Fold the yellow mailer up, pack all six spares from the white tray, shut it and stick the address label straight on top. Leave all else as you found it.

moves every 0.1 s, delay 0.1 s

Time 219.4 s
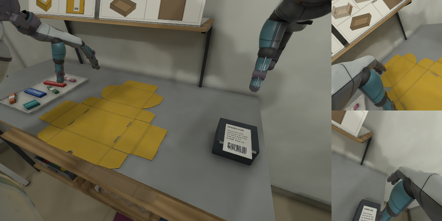C540 R556537336500600500556500583119t521486652i530630654m506630655e630502242 L416559381500600500443500418119t521513652i530370654m506370654e346581298 E535540

hold
R500498500e499503503 L500498500
R499492500e500511507 L500493500e501495501
R499485500e499513510 L500485500e502489502
R500479500e498509510 L500479500e502483502
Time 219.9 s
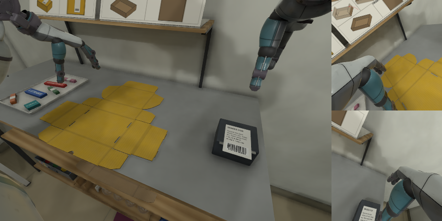C540 R556537337500600501556500583119t521486652i530630654m506630655e631506243 L416559381501600500443500418119t521513652i530370654m506370654e347582299 E535540

R500473499e496503509 L499473499e501478502
R500469499500500499500e495499509 L499469499e500475503
R499472500e495495507 L500472500e500476503
R499477500e495493505 L500476500500500500500e500478501
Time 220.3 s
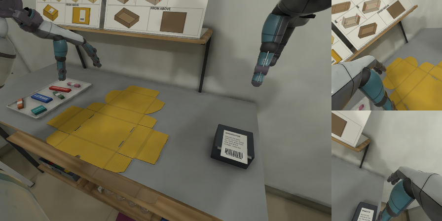C540 R557535338500600501556499583119t521486652i530630654m506630655e631517249 L417557383501600500443501418119t521513652i530370654m506370654e349583302 E535540

R500478501e496492504 L500477500e500479500
R500476500e496490503 L500476500e500478500
R500475500e495490504 L501475500e500478501
R500477500e496491503 L500477500e501479501
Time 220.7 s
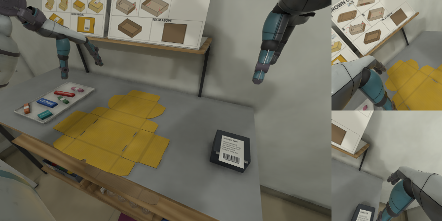C540 R559535340500600501556499583119t521486652i530630654m506630655e630523253 L419557385501600500443501418119t521513652i530370654m506370654e350583305 E535540

R500476501e495490504 L500475500e501478501
R500476501e495490504 L500476501e501478501
R500476500e494492505 L500476501e500477501
R500479500e494495505 L500479500e501480500
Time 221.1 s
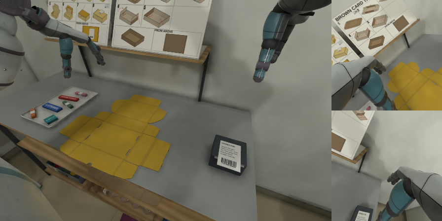C540 R560535342500600501556499583119t521486652i530630654m506630655e629529256 L420557387501600500443501418119t521513652i530370654m506370654e352584308 E535540

R500483501e494498504 L500483500e501483498
R500490501e494503504 L500489500e502488498
R500498501e495507504
Re498508503
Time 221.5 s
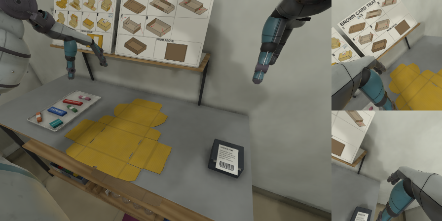C540 R561538344500600501556499583119t521486652i530630654m506630655e628537260 L422560389501600500443500418119t521513652i530370654m506370654e354585309 E535540

hold
hold
L500498500
hold
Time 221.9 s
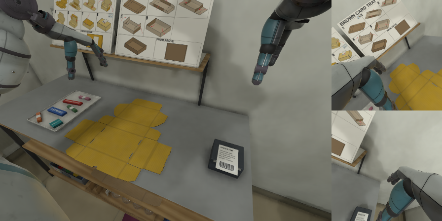C540 R561538344500600500556499583119t521486652i530630654m506630655e627538261 L422560389501600500443500418119t521513652i530370654m506370654e354585309 E535540

B498502501
B493509503
B487517505
B483522506
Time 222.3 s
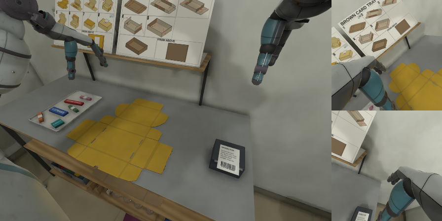C540 R561538344500600500556500583119t521486652i530630654m506630655e627538260 L421560389500600500443500418119t521513652i530370654m506370654e354585309 E535540

B484520506
B490512504
hold
B500500500
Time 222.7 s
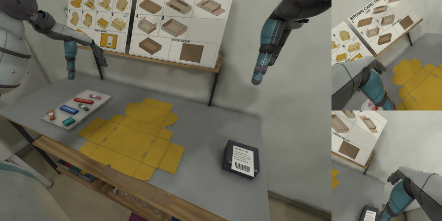C540 R561538344501600500556499583119t521486652i530630654m506630655e630538261 L422560389502600500443501418119t521514652i530370654m506370654e357585309 E535540

hold
B499502500
B498504501
B496505502
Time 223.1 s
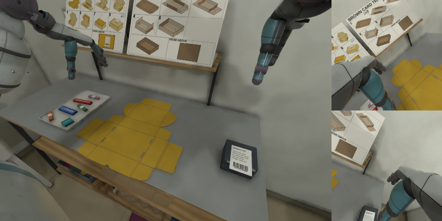C540 R561538344500600500556500583119t521486652i530630654m506630655e627538261 L422560389500600500443500418119t521514652i530370654m506370654e353585309 E535540

B496505502
B496505502
B496506501
B495507502
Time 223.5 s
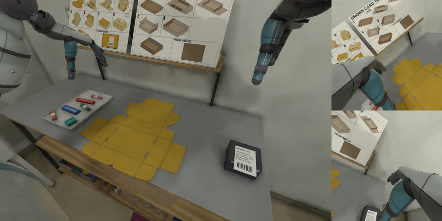C540 R561538344500600500556499583119t521486652i530630654m506630655e627538261 L422560389501600500443501418119t521514652i530370654m506370654e354585309 E535540

B494507502
B493508503
B493508502
B494508502
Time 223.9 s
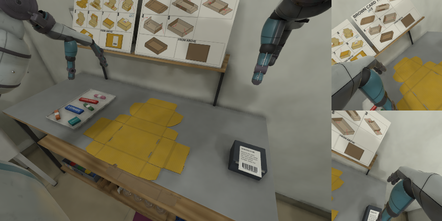C540 R561538344501600500556499583119t521486652i530630654m506630655e628538261 L422560389501600500443500418119t521514652i530370654m506370654e355585309 E535540

B494508502
B493509503
B493510503
B493510503
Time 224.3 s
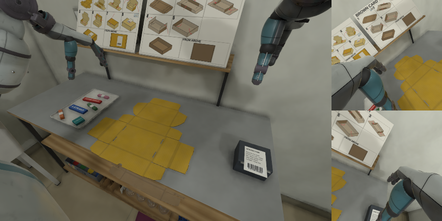C540 R561538344500600500556499583119t521486652i530630654m506630655e628538260 L422560389501600500443500418119t521514652i530370654m506370654e354585309 E535540

B493509503
B492509503
B493509503
B493509502
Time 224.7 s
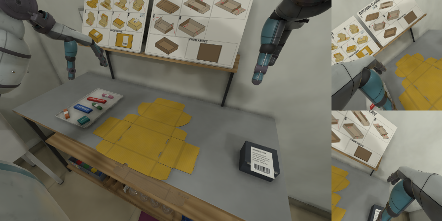C540 R561538344500600500556499583119t521486652i530630654m506630655e628538261 L422560389501600500443500418119t521514652i530370654m506370654e355585309 E535540

B493508502
B493508503
B494508503
B495508502
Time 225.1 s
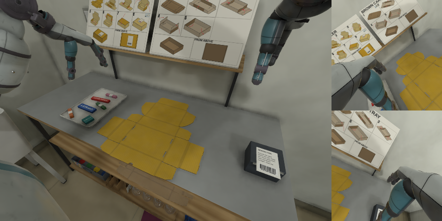C540 R561538344501600500556499583119t521486652i530630654m506630655e628538261 L422560389501600500443501418119t521514652i530370654m506370654e355585309 E535540

B495507502
B495506502
B495506502
B496505501
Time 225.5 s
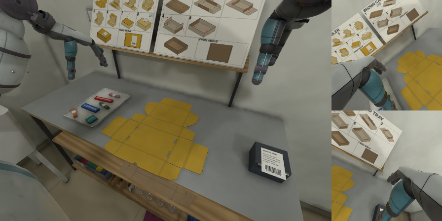C540 R561538344501600500556499583119t521486652i530630654m506630655e628538261 L422560389501600500443500418119t521514652i530370654m506370654e354585309 E535540

B496504501
B497503501
B498503501
B499503501
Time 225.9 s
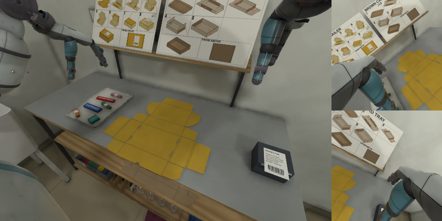C540 R561538344501600500556499583119t521486652i530630654m506630655e627538261 L422560389501600500443501418119t521514652i530370654m506370654e354585309 E535540

hold
hold
hold
hold
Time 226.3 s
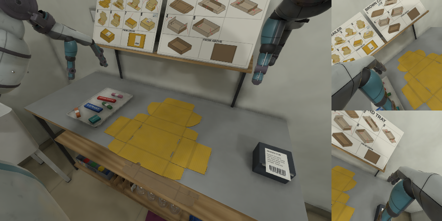C540 R561538344501600500556499583119t521486652i530630654m506630655e628538261 L422560389501600500443501418119t521514652i530370654m506370654e354585309 E535540

hold
hold
hold
hold
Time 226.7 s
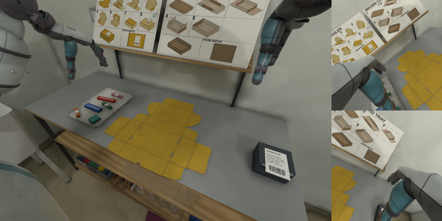C540 R561538344501600500556499583119t521486652i530630654m506630655e627538261 L422560389501600500443501418119t521514652i530370654m506370654e354585309 E535540

hold
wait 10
E497500
E479501
E450503
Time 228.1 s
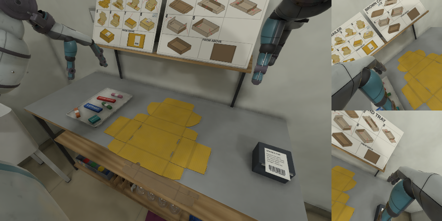C540 R561538345501600500556499583119t521486652i530630654m506630655e627538261 L421560389501600500444501417119t521514652i530370654m506370654e354585308 E534540

E423505
E412506
E426505
hold
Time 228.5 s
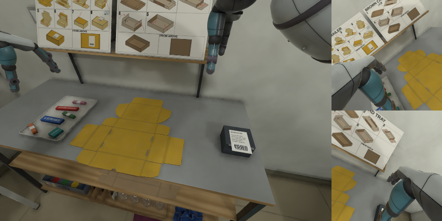C541 R526538358500600501530499595119t521486652i530630654m506630655e613538296 L380559361501600500469501405119t521514652i530370654m506370654e338585265 E518541

hold
hold
hold
hold
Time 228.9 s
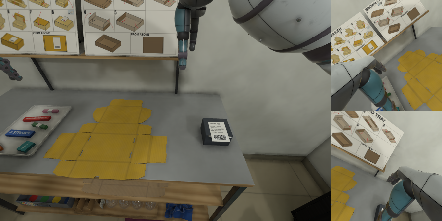C541 R512538360500600501519499598119t521486652i530630654m506630655e605538309 L366559346501600500480501402119t521514652i530370654m506370654e335585246 E512541

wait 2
B500501500
B500504501
B499509503
B498514505
B497519507
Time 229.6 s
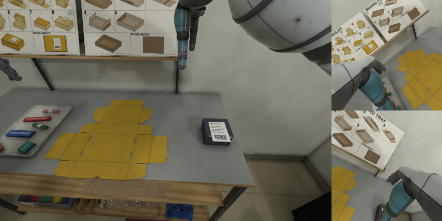C541 R512537360500600501519499598119t521486652i530630654m506630655e604538309 L366559346500600500480500402119t521514652i530370654m506370654e334584246 E512541

B497524509
B497528510
B496532511
B496535512
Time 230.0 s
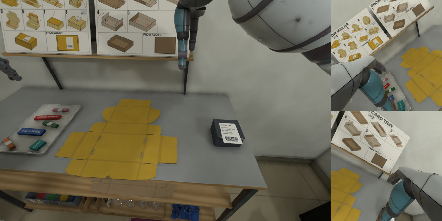C541 R512537360500600501519499598119t521486652i530630654m506630655e605538309 L366559346500600501480501402119t521514652i530370654m506370654e334584246 E512541

B495537514
B495539514
B495540514
B495541514
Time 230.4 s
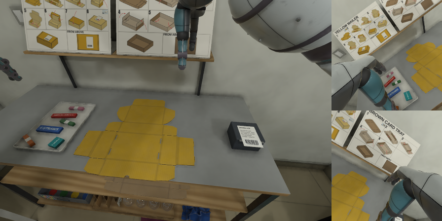C541 R512538360500600501519499598119t521486652i530630654m506630655e605538309 L366559346500600500480501402119t521514652i530370654m506370654e335584246 E512541

B495540515
B495539514
B495537513
B495535512
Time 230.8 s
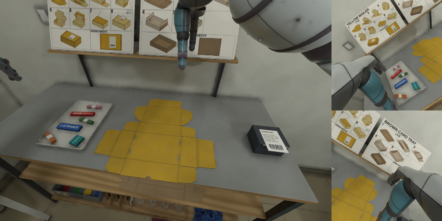C541 R512538360500600501519499598119t521486652i530630654m506630655e605538309 L366559346501600500480501402119t521514652i530370654m506370654e335585246 E512541

B496532512
B497528511
B497524509
B497519507
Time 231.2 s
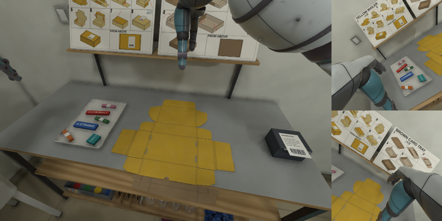C541 R512537360501600501519499598119t521486652i530630654m506630655e606538309 L366559346501600501480501402119t521514652i530370654m506370654e335585246 E512541

B498515505
B499510503
hold
hold
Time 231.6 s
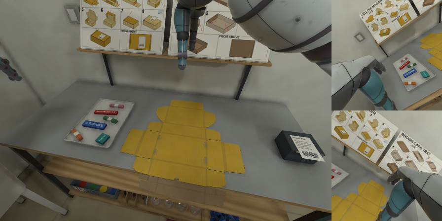C541 R512537360501600501519499598119t521486652i530630654m506630655e605538309 L366559346501600501480501402119t521514652i530370654m506370654e335585246 E512541

B499500500
B497501500
B496501500
B495502500
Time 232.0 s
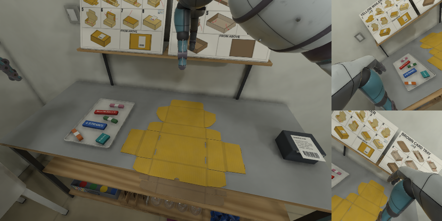C541 R512538360500600500519500598119t521486652i530630654m506630655e605537309 L366559346500600500480500402119t521514652i530370654m506370654e334584246 E512541

B494502500
B493502500
B492502500
B492502500
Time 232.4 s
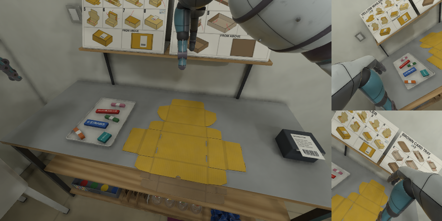C541 R512538360500600501519499598119t521486652i530630654m506630655e605538309 L366559346501600500480500402119t521514652i530370654m506370654e335584246 E512541

B491503500
B490503500
B489503500
B489503500
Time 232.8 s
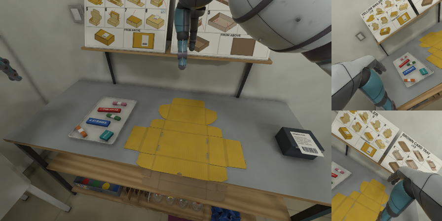C541 R512538360500600501519499598119t521486652i530630654m506630655e605538309 L366559346500600500480500402119t521514652i530370654m506370654e335584246 E512541

B489503500
B489503500
B489503500
B489503500
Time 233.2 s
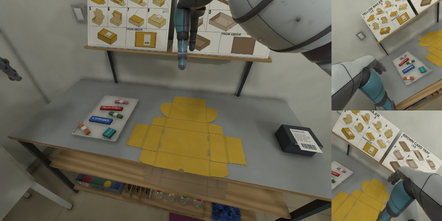C541 R512537360500600501519499598119t521486652i530630654m506630655e605538309 L366559346501600500480501402119t521514652i530370654m506370654e335585246 E512541

B489503499
B490503499
B490503500
B491503500
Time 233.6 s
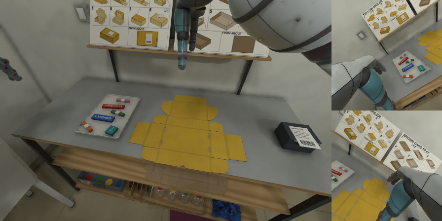C541 R512537360500600501519499598119t521486652i530630654m506630655e605538309 L366559346501600500480501402119t521514652i530370654m506370654e335585246 E512541

B491503500
B492502500
B493502500
B494501500
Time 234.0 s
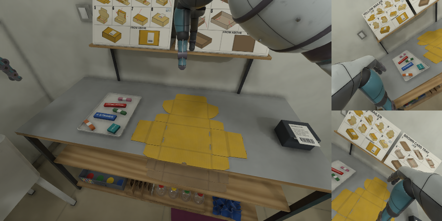C541 R512538360500600501519499598119t521486652i530630654m506630655e605538309 L366559346501600500480501402119t521514652i530370654m506370654e335585246 E512541

B495501500
B496501500
B497501500
hold
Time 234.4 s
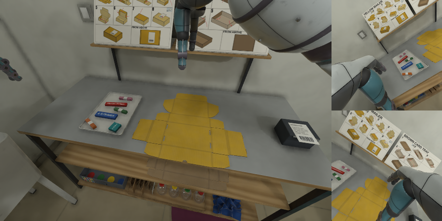C541 R512537360500600501519499598119t521486652i530630654m506630655e605538309 L366559346501600500480501402119t521514652i530370654m506370654e335585246 E512541

hold
hold
hold
hold
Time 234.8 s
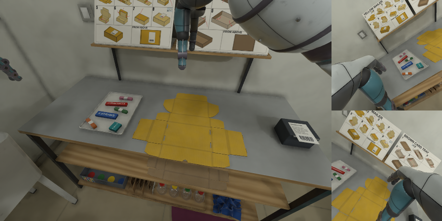C541 R512537360500600501519499598119t521486652i530630654m506630655e605538309 L366559346501600500480501402119t521514652i530370654m506370654e335585246 E512541

hold
hold
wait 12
R500496500 L500496500
R500488499e500488498 L500489500e501492501
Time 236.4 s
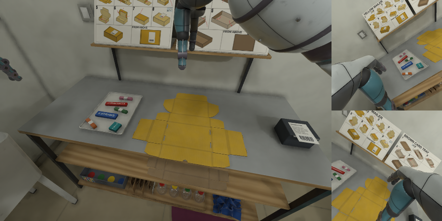C541 R512538360500600501519499598119t521486652i530630654m506630655e605538309 L366559346501600500480501402119t521514652i530370654m506370654e335585246 E512541

R500478499501500500500e499479496 L500480499501500500500e502484501
R500470498e498473495 L500472499e502477501
R500468498501500500500e495475496 L500469498e500473502
R499469499e495476496 L499469499501500500500e499472501
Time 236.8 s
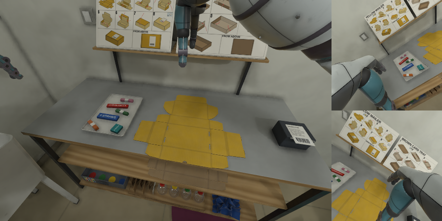C541 R512536362500600501519499598119t521486652i530630654m506630655e605537310 L366559348501600501480501402119t521514652i530370654m506370654e335585249 E512541

R500474500e495480496 L499474500e500476499
R500479500e496483495 L500479500e501479499
R500478500e495484494 L500478500e501478499
R500478500e494484493 L500478500e501477498
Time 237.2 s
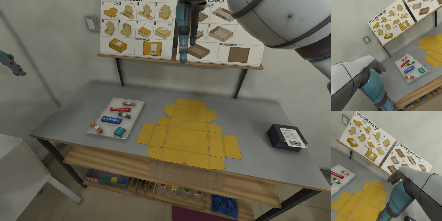C541 R513535366500600502519498598119t521486652i530630654m506630655e604539313 L367558352501600502480502402119t521514652i530370654m506370654e336586253 E512541

R500480500e493487492 L500480500e501476497
R500486501e494490490 L500485500499500500500e502479495
R500497502499500500500e496495490 L500495501e502485494
R501504503e498501494 L500502502499500500500e502494496
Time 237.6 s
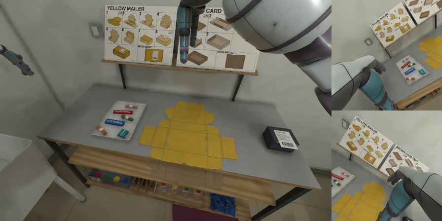C541 R514539372500600502519498598119t521486652i530630654m506630655e603545316 L368561359501600502480502402119t521514652i530370654m506370654e338588259 E512541

R501507502499500500500e500504498 Le501500499
hold
hold
hold
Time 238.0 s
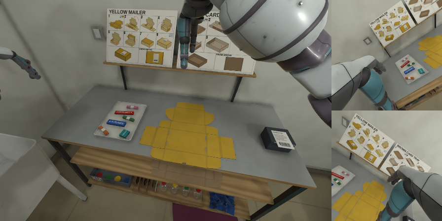C541 R515544375500600500519500598119t521486652i530630654m506630655e603549316 L369566361501600500480500402119t521514652i530370654m506370654e339590260 E512541

R510518496502500500500t500501500i500499500m500499500e523496488 L517510507500505500500
R522538494503500500500t500504501i500496501m500495500e545491474 L535521516501510499500
R532552493503500500500t500508501i500493501m500492500e555491465 L547528521501514498500
R533550493503500500500t500510501i500491501m500490500e546502467 L548526521502514498500
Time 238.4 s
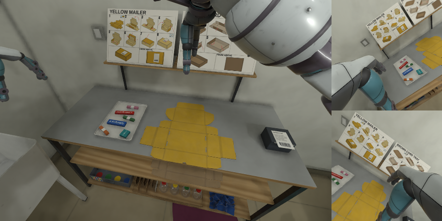C541 R519551374501600503519497598119t521488652i530628654m506629654e612547312 L375570365501600501474501403119t521514652i530370654m506370654e340590261 E512541

R531550492503500500500t500510500i500490500m500490500e538518469 L546527520502514498500
R528551491503500500500t500510500i500490500m500489500e533529470 L544530519501514498500
R527550492503500500500t500510500i500490500m500489500e531530469 L544529519501515497500e510509517
R528550492503500500500t500511500i500490500m500489500e529528467 L545529519502515497500e513513519
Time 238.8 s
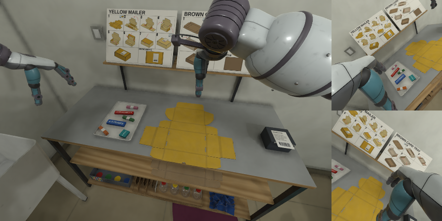C541 R530571372502600507519493598093t522501653i530614655m506615654e627552300 L393580373503600502456503410119t521514652i530370654m506370654e341591265 E512541

R529551492503500500500t500511500i500490500m500490500e525534466 L546529520502515497500e516516520
R530550492504500499500t500511500i500490500m500490500e524534464 L546528519502514498500e518515522
R529551492504499499500t500501500i500500499m500499500 L546529518502514498500e521518523
R528550493504499499500t500508499i500495499m500497499 L545530518502514498500e524520524
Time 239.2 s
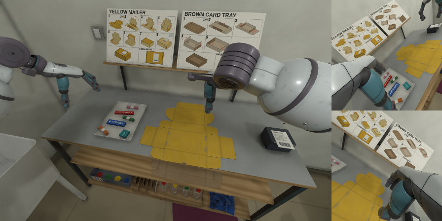C541 R542591369503599512519488597066t522515653i530601655m506601655e638565286 L411592380506600502438506421119t521514652i530370654m506370654e347596274 E512541

R528550493503500500500t499500500i500497500m500497500 L545530518502515497500
R528550492503500500500t500503500i500495500m500495500 L545529519501515497500
R529550492504500500500t500503500m500499500 L545530518501515498500
R529550492504500500500t501514499i500493500m500497500e516514462 L544530518502515498500
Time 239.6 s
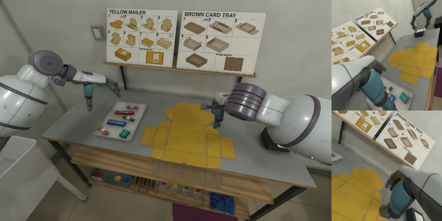C541 R553611366504599516518483597059t521518653i530597654m506598654e646574271 L430604388510600502424509436119t521514652i530370654m506370654e357604284 E512541

R529550492504500500500t500501500i500499500m500499500e515512464 L544530517502515498500
R528550492504500500500e513511466 L544530517502515497500
R528551492504500500500e510513467 L544530517501515498500
R529550493504500499500e508511468 L543530517502515498500
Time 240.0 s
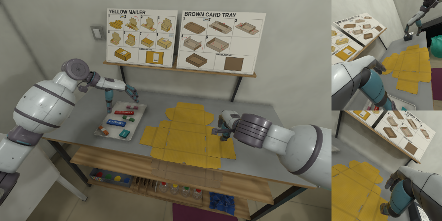C541 R565631363504598521518478596052t521523653i530595654m506596654e652579257 L448616394513599502412512454119t521514652i530370654m506370654e370611294 E512541

R529550493504500499500e506510470 L542529517502514498500
R527548493504500500500e505510474 L542531516502514498500
R517531495 L542530516501515498500
R507513497501500500500 L541531516501515498500
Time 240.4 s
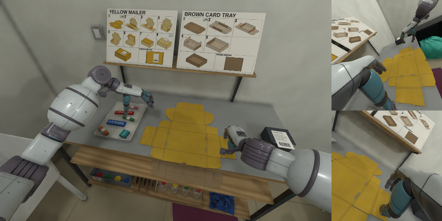C541 R576651361505596526517473595055t521520653i530595654m506596654e655584245 L465628401516599501405515473119t521514652i530370654m506370654e384616303 E512541

R501499501 L540529517502515498500
L539531516502515498500
L540531516502515498500
L540529516502514498500
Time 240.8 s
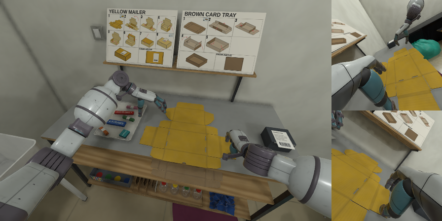C541 R578654360505596527517472594055t521520653i530595654m506596654e656584243 L482640407518598498402518494119t521514652i530370654m506370654e401617313 E512541

L539530516502514499500
L536529515501514499500
L523518510501509499500
L509506504
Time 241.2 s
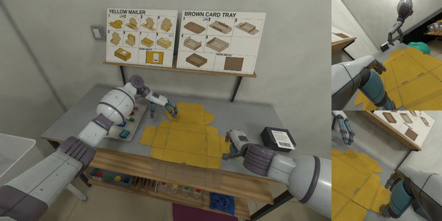C541 R578654360505596527517472594055t521520653i530595654m506596654e655584243 L496651413520598497403521512119t521514652i530370654m506370654e419614322 E512541

hold
L499498499
hold
Le496496501
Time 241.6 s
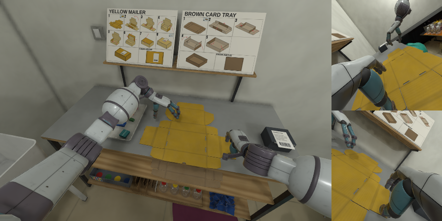C541 R578654360505596527517472594055t521520653i530595654m506596654e656584243 L500653415521598496404521518119t521514652i530370654m506370654e422613324 E512541

Le488489504
L500499501e482483507
Le479482508
L499500500e480481508
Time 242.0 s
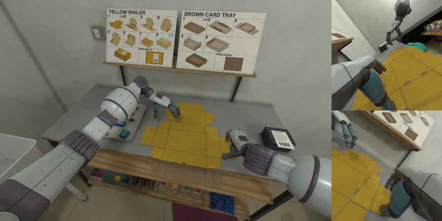C541 R578655360505596527517472594055t521520653i530595654m506596654e655584243 L500654415520598496404521518119t521514652i530370654m506370654e418610325 E512541

Le482479508
L499499501e484479508
Le485479508
Le486479508
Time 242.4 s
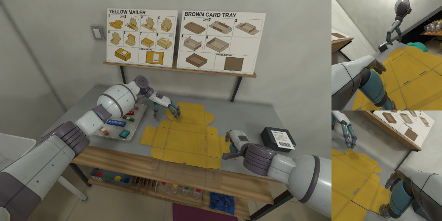C541 R578654360505596527517472594055t521520653i530595654m506596654e655584243 L501654415520598496404520518119t521514652i530370654m506370654e411602329 E512541

Le488477508
Le490477508
Le491479507
hold
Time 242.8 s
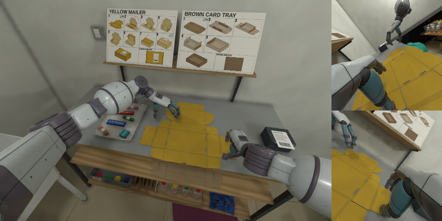C541 R578654360505596527517472594055t521520653i530595654m506596654e655584243 L500654415520598496404521518119t521514652i530370654m506370654e406593332 E512541

hold
hold
R499509500 L500509500
R498519500 L500519499
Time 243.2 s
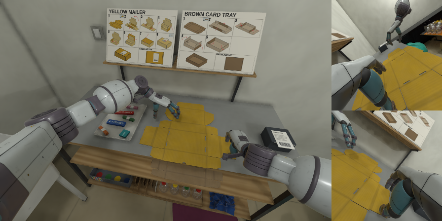C541 R578654360505596527517472594055t521520653i530595654m506596654e655584243 L500654415520598496404521518119t521514652i530370654m506370654e405590333 E512541

R498527500 L500526497e505509497
R499524502 L501524498e505507498
R499519501 L501519499
R499516500 L501517498
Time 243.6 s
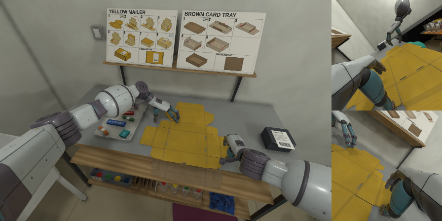C541 R577664360505596527517472595055t521520653i530595654m506596654e653589244 L500663414521598496404521518119t521514652i530370654m506370654e407593332 E512541

R499513500 L500513499
R500512501 L500511499
R500508501 L500509499
hold
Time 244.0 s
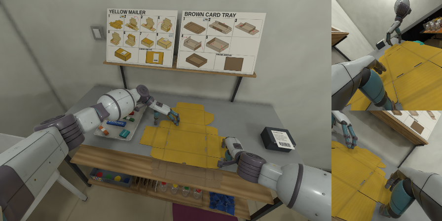C541 R577669361505596527517472595055t521520653i530595654m506596654e652592244 L501668414521598496404521518119t521514652i530370654m506370654e409596332 E512541

hold
hold
hold
R499501503t500498501 L501501499500500499500
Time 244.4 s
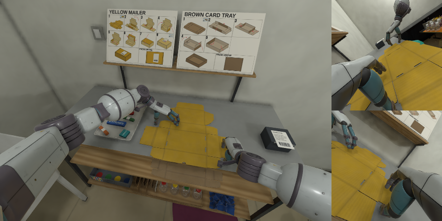C541 R577669361505596527517473595054t521521653i530595654m506596654e652592245 L501668414520598496404520518119t521514652i530370654m506370654e409596332 E512541

R498498506 L503499496t501500500
R496498508 L504499493
R495499508 L505499492
R495499503e498500505 L502499492t502500500
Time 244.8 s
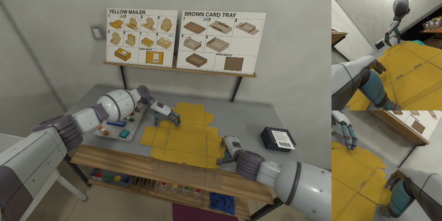C541 R576668362505596527517473595056t521519654i530595654m506596654e651592245 L502668412520598496404520518119t521514652i530370654m506370654e408596331 E512541

R497499496501501500500e500498501 L501500492
R498499490 L498500491
R497501485t500501499 L498500487500501499500
R496501484 L497500486
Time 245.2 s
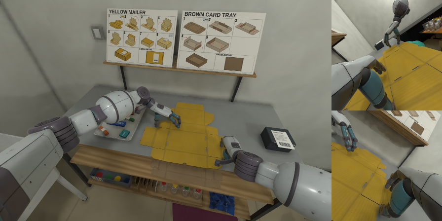C541 R574668360505596527518472594056t521519654i530595654m506596654e651592246 L502668408520598497404521518119t522514652i530370654m506370654e405596330 E512541

R496500485500501500500 L497501486500501500500t500499500
R497500487 L498500489
R498501490 L499501492
L500500496
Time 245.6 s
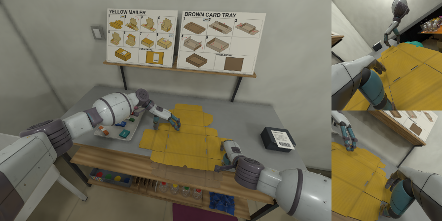C541 R573668355506596528519472594055t521520653i530595654m506596654e652593243 L501668404520598497404520519119t522514651i530370654m506370654e400597327 E512541

L500501498e499498501
hold
Lt501499500
hold
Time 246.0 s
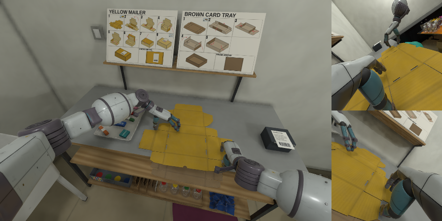C541 R573668354506596527519472594055t521520653i530595654m506596654e652593242 L501668403520598496404520519119t521513651i530370654m506370654e399597327 E512541

Lt501498500
Lt501496501
Rt501500501 Lt501495501
hold
hold
Lt502498500
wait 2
Rt501499500
hold
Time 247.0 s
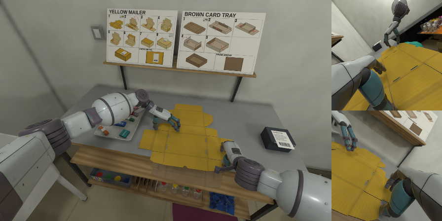C541 R573668354506596527519472594055t521520654i530595654m506596654e652593242 L501668403520598497404520519119t522510651i530370654m506370654e399597327 E512541

Lt501499501
hold
hold
hold
Rt501500499
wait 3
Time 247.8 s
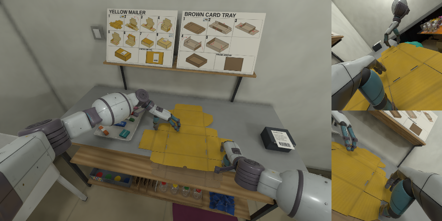C541 R573668354506596527519472594055t521520653i530595654m506596654e652593242 L501668403520598497404520519119t522510652i530370654m506370654e399597327 E512541

Rt501501500
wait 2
Lt501499500
Rt501501501 Lt501498500
Lt501498501
hold
Lt501499500
Lt501500500
hold
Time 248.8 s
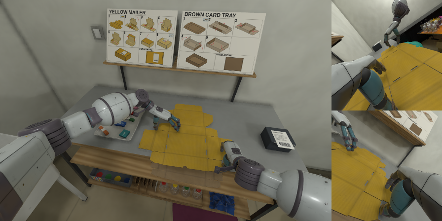C541 R573668354506596527519472594055t521520654i530595654m506596654e652593242 L501668403520598497404520519118t522509653i530370654m506370654e399597327 E512541

hold
Lt501499500
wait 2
Lt501498501
Lt501500500
Lt501498501
hold
Rt501500499
Lt501499500
hold
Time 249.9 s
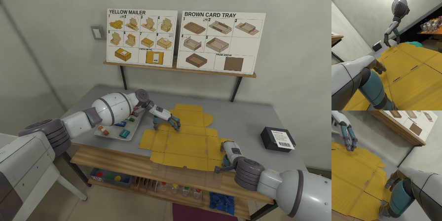C541 R573668354506596527519472594055t521520653i530595654m506596654e652593242 L501668403520598497404520519118t522509653i530370654m506370654e399597327 E512541

hold
Lt501498500
Lt501499500
hold
Rt501500501
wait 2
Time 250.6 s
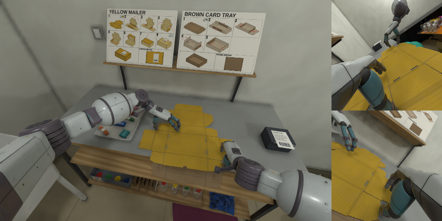C541 R573668354506596527519472594055t521520653i530595654m506596654e652593242 L501668403520598497404520519118t522509652i530370654m506370654e399597327 E512541

hold
hold
hold
hold
Rt501501500
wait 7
Lt500500499
Rt501501499
Lt500499500
hold
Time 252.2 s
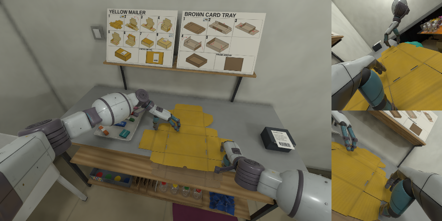C541 R573668354506596527519472594055t521520653i530595654m506596654e652593242 L501668403520598496404520519119t522509651i530370654m506370654e399597327 E512541

hold
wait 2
Rt500500501 Lt501499500
hold
hold
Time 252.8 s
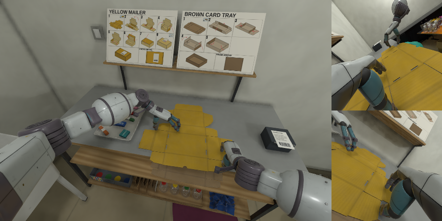C541 R573668354506596527519472594054t522521653i530595654m506596654e652593242 L501668403520598496404520519119t522509651i530370654m506370654e399597327 E512541

Rt500499500
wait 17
Lt501499500
hold
hold
hold
hold
hold
hold
Lt502499501
hold
hold
hold
hold
hold
hold
hold
hold
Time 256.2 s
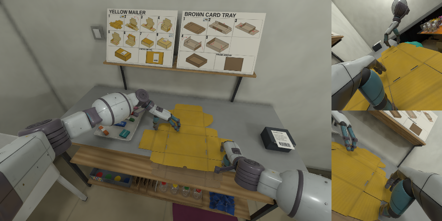C541 R573668354506596527519472594055t521520653i530595654m506596654e652593242 L501668403520598497404520519119t523509652i530370654m506370654e399597327 E512541

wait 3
R500499501 L500499500
R503494505 L499493502
R503488508 L498486505499499499500t500490503i500501500m500502500
R493484499503499499500 L501480505499492500500t498488502i500505501m500505500
R477486484506498499500e499504497 L504480502498485501500t498487501i500508501m500508500
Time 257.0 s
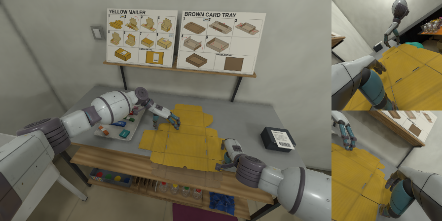C541 R574665356506596528519472594055t521520653i530595654m506596654e652592243 L500664404521598496404521518112t523504653i530372654m506371654e399596327 E512541

R464488470509497498500e497512493 L506483498497481502500t499490499i500509500m500510500
R458489465511497498500e493519493 L507485499497480501500t499492499i500510500m500511500
R453497468512497498500e485530497 L509492499497479501500t500492500i500510500m500511500
R449504476513498498500e476539504 L509499499498479501500t500491500i500510500m500511500
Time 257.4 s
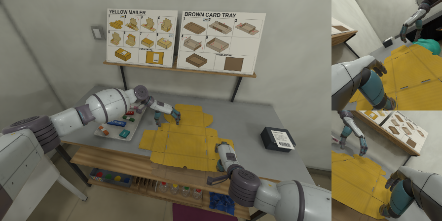C541 R560660345506591540515459590055t521520653i530595654m506596654e651595241 L503658404519598497402518492086t521490653i530384655m506384654e392592326 E512541

R445510483513499497500e468546509 L509502500498480501500t500491500i500510500m500510500
R447511487513500497500e464545510 L509503500498480501500t500498500i500510500m500510500
R465509492509500498500e474530507 L508503499498480501500t500499500i500510500m500510500
R485505496 L507503498498480501500t500499500i500505500m500505500
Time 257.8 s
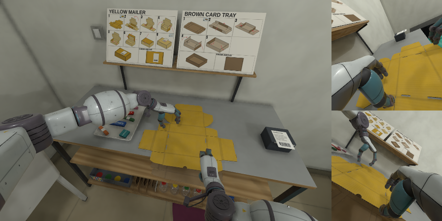C541 R542662339508584554512446583055t521520653i530595654m506596654e640612243 L506658404517598498407516467066t521482653i530396655m506396654e388589325 E512541

L507503499498480501500t500498500i500505500m500505500
L509504498498480502500t500501500i500501500m500501500
L508505497497480502500t500495500i500505500m500503500
L507504497497480502500t500499500i500501500m500501500
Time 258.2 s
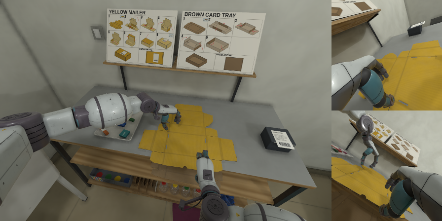C541 R538663339509582557512442581055t521520653i530595654m506596654e637615244 L510660403515599499421512440059t522482653i530403655m506403654e386587325 E512541

L505504498498479502500t500498500i500502500m500501500
L505503498498479502500i500499500e506512498
L505504497498480502500
L506504497498480502500
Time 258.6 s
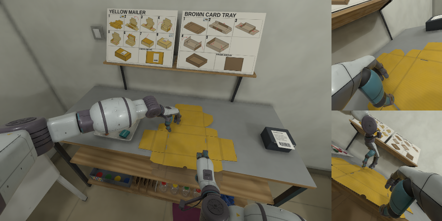C541 R538663339509582557512443581055t521520653i530595654m506596654e637615244 L512661402514599499441507419055t522480653i530405655m506404654e389591324 E512541

L506504495498480502500
L504504495498480502500
L504504495498480503500
R500502501 L504506494497480503500
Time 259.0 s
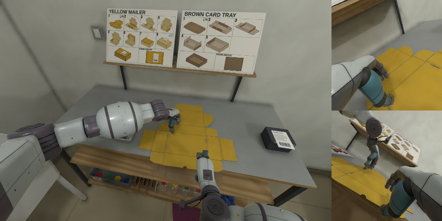C541 R538663339509582557512443581055t521520653i530595654m506596654e637615243 L514662400513599499465504406056t522480653i530404655m506404654e393597323 E512541

R498514504 L504513495498484502500e516512500
R497527508 L502521496498489502500
R498530513 L500523498
R501522518e493505507 L500518498
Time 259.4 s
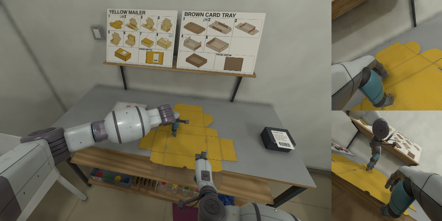C541 R537670341509582556512443581055t521520653i530595654m506596654e635617244 L515668399511599498485500401056t522480653i530404655m506404654e399602323 E512541

R502508520e496499511 L499513497
R503497519499500501500 L499515495
R502485514498500501500 L498515495
R502479510496500501500 Lt500501500
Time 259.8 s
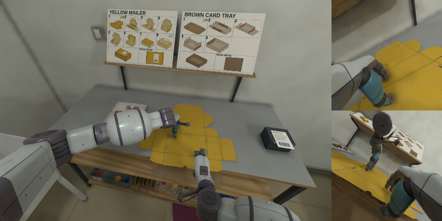C541 R538673349509582556513443581056t521519653i530595654m506596654e633618248 L515670399510599500485501401055t521478653i530404655m506403653e400605323 E512541

R502475511494500501500t500502500 Lt500502500
R502474516492500501500e506484518 Lm500502502
R503475520489500501500t500505500 Lt499504501m500503502
R503476524488500502500t501507499
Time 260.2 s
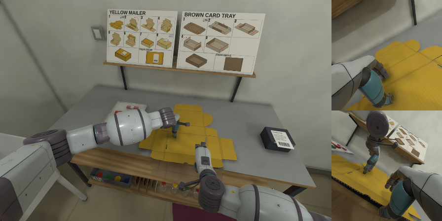C541 R538664352508587549513451586060t520515653i530595654m506596654e635614252 L515670399510600499485501401054t522477652i530404655m506402654e400604324 E512541

R504479527487500502500t502509499 Lt499505501m500504502
R504483530486500502500t502510499
R505488532487500502500t502509500e497482528 Lt499505501
R504492534488500502500t502510500e496483527 Lt498506501m500503501
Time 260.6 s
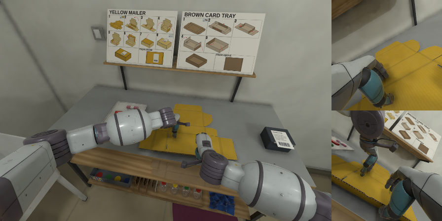C541 R540657361505595532514468594058t521517653i530595654m506596654e636607261 L515669399510600500485502401054t522478653i530404655m506403655e400605323 E512541

R504498534490500502500e494487524
R505502533492500502500t502509500e493491520 Lm500503501
R505507530495500501500e492496516 Lt498506500
R504510527497500500500t502509499e492499513 Lt498506500
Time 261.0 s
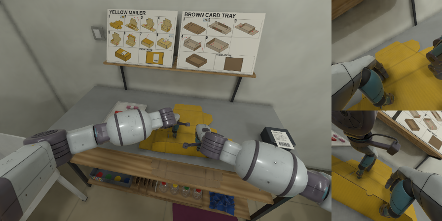C541 R541658372503598519514480597055t521520654i530595654m506596654e634602270 L515669399510600501485502401054t522479654i530404655m506404655e400605323 E512541

R504514522498500500500e492502509 Lm501503501
R503515518e493503506 Lt498506500
R502510512
Lt497505500
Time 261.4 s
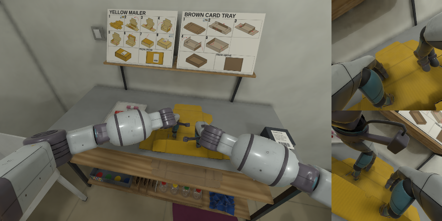C541 R542662379503599516514484598057t521518653i530595654m506596654e631602275 L515670399510600501485502401056t522480653i530404655m506403655e400605324 E512541

hold
hold
R501497497 Lm500505500
R500488487t502511500
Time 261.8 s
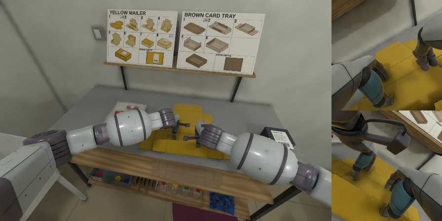C541 R542662379502599515514484598057t521518653i530595654m506596654e630602275 L515670399510600501485503401057t521481653i530404655m506403655e400605324 E512541

R499481479t502510500 Lt498503500
R498478473e512493490
R500478468t500503500e514491488 L499515496t500498500i500502500m500502501
R502478464t499500500e516491485 Lt501493499i500504499m500502500
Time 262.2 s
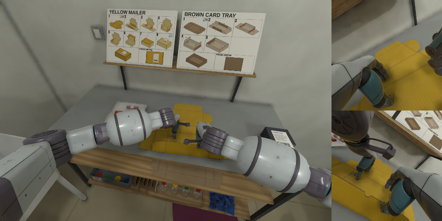C541 R542655371503599517514483597048t523527653i530595654m506596654e634600271 L515670399510600500485502401058t521482653i530404655m506404654e400605323 E512541

R506477459t499497500e519490480 Lt501491499i500505499
R510476459t499493500e520488478
R509484473t499493500e514490485 Lt501493500i500501500
R504494489 Lt501495500
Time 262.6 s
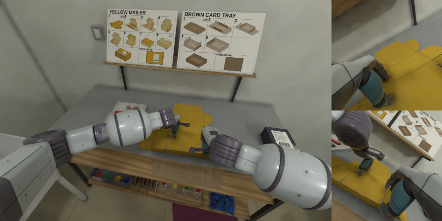C541 R545644354503598518514482597051t522524653i530595654m506596654e641596264 L515670399509600500485502401053t521479653i530409654m506402653e400605323 E512541

Lt501497500i500498501
Lt501498500
Lt501499500i500498500m500503501
hold
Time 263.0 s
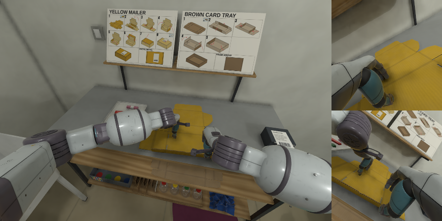C541 R545643352503598518514482597054t521521653i530595654m506596654e643595262 L515670399510600500485501401054t521479653i530407655m506403653e400605323 E512541

Lt500499500i500498500m500502501
R501502502
R501503503
Lt501498500i500501500
Lt501497500m500503501
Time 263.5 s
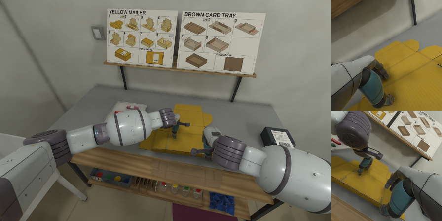C541 R545643352503598517514482597055t521521653i530595654m506596654e643595262 L515670399510600500485501401055t521479653i530405655m506403653e400605323 E512541

R500501501
Li500501500
L499509499
L499500501
R507505491502500500500 L499491495t500499500
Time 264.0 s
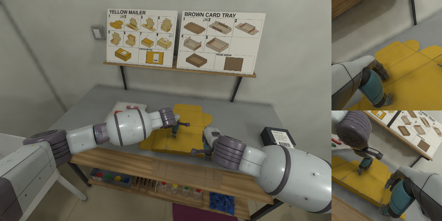C541 R545643352503598517514483597055t521521653i530595654m506596654e643595262 L515669399509600500485501401053t521478653i530407654m506403653e400604323 E512541

R518511473505500499500 L497482481499499499500t500502501i500497500m500501501e488493498
R528517455508500499500 L496481463e482494493
R532519448509499499500 L494488448500499500500t500502500i500498500m500499500e480500487
R532523450508499499500 L494503451e484507485
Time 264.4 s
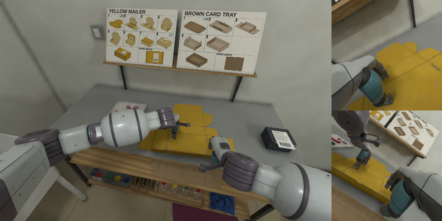C541 R553647341504597525514475596055t521520653i530595654m506596654e649594250 L514663389511599500486501401054t521479654i530404654m506405655e396603321 E512541

R530526458507499499500 L496517467e491510488
R523533473505500499500 L498524484
R513538493 L500522494
R506538509e494511501 L500517497
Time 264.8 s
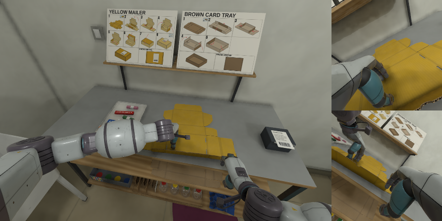C541 R564658327505594534513466593055t521520653i530595654m506596654e657590228 L512668377510599500486501401055t521480653i530404654m506404654e391606317 E512541

R503530518500500500500e493511510 L499515497
R503517523 L498515495
R502505526
R501494530 Lm500501502
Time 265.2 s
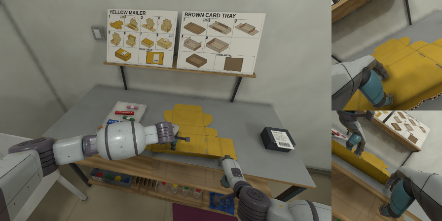C541 R565668335505594534513466593055t521520653i530595654m506596654e654594231 L512670378510599500486502401054t521478653i530404654m506403653e391607316 E512541

R499490531 Lt500503501
R495490529e495501520
R493489528e494501522 Lt500503501m500502502
R488489527e492504523
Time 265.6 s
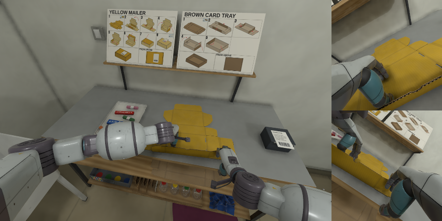C541 R564664346505594534513466593054t521520653i530594654m506596654e652595238 L512670378510600500486502401054t521478653i530404654m506403654e391607316 E512541

R483492524i500502500e489508523 Lt500504501m500502502
R479495520i501503501e487511523
R476496517e485512523
R478498514498500500500t500504500i500497500m500497500 Lt500505501
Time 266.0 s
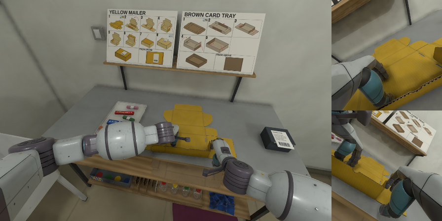C541 R557661354505594534513466593055t521520653i530595655m506596654e648598247 L512670378510600501486502401054t521478653i530404654m506404654e391607316 E512541

R485499513494500501500t500505500i500494500m500495500
R491500511490500501500t500508500m500493500
R493501507489499502500t500504500i500495500 Lt500506500
R493502504489499502500t500506500i500500499m500494500 Lm499502502
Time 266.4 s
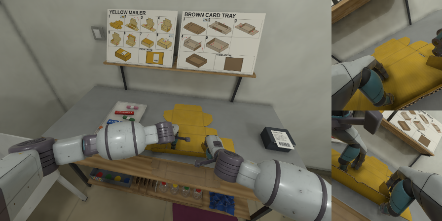C541 R551661358504597525513475596043t521526653i530591655m506590654e643600255 L512670378510600501486502401054t521478654i530404654m506404654e391607316 E512541

R493502503490500501500t500507500i500501500 Lt500506500
R492501502491500501500t500510500m500493500 Lt500506500
R493500501492500501500t500510500m500492500
R495500501494500501500t500501499i500497499m500501500e498495510 Lm500501502
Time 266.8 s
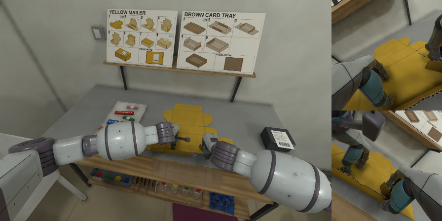C541 R548662358502599512513487598032t521534654i530591655m506583654e641599260 L512670378510600501486503401055t521479653i530404654m505405654e391607316 E512541

Rt501505497i500492498m500501499
R500499502500500500500t502511497i500488498m500499499
R500498504t502514496
R501496506502500500500t501505499i500498500m500499500 Lt500506501
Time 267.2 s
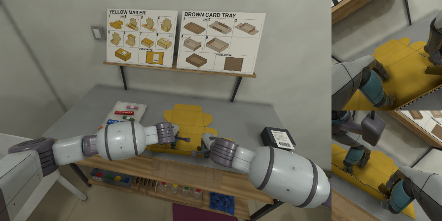C541 R547661358501600509514491599021t522540652i529583653m506581653e641598263 L512669378510600501486503401055t521479653i530404654m506405655e391607316 E512541

R501494507t499494501i500507501m500503501 Lm500500502
R501489505t499495502i500505501m500501501
R500482502t499497501i500503500
R500476499t500499500i500501500m500500499
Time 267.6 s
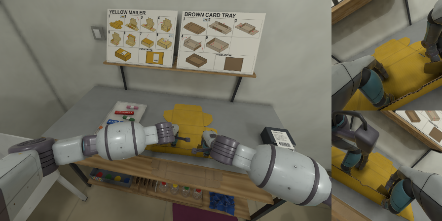C541 R548659359501599511514489598027t521537652i529587654m506582654e641597263 L512669378510600501486503401054t521479653i530404654m506405655e391607316 E512541

R501471499t500499500i500501500m500501500e505486504 Lt500507500
R504466502t500495500i500505500m500506500e507482506
R507458507t500491500i500506500m500508500e508478507
R507463507t500492500i500504500m500507500 Lm500499501
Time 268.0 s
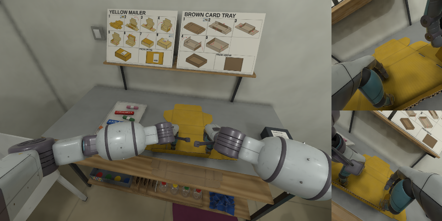C541 R549645359501599511514489598034t521533653i529590654m506585654e643592264 L512669378510600501486503401055t521480653i530404654m506405655e391607316 E512541

R505478505t500495500
Ri500499501
Rt500498501i500498501
Ri500497500 L499515497t500506501
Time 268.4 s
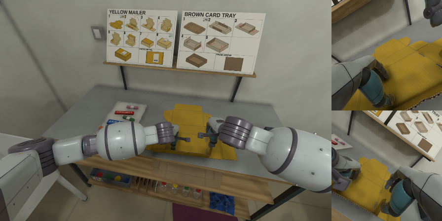C541 R550637360501599511514489598044t521527653i529593655m506590654e645587266 L512669377510600501486502401056t521480653i530404654m506404654e391607316 E512541

hold
R500501502
hold
R499501503
hold
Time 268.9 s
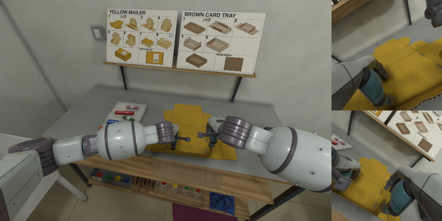C541 R550637360501599511514489598044t521525654i529590654m506590654e645587266 L512669377510600501486502401056t521480653i530404654m506404654e391607316 E512541

R500501502
Lm500499502
hold
hold
Rt500496501i499506502m500495498 Lt500505500
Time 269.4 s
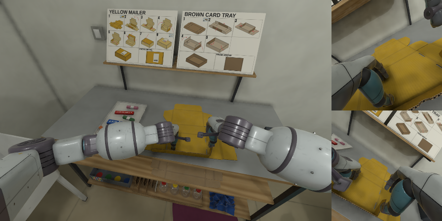C541 R550637361501599511514489598044t521525654i529590654m506590654e644587266 L512669378510600501486502401056t521480653i530404654m506404654e391607316 E512541

Rt500484502i497516503m500480485
Rt501476501i495529501m502466461
Rt501468497i494528497m502473451
Ri495521495m502487460
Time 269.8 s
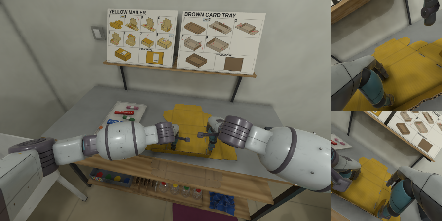C541 R550637361501599511514489598061t521506655i525615657m507560624e645587266 L512669378510600501486502401056t521480653i530404654m506404654e391607316 E512541

Rt500486497m501497483 Lm500499503
Rm500499493
Rm500500496
hold
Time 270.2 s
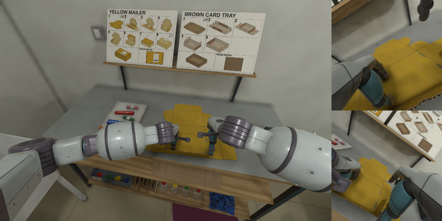C541 R550637361501599511514489598084t521487652i522629653m508554596e645587266 L512669378510600501486503401056t521481653i530404654m506405655e391607316 E512541

Rt500506501i500493502 Lt500504501
R506500508500493500500t500509501i500489502
R514499517500486500500t500511501i500487501
R520497523500481500500t500511500i500488500
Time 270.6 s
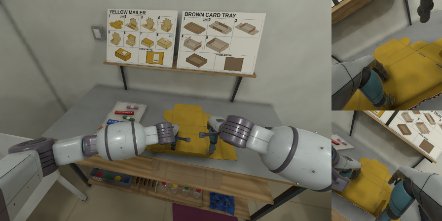C541 R552637362501599511508489599072t522494653i522620655m508554593e645587265 L512669378510600501486503401055t521480654i530404654m506404655e392607316 E512541

R521498523500479501500t500511500i500490500
R521498523500479501500t500511500i500490500e513477490 Lm499498501
R521497523500479501500t500509499i500490494
R521496523500479501500t500510494i501490488
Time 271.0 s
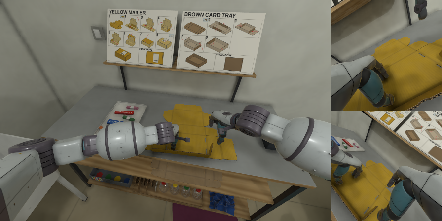C541 R559636371499599510480490597051t522508653i522605654m508554593e650579261 L512669378510600501486503401055t521480654i530404654m506404655e391607316 E512541

R521497522500480502500t501511486i502491484
R521497522501480502500t502511482i501496492
R521497522501480501500t502505490i502496493 Lt501505500m500499502
R522497522500479501500t501504494i501497496
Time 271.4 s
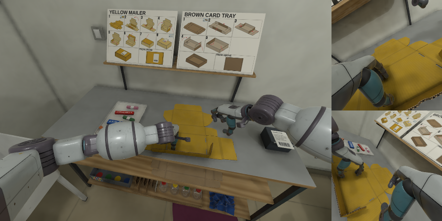C541 R566635378496599510457489589032t523521640i524594639m508554593e653572261 L512670378510600501486502401055t521480654i530404654m505404654e391607316 E512541

R521497522500479501500t500505497i500498501m500500499
R519499521500480501500t500499500i500501500m500501500 Lm501499502
R516502521500480501500t500499500i500501500 Lt501504500
R510510521500480501500t500501502i501497498m500500499
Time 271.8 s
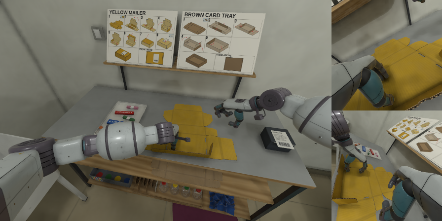C541 R574633386492599508431489571028t524525635i524592637m508554593e652569265 L512670378510600501486502401056t521480653i530404654m506404654e391607316 E512541

R504518521500479501500t500507499i501492497m500499496e481515526 Lt501504500
R501524520500479500500t500499499i500501499m500499500e477516529
R501525520500480499500t500498498i499503500m500500502e474516531
R501524521501480499500e470515532
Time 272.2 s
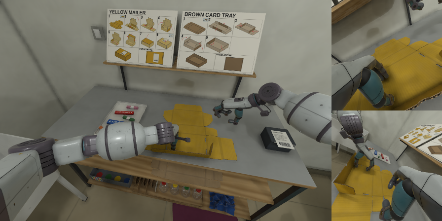C541 R576640393489599506413488548024t524527634i525590635m508554591e644575274 L512669377510600501486503401056t522480653i530404654m506404654e391607316 E512541

R501524521500480500500e467513535 Lm499498502
R501525520500480500500
R501527519500480499500
R500531514500486498500 Lt501504501
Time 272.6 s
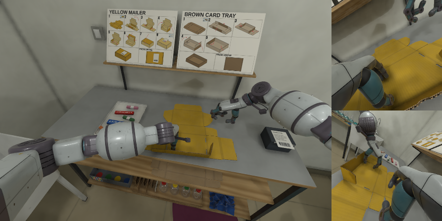C541 R576650401487599503403487522027t524525633i524592635m508554593e631580288 L512669377510600501486503401056t521480653i530404654m506404654e391607316 E512541

R500537508
R500544503499499497500 Lt501503501
R500544502500500497500e484513506
R500534502
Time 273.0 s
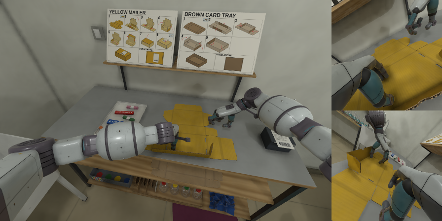C541 R576664403488599501402488513027t524525633i524592635m508554593e620586296 L512669377510600501486502401055t521480653i530404654m506404654e391607316 E512541

R501524502500500498500
R500517501
R499513501
R500510501
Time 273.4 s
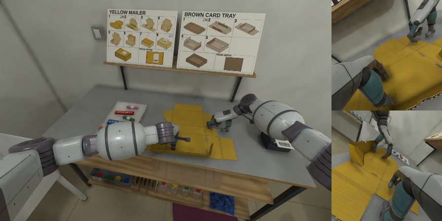C541 R576673403490600501401490513027t524525633i524592635m508554593e615590298 L512670378510600501486502401055t521480653i530404654m506404654e391607316 E512541

R499508502
R499507502
Lm500499502
hold
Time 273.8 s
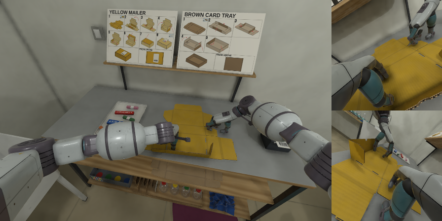C541 R576676403491600501401490513027t524525633i524592635m508554593e614591298 L512670378510600501486502401055t521480653i530404654m506404654e391607316 E512541

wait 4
R500502501
Lm501499502
hold
hold
hold
R498502501
R495502501 Lm500499502
R492502502
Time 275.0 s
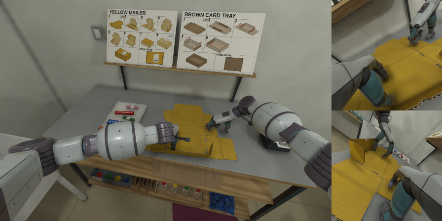C541 R575676403491600502401490513027t524525633i524592635m508554593e614591298 L512670378510600501486502401055t522480653i530404654m506404654e391607316 E512541

R491501503 Lm499499502
R490501503
R491500503
R494496502500500502500
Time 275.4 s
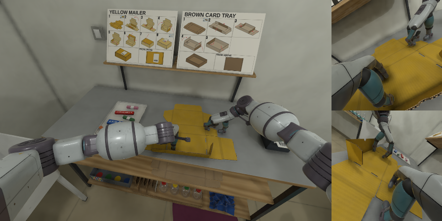C541 R572676404491600502401491513027t524525633i524592635m508554593e613592298 L512670378510600501486502401055t521480653i530404654m506404654e391607316 E512541

R497490501
R498486501500500502500
R496485502e508492499 Lm500499503
R494485502500500501500e507491500
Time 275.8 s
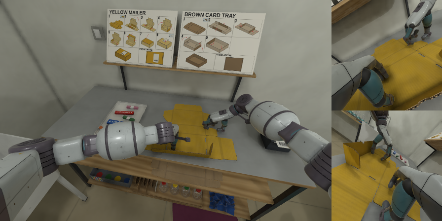C541 R570672404489599502401489513027t524525633i524592635m508554593e614591298 L512670378510600501486502401055t521480653i530404654m506404654e391607316 E512541

R493484502
R489483503
R485484503 Lm500498502
R481486504
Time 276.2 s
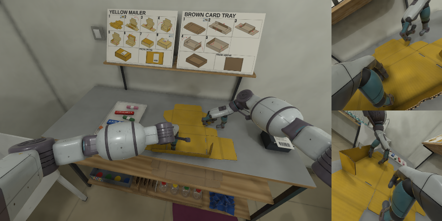C541 R567665404488599502402488513027t524525633i524592635m508554593e617588298 L512669378510600501486503401056t521480653i530404654m506405655e391607316 E512541

R479488504
R476493504
R475497505 Lt501503500
R476503505500500502500e491502506
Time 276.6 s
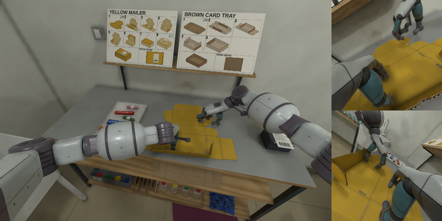C541 R559660405488599502402488513027t524525633i524592635m508554593e616586299 L512669378510600501486503401055t521480653i530404654m506404655e391607316 E512541

R478507505500500504500e490505505
R480511504500500504500
R480513504500500503500 Lm500498501
R482514505501500502500
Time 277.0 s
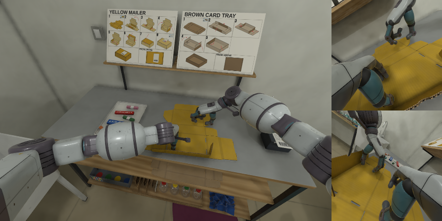C541 R549661406484599502402484513027t524525633i524592635m508554593e612588301 L512669378510600502486503401056t521480653i530404654m506404655e391607316 E512541

R483516504
R487516503
R489516503
R492515503
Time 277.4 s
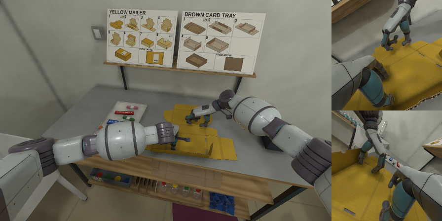C541 R542666407483598503402482513027t524525633i524592635m508554593e607592303 L512670377510600501486502401056t521480653i530404654m506404654e391607316 E512541

R493515502 Lm499499502
R494514502
R495512502
R501499501e502496501
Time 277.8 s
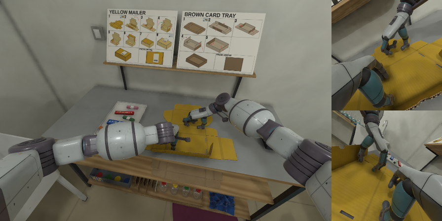C541 R539672408483598503402482513027t524525633i524592635m508554593e603594304 L512670377510600501486502401056t521480653i530404654m506404654e391607316 E512541

R507483500e513488498
R515470500e520484496 Lm500499503
R518470497e521486495
R524469497e524486493
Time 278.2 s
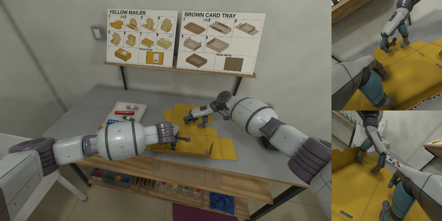C541 R541667408483598503402483513027t524525633i524592635m508554593e606591303 L512670378510600501486502401056t521480653i530404654m505404654e391607316 E512541

R528469495e526485490
R538472490e530487485 Lt502502501
R547476484e534488479
R551488475499500500500e537492472
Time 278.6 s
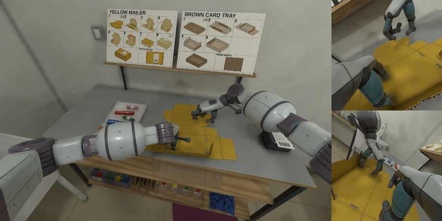C541 R553653405483598504402483513027t524525633i524592635m508554593e617585298 L512669378510600501486503401056t521480653i530404654m506404655e391607316 E512541

R549499468498500499500e537496467
R546507464498500498500e535498464
R545509463499500498500e534498463
R545509463499500498500e532496462
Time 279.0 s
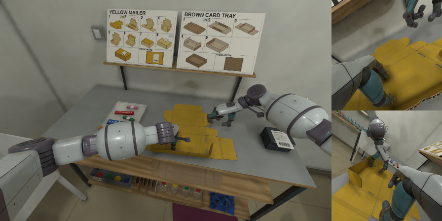C541 R572651393485599503402485513027t524525633i524592635m508554593e632583286 L512669378510600501486503401055t521480654i530404654m506404655e391607316 E512541

R542510464498500498500 Lt501502500m500498502
R528507477
hold
R500503501499499500500 Lm500499501
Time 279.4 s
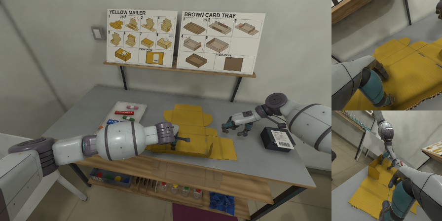C541 R588653379488599503402487514027t524525633i524592635m508554593e643582272 L512669378510600501486503401055t521479653i530404654m506404655e391607317 E512541

hold
hold
R494511522500500499500 Lt501503500
R487521542 Lm500499502
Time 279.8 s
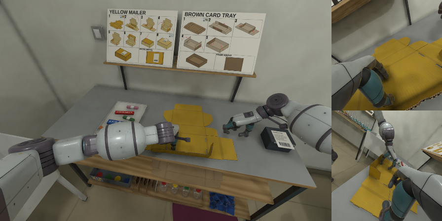C541 R589654379488599502402487513027t524525633i524592635m508554593e643582272 L512670377510600501486502401055t521480653i530404654m506404654e392607316 E512541

R480529551499500498500e457511549
R480530545e457508544
R480529536 Lm500500502
R481528528501500498500
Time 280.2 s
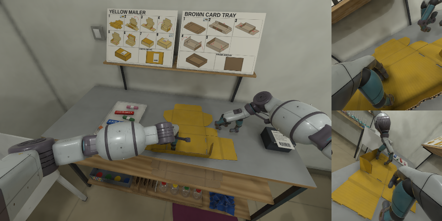C541 R582663394489599501401489513027t524525633i524592635m508554593e629586288 L512669377510600501486502401056t522481653i530404654m506404654e392607316 E512541

R486524518
R492517511 Lt501501501
R498511506
R499511503
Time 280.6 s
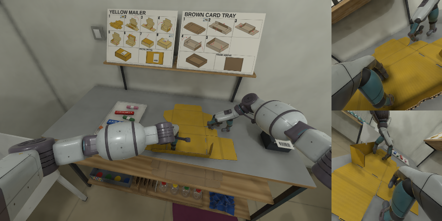C541 R577672402490599501401490513027t524525633i524592635m508554593e617589297 L512670377510600501486502401056t521480653i530404654m506404654e392607316 E512541

R500512502 Lm500499502
R500511502
R500508502
hold
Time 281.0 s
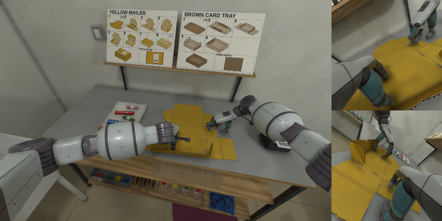C541 R576675403490600501401490513027t524525633i524592635m508554593e614591298 L512670378510600501486502401055t521480653i530404654m506404654e391607316 E512541

R500502501
hold
Lt501502500
hold
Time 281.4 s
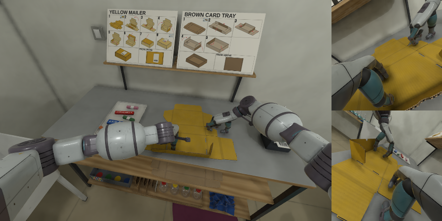C541 R576676403490600502401490513027t524525633i524592635m508554593e614591298 L512670378510600501486502401056t521480653i530404654m506404654e391607316 E512541

hold
R500504501
R500506501
R500506501
Lm499500502
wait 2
R498504503
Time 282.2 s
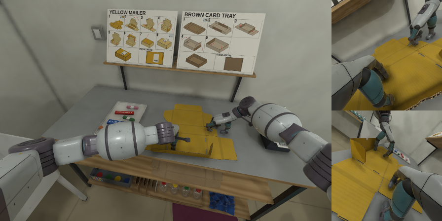C541 R576677403491600502401490513027t524525633i524592635m508554593e613592298 L512670378510600501486503401056t521480653i530404654m505404654e391607316 E512541

R497505504
R495505503t500500501
R494505502 Lm500500502
R492505502
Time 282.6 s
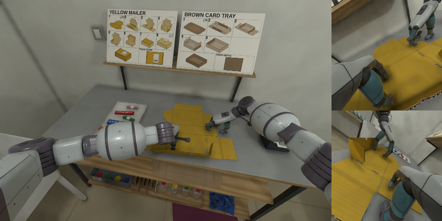C541 R575677404491600502401491513027t524525633i524592635m508554593e612592299 L512670378510600501486503401055t521480653i530404654m505404654e391607317 E512541

R490505503
R490503503
R491501502500500502500
R494496502e504497499 Lm500500502
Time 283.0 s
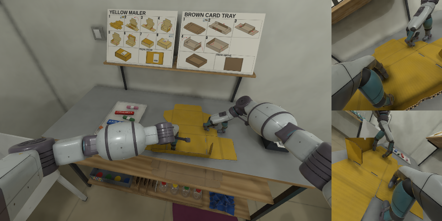C541 R572677404491600501401491513027t524525633i524592635m508554593e611592299 L512670378510600501486503401055t521480653i530404654m506404654e391607316 E512541

R496491501500500503500e506495498
R495486502 Lt502501501m501500502
R493484502500500502500t500502499
R490483503
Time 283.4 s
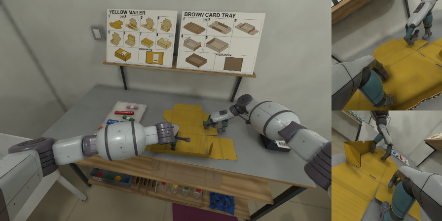C541 R571673404489599502401489513029t524523635i524592635m508554593e613591298 L512669378509600501486502401056t521480653i530404654m506404654e391607316 E512541

R487484503t500503498
R484484503t500504498
R481486503t500504498 Lm500500502
R477488504t501504498 Lt501501500
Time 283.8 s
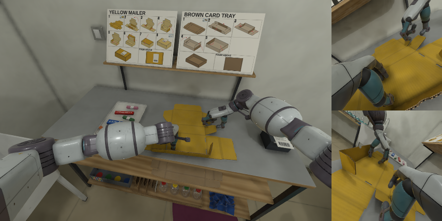C541 R567665405489599502402488513029t523524634i524592635m508554593e616588298 L512670378509600501486502401055t522480654i530404654m506404655e391607317 E512541

R474492504t501504498
R472497505e494498506
R472502505t501501501
R475507505500500503500 Lt501502500
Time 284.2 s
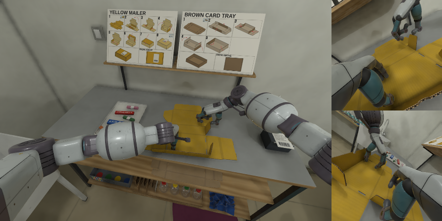C541 R558660406489599502402488513024t523529630i524592635m508554593e615586300 L512670378510600501486503401055t522479653i530404654m506404655e391607317 E512541

R477512504500500504500t501498503
R479516504500500505500t501496504
R481519504500500504500t501493505
R481515505t501496503
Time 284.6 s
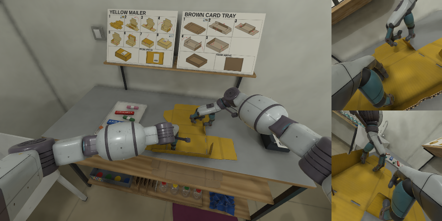C541 R549664407484599502402484513025t524527633i524592635m508554593e611589302 L512669378510600501486503401055t522480653i530404654m506404655e391607316 E512541

R483514504
R486516503
R489516503t500499500e490504504 Lt500501500
R491516503t499500499 Lm499500501
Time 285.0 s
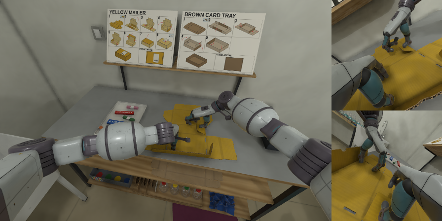C541 R542669408483599503402483513028t525524635i524592635m508554593e605593303 L512669378510600502486503401056t522480653i530404654m506404655e391607316 E512541

R494515503
R493515502
R495513502t500501499
R501499501t500501499 Lt501501501m500500502
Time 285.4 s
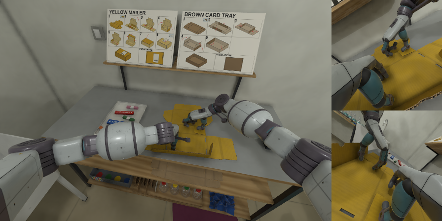C541 R539674408483598503402483513028t524524633i524592635m508554593e601594304 L512670378510600501486503401056t521480653i530404654m505404654e391607316 E512541

R506487499 Lt501500501
R513474499
R519469498e523484494
R524468497e525483493
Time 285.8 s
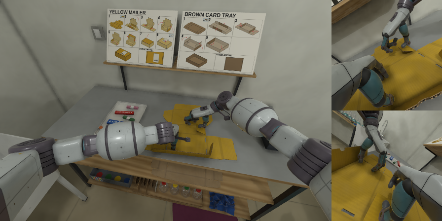C541 R542667408483599503402483513027t524525633i524592635m508554593e605593303 L512669377510600501486502401055t521480653i530404654m505404654e391607316 E512541

R529469495e527484490
R538474489e531487484 Lm501500502
R547477484e535488478 Lt501501500
R550487475499500500500e537491472
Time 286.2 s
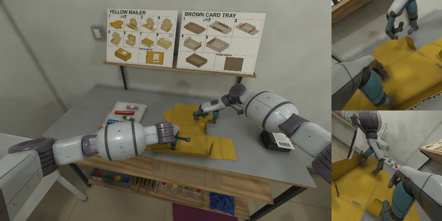C541 R553655405483599503402483513027t524525633i524592635m508554593e617586299 L512669377510600501486502401055t521480654i530404654m506404654e391607316 E512541

R549499468499500499500e537496467
R546507464499500498500e536498464
R546509463499500498500e534498463
R545510462498500498500e531497463
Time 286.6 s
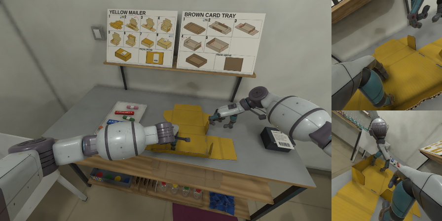C541 R575653391486599504402485513027t524525633i524592635m508554593e632584286 L512670378510600501486502401055t522480653i530404654m506404654e391607316 E512541

R542510464498500498500e527497466
R528507478 Lm500500501
R511505492
Lt500501500
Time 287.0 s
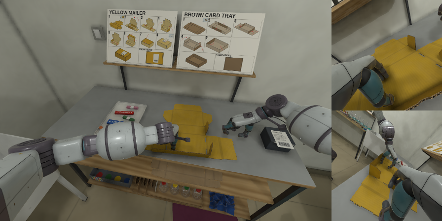C541 R589655380488599503402487513027t524525633i524592635m508554593e643582273 L512670378510600501486502401055t522479653i530404654m506404654e391607317 E512541

Lm500501502
hold
R503509497
R507521490500499499500 Lm499500502
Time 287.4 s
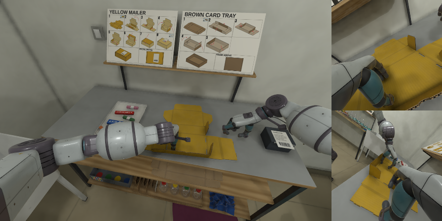C541 R589655379488599502402488513027t524525633i524592635m508554593e643583272 L512670378510600501486502401056t521480653i530404654m506404654e392607316 E512541

R508532485499499498500
R507534486499500498500
R505532491e500508494 Lm500500502
R502529496500500499500
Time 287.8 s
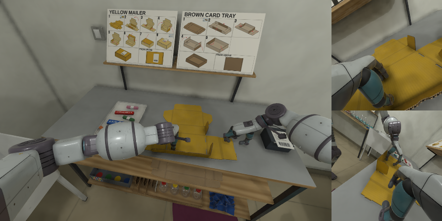C541 R592667374490599501401490513027t524525633i524592635m508554593e643586269 L512670378510600501486503401056t521480653i530404654m505404654e391607316 E512541

R500524500
R499518502
R501513502
R500512501 Lt501500501
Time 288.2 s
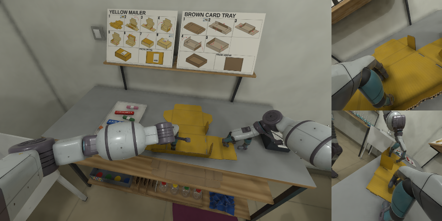C541 R592675373490600501401490513027t524525633i524592635m508554593e642589269 L512670377510600501486503401056t521480653i530404654m505404654e391607316 E512541

R500510501
R500506501 Lm501500502
hold
Rt500500501 Lt501501500
Ri500499500
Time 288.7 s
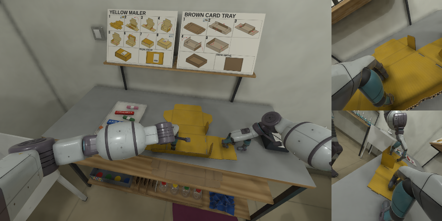C541 R592677373491600502401491513027t524525632i524592635m508554593e641591270 L512670378510600501486502401055t521479654i530404654m506404655e392607317 E512541

hold
R497505502t500499502 Lt500501500
R494505503 Lm500501501
R491505503
R490505503 Lt500501500
R489505502
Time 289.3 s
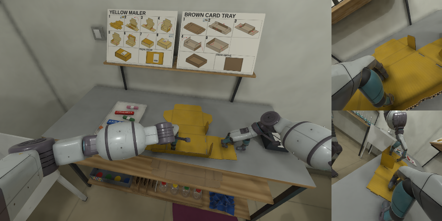C541 R591677373491600502401491513027t524525633i525591635m508554593e641591270 L512670378510600501486502401055t522479653i530404654m506403654e391607317 E512541

R489504502
R492500502500500503500
R494496502500500504500 Lt500501500
R494491501e503496499
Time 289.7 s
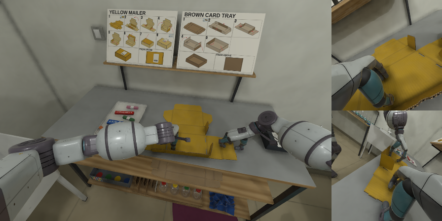C541 R588677374492600502401492513028t524524634i525591635m508554593e640591270 L512670378510600501486502401055t521480653i530404654m506404654e391607317 E512541

R493486502t500503498 Lt500501500m500501502
R490482502
R487482502t499505497
R483482503t499505496
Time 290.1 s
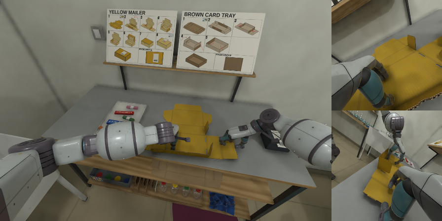C541 R587671374489599502402489513030t525522636i525591635m508554593e642589269 L512670378509600501486502401056t521480653i530404654m506404654e391607316 E512541

R479483503t499506496 L499515497497500499500
R475485504
R472489504500499502500t499506497 Lt501500501
R471496505500499507500e495505505
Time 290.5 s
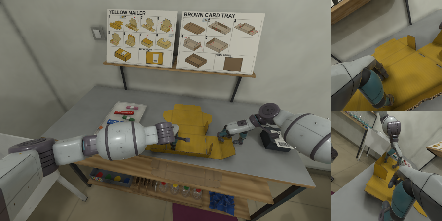C541 R581663375489599502402489513027t524525632i525591635m508554593e642586270 L512670378509600501487503401056t521480653i530404654m505404654e391607317 E512541

R472500505501500512500
R476500505501500514500 Lt501501500
R479496505501500513500t500498503
R481486507500500506500t500496504
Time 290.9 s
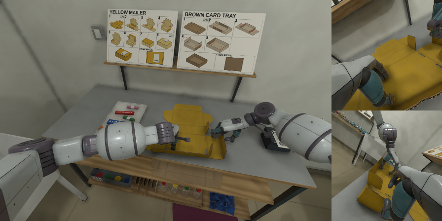C541 R571659376478597504403477513022t523530629i525591635m508554593e641589271 L512669377510600501486502401055t521479653i530404654m506404655e391607316 E512541

R483477510499500498500t500496504
R486471515499499489500e498474521 Lm500501502
R490473516498500485500t501499501e496469525
R494482512498500489500
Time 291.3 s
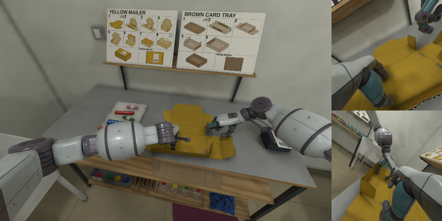C541 R564651379478598503403478513026t523526634i525591635m508554593e639586275 L512669377510600501486502401056t521480653i530404654m506404654e391607316 E512541

R498494506t500500499
hold
hold
Lt501499500
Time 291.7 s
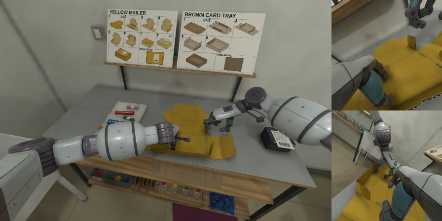C541 R563647382488599502402488513026t524525633i525591635m508554593e638581280 L512670378510600501486502401056t521480653i530404654m506404654e391607316 E512541

hold
Ri500501500
Rt501498504i500505506m500500504 Lm500500501
Rt501488515i500516516m499504524
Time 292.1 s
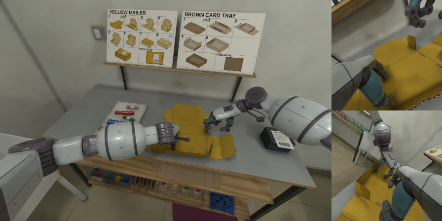C541 R563646382488599502402488513026t524525633i525591635m508554593e639581280 L512670378510600501486503401056t521480653i530404654m506404654e391607316 E512541

Rt501476520i502529518m498529550
Rt498467513i504527511m498566553 Lm500500502
Rt497474503i505519501m499562532 Lt501499501
Rm500539508 Lm500501502
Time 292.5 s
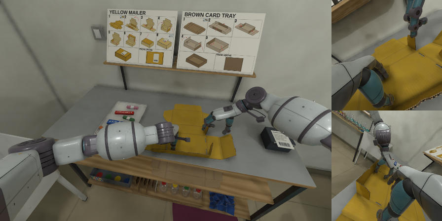C541 R563646382488599502402488513082t524500654i526622655m506584646e638581280 L512670378510600501486502401056t521480653i530404654m506404654e391607316 E512541

Rm500519500
hold
hold
hold
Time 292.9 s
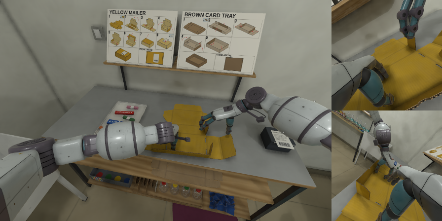C541 R563646382488599502402488513119t522487652i529629653m506627655e638581280 L512670378510600501486502401055t521479654i530404654m506404654e391607316 E512541

Lt501500500
Rt499506502i500495502m500499500
R496497500499506500500t499510502i500491502m500496500 L500508499
R492492499498514500500t500513501i500489501m500493500 L500499502
R490487498498519500500t500511500i501490500m500490500 L499481504m500501502
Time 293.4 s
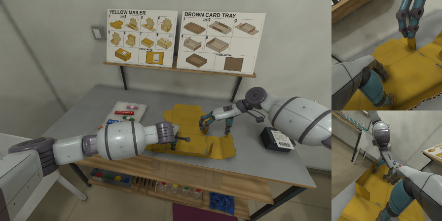C541 R562646381488599502402488518109t521494654i529622655m506627655e639580279 L512669377509600500486502401055t522479654i530404654m506404655e391607316 E512541

R490486497498521500500t500509499i501492499m500489500 L497460505e494481509
R490486495498521501500t500509500i500491500m500489500 L490446505t499500500m500500499e488473510
R491488494498521501500t500510500i500490500m500490500 L482448502e482472506
R491489494498520501500t500510500i500490500m500490500 L473459492501499501500e474478497
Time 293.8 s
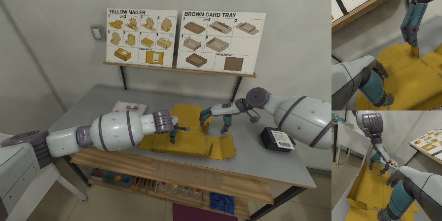C541 R558639380488599502412489546083t521507653i530610655m506613655e644576274 L509653379510599499486501401055t522479654i530404654m506405656e389601319 E512541

R491488496498520500500t500510500i500490500m500490500 L468469478504499502500m500499499e469483489
R491489495498521500500t500508500i500496500m500489500 L466484464506500504500e466489481
R492488494498521500500t500502500i500495500m500495500 L466493455507500505500e466494477
R493488494498521501500t500502500i500496500m500495500 L467498451508500505500e468496474
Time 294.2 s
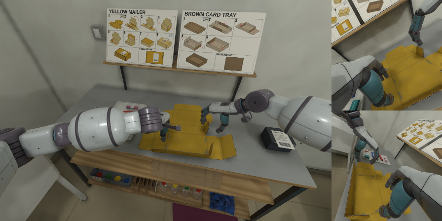C541 R555634378489599502429491569061t521519653i530600655m506600655e648571270 L497642370507600506487507401055t521479654i530404654m506404654e377594315 E512541

R493493494497520501500t500500499i500498500m500499500 L468501450508499505500e470497474
R493499497497520500500t500508499i500495499m500496499 L477500466
R492508499497520500500t500501500i500499500m500498500 L489501484502500502500
R492518499497521500500t500502500i500497500m500498500
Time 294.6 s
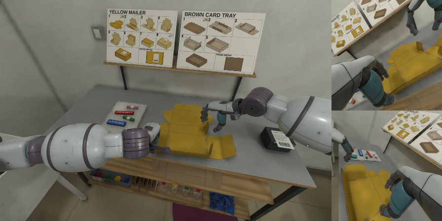C541 R552631377489599502451493587052t521522653i530594654m506597654e650568269 L486640355503599516488516402055t521479654i530404654m506404654e365592306 E512541

R493520500498521500500t500497500i500502500 L501503501
R492519499498521499500t500498500
R492519498498520499500
R492519497498520499500e488517509
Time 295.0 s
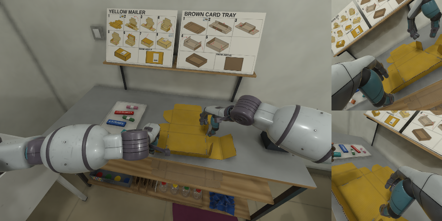C541 R549638376489599502478496597055t521521653i530596654m506596654e646575270 L486641354502599516487516402055t521479654i530404654m506404654e365592305 E512541

R492520497498521500500 L499502499
R493524497498520500500 L496514485505500500500
R493529496497518499500 L491528466510500499500
R494541496498512499500e486524505 L488539454514500499500e485523465
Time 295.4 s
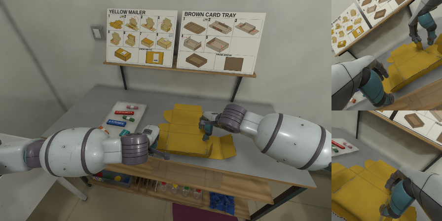C541 R546646375489599502506499600055t521520653i530596654m506596654e642582273 L485644351502598520487520403055t521479654i530404654m506404654e364593303 E512541

R494550495e488524500 L487541456514500498500e487522465
R498552496e491522496 L492543473510500499500e493519475
R500543498e492519496 L497544494505500499500e500514486
R501530500e494513497 L501537513
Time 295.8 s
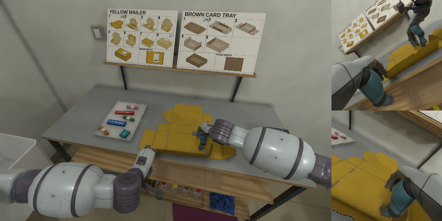C541 R545664374490599501513500599055t521520653i530596654m506596654e637591274 L481659338504593535488536407055t521479654i530404654m506404654e360601291 E512541

R500522499e496509497 L502529520
R500517497 L503514524
R499513496 L505500526
R499513495 L507492526
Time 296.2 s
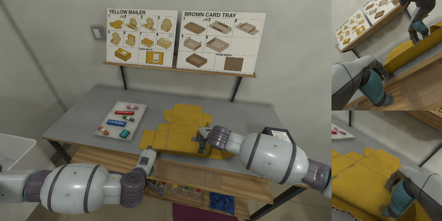C541 R545671374490599502513499599054t521520653i530596654m506595654e635595272 L482669345504593536488536407055t521479654i530404654m506404654e362604291 E512541

L510489527
Rm500500502 L513489527e510499516
Rt500498501 L516489525e513500517
Rm500499502 L519491521e516503517
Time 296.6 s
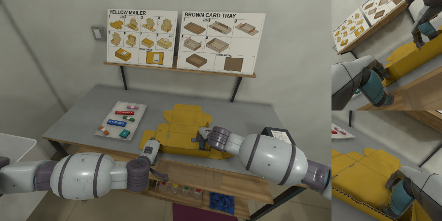C541 R545671374491600503513498599054t521522653i530596654m506597653e635596273 L486665356505593536488536407054t521479654i530405654m506404654e366604297 E512541

L524491518
Rt501497501m500499502 L527494513i501498500
L529495509t500498499i501500500m500501500
Rm500499502 L524498507496500501500t500495499i500504500m500504500
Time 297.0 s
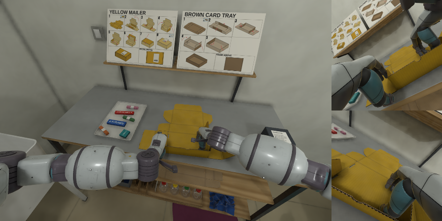C541 R545670374491600503513498599054t521522653i530596654m506596654e635596273 L496662363505593536488536407055t521479654i530405654m506404654e374606303 E512541

L516499509492500501500t500495500i500505500m500505500
Rt501496500m500499502 L509500508489500502500t500496500i500505500m500508500e511493515
L508501504488501501500t500496500i500505500m500505500e509492514
L508501501488500501500t500494500i500507500m500506500
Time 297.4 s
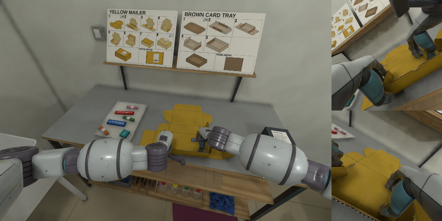C541 R545670374491600503513498599054t521521653i530596654m506596654e635596273 L502662364503597525488525404043t521474653i530410654m506411654e381608308 E512541

L508501500489500501500t500491500i500498500m500505500
L508500499491500501500t500490500m500508500
Rt501496501m499500503 L508500499493500501500t500503500i500496500m500509500
L506500499495500501500t501500500i500504500m500499500
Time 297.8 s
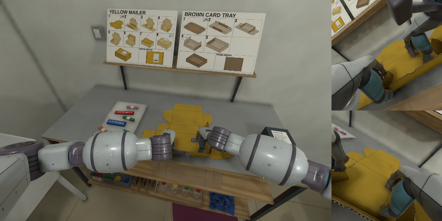C541 R545670374491600504513497599054t521521653i530596654m506595654e635596273 L504662363502599513487513402032t521467653i530410654m506418654e384606312 E512541

Lt501490497i500510499m500499499
Rt501496500m500501502 Lt502479494i500515497m500501498
R500514496 Lt502482495i500511497
Rm500502502 Lt501494499i500504499m500502500
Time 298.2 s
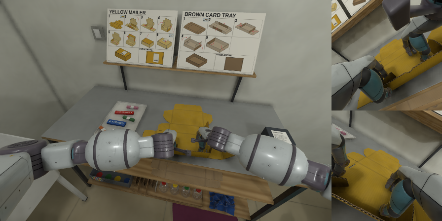C541 R545670374491600504513497599055t521520653i530596654m505595655e636596273 L506662362501600508487508401016t522457651i530420653m506421653e386606313 E512541

Lt500501501
Lm500501501
Lt500499500i500502500m500502500
R500514496 Lt500497500
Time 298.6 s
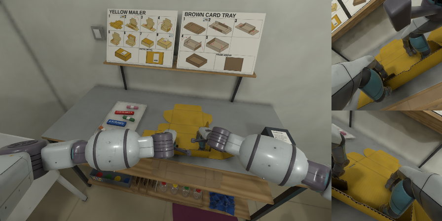C541 R545670374491600504513497599055t521520653i530596654m506595655e636596273 L506662363501600509487509401014t522457651i529421653m506422653e386606313 E512541

Rm500502501 L501502503m500502500
Lt500496499i500502500
Rm500502501 Lt500495499i500503500m500502500
Lt500492498i500504499m500502499
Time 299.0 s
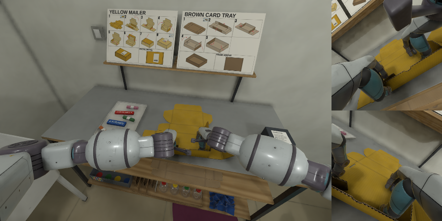C541 R545670374491600504513497599055t521520653i530596654m506596654e636596273 L506662363501600508487509401012t522456651i529423653m506425653e386606314 E512541

Lt501490497i500506499m500503499
Lt501488496i500506498
L500501503t501486495i500506498m500503499
Rm500501502 L500500504t501491497i500503499m500501499
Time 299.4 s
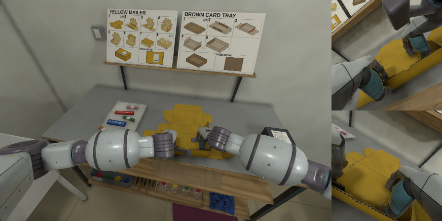C541 R545670374491600503513498599055t522520653i530596654m506596654e635596273 L506662363501600508487508401006t522454651i529427652m506428652e386606313 E512541

L500498506502500500500t501500500i500499500m500499500
L500496507t500502501i500498501
L501495508t500502500i500498501m500498501
Rt499496500m500502503 L501491508t500499499
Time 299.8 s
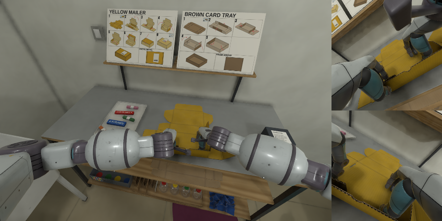C541 R545670374491600503513498599055t522520653i530596654m506596654e635596273 L506661364501599510487510401010t522457652i530426653m506428652e386606313 E512541

L501483504t500497499e499491505
L500475501t500497499i500497500m500497500e497489506
L499470501t500502499i500491500m500491501e497487507
L498467503500500500500t501508499i500484500m500487501e496487507
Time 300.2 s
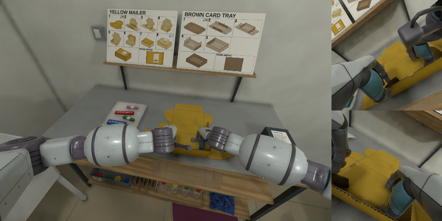C541 R545671374491600504513497599056t522519653i530596654m506595654e635596273 L506656365501599510487510401017t521462653i530424653m506426653e386604315 E512541

Rt499497500 L496458508t500513500i500485501m500487501e495482509
L495459510t500510501i500493501m500492501e495481510
Rt498498500 L496474507
Rt498498501 Li500502501
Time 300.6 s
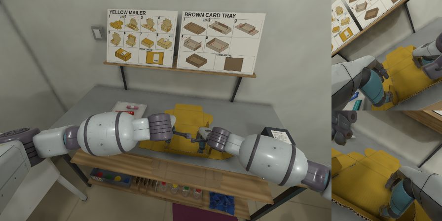C541 R545671374491600504513497599057t522519653i530596654m506596655e635596273 L504639367501599511487511401044t521473653i530408654m506411654e384597318 E512541

Rt498499501 Lm500499500
hold
hold
hold
Lt500503501i500496501m500503499
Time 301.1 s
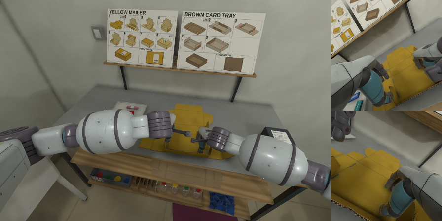C541 R545670374491600504513497599056t522520654i530596654m506596655e635596273 L503638367501599510487510401044t521474653i530410655m506410654e384596319 E512541

Rt498499500m501501502 Lt500513502i498484502m501518488
Lt501523502i495475501m501529469
Rt498499499 Lt500532499i493469497m502530452
Lt501525498i496480497m500515457
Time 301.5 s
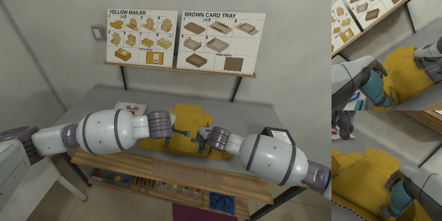C541 R545670374491600504513497599056t522520654i530596654m506596655e635596273 L503638367501599510487511401060t521492655i526388657m508435630e384596319 E512541

Lt500516497i497487497m501505474
Rm500501502 Li498496498m501503492
Rt498500500 Lm501501496
L500501503t500498500i499501500
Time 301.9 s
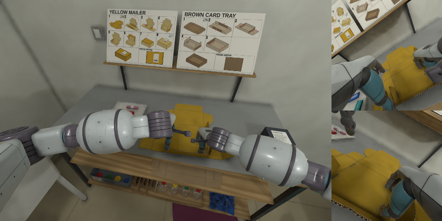C541 R545670374491600505513497599056t521519653i530596654m506596655e635596273 L503638367501599511487511401083t522513652i522374654m508447596e384596319 E512541

L496500510500506500500t500494501i500502500
Rt499501500 L492499520500514500500t500491501i500504500
Rm500500501 L487498527500519499500t500490501i500506500
L487498528499520499500t500490500i500505498
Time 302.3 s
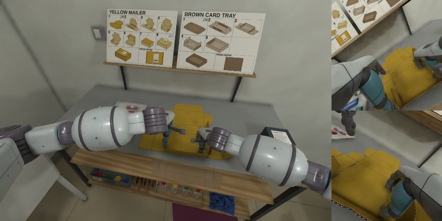C541 R545670374491599505513497599056t521519653i530596654m506596655e635596273 L502638370501599511479511403073t522507653i522382656m509446593e380593318 E512541

L487498527499521499500t500490500i500502498
L488498527500521499500t500490500i500501498e479476495
L486498527500521499500t500490499i500503499
Rt499501501 L486497527500521499500t500490494i500507499
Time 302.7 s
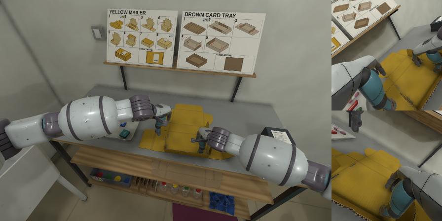C541 R545670374491600504513497599056t521519653i530596654m506597654e635596273 L497637382504599510449511414056t522493653i522388655m509446593e371585316 E512541

L486498527499521498500t501489486i499510495
Rt499501500m500499502 L487498527499520498500t502490483i501510490
Rt499501500 L487498527499520499500t501495489i502509485
L487498526500520499500t501496493i503508486
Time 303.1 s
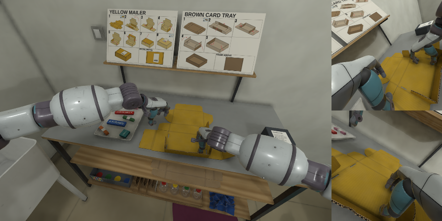C541 R545670374491600504513498599056t521520653i530596654m506597654e636596273 L492635391508599508427511432034t524478638i522402647m509446593e367577315 E512541

L487499526500520499500t501494497i499500505m500500499
Rm500499502 L488500525500520499500t500499498i498496506
L494508523499520499500t500500499i501503494
Rm500498502 L500517521499521499500t500499502i502506494m500500499
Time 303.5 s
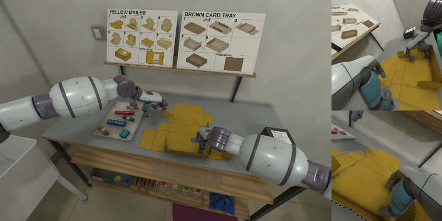C541 R545670374491600504513497599056t521520654i530596654m506597655e636596273 L486635401510599506411512455029t524474633i522404645m509446593e368573318 E512541

L506523519499521500500t501493501i502511496m500500496
L506525519500520500500t501487497i502512497
Rt500502499m501498501 L506524519500520500500t501490496m500500496e532515517
L505525518500520500500t500504500i500496498m500500503e535513517
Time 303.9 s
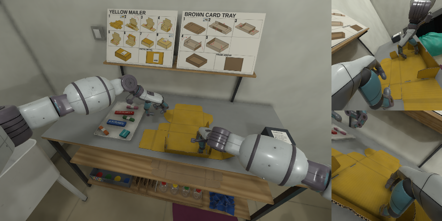C541 R545670374491600504513497599056t521519654i530596654m506596655e635596273 L488643408512599502402512482013t525465632i526418636m509446589e377579323 E512541

L505524519500520500500t499511502i499489500
L505525518500520500500m500500504
Rt500503500 L504530514500515501500
L503537508500509502500
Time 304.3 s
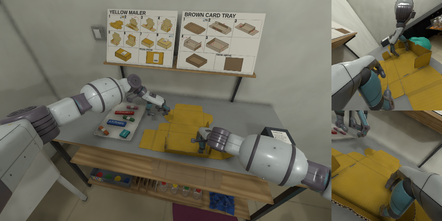C541 R545671374491600504513497599056t521520653i530596654m506596654e635596273 L490652415513599499401513509026t524474634i525409636m509446592e393585330 E512541

L501541504501504503500
L500542502i500500499e516513501
Rt499503501m500498502 L500536502501500502500e512510501
L500530501
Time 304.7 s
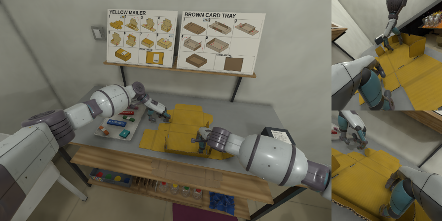C541 R545671374491600504513497599056t521520653i530596654m506596654e635596273 L490666416511599499402511515027t524475634i525409635m509446593e403591332 E512541

L502522500500500501500
Rt500503500m500498501 L500515501
L500510502
L500511501
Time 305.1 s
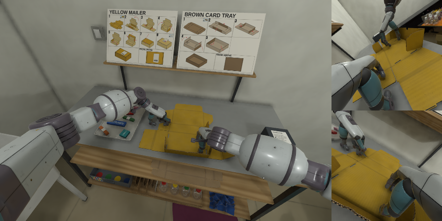C541 R545670374491600504513497599055t521520654i530596654m506596655e635596273 L491675416510599499402510515027t524475634i525409635m509446593e406594332 E512541

Rm499497501 L501509501
Rt500502499
Lt500501501
L501508500
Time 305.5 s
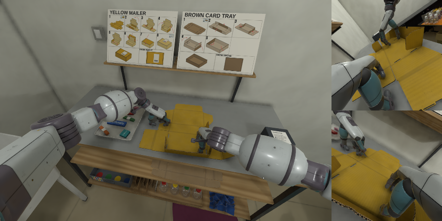C541 R545671375491600504513497599055t521521653i530596654m505597655e635596273 L490676417509600499402509515027t524474632i525409635m509446593e407594333 E512541

Rm500496501
L502507500t500502502i499500501
L504506500
L505505500
Rm501496501 L507505500
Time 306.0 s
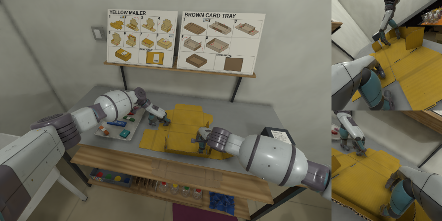C541 R545671374491600504513497599055t521521653i530596654m505597655e636596273 L491676417509600499402509515027t524475633i525409635m509446593e407594333 E512541

L509505499
L511505499
Rt501502500m500495501 L511505499
L511504499
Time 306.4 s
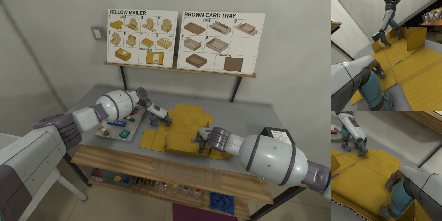C541 R545671374491600504513497599055t521520653i530596654m506597654e636596273 L493676416509600499402509515028t524476633i525409635m509446593e408594333 E512541

L509501499t500500501
Rt500502501 L506496500499500498500
L504490501499500497500t500499501
L505486500t500498500e494494501
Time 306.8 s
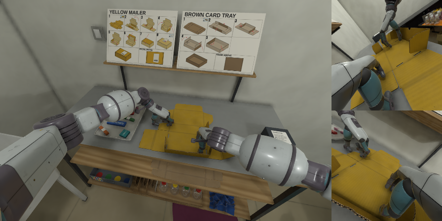C541 R545670374491600504513497599055t521520653i530596654m506596655e636596273 L496675415510600499402510515029t524477635i524409636m509446593e409595333 E512541

L507484500t500498499e494492502
L509483499500500499500t500497498e496492503
L513483499t500496498
Rt501502499 L517483498t500496498
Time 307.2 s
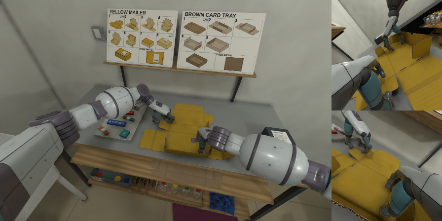C541 R545670374491600504513498599055t521520654i530596654m506596655e636596273 L498667415512599499402512515030t524477635i524409636m509446593e406592333 E512541

L520486498t500496498
L524489497t500496498
L527493497
L529498496
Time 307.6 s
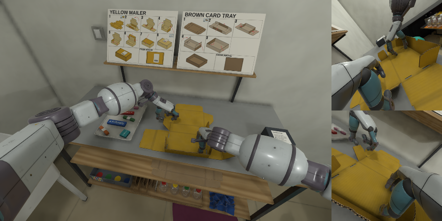C541 R545671374491600504513497599055t521521653i530596654m506596655e636596273 L504660414512599499402512515027t524474632i524409636m509446593e407589335 E512541

L528503496499500499500e514502504
Rm501496500 L526510497499500497500e514506502
Rt500501500 L523515498499500496500t500502503e514510500
L521519498499500496500t500504504e515513499
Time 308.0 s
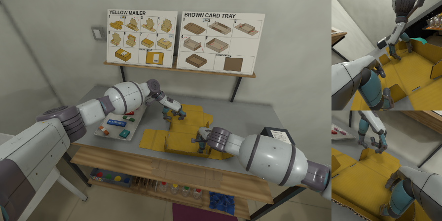C541 R545671375491600504513497599054t522521653i530596654m506596654e635596273 L515659413514599499402514515021t524469629i524409636m509446593e412589337 E512541

L520518498499500496500t500505504
Rt499500500m500496501 L520513499t500503502
L517514498t500502501
L514516499
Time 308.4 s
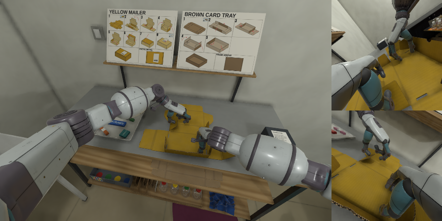C541 R545671374491600504513498599055t522520653i530596654m506596654e636596273 L522665411517598498403517515028t524475634i524409636m509446593e418593336 E512541

Rm499497501 L511516499
Rt499501501 L508516500t500500499
L507515500
L506515500t500500499
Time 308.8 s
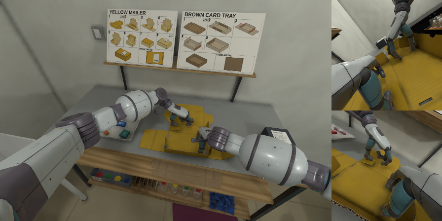C541 R545671374491600504513498599055t521521653i530596654m505596654e636596273 L527671411517598498403518515028t524476634i524409636m509446593e423596336 E512541

L504509500
Rm501497501 L498495501
Rt500499500 L492483501e485490503
L486471504e478485504
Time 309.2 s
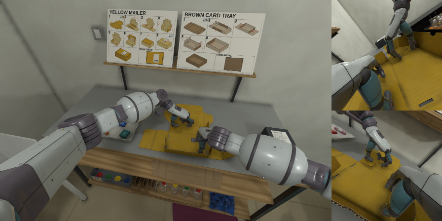C541 R545671374491600503513498599054t521521654i530596654m506596654e635596273 L527671410517598498403517515028t524476633i524409636m509446593e424597335 E512541

L480468504t500499500e476484503
Rm500497502 L475468503e474486500
L468469502e469485498
L457472500e462486494
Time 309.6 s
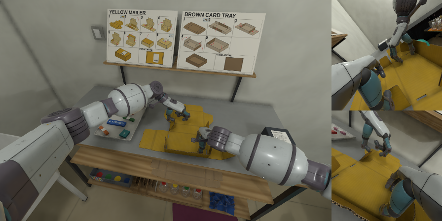C541 R545670374491600504513498599055t522520654i530596654m506595654e635596273 L518657411517598499403517515027t524475633i524409636m509446593e414591336 E512541

L448481495e456489489
Rm500498501 L444491489499500501500
L445501482499500502500
Rt499500499 L445507478499500503500
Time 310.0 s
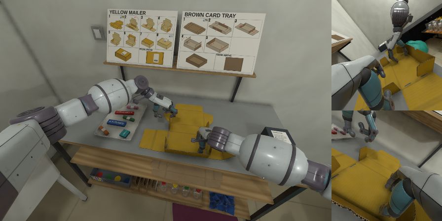C541 R545671374491600504513497599055t521520654i530596654m506595655e636596273 L498651408516599499402516514027t524475633i524409636m509446593e397586332 E512541

Rm500499501 L446508477e454494475
L446510476499501503500
L454509480
L473505489
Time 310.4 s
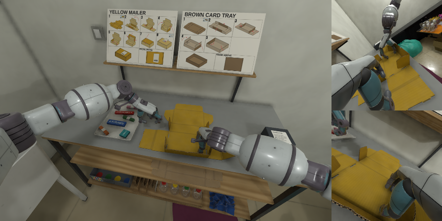C541 R545671374491600504513497599055t521520653i530596654m506596654e636596273 L476653398513599499402513515027t524475633i524409636m509446593e378584321 E512541

L492503497
Rt500499501
Rm501498502
hold
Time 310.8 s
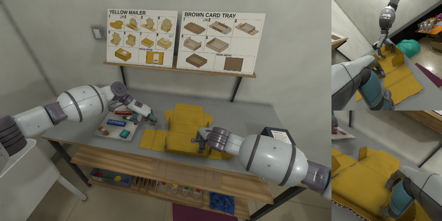C541 R545671374491600504513497599055t521520653i530596654m506596654e635596273 L472654396513599498402513515027t524475633i524409636m509446593e373584318 E512541

hold
L493522492500500502500
Rm500499501 L488542485501500503500
Rt499499500 L488552484e495515489
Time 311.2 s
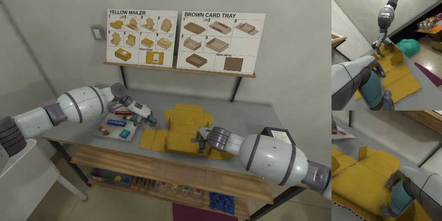C541 R545671374491600504513497599055t522520653i530596654m506595655e635596273 L470659395511599498402511515027t524475633i524409636m509446593e373584317 E512541

Rm500500501 L494541493e501512495
L498528499
L500519500
L500513501
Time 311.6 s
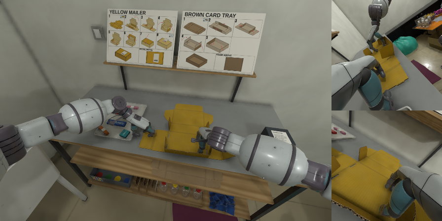C541 R545670374491600504513498599055t521521653i530596654m506596654e636596273 L468673391510599499402510515027t524475633i524409636m509446593e373590314 E512541

L500512501
L500508501
Rm500499502
Rm500499502 Lt500501501
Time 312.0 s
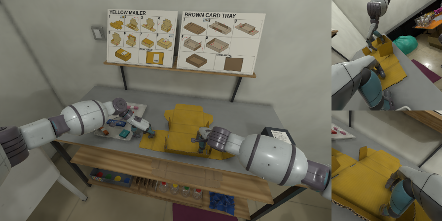C541 R545671374491600504513497599055t521521653i530596654m506596654e635596273 L468676392510600499402510515027t524474633i525409635m509446593e374591314 E512541

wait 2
Rt499498500 L503505500
L506505500
L509505499
L510504499i500500499
L510503499t499501502
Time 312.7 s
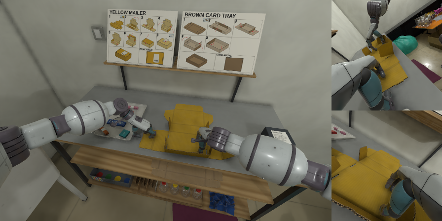C541 R545671374491600504513497599055t521521653i530596654m506596654e636596273 L469676391510600499402510515027t524475633i525409635m509446593e374592315 E512541

Rt499497501 L509501500499500499500
L506497500499500498500i500500501
L504493501499500497500t500499500
L505489501
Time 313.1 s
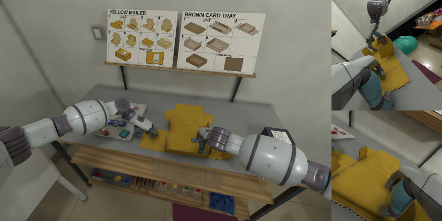C541 R545670374491600504513497599054t521521653i530596654m506596654e636596273 L472675391510599499402510515029t524477635i525409635m509446593e375592315 E512541

Rm501500502 L506485500t500497498
L510483499
L513482499t499496497e499491504
L517483498t499495497
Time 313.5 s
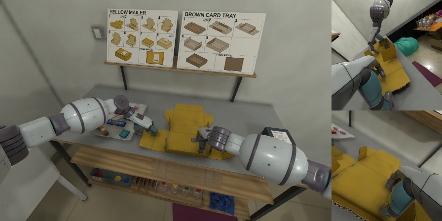C541 R545670374491600504513498599055t521520654i530596654m506595655e636596273 L473669391512599499402512515030t524478635i525409635m509446593e374590315 E512541

Rt500497500 L520484498t499495497
L523486497t499494497
L526490496499501498500t499495497
Rm501501501 L528496496499501494500t499496498
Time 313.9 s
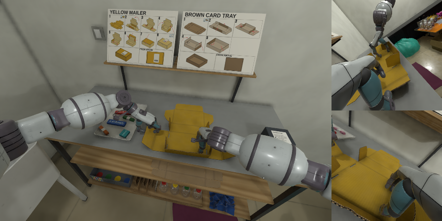C541 R545671374491600504513497599055t521521654i530596654m506596655e636596273 L478661390511599499402511514028t525476633i525409635m509446593e374587317 E512541

L528500497498500489500t499498500
Rt499496499 L525500498497500486500
L523496499497500487500t499502503e506514498
Rm500500502 L520487502499500494500t499503503e506501505
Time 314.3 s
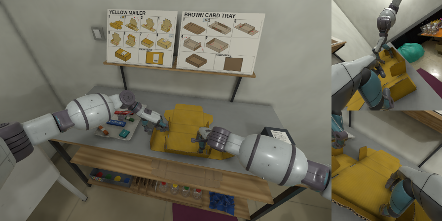C541 R545671374491600504513497599054t522521653i530596654m506596654e635596273 L488658388522597497404523514023t524470629i525409635m509446593e376591317 E512541

L519477505500500503500t499503503e507487513
Rt499497501 L518470510502500510500t499503503e512476521
L516472512502500514500t500502501e516472524
L509482510502500511500t501501500
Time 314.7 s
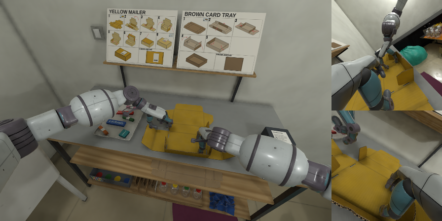C541 R545670374491600504513497599055t521520652i530596654m506595654e636596272 L495650389522598497403522514026t523474633i525409635m509446593e379587321 E512541

Rm500501502
R499513496497500501500
hold
hold
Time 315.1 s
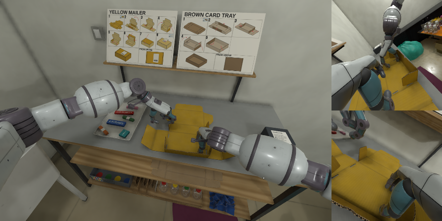C541 R545670374491600504513497599055t521520653i530596654m506596654e635596273 L497645392512599499402512515027t524475633i525409635m509446593e382582325 E512541

Lt500500501i500498502m500500501
Rt499497501 L501501501t501506509i500490511m499498514
Lt501519518i501476518m498487538
Lt499530517i503470514m497452555
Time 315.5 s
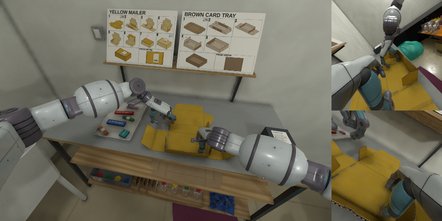C541 R545670374491600504513497599055t521520653i530596654m506596654e635596273 L497645392512599499402512515028t524475634i525407637m509446594e382582325 E512541

Rm500501502 Lt500531508i505478506m498430543
Lt497519501m499441520
Li503495500m500472503
Lt498502499i501497499m500490499
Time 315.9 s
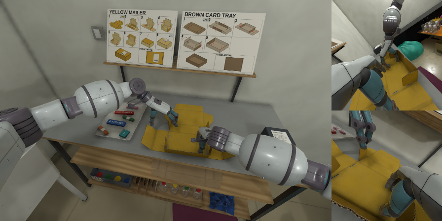C541 R545670374491600503513498599055t521521654i530596654m506596654e635596273 L497645392512599499402512515115t524512653i529373654m505380655e382582325 E512541

Rt500496500
R499511498 L504502509498500502500t499497501i500503501m500503500
R499507501498501502500 L511502523496501504500t500493501i500506500m500508500
R499502505 L518501536494501506500t500490501i500509500m500511500
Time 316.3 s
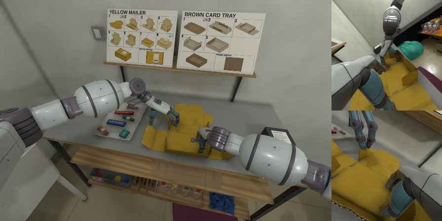C541 R545670374491600504513498599055t521520654i530596654m506596654e635596273 L497645392511599498402512515119t522513652i530374655m505371654e384582326 E512541

R498497508498501502500t500500499m500502502 L520501541493500508500t500489500i500509499m500510500
R492495509498501501500t500502500 L518503538493500508500t499490500i500508499m500510500e556490528
R483495508t500503500 L515508532493500507500t499490500i500509500m500510500e557491524
R475497506m500499498 L510515524492500506500t500489500i500510500m500511500e553496518
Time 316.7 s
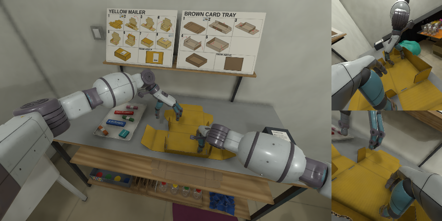C541 R543669376490599502515499599058t521518653i530596654m506597657e633596274 L503645406503599489401504515093t521499653i530386654m505385655e403580336 E512541

R472500504e483505517 L506521515492500504500t500489500i500511500m500511500
R477506502e485506513 L502526509492500503500t500489500i500511500m500511500
R486508501 L501527506492500502500t500490500i500510500m500511500
R495511499 L501524504493500502500t500490500i500510500m500511500
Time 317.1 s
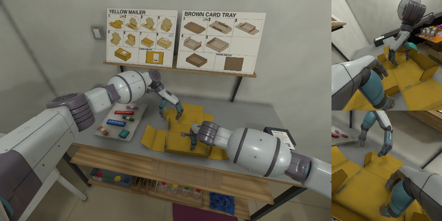C541 R534668378490599502515500599055t521520653i530596654m506596655e628597280 L506652413497597477401501515066t521486653i530400654m506399655e422581342 E512541

R498513497 L501521501t500491500i500511500m500511500
R500513497 L500516501498500501500t500491500i500505500m500505500
R499516496 L499515501t500498500i500504500m500504500
R499518496 L500516501t500497500
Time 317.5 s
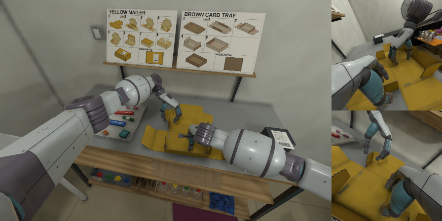C541 R532671379490599503515499599055t521520653i530596654m506596653e626599281 L506660414496595471401500515042t521474653i530412655m506412655e433583343 E512541

L500516501t501500500m500501500
R500518497t501499500m501499502 L501512502t501494499i500504499m500503499
Lt500498500i500501500m501500500
Lt500497500i500502500m500501500
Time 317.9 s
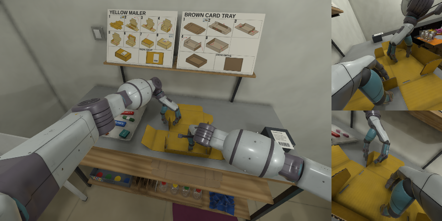C541 R532671379491600503515499599055t521521653i530596654m505597653e626600282 L506665414496595470401500515037t522471653i529414654m506414654e437586343 E512541

Rm500501502 Lt500501500i500498500m500499500
Rt501504500i500497500m500500501 Lt500498500i500502500m500503500
Rt501506500i500496500m500499501 Lt500496500i500504500m500505500
Li500504500
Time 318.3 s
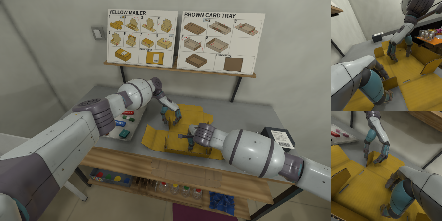C541 R532671379491600503515498599055t521521653i530595654m505597653e626600282 L507665414496595470401500515034t522470653i529415654m506415654e438586343 E512541

Lt500496500i500504500m500505500
Rt501503500 Lt499497500i500504500m500505500
Rt501502500i500501500 Lt499497500i500504500m500505500
Rt501501500 Lt500497500i500504500m500505500
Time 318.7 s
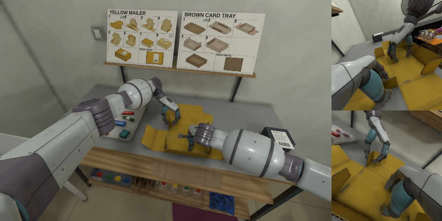C541 R532671379491600503515499599052t521522653i530592654m505598653e626600282 L507665414496595470401500515024t522465653i529420654m506421654e437586343 E512541

Ri500502500m500499501 Lt500496500i500504500m500505500
Rt501500500 Lt500496500i500504500m500505500
Lt500496500i500504500m500505500
Rt501502501m501498502 Lt500496500i500504500m500505500
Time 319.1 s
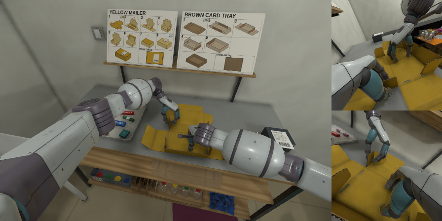C541 R532671379491600503515499599054t521521652i530594654m505598653e626600282 L507665414496595470401500515013t521460653i529426654m506428655e437586343 E512541

Rt501504501i500498500 Lt500496500i500504500m500505500
Rt501505501 Lt500496500i500505500m500504500
Rt501504500 L500502502t500496500i500505500
Rt501503500 Lt500501500i500505500m500500499
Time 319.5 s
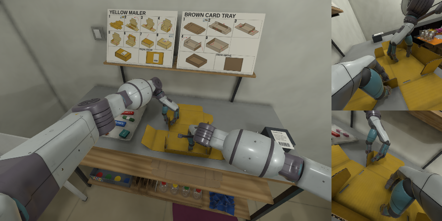C541 R532671379491600502515499599053t521522653i530593654m506598653e626600282 L507665414496595470401500515004t522456653i529431655m506433655e437586343 E512541

Rt501501500i500501500 Lt500495498i500502498m500503498
Ri500502500 Lt501488496i500505497m500505497
Rt501500500 Lt502483494i500507496m500507497
L500500501503500500500t502485495
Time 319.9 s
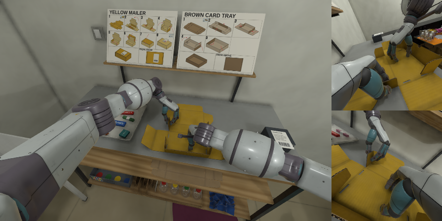C541 R532671379491600503515499599053t521522653i530593654m506598653e626600282 L507665414496595470401500515000t521454653i529435653m506434654e437586343 E512541

Ri500501500 L499497497509500499500m501507497
L497494492514500498500t501487496
L496492489517500497500e435498488
Rt500503500i500499500 L497492486518500497500
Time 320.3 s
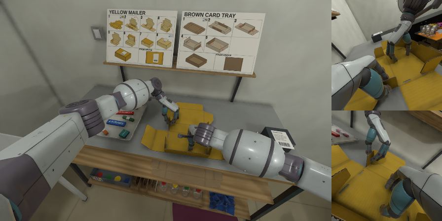C541 R532671379491600503515499599054t521521653i530595654m506597653e625600282 L506664413496598481401499515000t522453652i530435653m506434655e424586341 E512541

L497493485518500497500
Rt501504500 L498494484519500496500
Ri500499500 L498495484519500496500
L498497483519500496500
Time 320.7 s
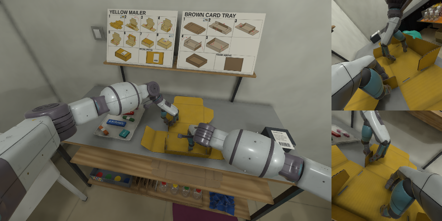C541 R532671378491600502515499599055t520520653i530594654m506596653e626600282 L505662408500600506401499515000t521453653i530434653m506434654e403586335 E512541

L497499483519500496500e461498482
Rt502504500 L497501482519501496500
Ri500501500 L498504482519501497500
L498506481518501497500t502486495
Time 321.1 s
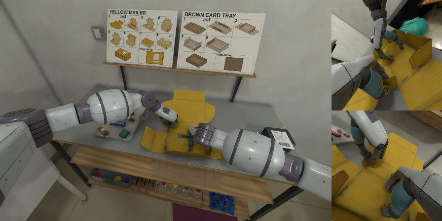C541 R532671378491600502515499599054t520519653i530593654m506595653e626600282 L505661404504595530401499515000t521453653i530434653m506435654e388585327 E512541

Rt502503500 L498509481518500497500
L497512482518500497500
Rt502504500 L498514483519501497500
L498515485517501497500t505486496
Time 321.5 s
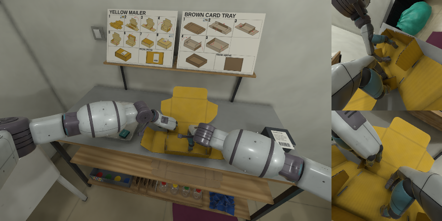C541 R532671379491600502515499599055t520519653i530594654m507595653e626600282 L504661398508582556401500515000t519453652i530435653m506435654e378588320 E512541

Ri500499500 L499513490511500498500
Rt502504500
Lt507485496
hold
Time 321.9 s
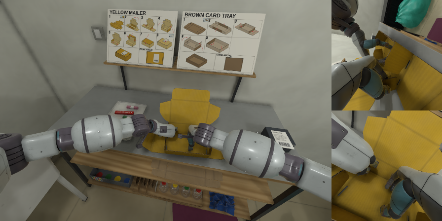C541 R532671379491600503515499599054t520520653i530593654m507596653e626600282 L504663394511571570401501515000t519453652i530435653m506435654e374596312 E512541

L499507501
Ri500501500
L499509500
L499510498
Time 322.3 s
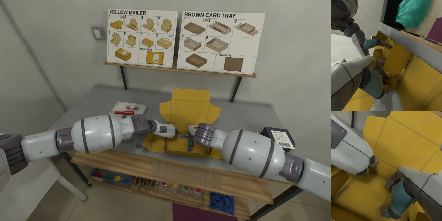C541 R532671379491600503515499599054t520520653i530593654m507596653e626600282 L504663394511571570401501515000t519453653i530434653m506435654e374596312 E512541

L499512495
Ri500499500 L499513495
L499512497t507485495
L499509499
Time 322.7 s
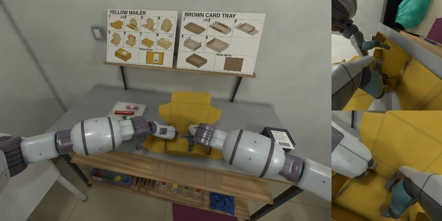C541 R532671379491600503515499599055t520520653i530594654m507596653e626600282 L504664392511571570401501515000t520453653i530434653m506435654e373597310 E512541

hold
hold
R502509500i500501500
R502499502e502496500
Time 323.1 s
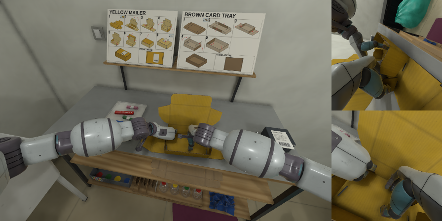C541 R532671378491600503515499599054t520520653i530593654m507596653e626600282 L503664391511571570401501515000t520453653i530434653m506435654e373598310 E512541

R502484504e504489503
R504469505t500498501i500502500m499500501e507483504
R509457499e513479500
R516455492t500497500i500502500m500501500e520477494
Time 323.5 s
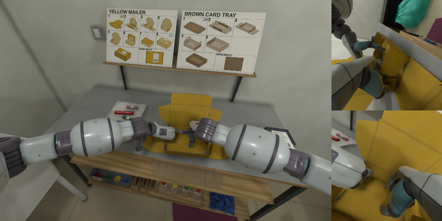C541 R532664379490600502515499599052t521522653i530594654m506596654e627596282 L503664391511571570401501515000t521453653i530434653m506435654e373598309 E512541

R523455487t500495500i500505500m500504500e525475487
R525461484498500500500t500492500i500508500m500508500e524476485
R517479484491499501500t500490500i500510500m500510500e515480492
R507499484484497501500t500489500i500510500m500511500e504487503 Lt507485494m500505498
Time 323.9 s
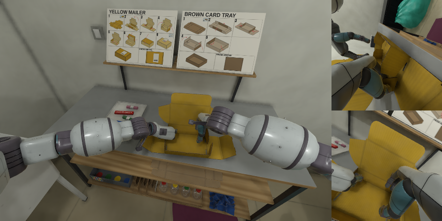C541 R541644374490599502516500599066t521515653i530602655m506602654e636587278 L503664391511571570401501515000t521453653i530434653m506435654e373598309 E512541

R500512485479496501500t500489500i500510500m500511500e496493510
R499514485479496501500t500492500i500507500e494496512
R499514486479497502500i500504500e492497512
R499518485480497502500
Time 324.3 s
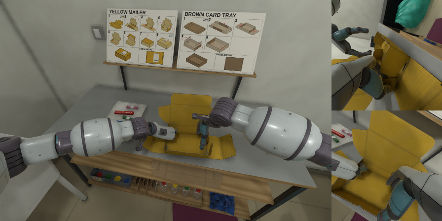C541 R542647366489596475511526596090t521503653i530613655m506614655e637583280 L504664391511571570401501515000t521453652i530434653m506435654e373598309 E512541

R499523489483497501500
R499531492488498500500
R498534496493499500500
R498531498
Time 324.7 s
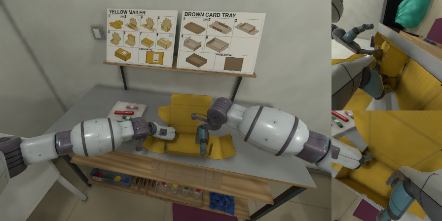C541 R541657361489589456507545589092t521502653i530614655m506614654e633585284 L503665391511571569401501515000t522453652i530434653m506435654e373598309 E512541

R499525500
R500520501t500501500i500498500m500498500
R500513504t500505500i500495500m500495500
R501510505499500500500t500506500i500495500m500495500e497500504
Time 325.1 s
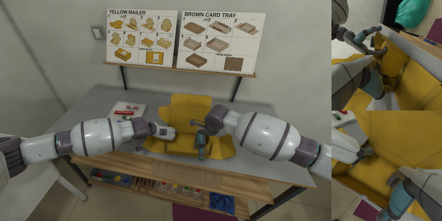C541 R541665362489589455507546589088t521502653i530611655m506611654e630589284 L503665391511571570401501515000t522453652i530434653m506435654e373598309 E512541

R501509506495500500500i500495500m500495500
R501508507492500501500t500502500i500499500m500500501
R502508508490499501500t501508500i500497500m500499500
R501507507490499501500t501514500i500495500m500499500 L499506501500500501500
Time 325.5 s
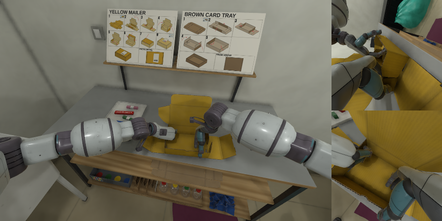C541 R541666364488586451507550586076t521506653i530603654m506603654e628589287 L503665391511571570401501515000t522453652i530434653m506435654e373598309 E512541

R501507504492500501500t501515500i500495500 L500508499506497502500
Rt501518499i500490500m500495500 L501509498513494502500
Rt501516498i500490499m500494500 L501511497518492503500
Ri500492499 L501509499519491503500
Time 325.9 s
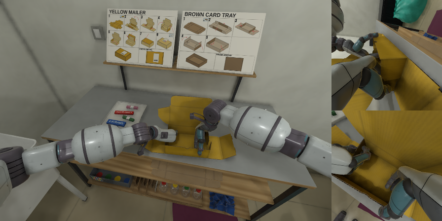C541 R541666365488583445506556583058t522517653i530593654m506597653e625589290 L504665391507563578401498510000t522453652i530434653m506435654e374605305 E512541

Rt500510500i500497500m500497501 L502510499520490503500
R501504503t500504500i500502501m500500501 L501510499519491502500
Rt500501501i500504501m500501501 L500508499513494502500t501486495
Rt500501500i500504500m500502500
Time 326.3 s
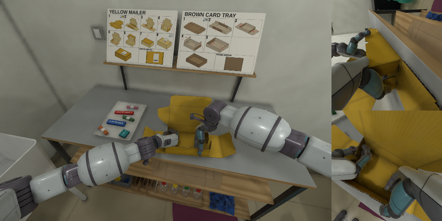C541 R541666365488582444506557582051t521519653i530590654m506593654e625589290 L504665391496544590400495498000t523453652i530434653m506435654e380624290 E512541

Rt501501500i500503500m500502501
Rt501501500i500503500m500503501
hold
R500503501t501502500 L501508501
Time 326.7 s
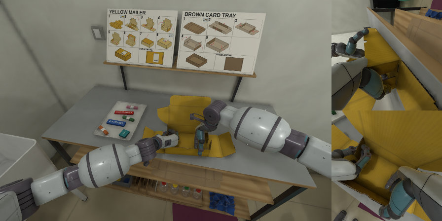C541 R541667365488582445506556583056t521516653i530593654m506592654e625589289 L503665391495544590400494497000t523453652i530434653m505435654e381625289 E512541

R499503500498502500500i500502500 L502507502505501501500
R499503498498505500500t500502500m500504501 L503507504505504500500
R498503496498507500500 L503507506505506500500
R498504495498507500500 L502507507505507500500
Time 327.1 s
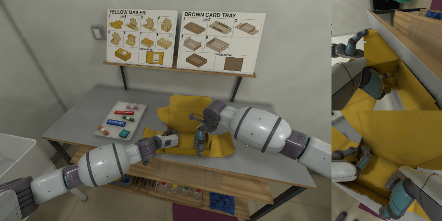C541 R541666365486583446509556582059t521515653i530595654m506594654e625589289 L505665391498543590400494501000t523453652i530434653m506436654e380624290 E512541

R497504495498507501500t501501500 L501507507504506501500
Rt501501500i500503500m500504500 L500507507503504501500t501487496i500510496
R499504498i500504500m500506500
R500504499498501500500m499506501 L499508504502501500500
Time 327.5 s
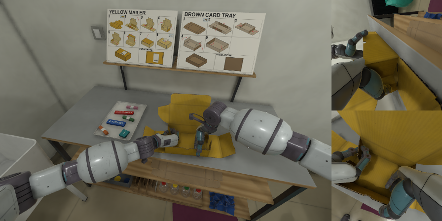C541 R540666364481582447515556581058t521517653i530596654m506595654e626590288 L506665392504541591400493507000t523452652i530433654m506436654e379621292 E512541

Ri500503501m499507501
Ri500503501
Rm500506501
R501504500i501504500m500506501
R501499499m500507501
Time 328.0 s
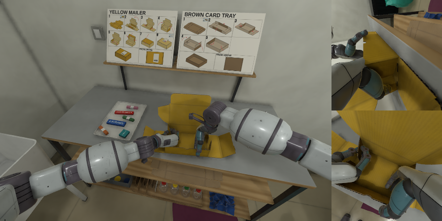C541 R540666363481582446516556581059t521517653i529597655m506597654e626590288 L506665393504541591400493507000t523452652i530433654m506436654e379621293 E512541

R501491499
R503482499m500505501
R505473500i500499500m500499500e508485500
R507467500m500496500e510481500
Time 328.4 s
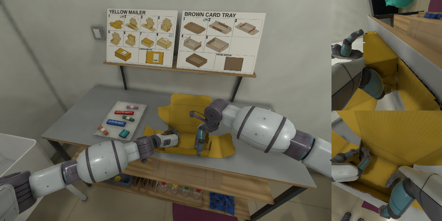C541 R541661362481582446516557581064t522517653i530601655m506604655e627589287 L506665392504541591400493507000t523452652i530433654m506436654e379621292 E512541

R509463500501499500500t500502500m500498500
R514474499507499499500i499497500m500496500
R519486498513498498500i499499500m500499500
R522494496517497497500t500507500i500495500m500497500
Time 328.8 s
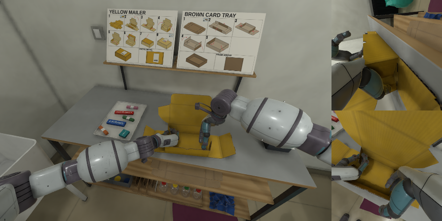C541 R545648362482586451516551584060t522519653i530598655m506599655e633582286 L506665392504541591400493507000t523452652i530433654m506436654e379621293 E512541

R522495496518497497500t500501500i500498500
R522495497519497497500t500504500i500497500m500497500
R522496497518497497500t500497500i500501500m500499500
R522496497518497497500e522494466
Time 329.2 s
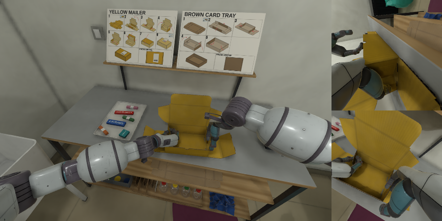C541 R554646362488596474513527595053t522522653i530595655m506597655e643580274 L506665392504541591401493507000t523452652i530433654m506436654e379621293 E512541

R522499496518498497500e520495466
R519507497516498497500
R514519497512498498500
R508528499
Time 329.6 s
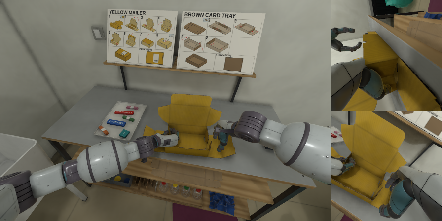C541 R563647361493600497511504599057t522519653i530597655m506597655e651579261 L506666393504541591401493507000t523452652i530433654m506436654e379621293 E512541

R503533501502500500500
R500536502
R497534502t500501500i500498500m500498500
R489523503t500503500e492512507
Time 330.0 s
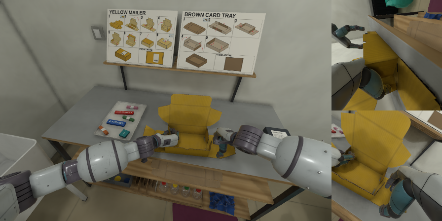C541 R564659361493600500510500599057t522519653i530597655m506597655e650584257 L506666393504541591401493508000t523452652i530433654m506436654e379621293 E512541

R477509505t500501500i500499500e489509515
R470502506t500503500i500497500m500497500e486510520
R469501506t500505499i500496499m500498499e484511519
R471502503t501513498i500491499m500495499e485511517
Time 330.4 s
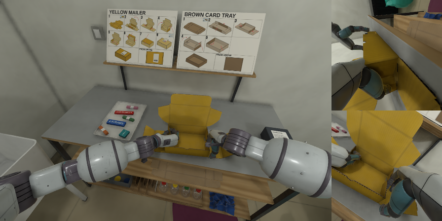C541 R555663362493600501510500599051t522522653i530594655m506594655e646589261 L506665393504541591401493508000t523452652i530433654m506436654e379620293 E512541

R474501502t501515498i500491499m500495499e487509514
R476503498t501517497i500489498m500493499e489509512
R479501498t501516497i500490498m500494499
R484500499t502517496i500489498m500493499
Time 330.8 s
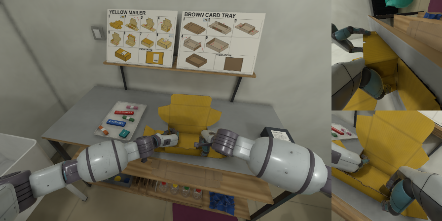C541 R545663362493600501510500599027t521536651i529582653m506587653e641593267 L505665393504541591401493508000t523452652i530433654m506436654e379620293 E512541

R489500500t502515497i500491499m500493499
R494500501t502513497i500492499m500493499 L500507502
Rt503512497i500494499m500494499
Rt503512496i500493498m500494499
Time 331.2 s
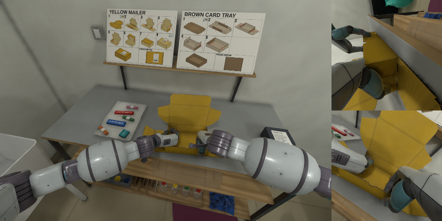C541 R541663361493600501510500599010t521545650i529573652m506578652e638595269 L505665393504542591401493507000t523453652i530433654m506437654e379620293 E512541

Rt504513496i500492498m500495500
Rt504514496m500496500
Rt504515496i500491498m500497500
Rt504516495i500490497m500497500
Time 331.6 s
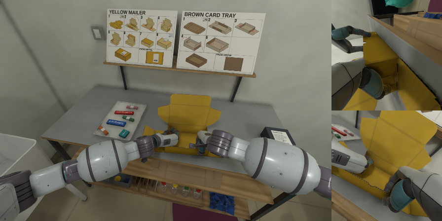C541 R541663361493600501511500599006t521546651i530573652m506572652e638595269 L505665393504541591401493507000t523453652i530433654m506437654e379620293 E512541

Rt504517495i500489497m500497500
Ri500488496m500497499
Rt504518494m500497499
Rt504519494i499487496m500496499
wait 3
Rt504515495i500491497m500497499
Rt501505499i500497499m500499500
Rt500499500i500501500m500501500
hold
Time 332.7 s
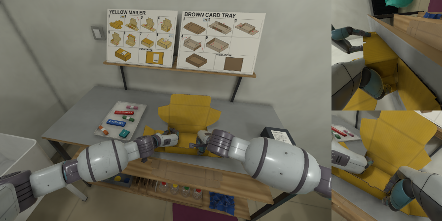C541 R541662361493600501511500599006t520545652i529572654m506570653e638594269 L505665393504542591401493507000t523453652i530433654m506437654e379621293 E512541

Ri500501500m500501500
Rt501500500i500501500m500501500
R501499501m500501500
R501491501
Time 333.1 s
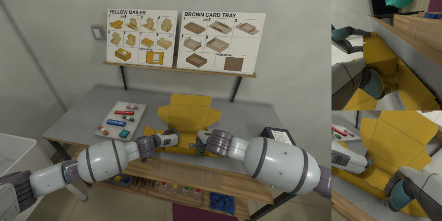C541 R541663361493600501510500599009t520543652i529574654m506571653e638595269 L505665393504542591400493507000t523453652i530433654m506437654e379621293 E512541

R500481501t500501499
R501469501
R504463502500499500500e508480503
R511462504502494500500t500503499e515475496
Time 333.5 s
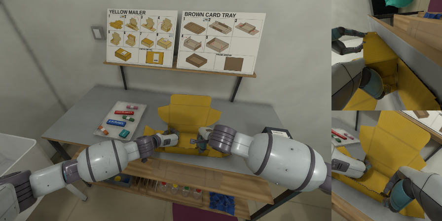C541 R541654361493600501510500599010t520542652i529574654m506572653e640592270 L506665393504542591401493507000t523453652i530433654m506437654e379621293 E512541

R518470506504488500500t501500500m500502500e520474487
R523482508505484501500t501498501i501501500m500503501
R524490510506483502500t501497501
R525496511506482502500t500497501i501501501m500502501
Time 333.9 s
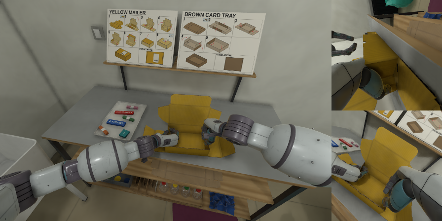C541 R548643364493600506494494600012t521542652i529575654m506574653e647583266 L505666393504542591401493507000t523453652i530433654m506437654e379621293 E512541

R525497511507482502500t500498501i500501501
R525496511507482502500
R525496510507482502500
R525496511507482502500e513476486
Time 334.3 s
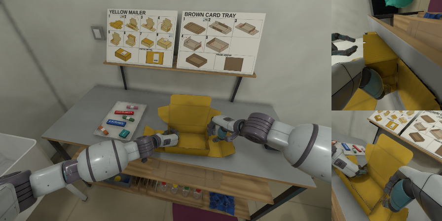C541 R557641368489599513470485594015t521540653i530576655m506576654e653576257 L505666393504542591401493507000t523453652i530433654m506437654e379620293 E512541

R525497510507482502500
R524496511507483502500
R524497510506484502500
R522498510505485502500
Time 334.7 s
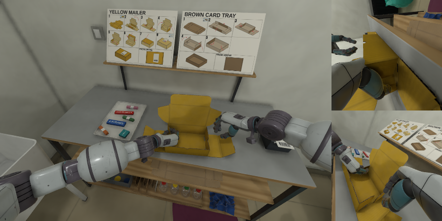C541 R567639372484597519448475582015t521540653i530576655m506576654e658567253 L505666393504542591401493507000t523453652i530433654m506437654e379621293 E512541

R521498510505486502500
R518498509505487501500
R512498507503492501500
hold
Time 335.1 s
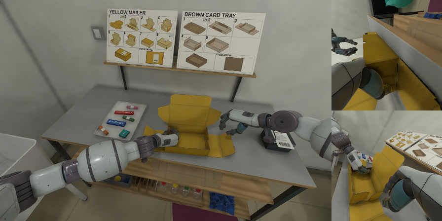C541 R573638375479595522435470570015t521540653i530576655m506576654e659564252 L506666393504542591401493507000t523453652i530433654m506437654e379621293 E512541

hold
hold
R507505503502494500500t500497500i500503500m500504501
R514508504505487501500t500493500i500507500m500507501
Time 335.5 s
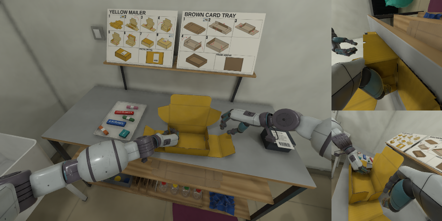C541 R575637375478595522433469568015t521540653i530576655m506576654e659565251 L506666393504542591401493507000t523453652i530433654m506437654e379621293 E512541

R520511505507483503500t500491500i500510500m500510500
R520511506508482503500i500507500
R520511507508482503500
R519511507508481503500
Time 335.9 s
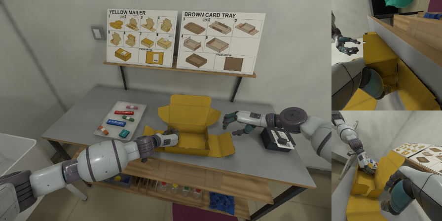C541 R581641377470592525421461547034t521531653i530586655m506586654e656576250 L505666393504542591401493507000t523453652i530433654m506437654e379620293 E512541

R521511507507481503500e487519515
R520512507507481502500e486515520
R520512508507482502500e484513524
R520514507507482502500e481513527
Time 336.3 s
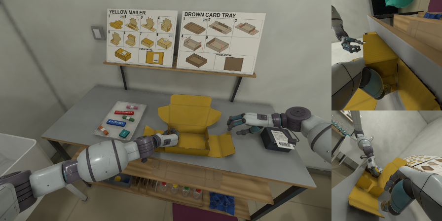C541 R589645379459588526414454521035t521530653i530586655m506586654e651584255 L505665393504542591401493507000t523453652i530433654m506437654e379620293 E512541

R516520507506484503500e478515529
R510529506505486505500e475519529
R501537505503491505500e475522526
R494536504501495505500e477520519
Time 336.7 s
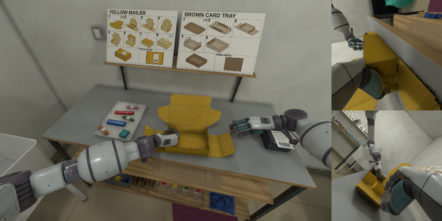C541 R594653381448582524415447498035t521530653i530586655m506586654e643591265 L506666393504542591401493507000t523453652i530433654m506437654e379620293 E512541

R488530504500498503500
R485525502
R484520503
R483517503
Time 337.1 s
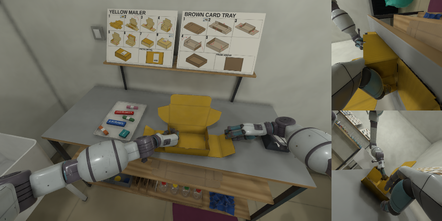C541 R589664381444580523418443496035t521530653i530586655m506586654e635598271 L506666393504542591401493507000t523453652i530433654m506437654e379620293 E512541

R487513502
hold
hold
Rt500502500i500499500
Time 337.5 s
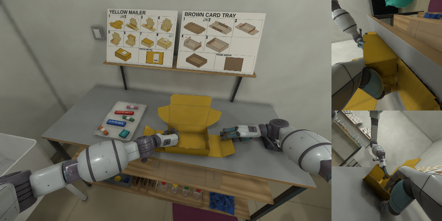C541 R585668382444580523417444496035t521530653i530586655m506586654e633601272 L506666393504542591401493507000t523453652i530433654m506437654e379620293 E512541

Rt500505500i500495500m500496500
Rt500506500i500494500m500495500
Rt500505500i500494500
Rt500504500i500494500m500495500
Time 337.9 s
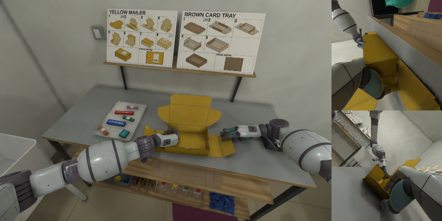C541 R585668382445580523417444496025t521535653i530581655m506582654e633601272 L506666393504542591401493507000t523453652i530433654m506437654e379621293 E512541

Rt500504500i500494500m500495500
Rt500504500i500494500m500495500
Rt500504500i500494500m500495500
Rt500504500i500494500m500495500
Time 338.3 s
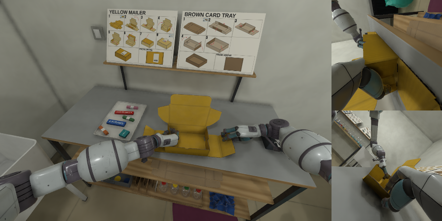C541 R585668382445580523417444496014t521540653i530574655m506577654e633601272 L506666393504542591401493507000t523453652i530433654m506437654e379621293 E512541

Rt500504500i500494500m500495500
Rt500504500i500493499m500495500
Rt500505500m500495500
Rt500500499i500499499m500495500
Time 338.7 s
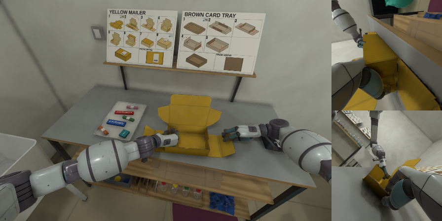C541 R585668382445580523417444496005t521544653i530568655m506571654e633601272 L506666393504542591401493507000t523453652i530433654m506437654e379621293 E512541

Rt500500499m500495500
Rt501509498i500493498m500499499
Rt501518495i500487496m501498498
R500501501t502526491i499482493m501496497
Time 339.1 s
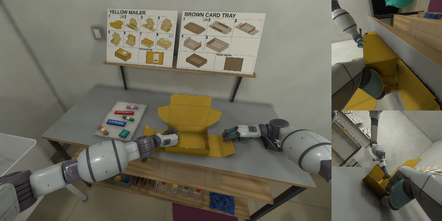C541 R585668382444580523417444496001t522545653i530567655m506565654e633601272 L506666393504542591401493507000t523453652i530433654m506437654e379621293 E512541

R496493501499501497500i499481492
R492483501499502493500i499480492m500495498e517484492
R487474502499502489500
R483473501499502486500
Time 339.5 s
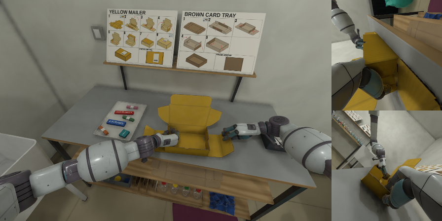C541 R583664382450583523414449498000t523548653i533566655m506565653e636598270 L505666393504542591401493507000t523453652i530433654m506437654e379620293 E512541

R479474502499503485500
R477476502498503485500
R475478502498503486500
R473480503499502487500e506474509
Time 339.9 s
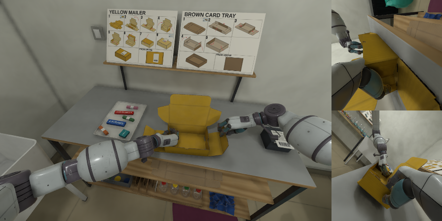C541 R576654383469592523405468503000t522548653i533565655m506566654e643588268 L505666393504541591401493508000t523453652i530433654m506437654e379620293 E512541

R471484503499502489500m500493496e503476513
R470487503499502490500
R469492503498502491500
R467495504498501492500
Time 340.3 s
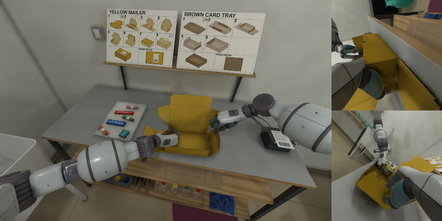C541 R566647384486596523401484507000t522548653i533565655m505567654e644578273 L505665393504542591401493508000t523453652i530433654m506437654e379620293 E512541

R466500504498500494500
R467504503499500496500e488495518
R476507502t504523491m501491495
R488508501
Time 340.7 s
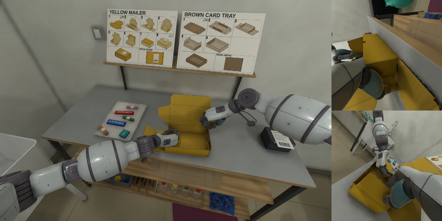C541 R554645386496597522401493509000t521547653i533565655m505567654e641573280 L506666393504542591401493507000t523453652i530433654m506437654e379621294 E512541

hold
hold
hold
R508509499500498505500
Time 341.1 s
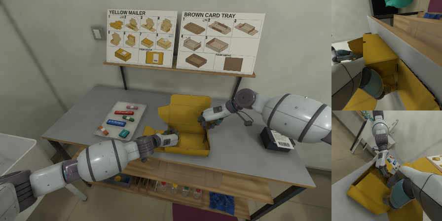C541 R553645386496597522401494509000t521547653i533564655m505566654e640573282 L505666393504542591401493508000t523453652i530433654m506437654e378620293 E512541

R520510498500498508500
R530512497500497510500t503524491i496485493m501494497
R533514497500497510500
R532514498501497510500e506516483
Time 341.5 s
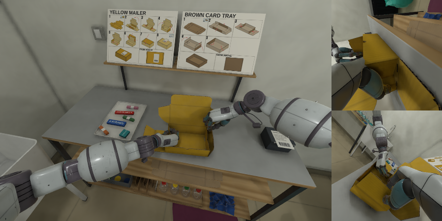C541 R560646385488597523401486507000t521548652i531565655m505567654e642576277 L506666393504542591401493507000t523453652i530433654m506436654e379621294 E512541

R528512499501498509500t503518494i499487495m501495498e505513486
R518508500t501506498i500495498m500498499
R508505501500499503500t500499500i501500500m499500500
Rt500499500m500501500
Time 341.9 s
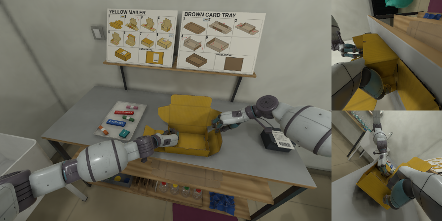C541 R569648383479595523403477505000t521548652i531566655m506567654e644580271 L505665393504542591401493508000t523453652i530433654m506437654e378620293 E512541

Rt500499500i500500499
Rt500499500m500501500
Rt500497500i500502500m500503500
Rt500492500i500510500m500507500
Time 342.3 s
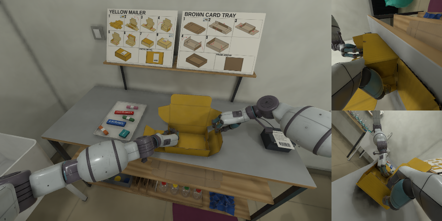C541 R569648383478595523403476504002t521545653i531567655m505569654e644581271 L506665393504541591401493507000t523453652i530433654m506436654e379620293 E512541

Rt500491500i499511500m500508500
Rt500494500i499507500
hold
hold
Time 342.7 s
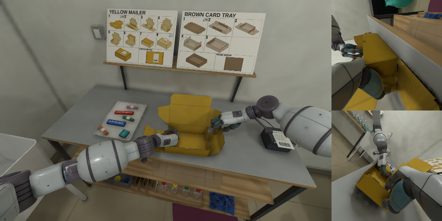C541 R569649383478595523403476504020t521537653i530577655m505577654e644581271 L506665393504541591401493507000t523453652i530433654m506436654e379620293 E512541

R501500501
R505489500500500501500
R511477500500499503500
R521475500500499506500
R530484501501498508500t501501501e505500492
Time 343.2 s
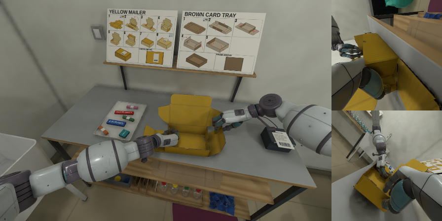C541 R571644383476594523403475504020t521536653i530577655m505577654e646579269 L506665393504541591401493507000t523453652i530433654m506436654e379620293 E512541

R541500502502497511500t501502501e501508492
R546513503503497513500e496516496
R539530504502497514500e488526502
R527541506502497513500e480531511
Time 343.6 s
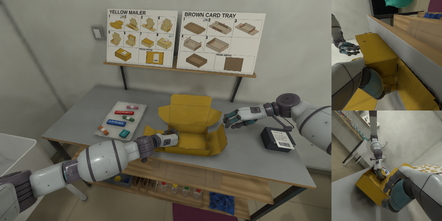C541 R585641383462589525408461500019t522538654i530577655m505577654e646582267 L506666393504541591401493507000t523453652i530433654m506436654e379621293 E512541

R514549507502497512500e472533518
R506548508502498510500e468533520
R501534505501499506500e476523514
R499517502
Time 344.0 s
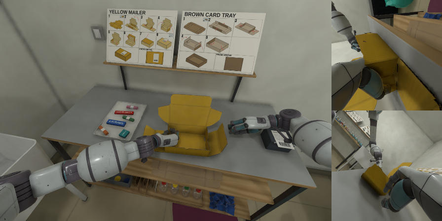C541 R592657385446580526416446495018t522538654i530577655m505577654e637594272 L506665393504541591401493507000t523453652i530433654m506437654e379620293 E512541

hold
R499502500500500499500
hold
Rt500502500i499499500
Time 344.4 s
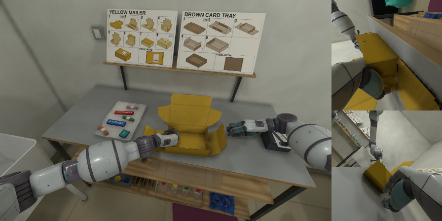C541 R592661386445579526417444494018t522538654i530577655m505577654e634597274 L506666393504541591401493507000t523453652i530433654m506436654e379621293 E512541

R493506499500500501500t500505500i499496500m500496500
R480511496500501503500t500504499i500497499m500499500
R472508496500501506500t500507498i500495498m501497499e494519491
R472494500501500508500t500499500i501500500m501500500e490521494
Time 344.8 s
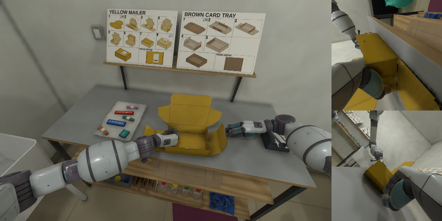C541 R589663384444578526418443494012t522542654i530574655m505575654e633599273 L506666393504541591401493507000t523453652i530433654m506436654e379621293 E512541

R475484503501498509500t499496501i500503501m500501501e488517499
R475482504501498508500t500496501i500503501m500501501
R475486504501498507500t500495500i500505500m500504500
R475489504501499506500t500499500i500501500m500502500
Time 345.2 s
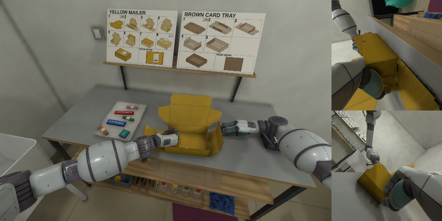C541 R578658385435572526425435493014t521541653i530575655m506575655e630605271 L506666393504541591401493507000t523453652i530433654m506436654e379621293 E512541

R478493503501499506500t500498500i500502500m500504500
R482497503501499505500t500495500i500505500m500505500
R485501502500499505500t500492500i500510500m500507500
R485502503500499504500t500497500i500507501m500502500e486513503
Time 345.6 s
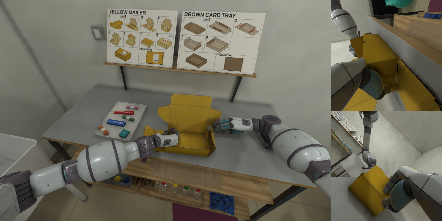C541 R569654385430566526430429491020t521538653i530578654m506580655e627608272 L506666393504541591401493507000t523453652i530433654m506436654e379620293 E512541

R485502503t500499500i500505501
R484502502500500497500t500497500i500506500m500503500
R484502502499501494500t500493500i500509500m500507500
R484503502499502493500t500497500i500506500m500503500
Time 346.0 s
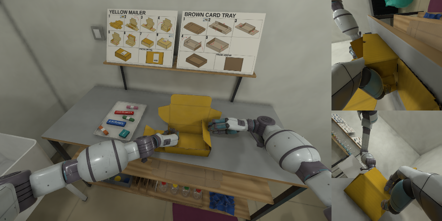C541 R563654386428564525432428490031t521533653i530586655m506583655e623612272 L506666393504542591401493507000t523453652i530433654m506437654e379620293 E512541

R486505502499503491500t500499500m500501500
R489505502499503488500t500497500i500504500m500503500
R491506502498504486500t500495500i500505500m500505500
R491506502498504485500t500499500i500501500m500501500e514485499
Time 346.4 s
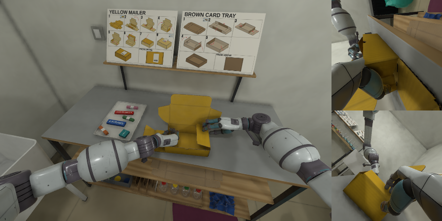C541 R557656387438574527423437493041t521529653i530592655m506588655e626610271 L506666393504541591401493507000t523453652i530433654m506436654e379620293 E512541

R492507502498504485500t500499500m500499500e514483500
R495506502498504484500i500497500m500499500
R496507502498504485500i500496500
R497506502498504485500t500501500i499500500
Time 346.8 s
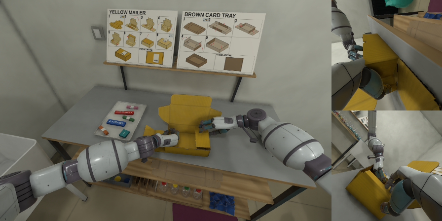C541 R555658387456586527411454499045t521526653i530594655m506589655e631604271 L506666393504542591401493507000t523453652i530433654m506436654e379620293 E512541

R498508502498504485500i500499500
R498509502498504486500t501505499i500498499m500498499
R498510502498503487500t501506499i500496499
R498510502498503487500
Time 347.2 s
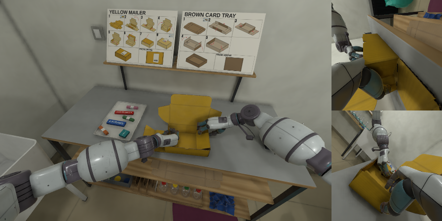C541 R555661388476593527404473505042t521528653i530592654m506589654e634598273 L506666393504541591401493507000t523453652i530433654m506436654e379621293 E512541

R498511503497503488500i500498500m500499500e500486512
R499512503496502490500i500498500m500499500e497488514
R500513503494502492500t500501500m500498500
R500513503494502492500t500502500i500498500
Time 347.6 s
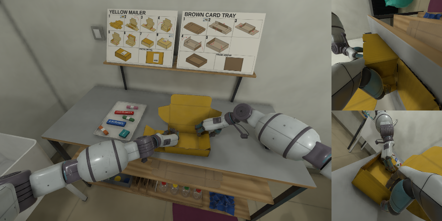C541 R555665388492597524401489510036t522532652i529590654m506587654e634593278 L506665393504542591401493507000t523453652i530433654m506436654e379620293 E512541

R501511502495501494500
R503508501497501496500
R505505500
R506505500500500498500
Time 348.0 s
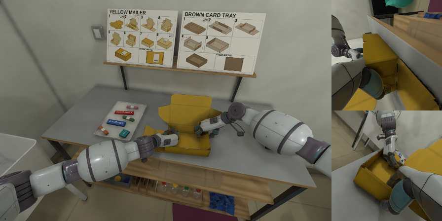C541 R555668388500598518401498512033t522534652i529589654m506587654e631591282 L506666393504542591401493507000t523453652i530433654m506436654e379620293 E512541

hold
hold
R503503501499500499500
Rt500501500i500498500
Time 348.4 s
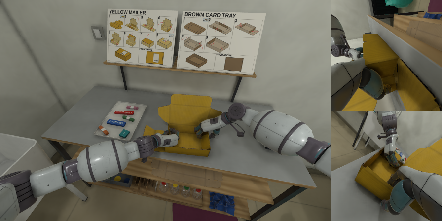C541 R556669388501598518401499512034t522534652i529589654m506588654e632591281 L506665393504542591401493507000t523453652i530433654m506436654e379620293 E512541

Rt500502500i500497500m500497500
Rt500503499i500496500
Rt500503499i500496500
R503503501497500500500t500503499i500495499m500496499
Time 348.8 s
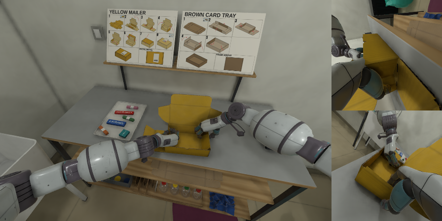C541 R556669388502598518401500512032t522536652i529589654m506588654e631591282 L506665393504542591401493507000t523453652i530433654m506436654e379620293 E512541

R503503501494500500500t500505499i500493499m500494499
R503503502493500501500t500505499i500493499
R503502502493500501500t500505499i500492499m500494499
R503502501495501500500t500505499i500492499m500494499
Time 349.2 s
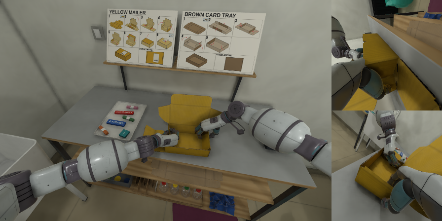C541 R556669388501599512401500512024t523541651i529586654m506585654e630591284 L506665393504542591401493508000t522453652i530433654m506436654e379620293 E512541

R503502501497501500500t500506498m500494499
Rt500507498i500491498m500493499
Rt500508498i500491498m500493499
Rt501508498i500490497m500492498
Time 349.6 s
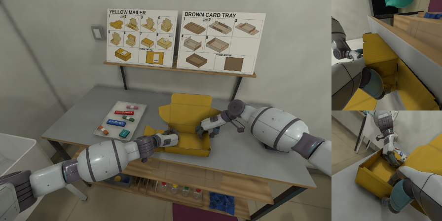C541 R557669388500600508401499512020t522543650i529584654m506583654e628591285 L506665393504541591401493508000t522453652i530433654m506436654e379620293 E512541

Rt501509498
Rt501510497i500490497m501492498
Rt501511497i500490498m501492498
Rt501512496i500489497m501491497
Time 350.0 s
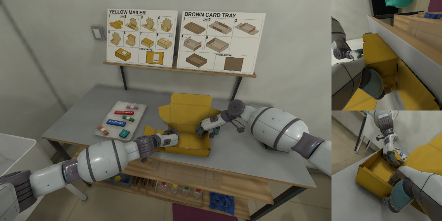C541 R557669388501600508401500512017t522544651i529582654m506582654e628591285 L506665393504541591401493508000t522453652i530433654m506436654e379620293 E512541

Rt501513496i500489497m500491497
Rt501514496i500488497m500491497
Rt501514495m500491497
Rt502515495i500488497m500490497
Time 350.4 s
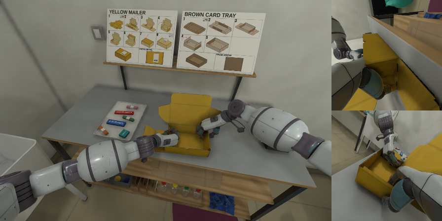C541 R557669388501600508401500513014t522546651i530580654m506580654e628591285 L506665393504541591401493508000t522453652i530433654m506436654e379620293 E512541

Ri500488496
hold
hold
R501501500500500503500
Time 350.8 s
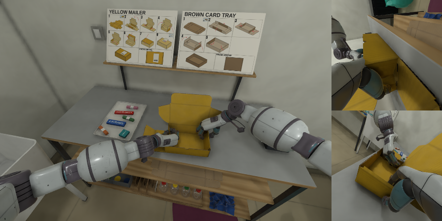C541 R557669388501600508401500512013t522546651i530579654m506579654e628591285 L506665393504541591401493508000t522453652i530433654m506436654e379620293 E512541

R501502500500499506500
R502502501501499508500
R502502501501500509500
R502502501501500510500
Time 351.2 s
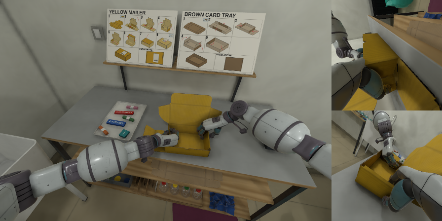C541 R557669388493599508401492511012t523546650i530579653m505579654e628593284 L506665393504541591401493508000t522453652i530433654m506436654e379620293 E512541

R502503501501500510500t502515495i499488497m501490496e500508494
R501503501501500507500
hold
hold
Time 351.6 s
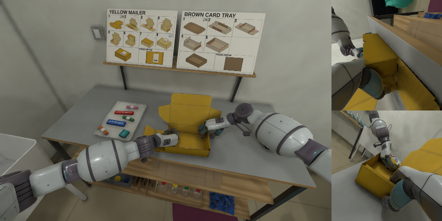C541 R557669388482598509402481511011t523547650i530578654m506579654e629596281 L506665393504541591401493508000t523453652i530433654m506436654e379620293 E512541

Rt502513496i500490496 Lt500488496i499508497
Rt502512497i500491497 Lt500495499i500503499m500502499
Rt502511497m500492497 Lt500501500i501500500m500499500
Rt502510497 Li500499500
Ri500492498 Lt500501500i500499500m500499500
Li500499500m500499500
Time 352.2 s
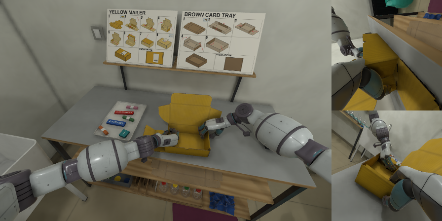C541 R557669388482598509402481511011t523547651i530578654m506578655e629596281 L506666393504542591401493508000t522454653i531432654m505435654e379620294 E512541

Rt501509497 Lt501502500i500498500m500498500
Lt500506500i500494500m500493500
Lt500512500i500490500m500487500
Lt499514500i500491501m500487501
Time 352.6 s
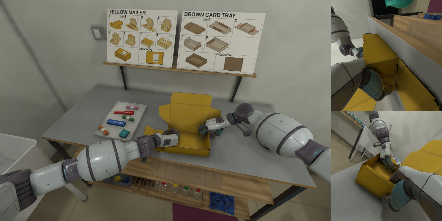C541 R557669388482598509403481511011t523547651i530578654m506578655e629596281 L506666393504543590401493508006t522457653i530429654m506432654e379620294 E512541

Lt499512500i500494501
Lt500508500
L499505501t500504500
L499497501501501499500t500501501m500499500
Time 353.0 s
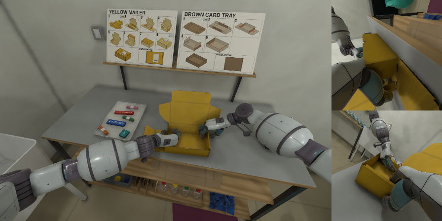C541 R557669387482598509403481511010t523547650i530577654m506577654e629596281 L506666393504542590401493508032t521472653i530420655m505420655e378620294 E512541

L498487501496501498500t500499501
L497479502490502497500t500497501
Rt502509498m500492497 L496478501484503497500t500495500
R500502500 L494480501481504497500t500494500
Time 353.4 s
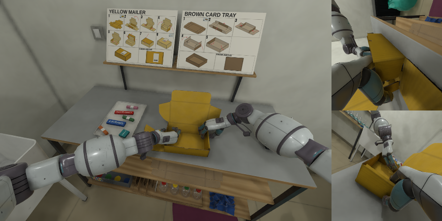C541 R557669387482598509403481511009t523547650i530577654m506577654e629596280 L505662393505546588401495509033t521473653i530420655m505419655e376613298 E512541

L494481501479504497500t500495500
L494481500478503498500
L493480498478503498500
L492476489480503497500
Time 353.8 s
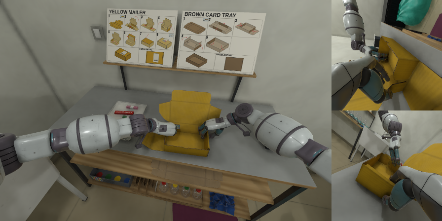C541 R557669387482598509402481511008t523548651i530577654m505577654e629596281 L504654392512569571401502515027t521466654i530420655m505419655e371592311 E512541

L490470478482503497500
L489467464485503497500e479464496
L489466458489503497500
Rt501509497i499491497m501491496 L493477468493502498500
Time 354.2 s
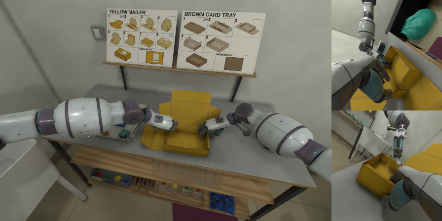C541 R557670387482598509403481511008t523548651i530577654m505577654e629596281 L500644383518583553402509518026t521466654i530419655m505419655e365575314 E512541

L497490485
L500500497
hold
L500501500
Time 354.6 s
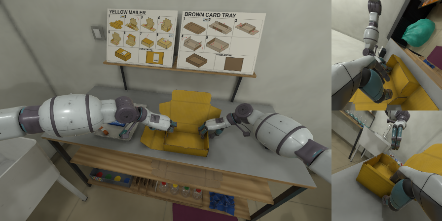C541 R557670387482598509402481511007t523548650i529577654m506576654e629596281 L498638375520585548403512519026t521466654i530420655m505419655e360571311 E512541

hold
hold
L500500499
L499500498
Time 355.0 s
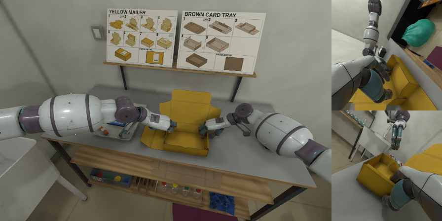C541 R557670387482598509402481511007t523549650i529577654m506576654e629596281 L498638374520585548403512519026t521466654i530420655m505419655e360571311 E512541

hold
hold
hold
Lt501499500i500498500
Lt522492499i500487502m500492502
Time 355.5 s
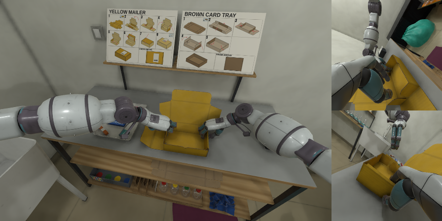C541 R557670387482598509402481511007t523549650i529577654m506576654e629596281 L498637374520586548403512519026t521466654i530420655m505419655e360570311 E512541

Lt551469488i503448496m500472506
Lt560447469i506420477m500432498
Lt538432452i506427466m501408472
Lt502436449i504461474m501432471
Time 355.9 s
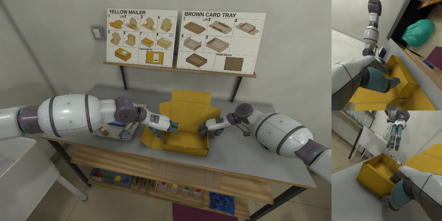C541 R557670387482598509402481511007t523549650i529577654m506576654e629596281 L498638374520586548403512519042t573437642i533366651m505384661e360570311 E512541

Lt485459467i502487487m501469479
Lt492484486i500499499
Lt495499501i499531519m500512509
Lt499515516i495590516m500567525
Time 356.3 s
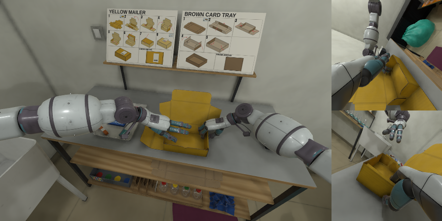C541 R557670387482598509402481511007t523549650i529577654m506576654e629596281 L498637374520586548403512519033t578376593i537327624m506317633e360570311 E512541

Rt501508498i500492498m500491496 Lt489528526i493613471m501620494
Lt472536527i496578438m501610442
Lt469527517i498528447m500558426
Lt478517507i499503478m500512455
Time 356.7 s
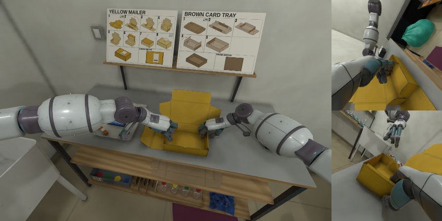C541 R557670387482598509402481511007t523549650i529576654m505575654e629596281 L498638374520586548403512519000t569402619i531445606m507439626e360570311 E512541

Lt483516504i498501491
Lt486514504i498501493m500500496
L505501501500501500500t492515496i498499496
L524505503500502500500t495515500i499498498
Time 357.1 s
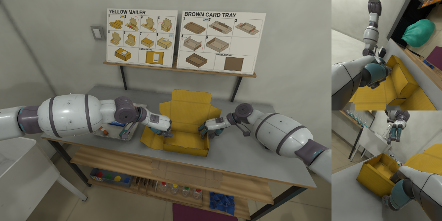C541 R557670387482598509402481511007t523549651i529576654m505575654e629596281 L498638374520586548403512519000t553405627i529448585m507451581e360570311 E512541

L544509505500503500500t497507500i500498497
L556512506499503500500t499504500
L557512506500502501500t499502500i500500499e546518530
L556512503500502500500
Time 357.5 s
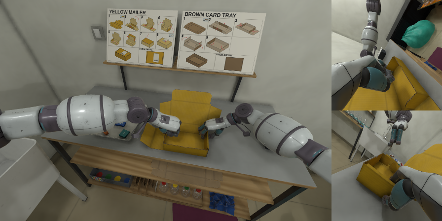C541 R557670387482598509402481511006t523548651i529576654m505575654e629596281 L512640375522586547403512522000t549421626i528445581m507450580e371576319 E512541

L556512500t498500500i500501500
L555514496500501500500t499499500
L555516493i501501499
L555516492
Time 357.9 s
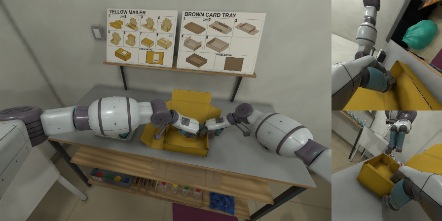C541 R557670387482598509402481511006t523549651i529576654m505575654e629596281 L535645376522586546404512524000t548422626i528446581m507450580e390584329 E512541

L550514493t499499499i500501499
L532508496i500501499
Lt499498499
hold
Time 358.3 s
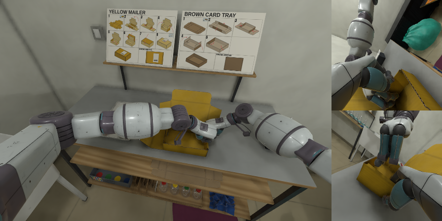C541 R557670387482598509403481511006t523549651i529576654m505575654e628596281 L553651373522586546404512525000t548422626i529447580m507450580e406592332 E512541

Li500501500
hold
R500503500t500512496i500490496m501490495 L500505501e499498501
R500504500t500513496i500489496 L498512503500501500500i500501499
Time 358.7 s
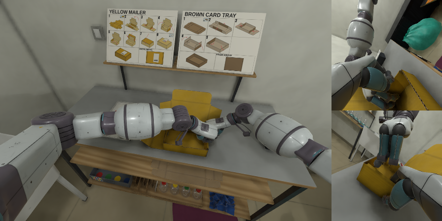C541 R557670387482598509402481511006t523549651i529576654m505575654e629596281 L554651373522586546404512524000t548421627i529447581m507450580e406592332 E512541

R500506500t501514495i500489496m501489495 L497516503
R500507501 L497514503
R500508500 L499511501
L499513501
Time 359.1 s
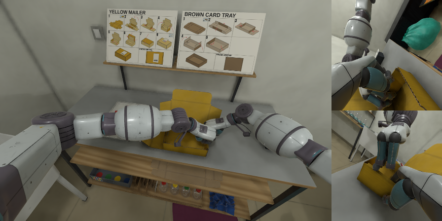C541 R558670388482598510403481511003t523550650i530575653m506573653e628596281 L553655374523586546404512525000t548421625i529447580m507450580e406592333 E512541

L499516501t499499501
L499518502
L497520502i500501500
L496522502t500501504i500501500
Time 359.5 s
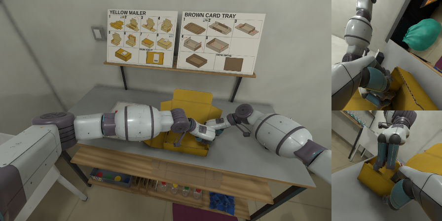C541 R558670388482598510403481511003t523550650i530575653m506573653e628597282 L553656375524586545404514525000t546419623i529447580m507450580e407593333 E512541

L496524502
L496526502t501501505i500501499
Rt501511496 L495527502t501502506
Lt501502507
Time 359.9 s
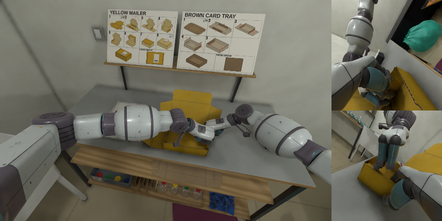C541 R558671388482598510403481511003t522551650i530575653m506573653e628597282 L553656375525587543404515525000t546418622i529446580m507450580e406593333 E512541

Lt501503508i499501498
Lt502504509
Lt502505510i499501497
L498526502t502506511i499501498
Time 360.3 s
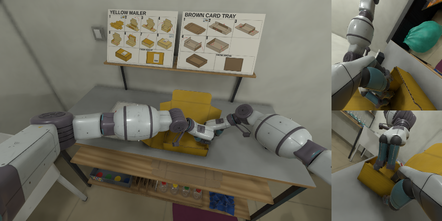C541 R558671388482598510403481512003t522550650i530575653m506573653e628597282 L552656375526587542404516524000t546418623i529444579m507450580e406592333 E512541

Lt502507512
Lt503508513
L496526502t503509513
L494527503t503510514i499502497
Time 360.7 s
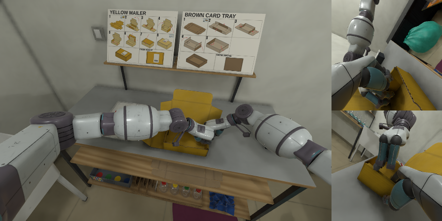C541 R558671388482598510403481512003t522550650i530574653m506573653e629597282 L552656375526587542404516525000t546416624i529443579m507450580e406592333 E512541

Lt503511513i499502497
Li499502496
Li499502498
Lt503512513i499502498
Lt503513514
Lt503514514i499502497
hold
L498523502t503515515i499501497
L499516501
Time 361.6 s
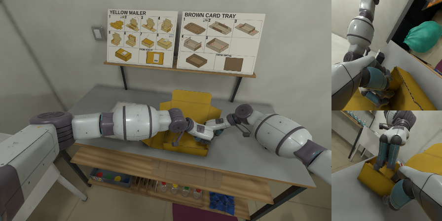C541 R558671388482598510403481511003t522550650i530574653m506573653e628597282 L552656375526587542404516525000t546416624i529442579m507450580e405592333 E512541

Rt502512496 L501509500t503516515
L502502500t504516514
L501494500t504517514i499502497
L499485500t503516511i499502497
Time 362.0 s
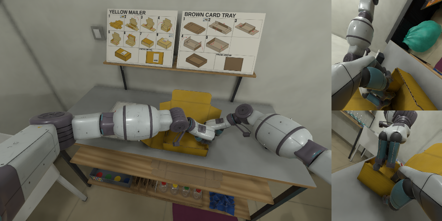C541 R557670388482598510403481511003t523550650i530574653m506573653e628597281 L552654373524587543404514525000t546420630i528442578m507450580e405592333 E512541

L498484500t502513508
R500506500 L500490500t500504500i501502500
L501500499t499493494i501502501
Lt499489492i501501501
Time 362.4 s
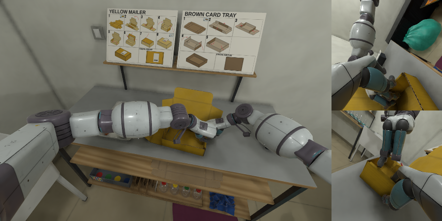C541 R558670388482598510403481511003t524550650i530575653m506572653e629597281 L552648373523586546404512525000t549435641i528444575m507450580e405590333 E512541

Lt499491492i501501502
Lt499494494i501501502
Lt499496496i500501502
L500505500t499497497i500501501
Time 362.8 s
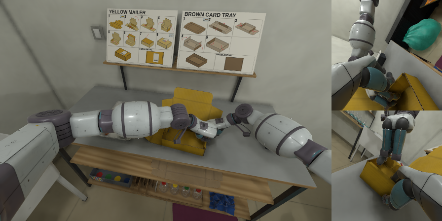C541 R557670388482598510403481511003t524550650i530575653m506572653e628597281 L552648373523586546404512525000t548424631i529446577m507450580e405590333 E512541

L501506500t499498498
L501506500
Lt499498498
Rt499512496i500488496
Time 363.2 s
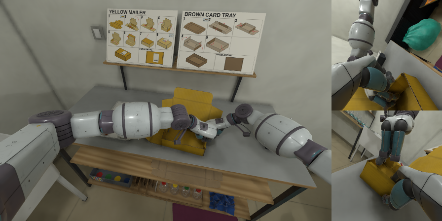C541 R557670388482598510403481511003t524550650i530575653m506572653e628597281 L552649373523586546404512525000t548423629i529447577m507450580e405591333 E512541

hold
Lt499498499
L495504494500502500500i501501501
L484508479500507500500
L478514471500509500500t499497499e475493493
L480520474499508500500
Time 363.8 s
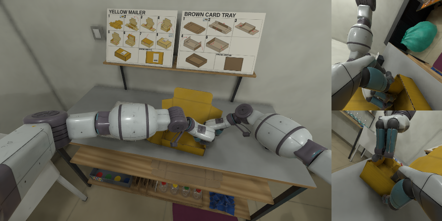C541 R557670388482598510403480511003t524550650i530575653m506572653e628597281 L548651367525586545406512531000t548422629i530447577m507450580e402590332 E512541

L488524485499505500500
L495525496t499498499
L500519504
L502511509
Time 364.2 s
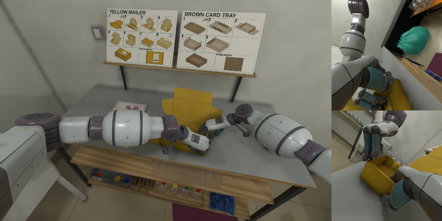C541 R557670388482598510403481511003t524550650i530575653m506572653e628597281 L544659362528586543408512536000t548422629i530447577m507450580e396590329 E512541

L503505510
L503503511
L503503510
Rt498512496
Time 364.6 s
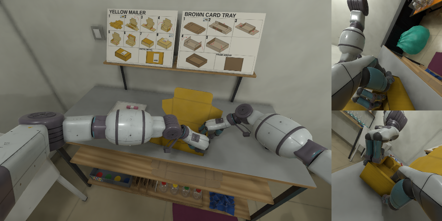C541 R557670388482598510403481511003t524550650i530575653m506572653e628597281 L545661366528586543408512536000t549422629i530447577m507450580e399590330 E512541

L500501502t498498499
L498498496t497498498
L499490493t497498499
L501479494t498498499
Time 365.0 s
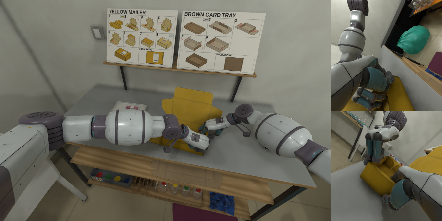C541 R557670388482598510403481512003t524550650i530575653m506572653e628597281 L545660365528586543408512536000t548422629i530447577m507450580e398590330 E512541

L506473504
L513477519
L515486525
L510494517e511490509
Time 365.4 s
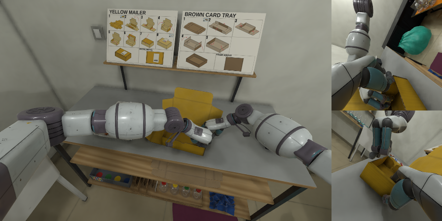C541 R558670388482598510403481512003t524550650i530575653m506572653e628597281 L548651369528586543408512536000t548422629i530447577m507450580e399587332 E512541

L503499505
hold
hold
hold
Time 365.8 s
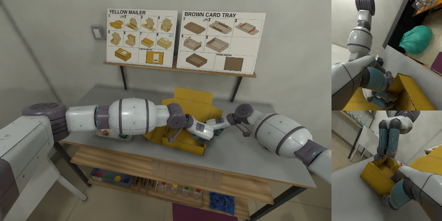C541 R558670388482598510403481512003t524550650i530575653m506572653e628597281 L550650371528586543408512536000t548422629i530447577m507450580e402584335 E512541

hold
hold
L500499501
hold
hold
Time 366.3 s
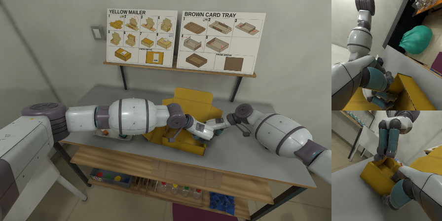C541 R557670388482598510403481512003t524550650i530575653m506572653e628597281 L549650371528586543408512536000t548422629i530447577m507450580e402584335 E512541

L501501501
hold
hold
L502505506500501500500
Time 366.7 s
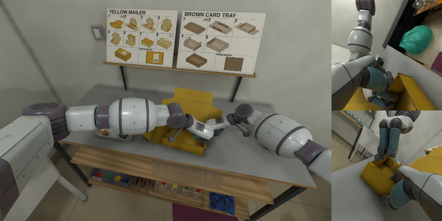C541 R557670388482598510403481512003t524550650i530575653m506572653e628597281 L550649371528586543408512536000t548422629i530447577m507450580e402584335 E512541

L504511513
L505516514
L503517508
L501514503
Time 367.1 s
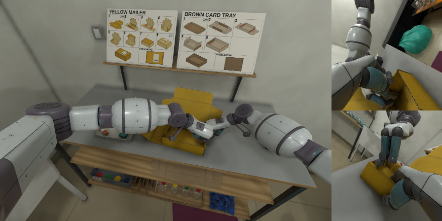C541 R557670388482598510403481512003t524550650i530575653m506572653e628597281 L551653375528586543408512537000t548422629i530447577m507450580e405585335 E512541

L499512501t499498499
L499515501t499498499
L499517501
L499519502t500500501i500500501
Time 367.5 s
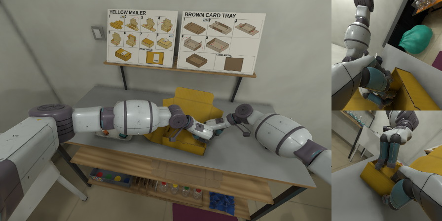C541 R558671388482598510403481512003t523550650i530575653m506572653e628597281 L552655376529586542408513537000t546420625i530447577m507450580e406586336 E512541

L497521502i500500501
L496522502t501502504i500500501
L495524502i500500501
L495525502t502503506i500501500
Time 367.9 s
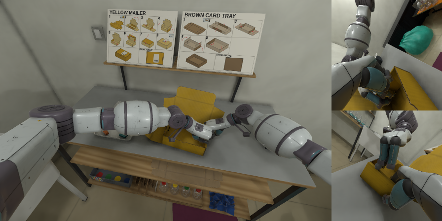C541 R558671389482598510403481512003t523550650i530575653m506572653e628597282 L551657376530586541408515537000t545418622i530445576m507450580e406587336 E512541

L496525502t502504507i500500499
Lt502504508
Lt502505509
L497524501505501503500t503506510
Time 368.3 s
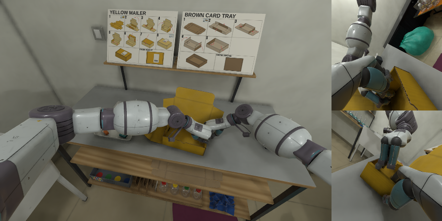C541 R558671389482598510403481512003t523550650i530575653m506572653e628597282 L551657376530587539408516536000t545418622i530444576m507450580e406587336 E512541

R499505500 Lt503507511i499501498
Rt498512495m501493496 Lt503508512
Lt504509513
Lt504510513
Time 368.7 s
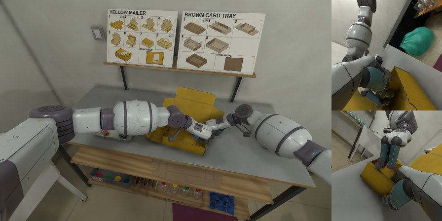C541 R558671388482598510403481512003t523550650i530575653m506572653e628597282 L551657376531587539408516536000t545417623i530442576m507450580e406587336 E512541

L497523502t504511514i499502497
L498518501t504512514i499502497
L500512501t504513514
L501506501t505513514i499502497
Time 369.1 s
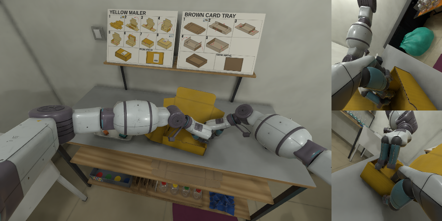C541 R558671388482598510403481512003t523550650i530575653m507572652e628597282 L551656376531587539408516536000t546417624i529442576m507450580e406587336 E512541

L501499501t505513513
L500489501i499501498e498491502
L499482501i500501498e496488503
L499484501t500507503i500501498e496490502
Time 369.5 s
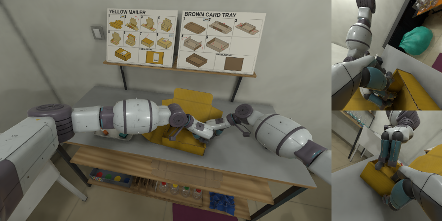C541 R557670388482598510403481512003t523550650i530576653m507572652e628597281 L551653374529587541408513537000t549424634i528443573m507450580e405585335 E512541

Lt498498496i501500501e499496500
Lt497493493i501500502
Lt498493493i501501503
Li501501502
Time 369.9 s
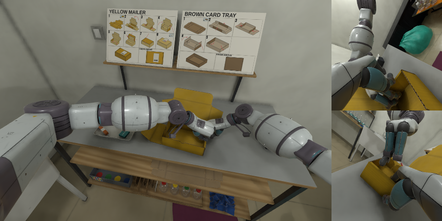C541 R557670388482598510403481512003t523550650i530576654m507572652e628597281 L551649375529586543408512537000t549428635i529444573m507450580e404583336 E512541

Lt499497497i500501501
Lt499499499i500501501
L499503499t499499499
Lt499498499
L500503499
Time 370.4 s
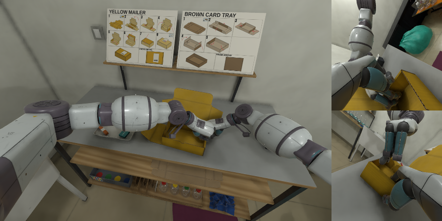C541 R557671388482598510403481512003t523550650i530576654m507572652e628597281 L551649375529586543408512537000t547423630i530445575m507450580e404583336 E512541

Li501501501
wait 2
L487499501
L467493502
L450487503
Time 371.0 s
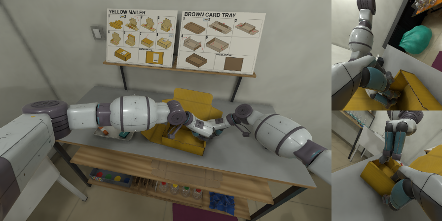C541 R557671388482598510403480512003t523551650i530576654m507572652e628597281 L548649375528586543408512537000t547422630i530446575m507450580e403583335 E512541

L445486503499501500500
L446487507497501500500e458483483
L448489513495502500500e463486483
L450490519493502499500e469492483
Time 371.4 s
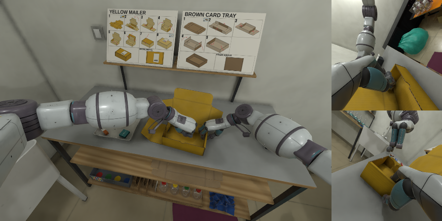C541 R558671388482598510403481512003t523550650i530576654m507572652e628597281 L527643377529586541408513538000t547422630i530446575m507450580e386577329 E512541

L450493524490502499500e476499484
L450494528488501499500e483502487
L451495530487501499500e489502491
L453496532488501499500e494502495
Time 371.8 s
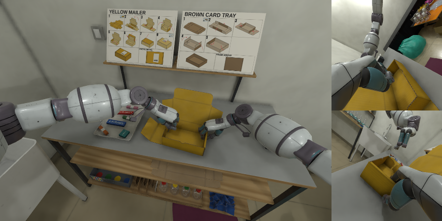C541 R557671388482598510403481512003t523550650i530576654m507572652e628597281 L507639386531590529409519538000t547422630i530446575m507450580e375575323 E512541

Rt498511497i499487496m500493498 L454498533488502499500e500502499
L454499534489502500500e504502503
L455501536489501500500e509501506
L456503537490501500500e513501510
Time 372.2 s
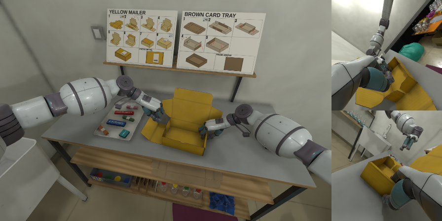C541 R557671388482598510403481512003t523550650i529576654m507572653e628597281 L488638398533593514411526537000t547422630i530446575m507450580e374576321 E512541

L457503537490501500500e518500513
L467503528492501500500e516500511
L484501515
hold
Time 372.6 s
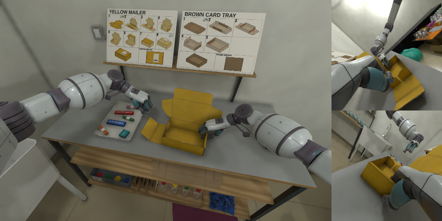C541 R557671388482598510403481511003t523550651i529576654m507572653e628597281 L474639409535594503412532535000t547422630i530446575m507450580e379576325 E512541

hold
hold
hold
hold
L500501502
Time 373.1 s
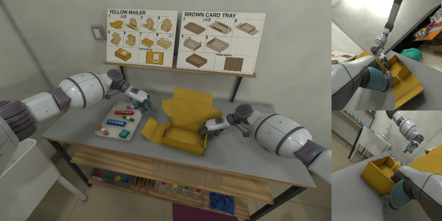C541 R557671388482598510403481511003t523550651i529576654m507572653e628597281 L473639410534594502411531535000t547422630i530446575m507450580e380576326 E512541

L500500503
hold
hold
hold
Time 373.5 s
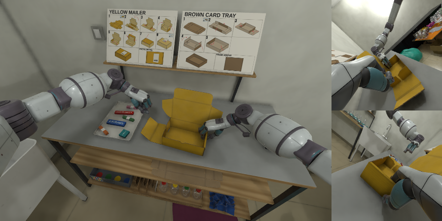C541 R557671388482598510403481511003t523550651i529576654m507572653e628597281 L473638410534594503411531535000t547422630i530446575m507450580e381576326 E512541

Lt499498500i500502502
Lt498507508i499510515m500501507
Lt495528521i500503550m500496534
Lt486561524i501467574m499471562
Lt478569511i504423564m498435561
Lt484547502i500427529m499427536
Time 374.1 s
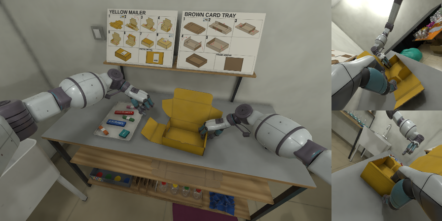C541 R557671388482598510403481511003t523550651i529576654m507572653e628597281 L473639410534594503411531535000t544458653i530449625m507446619e381576326 E512541

Lt488529496i499456501m500458511
Lt493513497m500480500
Lt495509497m500490499
hold
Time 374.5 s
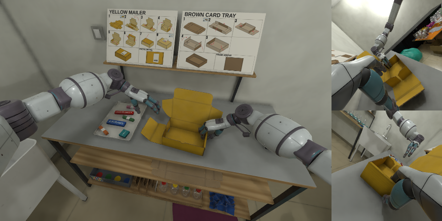C541 R557671388482598510403481511003t523550651i529576654m507572653e628597281 L473639410534594502411531535113t523509653i530373653m506378655e381576326 E512541

Li500499501
hold
Li500499500
hold
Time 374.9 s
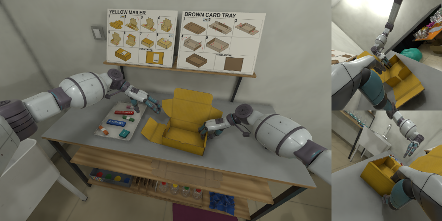C541 R557671388482598510403481511003t523550651i529576654m507572653e628597281 L473639410534594503411531535119t522513652i530370654m506370654e381576326 E512541

hold
Li500498499
Li500497499
hold
hold
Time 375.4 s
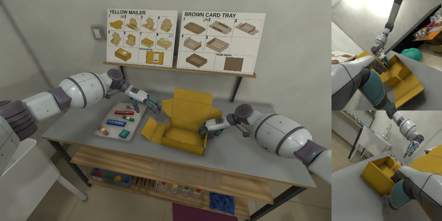C541 R557671388482598510403481511003t523550651i529576654m507572653e628597281 L473639410534594503411531535119t521513652i530374655m506370654e381576326 E512541

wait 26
Rt497511496i501486495
hold
hold
hold
hold
L499502501500500499500t500498501i500501500m500501500
L493509504500501495500t500490501i500504500m500504500
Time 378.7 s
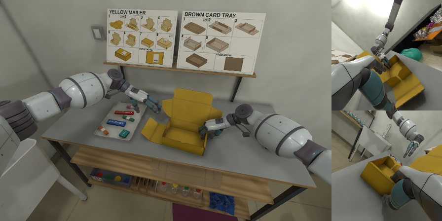C541 R557671388482598510403481512003t523550651i530576654m507572653e628597281 L473639410534594502411531535119t521513652i530372654m506370654e381576326 E512541

L486518507500502490500t500487501i500506500m500508500
L482524509500502488500t500487500i500506499m500510500
L483525509500502487500t500489500i500506498m500510500
L488526507500502489500t500489500i500506499m500510500
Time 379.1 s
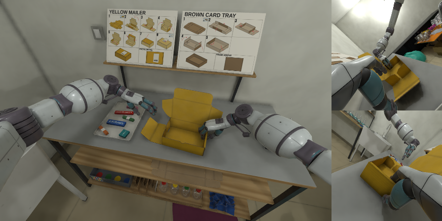C541 R557671388482598510403481512003t523550651i530576654m507572653e628597281 L468645413546589502417542537097t522499653i530382655m506380654e383582325 E512541

L494528504499502490500t500489500i500508500m500511500
L500529502499501493500t500489500i500509500m500511500
L504528500498501495500t500489500i500510500m500511500
L507525499499501497500t500489500i500511500m500510500
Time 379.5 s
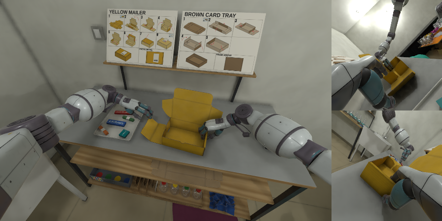C541 R557671388482598510403481512003t523550651i530576654m507572653e628597281 L467655414557582499424553538072t522485653i529393654m506393654e391591326 E512541

L509521498499501498500t500491500i500511500m500511500
L509518498t500492500i500511500m500511500
L510513498t500493500i500510500m500511500
L510511497500500500500t500502500i500501500m499500500
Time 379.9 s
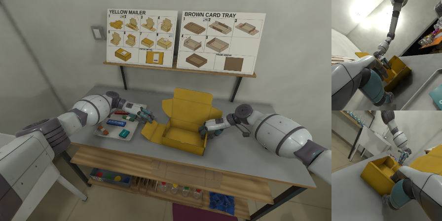C541 R557671388482598510403481512003t523550651i530576654m507572653e628597281 L470663413560580498426556538046t522474653i529407655m506408654e398596327 E512541

L511511497t500493499i500506499m500502499
L511512497t500501500i500503500m500503500
L511511498t500498500i500504500
L507507498i501500500m500499500
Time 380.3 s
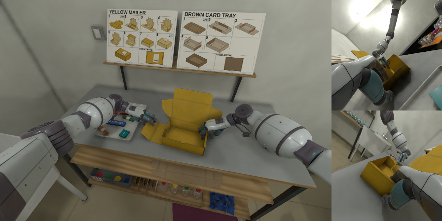C541 R557671388482598510403481512003t523550651i530576654m507572653e628597281 L474667411560580498427556538038t521470653i529412654m506412654e401599327 E512541

Lt501491499i500506499m500502499
Lt502485497i500511498m500505499
Lt502488497i500508498m500505499
Lt501486496i500510498m500506499
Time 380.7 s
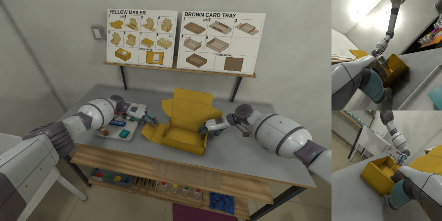C541 R557671388482598510403481512003t523550651i530576654m507572653e628597281 L476668411560580498426556538020t522458651i530421653m506415653e401600327 E512541

L500500501t501488497i500509498m500506499
Lt499512504i500495502m500499501
Lt499516505i500491503m500501502
Lm500502502
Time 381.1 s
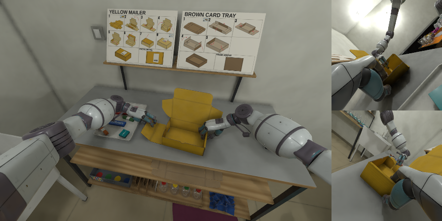C541 R557671388482598510403481512003t523550651i530576654m507572653e628597281 L476668411560580498427556538015t522456651i530423653m506419653e402600327 E512541

hold
Lm500505500
Lm500505500
Lm500505500
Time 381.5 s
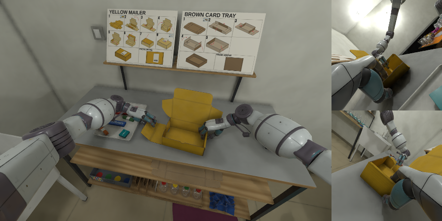C541 R557671388482598510403481512003t523550651i530576654m507572653e628597281 L476668411560580498427556538022t522463653i530418655m506424655e401600327 E512541

Lm500505500
Lm500505500
Lm500506500
Lm500506500
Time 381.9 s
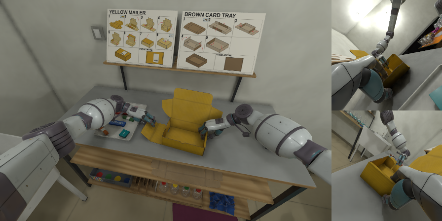C541 R557671388482598510403481512003t523550651i530576654m507572653e628597281 L476668411560580498427556538019t522463653i530418655m506429655e401600327 E512541

Lt500498500i500503500m500501499
Lt501488498i500509498m500503498
Lt502480494i500515496m500506496
Lt502478493i500514496m500508497
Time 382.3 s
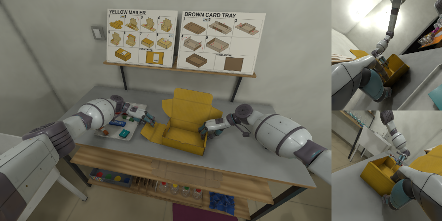C541 R557671388482598510403481512003t523550651i530576654m507572653e628597281 L475668411560580498426556538006t522456652i530424653m506434654e401600327 E512541

Li500509497m500508497
Lm501509496
L501499501500499501500i500507498m501510496
L505489500501499504500t501485495i499508498m501511496
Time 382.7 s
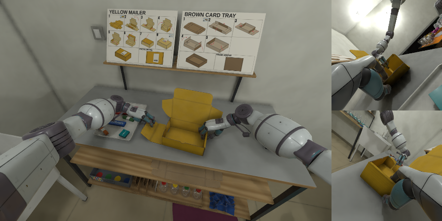C541 R557671388482598510403481512003t523550651i530576654m507572653e628597281 L476668411560580498427556538000t523451651i530430652m506434654e402600327 E512541

L509479498502498508500
L514472496504497512500t501483494i500508497m501512495
L518473494504497514500
L521474493504497514500
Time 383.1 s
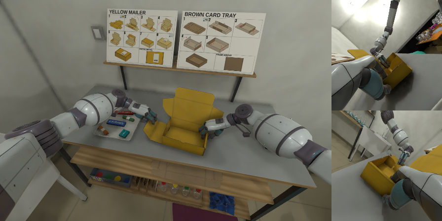C541 R558671388482598510403481512003t523550651i530575654m507572653e628597281 L479660410550587503419545538000t522452651i530432652m505435655e393595325 E512541

Rt498512496 L523477493504497513500t502482494m501513494e482475503
L525479492505496512500e487475505
L526482492504497512500
L529484492504497511500m502515492
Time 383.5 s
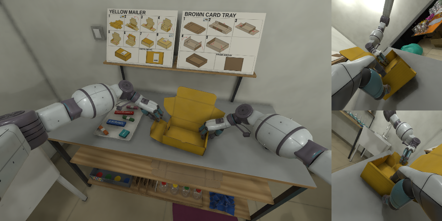C541 R558670388482598510403480512003t523550651i530575654m507571653e628597281 L486652407534594509411528537000t521452651i530433652m505434656e385585325 E512541

L531489491503497510500
L531492491503498508500
L531494491502498507500m503516491e510488511
L531499491501498505500e513491511
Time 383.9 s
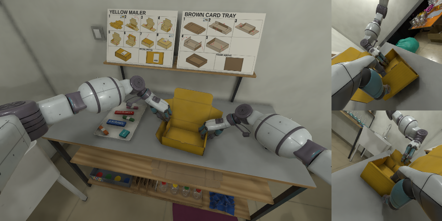C541 R557671388482598510403481512003t523550651i530575654m507572653e628597281 L498647404518597516407512535000t521452651i530433652m504434657e387579329 E512541

L530502492501499503500e514495509
L520504495t505483494i499506498m503518490
L509506499500499500500
hold
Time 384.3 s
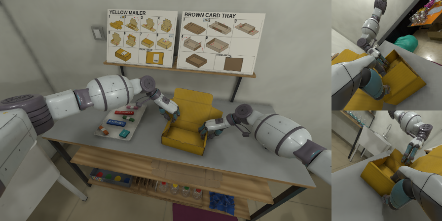C541 R557671388482598510403481512003t523550651i530575654m507572653e628597281 L507646400513598518406506534000t519452651i530433652m501433657e391575333 E512541

L501505502
Lm506519489
L495506504499500497500
L484507508498501494500
L474509511497501492500
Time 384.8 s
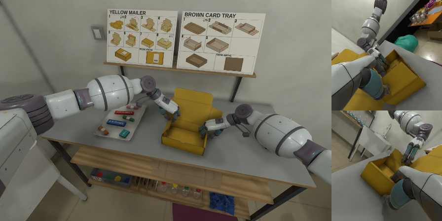C541 R557671388482598510403481512003t523550651i530575654m507572653e628597281 L507646400513598517406507534000t519452651i529433652m502433657e391576333 E512541

L469511512497501491500
L470512512497501491500e488514489
L471511511497501491500m506519488e490512490
L478508509498501493500t503491497i500503499m504510494
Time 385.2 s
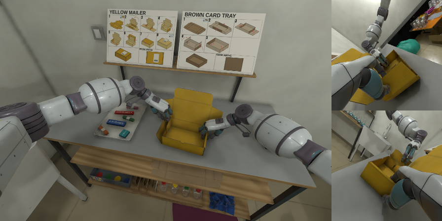C541 R558671388482598510403481512003t523550651i530575654m507572653e628597281 L496647404524596513408518536000t519452651i529433652m502434657e387580329 E512541

L487505506t499500500i500499500m500499500
Lt499500500
Lt499501500i500499500m499498501
Li500499500m499499500
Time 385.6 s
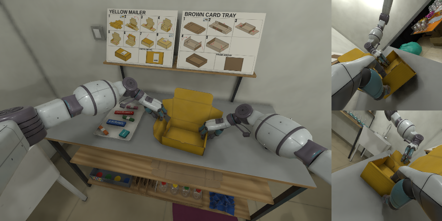C541 R558671388482598510403481512003t523550651i530575654m507572653e628597281 L491648406530595511410524536001t520453652i529432652m502433656e385582327 E512541

Lt500501500i500498500m499499500
Lt500505499i500495500m499495499
Lt501509501i500492502m502494499
Li500492502m503493499
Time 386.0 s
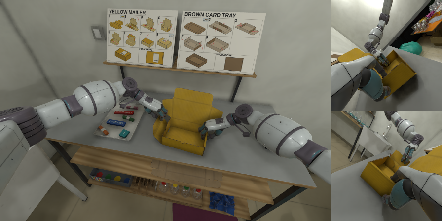C541 R557671388482598510403481512003t523550651i530575654m507572653e628597281 L490649406530595512410524536005t519455652i529429652m501431656e385582326 E512541

Lm503494499
L498494501t501502501i500499501m502496499
L494482503499500498500m502498499
L485474506498501496500m501500500
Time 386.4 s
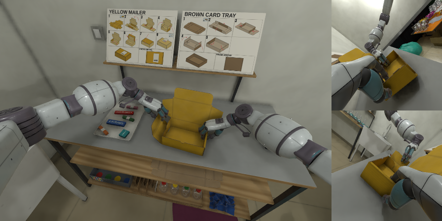C541 R557671388482598510403481512003t523550651i530575654m507572653e628597281 L490647406530595511410524536021t521464653i529422655m505422655e385582326 E512541

L476479510498502493500t501499500
L467492515497502491500t500498500e497503497
L460506520497503488500t500498500e504511498
L462521521497503486500e514518501
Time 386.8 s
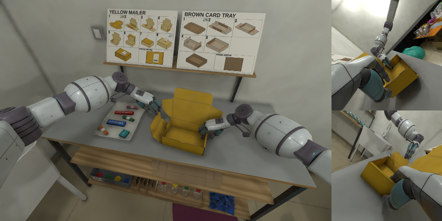C541 R557671388482598510403481512003t523550651i530575654m507572653e628597281 L480640410539592508414534537020t521463653i529422655m505423655e382581325 E512541

L472536517497503486500t500499500
L485546513497503488500
L494551510497503489500
L500543506498502492500
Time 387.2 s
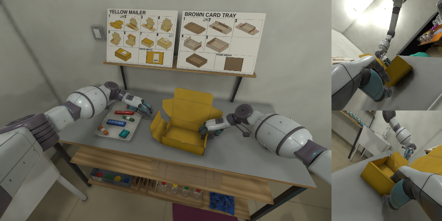C541 R558671388482598510403481512003t523550651i530575654m507572653e629597281 L471650416555584503422550539019t521461653i529422655m505423655e391590327 E512541

L502524502
hold
L500501500
Rt499512495m499495497
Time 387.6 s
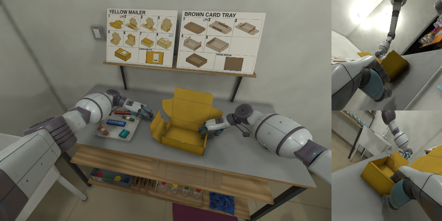C541 R557671388482598510403481512003t523550651i530575654m507572653e628597281 L470661417561579500427556540019t521461653i529422655m505423655e403596329 E512541

L503503501t500498500i501503500m500502500
L514507498499501499500t500499500i501502500m500501500
L525510495499502496500t500496499i500504499m500502499
L529502493498503493500t500499500i500502500m500502500
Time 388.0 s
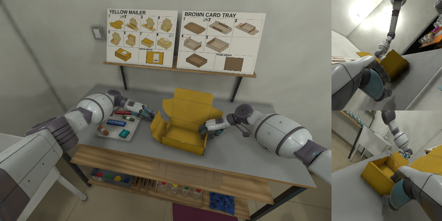C541 R557671388482598510403481512003t523550650i530575654m505572653e628597281 L472662417561579500427556540016t521460653i530424655m505424655e404596330 E512541

L526489493497503492500t500501500i500501500m500501500
L523482493497502492500t500501500i500499500
L524483492497502493500t500501500i500498500m500498500
L524487492498501494500t500504500i500495500m500495500e503511494
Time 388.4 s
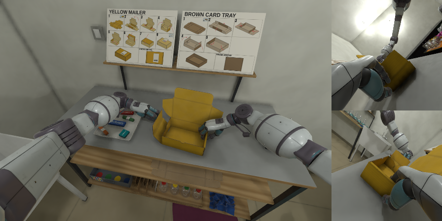C541 R557671388482598510403481512003t523550650i530575654m505572653e628597281 L484658413570572495436565540014t521460653i530426655m506426654e409600330 E512541

L523489492498501495500t500502500i500498500m500497500e505513494
L519496492498501495500t500504500i500495500m500495500e507513495
L516498494498501495500t500506500i500491500m500494500
L514501495499501495500t500506500i500489500m500494500
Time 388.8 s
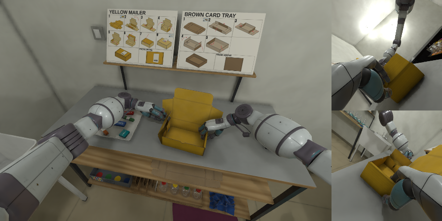C541 R557671388482598510403481512003t523550650i530575654m505572653e628597281 L492654410574567492440570539020t521462653i530423654m505421654e411604328 E512541

L515501496499501496500t500501500i500494500m500499500
L515502496500500500500t500502500i500494500m500498500
L515503495501499504500t500505500i500492500m500495500
L514503495502498506500t500507500i500491500m500494500
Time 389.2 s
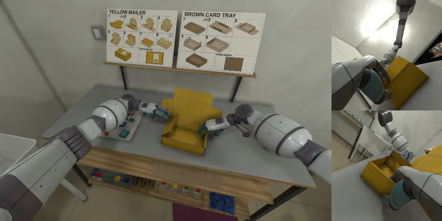C541 R557671388482598510403481512003t523550650i530575654m505572653e628597281 L499654408576565491443572539033t521468653i530413654m505416654e413606327 E512541

L514503495502498507500t500503500i500496501m500498500
L513503496503497510500t500504500i500496501m500497500
L511505497505497513500m500497500e480493498
Rt498512496m501495498 L508506497505496514500t500503500e479490499
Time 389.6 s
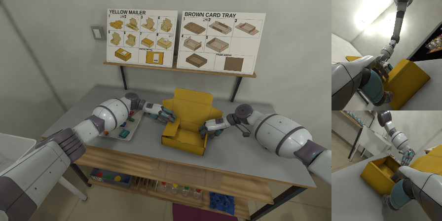C541 R557671388482598510403481512003t523550650i530575654m505572653e628597281 L504655406568574496434563540046t521473653i530405655m505410654e409607325 E512541

L507506498505496514500t500499500m500501500
L506506499505496514500t501494500i500504500m500503500
L505506500505496515500t501493499i500505499
L504506500505496515500
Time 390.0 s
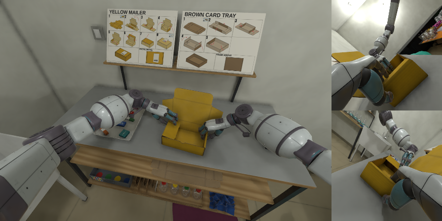C541 R558671388482598510403481512003t523550650i530575654m506572653e628597281 L506658405552585504421546540043t521471653i530406655m505411654e402603325 E512541

L504505501505496514500t500496500i500504500m500502500
L503508501505497513500t500498500
L503509501505497513500t500498500i500503500e496485507
L503510501504497513500t500498500i500503500m500502500
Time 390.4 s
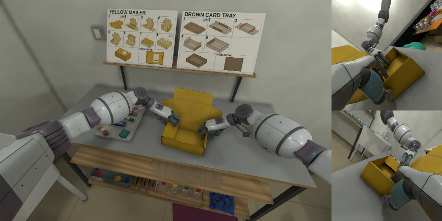C541 R557671388482598510403481512003t523550650i530575654m506572653e628597281 L506660406534593513412527538036t522467652i530409655m505413654e398598326 E512541

L503510501504497512500t500498500m500502500
L502511501502497511500t500497500i500503500m500502500
L502512501500498510500t500496500m500502500
L502512502498498510500t500496499i500503499m500503499
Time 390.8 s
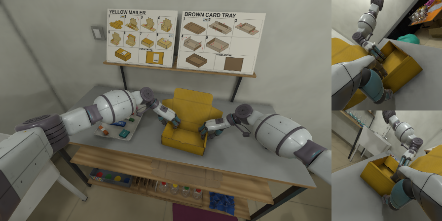C541 R557671388482598510403481512003t523550650i530575654m506572653e628597281 L507664406518597518407511535031t522465653i530412655m505415654e398593329 E512541

L502512502498498509500t500496499i500504499m500503499
L500508503499499507500t500495499i500504499m500503499
L497506502
L496505502500500502500t500494499i500503500m501503500
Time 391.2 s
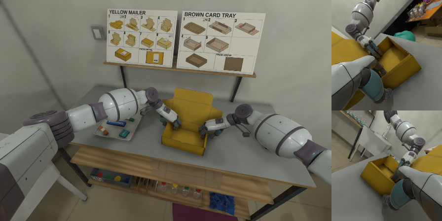C541 R557671388482598510403481512003t523550650i530575654m506572653e628597281 L506668406507598516406501533026t522462652i530415654m505417653e402591332 E512541

L495505502t501494499i500504500
Lt501495499i500505500m500504500
Lt501495499i500505499m500505499
Li500505499m500506499
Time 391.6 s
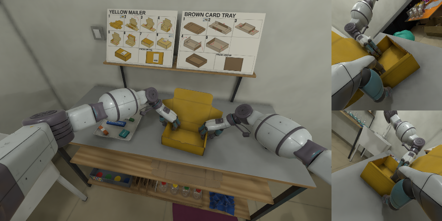C541 R557671388482598510403481512003t523550650i530575654m506572653e628597281 L505668407506598516406501533021t522458652i530416654m506418654e402590332 E512541

Li500505499
hold
hold
L498503502497499501500t501493498i500506499m500505499
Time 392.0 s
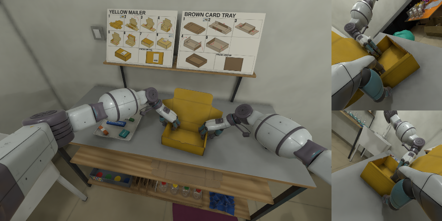C541 R557671388482598510403481512003t523550650i530575654m506572653e628597281 L505668407506598516406501533020t522458652i530417654m506419654e402590332 E512541

L498503502494499502500t501489497i500508498m500506498
L498503502493500503500t501489497i500509498m500507498
L498502501493500503500t502488497i500510498m501508498
L498502501495500502500t502487496i500510497m501508498
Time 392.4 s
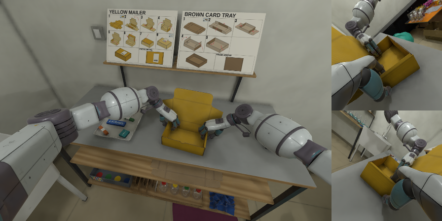C541 R557671388482598510403481512003t523550650i530575654m506572653e628597281 L505669407504599510406500533015t522456651i530420654m505420653e405590333 E512541

Lt502487496i500511497m501509498e503497503
L499502501498500497500t502486495i499511496
L498502501498500494500t502485495i499511497m500509497
L498503501497501492500t502484495
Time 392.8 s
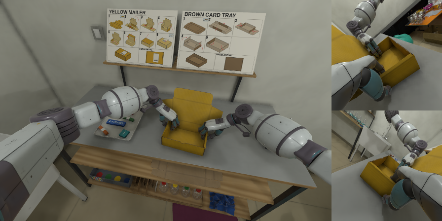C541 R557671388482598510403481512003t523550650i530575654m506572653e628597281 L505668407505600506406503533011t522454651i530422653m506422654e407589334 E512541

L498503501497501492500m500509497
L498503501497501492500i500511497
L499504501497500492500
hold
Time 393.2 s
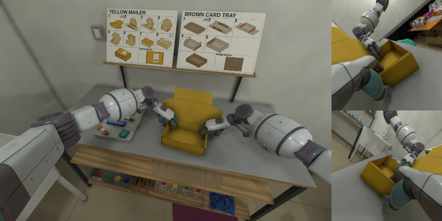C541 R557671388482598510403481512003t523550650i530575654m506572653e628597281 L504669407516599502407514534010t522452651i530422654m506422654e407593332 E512541

hold
L501503500t502487496i500512496m501511496
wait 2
Rt499506498i500493498m500498499 Lt502489496i499511496
Rt501500500i500499500m500499500
Rt500499500i500501500m500501500 Lt502491497i500509497m500509496
hold
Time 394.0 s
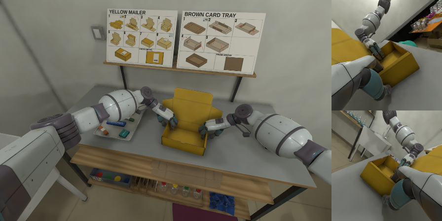C541 R557671388482598510403481512004t523549651i530576654m506572653e628597281 L504669407518598501407517533009t522452650i529422654m506423655e407594332 E512541

Rt500499500i500501500m500501500 Lt502491498i500508497
Rm500501500
Rt500494500i500505500m500506500
Rt499487502i500508500m500508501 Lt501491497
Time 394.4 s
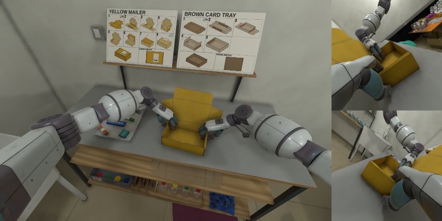C541 R557671387482598510403481511007t523548651i530578654m506574653e628597281 L504669407518598501407517533010t522453651i530423653m506423654e407594332 E512541

Rt498483502i500508500m500507501
Rt498483503i500503501 Li500507498
R500494500t498484502i500499500m500502500 Lt501492497
R501480499t498486502i500497500
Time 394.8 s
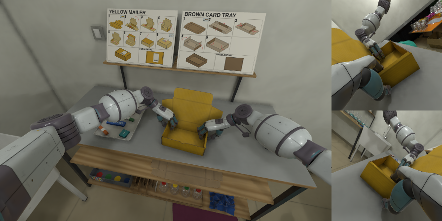C541 R557671388482598510403481511026t522537652i530586654m506582654e628597281 L504669407518598501407517533010t522453651i530423653m506423654e407594332 E512541

R500465498t499493501m500501500
R499456496t500504500e515480496
R496455490502500500500t501508500e519479491
R495455483505502498500
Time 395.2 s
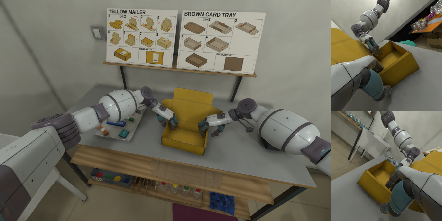C541 R557659386482598510403481511037t520526654i530583654m506583654e632592279 L504669407518598501407517533010t522453651i530423653m506423654e407594332 E512541

R493464476509505497500
R493475475513507495500
R492486474516507495500
R492490475517508495500
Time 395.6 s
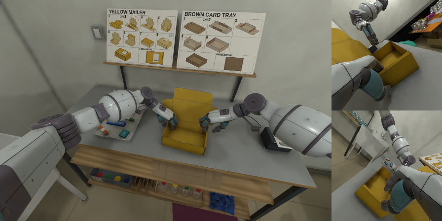C541 R555644379488597523402484515030t521532653i530583654m506583654e643585270 L504669407518598501407517533010t522453651i530423653m506423654e407594332 E512541

R492491475517508495500
R492491476517508494500
R492494480514506496500
R496496490508503498500
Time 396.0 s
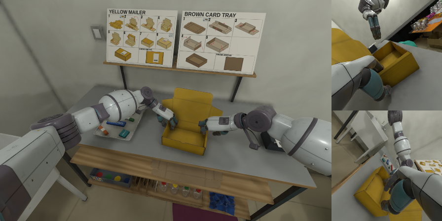C541 R553639371500589545403488523030t521532653i530583654m506583654e651581257 L504669407518598501407517533010t522453651i530423653m506423654e407594332 E512541

hold
R500501502
hold
Ri500501500
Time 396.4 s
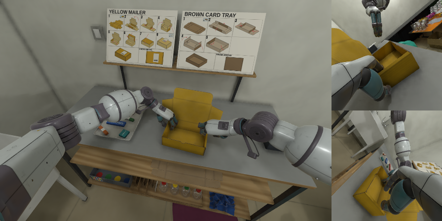C541 R552638368503586552404488525030t521532653i530583654m506583654e653582253 L504669407518598501407517533010t522453651i530423653m506424654e407594332 E512541

Rt518508500i500514502m500506502
Rt549529490i502543498m499527506
Rt561552472i505571482m499568498
Rt543568453i506569469m500583481
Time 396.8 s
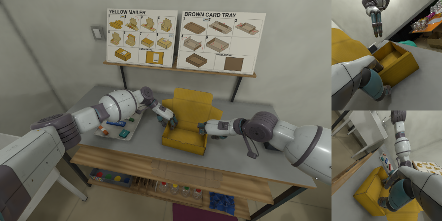C541 R552638368502586552404488525033t533537654i530593656m506588656e653582253 L504669407518598501407517533009t522453651i530423653m506424654e407594332 E512541

Rt502569446i504541475m501564473
Ri502517486m501532479
Rt488517487i501508493m501513489
Rt497500502i500481512m501497502 Lt501492499m500509496
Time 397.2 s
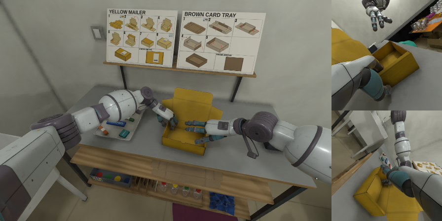C541 R552638368502586552404488525031t580623594i536670627m506680636e653582253 L504669407518598501407517533009t522453651i530423653m506424654e407594332 E512541

Rt501485515i496417518m500439524
Rt492472525i494385479m501381499
Rt476462526i495413439m501386447 Lt501491497i500508498m501510496
Rt473473517i498467440m501436430
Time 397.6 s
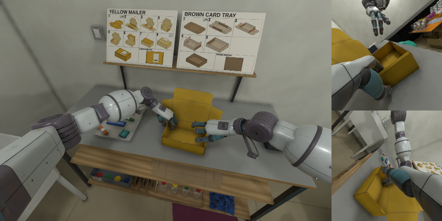C541 R552638368503586552404488525000t575611609i532585640m507613655e653582254 L504669407518598501407517533010t522453652i530423653m505424654e407594332 E512541

Rt480485508
Rt493493503
Rt498495502m500500492
R497501502t499498501m500501494
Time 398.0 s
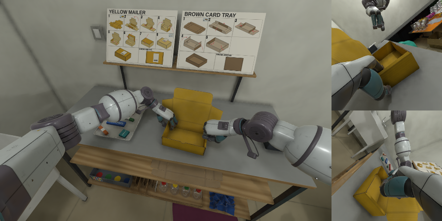C541 R552638368502586552404488525000t548584626i530552580m508549586e653582253 L504669407518598501407517533009t522453651i530424653m506425654e407594332 E512541

R481504511500499500500t499498501
R463508520t499499499e478515533
R450511526500499500500e470519542
R449511527500499500500t497500499
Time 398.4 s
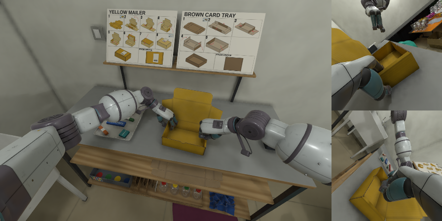C541 R544640372502586552404488524000t549580627i530553580m508550580e648585260 L504669407518598501407517533009t522454651i530424653m506425654e407594332 E512541

R448512525
R449513523500499500500
R448514521
R448515519
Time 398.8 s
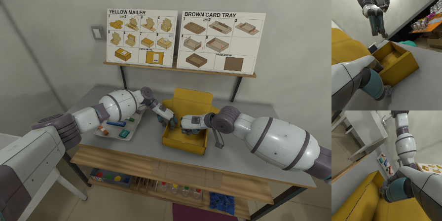C541 R524644382501586551403488523000t548579627i530553580m508550580e634593276 L504669407518598501407517533008t523453651i530424653m506425654e407594332 E512541

R447515518
R451515517
R468509512
R487504505
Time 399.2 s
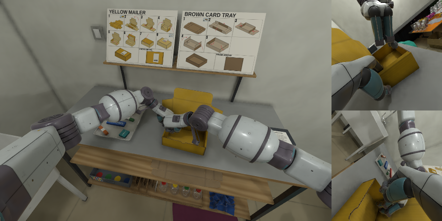C541 R503650389501586551403488522000t548579627i530553580m508550580e618601288 L504669407518598501407517533008t523453651i530424653m506425654e407594332 E512541

hold
hold
hold
hold
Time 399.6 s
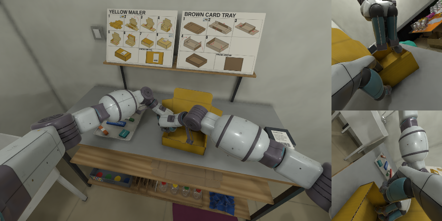C541 R500651391501586551403488522000t548579627i530553580m508550580e615602289 L504669407518598501407517533008t523453651i530425653m506426654e407594332 E512541

hold
R500500499
hold
hold
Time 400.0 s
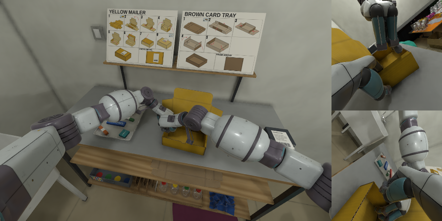C541 R500651390501586551403488522000t548579627i530553580m508550580e615603289 L504669407518598501407517533008t523453651i530425653m506426654e407594332 E512541

hold
R500508500 L500504500t501488496i499508497m500510495
R500515499500499500500 L500506500t501486496i499509497
R501517499 L500507500t501485495i499510497
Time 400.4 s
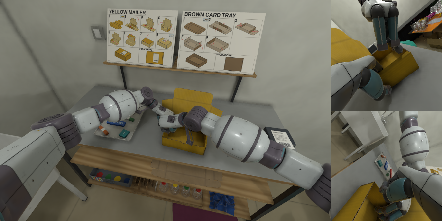C541 R500652390501586551403488522000t548579627i530553580m508550580e615603289 L504669407518598501407517533007t523453651i530425653m506426653e407594332 E512541

R501512501 L501508500m501510495
R501510502 L501508500t502487496
R501511501
R502513501
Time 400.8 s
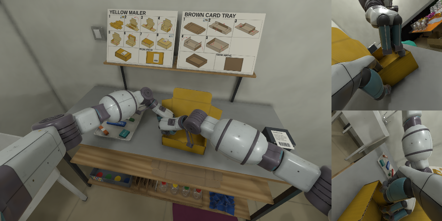C541 R500656391500586551403487521000t547580625i530553580m508550580e615605289 L504670407518598501407517533004t522451651i529427653m506427652e408595332 E512541

R502515501
R503516501i499500500
R504518501
R504520501t500498504
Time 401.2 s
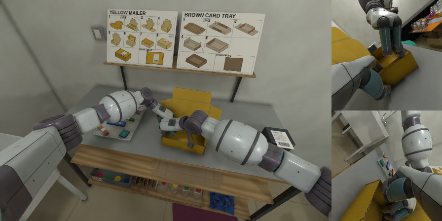C541 R501657391498586551403486521000t546581622i529554579m508550580e615605288 L504670408518598501407517533004t522452651i529427653m506428652e408595333 E512541

R504521501t500497505i500501500
R504521500t500497506e499505498
Rt500497507i500500499
Rt500496508
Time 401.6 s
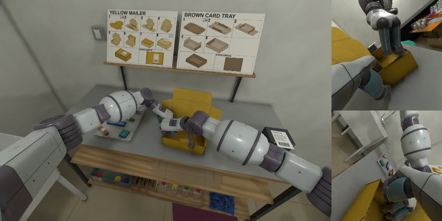C541 R501658391497587550404484522000t546582622i529555579m508550580e615605288 L504670408518598501407517533004t522452651i529427653m506428652e408595333 E512541

R503520501502500495500t500495509
Rt500494510i499499499
Rt500493511
Rt500492512i499499498
R503522501t500491513
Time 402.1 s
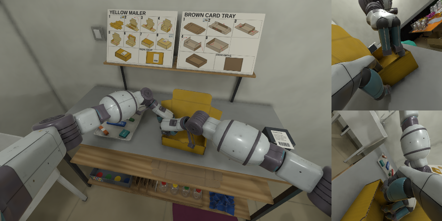C541 R501658390497587550404484522000t546583623i529556579m508550580e616604288 L504670408518598501407517533004t522452651i529427653m506428652e408595333 E512541

R503525501t500490513i499499498
R503526501t500489514
Rt500488515i499499497 Lt503485495i500507498m500508497
Rt501487516
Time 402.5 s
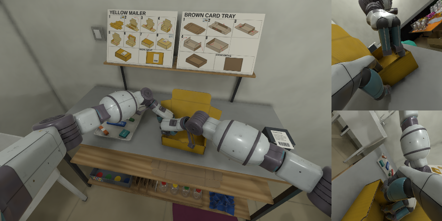C541 R501658391496587550404483522000t546583623i529557579m508550580e616604289 L504670408518598501407517533004t522452651i529427653m506428652e408595333 E512541

Ri499499497
Rt501485517i499500496
Rt501485517
Ri499501495
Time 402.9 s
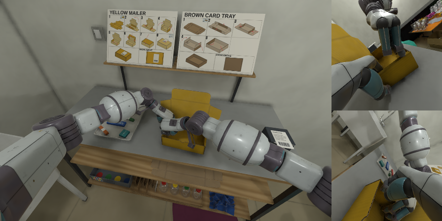C541 R501658391496587549404483522000t546584624i529558578m508550580e616604289 L504670408518598501407517533004t522452651i529428653m506428653e408595333 E512541

hold
R502521502503499493500t502484518
R500514502t502483518i499499495
R499508502t503482518
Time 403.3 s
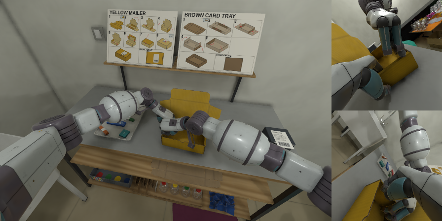C541 R500657390496587550404483521000t545584626i529561577m508550580e616604289 L504670408518598501407517533004t522452651i529428653m506428653e408595333 E512541

R500503502t503480516i499499496
R501494501502500495500i499499496
R501486501t502482510
R502488502t501489505i500499500
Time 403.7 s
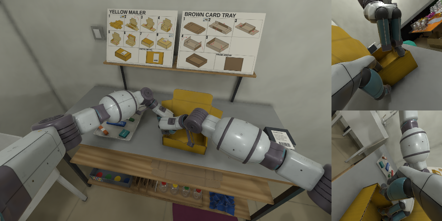C541 R500654389498587550403486521000t547575637i528559573m508550580e616603289 L504670407518598501407517533004t522452651i529427653m506428653e407595332 E512541

Rt500498498i501499501
Rt500509492i501499502 Lt501485495i500510497m500509496
Rt499511491i501499502
Rt499509492i501499502
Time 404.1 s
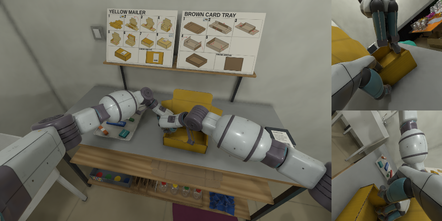C541 R500650389500586551403488520000t548570637i528557574m508550580e616601289 L504670407518598501407517533004t523451651i530426653m505428653e407595332 E512541

Rt499506494i501498502
Rt499505494i501498502
R500505499
Rt500502498
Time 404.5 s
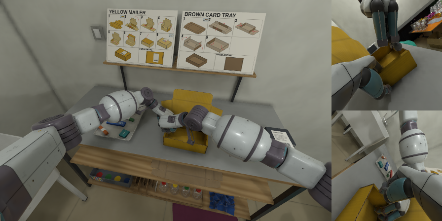C541 R500650389500586552403488520000t547578629i530555576m508550580e616601289 L504670407518598501407517533004t523451651i530427654m505428653e407595332 E512541

Rt500502499
hold
hold
R520495489500499500500i501499501 Lt501490497i500506498m501506498
R539488478500498500500 Lt500498499i500502499m500501499
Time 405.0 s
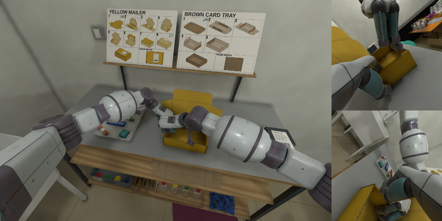C541 R500651389500586552403488520000t547578628i530555576m508550580e616602289 L504670407518598501407517533004t523451651i530426654m505428653e408595332 E512541

R553483472t499502499 L500505499t500501500i500499500m499500500
R553483471499498501500i500499501e546475466 L501505498m500500499
R553485474497500501500e544473465 L500503498t500501500i500499500m500499500
R554486477495503501500e539473465 L499500498i500499500
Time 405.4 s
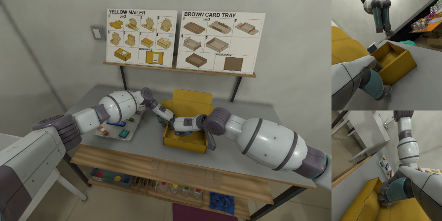C541 R517644379499585552402488518000t547578628i531555576m508550580e632595278 L504670407518598501407517533007t522453652i530425654m505427653e407595332 E512541

R555491481491507502500e533478467 L499486497t500503500i500496500m500496500
R557493486488511503500e528479470 L499469495t500512501i500491501m500491501
R557496489485514504500e523481473 L498457493t499513501i500491501m501491501e480481501
R557497491485515504500e520481475 L493457491t499509501i500496500m501495501e477479499
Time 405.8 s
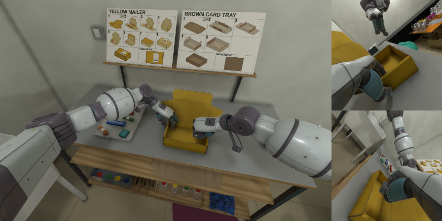C541 R542640370501591541406487530000t547578628i530554576m508550580e646585264 L504662405518598501407517533021t522461652i530418654m505420654e404593331 E512541

R556498492485515504500 L482460489499497500500e468481494
R556499492485515503500 L470466488498493500500i500502500e458483487
R555498492484515503500 L455478493498487501500e451486480
R555497492485515504500 L446492497497483502500i500500501e451488475
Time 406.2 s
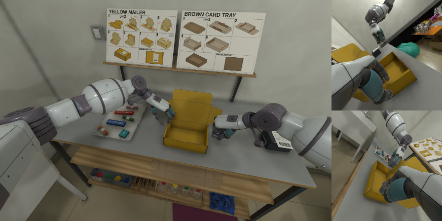C541 R565639367503598522415491551000t547578628i530554576m508550580e653578254 L495646401517598502405516527030t521467653i530417654m506417654e390585329 E512541

R556498493485515504500 L441504500497480502500t500499500i501500500e453491471
R553498493486514503500 L442505502497480502500t500500501i500501500e456490470
R535499496490509502500 L442505502498480502500i500501500e459488470
R514501498 L442506501498480503500e462487471
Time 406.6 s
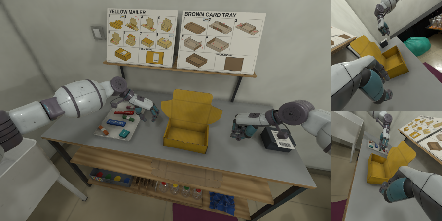C541 R587638363500600502427498568000t547578628i530554576m508550580e659572246 L472646401514599503401514500029t521467653i530417655m506417654e372580318 E512541

L441505502498480503500e464486470
L441505502498480502500e468485471
L441506502498480502500e470485472
L442505502498480503500
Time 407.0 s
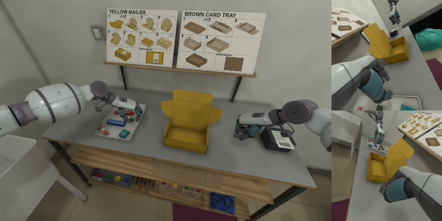C541 R588638363499600500428499569000t547578628i530554576m508550580e659572245 L449649402509600503404510472029t521467654i530418655m506417654e358574306 E512541

L442505501498480503500
L443504502498480503500
L442504502498479503500
L442506502498479503500e482484477
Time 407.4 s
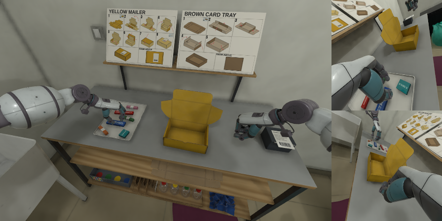C541 R588637362499600500428499569000t547578628i530554576m508550580e659572245 L428650403505600502414506449029t521467654i530418655m506417654e347568295 E512541

L441505502499480503500e484483479
L446503502499482503500
L465503500499488502500
L486502500
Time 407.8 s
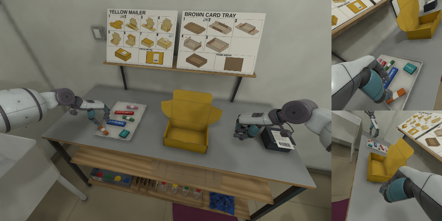C541 R588638363499600500428500569000t547578628i530554576m508550580e659572246 L403652404501600500433501426029t521467654i530418655m506417654e341563288 E512541

L499501501500499501500
hold
hold
hold
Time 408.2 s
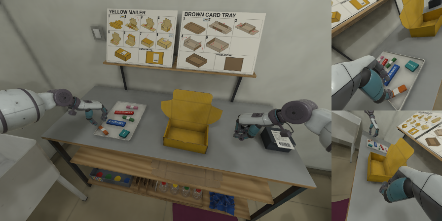C541 R588638363499600500428500569000t547578628i530554576m508550580e659572246 L401653404500600500435500424029t521467654i530418655m506417654e340562286 E512541

hold
hold
R500499500 L500500499
R500498500 L500499498
hold
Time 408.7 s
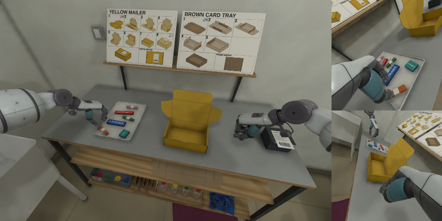C541 R588638363500600500428500569000t547578628i530554576m508550580e659572246 L402653404500600500435500424029t521467654i530418655m506417654e340562286 E512541

hold
hold
hold
Ri500498502
Rt498495506i499489515m500499505
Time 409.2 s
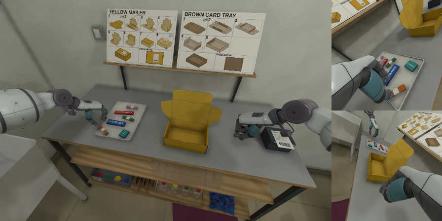C541 R588637363499600500428500569000t547578629i530554576m508550580e659572246 L401652403500600500435500424029t521467654i530418655m506417654e340562286 E512541

Rt497475519i500497549m499502530
Rt487440526i501533573m499532563
Rt478429515i501578563m498572564
Ri500575529
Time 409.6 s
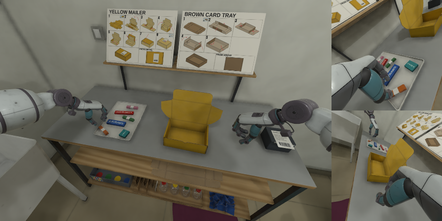C541 R588637363499600500428500569011t541533655i530565643m507564633e659572246 L401652403500600500435500424029t521467654i530418655m506417654e340562286 E512541

Rt487469496
Rt493486496i499511498m500519499
Rt496491498i500505499m500513500
hold
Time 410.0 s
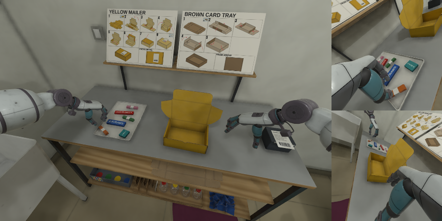C541 R588637363499600500428500569115t523490653i530626655m506625654e659572246 L401652403500600500435500424029t521467654i530418655m506417654e340562286 E512541

Rm500503500
L500502500
L498515501500501500500
L496530501
L497535501500501500500
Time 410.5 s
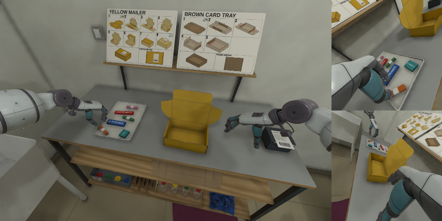C541 R588637363499600500428500569119t521486652i530628654m506630654e659572246 L401654404500600500434500425029t521467654i530418655m506417654e340563286 E512541

L499528501
L499520501
L500518499
L500515500
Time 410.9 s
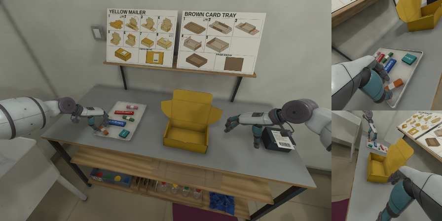C541 R588637363500600500428500569119t521486652i530628654m506630654e659572245 L400666404500600500434500425029t521467654i530418655m506417654e343568288 E512541

L500512500
L500508500
L500506500
L500506499t500500499
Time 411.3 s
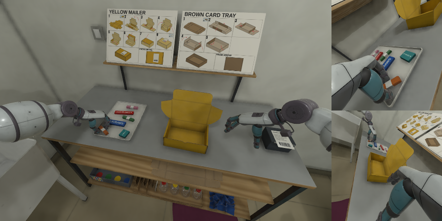C541 R588637363499600500428500569119t521486652i530628654m506630654e659572246 L401670404501600500434500425029t521467654i530418655m506417654e344570289 E512541

Lt500497499i500502500m500501500
R500500501 L499506500t500494500i500506500m500504500
Lt500495500m500505500
L499506499t500495500i500506500m500505500
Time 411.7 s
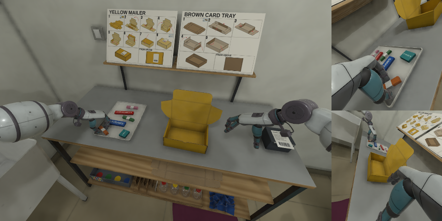C541 R588638363499600500428500569119t521486652i530628654m506630654e659572246 L401670404501600500434501425026t521465653i530419655m506418654e344570290 E512541

Lt500495500i500507500m500505500
Lt500495500i500507500m500505500
Lt500499499i500505499m499500500
Lt501490497i500506497m500502499
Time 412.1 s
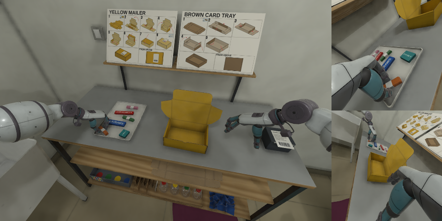C541 R588638363499600500428500569119t521486652i530628654m506630654e659572246 L401670404501600500434501425018t521463654i530425656m506424655e344570290 E512541

Lt502481494i500511495m500504497
Lt503474492i499515494m501507497
L499505500i499515495
L499497500
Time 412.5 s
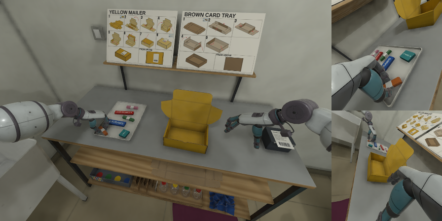C541 R588637363499600500428500569119t521486652i530628654m506630654e659572246 L400670404501600500434500425016t521462653i530426654m506424654e344570290 E512541

L500487501e496490499
L501470501m500508497
L504457500500501500500
L520459497500505501500
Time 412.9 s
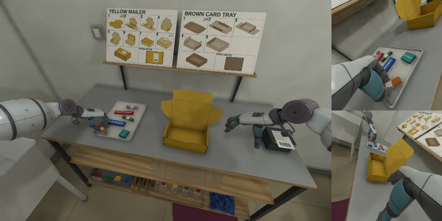C541 R588637362500600500428500569119t521486652i530628654m506630654e659571245 L401665403500600500434500425016t521460653i530425655m506424654e342566288 E512541

L538470495500510503500
L553485494499514504500
L557493496499515504500e515505522
L558499495499516504500e518507525
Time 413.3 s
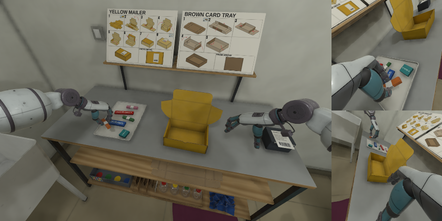C541 R588637362500600500428500569119t521486652i530628654m506630654e659571246 L413652402497600501425498433016t521460653i530425655m506424654e343564290 E512541

L558498494500516504500e520508526
L559499492499515504500e521510526
L559497493500515504500e523510527
L559498494500515504500e526510529
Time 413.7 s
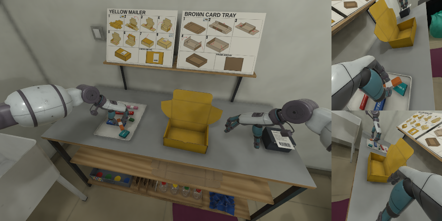C541 R588637363500600500428500569119t521486652i530628654m506630654e659572246 L436651400491600502413493451016t521460653i530425655m506424654e351567300 E512541

L558498494500516504500e528509529
L558498494499515504500e531509530
L558498493499515504500e534508530
L558498493500515504500e536507530
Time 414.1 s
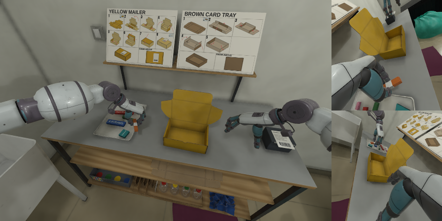C541 R588637362500600500428500569119t521486652i530628654m506630654e659571245 L459650397486599504405488471016t521460653i530425655m506424654e361571312 E512541

L558498493500516504500e538506530
L558498493500516504500e541506530
L559499493499515504500e544506529
L558496494500515504500e546503528
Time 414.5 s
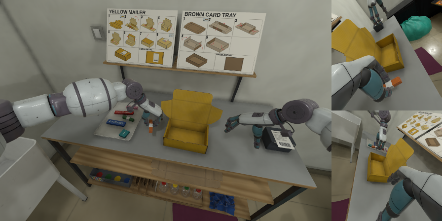C541 R588637362500600500428500569119t521486652i530628654m506630654e659572245 L482649394482598508402482492016t521460653i530425655m506424654e377574324 E512541

L558498493500515504500e548503526
L558498493500515504500e550502525
L556498493500515504500e550501522
L538498495500510502500
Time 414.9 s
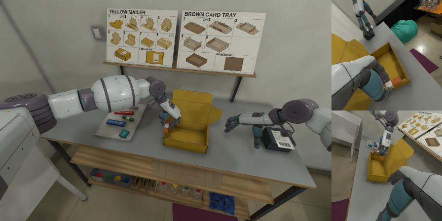C541 R588637362500600500428500569119t521486652i530628654m506630654e659571245 L505648392478597512404477512016t521460653i530425655m506424654e396575335 E512541

L516498498
L500500500500500500500
hold
hold
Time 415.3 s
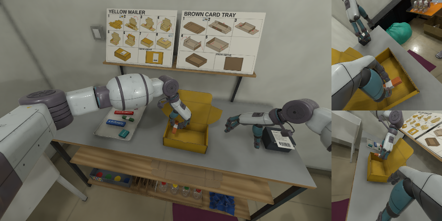C541 R588637362499600500428500569119t521486652i530628654m506630654e658571245 L514647391477596514406474521016t521460653i530425655m506424654e404575339 E512541

L500516500
L501531500
L501540500
L500533501
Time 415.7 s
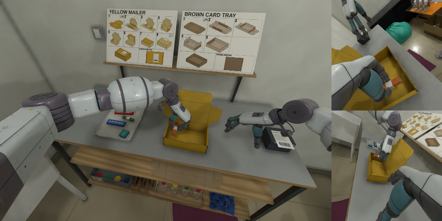C541 R588637363500600500428500569119t521486652i530628654m506630654e659572246 L515651391477596514406474521016t521460653i530425655m506424654e406578338 E512541

L499526500e504509498
L499521500
L500516500
L500515499t502483495i500512496m500506497
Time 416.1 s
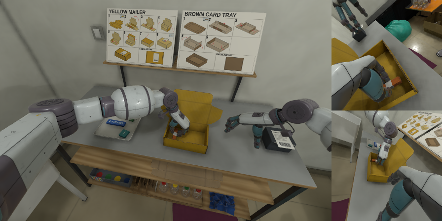C541 R588637362500600500428500569119t521486652i530628654m506630654e659571245 L515664390477596514406474521016t521460653i530425655m506424654e408583337 E512541

L500509500t501494499i500504499m500502499
Lt500501500i500499500m500499500
L500501500
Li500499500m500499500
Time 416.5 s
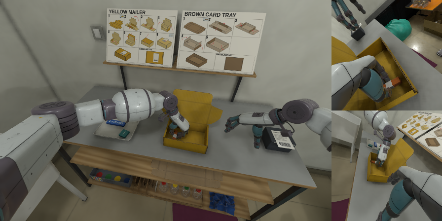C541 R588637362499600500428500569119t521486652i530628654m506630654e659571245 L515668391477596514405475521018t521462653i530425655m505423654e408585336 E512541

Lt500500499i500499500m500499500
Lt500502500i500496500m500497500
Lt500503500i500494500m500496500
Li500493501m500498500
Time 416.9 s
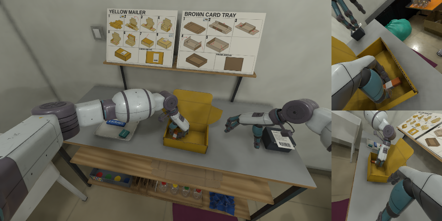C541 R588637362499600500428500569119t521486652i530628654m506630654e659571245 L515669391477596514405475521021t521464653i530424654m505421654e408585336 E512541

hold
L500498500t500499500i500494501
L501489500i500494501
L501477500i500495501
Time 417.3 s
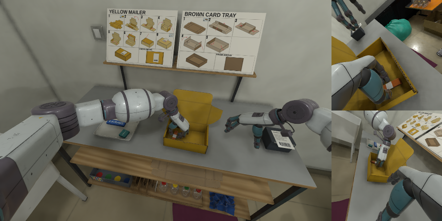C541 R588637362500600500428500569119t521486652i530628654m506630654e659572245 L515668391477596514405475521026t520466653i530421654m505419654e408585337 E512541

L501462501i500499500
L497454501500499500500t501500500i500501500e490477505
L485455503500494499500i500502499e479476500
L470463505500488498500
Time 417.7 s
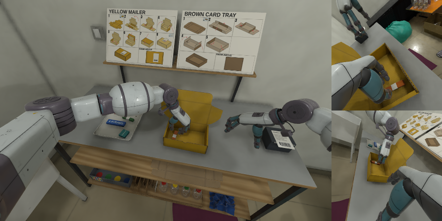C541 R588637362499600500428500569119t521486652i530628654m506630654e659571245 L515655391477596514405475520027t521465653i530417655m505419654e406579338 E512541

L458478506501483497500i500501500
L453490507501481497500t500502500i500498500m500498500
L451497507501480496500
L452497508501480496500t500502500i500499500m500498500e458494477
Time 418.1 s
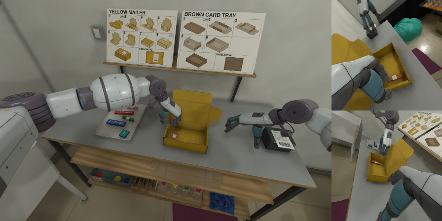C541 R588637363499600500428500569119t521486652i530628654m506630654e659572245 L503645392478597512403477504026t521465653i530418655m505419654e390574333 E512541

L453499507501480496500e460493476
L454499509501480497500e464493477
L456500513501480497500e470496479
L459501519501480497500e477497483
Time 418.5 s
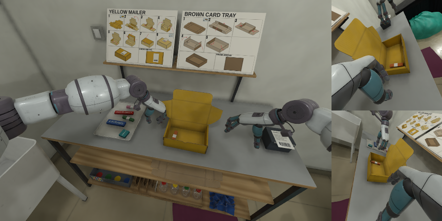C541 R588637363499600500428500569119t521486652i530628654m506630654e659571245 L482644396481598506405483473030t521467653i530417655m505417654e374571323 E512541

L465502527501481496500e485499488
L470504533501481496500e493500493
L474505538501480497500
L476505541502480497500
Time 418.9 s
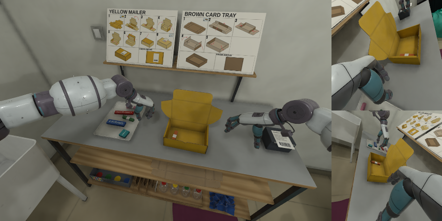C541 R588637362500600500428500569119t521486652i530628654m506630654e659572245 L467645405485599502415488448030t521467653i530417655m505417654e368571318 E512541

L477506542502480497500
L477507542502480497500
L477505542502480497500
L477506542502480497500
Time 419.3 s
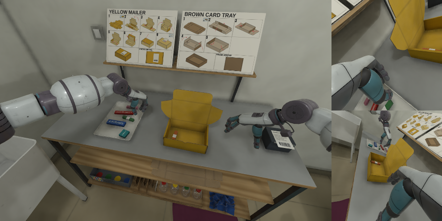C541 R588637363500600500428500569119t521486652i530628654m506630654e659572246 L458647422489599499433492426030t521467653i530417655m505417654e370573319 E512541

L477506542503480497500e512503509
L477506542503480497500
L477505542503480497500
L477505542502481497500
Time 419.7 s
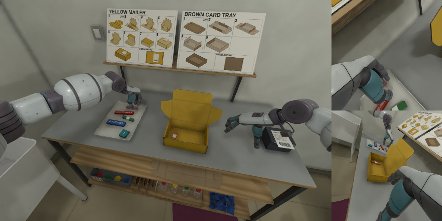C541 R588637362500600500428500569119t521486652i530628654m506630654e659572245 L448650439495600499456497410030t521467653i530417655m505417654e375574323 E512541

L477506542502480497500
L479505539502481498500
L487504525502488499500
L495501511
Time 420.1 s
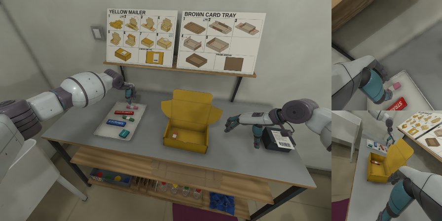C541 R588637363500600500428500569119t521486652i530628654m506630654e659572245 L440651453500600499478499402030t521467653i530417655m505417654e384577328 E512541

hold
hold
hold
L501517502i500499500m500499500
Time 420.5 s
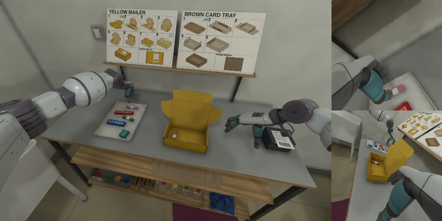C541 R588637363500600500428500569119t521486652i530628654m506630654e659572246 L438652458500600500485500401030t521467653i530417655m505417654e386577329 E512541

L501532503500501500500e512511503
L501537502e513512503
L500525503
L500519501
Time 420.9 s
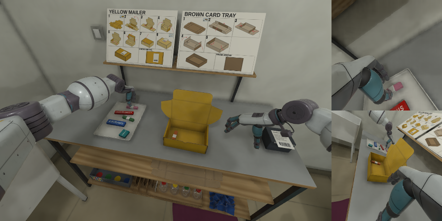C541 R588637362500600500428500569119t521486652i530628654m506630654e659572245 L438661459500600500484500401031t521467653i530416655m505416654e389581330 E512541

L500519499
L500515499
L499510500
L500507500
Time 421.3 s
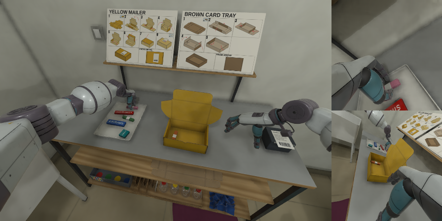C541 R588637363500600500428500569119t521486652i530628654m506630654e659572246 L438668459500600500484500401031t521467653i530416655m505416654e392584330 E512541

L501507500
L501506499
hold
L500506500t501501500
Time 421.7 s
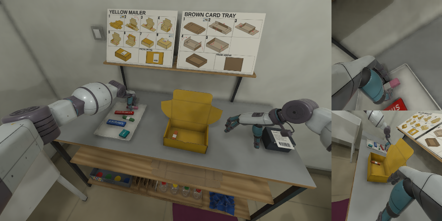C541 R588637363499600500428500569119t521486652i530628654m506630654e659572246 L438670460500600500484500401031t521467653i530416655m505416654e393585330 E512541

Lt501497500i500504500m500503500
Lt501496500i500505500m500505500
hold
Lt501495500i500506500m500505500
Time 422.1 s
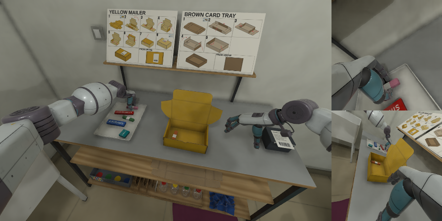C541 R588637363499600500428500569119t521486652i530628654m506630654e659572246 L438670460501600500484500401027t521466653i530419655m505420654e393585330 E512541

Li500505500m500505500
Lt501495500i500505500m500505500
Lt501494500i500506500m500505500
Lt500499500i500506500m500505500
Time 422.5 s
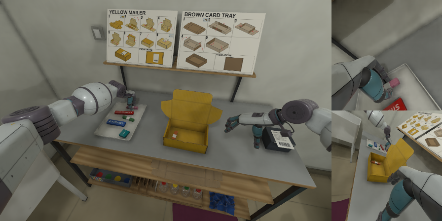C541 R588637363499600500428500569119t521486652i530628654m506630654e659572246 L438670459500600500484500401020t521465654i530424655m505425655e393585331 E512541

Lt501494499i500503499m500501499
Lt502485496i500507497m501503498
Lt503476493i500512495m501505497
Lt503474492i500514495m501507497
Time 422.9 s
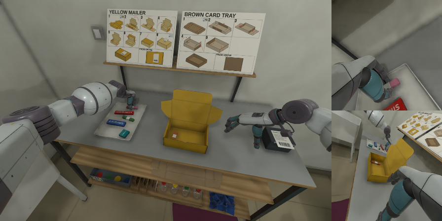C541 R588637363499600500428500569119t521486652i530628654m506630654e659572246 L438670459500600500484500401017t521464654i530427654m506426654e393585331 E512541

L500501501m500508497
L500492501t503475492i499514495
L500478500
L501461499
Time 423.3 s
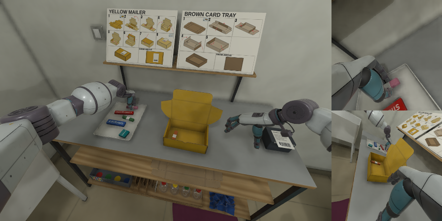C541 R588637362499600500428500569119t521486652i530628654m506630654e659571245 L438668459500600500484500401015t521462653i530427655m506426654e392584329 E512541

L505456490500504500500e478479495
L514463475500511500500
L520476463500517501500
L523487457500519500500
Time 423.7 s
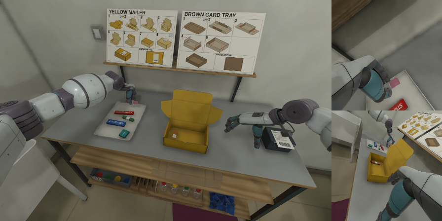C541 R588637363499600500428500569119t521486652i530628654m506630654e659571246 L441652453500600501475501403015t521462653i529427655m505426654e384577328 E512541

L525493455500520500500
L525495454500520500500e476495484
L526495454500520500500e480494486
L525495454499520500500e482494487
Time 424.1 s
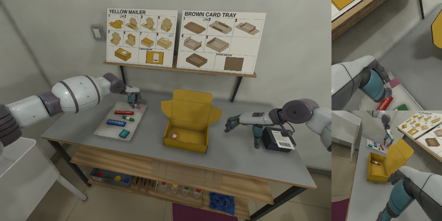C541 R588637362499600500428500569119t521486652i530628654m506630654e659571245 L451649435499600504450502413015t521462653i529427655m505426654e373575320 E512541

L525495454499521500500e485496488
L525496454499521500500e487497489
L526496454499521500500e489497491
L526496455500520500500e491497492
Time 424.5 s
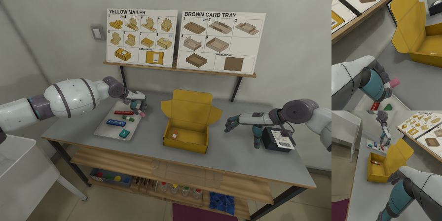C541 R588637363499600500428500569119t521486652i530628654m506630654e659572245 L461646417499600505428503430015t521462653i529427655m505426654e366574315 E512541

L528497457500520500500
L531496462500520500500
L536499469499521500500
L542502477499521501500
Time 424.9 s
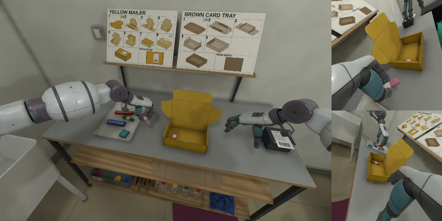C541 R588637363499600500428500569119t521486652i530628654m506630654e659572246 L473645401500600507412503452015t521462653i529427655m505426654e363573313 E512541

L547503484499520501500e526508521
L551504488500520500500e532508524
L552504490500520500500
L552503491500520500500
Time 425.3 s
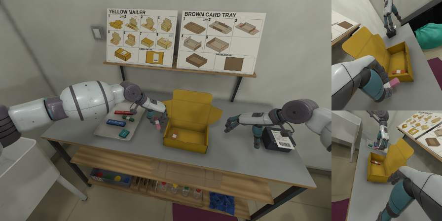C541 R588637362500600500428500569119t521486652i530628654m506630654e659572245 L488645395500600507403502475015t521462653i529427655m505426654e372576320 E512541

L551504490500520501500
L551504490501520501500e542509523
L551502491501520500500e544506522
L551503491501519500500e546507521
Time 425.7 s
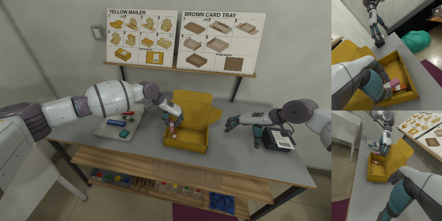C541 R588637362500600500428500569119t521486652i530628654m506630654e659571245 L512647390501600508400501507015t521462653i529427655m505426654e388580329 E512541

L540502493500515500500e538506515
L522503495500508501500
hold
hold
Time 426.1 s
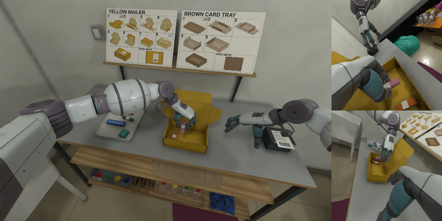C541 R588637362499600500428500569119t521486652i530628654m506630654e658571245 L524647388502600508403500524015t521462653i529427655m505426654e402582335 E512541

hold
hold
hold
hold
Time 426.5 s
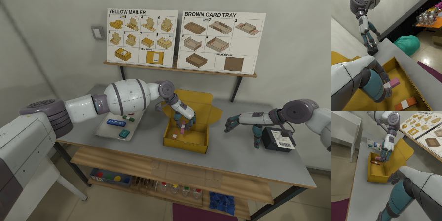C541 R588637362500600500428500569119t521486652i530628654m506630654e659571245 L525647388502600508403500524015t521462653i529427655m505426654e403582335 E512541

hold
L500500501
hold
hold
hold
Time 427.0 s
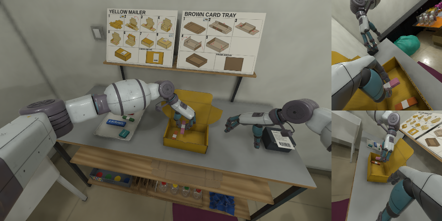C541 R588637362500600500428500569119t521486652i530628654m506630654e659571245 L525647388502600508403500524015t521462653i529427655m505426654e403582336 E512541

L499516499
L497531498
L497541497
L499534499
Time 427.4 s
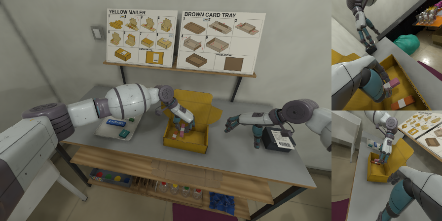C541 R588637363499600500428500569119t521486652i530628654m506630654e659572246 L524653388502600508403500524015t521462653i529427655m505426654e403585335 E512541

L500527500e505510497
L500522500e504507498
L500518500e503506498
L500516499t501482495i500511496m501506497
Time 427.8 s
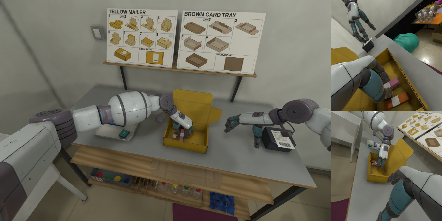C541 R588637363500600500428500569119t521486652i530628654m506630654e659571245 L524666388502600508403500524015t521462653i529427655m505426654e405590333 E512541

L500510500t500494499i500504499m500502499
Lt500501500i500499500m500499500
hold
Li500499500m500499500
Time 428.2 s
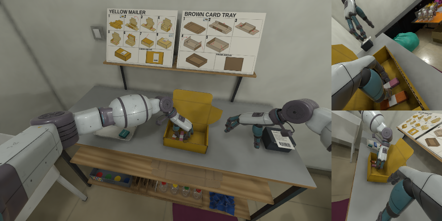C541 R588637362500600500428500569119t521486652i530628654m506630654e659571245 L524669388502600508403500524019t521464654i530425655m506425655e406592332 E512541

Lt500500499i500499500
Lt500502500i500497500m500497500
Lt500504500i500493500m500494500
Li500493500
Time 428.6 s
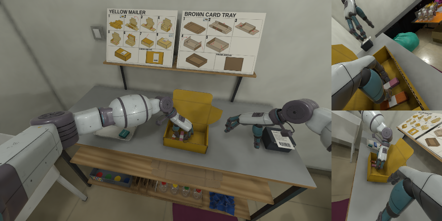C541 R588637362499600500428500569119t521486652i530628654m506630654e659571245 L524669388502600508403500524022t521465653i530423655m506423655e406592332 E512541

Lt501501500
L500498500i500499500
L500488500t500498500i500501500
L500475500t500498500
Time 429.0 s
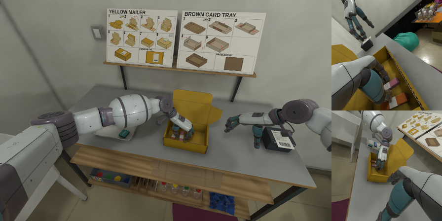C541 R588637362499600500428500569119t521486652i530628654m506630654e659571245 L524669388502600508403500524029t521467653i530418655m506418655e406592332 E512541

L500461500
L498454501500499500500e489477506
L485455503499494500500
L471462506499488499500
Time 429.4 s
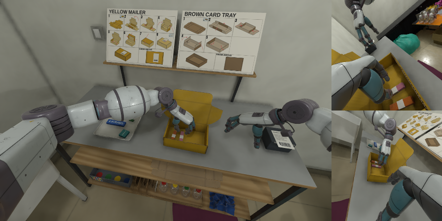C541 R588637362499600500428500569119t521486652i530628654m506630654e659571245 L523653388502600509403500523027t521466653i530418655m506418655e403586334 E512541

L458477507499482499500
L453489508498480499500t500501500i500499500m500499500
L451498508498480499500e458490480
L452499509499480499500e460488479
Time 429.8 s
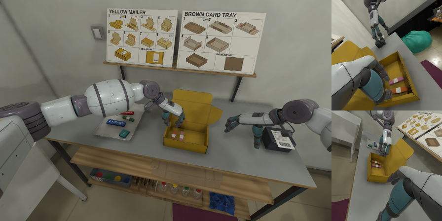C541 R588637362499600500428500569119t521486652i530628654m506630654e659572245 L509645390501600508400501502027t522466653i530418655m506418655e388580329 E512541

L452498509499479500500
L452498509499479500500
L452499509499479499500
L452499510499480499500
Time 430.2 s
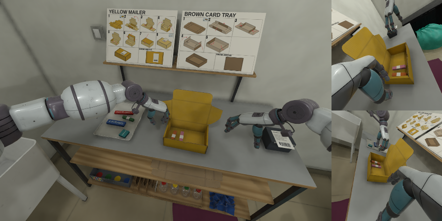C541 R588637362499600500428500569119t521486652i530628654m506630654e659571245 L490644394500600506404501473029t521466653i530418655m505417655e373576320 E512541

L454500513499480499500
L457503518499480500500e481491485
L461506524499479500500
L463507529499479500500
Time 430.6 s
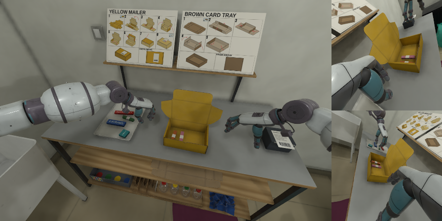C541 R588637363499600500428500569119t521486652i530628654m506630654e659572246 L470645400500600504417502444029t521466653i530418655m506417655e363573312 E512541

L464508532499479500500
L465509533499480500500
L465510533499480500500
L465510533500479500500
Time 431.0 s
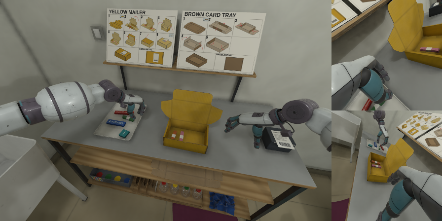C541 R588637362499600500428500569119t521486652i530628654m506630654e659572245 L455648413500600501436501423029t521466653i530418655m506417655e361573310 E512541

L465509534500479500500e504502503
L468508532500481500500e505501505
L479505521500487500500
hold
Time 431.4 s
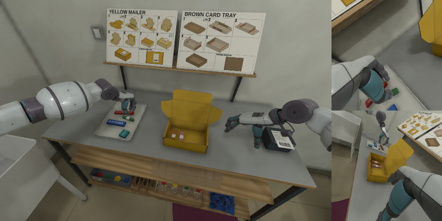C541 R588637362500600500428500569119t521486652i530628654m506630654e659571245 L442652426501600500460500409029t521466653i530417655m506417655e362574312 E512541

hold
hold
hold
hold
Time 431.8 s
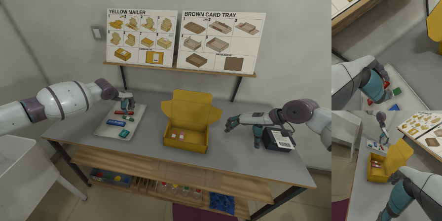C541 R588637362500600500428500569119t521486652i530628654m506630654e659571245 L441652427501600500462500408029t521466653i530417655m506417655e363574312 E512541

L500517499
L499532498
L499536498
L499525500
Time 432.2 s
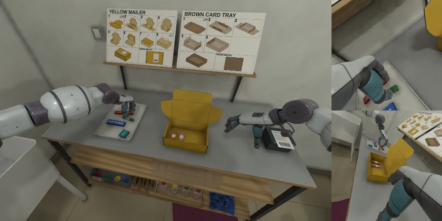C541 R588637362499600500428500569119t521486652i530628654m506630654e659571245 L441658426501600500462500408029t521466653i530417655m506417655e364577312 E512541

L500519500
L500519499
L500515500
L500510501
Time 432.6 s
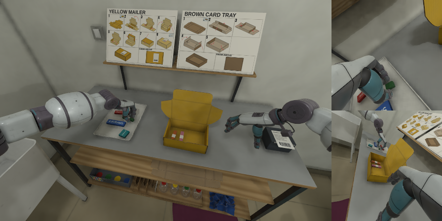C541 R588637362500600500428500569119t521486652i530628654m506630654e659571245 L441668426501600500462500408029t521466653i530417655m506417655e365581312 E512541

L500508500
L499507500
L499506499
hold
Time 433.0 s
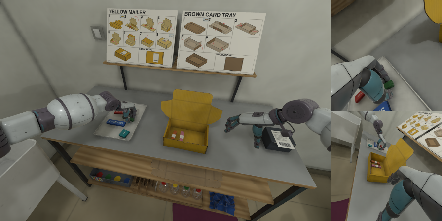C541 R588637362499600500428500569119t521486652i530628654m506630654e659571246 L441670426501600500462501408029t521467653i530418655m506417655e366582312 E512541

Lt500498500i500502500m500503500
Lt500495500i500505500m500506500
Li500506500
L499506500500500501500t500494500i500506500m500506500
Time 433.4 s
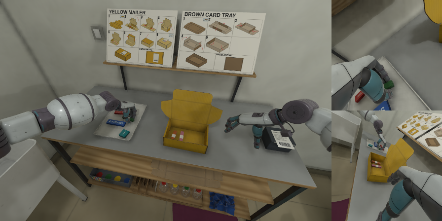C541 R588637362499600500428500569119t521486652i530628654m506630654e659572246 L441670426501600500462500408025t521466653i530420655m506422655e366582312 E512541

Lt500494500i500506500m500506500
Lt500493500i500506500m500506500
Lt500498499i500507499m500500499
Lt500492498i500504499m500503499
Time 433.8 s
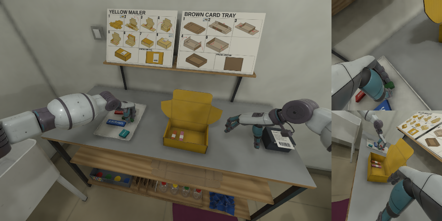C541 R588637363499600500428500569119t521486652i530628654m506630654e659572246 L441670426500600500462500408018t521464654i530426655m505426656e366582313 E512541

Lt501483495i500508497m501506497
Lt502474492i500513495m501509496
L499505499t503472491i500514494m501509496
L500497500e498495500
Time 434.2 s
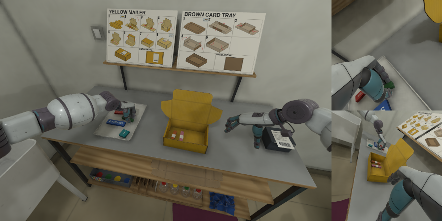C541 R588637362499600500428500569119t521486652i530628654m506630654e659572246 L441670426500600500462500408016t522463653i530428655m506427655e366582313 E512541

L500486500t502474492e495490500
L501467500
L504455496500502500500
L515456485500508500500
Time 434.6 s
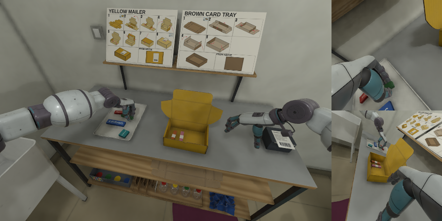C541 R588637362499600500428500569119t521486652i530628654m506630654e659571245 L441661425500600500462500408015t522462653i530427654m506427655e365579311 E512541

L527467474500514500500
L535479466501519500500
L538486464501520501500e495492498
L539490463500521501500e498493500
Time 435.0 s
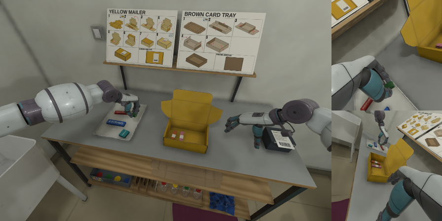C541 R588637362499600500428500569119t521486652i530628654m506630654e659571245 L452649415500600502444502417015t522462653i530427654m506427655e361574310 E512541

L540491463500521500500e501495502
L541493464500521500500
L542494468500521500500
L546497474500521500500
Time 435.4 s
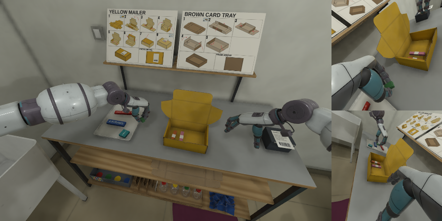C541 R588637363499600500428500569119t521486652i530628654m506630654e659572246 L468645401499600504423502436015t522462653i530427654m506427655e360572310 E512541

L549499480500520500500
L553502484500520500500e528507523
L553502488500521501500
L553503489500521501500
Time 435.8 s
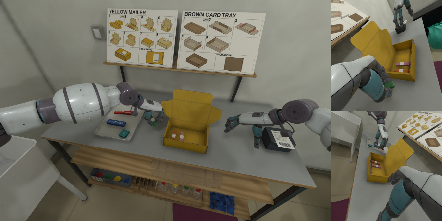C541 R588637363500600500428500569119t521486652i530628654m506630654e659572246 L487645393500600506408502460015t522462653i530427654m506427655e368575317 E512541

L553504489500520500500
L554503489501520500500e539509524
L553502489501520500500e542507524
L553502489501520501500e544507522
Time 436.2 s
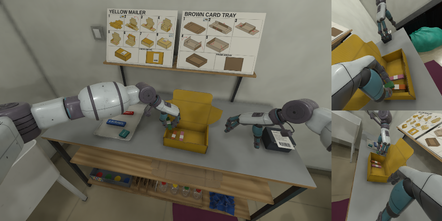C541 R588637363500600500428500569119t521486652i530628654m506630654e659572245 L506646390500600506401501484015t522462653i530427654m506427655e383578326 E512541

L553504488501520501500e547509520
L554504488501521500500e549509519
L550504489501519500500e547507517
L532501493500512500500
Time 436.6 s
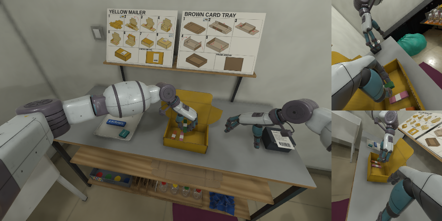C541 R588637362500600500428500569119t521486652i530628654m506630654e659571245 L530647384502600508401501517015t522462653i530427654m506427655e401581335 E512541

L513499498500505500500
hold
hold
Lt503474492i499515495
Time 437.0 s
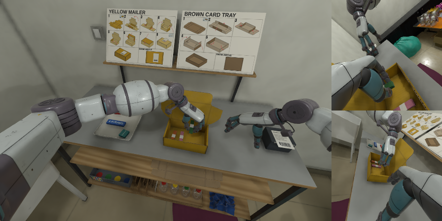C541 R588637362499600500428500569119t521486652i530628654m506630654e659571245 L535647383502600508403500524015t522462653i530427654m506427655e410582338 E512541

hold
L500503500
L498517500
L497531500
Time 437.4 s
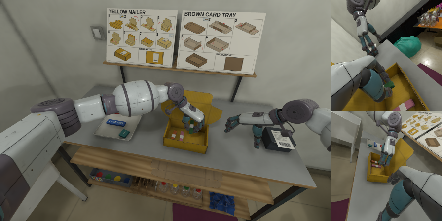C541 R588637362499600500428500569119t521486652i530628654m506630654e659571245 L535647383502600508403500524015t522462654i530427655m506427655e409582338 E512541

L497539500
L499536501
L500529500e505510496
L501523499e504507498
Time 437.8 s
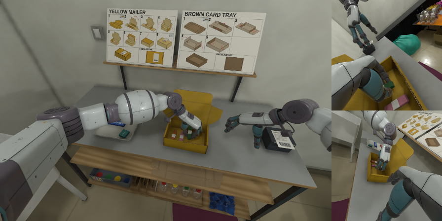C541 R588637362500600500428500569119t521486652i530628654m506630654e659571245 L535662383502600508403501524015t522462654i530427655m506427655e411589335 E512541

L500516500
L499517499t502481494i499512496m500507497
L499510500t501493499i500504499m500502499
Lt500501500i500499500m500499500
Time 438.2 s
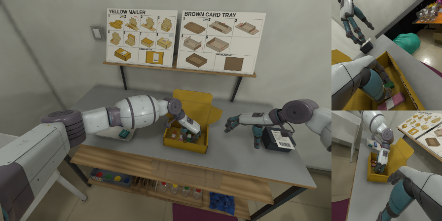C541 R588637362499600500428500569119t521486652i530628654m506630654e659572245 L535669383503600508403501524016t522462654i530426655m506427655e412592334 E512541

L500502500
Li500499500m500499500
Lt500500499i500498500m500499500
Lt500502499i500496500m500497499
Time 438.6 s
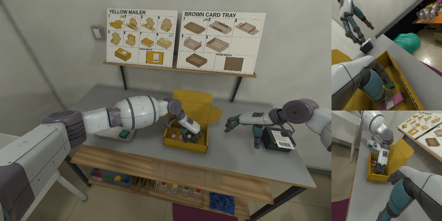C541 R588637362499600500428500569119t521486652i530628654m506630654e659572245 L535669383503600508403501524019t522465654i530426655m506425655e413593334 E512541

Lt500504499i500491500m500493499
Li500490501m500494500
Lt499502500i500490500
L500499500t499499500
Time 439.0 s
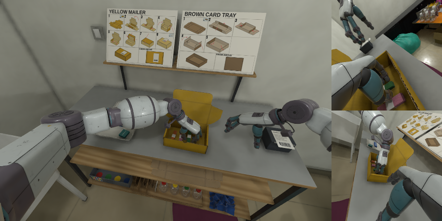C541 R588637362499600500428500569119t521486652i530628654m506630654e659571245 L535669383503600508403501524029t522468653i530420654m506419655e413593334 E512541

L500490500i500495501
L500477500t500497501i500498501
L500462500i500503501
L498455500t500498500i500505500e491478507
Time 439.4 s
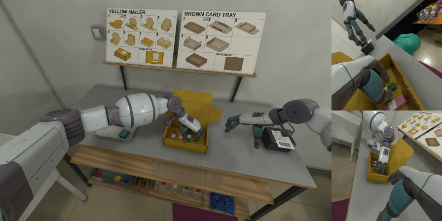C541 R588637362499600500428500569119t521486652i530628654m506630654e659571245 L534665383502600508403500524031t521467653i530414655m506418655e411591335 E512541

L487455502e484476504
L472462504499501501500e476479499
L456478505498502501500e468487493
L447493506498503500500t500502500i500499500m500499500e465494488
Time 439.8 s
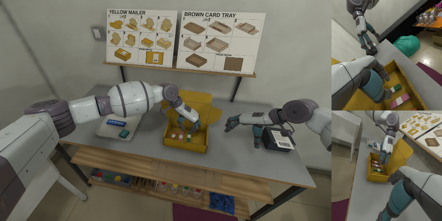C541 R588637363499600500428499569119t521486652i530628654m506630654e659572246 L527647385502600508403500524027t521465653i530418655m506418655e405583336 E512541

L442503507498503500500t500506500i500495500m500495500e464498485
L442503508498503500500t500509500i500492500m500492500e466496484
L442505506498504501500t500510500i500490500m500490500e469497485
L443505506498503501500t500510500i500490500m500490500e471496485
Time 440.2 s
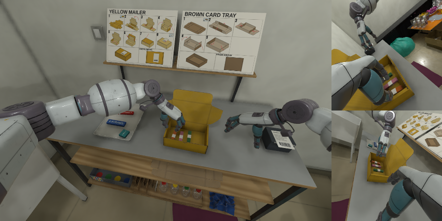C541 R588637363499600500428500569119t521486652i530628654m506630654e659572245 L505648387502600506404501529040t521472653i530412655m506412655e391580330 E512541

L443504507498503501500e472495485
L442504507498503501500e474495485
L442504507498503501500e476495485
L443504506498503501500e478495486
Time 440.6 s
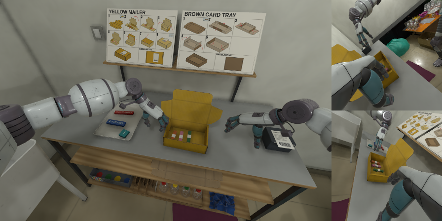C541 R588637362499600500428500569119t521486652i530628654m506630654e659571245 L482649389502600504406501533056t521480653i530404655m506404655e379578324 E512541

L443503507498503501500e480494487
L443505506498503502500e482495487
L443503507498503501500e484494488
L444503507498503501500e486494489
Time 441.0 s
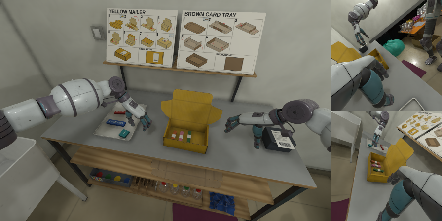C541 R588637362499600500428500569119t521486652i530628654m506630654e659572245 L459650392501600502407500537056t521480653i530404655m506404655e370577318 E512541

L443505507498503501500e487495490
L447504506e489496492
L465502504499502501500
hold
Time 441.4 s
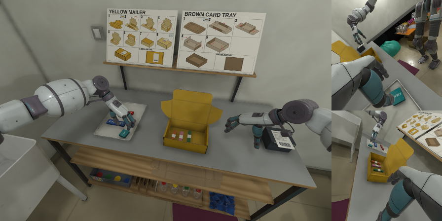C541 R588637362499600500428500569119t521486652i530628654m506630654e659572245 L437652394501600500408501540056t521480653i530404655m506404655e364575313 E512541

L500501500
hold
hold
hold
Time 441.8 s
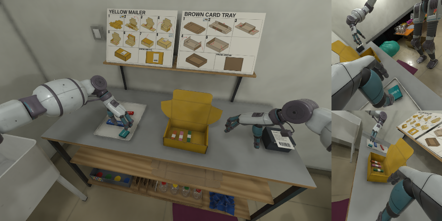C541 R588637363499600500428500569119t521486652i530628654m506630654e659572245 L436652395501600499409501541056t521480653i530404655m506404655e364575313 E512541

hold
L499500500
hold
hold
hold
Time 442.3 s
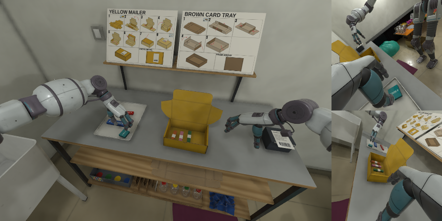C541 R588637363499600500428500569119t521486652i530628654m506630654e659572245 L436652395500600499409501541056t521480653i530404655m506404655e364574313 E512541

L497516503
L495531506500499500500
L496536505
L499527503
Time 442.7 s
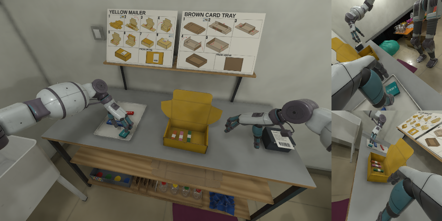C541 R588637363500600500428500569119t521486652i530628654m506630654e659572246 L434660396501600499409501540056t521480653i530404655m506404655e366577314 E512541

L500520501
L500519499e504505502
L500514499
L499510500
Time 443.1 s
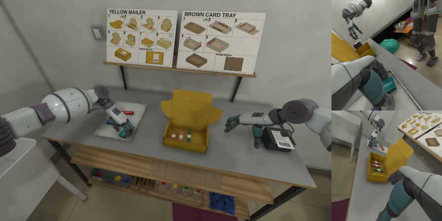C541 R588637362499600500428500569119t521486652i530628654m506630654e659571246 L434668396500600499408501540056t521480653i530404655m506404655e369581315 E512541

L500508500
L500508500
hold
Lt500497500i500502500m500502500
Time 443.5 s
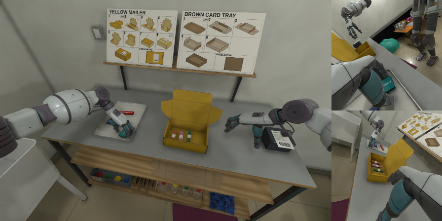C541 R588637363499600500428500569119t521486652i530628654m506630654e659572246 L434670397501600499408501540056t521481653i530404655m506404655e369582315 E512541

Lt500493500i500506500m500505500
Lt500490500i500509500m500509500
Lt500487500i500512500m500510500
Lt500488500i500512500m500505500
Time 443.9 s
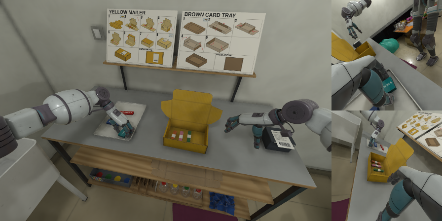C541 R588637363499600500428500569119t521486652i530628654m506630654e659572246 L434670397500600499408501540046t521476653i530408655m506411655e369582315 E512541

Lt500498500i500506500m500501500
L499507500t501492498i499506498m500503499
Lt501483496i499511497m500506498
L498505500t502475494i499516495m500508497
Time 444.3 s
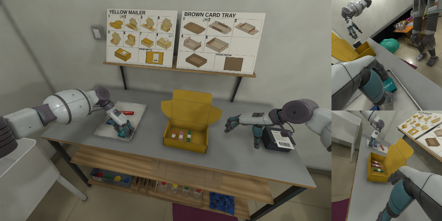C541 R588637363499600500428500569119t521486652i530628654m506630654e659572246 L434670397501600499408501540042t521475654i530412655m506413655e369582315 E512541

L499497500i500515496
L500486500t502476494i500516496m500508497
L502467501m500508498
L506454500501497500500e488480497
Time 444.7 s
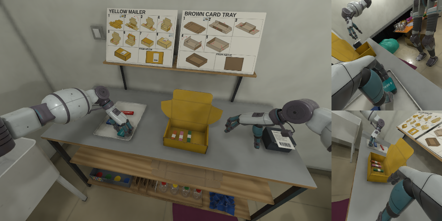C541 R588637362499600500428500569119t521486652i530628654m506630654e659571245 L434668396500600499408500540039t521473653i530414654m506415654e368581314 E512541

L521460497500491500500e489482496
L536473495500484500500
L546489494499481500500
L547494496500479499500
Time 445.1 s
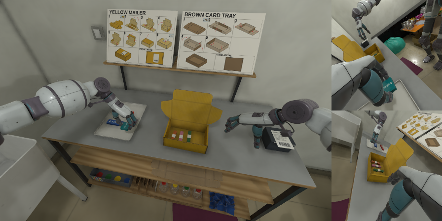C541 R588637363499600500428500569119t521486652i530628654m506630654e659572246 L442654396500600500404500530039t521473653i530414654m506414654e364575314 E512541

L547498495500479499500e499500499
L546498495501479499500e500499501
L546498494501479499500e503499503
L547498495501479499500e505500505
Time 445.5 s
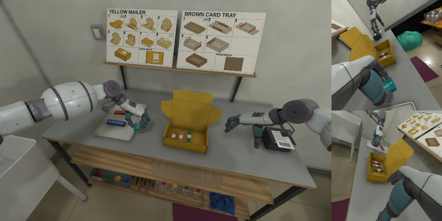C541 R588637362499600500428500569119t521486652i530628654m506630654e659571245 L463651393499600499400499498039t521473653i530414654m506414654e364575313 E512541

L547498495501479499500e508500507
L548500495501479499500e511501510
L548499495501479499500
L547498495501479499500
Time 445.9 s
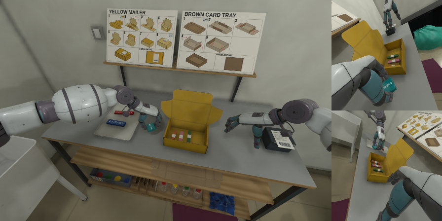C541 R588637363500600500428500569119t521486652i530628654m506630654e659571245 L481650391500600499405500469039t521473653i530414654m506414654e367575316 E512541

L547499494501479500500
L547498495501479500500
L548499495501480500500
L548499495501480500500
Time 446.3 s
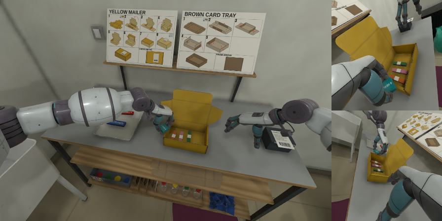C541 R588637363500600500428500569119t521486652i530628654m506630654e659571246 L500649389500600499418500443039t521473653i530414654m506414654e375578322 E512541

L548499495501479500500
L548498495501479500500e540520516
L547498494501479500500e544519516
L547499495501479501500e548519515
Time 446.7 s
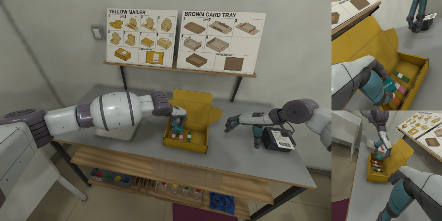C541 R588637362500600500428500569119t521486652i530628654m506630654e659571245 L518648386501600499437500422039t521473653i530414654m506414654e389585328 E512541

L548499495501479501500e553519513
L548499495501479501500e557517512
L548498494502479501500e559516511
L545499495502480501500t503476494e558514509
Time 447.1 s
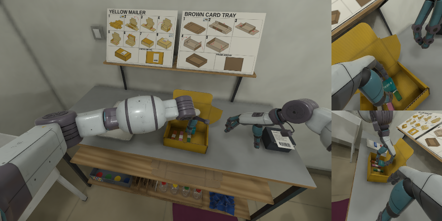C541 R588637363500600500428500569119t521486652i530628654m506630654e659572246 L537648385501600499462499408039t521473653i530414654m506414654e409593333 E512541

L530500496501487501500
hold
hold
hold
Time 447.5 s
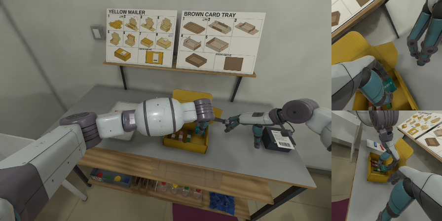C541 R588637362499600500428500569119t521486652i530628654m506630654e658571245 L547647383500600500476500403039t521473653i530413654m506414654e424596336 E512541

hold
L500516496
L500531492
L499541493e500517491
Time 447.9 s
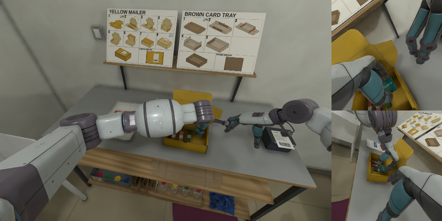C541 R588637363500600500428500569119t521486652i530628654m506630654e659571246 L547651382500600500476500403039t521473653i530413654m506414654e425597335 E512541

L499535498e501513493
L499529500e501510494
L500525499e502510494
L500519500e501508495
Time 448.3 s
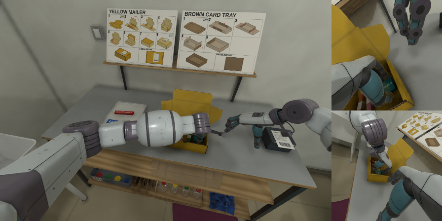C541 R588637362500600500428500569119t521486652i530628654m506630654e659571245 L547664381500600500476500403039t521473653i530413654m506414654e425603332 E512541

L500516500t502482497i500512498m500507498e501507496
L499511500t501494499i500504499m500502499e500504498
Lt500501500i500500499m500499500
Li500499500
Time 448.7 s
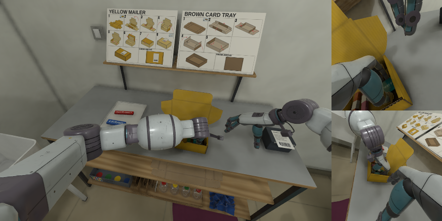C541 R588637362500600500428500569119t521486652i530628654m506630654e659572246 L547669381500600500476500403040t521474653i530413654m505414654e426605331 E512541

Li500499500m500499500
L500502500t500501500i500499500m500499500
Lt500502500i500497500m500497500
Lt500506500i500493500m500491500
Lt501507500i500492500m500491500
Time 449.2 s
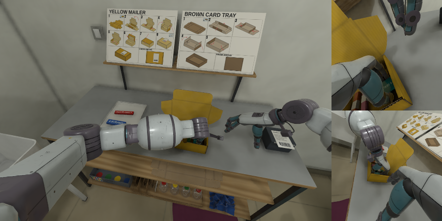C541 R588637362499600500428500569119t521486652i530628654m506630654e659572246 L547669381500600500476500403045t521476653i530411654m505411654e426605331 E512541

Li500492501m501492500
L499500500t501505500
L499490500
L500478501t500498500m500502500
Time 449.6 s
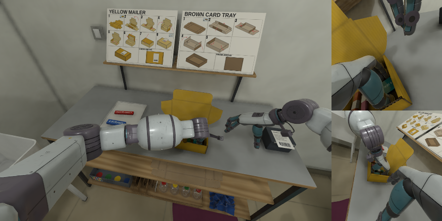C541 R588637362499600500428500569119t521486652i530628654m506630654e659571245 L547669381500600500476500403060t522483653i530404655m506402654e426605331 E512541

L501462502t500496500i500501500m499503500
L499455501i500503499e497480510
L488454502e487478510
L475458505i500502500m500501500e475478506
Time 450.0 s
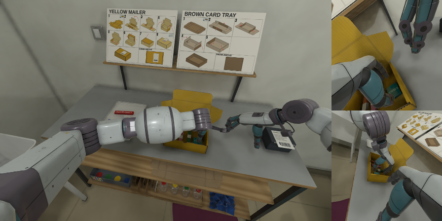C541 R588637362499600500428500569119t521486652i530628654m506630654e659571245 L546657381500600500476500403055t522480653i530404655m506404654e424601333 E512541

L458474508499499500500e462484499
L448486511i500500501e454487493
L442497512e450490488
L442499512e450490486
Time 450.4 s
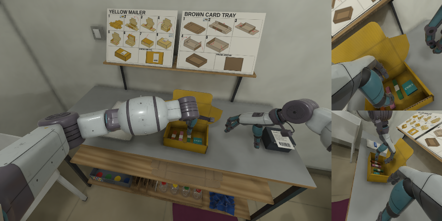C541 R588637362499600500428500569119t521486652i530628654m506630654e659571245 L529645385501600500477500403054t522479653i530405655m505405654e411594333 E512541

L444498511i500500499e452488485
L444499511e453488483
L443498512500499500500e455487481
L443498512e457485480
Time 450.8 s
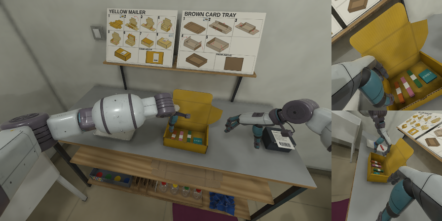C541 R588637362499600500428500569119t521486652i530628654m506630654e659571245 L507644389500600500477500403054t522479653i530405654m506405654e391589327 E512541

L443498512e458484479
L443499512e460484478
L443500512e463485477
L444500513500499500500e466485477
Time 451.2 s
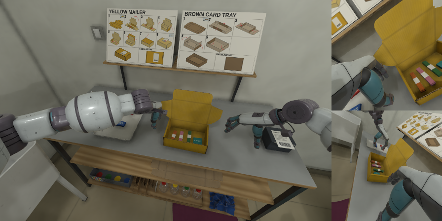C541 R588637362499600500428500569119t521486652i530628654m506630654e659571245 L484644394500600500477500403054t522479653i530405654m506405654e374583318 E512541

L444503516e470485478
L445505518
L446507520m500499500
L446508521
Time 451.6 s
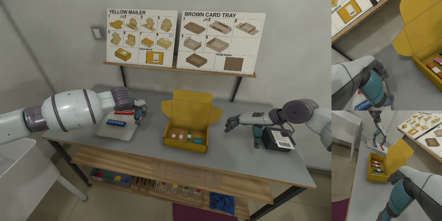C541 R588637363499600500428500569119t521486652i530628654m506630654e659572245 L462645401500600500478500402054t522479653i530405654m506405654e362578309 E512541

L447508521500499500500
L447507521e485488487
L447508521e487488489
L446508522
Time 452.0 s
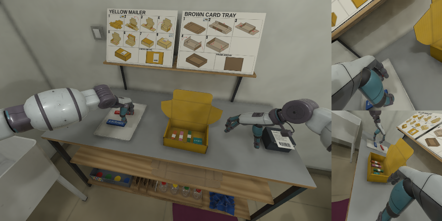C541 R588637363499600500428500569119t521486652i530628654m506630654e659572245 L441649409500600500479500402054t522479653i530405654m505404654e354574303 E512541

L447509521
L450507520
L467504513
hold
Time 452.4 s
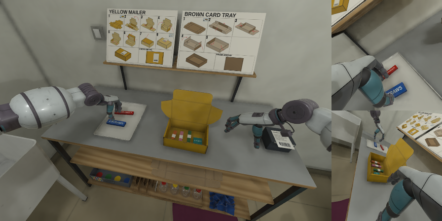C541 R588637363499600500428500569119t521486652i530628654m506630654e659572245 L422651417500600500479500402054t522479653i530405654m505404654e351571299 E512541

L500500501
hold
hold
hold
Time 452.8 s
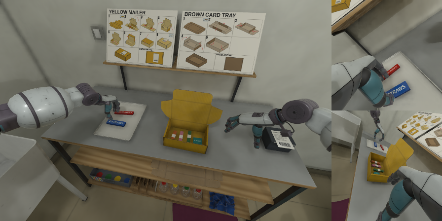C541 R588637363499600500428500569119t521486652i530628654m506630654e659572246 L419652419500600500479500402054t522479653i530405654m505404654e350571299 E512541

L500517499
L500532499
L501536499
L501525501e505507504
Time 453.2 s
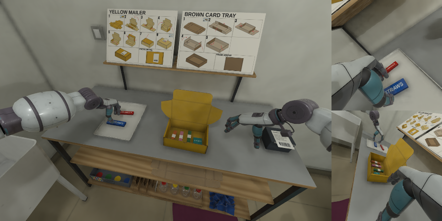C541 R588637363499600500428500569119t521486652i530628654m506630654e659572246 L419660418500600500479500402054t522479653i530405654m505404654e351573299 E512541

L500519501
L499518500
L499515499
L500511499
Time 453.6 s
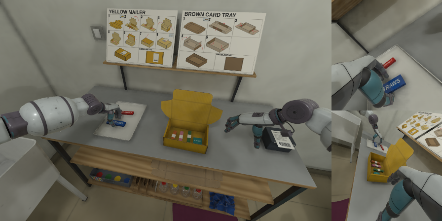C541 R588637362500600500428500569119t521486652i530628654m506630654e659571245 L419668418500600500479500402054t522479653i530405654m505404654e353576300 E512541

L501508500
L501507500
L500505500
hold
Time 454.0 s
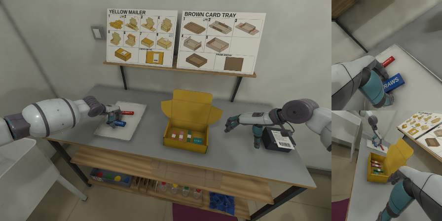C541 R588637363500600500428500569119t521486652i530628654m506630654e659572246 L419670419501600500479500402055t521480653i530405654m505404654e354578301 E512541

hold
Lt500497500i500503500m500503500
Lt500493500i500506500m500507500
Lt500490500i500509500m500510500
Lt500488500i500511500m500511500
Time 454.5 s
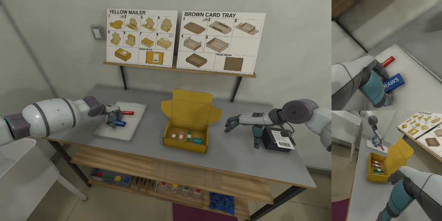C541 R588637363499600500428500569119t521486652i530628654m506630654e659572246 L419670419501600500479500402053t521479653i530406654m505406654e354578301 E512541

Lt500489500i500511500m500510500
Lt500489500i500510500m500505500
Lt500496500i500504500m501500500
Lt501492498i500503499m500502499
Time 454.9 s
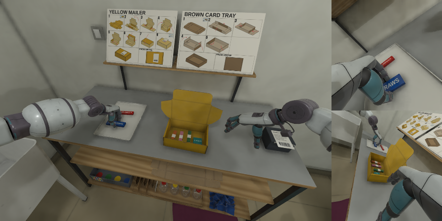C541 R588637363499600500428500569119t521486652i530628654m506630654e659572246 L419670419500600500479500402034t521472654i530418654m505418655e354578301 E512541

Lt502483496i500508497m500506498
Lt503475493i500513495m500508497
L500500500i500513496
L500491501t502475494i500514496m501508498
L501476501t502476494
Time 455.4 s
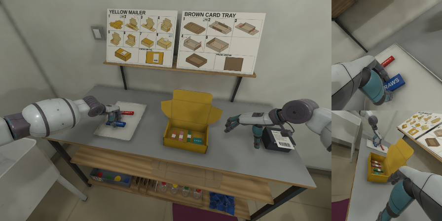C541 R588637363499600500428500569119t521486652i530628654m506630654e659572246 L419670418500600500479500402030t521470653i530420654m506419654e354577301 E512541

L502459500m500509497
L512455494
L528462488e497487502
L544476482
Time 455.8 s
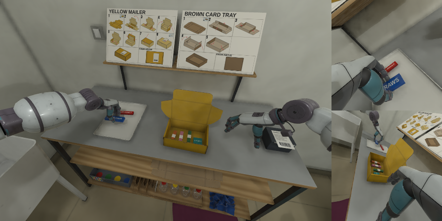C541 R588637362500600500428500569119t521486652i530628654m506630654e659571245 L421657418500600501479501402030t521469653i531419654m506419655e351573299 E512541

L552485480
L554491479
L555492478
L554492478499501500500e516508515
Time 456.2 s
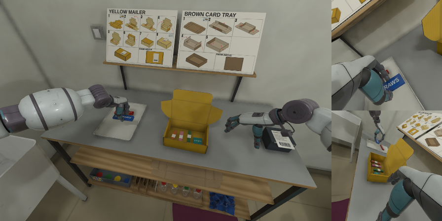C541 R588637362499600500428500569119t521486652i530628654m506630654e659571245 L440649410500600501479501402030t521469653i530419654m506419655e353573302 E512541

L555492478e518508517
L554493479e520509518
L555495479e523513519
L556496482e528514521
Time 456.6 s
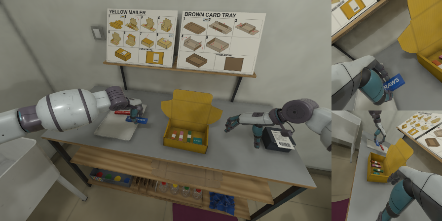C541 R588637363500600500428500569119t521486652i530628654m506630654e659572246 L461646401500600500478500402030t521469653i530419654m506419655e360577308 E512541

L557498485500501500500e532515523
L558501487e536516524
L558503489e539517524
L558503490e542517523
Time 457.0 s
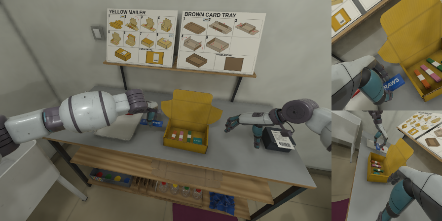C541 R588637362500600500428500569119t521486652i530628654m506630654e659572246 L484645394501600500477500403030t521469653i530419654m506419655e372583317 E512541

L558504490e544516522
L558505489500501501500e546515521
L558504490e547514519
L558503490500501500500e548513517
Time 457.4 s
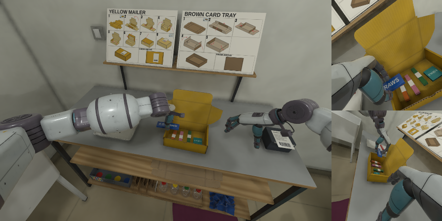C541 R588637362500600500428500569119t521486652i530628654m506630654e659571245 L507646390500600500477500403030t521469653i530419654m506419655e390589326 E512541

L558503490e549512516
L546503492e539509511
L525502495
hold
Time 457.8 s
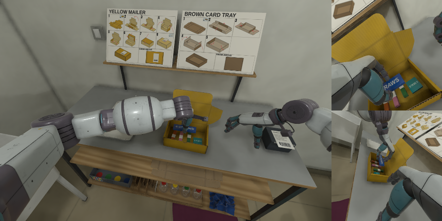C541 R588637362500600500428500569119t521486652i530628654m506630654e659571245 L529647386500600499476500403030t521469653i530419654m506419655e408594332 E512541

hold
hold
L499514499
L499528498
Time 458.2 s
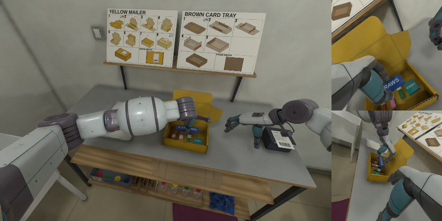C541 R588637363500600500428500569119t521486652i530628654m506630654e659572246 L531647386500600500476500403030t521469653i530419654m506419655e410594333 E512541

L498536497
L499530499e500511494
L499523500e500506496
L500518500
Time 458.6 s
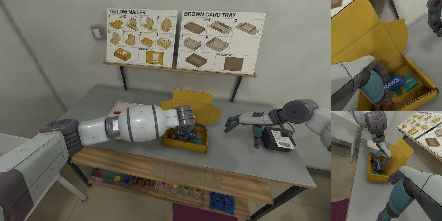C541 R588637362499600500428500569119t521486652i530628654m506630654e659571245 L530659385500600500476500403030t521469653i530419654m506419655e410599330 E512541

L500515500
L500513500t501482496i499511497m501507498
L500509500t500494499i500504499m500502499
L499503500t500501500i501500500m500499500
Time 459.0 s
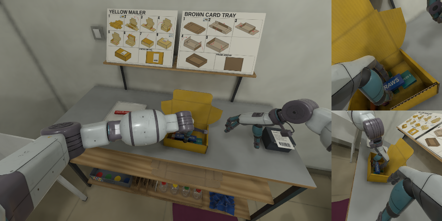C541 R588637363499600500428500569119t521486652i530628654m506630654e659572246 L530666385500600500476500403030t521470653i530419654m506419655e411602329 E512541

Li500499500
Li500499500m500499500
Lt500500499i500498500m500499500
Lt500502500i500496500m500497500
Lt500504500i500492500m500492500
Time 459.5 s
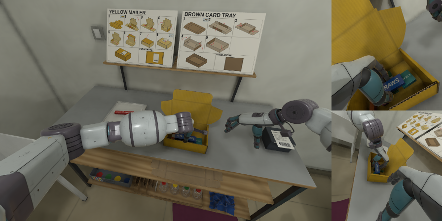C541 R588637363499600500428500569119t521486652i530628654m506630654e659572246 L530666386501600500476500403034t521472653i531418654m506418655e410602329 E512541

Li499491501m500491500
Lt500501500i499491501m500492500
L500500501t500499500i499493501m500495500
L500491501t500498500i500494501m500500501
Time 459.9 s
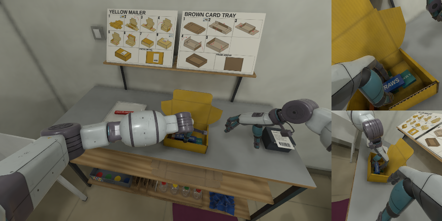C541 R588637363499600500428500569119t521486652i530628654m506630654e659572246 L530666386501600500476500403045t521476653i530412654m506409654e410602329 E512541

L500478501i500495501m500503500
L499463501i500501500e496483509
L496456500i500504499e493479510
L481459503e482479505
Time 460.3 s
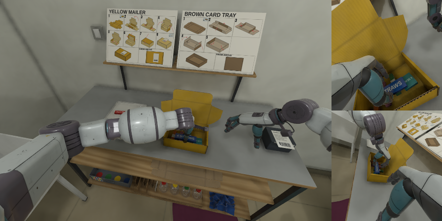C541 R588637362499600500428500569119t521486652i530628654m506630654e659571245 L530658385501600500476500403046t521474653i530406655m506410654e410599330 E512541

L464469507500499500500e469482497
L450483510500498500500i500501500e459484490
L445493511499497500500e456487486
L443498511499497500500e456488483
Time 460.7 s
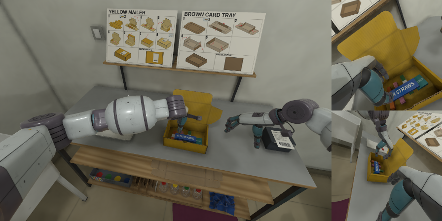C541 R588637363499600500428499569119t521486652i530628654m506630654e659572245 L518645388500600501477501403043t521474653i530410654m506410654e398592330 E512541

L444498511e457488481
L444498511500498500500e458486480
L444498511500497500500e461486479
L444499512e463486479
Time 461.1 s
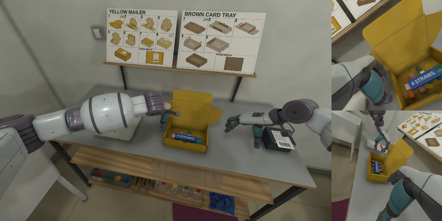C541 R588637362499600500428500569119t521486652i530628654m506630654e659571245 L498644392501600500480500402043t521474653i530410654m506410654e381586322 E512541

L445499515500498500500e466485480
L447502521499497500500e472486483
L450503527
L455504534500498500500
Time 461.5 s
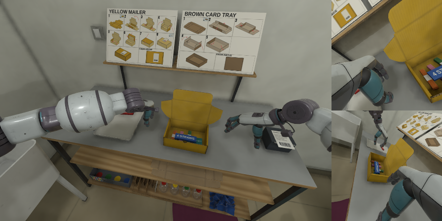C541 R588637362499600500428500569119t521486652i530628654m506630654e659571245 L474644398501600500484500401043t521474653i530410654m506410654e368581314 E512541

L458507537500497501500
L461507540
L461506541501497500500e499494501
L460507540
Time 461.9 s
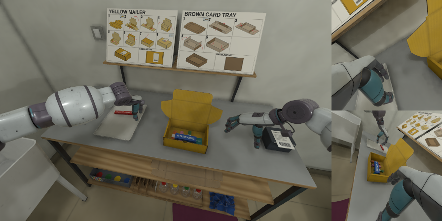C541 R588637362499600500428500569119t521486652i530628654m506630654e659571245 L456646413500600499487499401043t521474653i530410654m506410654e364578312 E512541

L460507540501498500500
L460507540501498500500
L461507540501497500500
L461507540501497500500
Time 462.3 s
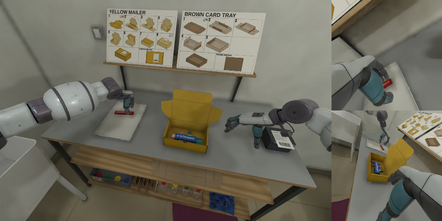C541 R588637362500600500428500569119t521486652i530628654m506630654e659572246 L440649429500600500490500401043t521474653i530410654m506410654e365577313 E512541

L463507538e511499511
L476504525501498500500
hold
L500500500
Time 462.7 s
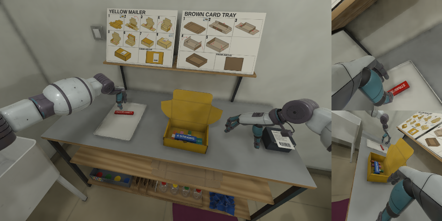C541 R588637362500600500428500569119t521486652i530628654m506630654e659571245 L427652443501600499493500400043t521474653i530410654m506410654e369577317 E512541

hold
hold
L501517500
L501532500
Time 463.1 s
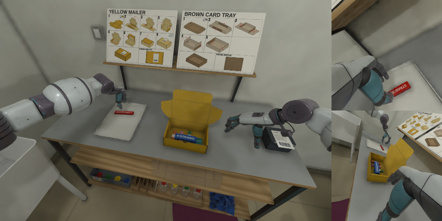C541 R588637362499600500428500569119t521486652i530628654m506630654e659571246 L426652444501600500494500400043t521474653i530410654m506410654e369577317 E512541

L501536499
L500525500
L500518500
L500519498
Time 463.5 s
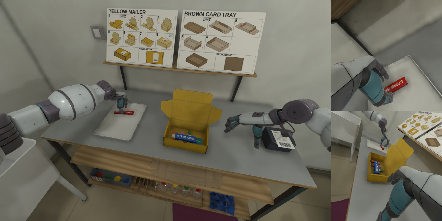C541 R588637362500600500428500569119t521486652i530628654m506630654e659571245 L427662443501600500494500400043t521474653i530410654m506410654e372582317 E512541

L500515499
L500510501
L500508501
L501508499e502500502
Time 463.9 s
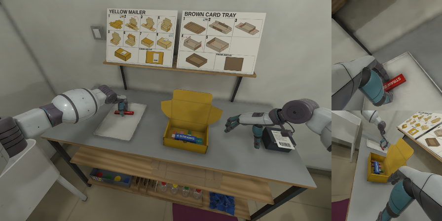C541 R588637362500600500428500569119t521486652i530628654m506630654e659571245 L426669443501600500494500400043t521474653i530410654m506410654e374585317 E512541

L500505499
Lt501500500
hold
Lt501498500i500502500m500503500
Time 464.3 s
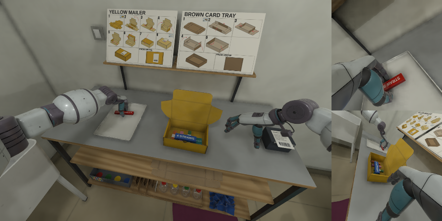C541 R588637363499600500428500569119t521486652i530628654m506630654e659572246 L427670444501600500494500400043t521473653i530410654m506410654e374585318 E512541

Lt501494500i500506500m500507500
Lt501491500i500509500m500510500
Lt501489500i500511500m500511500
Lt501489500i500511500m500511500
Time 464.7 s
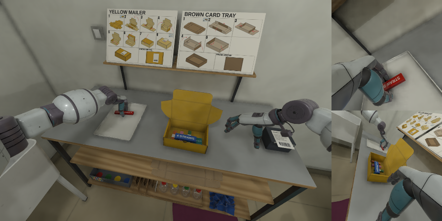C541 R588637363499600500428500569119t521486652i530628654m506630654e659572246 L427670444501600500494500400035t521471653i530415654m506417654e374585318 E512541

Lt500488500i500511500m500505500
Lt500500499i500505500m500500499
Lt501490497i500503498m500503498
Lt502481494i500508496m500506497
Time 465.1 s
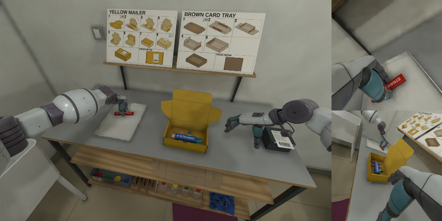C541 R588637363499600500428500569119t521486652i530628654m506630654e659572246 L427670444501600500494500400023t521467654i530425655m506424655e374584318 E512541

Lt503473492i500512495m501508497
L500500501
L500491501
L500477501t502477493
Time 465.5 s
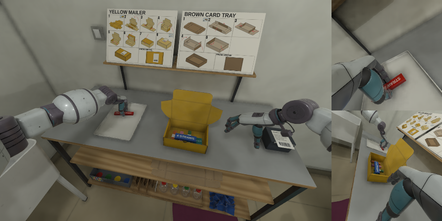C541 R588637362499600500428500569119t521486652i530628654m506630654e659572246 L427670443501600500494500400020t521465653i530425654m506425654e374585318 E512541

L501460500m500508497
L508456492500501500500
L520463479
L531475468499502500500e486489492
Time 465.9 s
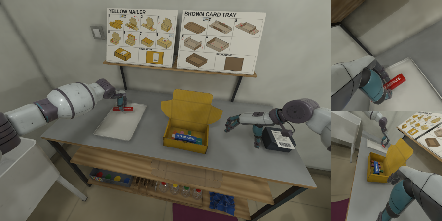C541 R588637362499600500428500569119t521486652i530628654m506630654e659571245 L428657442501600501494501400020t521465653i530424654m506425654e370580316 E512541

L537485463500502500500e488493492
L539491461500503500500e491497493
L540495459499503500500e494501494
L540493459499503500500e496501496
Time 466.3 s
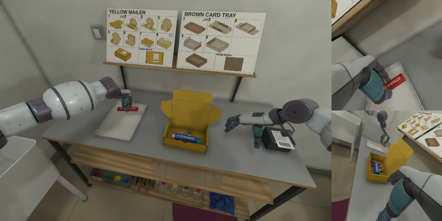C541 R588637363499600500428500569119t521486652i530628654m506630654e659571245 L441649429500600501491501400020t521465653i530424654m506425654e365577313 E512541

L540493459e499502498
L540494459499502500500e501503499
L540494460499503500500e503504501
L542494462499503500500e507505504
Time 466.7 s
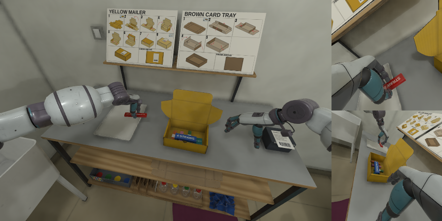C541 R588637362499600500428500569119t521486652i530628654m506630654e659571245 L457646412500600501488501401020t521465653i530424654m506425654e364578311 E512541

L544497464498503500500e512508508
L548497471e519511513
L552500478499502500500e527513518
L556502484500503500500e533515521
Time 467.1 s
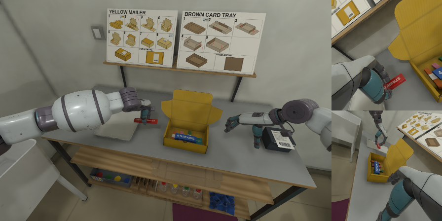C541 R588637363500600500428500569119t521486652i530628654m506630654e659572246 L474644398500600500484501401020t521465653i530424654m506425654e368581314 E512541

L556503488e537515522
L556504490499502500500e540515522
L556504491499503500500e542514521
L556504490500503500500e544513519
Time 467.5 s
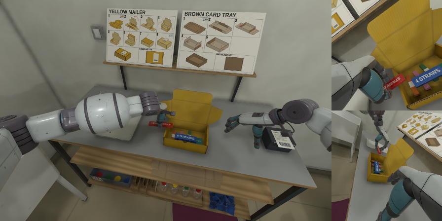C541 R588637362500600500428500569119t521486652i530628654m506630654e659571245 L493645392500600500482501402020t521465653i530424654m506425654e382587322 E512541

L556504489e545513517
L557503490500502500500e546512516
L557503490500503500500e547511515
L545503492e537508511
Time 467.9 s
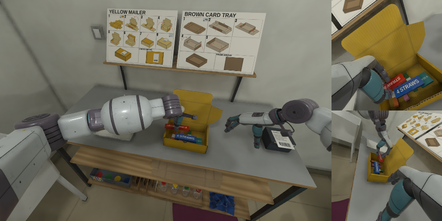C541 R588637363500600500428500569119t521486652i530628654m506630654e659571246 L519647388500600500478500402020t521465653i530424654m506425654e400592330 E512541

L523501495
hold
L498500500
Lt503478494i499513496m500509497
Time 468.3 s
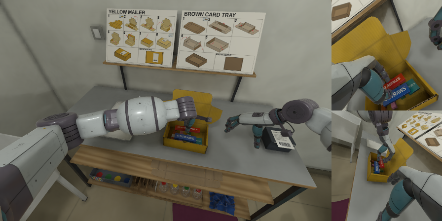C541 R588637362499600500428500569119t521486652i530628654m506630654e659571245 L530647386500600500476500403020t521465653i530424654m506425654e409594333 E512541

L500503500
L500516499
L499530498
L498533498
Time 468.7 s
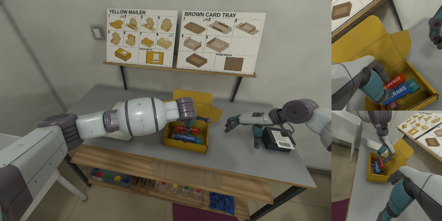C541 R588637363500600500428500569119t521486652i530628654m506630654e659571245 L530648386500600500476500403020t522465653i530424654m506425654e410595332 E512541

L499525499e500509495
L499518501e501505497
L500516500t501483496i500510497m501507497e501505497
L500511499t500494499i500504499m500502499e500504498
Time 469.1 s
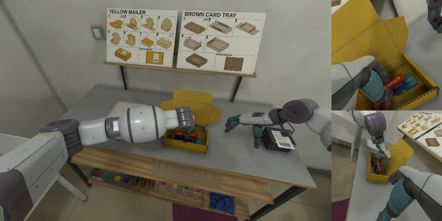C541 R588637363500600500428500569119t521486652i530628654m506630654e659571245 L530660386500600500476500403020t522465653i529424654m506426654e410599330 E512541

Lt500501500i500499500m500499500
L500501500
Li500499500m500499500
Lt500500499i500499500m500499500
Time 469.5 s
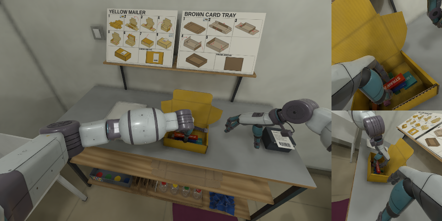C541 R588637362499600500428500569119t521486652i530628654m506630654e659572245 L530662385500600500476500403024t522467653i530422655m506424654e410600329 E512541

Lt500502500i500497500m500497500
Lt500504500i500494500m500492500
Lm500489500
Lt500501500m500493500
L500498500t500499500m500499500
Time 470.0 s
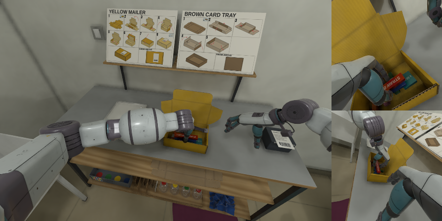C541 R588637362499600500428500569119t521486652i530628654m506630654e659571245 L530663385500600500476500403034t522471653i530417655m506417654e410600329 E512541

L500488500t500498500
L500475500t500498500
L500460501
L501454499e498480510
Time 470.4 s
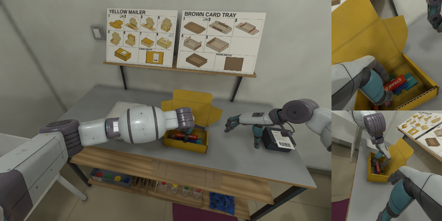C541 R588637362499600500428500569119t521486652i530628654m506630654e659571245 L530660385500600500476500403034t522469653i530416655m506415654e410599330 E512541

L500466500
L500486500
hold
hold
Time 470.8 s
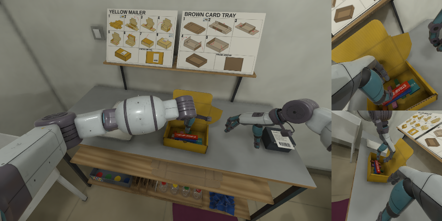C541 R588637363499600500428500569119t521486652i530628654m506630654e659572246 L530645386501600500476500403033t522469653i530416655m506416654e409594333 E512541

hold
hold
R500492499501492498500 L493496501501508501500
R499484499503484497500 L487492502502516502500
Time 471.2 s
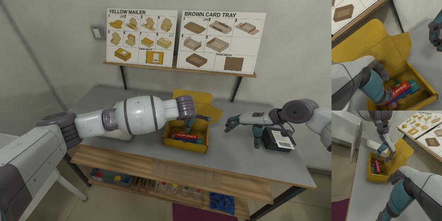C541 R588637362499600500428500569119t521486652i530628654m506630654e659571245 L530645385500600500476500403033t522469653i530416655m506416654e409593333 E512541

R499477499503480497500 L481489504502521503500
R498478499503479497500t500506501i500499500m500498500 L481490503502521502500
R499478499502479497500t500509501i500495500m500495500 L482490504502521502500e472480497
R499479499502479497500t500511501i500493500m500492500 L482490504502521502500e474479497
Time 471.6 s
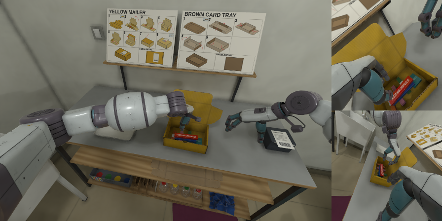C541 R588630362503600505413500550119t521488652i530627655m506630654e659570248 L524642387497600503453502412032t522469653i530416655m506416654e400588332 E512541

R499480501502479497500t500510500i500494499m500490500 L482489504502521502500e476479496
R498481503503479496500t500511500i500495498m500489500 L482490504501521502500e477481495
R496484504503479496500t500511500i500495499m500489500 L482490504501521502500e479481496
R495486506502480496500t500511500i500493500m500489500 L481490504502521502500e481481496
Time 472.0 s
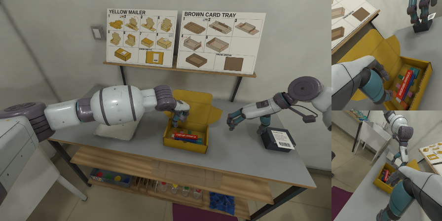C541 R588622363505599510403503522094t522502653i530616655m506618654e657569253 L517638388495600508430502429032t522469653i530416655m506416654e390580330 E512541

R494488508502480497500t500511500i500491500m500490500 L481490504502521503500
R493489510502479497500t500511500i500490500m500490500 L482488504502521503500
R492492512502479496500t500510500i500489500m500489500 L482490504501521502500
R491493515503480496500t500509500i500489500m500489500e486496529 L481490504501520502500
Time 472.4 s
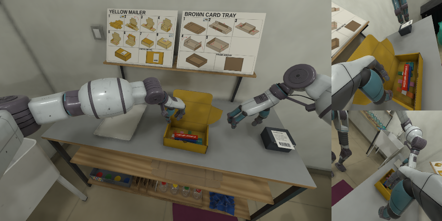C541 R585617366506599516400507494068t522516653i530606655m506604654e653568261 L509634390493599513412501452032t522469653i530416655m506416654e383573329 E512541

R489495516503480496500t500508500i500489500m500489500e485495530 L481490504501520503500
R489496517503480496500t500508500i500489500m500489500 L481490503501521503500
R489497517503479496500t500507500i500489500m500495500 L481490504501521503500
R489497518503479496500t500502500i500495500m500495500 L481490504502521502500
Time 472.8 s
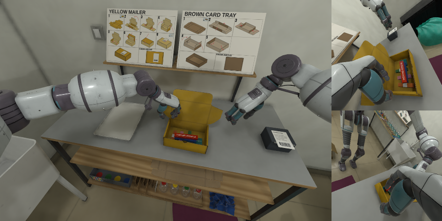C541 R581614372506597522407513467043t522527653i530591655m506590654e647567273 L502630391494598518402498479032t522469653i530416655m506416654e378568327 E512541

R489497518502480496500t500503500i500496500m500496500 L482489504502521503500
R489497517502480496500t500503499i500497499m500498499 L481490504501521503500
R489497517503480496500t499500500i500499500m500499500 L482489504501521503500e499492501
R489498517503480496500t500501500i500499500 L481491504501520503500
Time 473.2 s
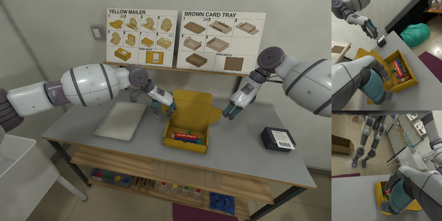C541 R577613378503597526418518445034t522531653i530585655m506585654e639566284 L496627393496597522400495505032t522469653i530416655m506416654e376565326 E512541

R489496518503480496500t500505499i500496499m500498500e480490524 L482490504502520503500
R489497518503479496500t500501500i500499500m500499500e480489524 L481491504502521503500
R489497518503479496500i500502500 L482490504502521504500
R490498516503481496500 L483490504501521504500
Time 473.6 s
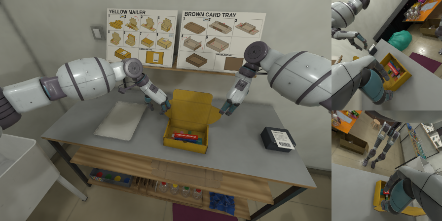C541 R572612386499595531441524423028t522534653i530581654m506584654e631563294 L487622395500597526407490536032t522469653i530416655m506416654e375563326 E512541

R494498511502488497500 L487490505501521504500
Rt500499500 L490491506502521503500
R500500500 L494492507502520504500e513493510
L497492508502520504500e516492512
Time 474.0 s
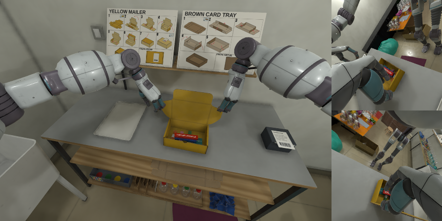C541 R569611391496594533458528414031t521532653i530584654m506584654e626561299 L482618397505596528422486561032t522469653i530416655m506416654e377562327 E512541

L501492508502521504500e520492513
L504495509502521504500e522495514
L508495511502520504500e525494516
L511495511502520504500
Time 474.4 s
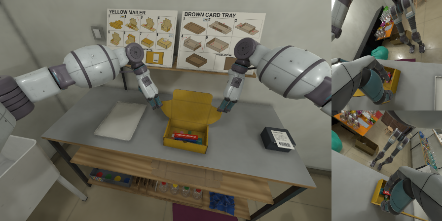C541 R569611391497594533457529414032t521532653i530584654m506584654e626561299 L482616400509595530443480580032t522469653i530416655m506416654e384560333 E512541

L514494512502521504500
L516494512502521503500
L517495512502520503500
L516496512503520504500
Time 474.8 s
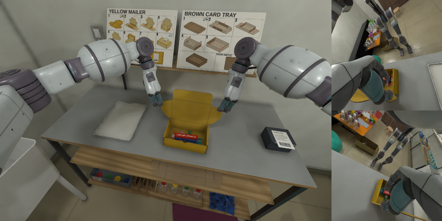C541 R569611390497594533457528414032t521532653i530584654m506584654e626561299 L487613405514595529469476592032t522469653i530416655m506416654e395558339 E512541

L516495512503520504500e532489513
L515495511503519503500
L511496508502513502500
hold
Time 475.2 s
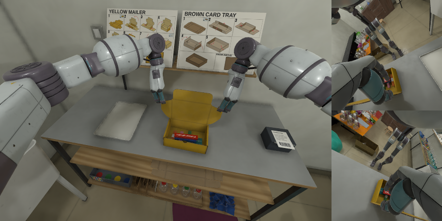C541 R569611391497594533457528414032t521532653i530584654m506584654e626561299 L493612409518594528497472596032t522469653i530416655m506416654e407555344 E512541

hold
hold
hold
R500515507 L503515505
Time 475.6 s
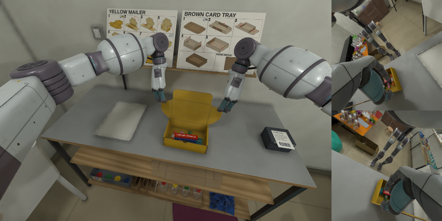C541 R569611391497594533457528414032t521532653i530584654m506584654e626561299 L494611410519594527502472596032t522469653i530416655m506416654e410554345 E512541

R501528515 L506529510
R500534516 L507536511499499501500
R500526514500499500500 L506529511e513509502
R499521509 L505521508
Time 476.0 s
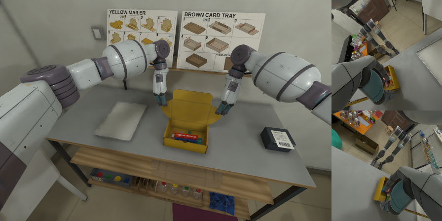C541 R569618394497595532457528414032t521532653i530584654m506584654e622565302 L496619413519594527501472596032t522469653i530416655m506416654e414559346 E512541

R499519505 L503518504501500500500
R499512502 L502511501
L500505501
R500500501
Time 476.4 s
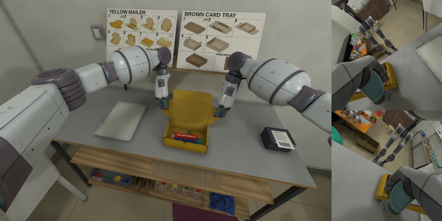C541 R569627397496595532458528414032t521532653i530584654m506584654e619568303 L498628415518595527501472596032t522468653i530416655m506416654e418561346 E512541

Rt500501500m500499500 L500501500t500499500i500502500m500501500
Rt500505500i500496500m500495500 Lt500496500i500505500m500504500
Li500505500
Rt500504500i500496500m500495500 Lt499496500i500505500m500504500
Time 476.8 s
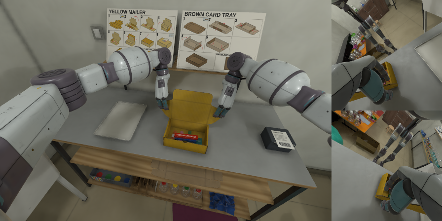C541 R569627398496594533458528414029t521533653i530583654m506582654e619568303 L498628415518594527501472596029t522467653i530418655m506417654e418561346 E512541

Rt500503500i500496500m500495500 Lt499496500i500505500m500504500
Rt500503500i500496500m500495500 Li500505500m500504500
Rt500503500i500496500m500495500 Lt500496500i500505500m500504500
Rt500504500i500496500m500495500 Lt500496500i500505500m500504500
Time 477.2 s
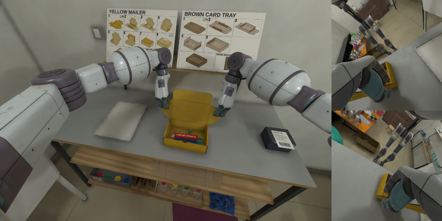C541 R569627398496594533458528414018t521538653i530578654m506575654e619568303 L498628415518594527501472596018t521462653i530425655m506422654e418561346 E512541

Rt500504500i500496500m500495500 Lt500496500i500506500m500504500
Rt500504500i500496500m500495500 Lt500496500i500506500m500504500
Rt500504500i500496500m500495500 Lt500496500i500506499m500504500
Rt500499500i500496500m500500499 Lt500496500m500505500
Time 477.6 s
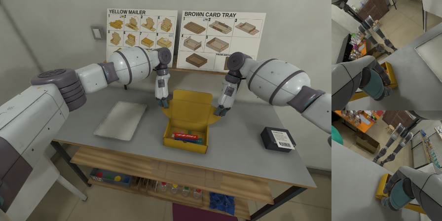C541 R569627398496594533458528414008t522542653i530573654m506569655e619568303 L498628415518594527501472596008t521458653i530431655m506427654e418561346 E512541

Ri500495500m500501499 Lt500498500m500505500
Ri500495500 Lt501492498i500505499m500502499
Ri500495500 Lt502483494i500510496m501504497
Rt501509498i500496498m500498499 Lt503476491i499515494m501507496
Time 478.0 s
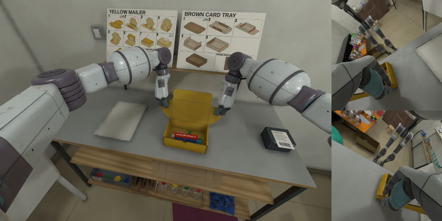C541 R569627398496594533458528414007t522542653i530568655m506569654e619568303 L498628415518594527501472596004t521456654i530435654m505430655e418561346 E512541

Rt502519495i500491496m500494498
Rt500499500i500501500m500501500 Lt503477491i499515493m500508496
Rt500505498i499494498m500498499
Rt501514495i499488496m500495498 Lm500507497
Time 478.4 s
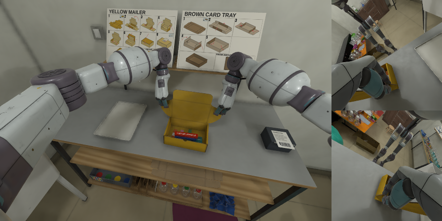C541 R569627398496594533458528414001t522546653i530565654m506569654e619568303 L498628415518595527501472596000t521453653i529436654m506431654e418561346 E512541

R499500499500502501500t502522492i499485494m501493497 L500500499500499500500
R497500495498508502500e504500497 L500500495498493499500
R495500491496514503500t502522492i500486494 L501500490496485499500
R493499489496518504500i500486494m500494497 L501499487495481499500
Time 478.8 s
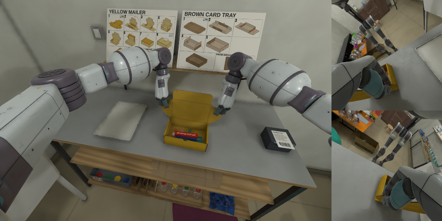C541 R569627397497595532454527415000t522546652i529563654m506568653e620568302 L497628415517595527498473596000t521453652i529436654m506431654e417561346 E512541

R492500489496520504500 L502500487495480498500
R492501490497520504500 L503501488495480497500e483506494
R492501492498520504500 L504501489496480496500e482505494
R491501493499520505500 L504500490497480496500
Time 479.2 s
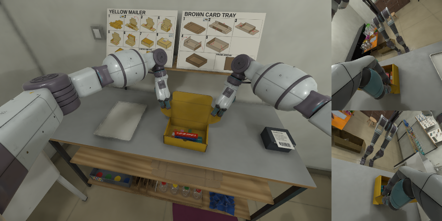C541 R567627393500596527435521427000t522546652i530562654m506568653e624571299 L497628411512596525475479594000t521453652i529436654m506431654e411564344 E512541

R491501493500520505500 L504500490498480496500
R491501493500520505500 L505501490498481495500
R490501493501519505500e516507482 L506501490499481495500
R490501494502519506500e516506481 L505501491499480495500
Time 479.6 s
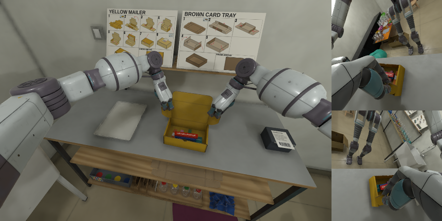C541 R564628390503597525414515451000t522546652i530563654m506567653e629574292 L498629406509597524446485583000t522453652i529436654m506432654e403567340 E512541

R490502494502519506500 L505502490500480494500
R491502494503520506500 L505502490501481493500
R491503493504519505500 L506503490501481493500e475505487
R491503493505519505500 L506503490501481493500
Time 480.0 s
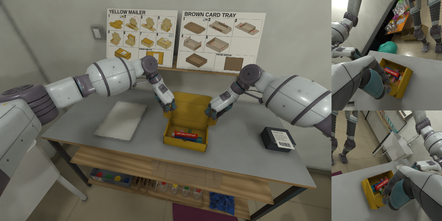C541 R560628387503596527403510476000t522546652i530563654m506566653e635577285 L500629402509596526424490565000t522453652i529435654m506433653e394570336 E512541

R491503494505519505500 L505502491502481493500t502479492i500516494m501504498
R491505493506519505500 L505504490504482493500
R490506493508518504500 L505505490506482493500
R490507492510517503500 L505506488508482493500
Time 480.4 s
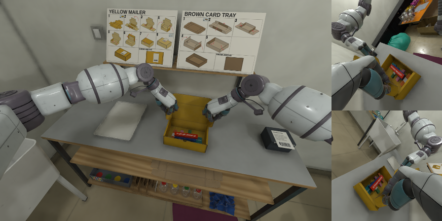C541 R557629385506595532400505504000t522546652i530563654m506566653e641580276 L503630399510595531409496542000t521453652i528436654m506433653e385571330 E512541

R490508490512516502500 L504508487509483493500
R491511488514514501500m500496499 L503511486512487493500
R492514486516510500500 L501513485515490493500
R493517485518506498500 L499517483518494493500
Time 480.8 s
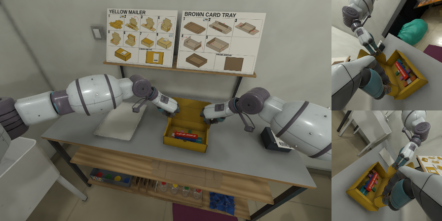C541 R554631383511590542403500525000t522546652i530563654m506566653e645584267 L504632395509590542402500521000t521453652i528436655m506433653e376573324 E512541

R494519484520503497500 L497519482520497494500
R496521485521501496500 L496521484521500495500
R497522486521500495500 L497522485521501495500
R497523487521499494500 L497523487521501496500e489540466
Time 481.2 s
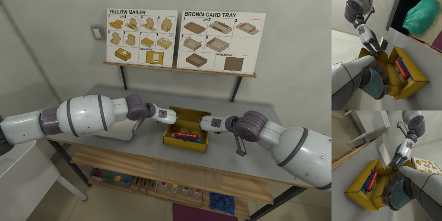C541 R551638377517575564405494532000t522546652i530563654m506566653e647593255 L504638389514575565401506514000t521453652i528436655m506433653e368582314 E512541

R497524488521499494500 L497525488521501496500e492540466
R498524490521499494500 L497526490522501497500e495541465
R499523492520499493500 L497525491520501497500i501516492e498542464
R499515495513500495500 L498518494514501499500e500531473
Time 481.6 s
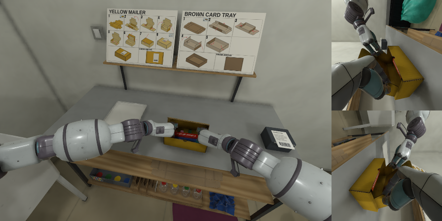C541 R550645372520553582405492529000t522546652i530563654m506566653e643608240 L503646385519553583402508517000t521453652i528436655m506433653e364596301 E512541

R500507498506500497500 L499509497507500500500e501516486
hold
hold
hold
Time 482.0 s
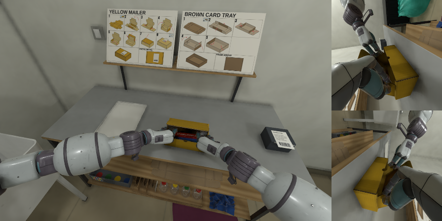C541 R550649371522543588404492527000t522546652i530563654m506566653e640616233 L503649383520542588402508519000t522453652i531436654m507433653e364604294 E512541

Rt502520493m500497498
Rt501510497i500493497m500499499
Rt500500499i500501500m500500501
Rt500499500m500501500
hold
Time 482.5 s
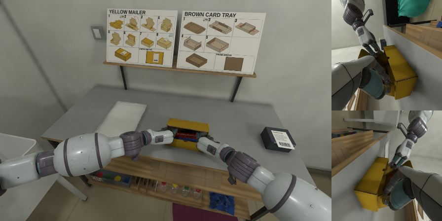C541 R550649371522543588404492527000t522545652i530564654m506566654e640616233 L503649383520542588402508519000t522453652i531436654m507433653e364604294 E512541

Rt499500500i500501500m500502500
Rt499500499i500502500m500502500
Rt499496499i500506500m500506500
Rt499492500i500514501m500511501
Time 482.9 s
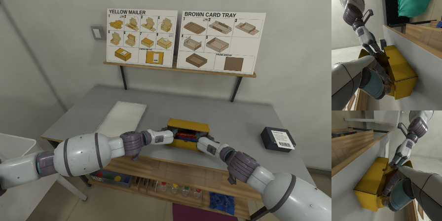C541 R550649371522543588404493528004t522542653i530565654m506568654e640616233 L503649383520542588402508519000t522453652i531436654m507433653e364604294 E512541

Rt499488500i500515501m500513501
hold
Rt500497501i500505500 L499502502
Rt500502501
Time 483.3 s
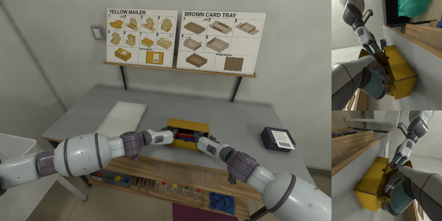C541 R550649371522543588404493527027t521532653i530579655m506580654e640616233 L503649383520542588402507519000t522453652i531436654m507433653e364604294 E512541

R499497494t500504500 Lt503478492i498516494m500503499
R496492484
R500488477498499501500t500502500
R508487476494498502500
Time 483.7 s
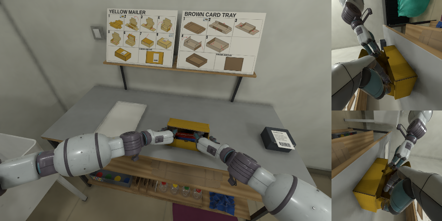C541 R550648369522543588404493527029t521533653i530582655m506582654e640616231 L503649383520542588402507519000t522452652i530436655m506432654e364604294 E512541

R520488480490497503500
R530490486486495504500e536441501
R535491491484494505500e534438502
R533491496485495505500e528443504
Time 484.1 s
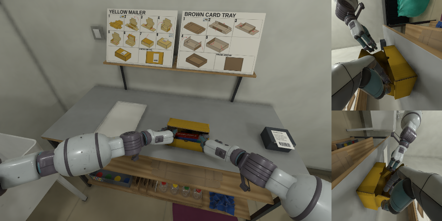C541 R555643360517553583403493524028t521534653i530582655m506582654e651601229 L503649383520542588402507519000t521452652i530436655m506432654e364604294 E512541

R529493498486496505500e521451505
R524492504486496505500e514458510
R520491510486495505500e509467515
R515490516486495505500e503478520 Lt504479492i499517492
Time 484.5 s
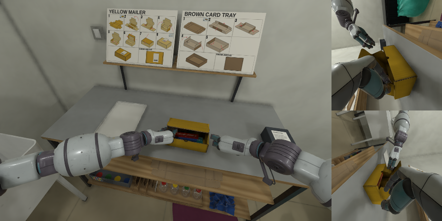C541 R567641359508569572402491519028t521534653i530582655m506582654e660581231 L502650384520542588402507519000t521452652i530436655m506432654e364604294 E512541

R513490522484495505500e498492525
R512485529483494506500t500499500i500501500m500501500e492499532
R511485532482493507500t500496500i500504500m500504500
R511484534482493507500t500492500i500508500m500508500
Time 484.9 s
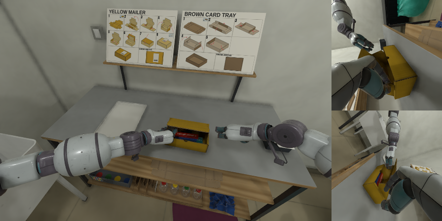C541 R571637365498582557402488514028t521534653i530582655m506582654e659576240 L502650384520542588402507519000t521452652i529436655m506432654e364604294 E512541

R510485534481494506500t500490500i500510500m500510500
R510486534481494506500t500489500i500511500m500511500
R510486534482494505500t500489500i500510500m500511500
R510487534482494505500t500489500i500510500m500511500e473496554
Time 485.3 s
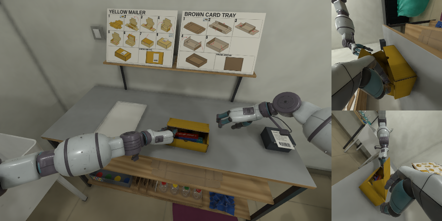C541 R575632377485593534402481509050t521523653i530594655m506594654e652578257 L502650384520542588402507519000t521452652i529436655m506432654e364604294 E512541

R507487536483493506500t500489500i500511500m500510500e467494558
R502490538484492507500t500489500i500511500m500510500e460496560
R486499535492491509500t500489500i500511500m500511500e458505551
R468510530502492511500t500489500i500510500m500511500e461516538
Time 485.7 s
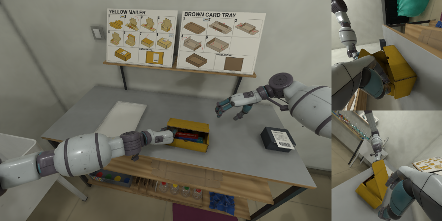C541 R577627390474596510404473504077t521509653i530608655m506607654e639577279 L502650384520542588402507519000t521452652i529436654m506432654e364604294 E512541

R456518525509492512500t501489500i500510500m500511500e464523526
R453520523512493512500t501491500i500509500m500509500e464526522
R453521523513493512500m500505500e462525522
R454520523513493512500t500498500e459523522
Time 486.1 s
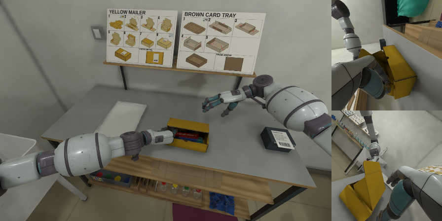C541 R561632401457589512410458490106t522495654i530621655m506621655e624585292 L502650384520542588402507519000t521452652i529436654m506432654e364604294 E512541

R459520519510494510500e462520519
R466520512507496507500e469517514
R474520504505498504500e480514506
R479519499503499502500e488512500
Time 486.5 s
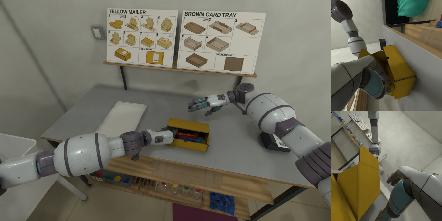C541 R544640408443580519418447476110t522493653i530624655m506623655e609593299 L503650383520542588402507519000t521452652i529436655m506432654e365604294 E512541

R483520494e494512497
R486520492
R491514492 L500500500
R495512491
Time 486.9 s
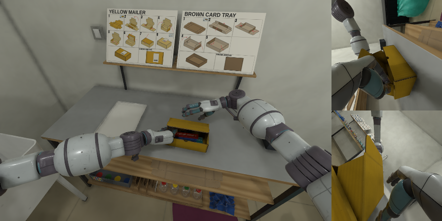C541 R537647407441578520420446474110t522493653i530624655m506623655e605598299 L502650384520542588402507519000t521452652i529436654m506432654e364604294 E512541

R498507493
hold
hold
hold
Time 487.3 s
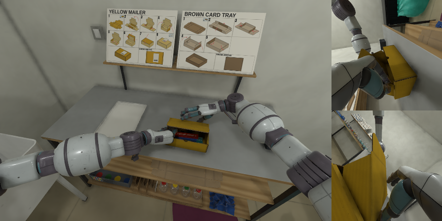C541 R535650404441578521420447474110t521493653i530624655m506623655e606601297 L502650384520542588402507519000t521452652i529436654m506432654e364604294 E512541

R500502499
R501503497
R501503496
R501502496 Lt503484494i500513494m500502499
Lt501495498i500505498m500501499
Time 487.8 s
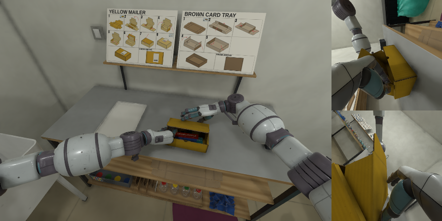C541 R535651403441578521419447474109t520493653i530624655m506623655e607601296 L502650384520542588402507519000t521452652i529436654m506432654e364604294 E512541

R500502499 Lt500501500i500499500m500499500
R500501500500500501500t503499500
Li500499500m500499500
Lt501500500i500499500m500499500
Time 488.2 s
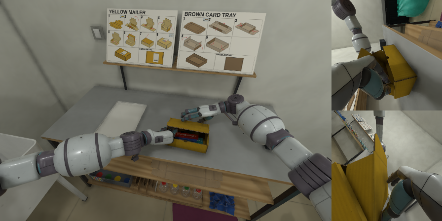C541 R535651402441578521420447473110t520493653i530624655m506623655e607602296 L502650383520542588402507519002t521454653i529434655m506431654e364604294 E512541

Lt500503500i500497500m500497500
Rt503500500 Lt500508500i500491499m500493500
Lt500511500i500485500m500490500
Lt500510500m500490501
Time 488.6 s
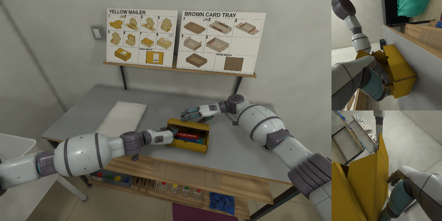C541 R535651402441578521420446474110t522493653i530624655m506623655e607602296 L502650384520542588402507519013t521460653i529428654m506426654e364604294 E512541

Lt500505501i501493501
Li501498500
Ri500499500 L500499498
Ri500499499 L498495490
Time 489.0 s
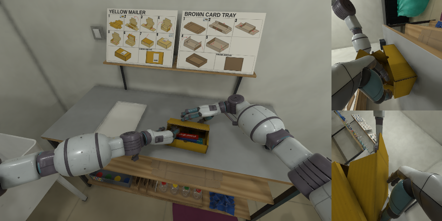C541 R535651402441578521420446474110t522493653i530624655m506623655e607602296 L502650384520542588402507519029t521467653i530418655m506418654e364604294 E512541

Rt501499500 L495490480
Rt500499500 L492486474500502504500
L490485473501505508500
L488483476502507512500
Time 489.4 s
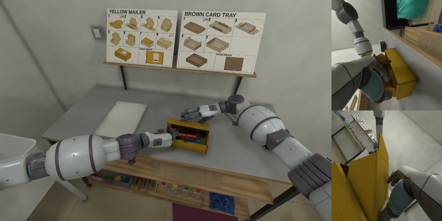C541 R535651402441578521420446474110t522492653i530623654m506623655e607602296 L500645376520543588402503520029t521467654i530418655m506418654e361602292 E512541

Rt500501500i500500501 L487485477501509515500
Rt499501500 L488484479501510517500
L489484481501511518500t500496500i500501500m499502500
Ri501500500 L495484484501511518500t500493500i500505500m499505500
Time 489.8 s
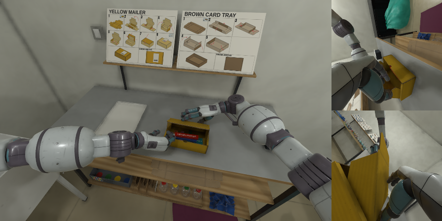C541 R535651402441578521420446474110t522493653i529623655m506623655e607602296 L495639366522544587407483532029t521467654i530418654m506418655e354584297 E512541

L502483487501510518500t500493499
L510483489501510519500t500494499i500505500m500505500
L515482491501510519500t500495500i500505500m500505500
L518481493501510519500i500505500m500505500
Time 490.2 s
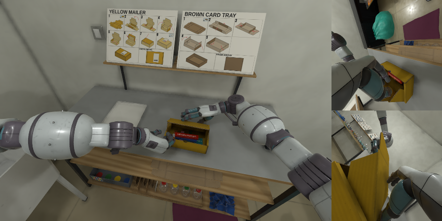C541 R535651402441578521420446474110t521493653i530623655m506623655e607602296 L496634361523546586417463542016t521459653i530423655m505423655e355570305 E512541

L519482493501510518500t500496500i500505500m500505500
L520482493501510518500t500495500i500505500m500505500e533474537
L520481494501510518500t500495500i500505500m500505500e536473537
L520480494501510519500t500495500i500506500m500506500
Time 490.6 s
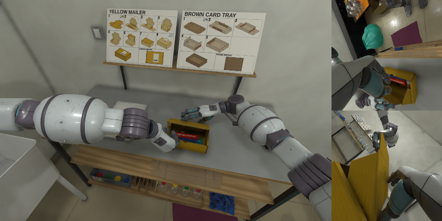C541 R535651402441578521420446474110t521493653i530624655m506623655e607602296 L504626358523550584439441552003t521453653i530430655m505430655e365561318 E512541

Ri500499500 L520482494501510519500t500499500i500501500m500501500
L521483495502510519500t501493498i500505498m501503499
L521487495502510518500t502484494i499511496m501506497
L522491496502510518500t503476491i499516494m501509496
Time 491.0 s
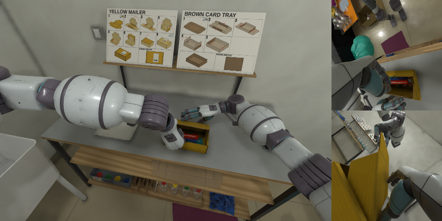C541 R535651402441578521420446474110t521493653i530623654m506623655e607602296 L510620355523552582460428557000t521450653i530434654m506434654e380551331 E512541

L522495497501510518500t502484494i499512496m500505498
L523499499501510519500t501492497i500506498m500501500
L524502500502510519500t501500500i501501500m500498501
Ri501499501 L524503501502510518500e557482518
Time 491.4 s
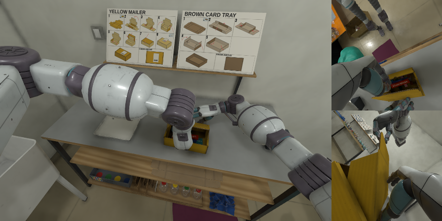C541 R535651402441578521420446474110t521493653i530623654m506623655e607602296 L518618354521556580488420559000t521447652i530434655m506437653e399544341 E512541

L523504500502509517500t500500499
L515502500502506511500t500499499
R499501499
Ri500499500 L499500500500500501500
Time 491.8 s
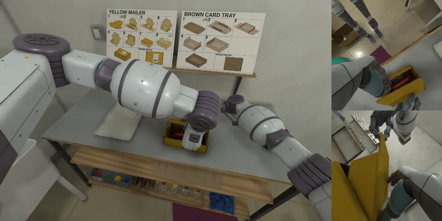C541 R535652403441578521420446474110t521493653i530624655m506623655e606602296 L526620354519557580513418556000t521449652i531434655m506436654e418538348 E512541

hold
hold
L502502509i499502499
L502503518500501500500
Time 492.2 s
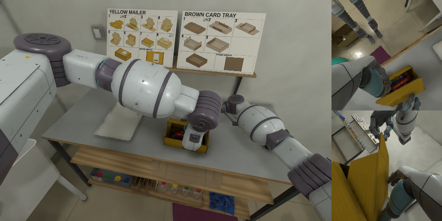C541 R535651402441578521420446474109t521493653i530623655m506623655e607602296 L526619354518558580514418556000t521449652i531434655m506436654e419538348 E512541

L501505520500502500500
Ri501499500 L500505516t501497500
L501506512
L502507508
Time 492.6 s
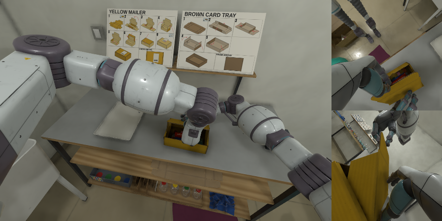C541 R535651402441578521420446474110t521493653i530623655m506623655e607602296 L527621361520558579515418556000t521449653i530434655m506436654e418539347 E512541

L501512502t501495499i500503499m500501500
L499517498501500499500
Rt503501501i501501500 L498520496502500499500t501495499i500504499
Rt505502501 L498521497503500499500
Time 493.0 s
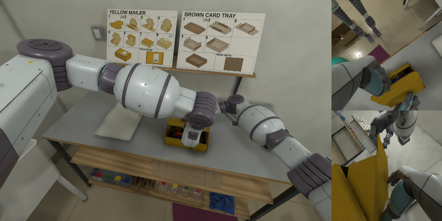C541 R536651403441578521420446473111t517490652i530622655m506623655e606602296 L527625361520557580514418555000t521448653i530434655m506435654e418542348 E512541

R499501500t507504502 L499522498504500499500
Rt508506502 L500523499504500499500
Rt510507502i499500500 L501522501504500499500
Rt511509502 L501522503503500500500e505511501
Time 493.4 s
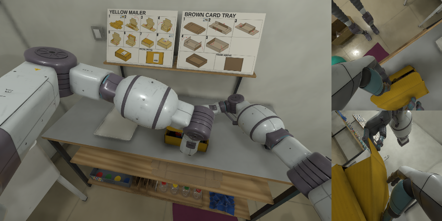C541 R536651403441578521420447472114t516488652i530623655m506623655e606601297 L526633358521553582513415551000t521448653i530435655m506435655e419547348 E512541

Rt513510503 L502515505502500500500e505506501
Rt514511503
Rt515512504
Rt515513504
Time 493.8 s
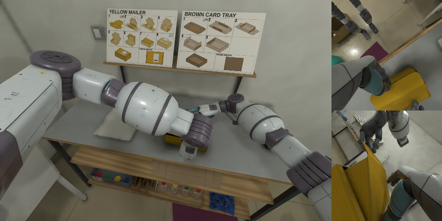C541 R536651403441578521420447472114t516488651i530623655m506623655e606601297 L526637358521551584513414549000t521447653i530434655m506434655e420550348 E512541

Rt516514504 L502502506
Rt517515504
Rt517515504
Rt516515503
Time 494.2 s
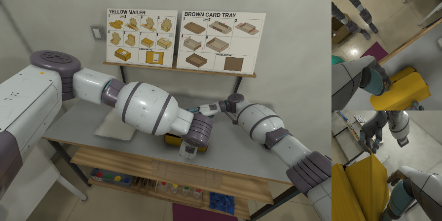C541 R536651403441578521420447471111t521491653i530623655m506623655e606601297 L526637358521551583513414549000t521447653i530434655m506434655e420550348 E512541

hold
Rt508508501
Rt504505501
Rt503503501
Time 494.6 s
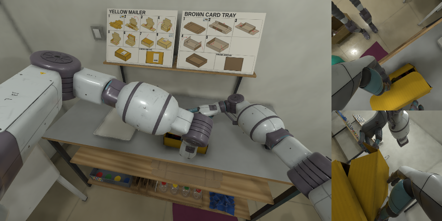C541 R536651403441578521420447472104t528499655i529623655m506623655e606601296 L526637359521551584513414549000t521446653i530435655m506434655e420550348 E512541

Rt502502501 L501504503501500499500
Rt501501500 L502511505502500499500
Rt500501500 L502517507503500499500
Rt500501500 L503519509
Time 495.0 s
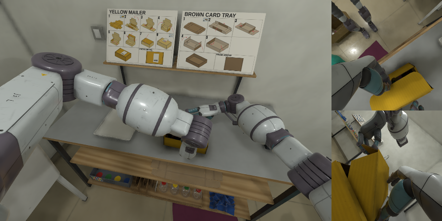C541 R536651403441578521420447473105t526497655i529623655m506623655e607601296 L527640360521549584512413548000t521446653i530435655m506434655e420551348 E512541

Rt499500500 L503517511502501500500t501496499i499504499m500503499
Rt499499500 L504515513
Rt499498500 L504513514498500500500t501498500i500503499
Rt499498499 L504510516495500501500t501498500m500501500
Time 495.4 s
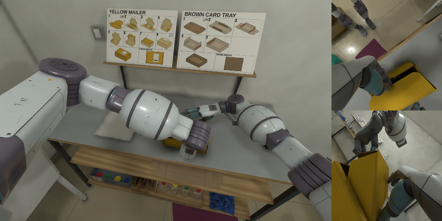C541 R535651402441578521420447473106t524496654i529623655m506623655e607602296 L528645363522547586513412545000t521447653i530435655m506436654e421555348 E512541

Rt499499499 L504505518491500502500t501498499
Rt499499499 L505502520487500503500
Ri501500500 L505500517488500503500i499503499
Rt500499500 L503499510t502496499i499504498m500501499
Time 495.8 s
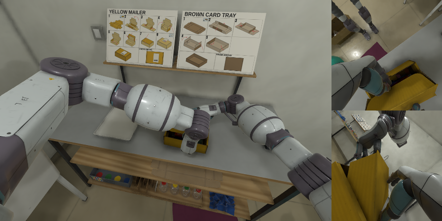C541 R535651403441578521420446474109t522494653i529623655m506623655e607602296 L529648370520559579515419557000t520447653i530434655m506436655e423554348 E512541

L501500503497500500500i499505498
L500500501499500500500t501499500i500503499m500500499
hold
Li500503499
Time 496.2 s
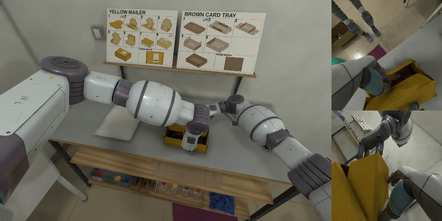C541 R535651403441578521420446474110t521492653i529623655m506623655e607602296 L530648371520562576516421560000t520447653i530434655m506436654e424554348 E512541

Ri501501500 Lt501499499m500501500
Lt502493497i500507497m500503499
Lt502492497m500504499
Ri502500500 Lt501497499i500504499m500502500
Lt501500500i500502500m500501500
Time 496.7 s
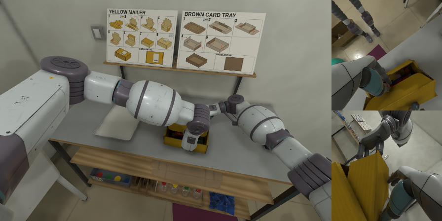C541 R535651403441578521420446474110t521493653i530623655m506623655e607602296 L530648371519562576516421560000t520447652i531434655m506436655e424554348 E512541

hold
R500501498501499498500 L500503499m500500499
R500502496503499496500 L499505497t501491497i499507497m500503498e501499500
R500503494504499495500 L499506495t503482493i499513494m501506497
R500504494504499495500 L499505495
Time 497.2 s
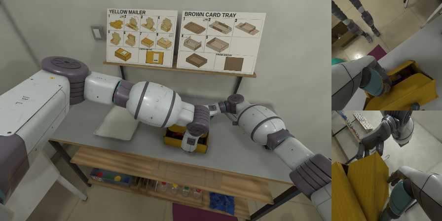C541 R535651402442579522419448473110t521493653i530623655m506623655e608602295 L530649371519562576516421560000t520447652i531435655m506436654e424554348 E512541

R499505495503498494500 L499506495t502491496i499507497m500503498
R499505496503497494500 L499505497t500500499i499502499m500501499
Ri502498500 L499503499t500503500i499500500m499500500
Ri502497500
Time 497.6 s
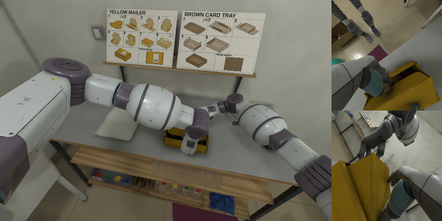C541 R535653401448582525416456468111t521493653i529625654m506623655e610601294 L529651369519562576516421560000t520446651i532434655m506436654e424555348 E512541

R500503499501499498500t502500501
Ri503496501 Lt501492497i500507498m501503499
Lt502484493i499513495m501506497
R499504497501499498500i503495502 L500499500t502481492i499514494m501507497
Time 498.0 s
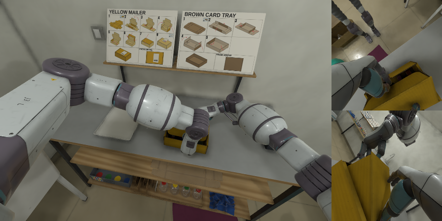C541 R535653401448582525416457468112t521491653i529626653m506623655e610601294 L529652369519562576516421560000t520445650i532435655m505437654e424555348 E512541

R499504495502498497500i503494502 L499499498t501489495i499508496m500504498
R498505494502497495500t502502500 L499499496t500498499i498502499m500502499
R498506495503497494500t501501500i502496501e507495499 L499499495t500505501i498497501m500499500
R498507495504498493500t501504501i501495501m500499500e507494499 L499499496
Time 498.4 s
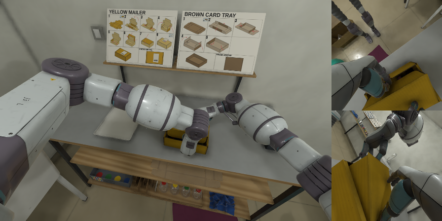C541 R535653400451583525415460465111t521492653i529624654m506623655e611600294 L529651367520562576516421560000t520444650i532435655m505437654e423555348 E512541

R498508496505498492500t500506501m500498500e508495498 L499499496t500505501
R498507496504498492500t501504501i501496501m500499500 L499497494t500495498i500506498m500503499
R497509497503499492500t501502501i502497501 L497496488t501487494i500512495m501506497
R497507498503499493500t502500500 L495494486t502484493i499514494m501507497
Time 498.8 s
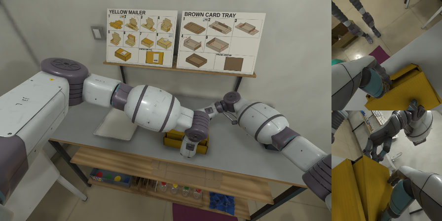C541 R535654399456585529413468462107t519494654i528624654m506622655e614598293 L528651365519562576516421560000t520444649i532434655m505436654e423555348 E512541

R498506498503499494500t503500500i502498501m500501500 L492493485t501488495i499509496m501505498
R499505498503500494500t502501500 L484493488t500496498i498503499m500502499
R499505499503500494500 L474490494t499503501i498498501m499500500
R498505499503500494500t502500500i501496500m500499500 L464488499t499507502i499496502m500499501
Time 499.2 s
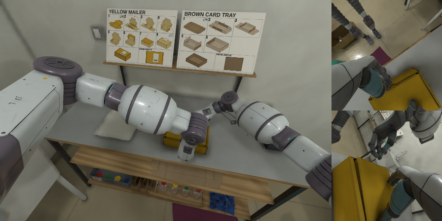C541 R534656398462587532412477460108t520494654i529624654m506622655e615597293 L524648359520562576516421560000t520443649i534437654m505437654e419554347 E512541

R498506499503500495500t501499500 L455486502m500499501e455484488
R499505499502501496500t501499500 L451485504t499504501e450482484
L451484504t500497498i499504498m500501499e449483481
Ri501497501 L463489503t501486495i498511495m501505497e462488485
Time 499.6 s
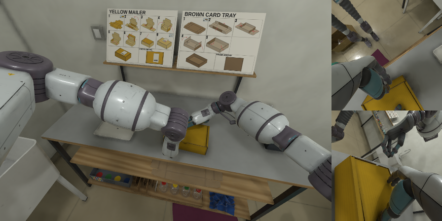C541 R534657398468588535410483459109t520492653i529623654m506622655e616596293 L506642360520562576516421559000t519449651i533433656m505436655e402548343 E512541

L481495502t502479492i498515493m501507496e481495492
Lt502485495i498510496m501506498
R500504501501500498500 Lt501494498i498504499m500503499
Lt500502501i498498501m500501500
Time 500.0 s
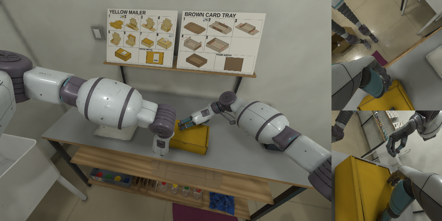C541 R534657398467588535410483459110t520492653i529624654m506622655e616596293 L498639361520562576516421560000t519444649i533438653m505436654e392545338 E512541

Rt501500500 Lt500505501i499497501m500499500
R501501501 Lt500504501
R505490503
R511479505499502498500 Lm500501500
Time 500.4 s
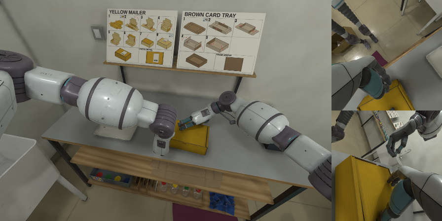C541 R534656398468588535410484459109t521492653i529623654m506622655e616596293 L498640361519562576516421560000t518448650i532435655m505435655e392545339 E512541

R519471503497505498500i500501500m500502500 Lt500496499i500503499m500502499
R524473496494509497500e521480494 Lt501487495i499510496m500505497
R528478490491513496500i500502500e526479488 L500501499t502480492i499514494m501508496
R530480488489515496500e527479486 Lt501488496i499508497m501505498
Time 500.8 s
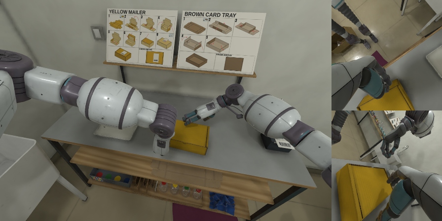C541 R542646398474591532407485468110t521493653i530623654m506623655e621590291 L498639361519562576516421560000t518446650i532437654m505436654e392545338 E512541

R532482487489516496500 Lt500497499i498502499m501502499
R532482487488515496500 Lt500505501i498496501m501500500
R532481487488515496500 Li499497501m499500500
R531481487488516496500 Lm499500500
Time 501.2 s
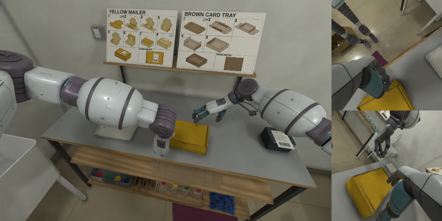C541 R554640393485596524402487488110t521493653i530623655m506623655e632582285 L498640361519562576516421560000t518446650i532437654m505435655e392545338 E512541

R532482487489516495500e521478486
R529484488490514496500e518479488 Lm501500500
R519489493493509498500 Lt500492497i499507497m501504498
Lt501483494i499513495m501507497
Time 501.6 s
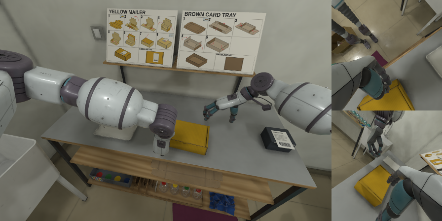C541 R568632387495599510401494513110t521493653i530623655m506623655e640574280 L498639361519562576516421560000t518448650i531435655m505435655e392545338 E512541

Li499512495
Lt501492497i499505498m501503498
Lt500501500i499499500m500501499
Rm500498500 Lt500504501i499497501m500499500
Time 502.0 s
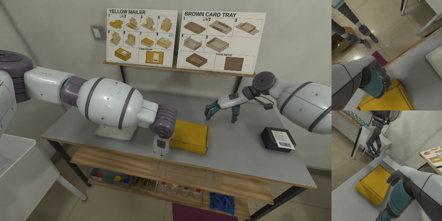C541 R568631387495600509401494515110t521493653i530623655m506623655e641573279 L498639360519562576516421560000t518445650i532438654m505436654e392545338 E512541

Rt500498500i497502500m500479496
Rt500496499i494505499m501446476
Rt500495499i493505499m502442455 Lm500501500
Ri495503499m502459451
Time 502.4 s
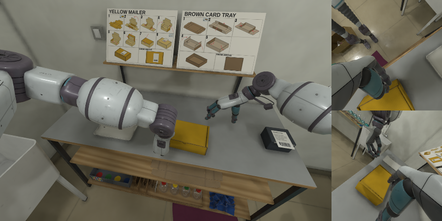C541 R568631387495599509401494515094t521490653i525628654m506581639e641573279 L498639361519562576516421560000t518448650i531436654m505435655e392545338 E512541

Rt501497499m502485470 Lt499501501i500501500
Lm501501500
Rm500499492
Lt500499500
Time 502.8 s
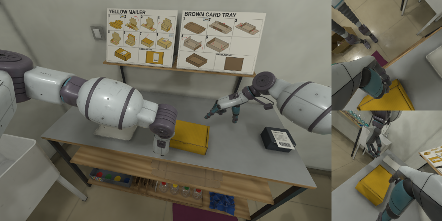C541 R568631387495599509401494515085t522486652i522629653m508555599e641573279 L498639361519562576516421560000t517449651i531436655m505435655e392545338 E512541

Li499501500
Lt499499500m500502499
hold
hold
Li500502499
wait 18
Lt499498500
hold
hold
Li499502499
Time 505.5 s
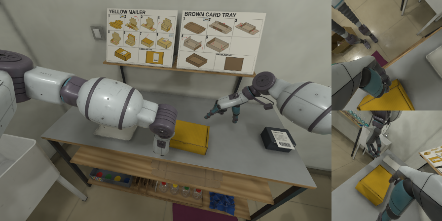C541 R568631387495599509401494515085t522486652i522629653m508554594e641573279 L498639361519562576516421560000t517448652i531437654m505436655e392545338 E512541

hold
hold
hold
Lt500499499
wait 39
R512503489502496493500t500508502i500492502
R523506478504492487500t500511502i500489502
R530506471505490484500t500513501i500487501
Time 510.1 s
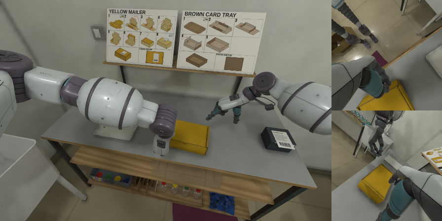C541 R570632386498600509401497513082t522488652i522627653m508554594e642572278 L498639360519562576516421560000t517448651i530437654m505435655e392545338 E512541

R530507470505489484500t500511500i500489500
R530507471504489483500t500511500i500490500e517485479
R530508471504490483500t500510500i500490500e516485479
R530507472504490483500t500511500i500490500e515487478
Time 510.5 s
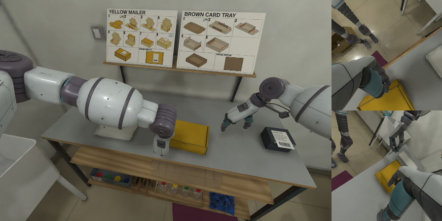C541 R584635373521596519402522497056t522505653i522609655m508554593e649568270 L498639361519562576516421560000t517448651i530437654m505435655e392545339 E512541

R530508471504490483500t500511500i500490500e514490476
R530508471504490483500t500510500i500490500e514491476
R530508471504490484500t499510500i500489500e513491475
R531509472504489484500t500509500i501489500
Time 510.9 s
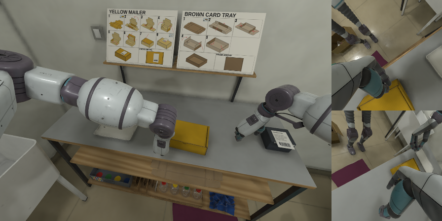C541 R597638362539587530411544487036t522518653i522596655m508554593e655563260 L498639361520562576516421560000t517448651i530437654m505435655e392545338 E512541

R532508474504489483500t500509500i501489500
R532511476504490483500t500509500i500495500
R533512480504490483500t500500499i500498500
R535512484504490484500t501508498i501489498m501500497
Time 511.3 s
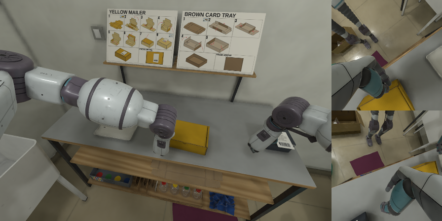C541 R609641354550576541424562478021t521528653i523585655m508554593e660561250 L498640361519562576516421560000t517448651i530437654m505435655e392546339 E512541

R537513487505490484500t500501500i500498500m501500500
R539515490505490483500t500502500
R539515492505490483500t500501500i500499500m500500501e505498482
R539516494505490483500t500509498i501490497m500500497
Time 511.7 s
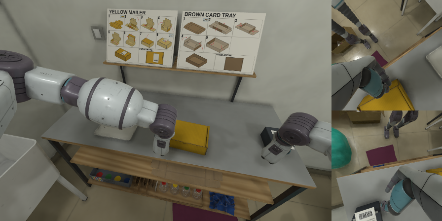C541 R627646349560558555447580473016t522531653i523582655m509554593e663561240 L498640361520562576516421560000t517448651i530437654m505435655e392545339 E512541

R540515495505490483500t500501501i500502500m499500500
R540516495505490483500
R538515495504490484500
R525510496503493490500t500499500
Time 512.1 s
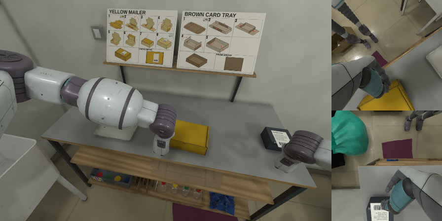C541 R641650348563542565467591473013t522534653i523581654m508554592e665561233 L498640361520562576516421560000t517448651i530437654m505435655e392545338 E512541

hold
R501500501
hold
hold
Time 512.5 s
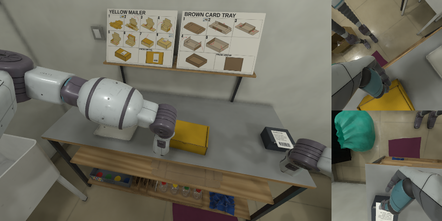C541 R647652347562535570477594474015t522533653i523583655m508554593e665561230 L498640361519562576516421560000t517448651i530437654m505435655e392545339 E512541

hold
hold
R501500500
R501500500
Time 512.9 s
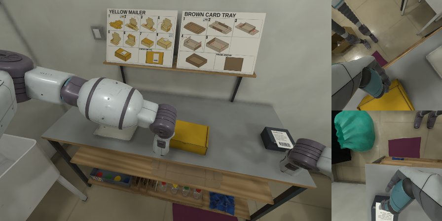C541 R647653347562535570477594474015t522533653i523583655m508554593e665561230 L498640361519562576516421560000t517448651i530437654m505435655e392545339 E512541

hold
hold
R503502510
R506505519
R506506524
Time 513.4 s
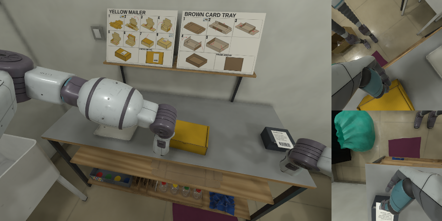C541 R648653348562535570477594474015t522533653i523583655m508554593e665562231 L498640361519562576516421560000t517448651i530437654m505435655e392545339 E512541

R505505521500499500500
R504502517
R503501513e498499511
R502500511
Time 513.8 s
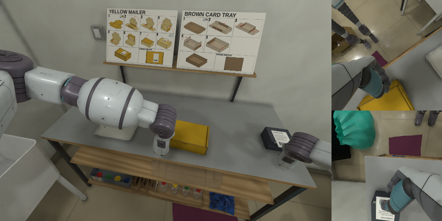C541 R650655356562535571477594474015t522533653i523583655m508554593e663564236 L498640361519562576516421560000t517448651i530437654m505435655e392545338 E512541

R503500510
R501500507
hold
hold
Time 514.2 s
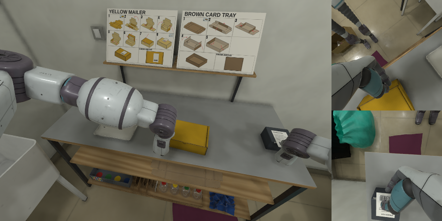C541 R651655360562535571477594474015t522533653i523583655m508554593e662563240 L498639361519562576516421560000t517448651i530437654m505435655e392545338 E512541

R500500500t500502500i500499500
Rt500505500i500496500
hold
Rt500504500i500496500
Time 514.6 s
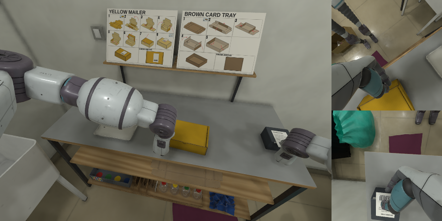C541 R651655361562535571477594474012t522535653i523582655m508554593e662564240 L498639361519562576516421560000t517448651i530437654m505435655e392545339 E512541

Rt499504500i500496500
Ri500496500
Rt500504500i501496500
Rt500504500i500496500
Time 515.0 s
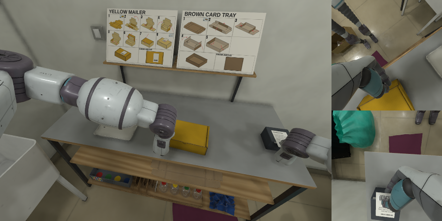C541 R651655361562535571477594474005t521540653i524577655m508554593e662564240 L498639361519562576516421560000t517448651i530437654m505435655e392545338 E512541

Rt500504500i500496500
Rt500504500i500496500
Rt500504500i501495500
Rt500504500i501495500
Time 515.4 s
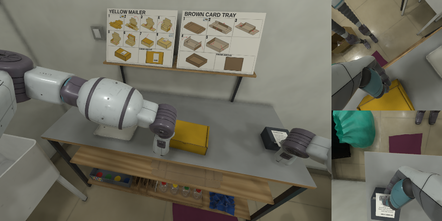C541 R651655361562535571477594474000t521545653i524572655m508554593e662564240 L498639361519562576516421560000t517448651i530437654m505435655e392545338 E512541

Rt500504500i501495500
Rt500504500i500496500
R500500499t501506498i501494498m500500499
R500499496t501514495i502485494m501500496
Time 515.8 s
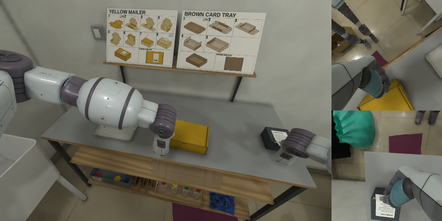C541 R651655361562535571477594474000t521548653i525567655m508554593e662564240 L498639361519562576516421560000t517448651i530437654m505435655e392545338 E512541

R499497492t502522490i504478489
R497495487t503523490i504478490m500500496
R496492484m500500496
R497490482m500500496
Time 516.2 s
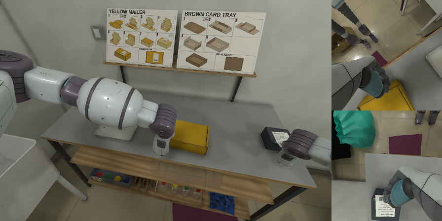C541 R650654358562535571477594474000t522551652i528564654m509554589e663563237 L498639360519562576516421560000t517448651i530437654m505435655e392545338 E512541

R496488480t503522491i502478490m500500496
R495484477m500500496
R495479475
R495472473m500500496
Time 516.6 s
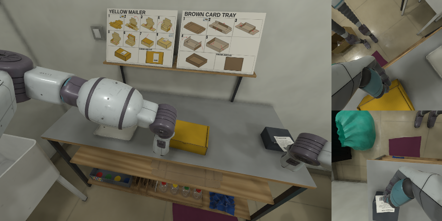C541 R648649350561535571477594474000t521551652i525565654m509554583e665560230 L498639361520562576516421560000t517448651i530437654m505435655e392545338 E512541

R494471473
R496480481
Rm500502499
hold
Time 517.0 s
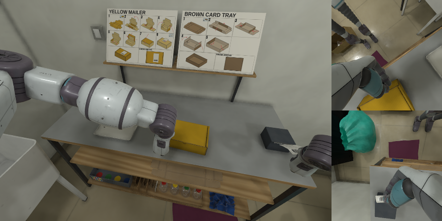C541 R647638340561535571477594474000t520551652i525565654m509554580e667555221 L498639361520562576516421560000t517448651i530437654m505435655e392545339 E512541

hold
hold
R479497506500501500500 L486491516496494498500t499503501i500497501m500497500
R458494511500501501500e495506532 L471483532493487496500t498522504i500485503m499481503
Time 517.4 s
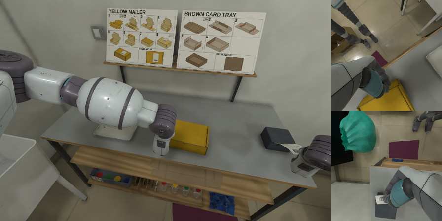C541 R647639340562535571477594474000t520551652i525565654m509556579e667555220 L498639360519562576516421560000t517448651i530437654m505435655e392545338 E512541

R444492516500502502500 L461478544491483495500t496538503i501462503m500460502
R444493517499502502500 L459482543490483495500t502542500i500462500m501460499
R445495517499502502500 L460481543490484495500t503530498e474490484
R447495516500502502500 L463479542491483495500t504516498i500484497m501488497e478491486
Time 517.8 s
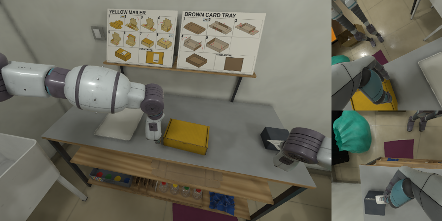C541 R628636345562536569475593474000t520551652i525565654m509556579e665559234 L485633375508570571499428570061t514483655i530403657m505399657e381542332 E512541

R448493515500502502500t505522491 L466480542491483495500t502506499m500495499e485493490
R447493515500502502500 L470483543491483495500t502501500i500494499e493497495
R446493516500501502500 L480488546491483495500e506500504
R446494517500501503500 L492494548491482495500t501500500e518503512
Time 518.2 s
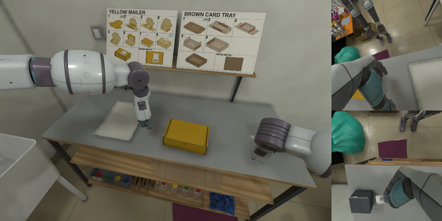C541 R609634350563538568472592474000t520551652i525565654m509556579e658563253 L472626389499577563480438576090t518498653i530388655m506388654e374539328 E512541

R447495517499502503500 L507500549490482495500t501500500e532506521
R448494517 L518502550491482495500e540508524
R447494516500502502500 L525505546491483495500t501500500e546511525
R447495516500502502500 L526507541491483495500e547513523
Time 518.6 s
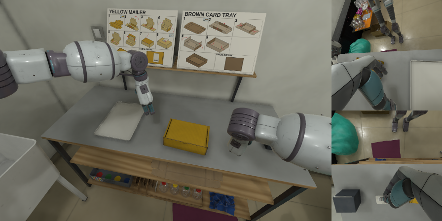C541 R585631357563541566468591475000t521551652i525565654m509556579e648567271 L471624410490587548454453575091t520498653i530387655m506387655e386541335 E512541

R446497517500501503500 L531507528491482495500e544512519
R447499518500501502500 L535508514492482496500
R448502519500501502500 L542508498492483496500
R448505519500501502500t506522491 L546509487492483495500
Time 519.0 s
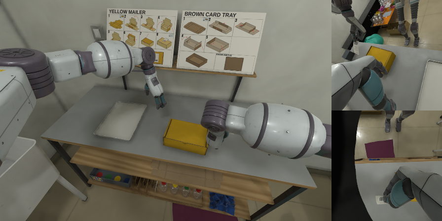C541 R563630363563543565464590475000t521551652i525565654m509556579e634571288 L483628422486594532433467567090t521498653i530387655m506387655e404546343 E512541

R448508520500501503500e458509534 L549511480491483495500e518510505
R448508522500502503500 L549510478491482495500e516508504
R449508522 L550509477491482494500e516509504
R452509520500501502500 L550510476491483494500e514512502
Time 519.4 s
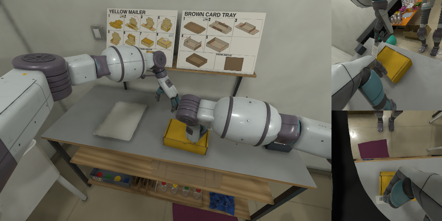C541 R542632371563545563461589476000t521551652i525565654m509556579e617575302 L502631415486598517417479552090t521498653i530387655m506387655e413550346 E512541

R469505513 L551510475491483494500e514512502
R488502505 L548509476491484494500e513512502
L532506484494489496500
hold
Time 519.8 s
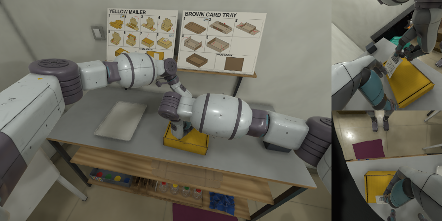C541 R529635377564546562459588476000t521551652i525565654m509556579e605578309 L522636404491600501406491532090t521498653i530387655m506387655e420555347 E512541

L501500498
hold
hold
hold
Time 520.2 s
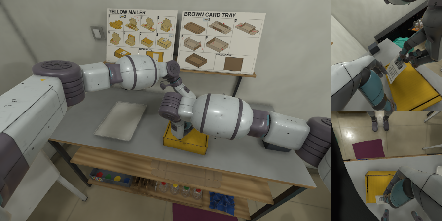C541 R529635377563546562459588476000t521551652i525565654m509556579e605578309 L525636403492600498404493529090t521498653i530387655m506387655e420555347 E512541

hold
L502500500
hold
hold
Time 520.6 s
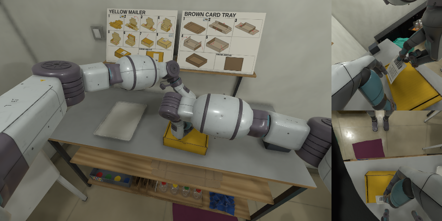C541 R529635377563546562459588476000t521551652i525565654m509556579e605578309 L525636403492600498404493529090t521498653i530387655m506387655e420556347 E512541

hold
R498503501499501500500 L499502499
R497506502 L499505498
R497509502498501500500 L499507498
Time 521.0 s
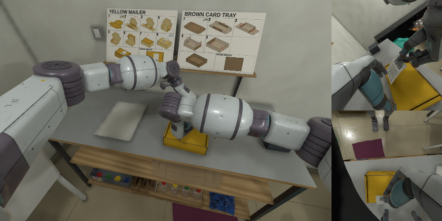C541 R529635377563547562459588476000t521551652i525565654m509556579e605578309 L526636403493600498404493529091t521498653i530387655m506387655e420556347 E512541

R497509502498501500500 L498507499
R498510501t507522491i504479490 L498505499
R499511500 L498506498
R500511498 L499506498
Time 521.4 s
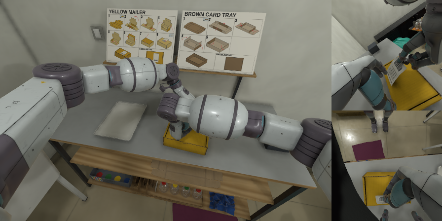C541 R528639378564548560458587475000t521551652i525565654m509556579e602580310 L525639402493600498404493529090t521498653i530387655m506387655e419557347 E512541

R499510497 L499506498
R499510496 L499506498
R498511495 L498507498
R499511495 L498507498
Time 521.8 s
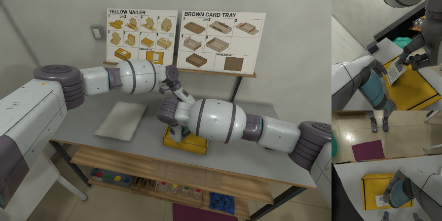C541 R527643377564548560458587475000t521551652i526565654m509556579e602582309 L525641401493600498404493529091t521498653i530387655m506387655e419559346 E512541

R499510495 L498506498
R500506498 L498506498
R500503501 L499506498
R501500503
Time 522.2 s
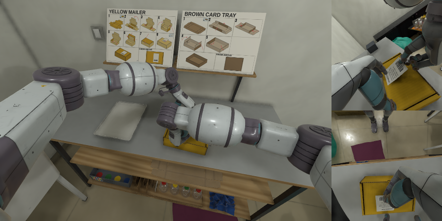C541 R527647375564548560458587475000t521551652i526565654m509556579e602584308 L524644400492600498404493529090t521498653i530387655m506387655e418560346 E512541

hold
hold
hold
hold
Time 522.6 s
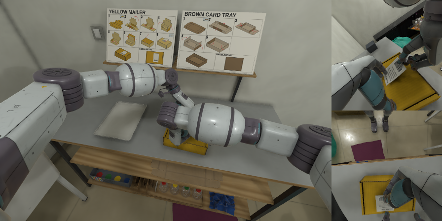C541 R527647376564548560458587475000t521551652i526565654m509556579e602584309 L524645400493600498404493529090t521498653i530387655m506387655e418561346 E512541

L499508496e499500500
L498516493e498504499
L497519493e498507498
L498515496e499508498
L499512498e501506499
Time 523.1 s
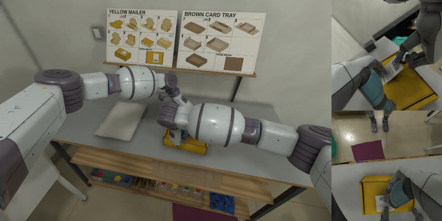C541 R527647376564548560458587475000t521551652i526565654m509556579e602584309 L523650398492600498404493529090t521498653i530387655m506387655e417562346 E512541

L500511499
L499513499m500498501
L499515500
L498515500
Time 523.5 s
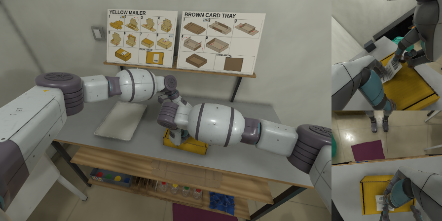C541 R528648376564548560458587475000t521551652i526565654m509556579e602584309 L524652398495600499404495529089t521498653i530387655m506389653e417564346 E512541

Lm500496502
Lm499495503
Lm499494503
Li499499500m499494504
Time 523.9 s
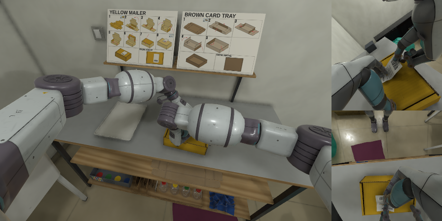C541 R528648376564548560458587474000t521551652i526565654m509556579e602584309 L524652399497600499404497529089t521498653i530387654m506389652e416565345 E512541

R500497501t504511496i502489496 L499512500t501500500m499493504
R500495502t500499500i500499500 L499511500
R500494502i500501500 L499511500m499492503
L499511500i501501500m499491503
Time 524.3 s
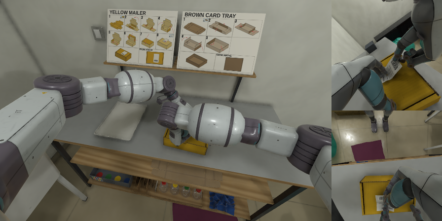C541 R528648376564548560458587474000t521551652i526565654m509556579e602584309 L524652399497600499404498529089t521498653i529386655m506390653e416565345 E512541

Rt500499500i500500499
Ri500500499 Lm499491503
Rt500495500i499503499m500500501 Lm499490503
Rt500491500i498509499m500499506
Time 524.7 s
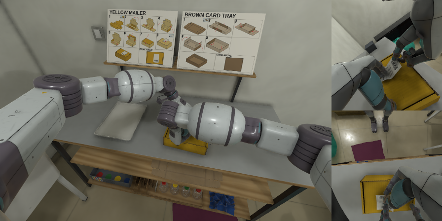C541 R528646376564548560458587475000t521549652i525569655m509556579e602584309 L524652399497600499404497529090t521498653i530387655m506389654e416565345 E512541

Rt501488501i498514500m500498509 Lm499490502
Rt500487501i497517500m500499505 Lm499489502
R499500502500500500500t500487500i497519499m500500503
Rt500487500i497520499m500500503
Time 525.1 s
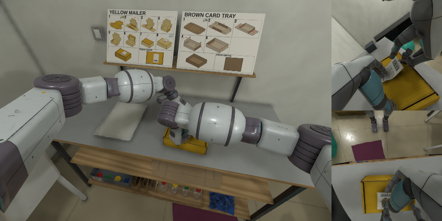C541 R528646376564548560458587475010t521537653i524581654m509555587e602584309 L523652399497600499404497529089t521498653i530387655m506389655e416565346 E512541

Ri497516499 Lm499488501
Ri499505500m500500505
Ri500497501
Ri500495501
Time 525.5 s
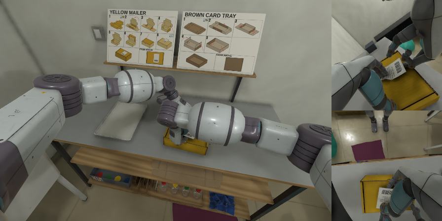C541 R528646376564548560459587475032t521525653i521599653m509554590e602583310 L524652399497600499404497529092t521498653i530387655m505384655e416565345 E512541

Ri500494501 Lm500493501
Ri500496501
Lm500494501
hold
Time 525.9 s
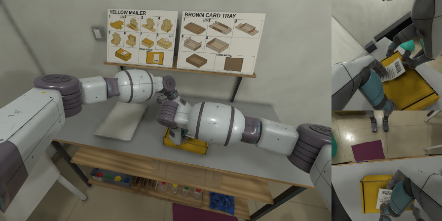C541 R528646376564548560458587475030t521524653i521594655m509555593e602584310 L523652399497600499404497529092t521498653i530387655m506384654e416565345 E512541

Lm500495502
R503501501
R505501501 Lm500495502
R506501501 Lm500496502
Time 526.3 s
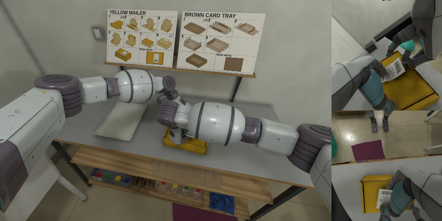C541 R528646376564548560458587475029t521524653i521593655m509555593e602583309 L524652399497600499404497529091t521498653i530387655m506385654e416565345 E512541

R506501501
R506501500
R505501500
Lm500496502
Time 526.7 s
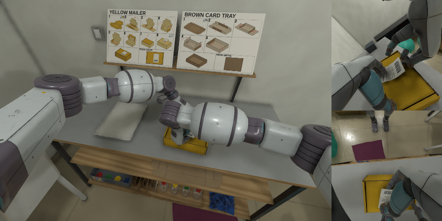C541 R530646376564548560458587475029t521524653i521593655m509555593e604583308 L524652399497600499404497529091t521498653i530387655m506385654e416565345 E512541

R501502502
Lm500497502
hold
hold
hold
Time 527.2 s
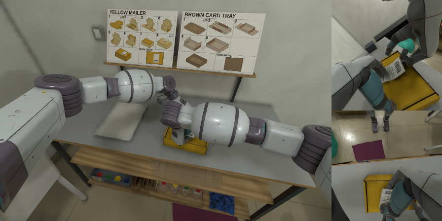C541 R531646376564548560458587475029t521524653i521593655m509555593e605583308 L524652399497600499404497529091t521498653i530387655m506385654e416565345 E512541

Lm500498502
R500502503
hold
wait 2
R498501504497504501500
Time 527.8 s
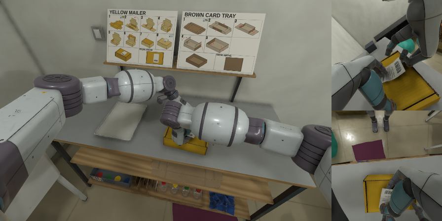C541 R530646376564548560458587475029t521524653i521593655m509555593e604583308 L524652399497600499404497529091t521498653i530387655m506386655e416565345 E512541

R497500508493508502500
R495499510491510503500 Lm500498501
R496500510492509503500t500501500i500497500
R496501507495506502500t500504500i501493500
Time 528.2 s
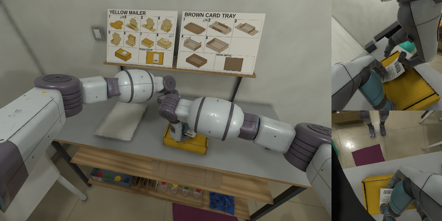C541 R529646378568555548453584472029t521524653i521593655m509555593e600584310 L524652399497600499404497529091t521498653i530387655m506386654e416565345 E512541

R499502504 Lm499499502
R499503502t500504500
R499503502t500501500i500496499
R498503502t501509499i502489498m500500498 Lm500500502
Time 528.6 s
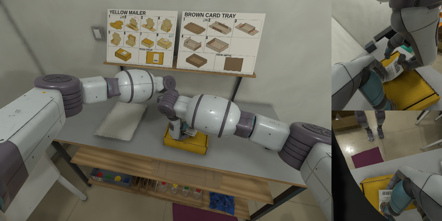C541 R528646379570557544451582471022t521527653i522586655m509555593e597584311 L524652398497600499404497529091t521498653i530387655m505386654e416565345 E512541

R497503502t500502500i500496500m499500500
R496503502t500503500i500498501m500500501
R496503502t500504501i500499501
R497503502t500508500i501495500
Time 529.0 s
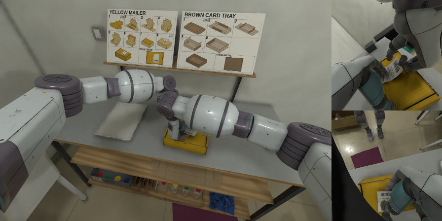C541 R527647379570556544451583471015t522532653i523581655m508554593e596585312 L524652398497600499404497529091t521498653i530387655m506386654e416565345 E512541

R498503501t500505500i501494500
Rt499505500i500496500 Lm500500503
R499502501t499504500i500496500
R499503502t499504500i500495500
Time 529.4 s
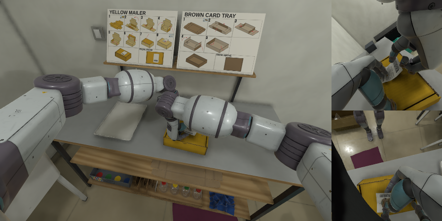C541 R526647379570556544451583471005t522539653i524575655m509555593e595585312 L524652399497600499404497529091t521498653i530387655m506386655e416565345 E512541

R498504501t500505500i501495500
R498504501t500505500i501494500
Rt500505500i501494500
Rt500505500
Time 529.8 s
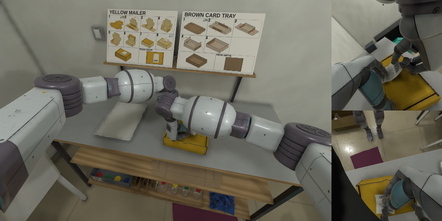C541 R525648379570556544451583471000t521544653i525569655m509555593e595585312 L524651399497600499404497529090t521498653i530387655m506387655e416565345 E512541

R500502502t500505500 Lm500499501
Rt500503499i500496499
Rt501511496i502486495m500500497
Rt502519492i504478491m500499496
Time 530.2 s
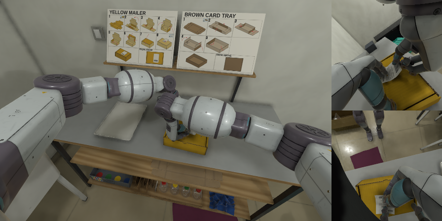C541 R525649379570556544451583471000t521548654i525566656m509555593e594586312 L524652399497600499404497529091t521498653i530387655m506386655e416565345 E512541

Rt503524490i505475489m500499496
Ri504477490m500500496
R500501500m500500496 L498510500m500500502
R499501499m500500496 L498507500
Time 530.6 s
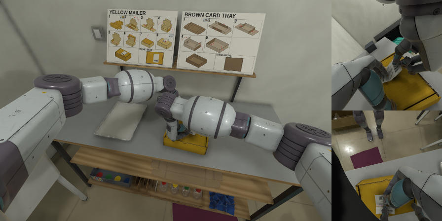C541 R525649379570556545451583471000t521549653i526563655m509554587e595586312 L524652399497600499404497529091t521498653i530387655m506386654e416565345 E512541

R500501498500499500500m500500496 L498506499499499505500
R501501497500497500500 L498506498499497504500
R503500497500495500500m500500496 L498506497499495504500
R504501497499495500500 L498507497499494504500
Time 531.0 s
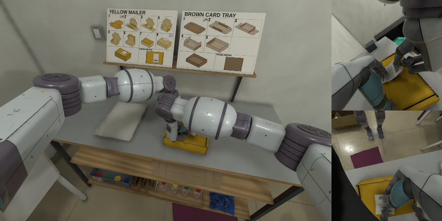C541 R525649378568556547452583470000t521550653i526563655m509554583e595586311 L523651398496600499404496526091t521498653i530387655m506385655e415564345 E512541

R504500497499494500500 L498507497500494503500m501502500
R504501497500494500500m500501498 L498507497500494503500
R504501497500494500500 L497507497500494503500m500502500
R504501497500495500500 L498507497499495503500e499494501
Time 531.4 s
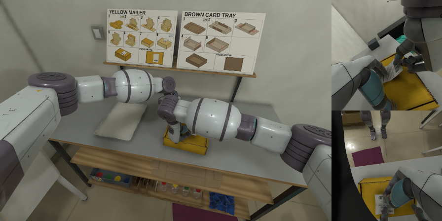C541 R527649377564556552455583466000t521550653i526563655m509555579e599585310 L523651397495600498402495518091t521498653i530387655m507385655e413563344 E512541

R504501498499496500500 L498506498499496502500m499503501
Lm499504501
Lm499504501
hold
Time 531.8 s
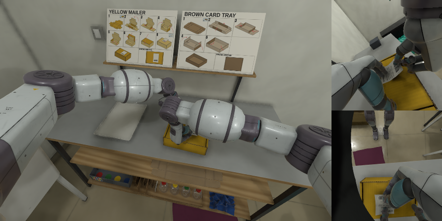C541 R528648376562557554456582464000t521550653i527563655m509555579e601584309 L523651396495600498401496514091t521498653i530387655m506385655e411562344 E512541

R499501500500500500500 Lm499504500
L498507500m499505500
L498508500
Rt503517494i502482493m500501500 L498509500m500504501
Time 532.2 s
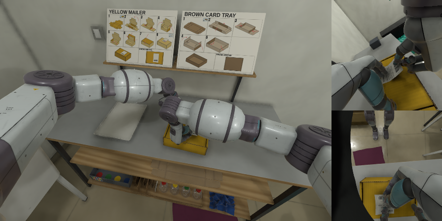C541 R528648376562557555456582464000t521550653i527563655m509555579e601584309 L523651396495600498401496514090t521498653i530387655m506387654e411562344 E512541

Rt501506498i500494498m500501500
R500500500t500499500i500501500m500499500
R501499500m500499500
Ri500502500 Lm500502502
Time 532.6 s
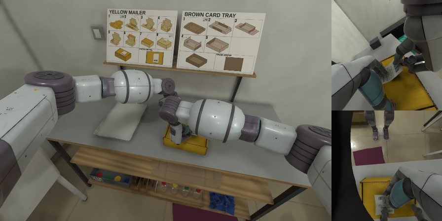C541 R528648377562557555456582464000t521547653i526563655m509555579e601585309 L524651396496600498401496514090t521498653i530387655m506387654e411562344 E512541

R502499500t500500499i500503500
R502498500t500499499i499506500
R502498500t500494500i498512500m500500504
R501498500t500490500i497517498m500500507
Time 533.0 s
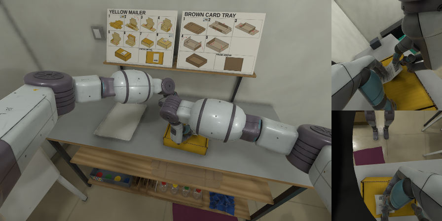C541 R528648377562557555456582464000t521546652i526568656m509555579e602584309 L524651396496600498401497514090t521498653i530387655m506388654e411562344 E512541

R501498500t500488501i496521497m500498509 Lm499501501
R501497500t500488500i496520496m500500507
R501497499i497515497m500500506 Lm498500501
Rt500496500m500501504 Lm498499502
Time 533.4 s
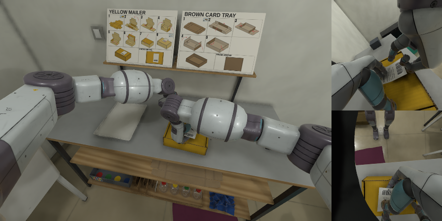C541 R529647377562556555456583464021t521532653i522593652m509554589e602584309 L523651395496600498401497514089t521498653i530387655m506389654e411562344 E512541

R499499498i499501500 Lm498498502
R499500497i499497500
R499500495i500495501m500500501 Lm498497501
R498500493i500494501
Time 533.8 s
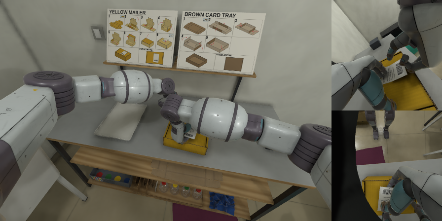C541 R529646376562556555456583465025t521529653i521596652m509554592e603583309 L523651396496600498401497514089t521498653i530387655m506389654e411562344 E512541

R498500491i500493501
R497500490i500493501 L498508501m498497502
R496499490i500494501 L498508501500499504500
R496499490i500495500e501498500 Lm499496502
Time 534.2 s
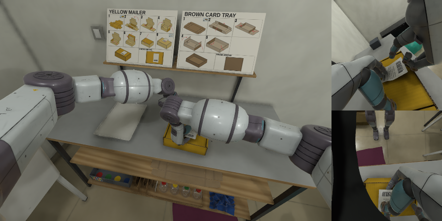C541 R529646374562556555456583465022t521529653i522590654m509554593e603584308 L523651395496600497401497514090t521498653i530387655m506388654e411562344 E512541

R496499490i500496500
R497500491i500497500 Li499500500
hold
hold
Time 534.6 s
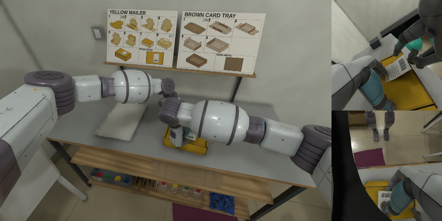C541 R527645370562556555456582464019t521529653i523584655m509554593e604584308 L523651396496600498401496514090t521498653i530387654m506387655e411562345 E512541

R501501502i499500500 Lm499497501
hold
R500501501i499501499
Rt500503500i500498500
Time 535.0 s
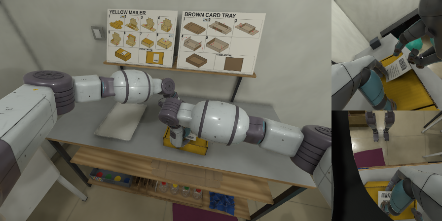C541 R527645370562557555456582464019t521530653i523584655m509554593e604584308 L523651396496600498401496514090t521498653i529387654m506387655e411562344 E512541

Rt500505500i500499500
R500503502i500501500
R499504502t500504500
R499504502t500504500i500501500
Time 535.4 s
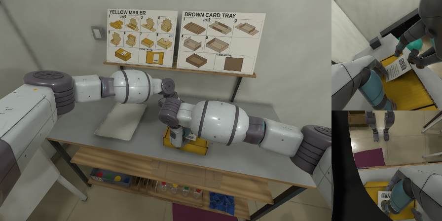C541 R527646370562557555456582464015t521534653i523584655m509554593e604584308 L523651396496600498401496514090t521498653i529387654m506387655e411562345 E512541

R499503501t500504500
R499504501t500504500
R499504501t500504500
R499504502t500504500
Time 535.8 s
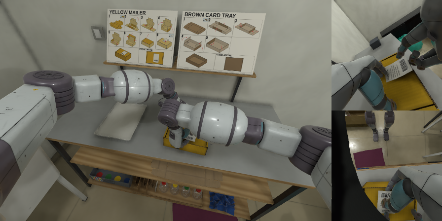C541 R527647370562557555456582464010t521539653i523585655m509554593e603584308 L523651396496600498401496514090t521498653i529387654m506387654e411562345 E512541

R499504502t500504500
R499504501t500503500
R499504501t500503500
Rt500503500
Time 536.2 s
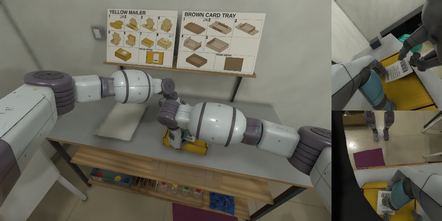C541 R526648370562557554456582464006t522543653i523585655m509554593e602585308 L523651396496600498401496514090t521498653i529387654m506387654e411562344 E512541

Rt500503500
Rt500503500
Rt500503500
Rt500503500
Rt500504500
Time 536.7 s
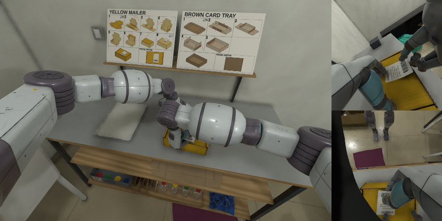C541 R526648370562557555456582464001t522547653i523585655m509554593e602585308 L523651396496600498401496514090t521498653i529387654m506387654e411562345 E512541

Rt500502500
Rt500504498i501493499m500500499
Rt501511495i502485496m500500496
Rt502519492i503478494
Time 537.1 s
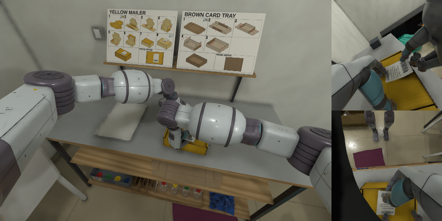C541 R526648370562557555456582464000t522551653i523583655m509554593e602585308 L523651396496600498401496514090t521498653i529387654m506387654e411562345 E512541

Rt502516493i503482494m500500496 Lm499497501
Rt501512495i502487496m500500497
R501500501t501505498i501495498m500500499 L499503501
R501499502t500499500i500501500m500500502 L499497501
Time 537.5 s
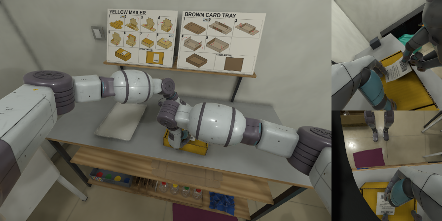C541 R526648370562557555456582464000t522558650i524574653m509554588e602585308 L523651396496600498401496514091t521498653i529387654m506386654e411562344 E512541

R501497502i500502500 L499491501m500497501
R501496502t500498500 L500486500m500499500
Rt500498500i499502500 L500488500m501502499
R500500500t500497500i499503500 L500495499m501503499
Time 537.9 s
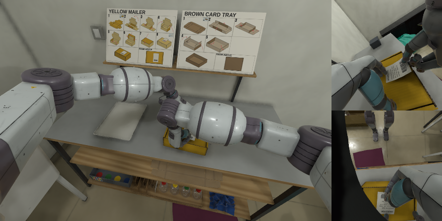C541 R526647370562557555456582464000t522557650i524576653m509554589e602584308 L523648395493600498401494514092t521498653i529387654m505384655e411559344 E512541

Rt500496500i499505500
Ri499505500 Lm500501500
hold
hold
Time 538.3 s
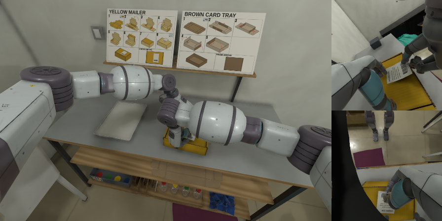C541 R526647371562557555456582464000t522554650i523580653m509555589e602584308 L523647396493600498401493514091t521498653i529387654m506386654e411559345 E512541

L500501499
R499500498 L499502499
Ri500499501 L499502499
R500501498t500500501
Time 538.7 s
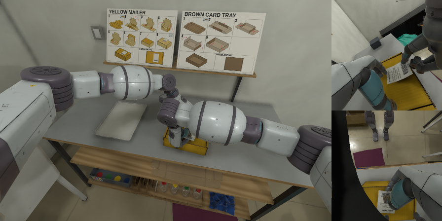C541 R526647370562557555456582464000t522553650i523582653m509555589e602584308 L523647396493600498401493514091t521498653i529387654m506387655e411559344 E512541

hold
Ri500498499
hold
Rt499494502i499504501m500500504
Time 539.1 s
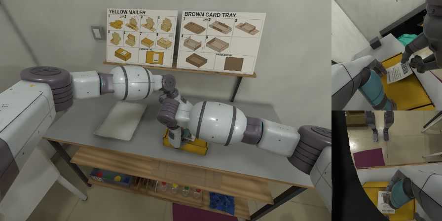C541 R526647370562557555456582464000t522552651i523581654m509555589e602584308 L522647395493600498401493514090t521498653i529387654m506387655e411559344 E512541

Rt499496503i499506502
hold
Rt500502501
Rt500501499i500498499m499500500
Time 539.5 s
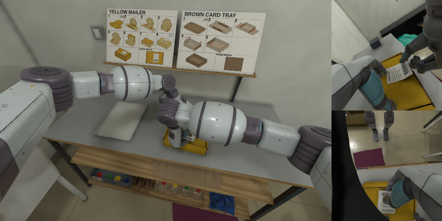C541 R526647370562557554456582464001t521548653i522586655m509554593e602584308 L522647395493600498401493514090t521498653i529387654m506387655e411559344 E512541

Rt501507497i501491498m500500498
Rt502514494i502483496m500499496
Rt503521492i504478494
R500500500t502515493m500500496
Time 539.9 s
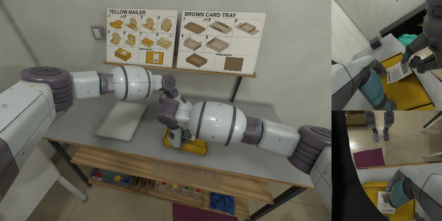C541 R526647370562557555456582464000t522556651i524577653m509554591e602584308 L522647395493600498401493514090t521498653i529387654m506387655e411559344 E512541

Rt501514494m500500496
Ri502485495m500500496
Rt501514494m500500496
Rm500500496
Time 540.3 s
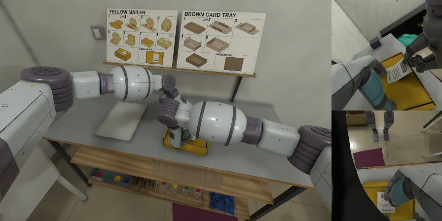C541 R526647370562557554456582464000t522559650i525574653m509554586e602584308 L522647395493600498401493514090t521498653i529387654m506387655e411559344 E512541

Rt501511496i501490497m500500496
Rt500504499i500496499m500500496
Rt501501500i500498500m500501497
hold
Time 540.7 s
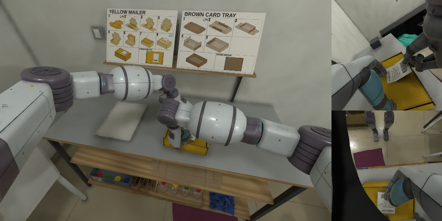C541 R526647370562557554456582464000t522559650i524574653m509554581e602584308 L522647395493600498401493514090t521498653i529387654m506387655e411559344 E512541

Rt501503499i501496499m500502499
R500500501
hold
Ri500496499
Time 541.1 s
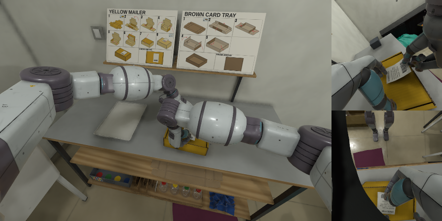C541 R526647370562557554456582464000t522558651i524575653m509556579e602584308 L522647395493600498401493514090t521498653i529387654m506387655e411559344 E512541

hold
hold
R502500501500498500500
R503499503500497500500t501504499
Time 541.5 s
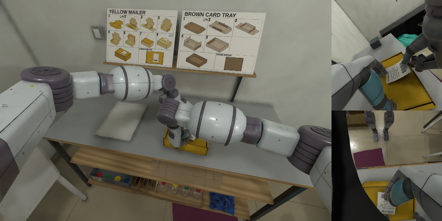C541 R526647370562557554456582464000t522558651i524575653m509556579e602584308 L522647395493600498401493514090t521498653i529387654m506387655e411559344 E512541

R505499504500496500500
R505500504500496500500
R505500503500496500500t501504499i501495499
R504500503500497500500
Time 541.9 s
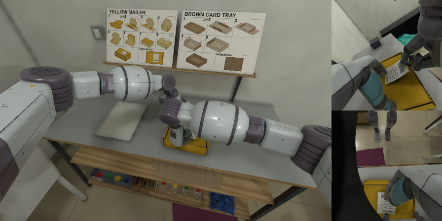C541 R527647372559557557458582462000t522558651i524575653m509556579e604583308 L522647395493600498401493514090t521498653i529387654m506387655e411559344 E512541

R504499504500497500500t501505499
R504500504500497500500i501494498
R503500503500497500500
Rt501505498i501493498
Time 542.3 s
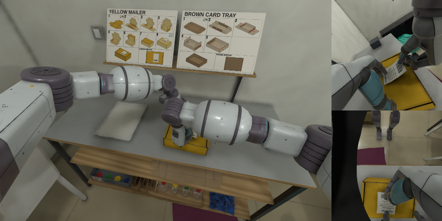C541 R529646373557557560460582460000t522558651i524575654m509556579e606583307 L522647395493600498401493514090t521498653i529387654m506387655e411559344 E512541

hold
hold
R500500501499501498500 L501500499500500502500
R500500503499502496500 L502500498501500505500e507489504
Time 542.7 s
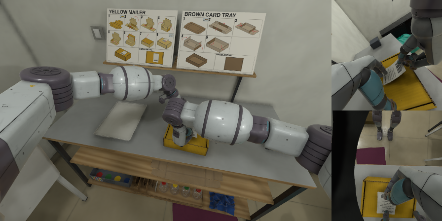C541 R529646374556557561460582459000t522558651i524575654m509556579e606582307 L522647395493600498401493514090t521498653i529387654m506387655e411559344 E512541

R500500505499502495500 L503500498502500506500
R500500505499501496500 L502500498502500506500
R500499503499501497500
L500500499
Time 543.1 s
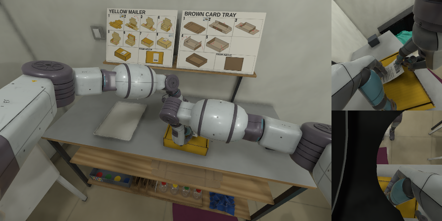C541 R529646374560555559464584459000t522558651i524575654m509556579e603582309 L523647394487599499402487513090t521498653i529387654m506387655e414555346 E512541

L500506500
L500510500
R500500502 L500512500
L500511500
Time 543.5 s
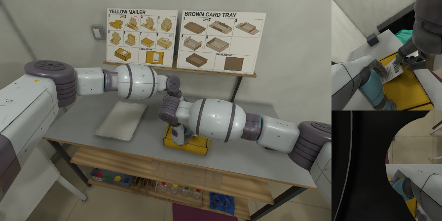C541 R530646375561554558465584459000t522558651i524575654m509556579e602582310 L523649394485599500402485513090t521498653i529387654m506387655e415556346 E512541

R500500502t501507498i501492498 L499511500
Rt501506498i501494498 L499514500i501500500
L498517500i501499500e506503501
Ri501493498 L498519500i501498500m499497502e507503501
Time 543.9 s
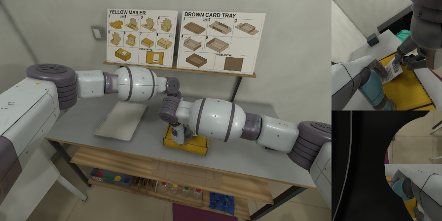C541 R530646376561554558465584459000t522559651i524575654m509556579e602582310 L524650395487599500402487513089t521498653i529388654m506389653e414558346 E512541

Lm499495502
Rt501508497i501490497 Li501496500m499494502
Rt501510496i501488496
R501499503t502513495i502486495 Li501495500m499493503
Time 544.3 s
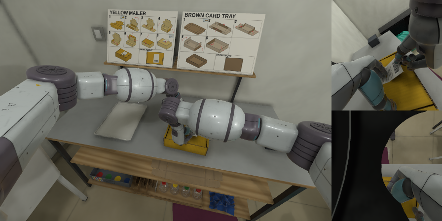C541 R530647376561554558465584459000t522559651i524575654m509556579e602582311 L524651396490599500401490513088t522498653i529389654m506390653e414559346 E512541

Rt502515493i502484494 Lm498492503
Rt501508497i501492497 Li501495500
R500500501t500499500i500501500 Li501494500m498491503
Lm498490503
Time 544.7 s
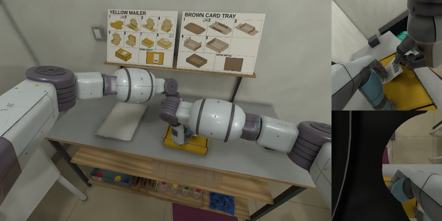C541 R530647376561554558465584459000t522559651i524574654m509556579e602582311 L524651395490600500401491513088t522498653i530389655m506390653e413559346 E512541

Rt500498500i500501500 L499518500
R501499502 Li501494500m497490503
R502498503t500498500i500501500 Lm497489503
R502497504t500494501i499505500m500500501
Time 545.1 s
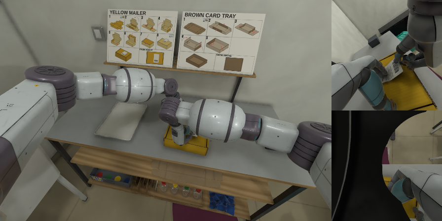C541 R530647376561554558465584459000t522557651i524577654m509556579e602582311 L524651395491600501401491513089t522498653i530387655m506389654e413559346 E512541

R502497504t500485501i499511500m500501504 Li502495499m497488503
R502498504t500479502i498516500m500498508
R502498504t500478501i498518499m500500507 Lm497487503
R503498504t500482501i498519499m500500507 Li501499500
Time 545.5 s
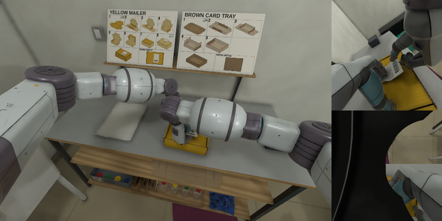C541 R530645376561554558465584459008t522543653i523588654m509556583e602581311 L524651395491600501401491513091t522498653i530383654m506389654e413559346 E512541

R502498504t500485500i499518499m500499506 Li500501500m498485503
R502498504t500487500i500517499 Li500502500
R502498504i500512499m500499503 Li499503500m498484503
R502498504i500507499 Lm498483503
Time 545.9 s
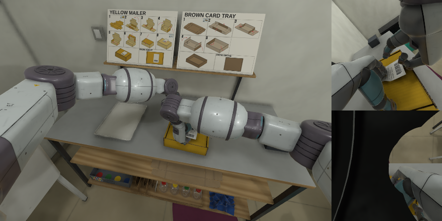C541 R531644377561553558465584459039t522522653i521610654m509554591e603581311 L524651395491600501401490514091t522498653i531383654m505390654e413559346 E512541

R502499504i500503500 Li499502500
R502499504i500500501 Lm499483503
R503500504i500495501 Li500501500m499482502
Ri500490501
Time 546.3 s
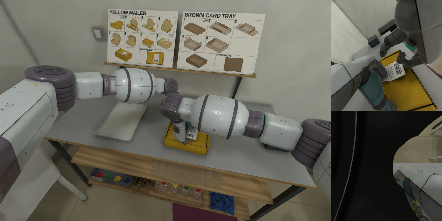C541 R532643378561554558465584459047t522518653i521616653m509554593e603580311 L524651396491600502401490513090t522498653i530386654m505389654e413559346 E512541

Ri500490501 Lm499482502
R501503502i500493501
R500503499i500495500 Lm499481502
R499502496
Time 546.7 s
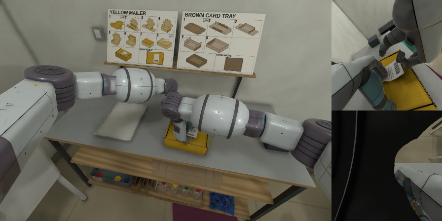C541 R532642378561554558465584459041t522518653i521605655m509554593e604580311 L524651396491600502401490513090t522498653i530386654m506388654e413559346 E512541

R499502496i500497500
R499502496i500497500 Lm499480501
R499502496i500497500
R500502497
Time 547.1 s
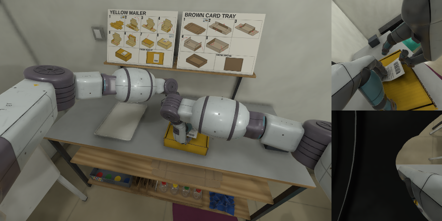C541 R531643375561554558465584459039t522518653i521600655m509554593e604580310 L524651396491600502401490513090t522498653i530386654m506388654e413558346 E512541

hold
Lm498480501
hold
hold
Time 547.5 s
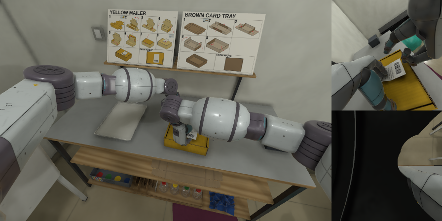C541 R531643373561554558465584459038t522518653i521599655m509554593e604581310 L524651396491600502401490513091t522498653i530386654m506387654e413558346 E512541

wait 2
R501503504
R502504506 Lm499480501
hold
Lm499479501
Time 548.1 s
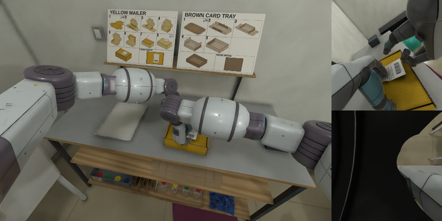C541 R531643374561554558465584459038t522518653i521599655m509554593e604581310 L524651396491600502401490513091t522498653i530386654m506387654e413558346 E512541

hold
hold
R502496493 L500516500
R505490484 L501514500
R514484478 L501512500
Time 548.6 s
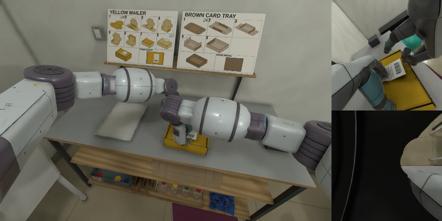C541 R531642372561554558465584459038t522518653i521599655m509554593e605580309 L523651395490600501401490513091t522498653i530386654m506386654e413558346 E512541

R526483477e530488486 L502510500
R539482478499498500500
R547484481499496500500 Lm499484500
R552488489499490500500 Lm499486500
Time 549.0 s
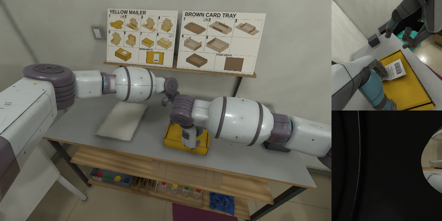C541 R540635363560554559466584459038t522518653i521599655m509554593e616576304 L523650395489599501401489513093t522498653i530386654m506382655e413557346 E512541

R554493496499485500500
R555496502499482500500 Lm499487500
R554498504500482500500 Lm499488500
R554498504500481500500 Lm499489500
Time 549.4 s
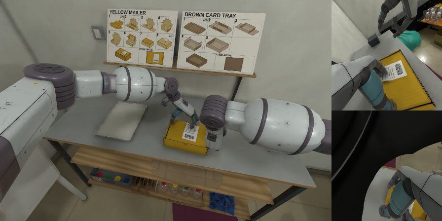C541 R562630361546554571475584452038t522518653i521599655m509554593e635570289 L523650395488599501402488513093t522498653i530386654m505383655e413557346 E512541

R550498503500482500500e537481453 Lm499490500
R533499503499488500500
R513501502 Lm500491500
L500511500
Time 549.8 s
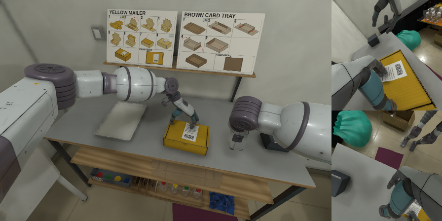C541 R578629363530554579486584448038t522518653i521599655m509554593e649563272 L523650396488599501402488513092t522498653i530386654m505384655e413557346 E512541

L499511500m500491500
Lm500492501
Lm500494501
hold
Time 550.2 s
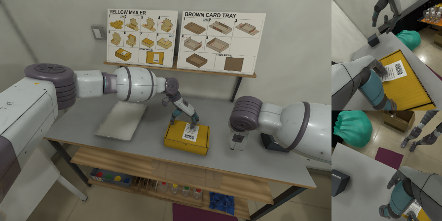C541 R578629362531554579486584448038t522518653i521599655m509554593e650563271 L523650395488599501402488513093t522498653i530386654m505383654e414557346 E512541

R501502500 Lm500495501
R501502500 Lm500495502
Lm500496502
hold
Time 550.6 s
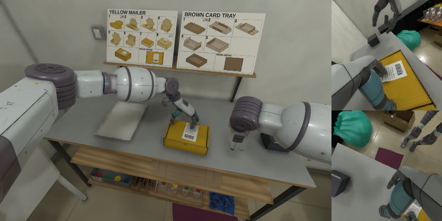C541 R578629362531554578486584448038t522518653i521599655m509554593e650563271 L524650395488599501402488513092t522498653i530386654m505384654e414557346 E512541

Lm501497502
hold
L499510499498499504500m501497502
L498509498498498504500m501497502
L498509498498497504500
L498509498499496504500m501498501
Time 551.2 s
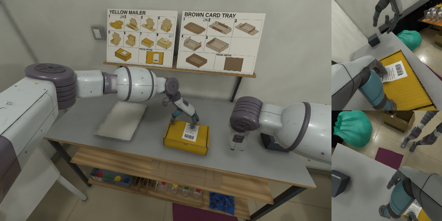C541 R578629362531554578486584448038t522518653i521599655m509554593e650563271 L524650395488599500401488512092t522498653i530386654m506384655e414557346 E512541

L499509497499496504500m500499501
L499509497499496504500m500500501
L498509497498497504500m500501501
L498509498498498503500
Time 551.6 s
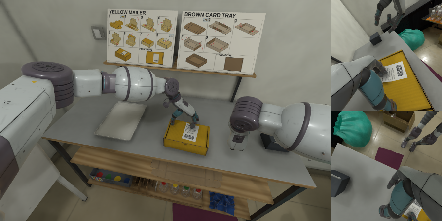C541 R578629362531554578486584448038t522518653i521599655m509554593e650563271 L524650394487599500401487506092t522498653i530386654m506384655e413556346 E512541

Lm500502501
Lm500503501
hold
Lm501504500
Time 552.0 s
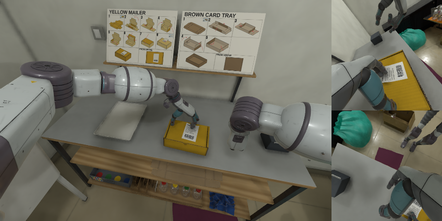C541 R578629362531554578486584448038t522518653i521599655m509554593e650563271 L524650394488599499401488504092t522498653i530386654m506384655e412556346 E512541

L498508499499498504500
L498508498499496503500m501504501
L497508497498495503500m500505501
L497508497498495503500
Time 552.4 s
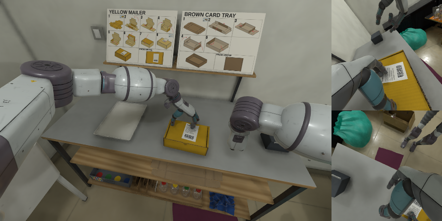C541 R578629362531554578486584448038t522518653i521599655m509554593e650563271 L524650393487599499401487502092t522498653i530386654m506384654e412555345 E512541

L497508497498495503500m500506501
L497508497499495503500
hold
Lm501507501
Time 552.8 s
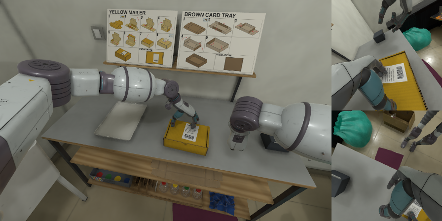C541 R578629362531554578486584448038t522518653i521599655m509554593e650563271 L524650392488599498401488496092t522498653i530386654m506385654e411554345 E512541

hold
hold
L491507505498507503500m500506501e505503501
L486507510498514503500m500505502e506508501
L483507513499518503500e508511501
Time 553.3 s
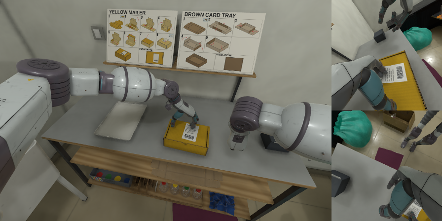C541 R578629362531554578486584448038t522518653i521599655m509554593e650563271 L523650393487599498401487498091t522498653i530386654m507387654e411554345 E512541

L484507513499518503500e510511501
L488507512499516503500m499503501e513509502
L494507508499513503500
L504507503499508503500m499502500
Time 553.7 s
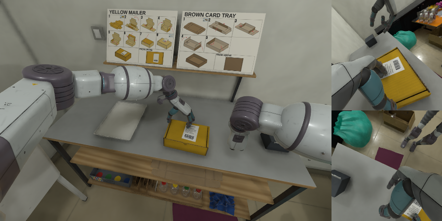C541 R578629362531554578486584448038t522518653i521599655m509554593e650563271 L518650398487599502403487522090t522498653i530386654m507388655e413558345 E512541

L511507498
L516507495m499499500
L518505494m499493501
L519505494m499491501e517498504
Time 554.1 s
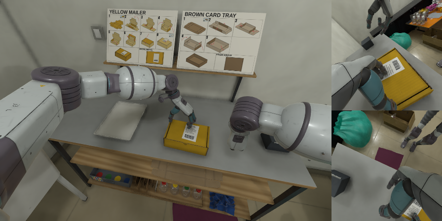C541 R578629362531554578486584448038t522518653i521599655m509554593e650563271 L521651398487599502405487529086t522498653i530387654m506396654e417560346 E512541

L519505493m499489502
L519506493m500489501
L518506493m500488501
L512506496m500487501
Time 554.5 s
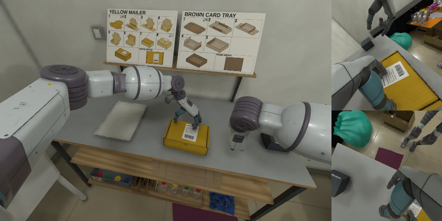C541 R578629362531554578486584448038t522518653i521599655m509554593e650563271 L529650395486599502405486528087t522498653i530388654m505393654e422559347 E512541

Lm500488501
Lm501488501
Lm501487501
hold
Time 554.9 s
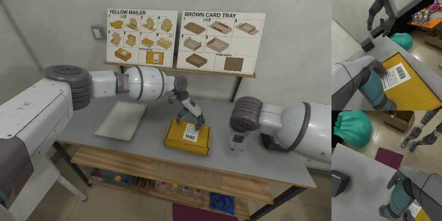C541 R578629362531554578486584448038t522518653i521599655m509554593e650563271 L531650394486599502405486528089t522498653i530387654m505390654e424559348 E512541

L500507495m500487502
L499507488m500486502
L497507482
L496508480e494496500
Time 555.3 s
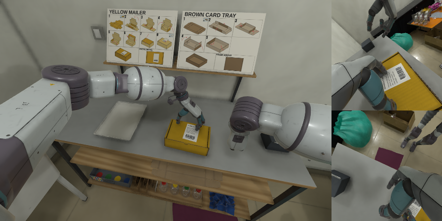C541 R578629362531554578486584448038t522518653i521599655m509554593e650563270 L531650393487599503405487528091t522498653i530387654m505386655e422559347 E512541

L492509483499502503500
L488509488m503494500
L483509495m504498501
L480509501m504502501
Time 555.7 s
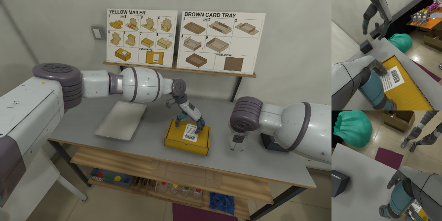C541 R578629362531554578486584448038t522518653i521599655m509554593e650563271 L529650387488599504405487528096t522498653i530387654m504377654e417557347 E512541

L478508504m503508502
L476508506m502512502e493498498
L476508507m501515502e494496499
L476508506m500516501
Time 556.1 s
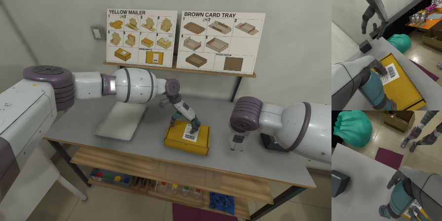C541 R578629362531554578486584448038t522518653i521599655m509554593e650563271 L522650388489599503405488529098t522498653i530387654m507373654e411558345 E512541

L480509501m499516500
L484509493m499514500
L489508486m499511501
L490507482
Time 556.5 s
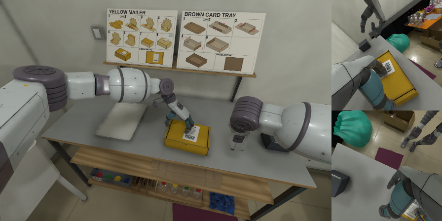C541 R578629362531554578486584448038t522518653i521599655m509554593e650563270 L515651388488599503405488530090t522498653i530387654m506388654e406558343 E512541

L496507482m500502501
L502507484m501498501e502496501
L510507486i501501501m501495501e509496504
L516507488m501493501e514498505
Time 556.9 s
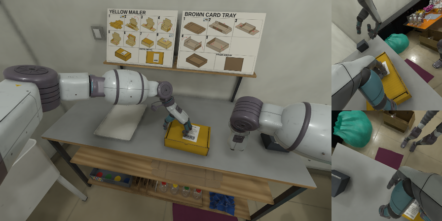C541 R578629362531554578486584448038t522518653i521599655m509554593e650563270 L513651383487599503405487529086t522498653i529388654m506396654e403557342 E512541

L519507490m500490501e517500506
L521507491i501495500m500488501
L522507492i500496499m500487501
L521507492i500494499m500487501
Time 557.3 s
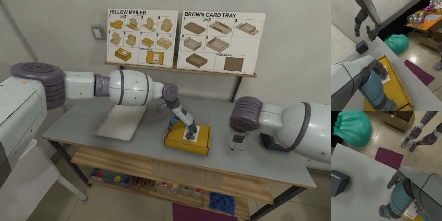C541 R578629362531554578486584448038t522518653i521599655m509554593e650563271 L519651379486599502405486529085t522498653i530391655m506395654e408556344 E512541

L517504494i500495499m500486501
L510497496i500499500m499484501
R502499500t499496500i500504500 L503491499m499485501e504490502
R506496499t499492500i500507500 L499486500i500502500
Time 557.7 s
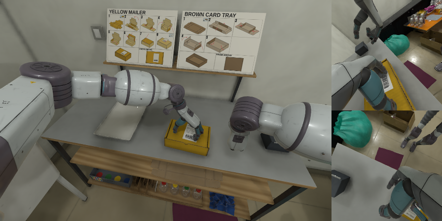C541 R578629362531554578486584448038t522518653i521599655m509554593e650563270 L526651377486599503405486529090t522498653i530385654m506390654e412556345 E512541

R509494497t500490500i500510500 L492477503t500503500i500498500m500499500
R510495496t500489500i500510500 L481468506t500507500i500494500
R509495496t500489500i500511500 L468464512t500509500i500493500m500499499e473482493
R509494497t500489500i500511500 L457469516t500509500i500490500m500495500e467483489
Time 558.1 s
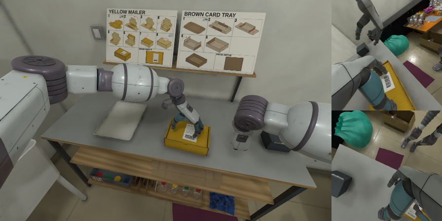C541 R580627361531554578486584448051t521509653i521608655m509554593e651562267 L524644377485599503406485529098t522499653i530385654m505378655e408551344 E512541

R508497498t500489500i500510500 L448481516t500509499m500492500e464490486
Rt501490499i501509499 L445486518e463494484
R501501500t501490498i501509498 L444488518t500503499i500497499e465496484
L444488518e467496484
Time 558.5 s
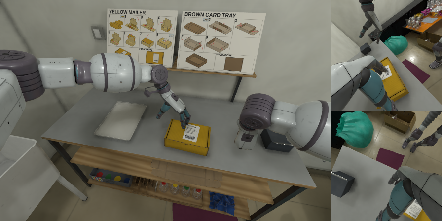C541 R584625360531554579486584448075t521493653i521623654m509554593e653560265 L504632384485599503406485529119t522513652i530373654m505371655e394546339 E512541

Rt500496499i500503499 L444487517e469495483
L444487517e472495483
L456490513e479497487
L477496507e490498494
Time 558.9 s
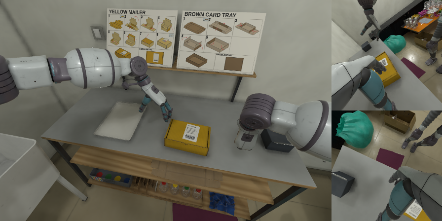C541 R584625360531554578486584448085t522486652i522629653m509554593e653560265 L481626391485599503406485530119t522514652i530370653m505370655e381544332 E512541

L495501502
L502500501
hold
hold
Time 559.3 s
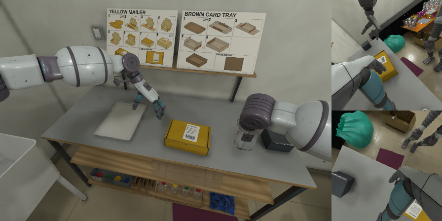C541 R584625360531554578486584448085t522486652i522629653m509554593e653560265 L475625393485599502406485529119t522514652i530370653m505370655e378543330 E512541

hold
R498499499
R498499499
R498499499
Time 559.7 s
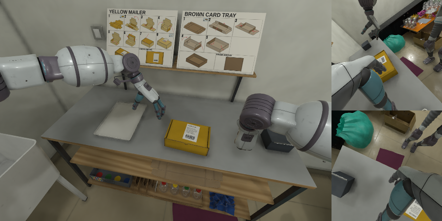C541 R584625360531554578486584448085t522486652i522629653m509554593e653560265 L475625393485599502406485529119t522514652i530370653m505370655e378543331 E512541

hold
hold
hold
hold
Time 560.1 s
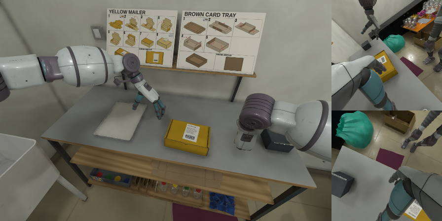C541 R583625359531554578486584448085t522486652i522629653m509554593e653560265 L475625393484599502406484529119t522514652i530370653m505370655e378543330 E512541

hold
hold
hold
hold
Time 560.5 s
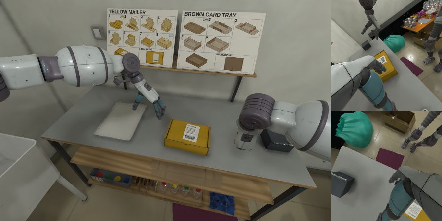C541 R583625359531554578486584448085t522486652i522629653m509554593e653560265 L475625393484599502406484529119t522514652i530370653m505370655e378543330 E512541

hold
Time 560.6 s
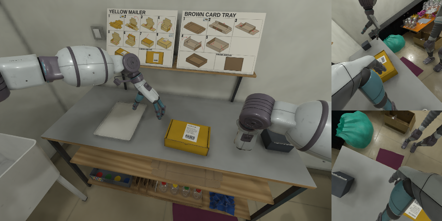C541 R583625359531554578486584448085t522486652i522629653m509554593e653560265 L475625393484599502406484529119t522514652i530370653m505370655e378543330 E512541

hold
hold
hold
hold
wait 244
done
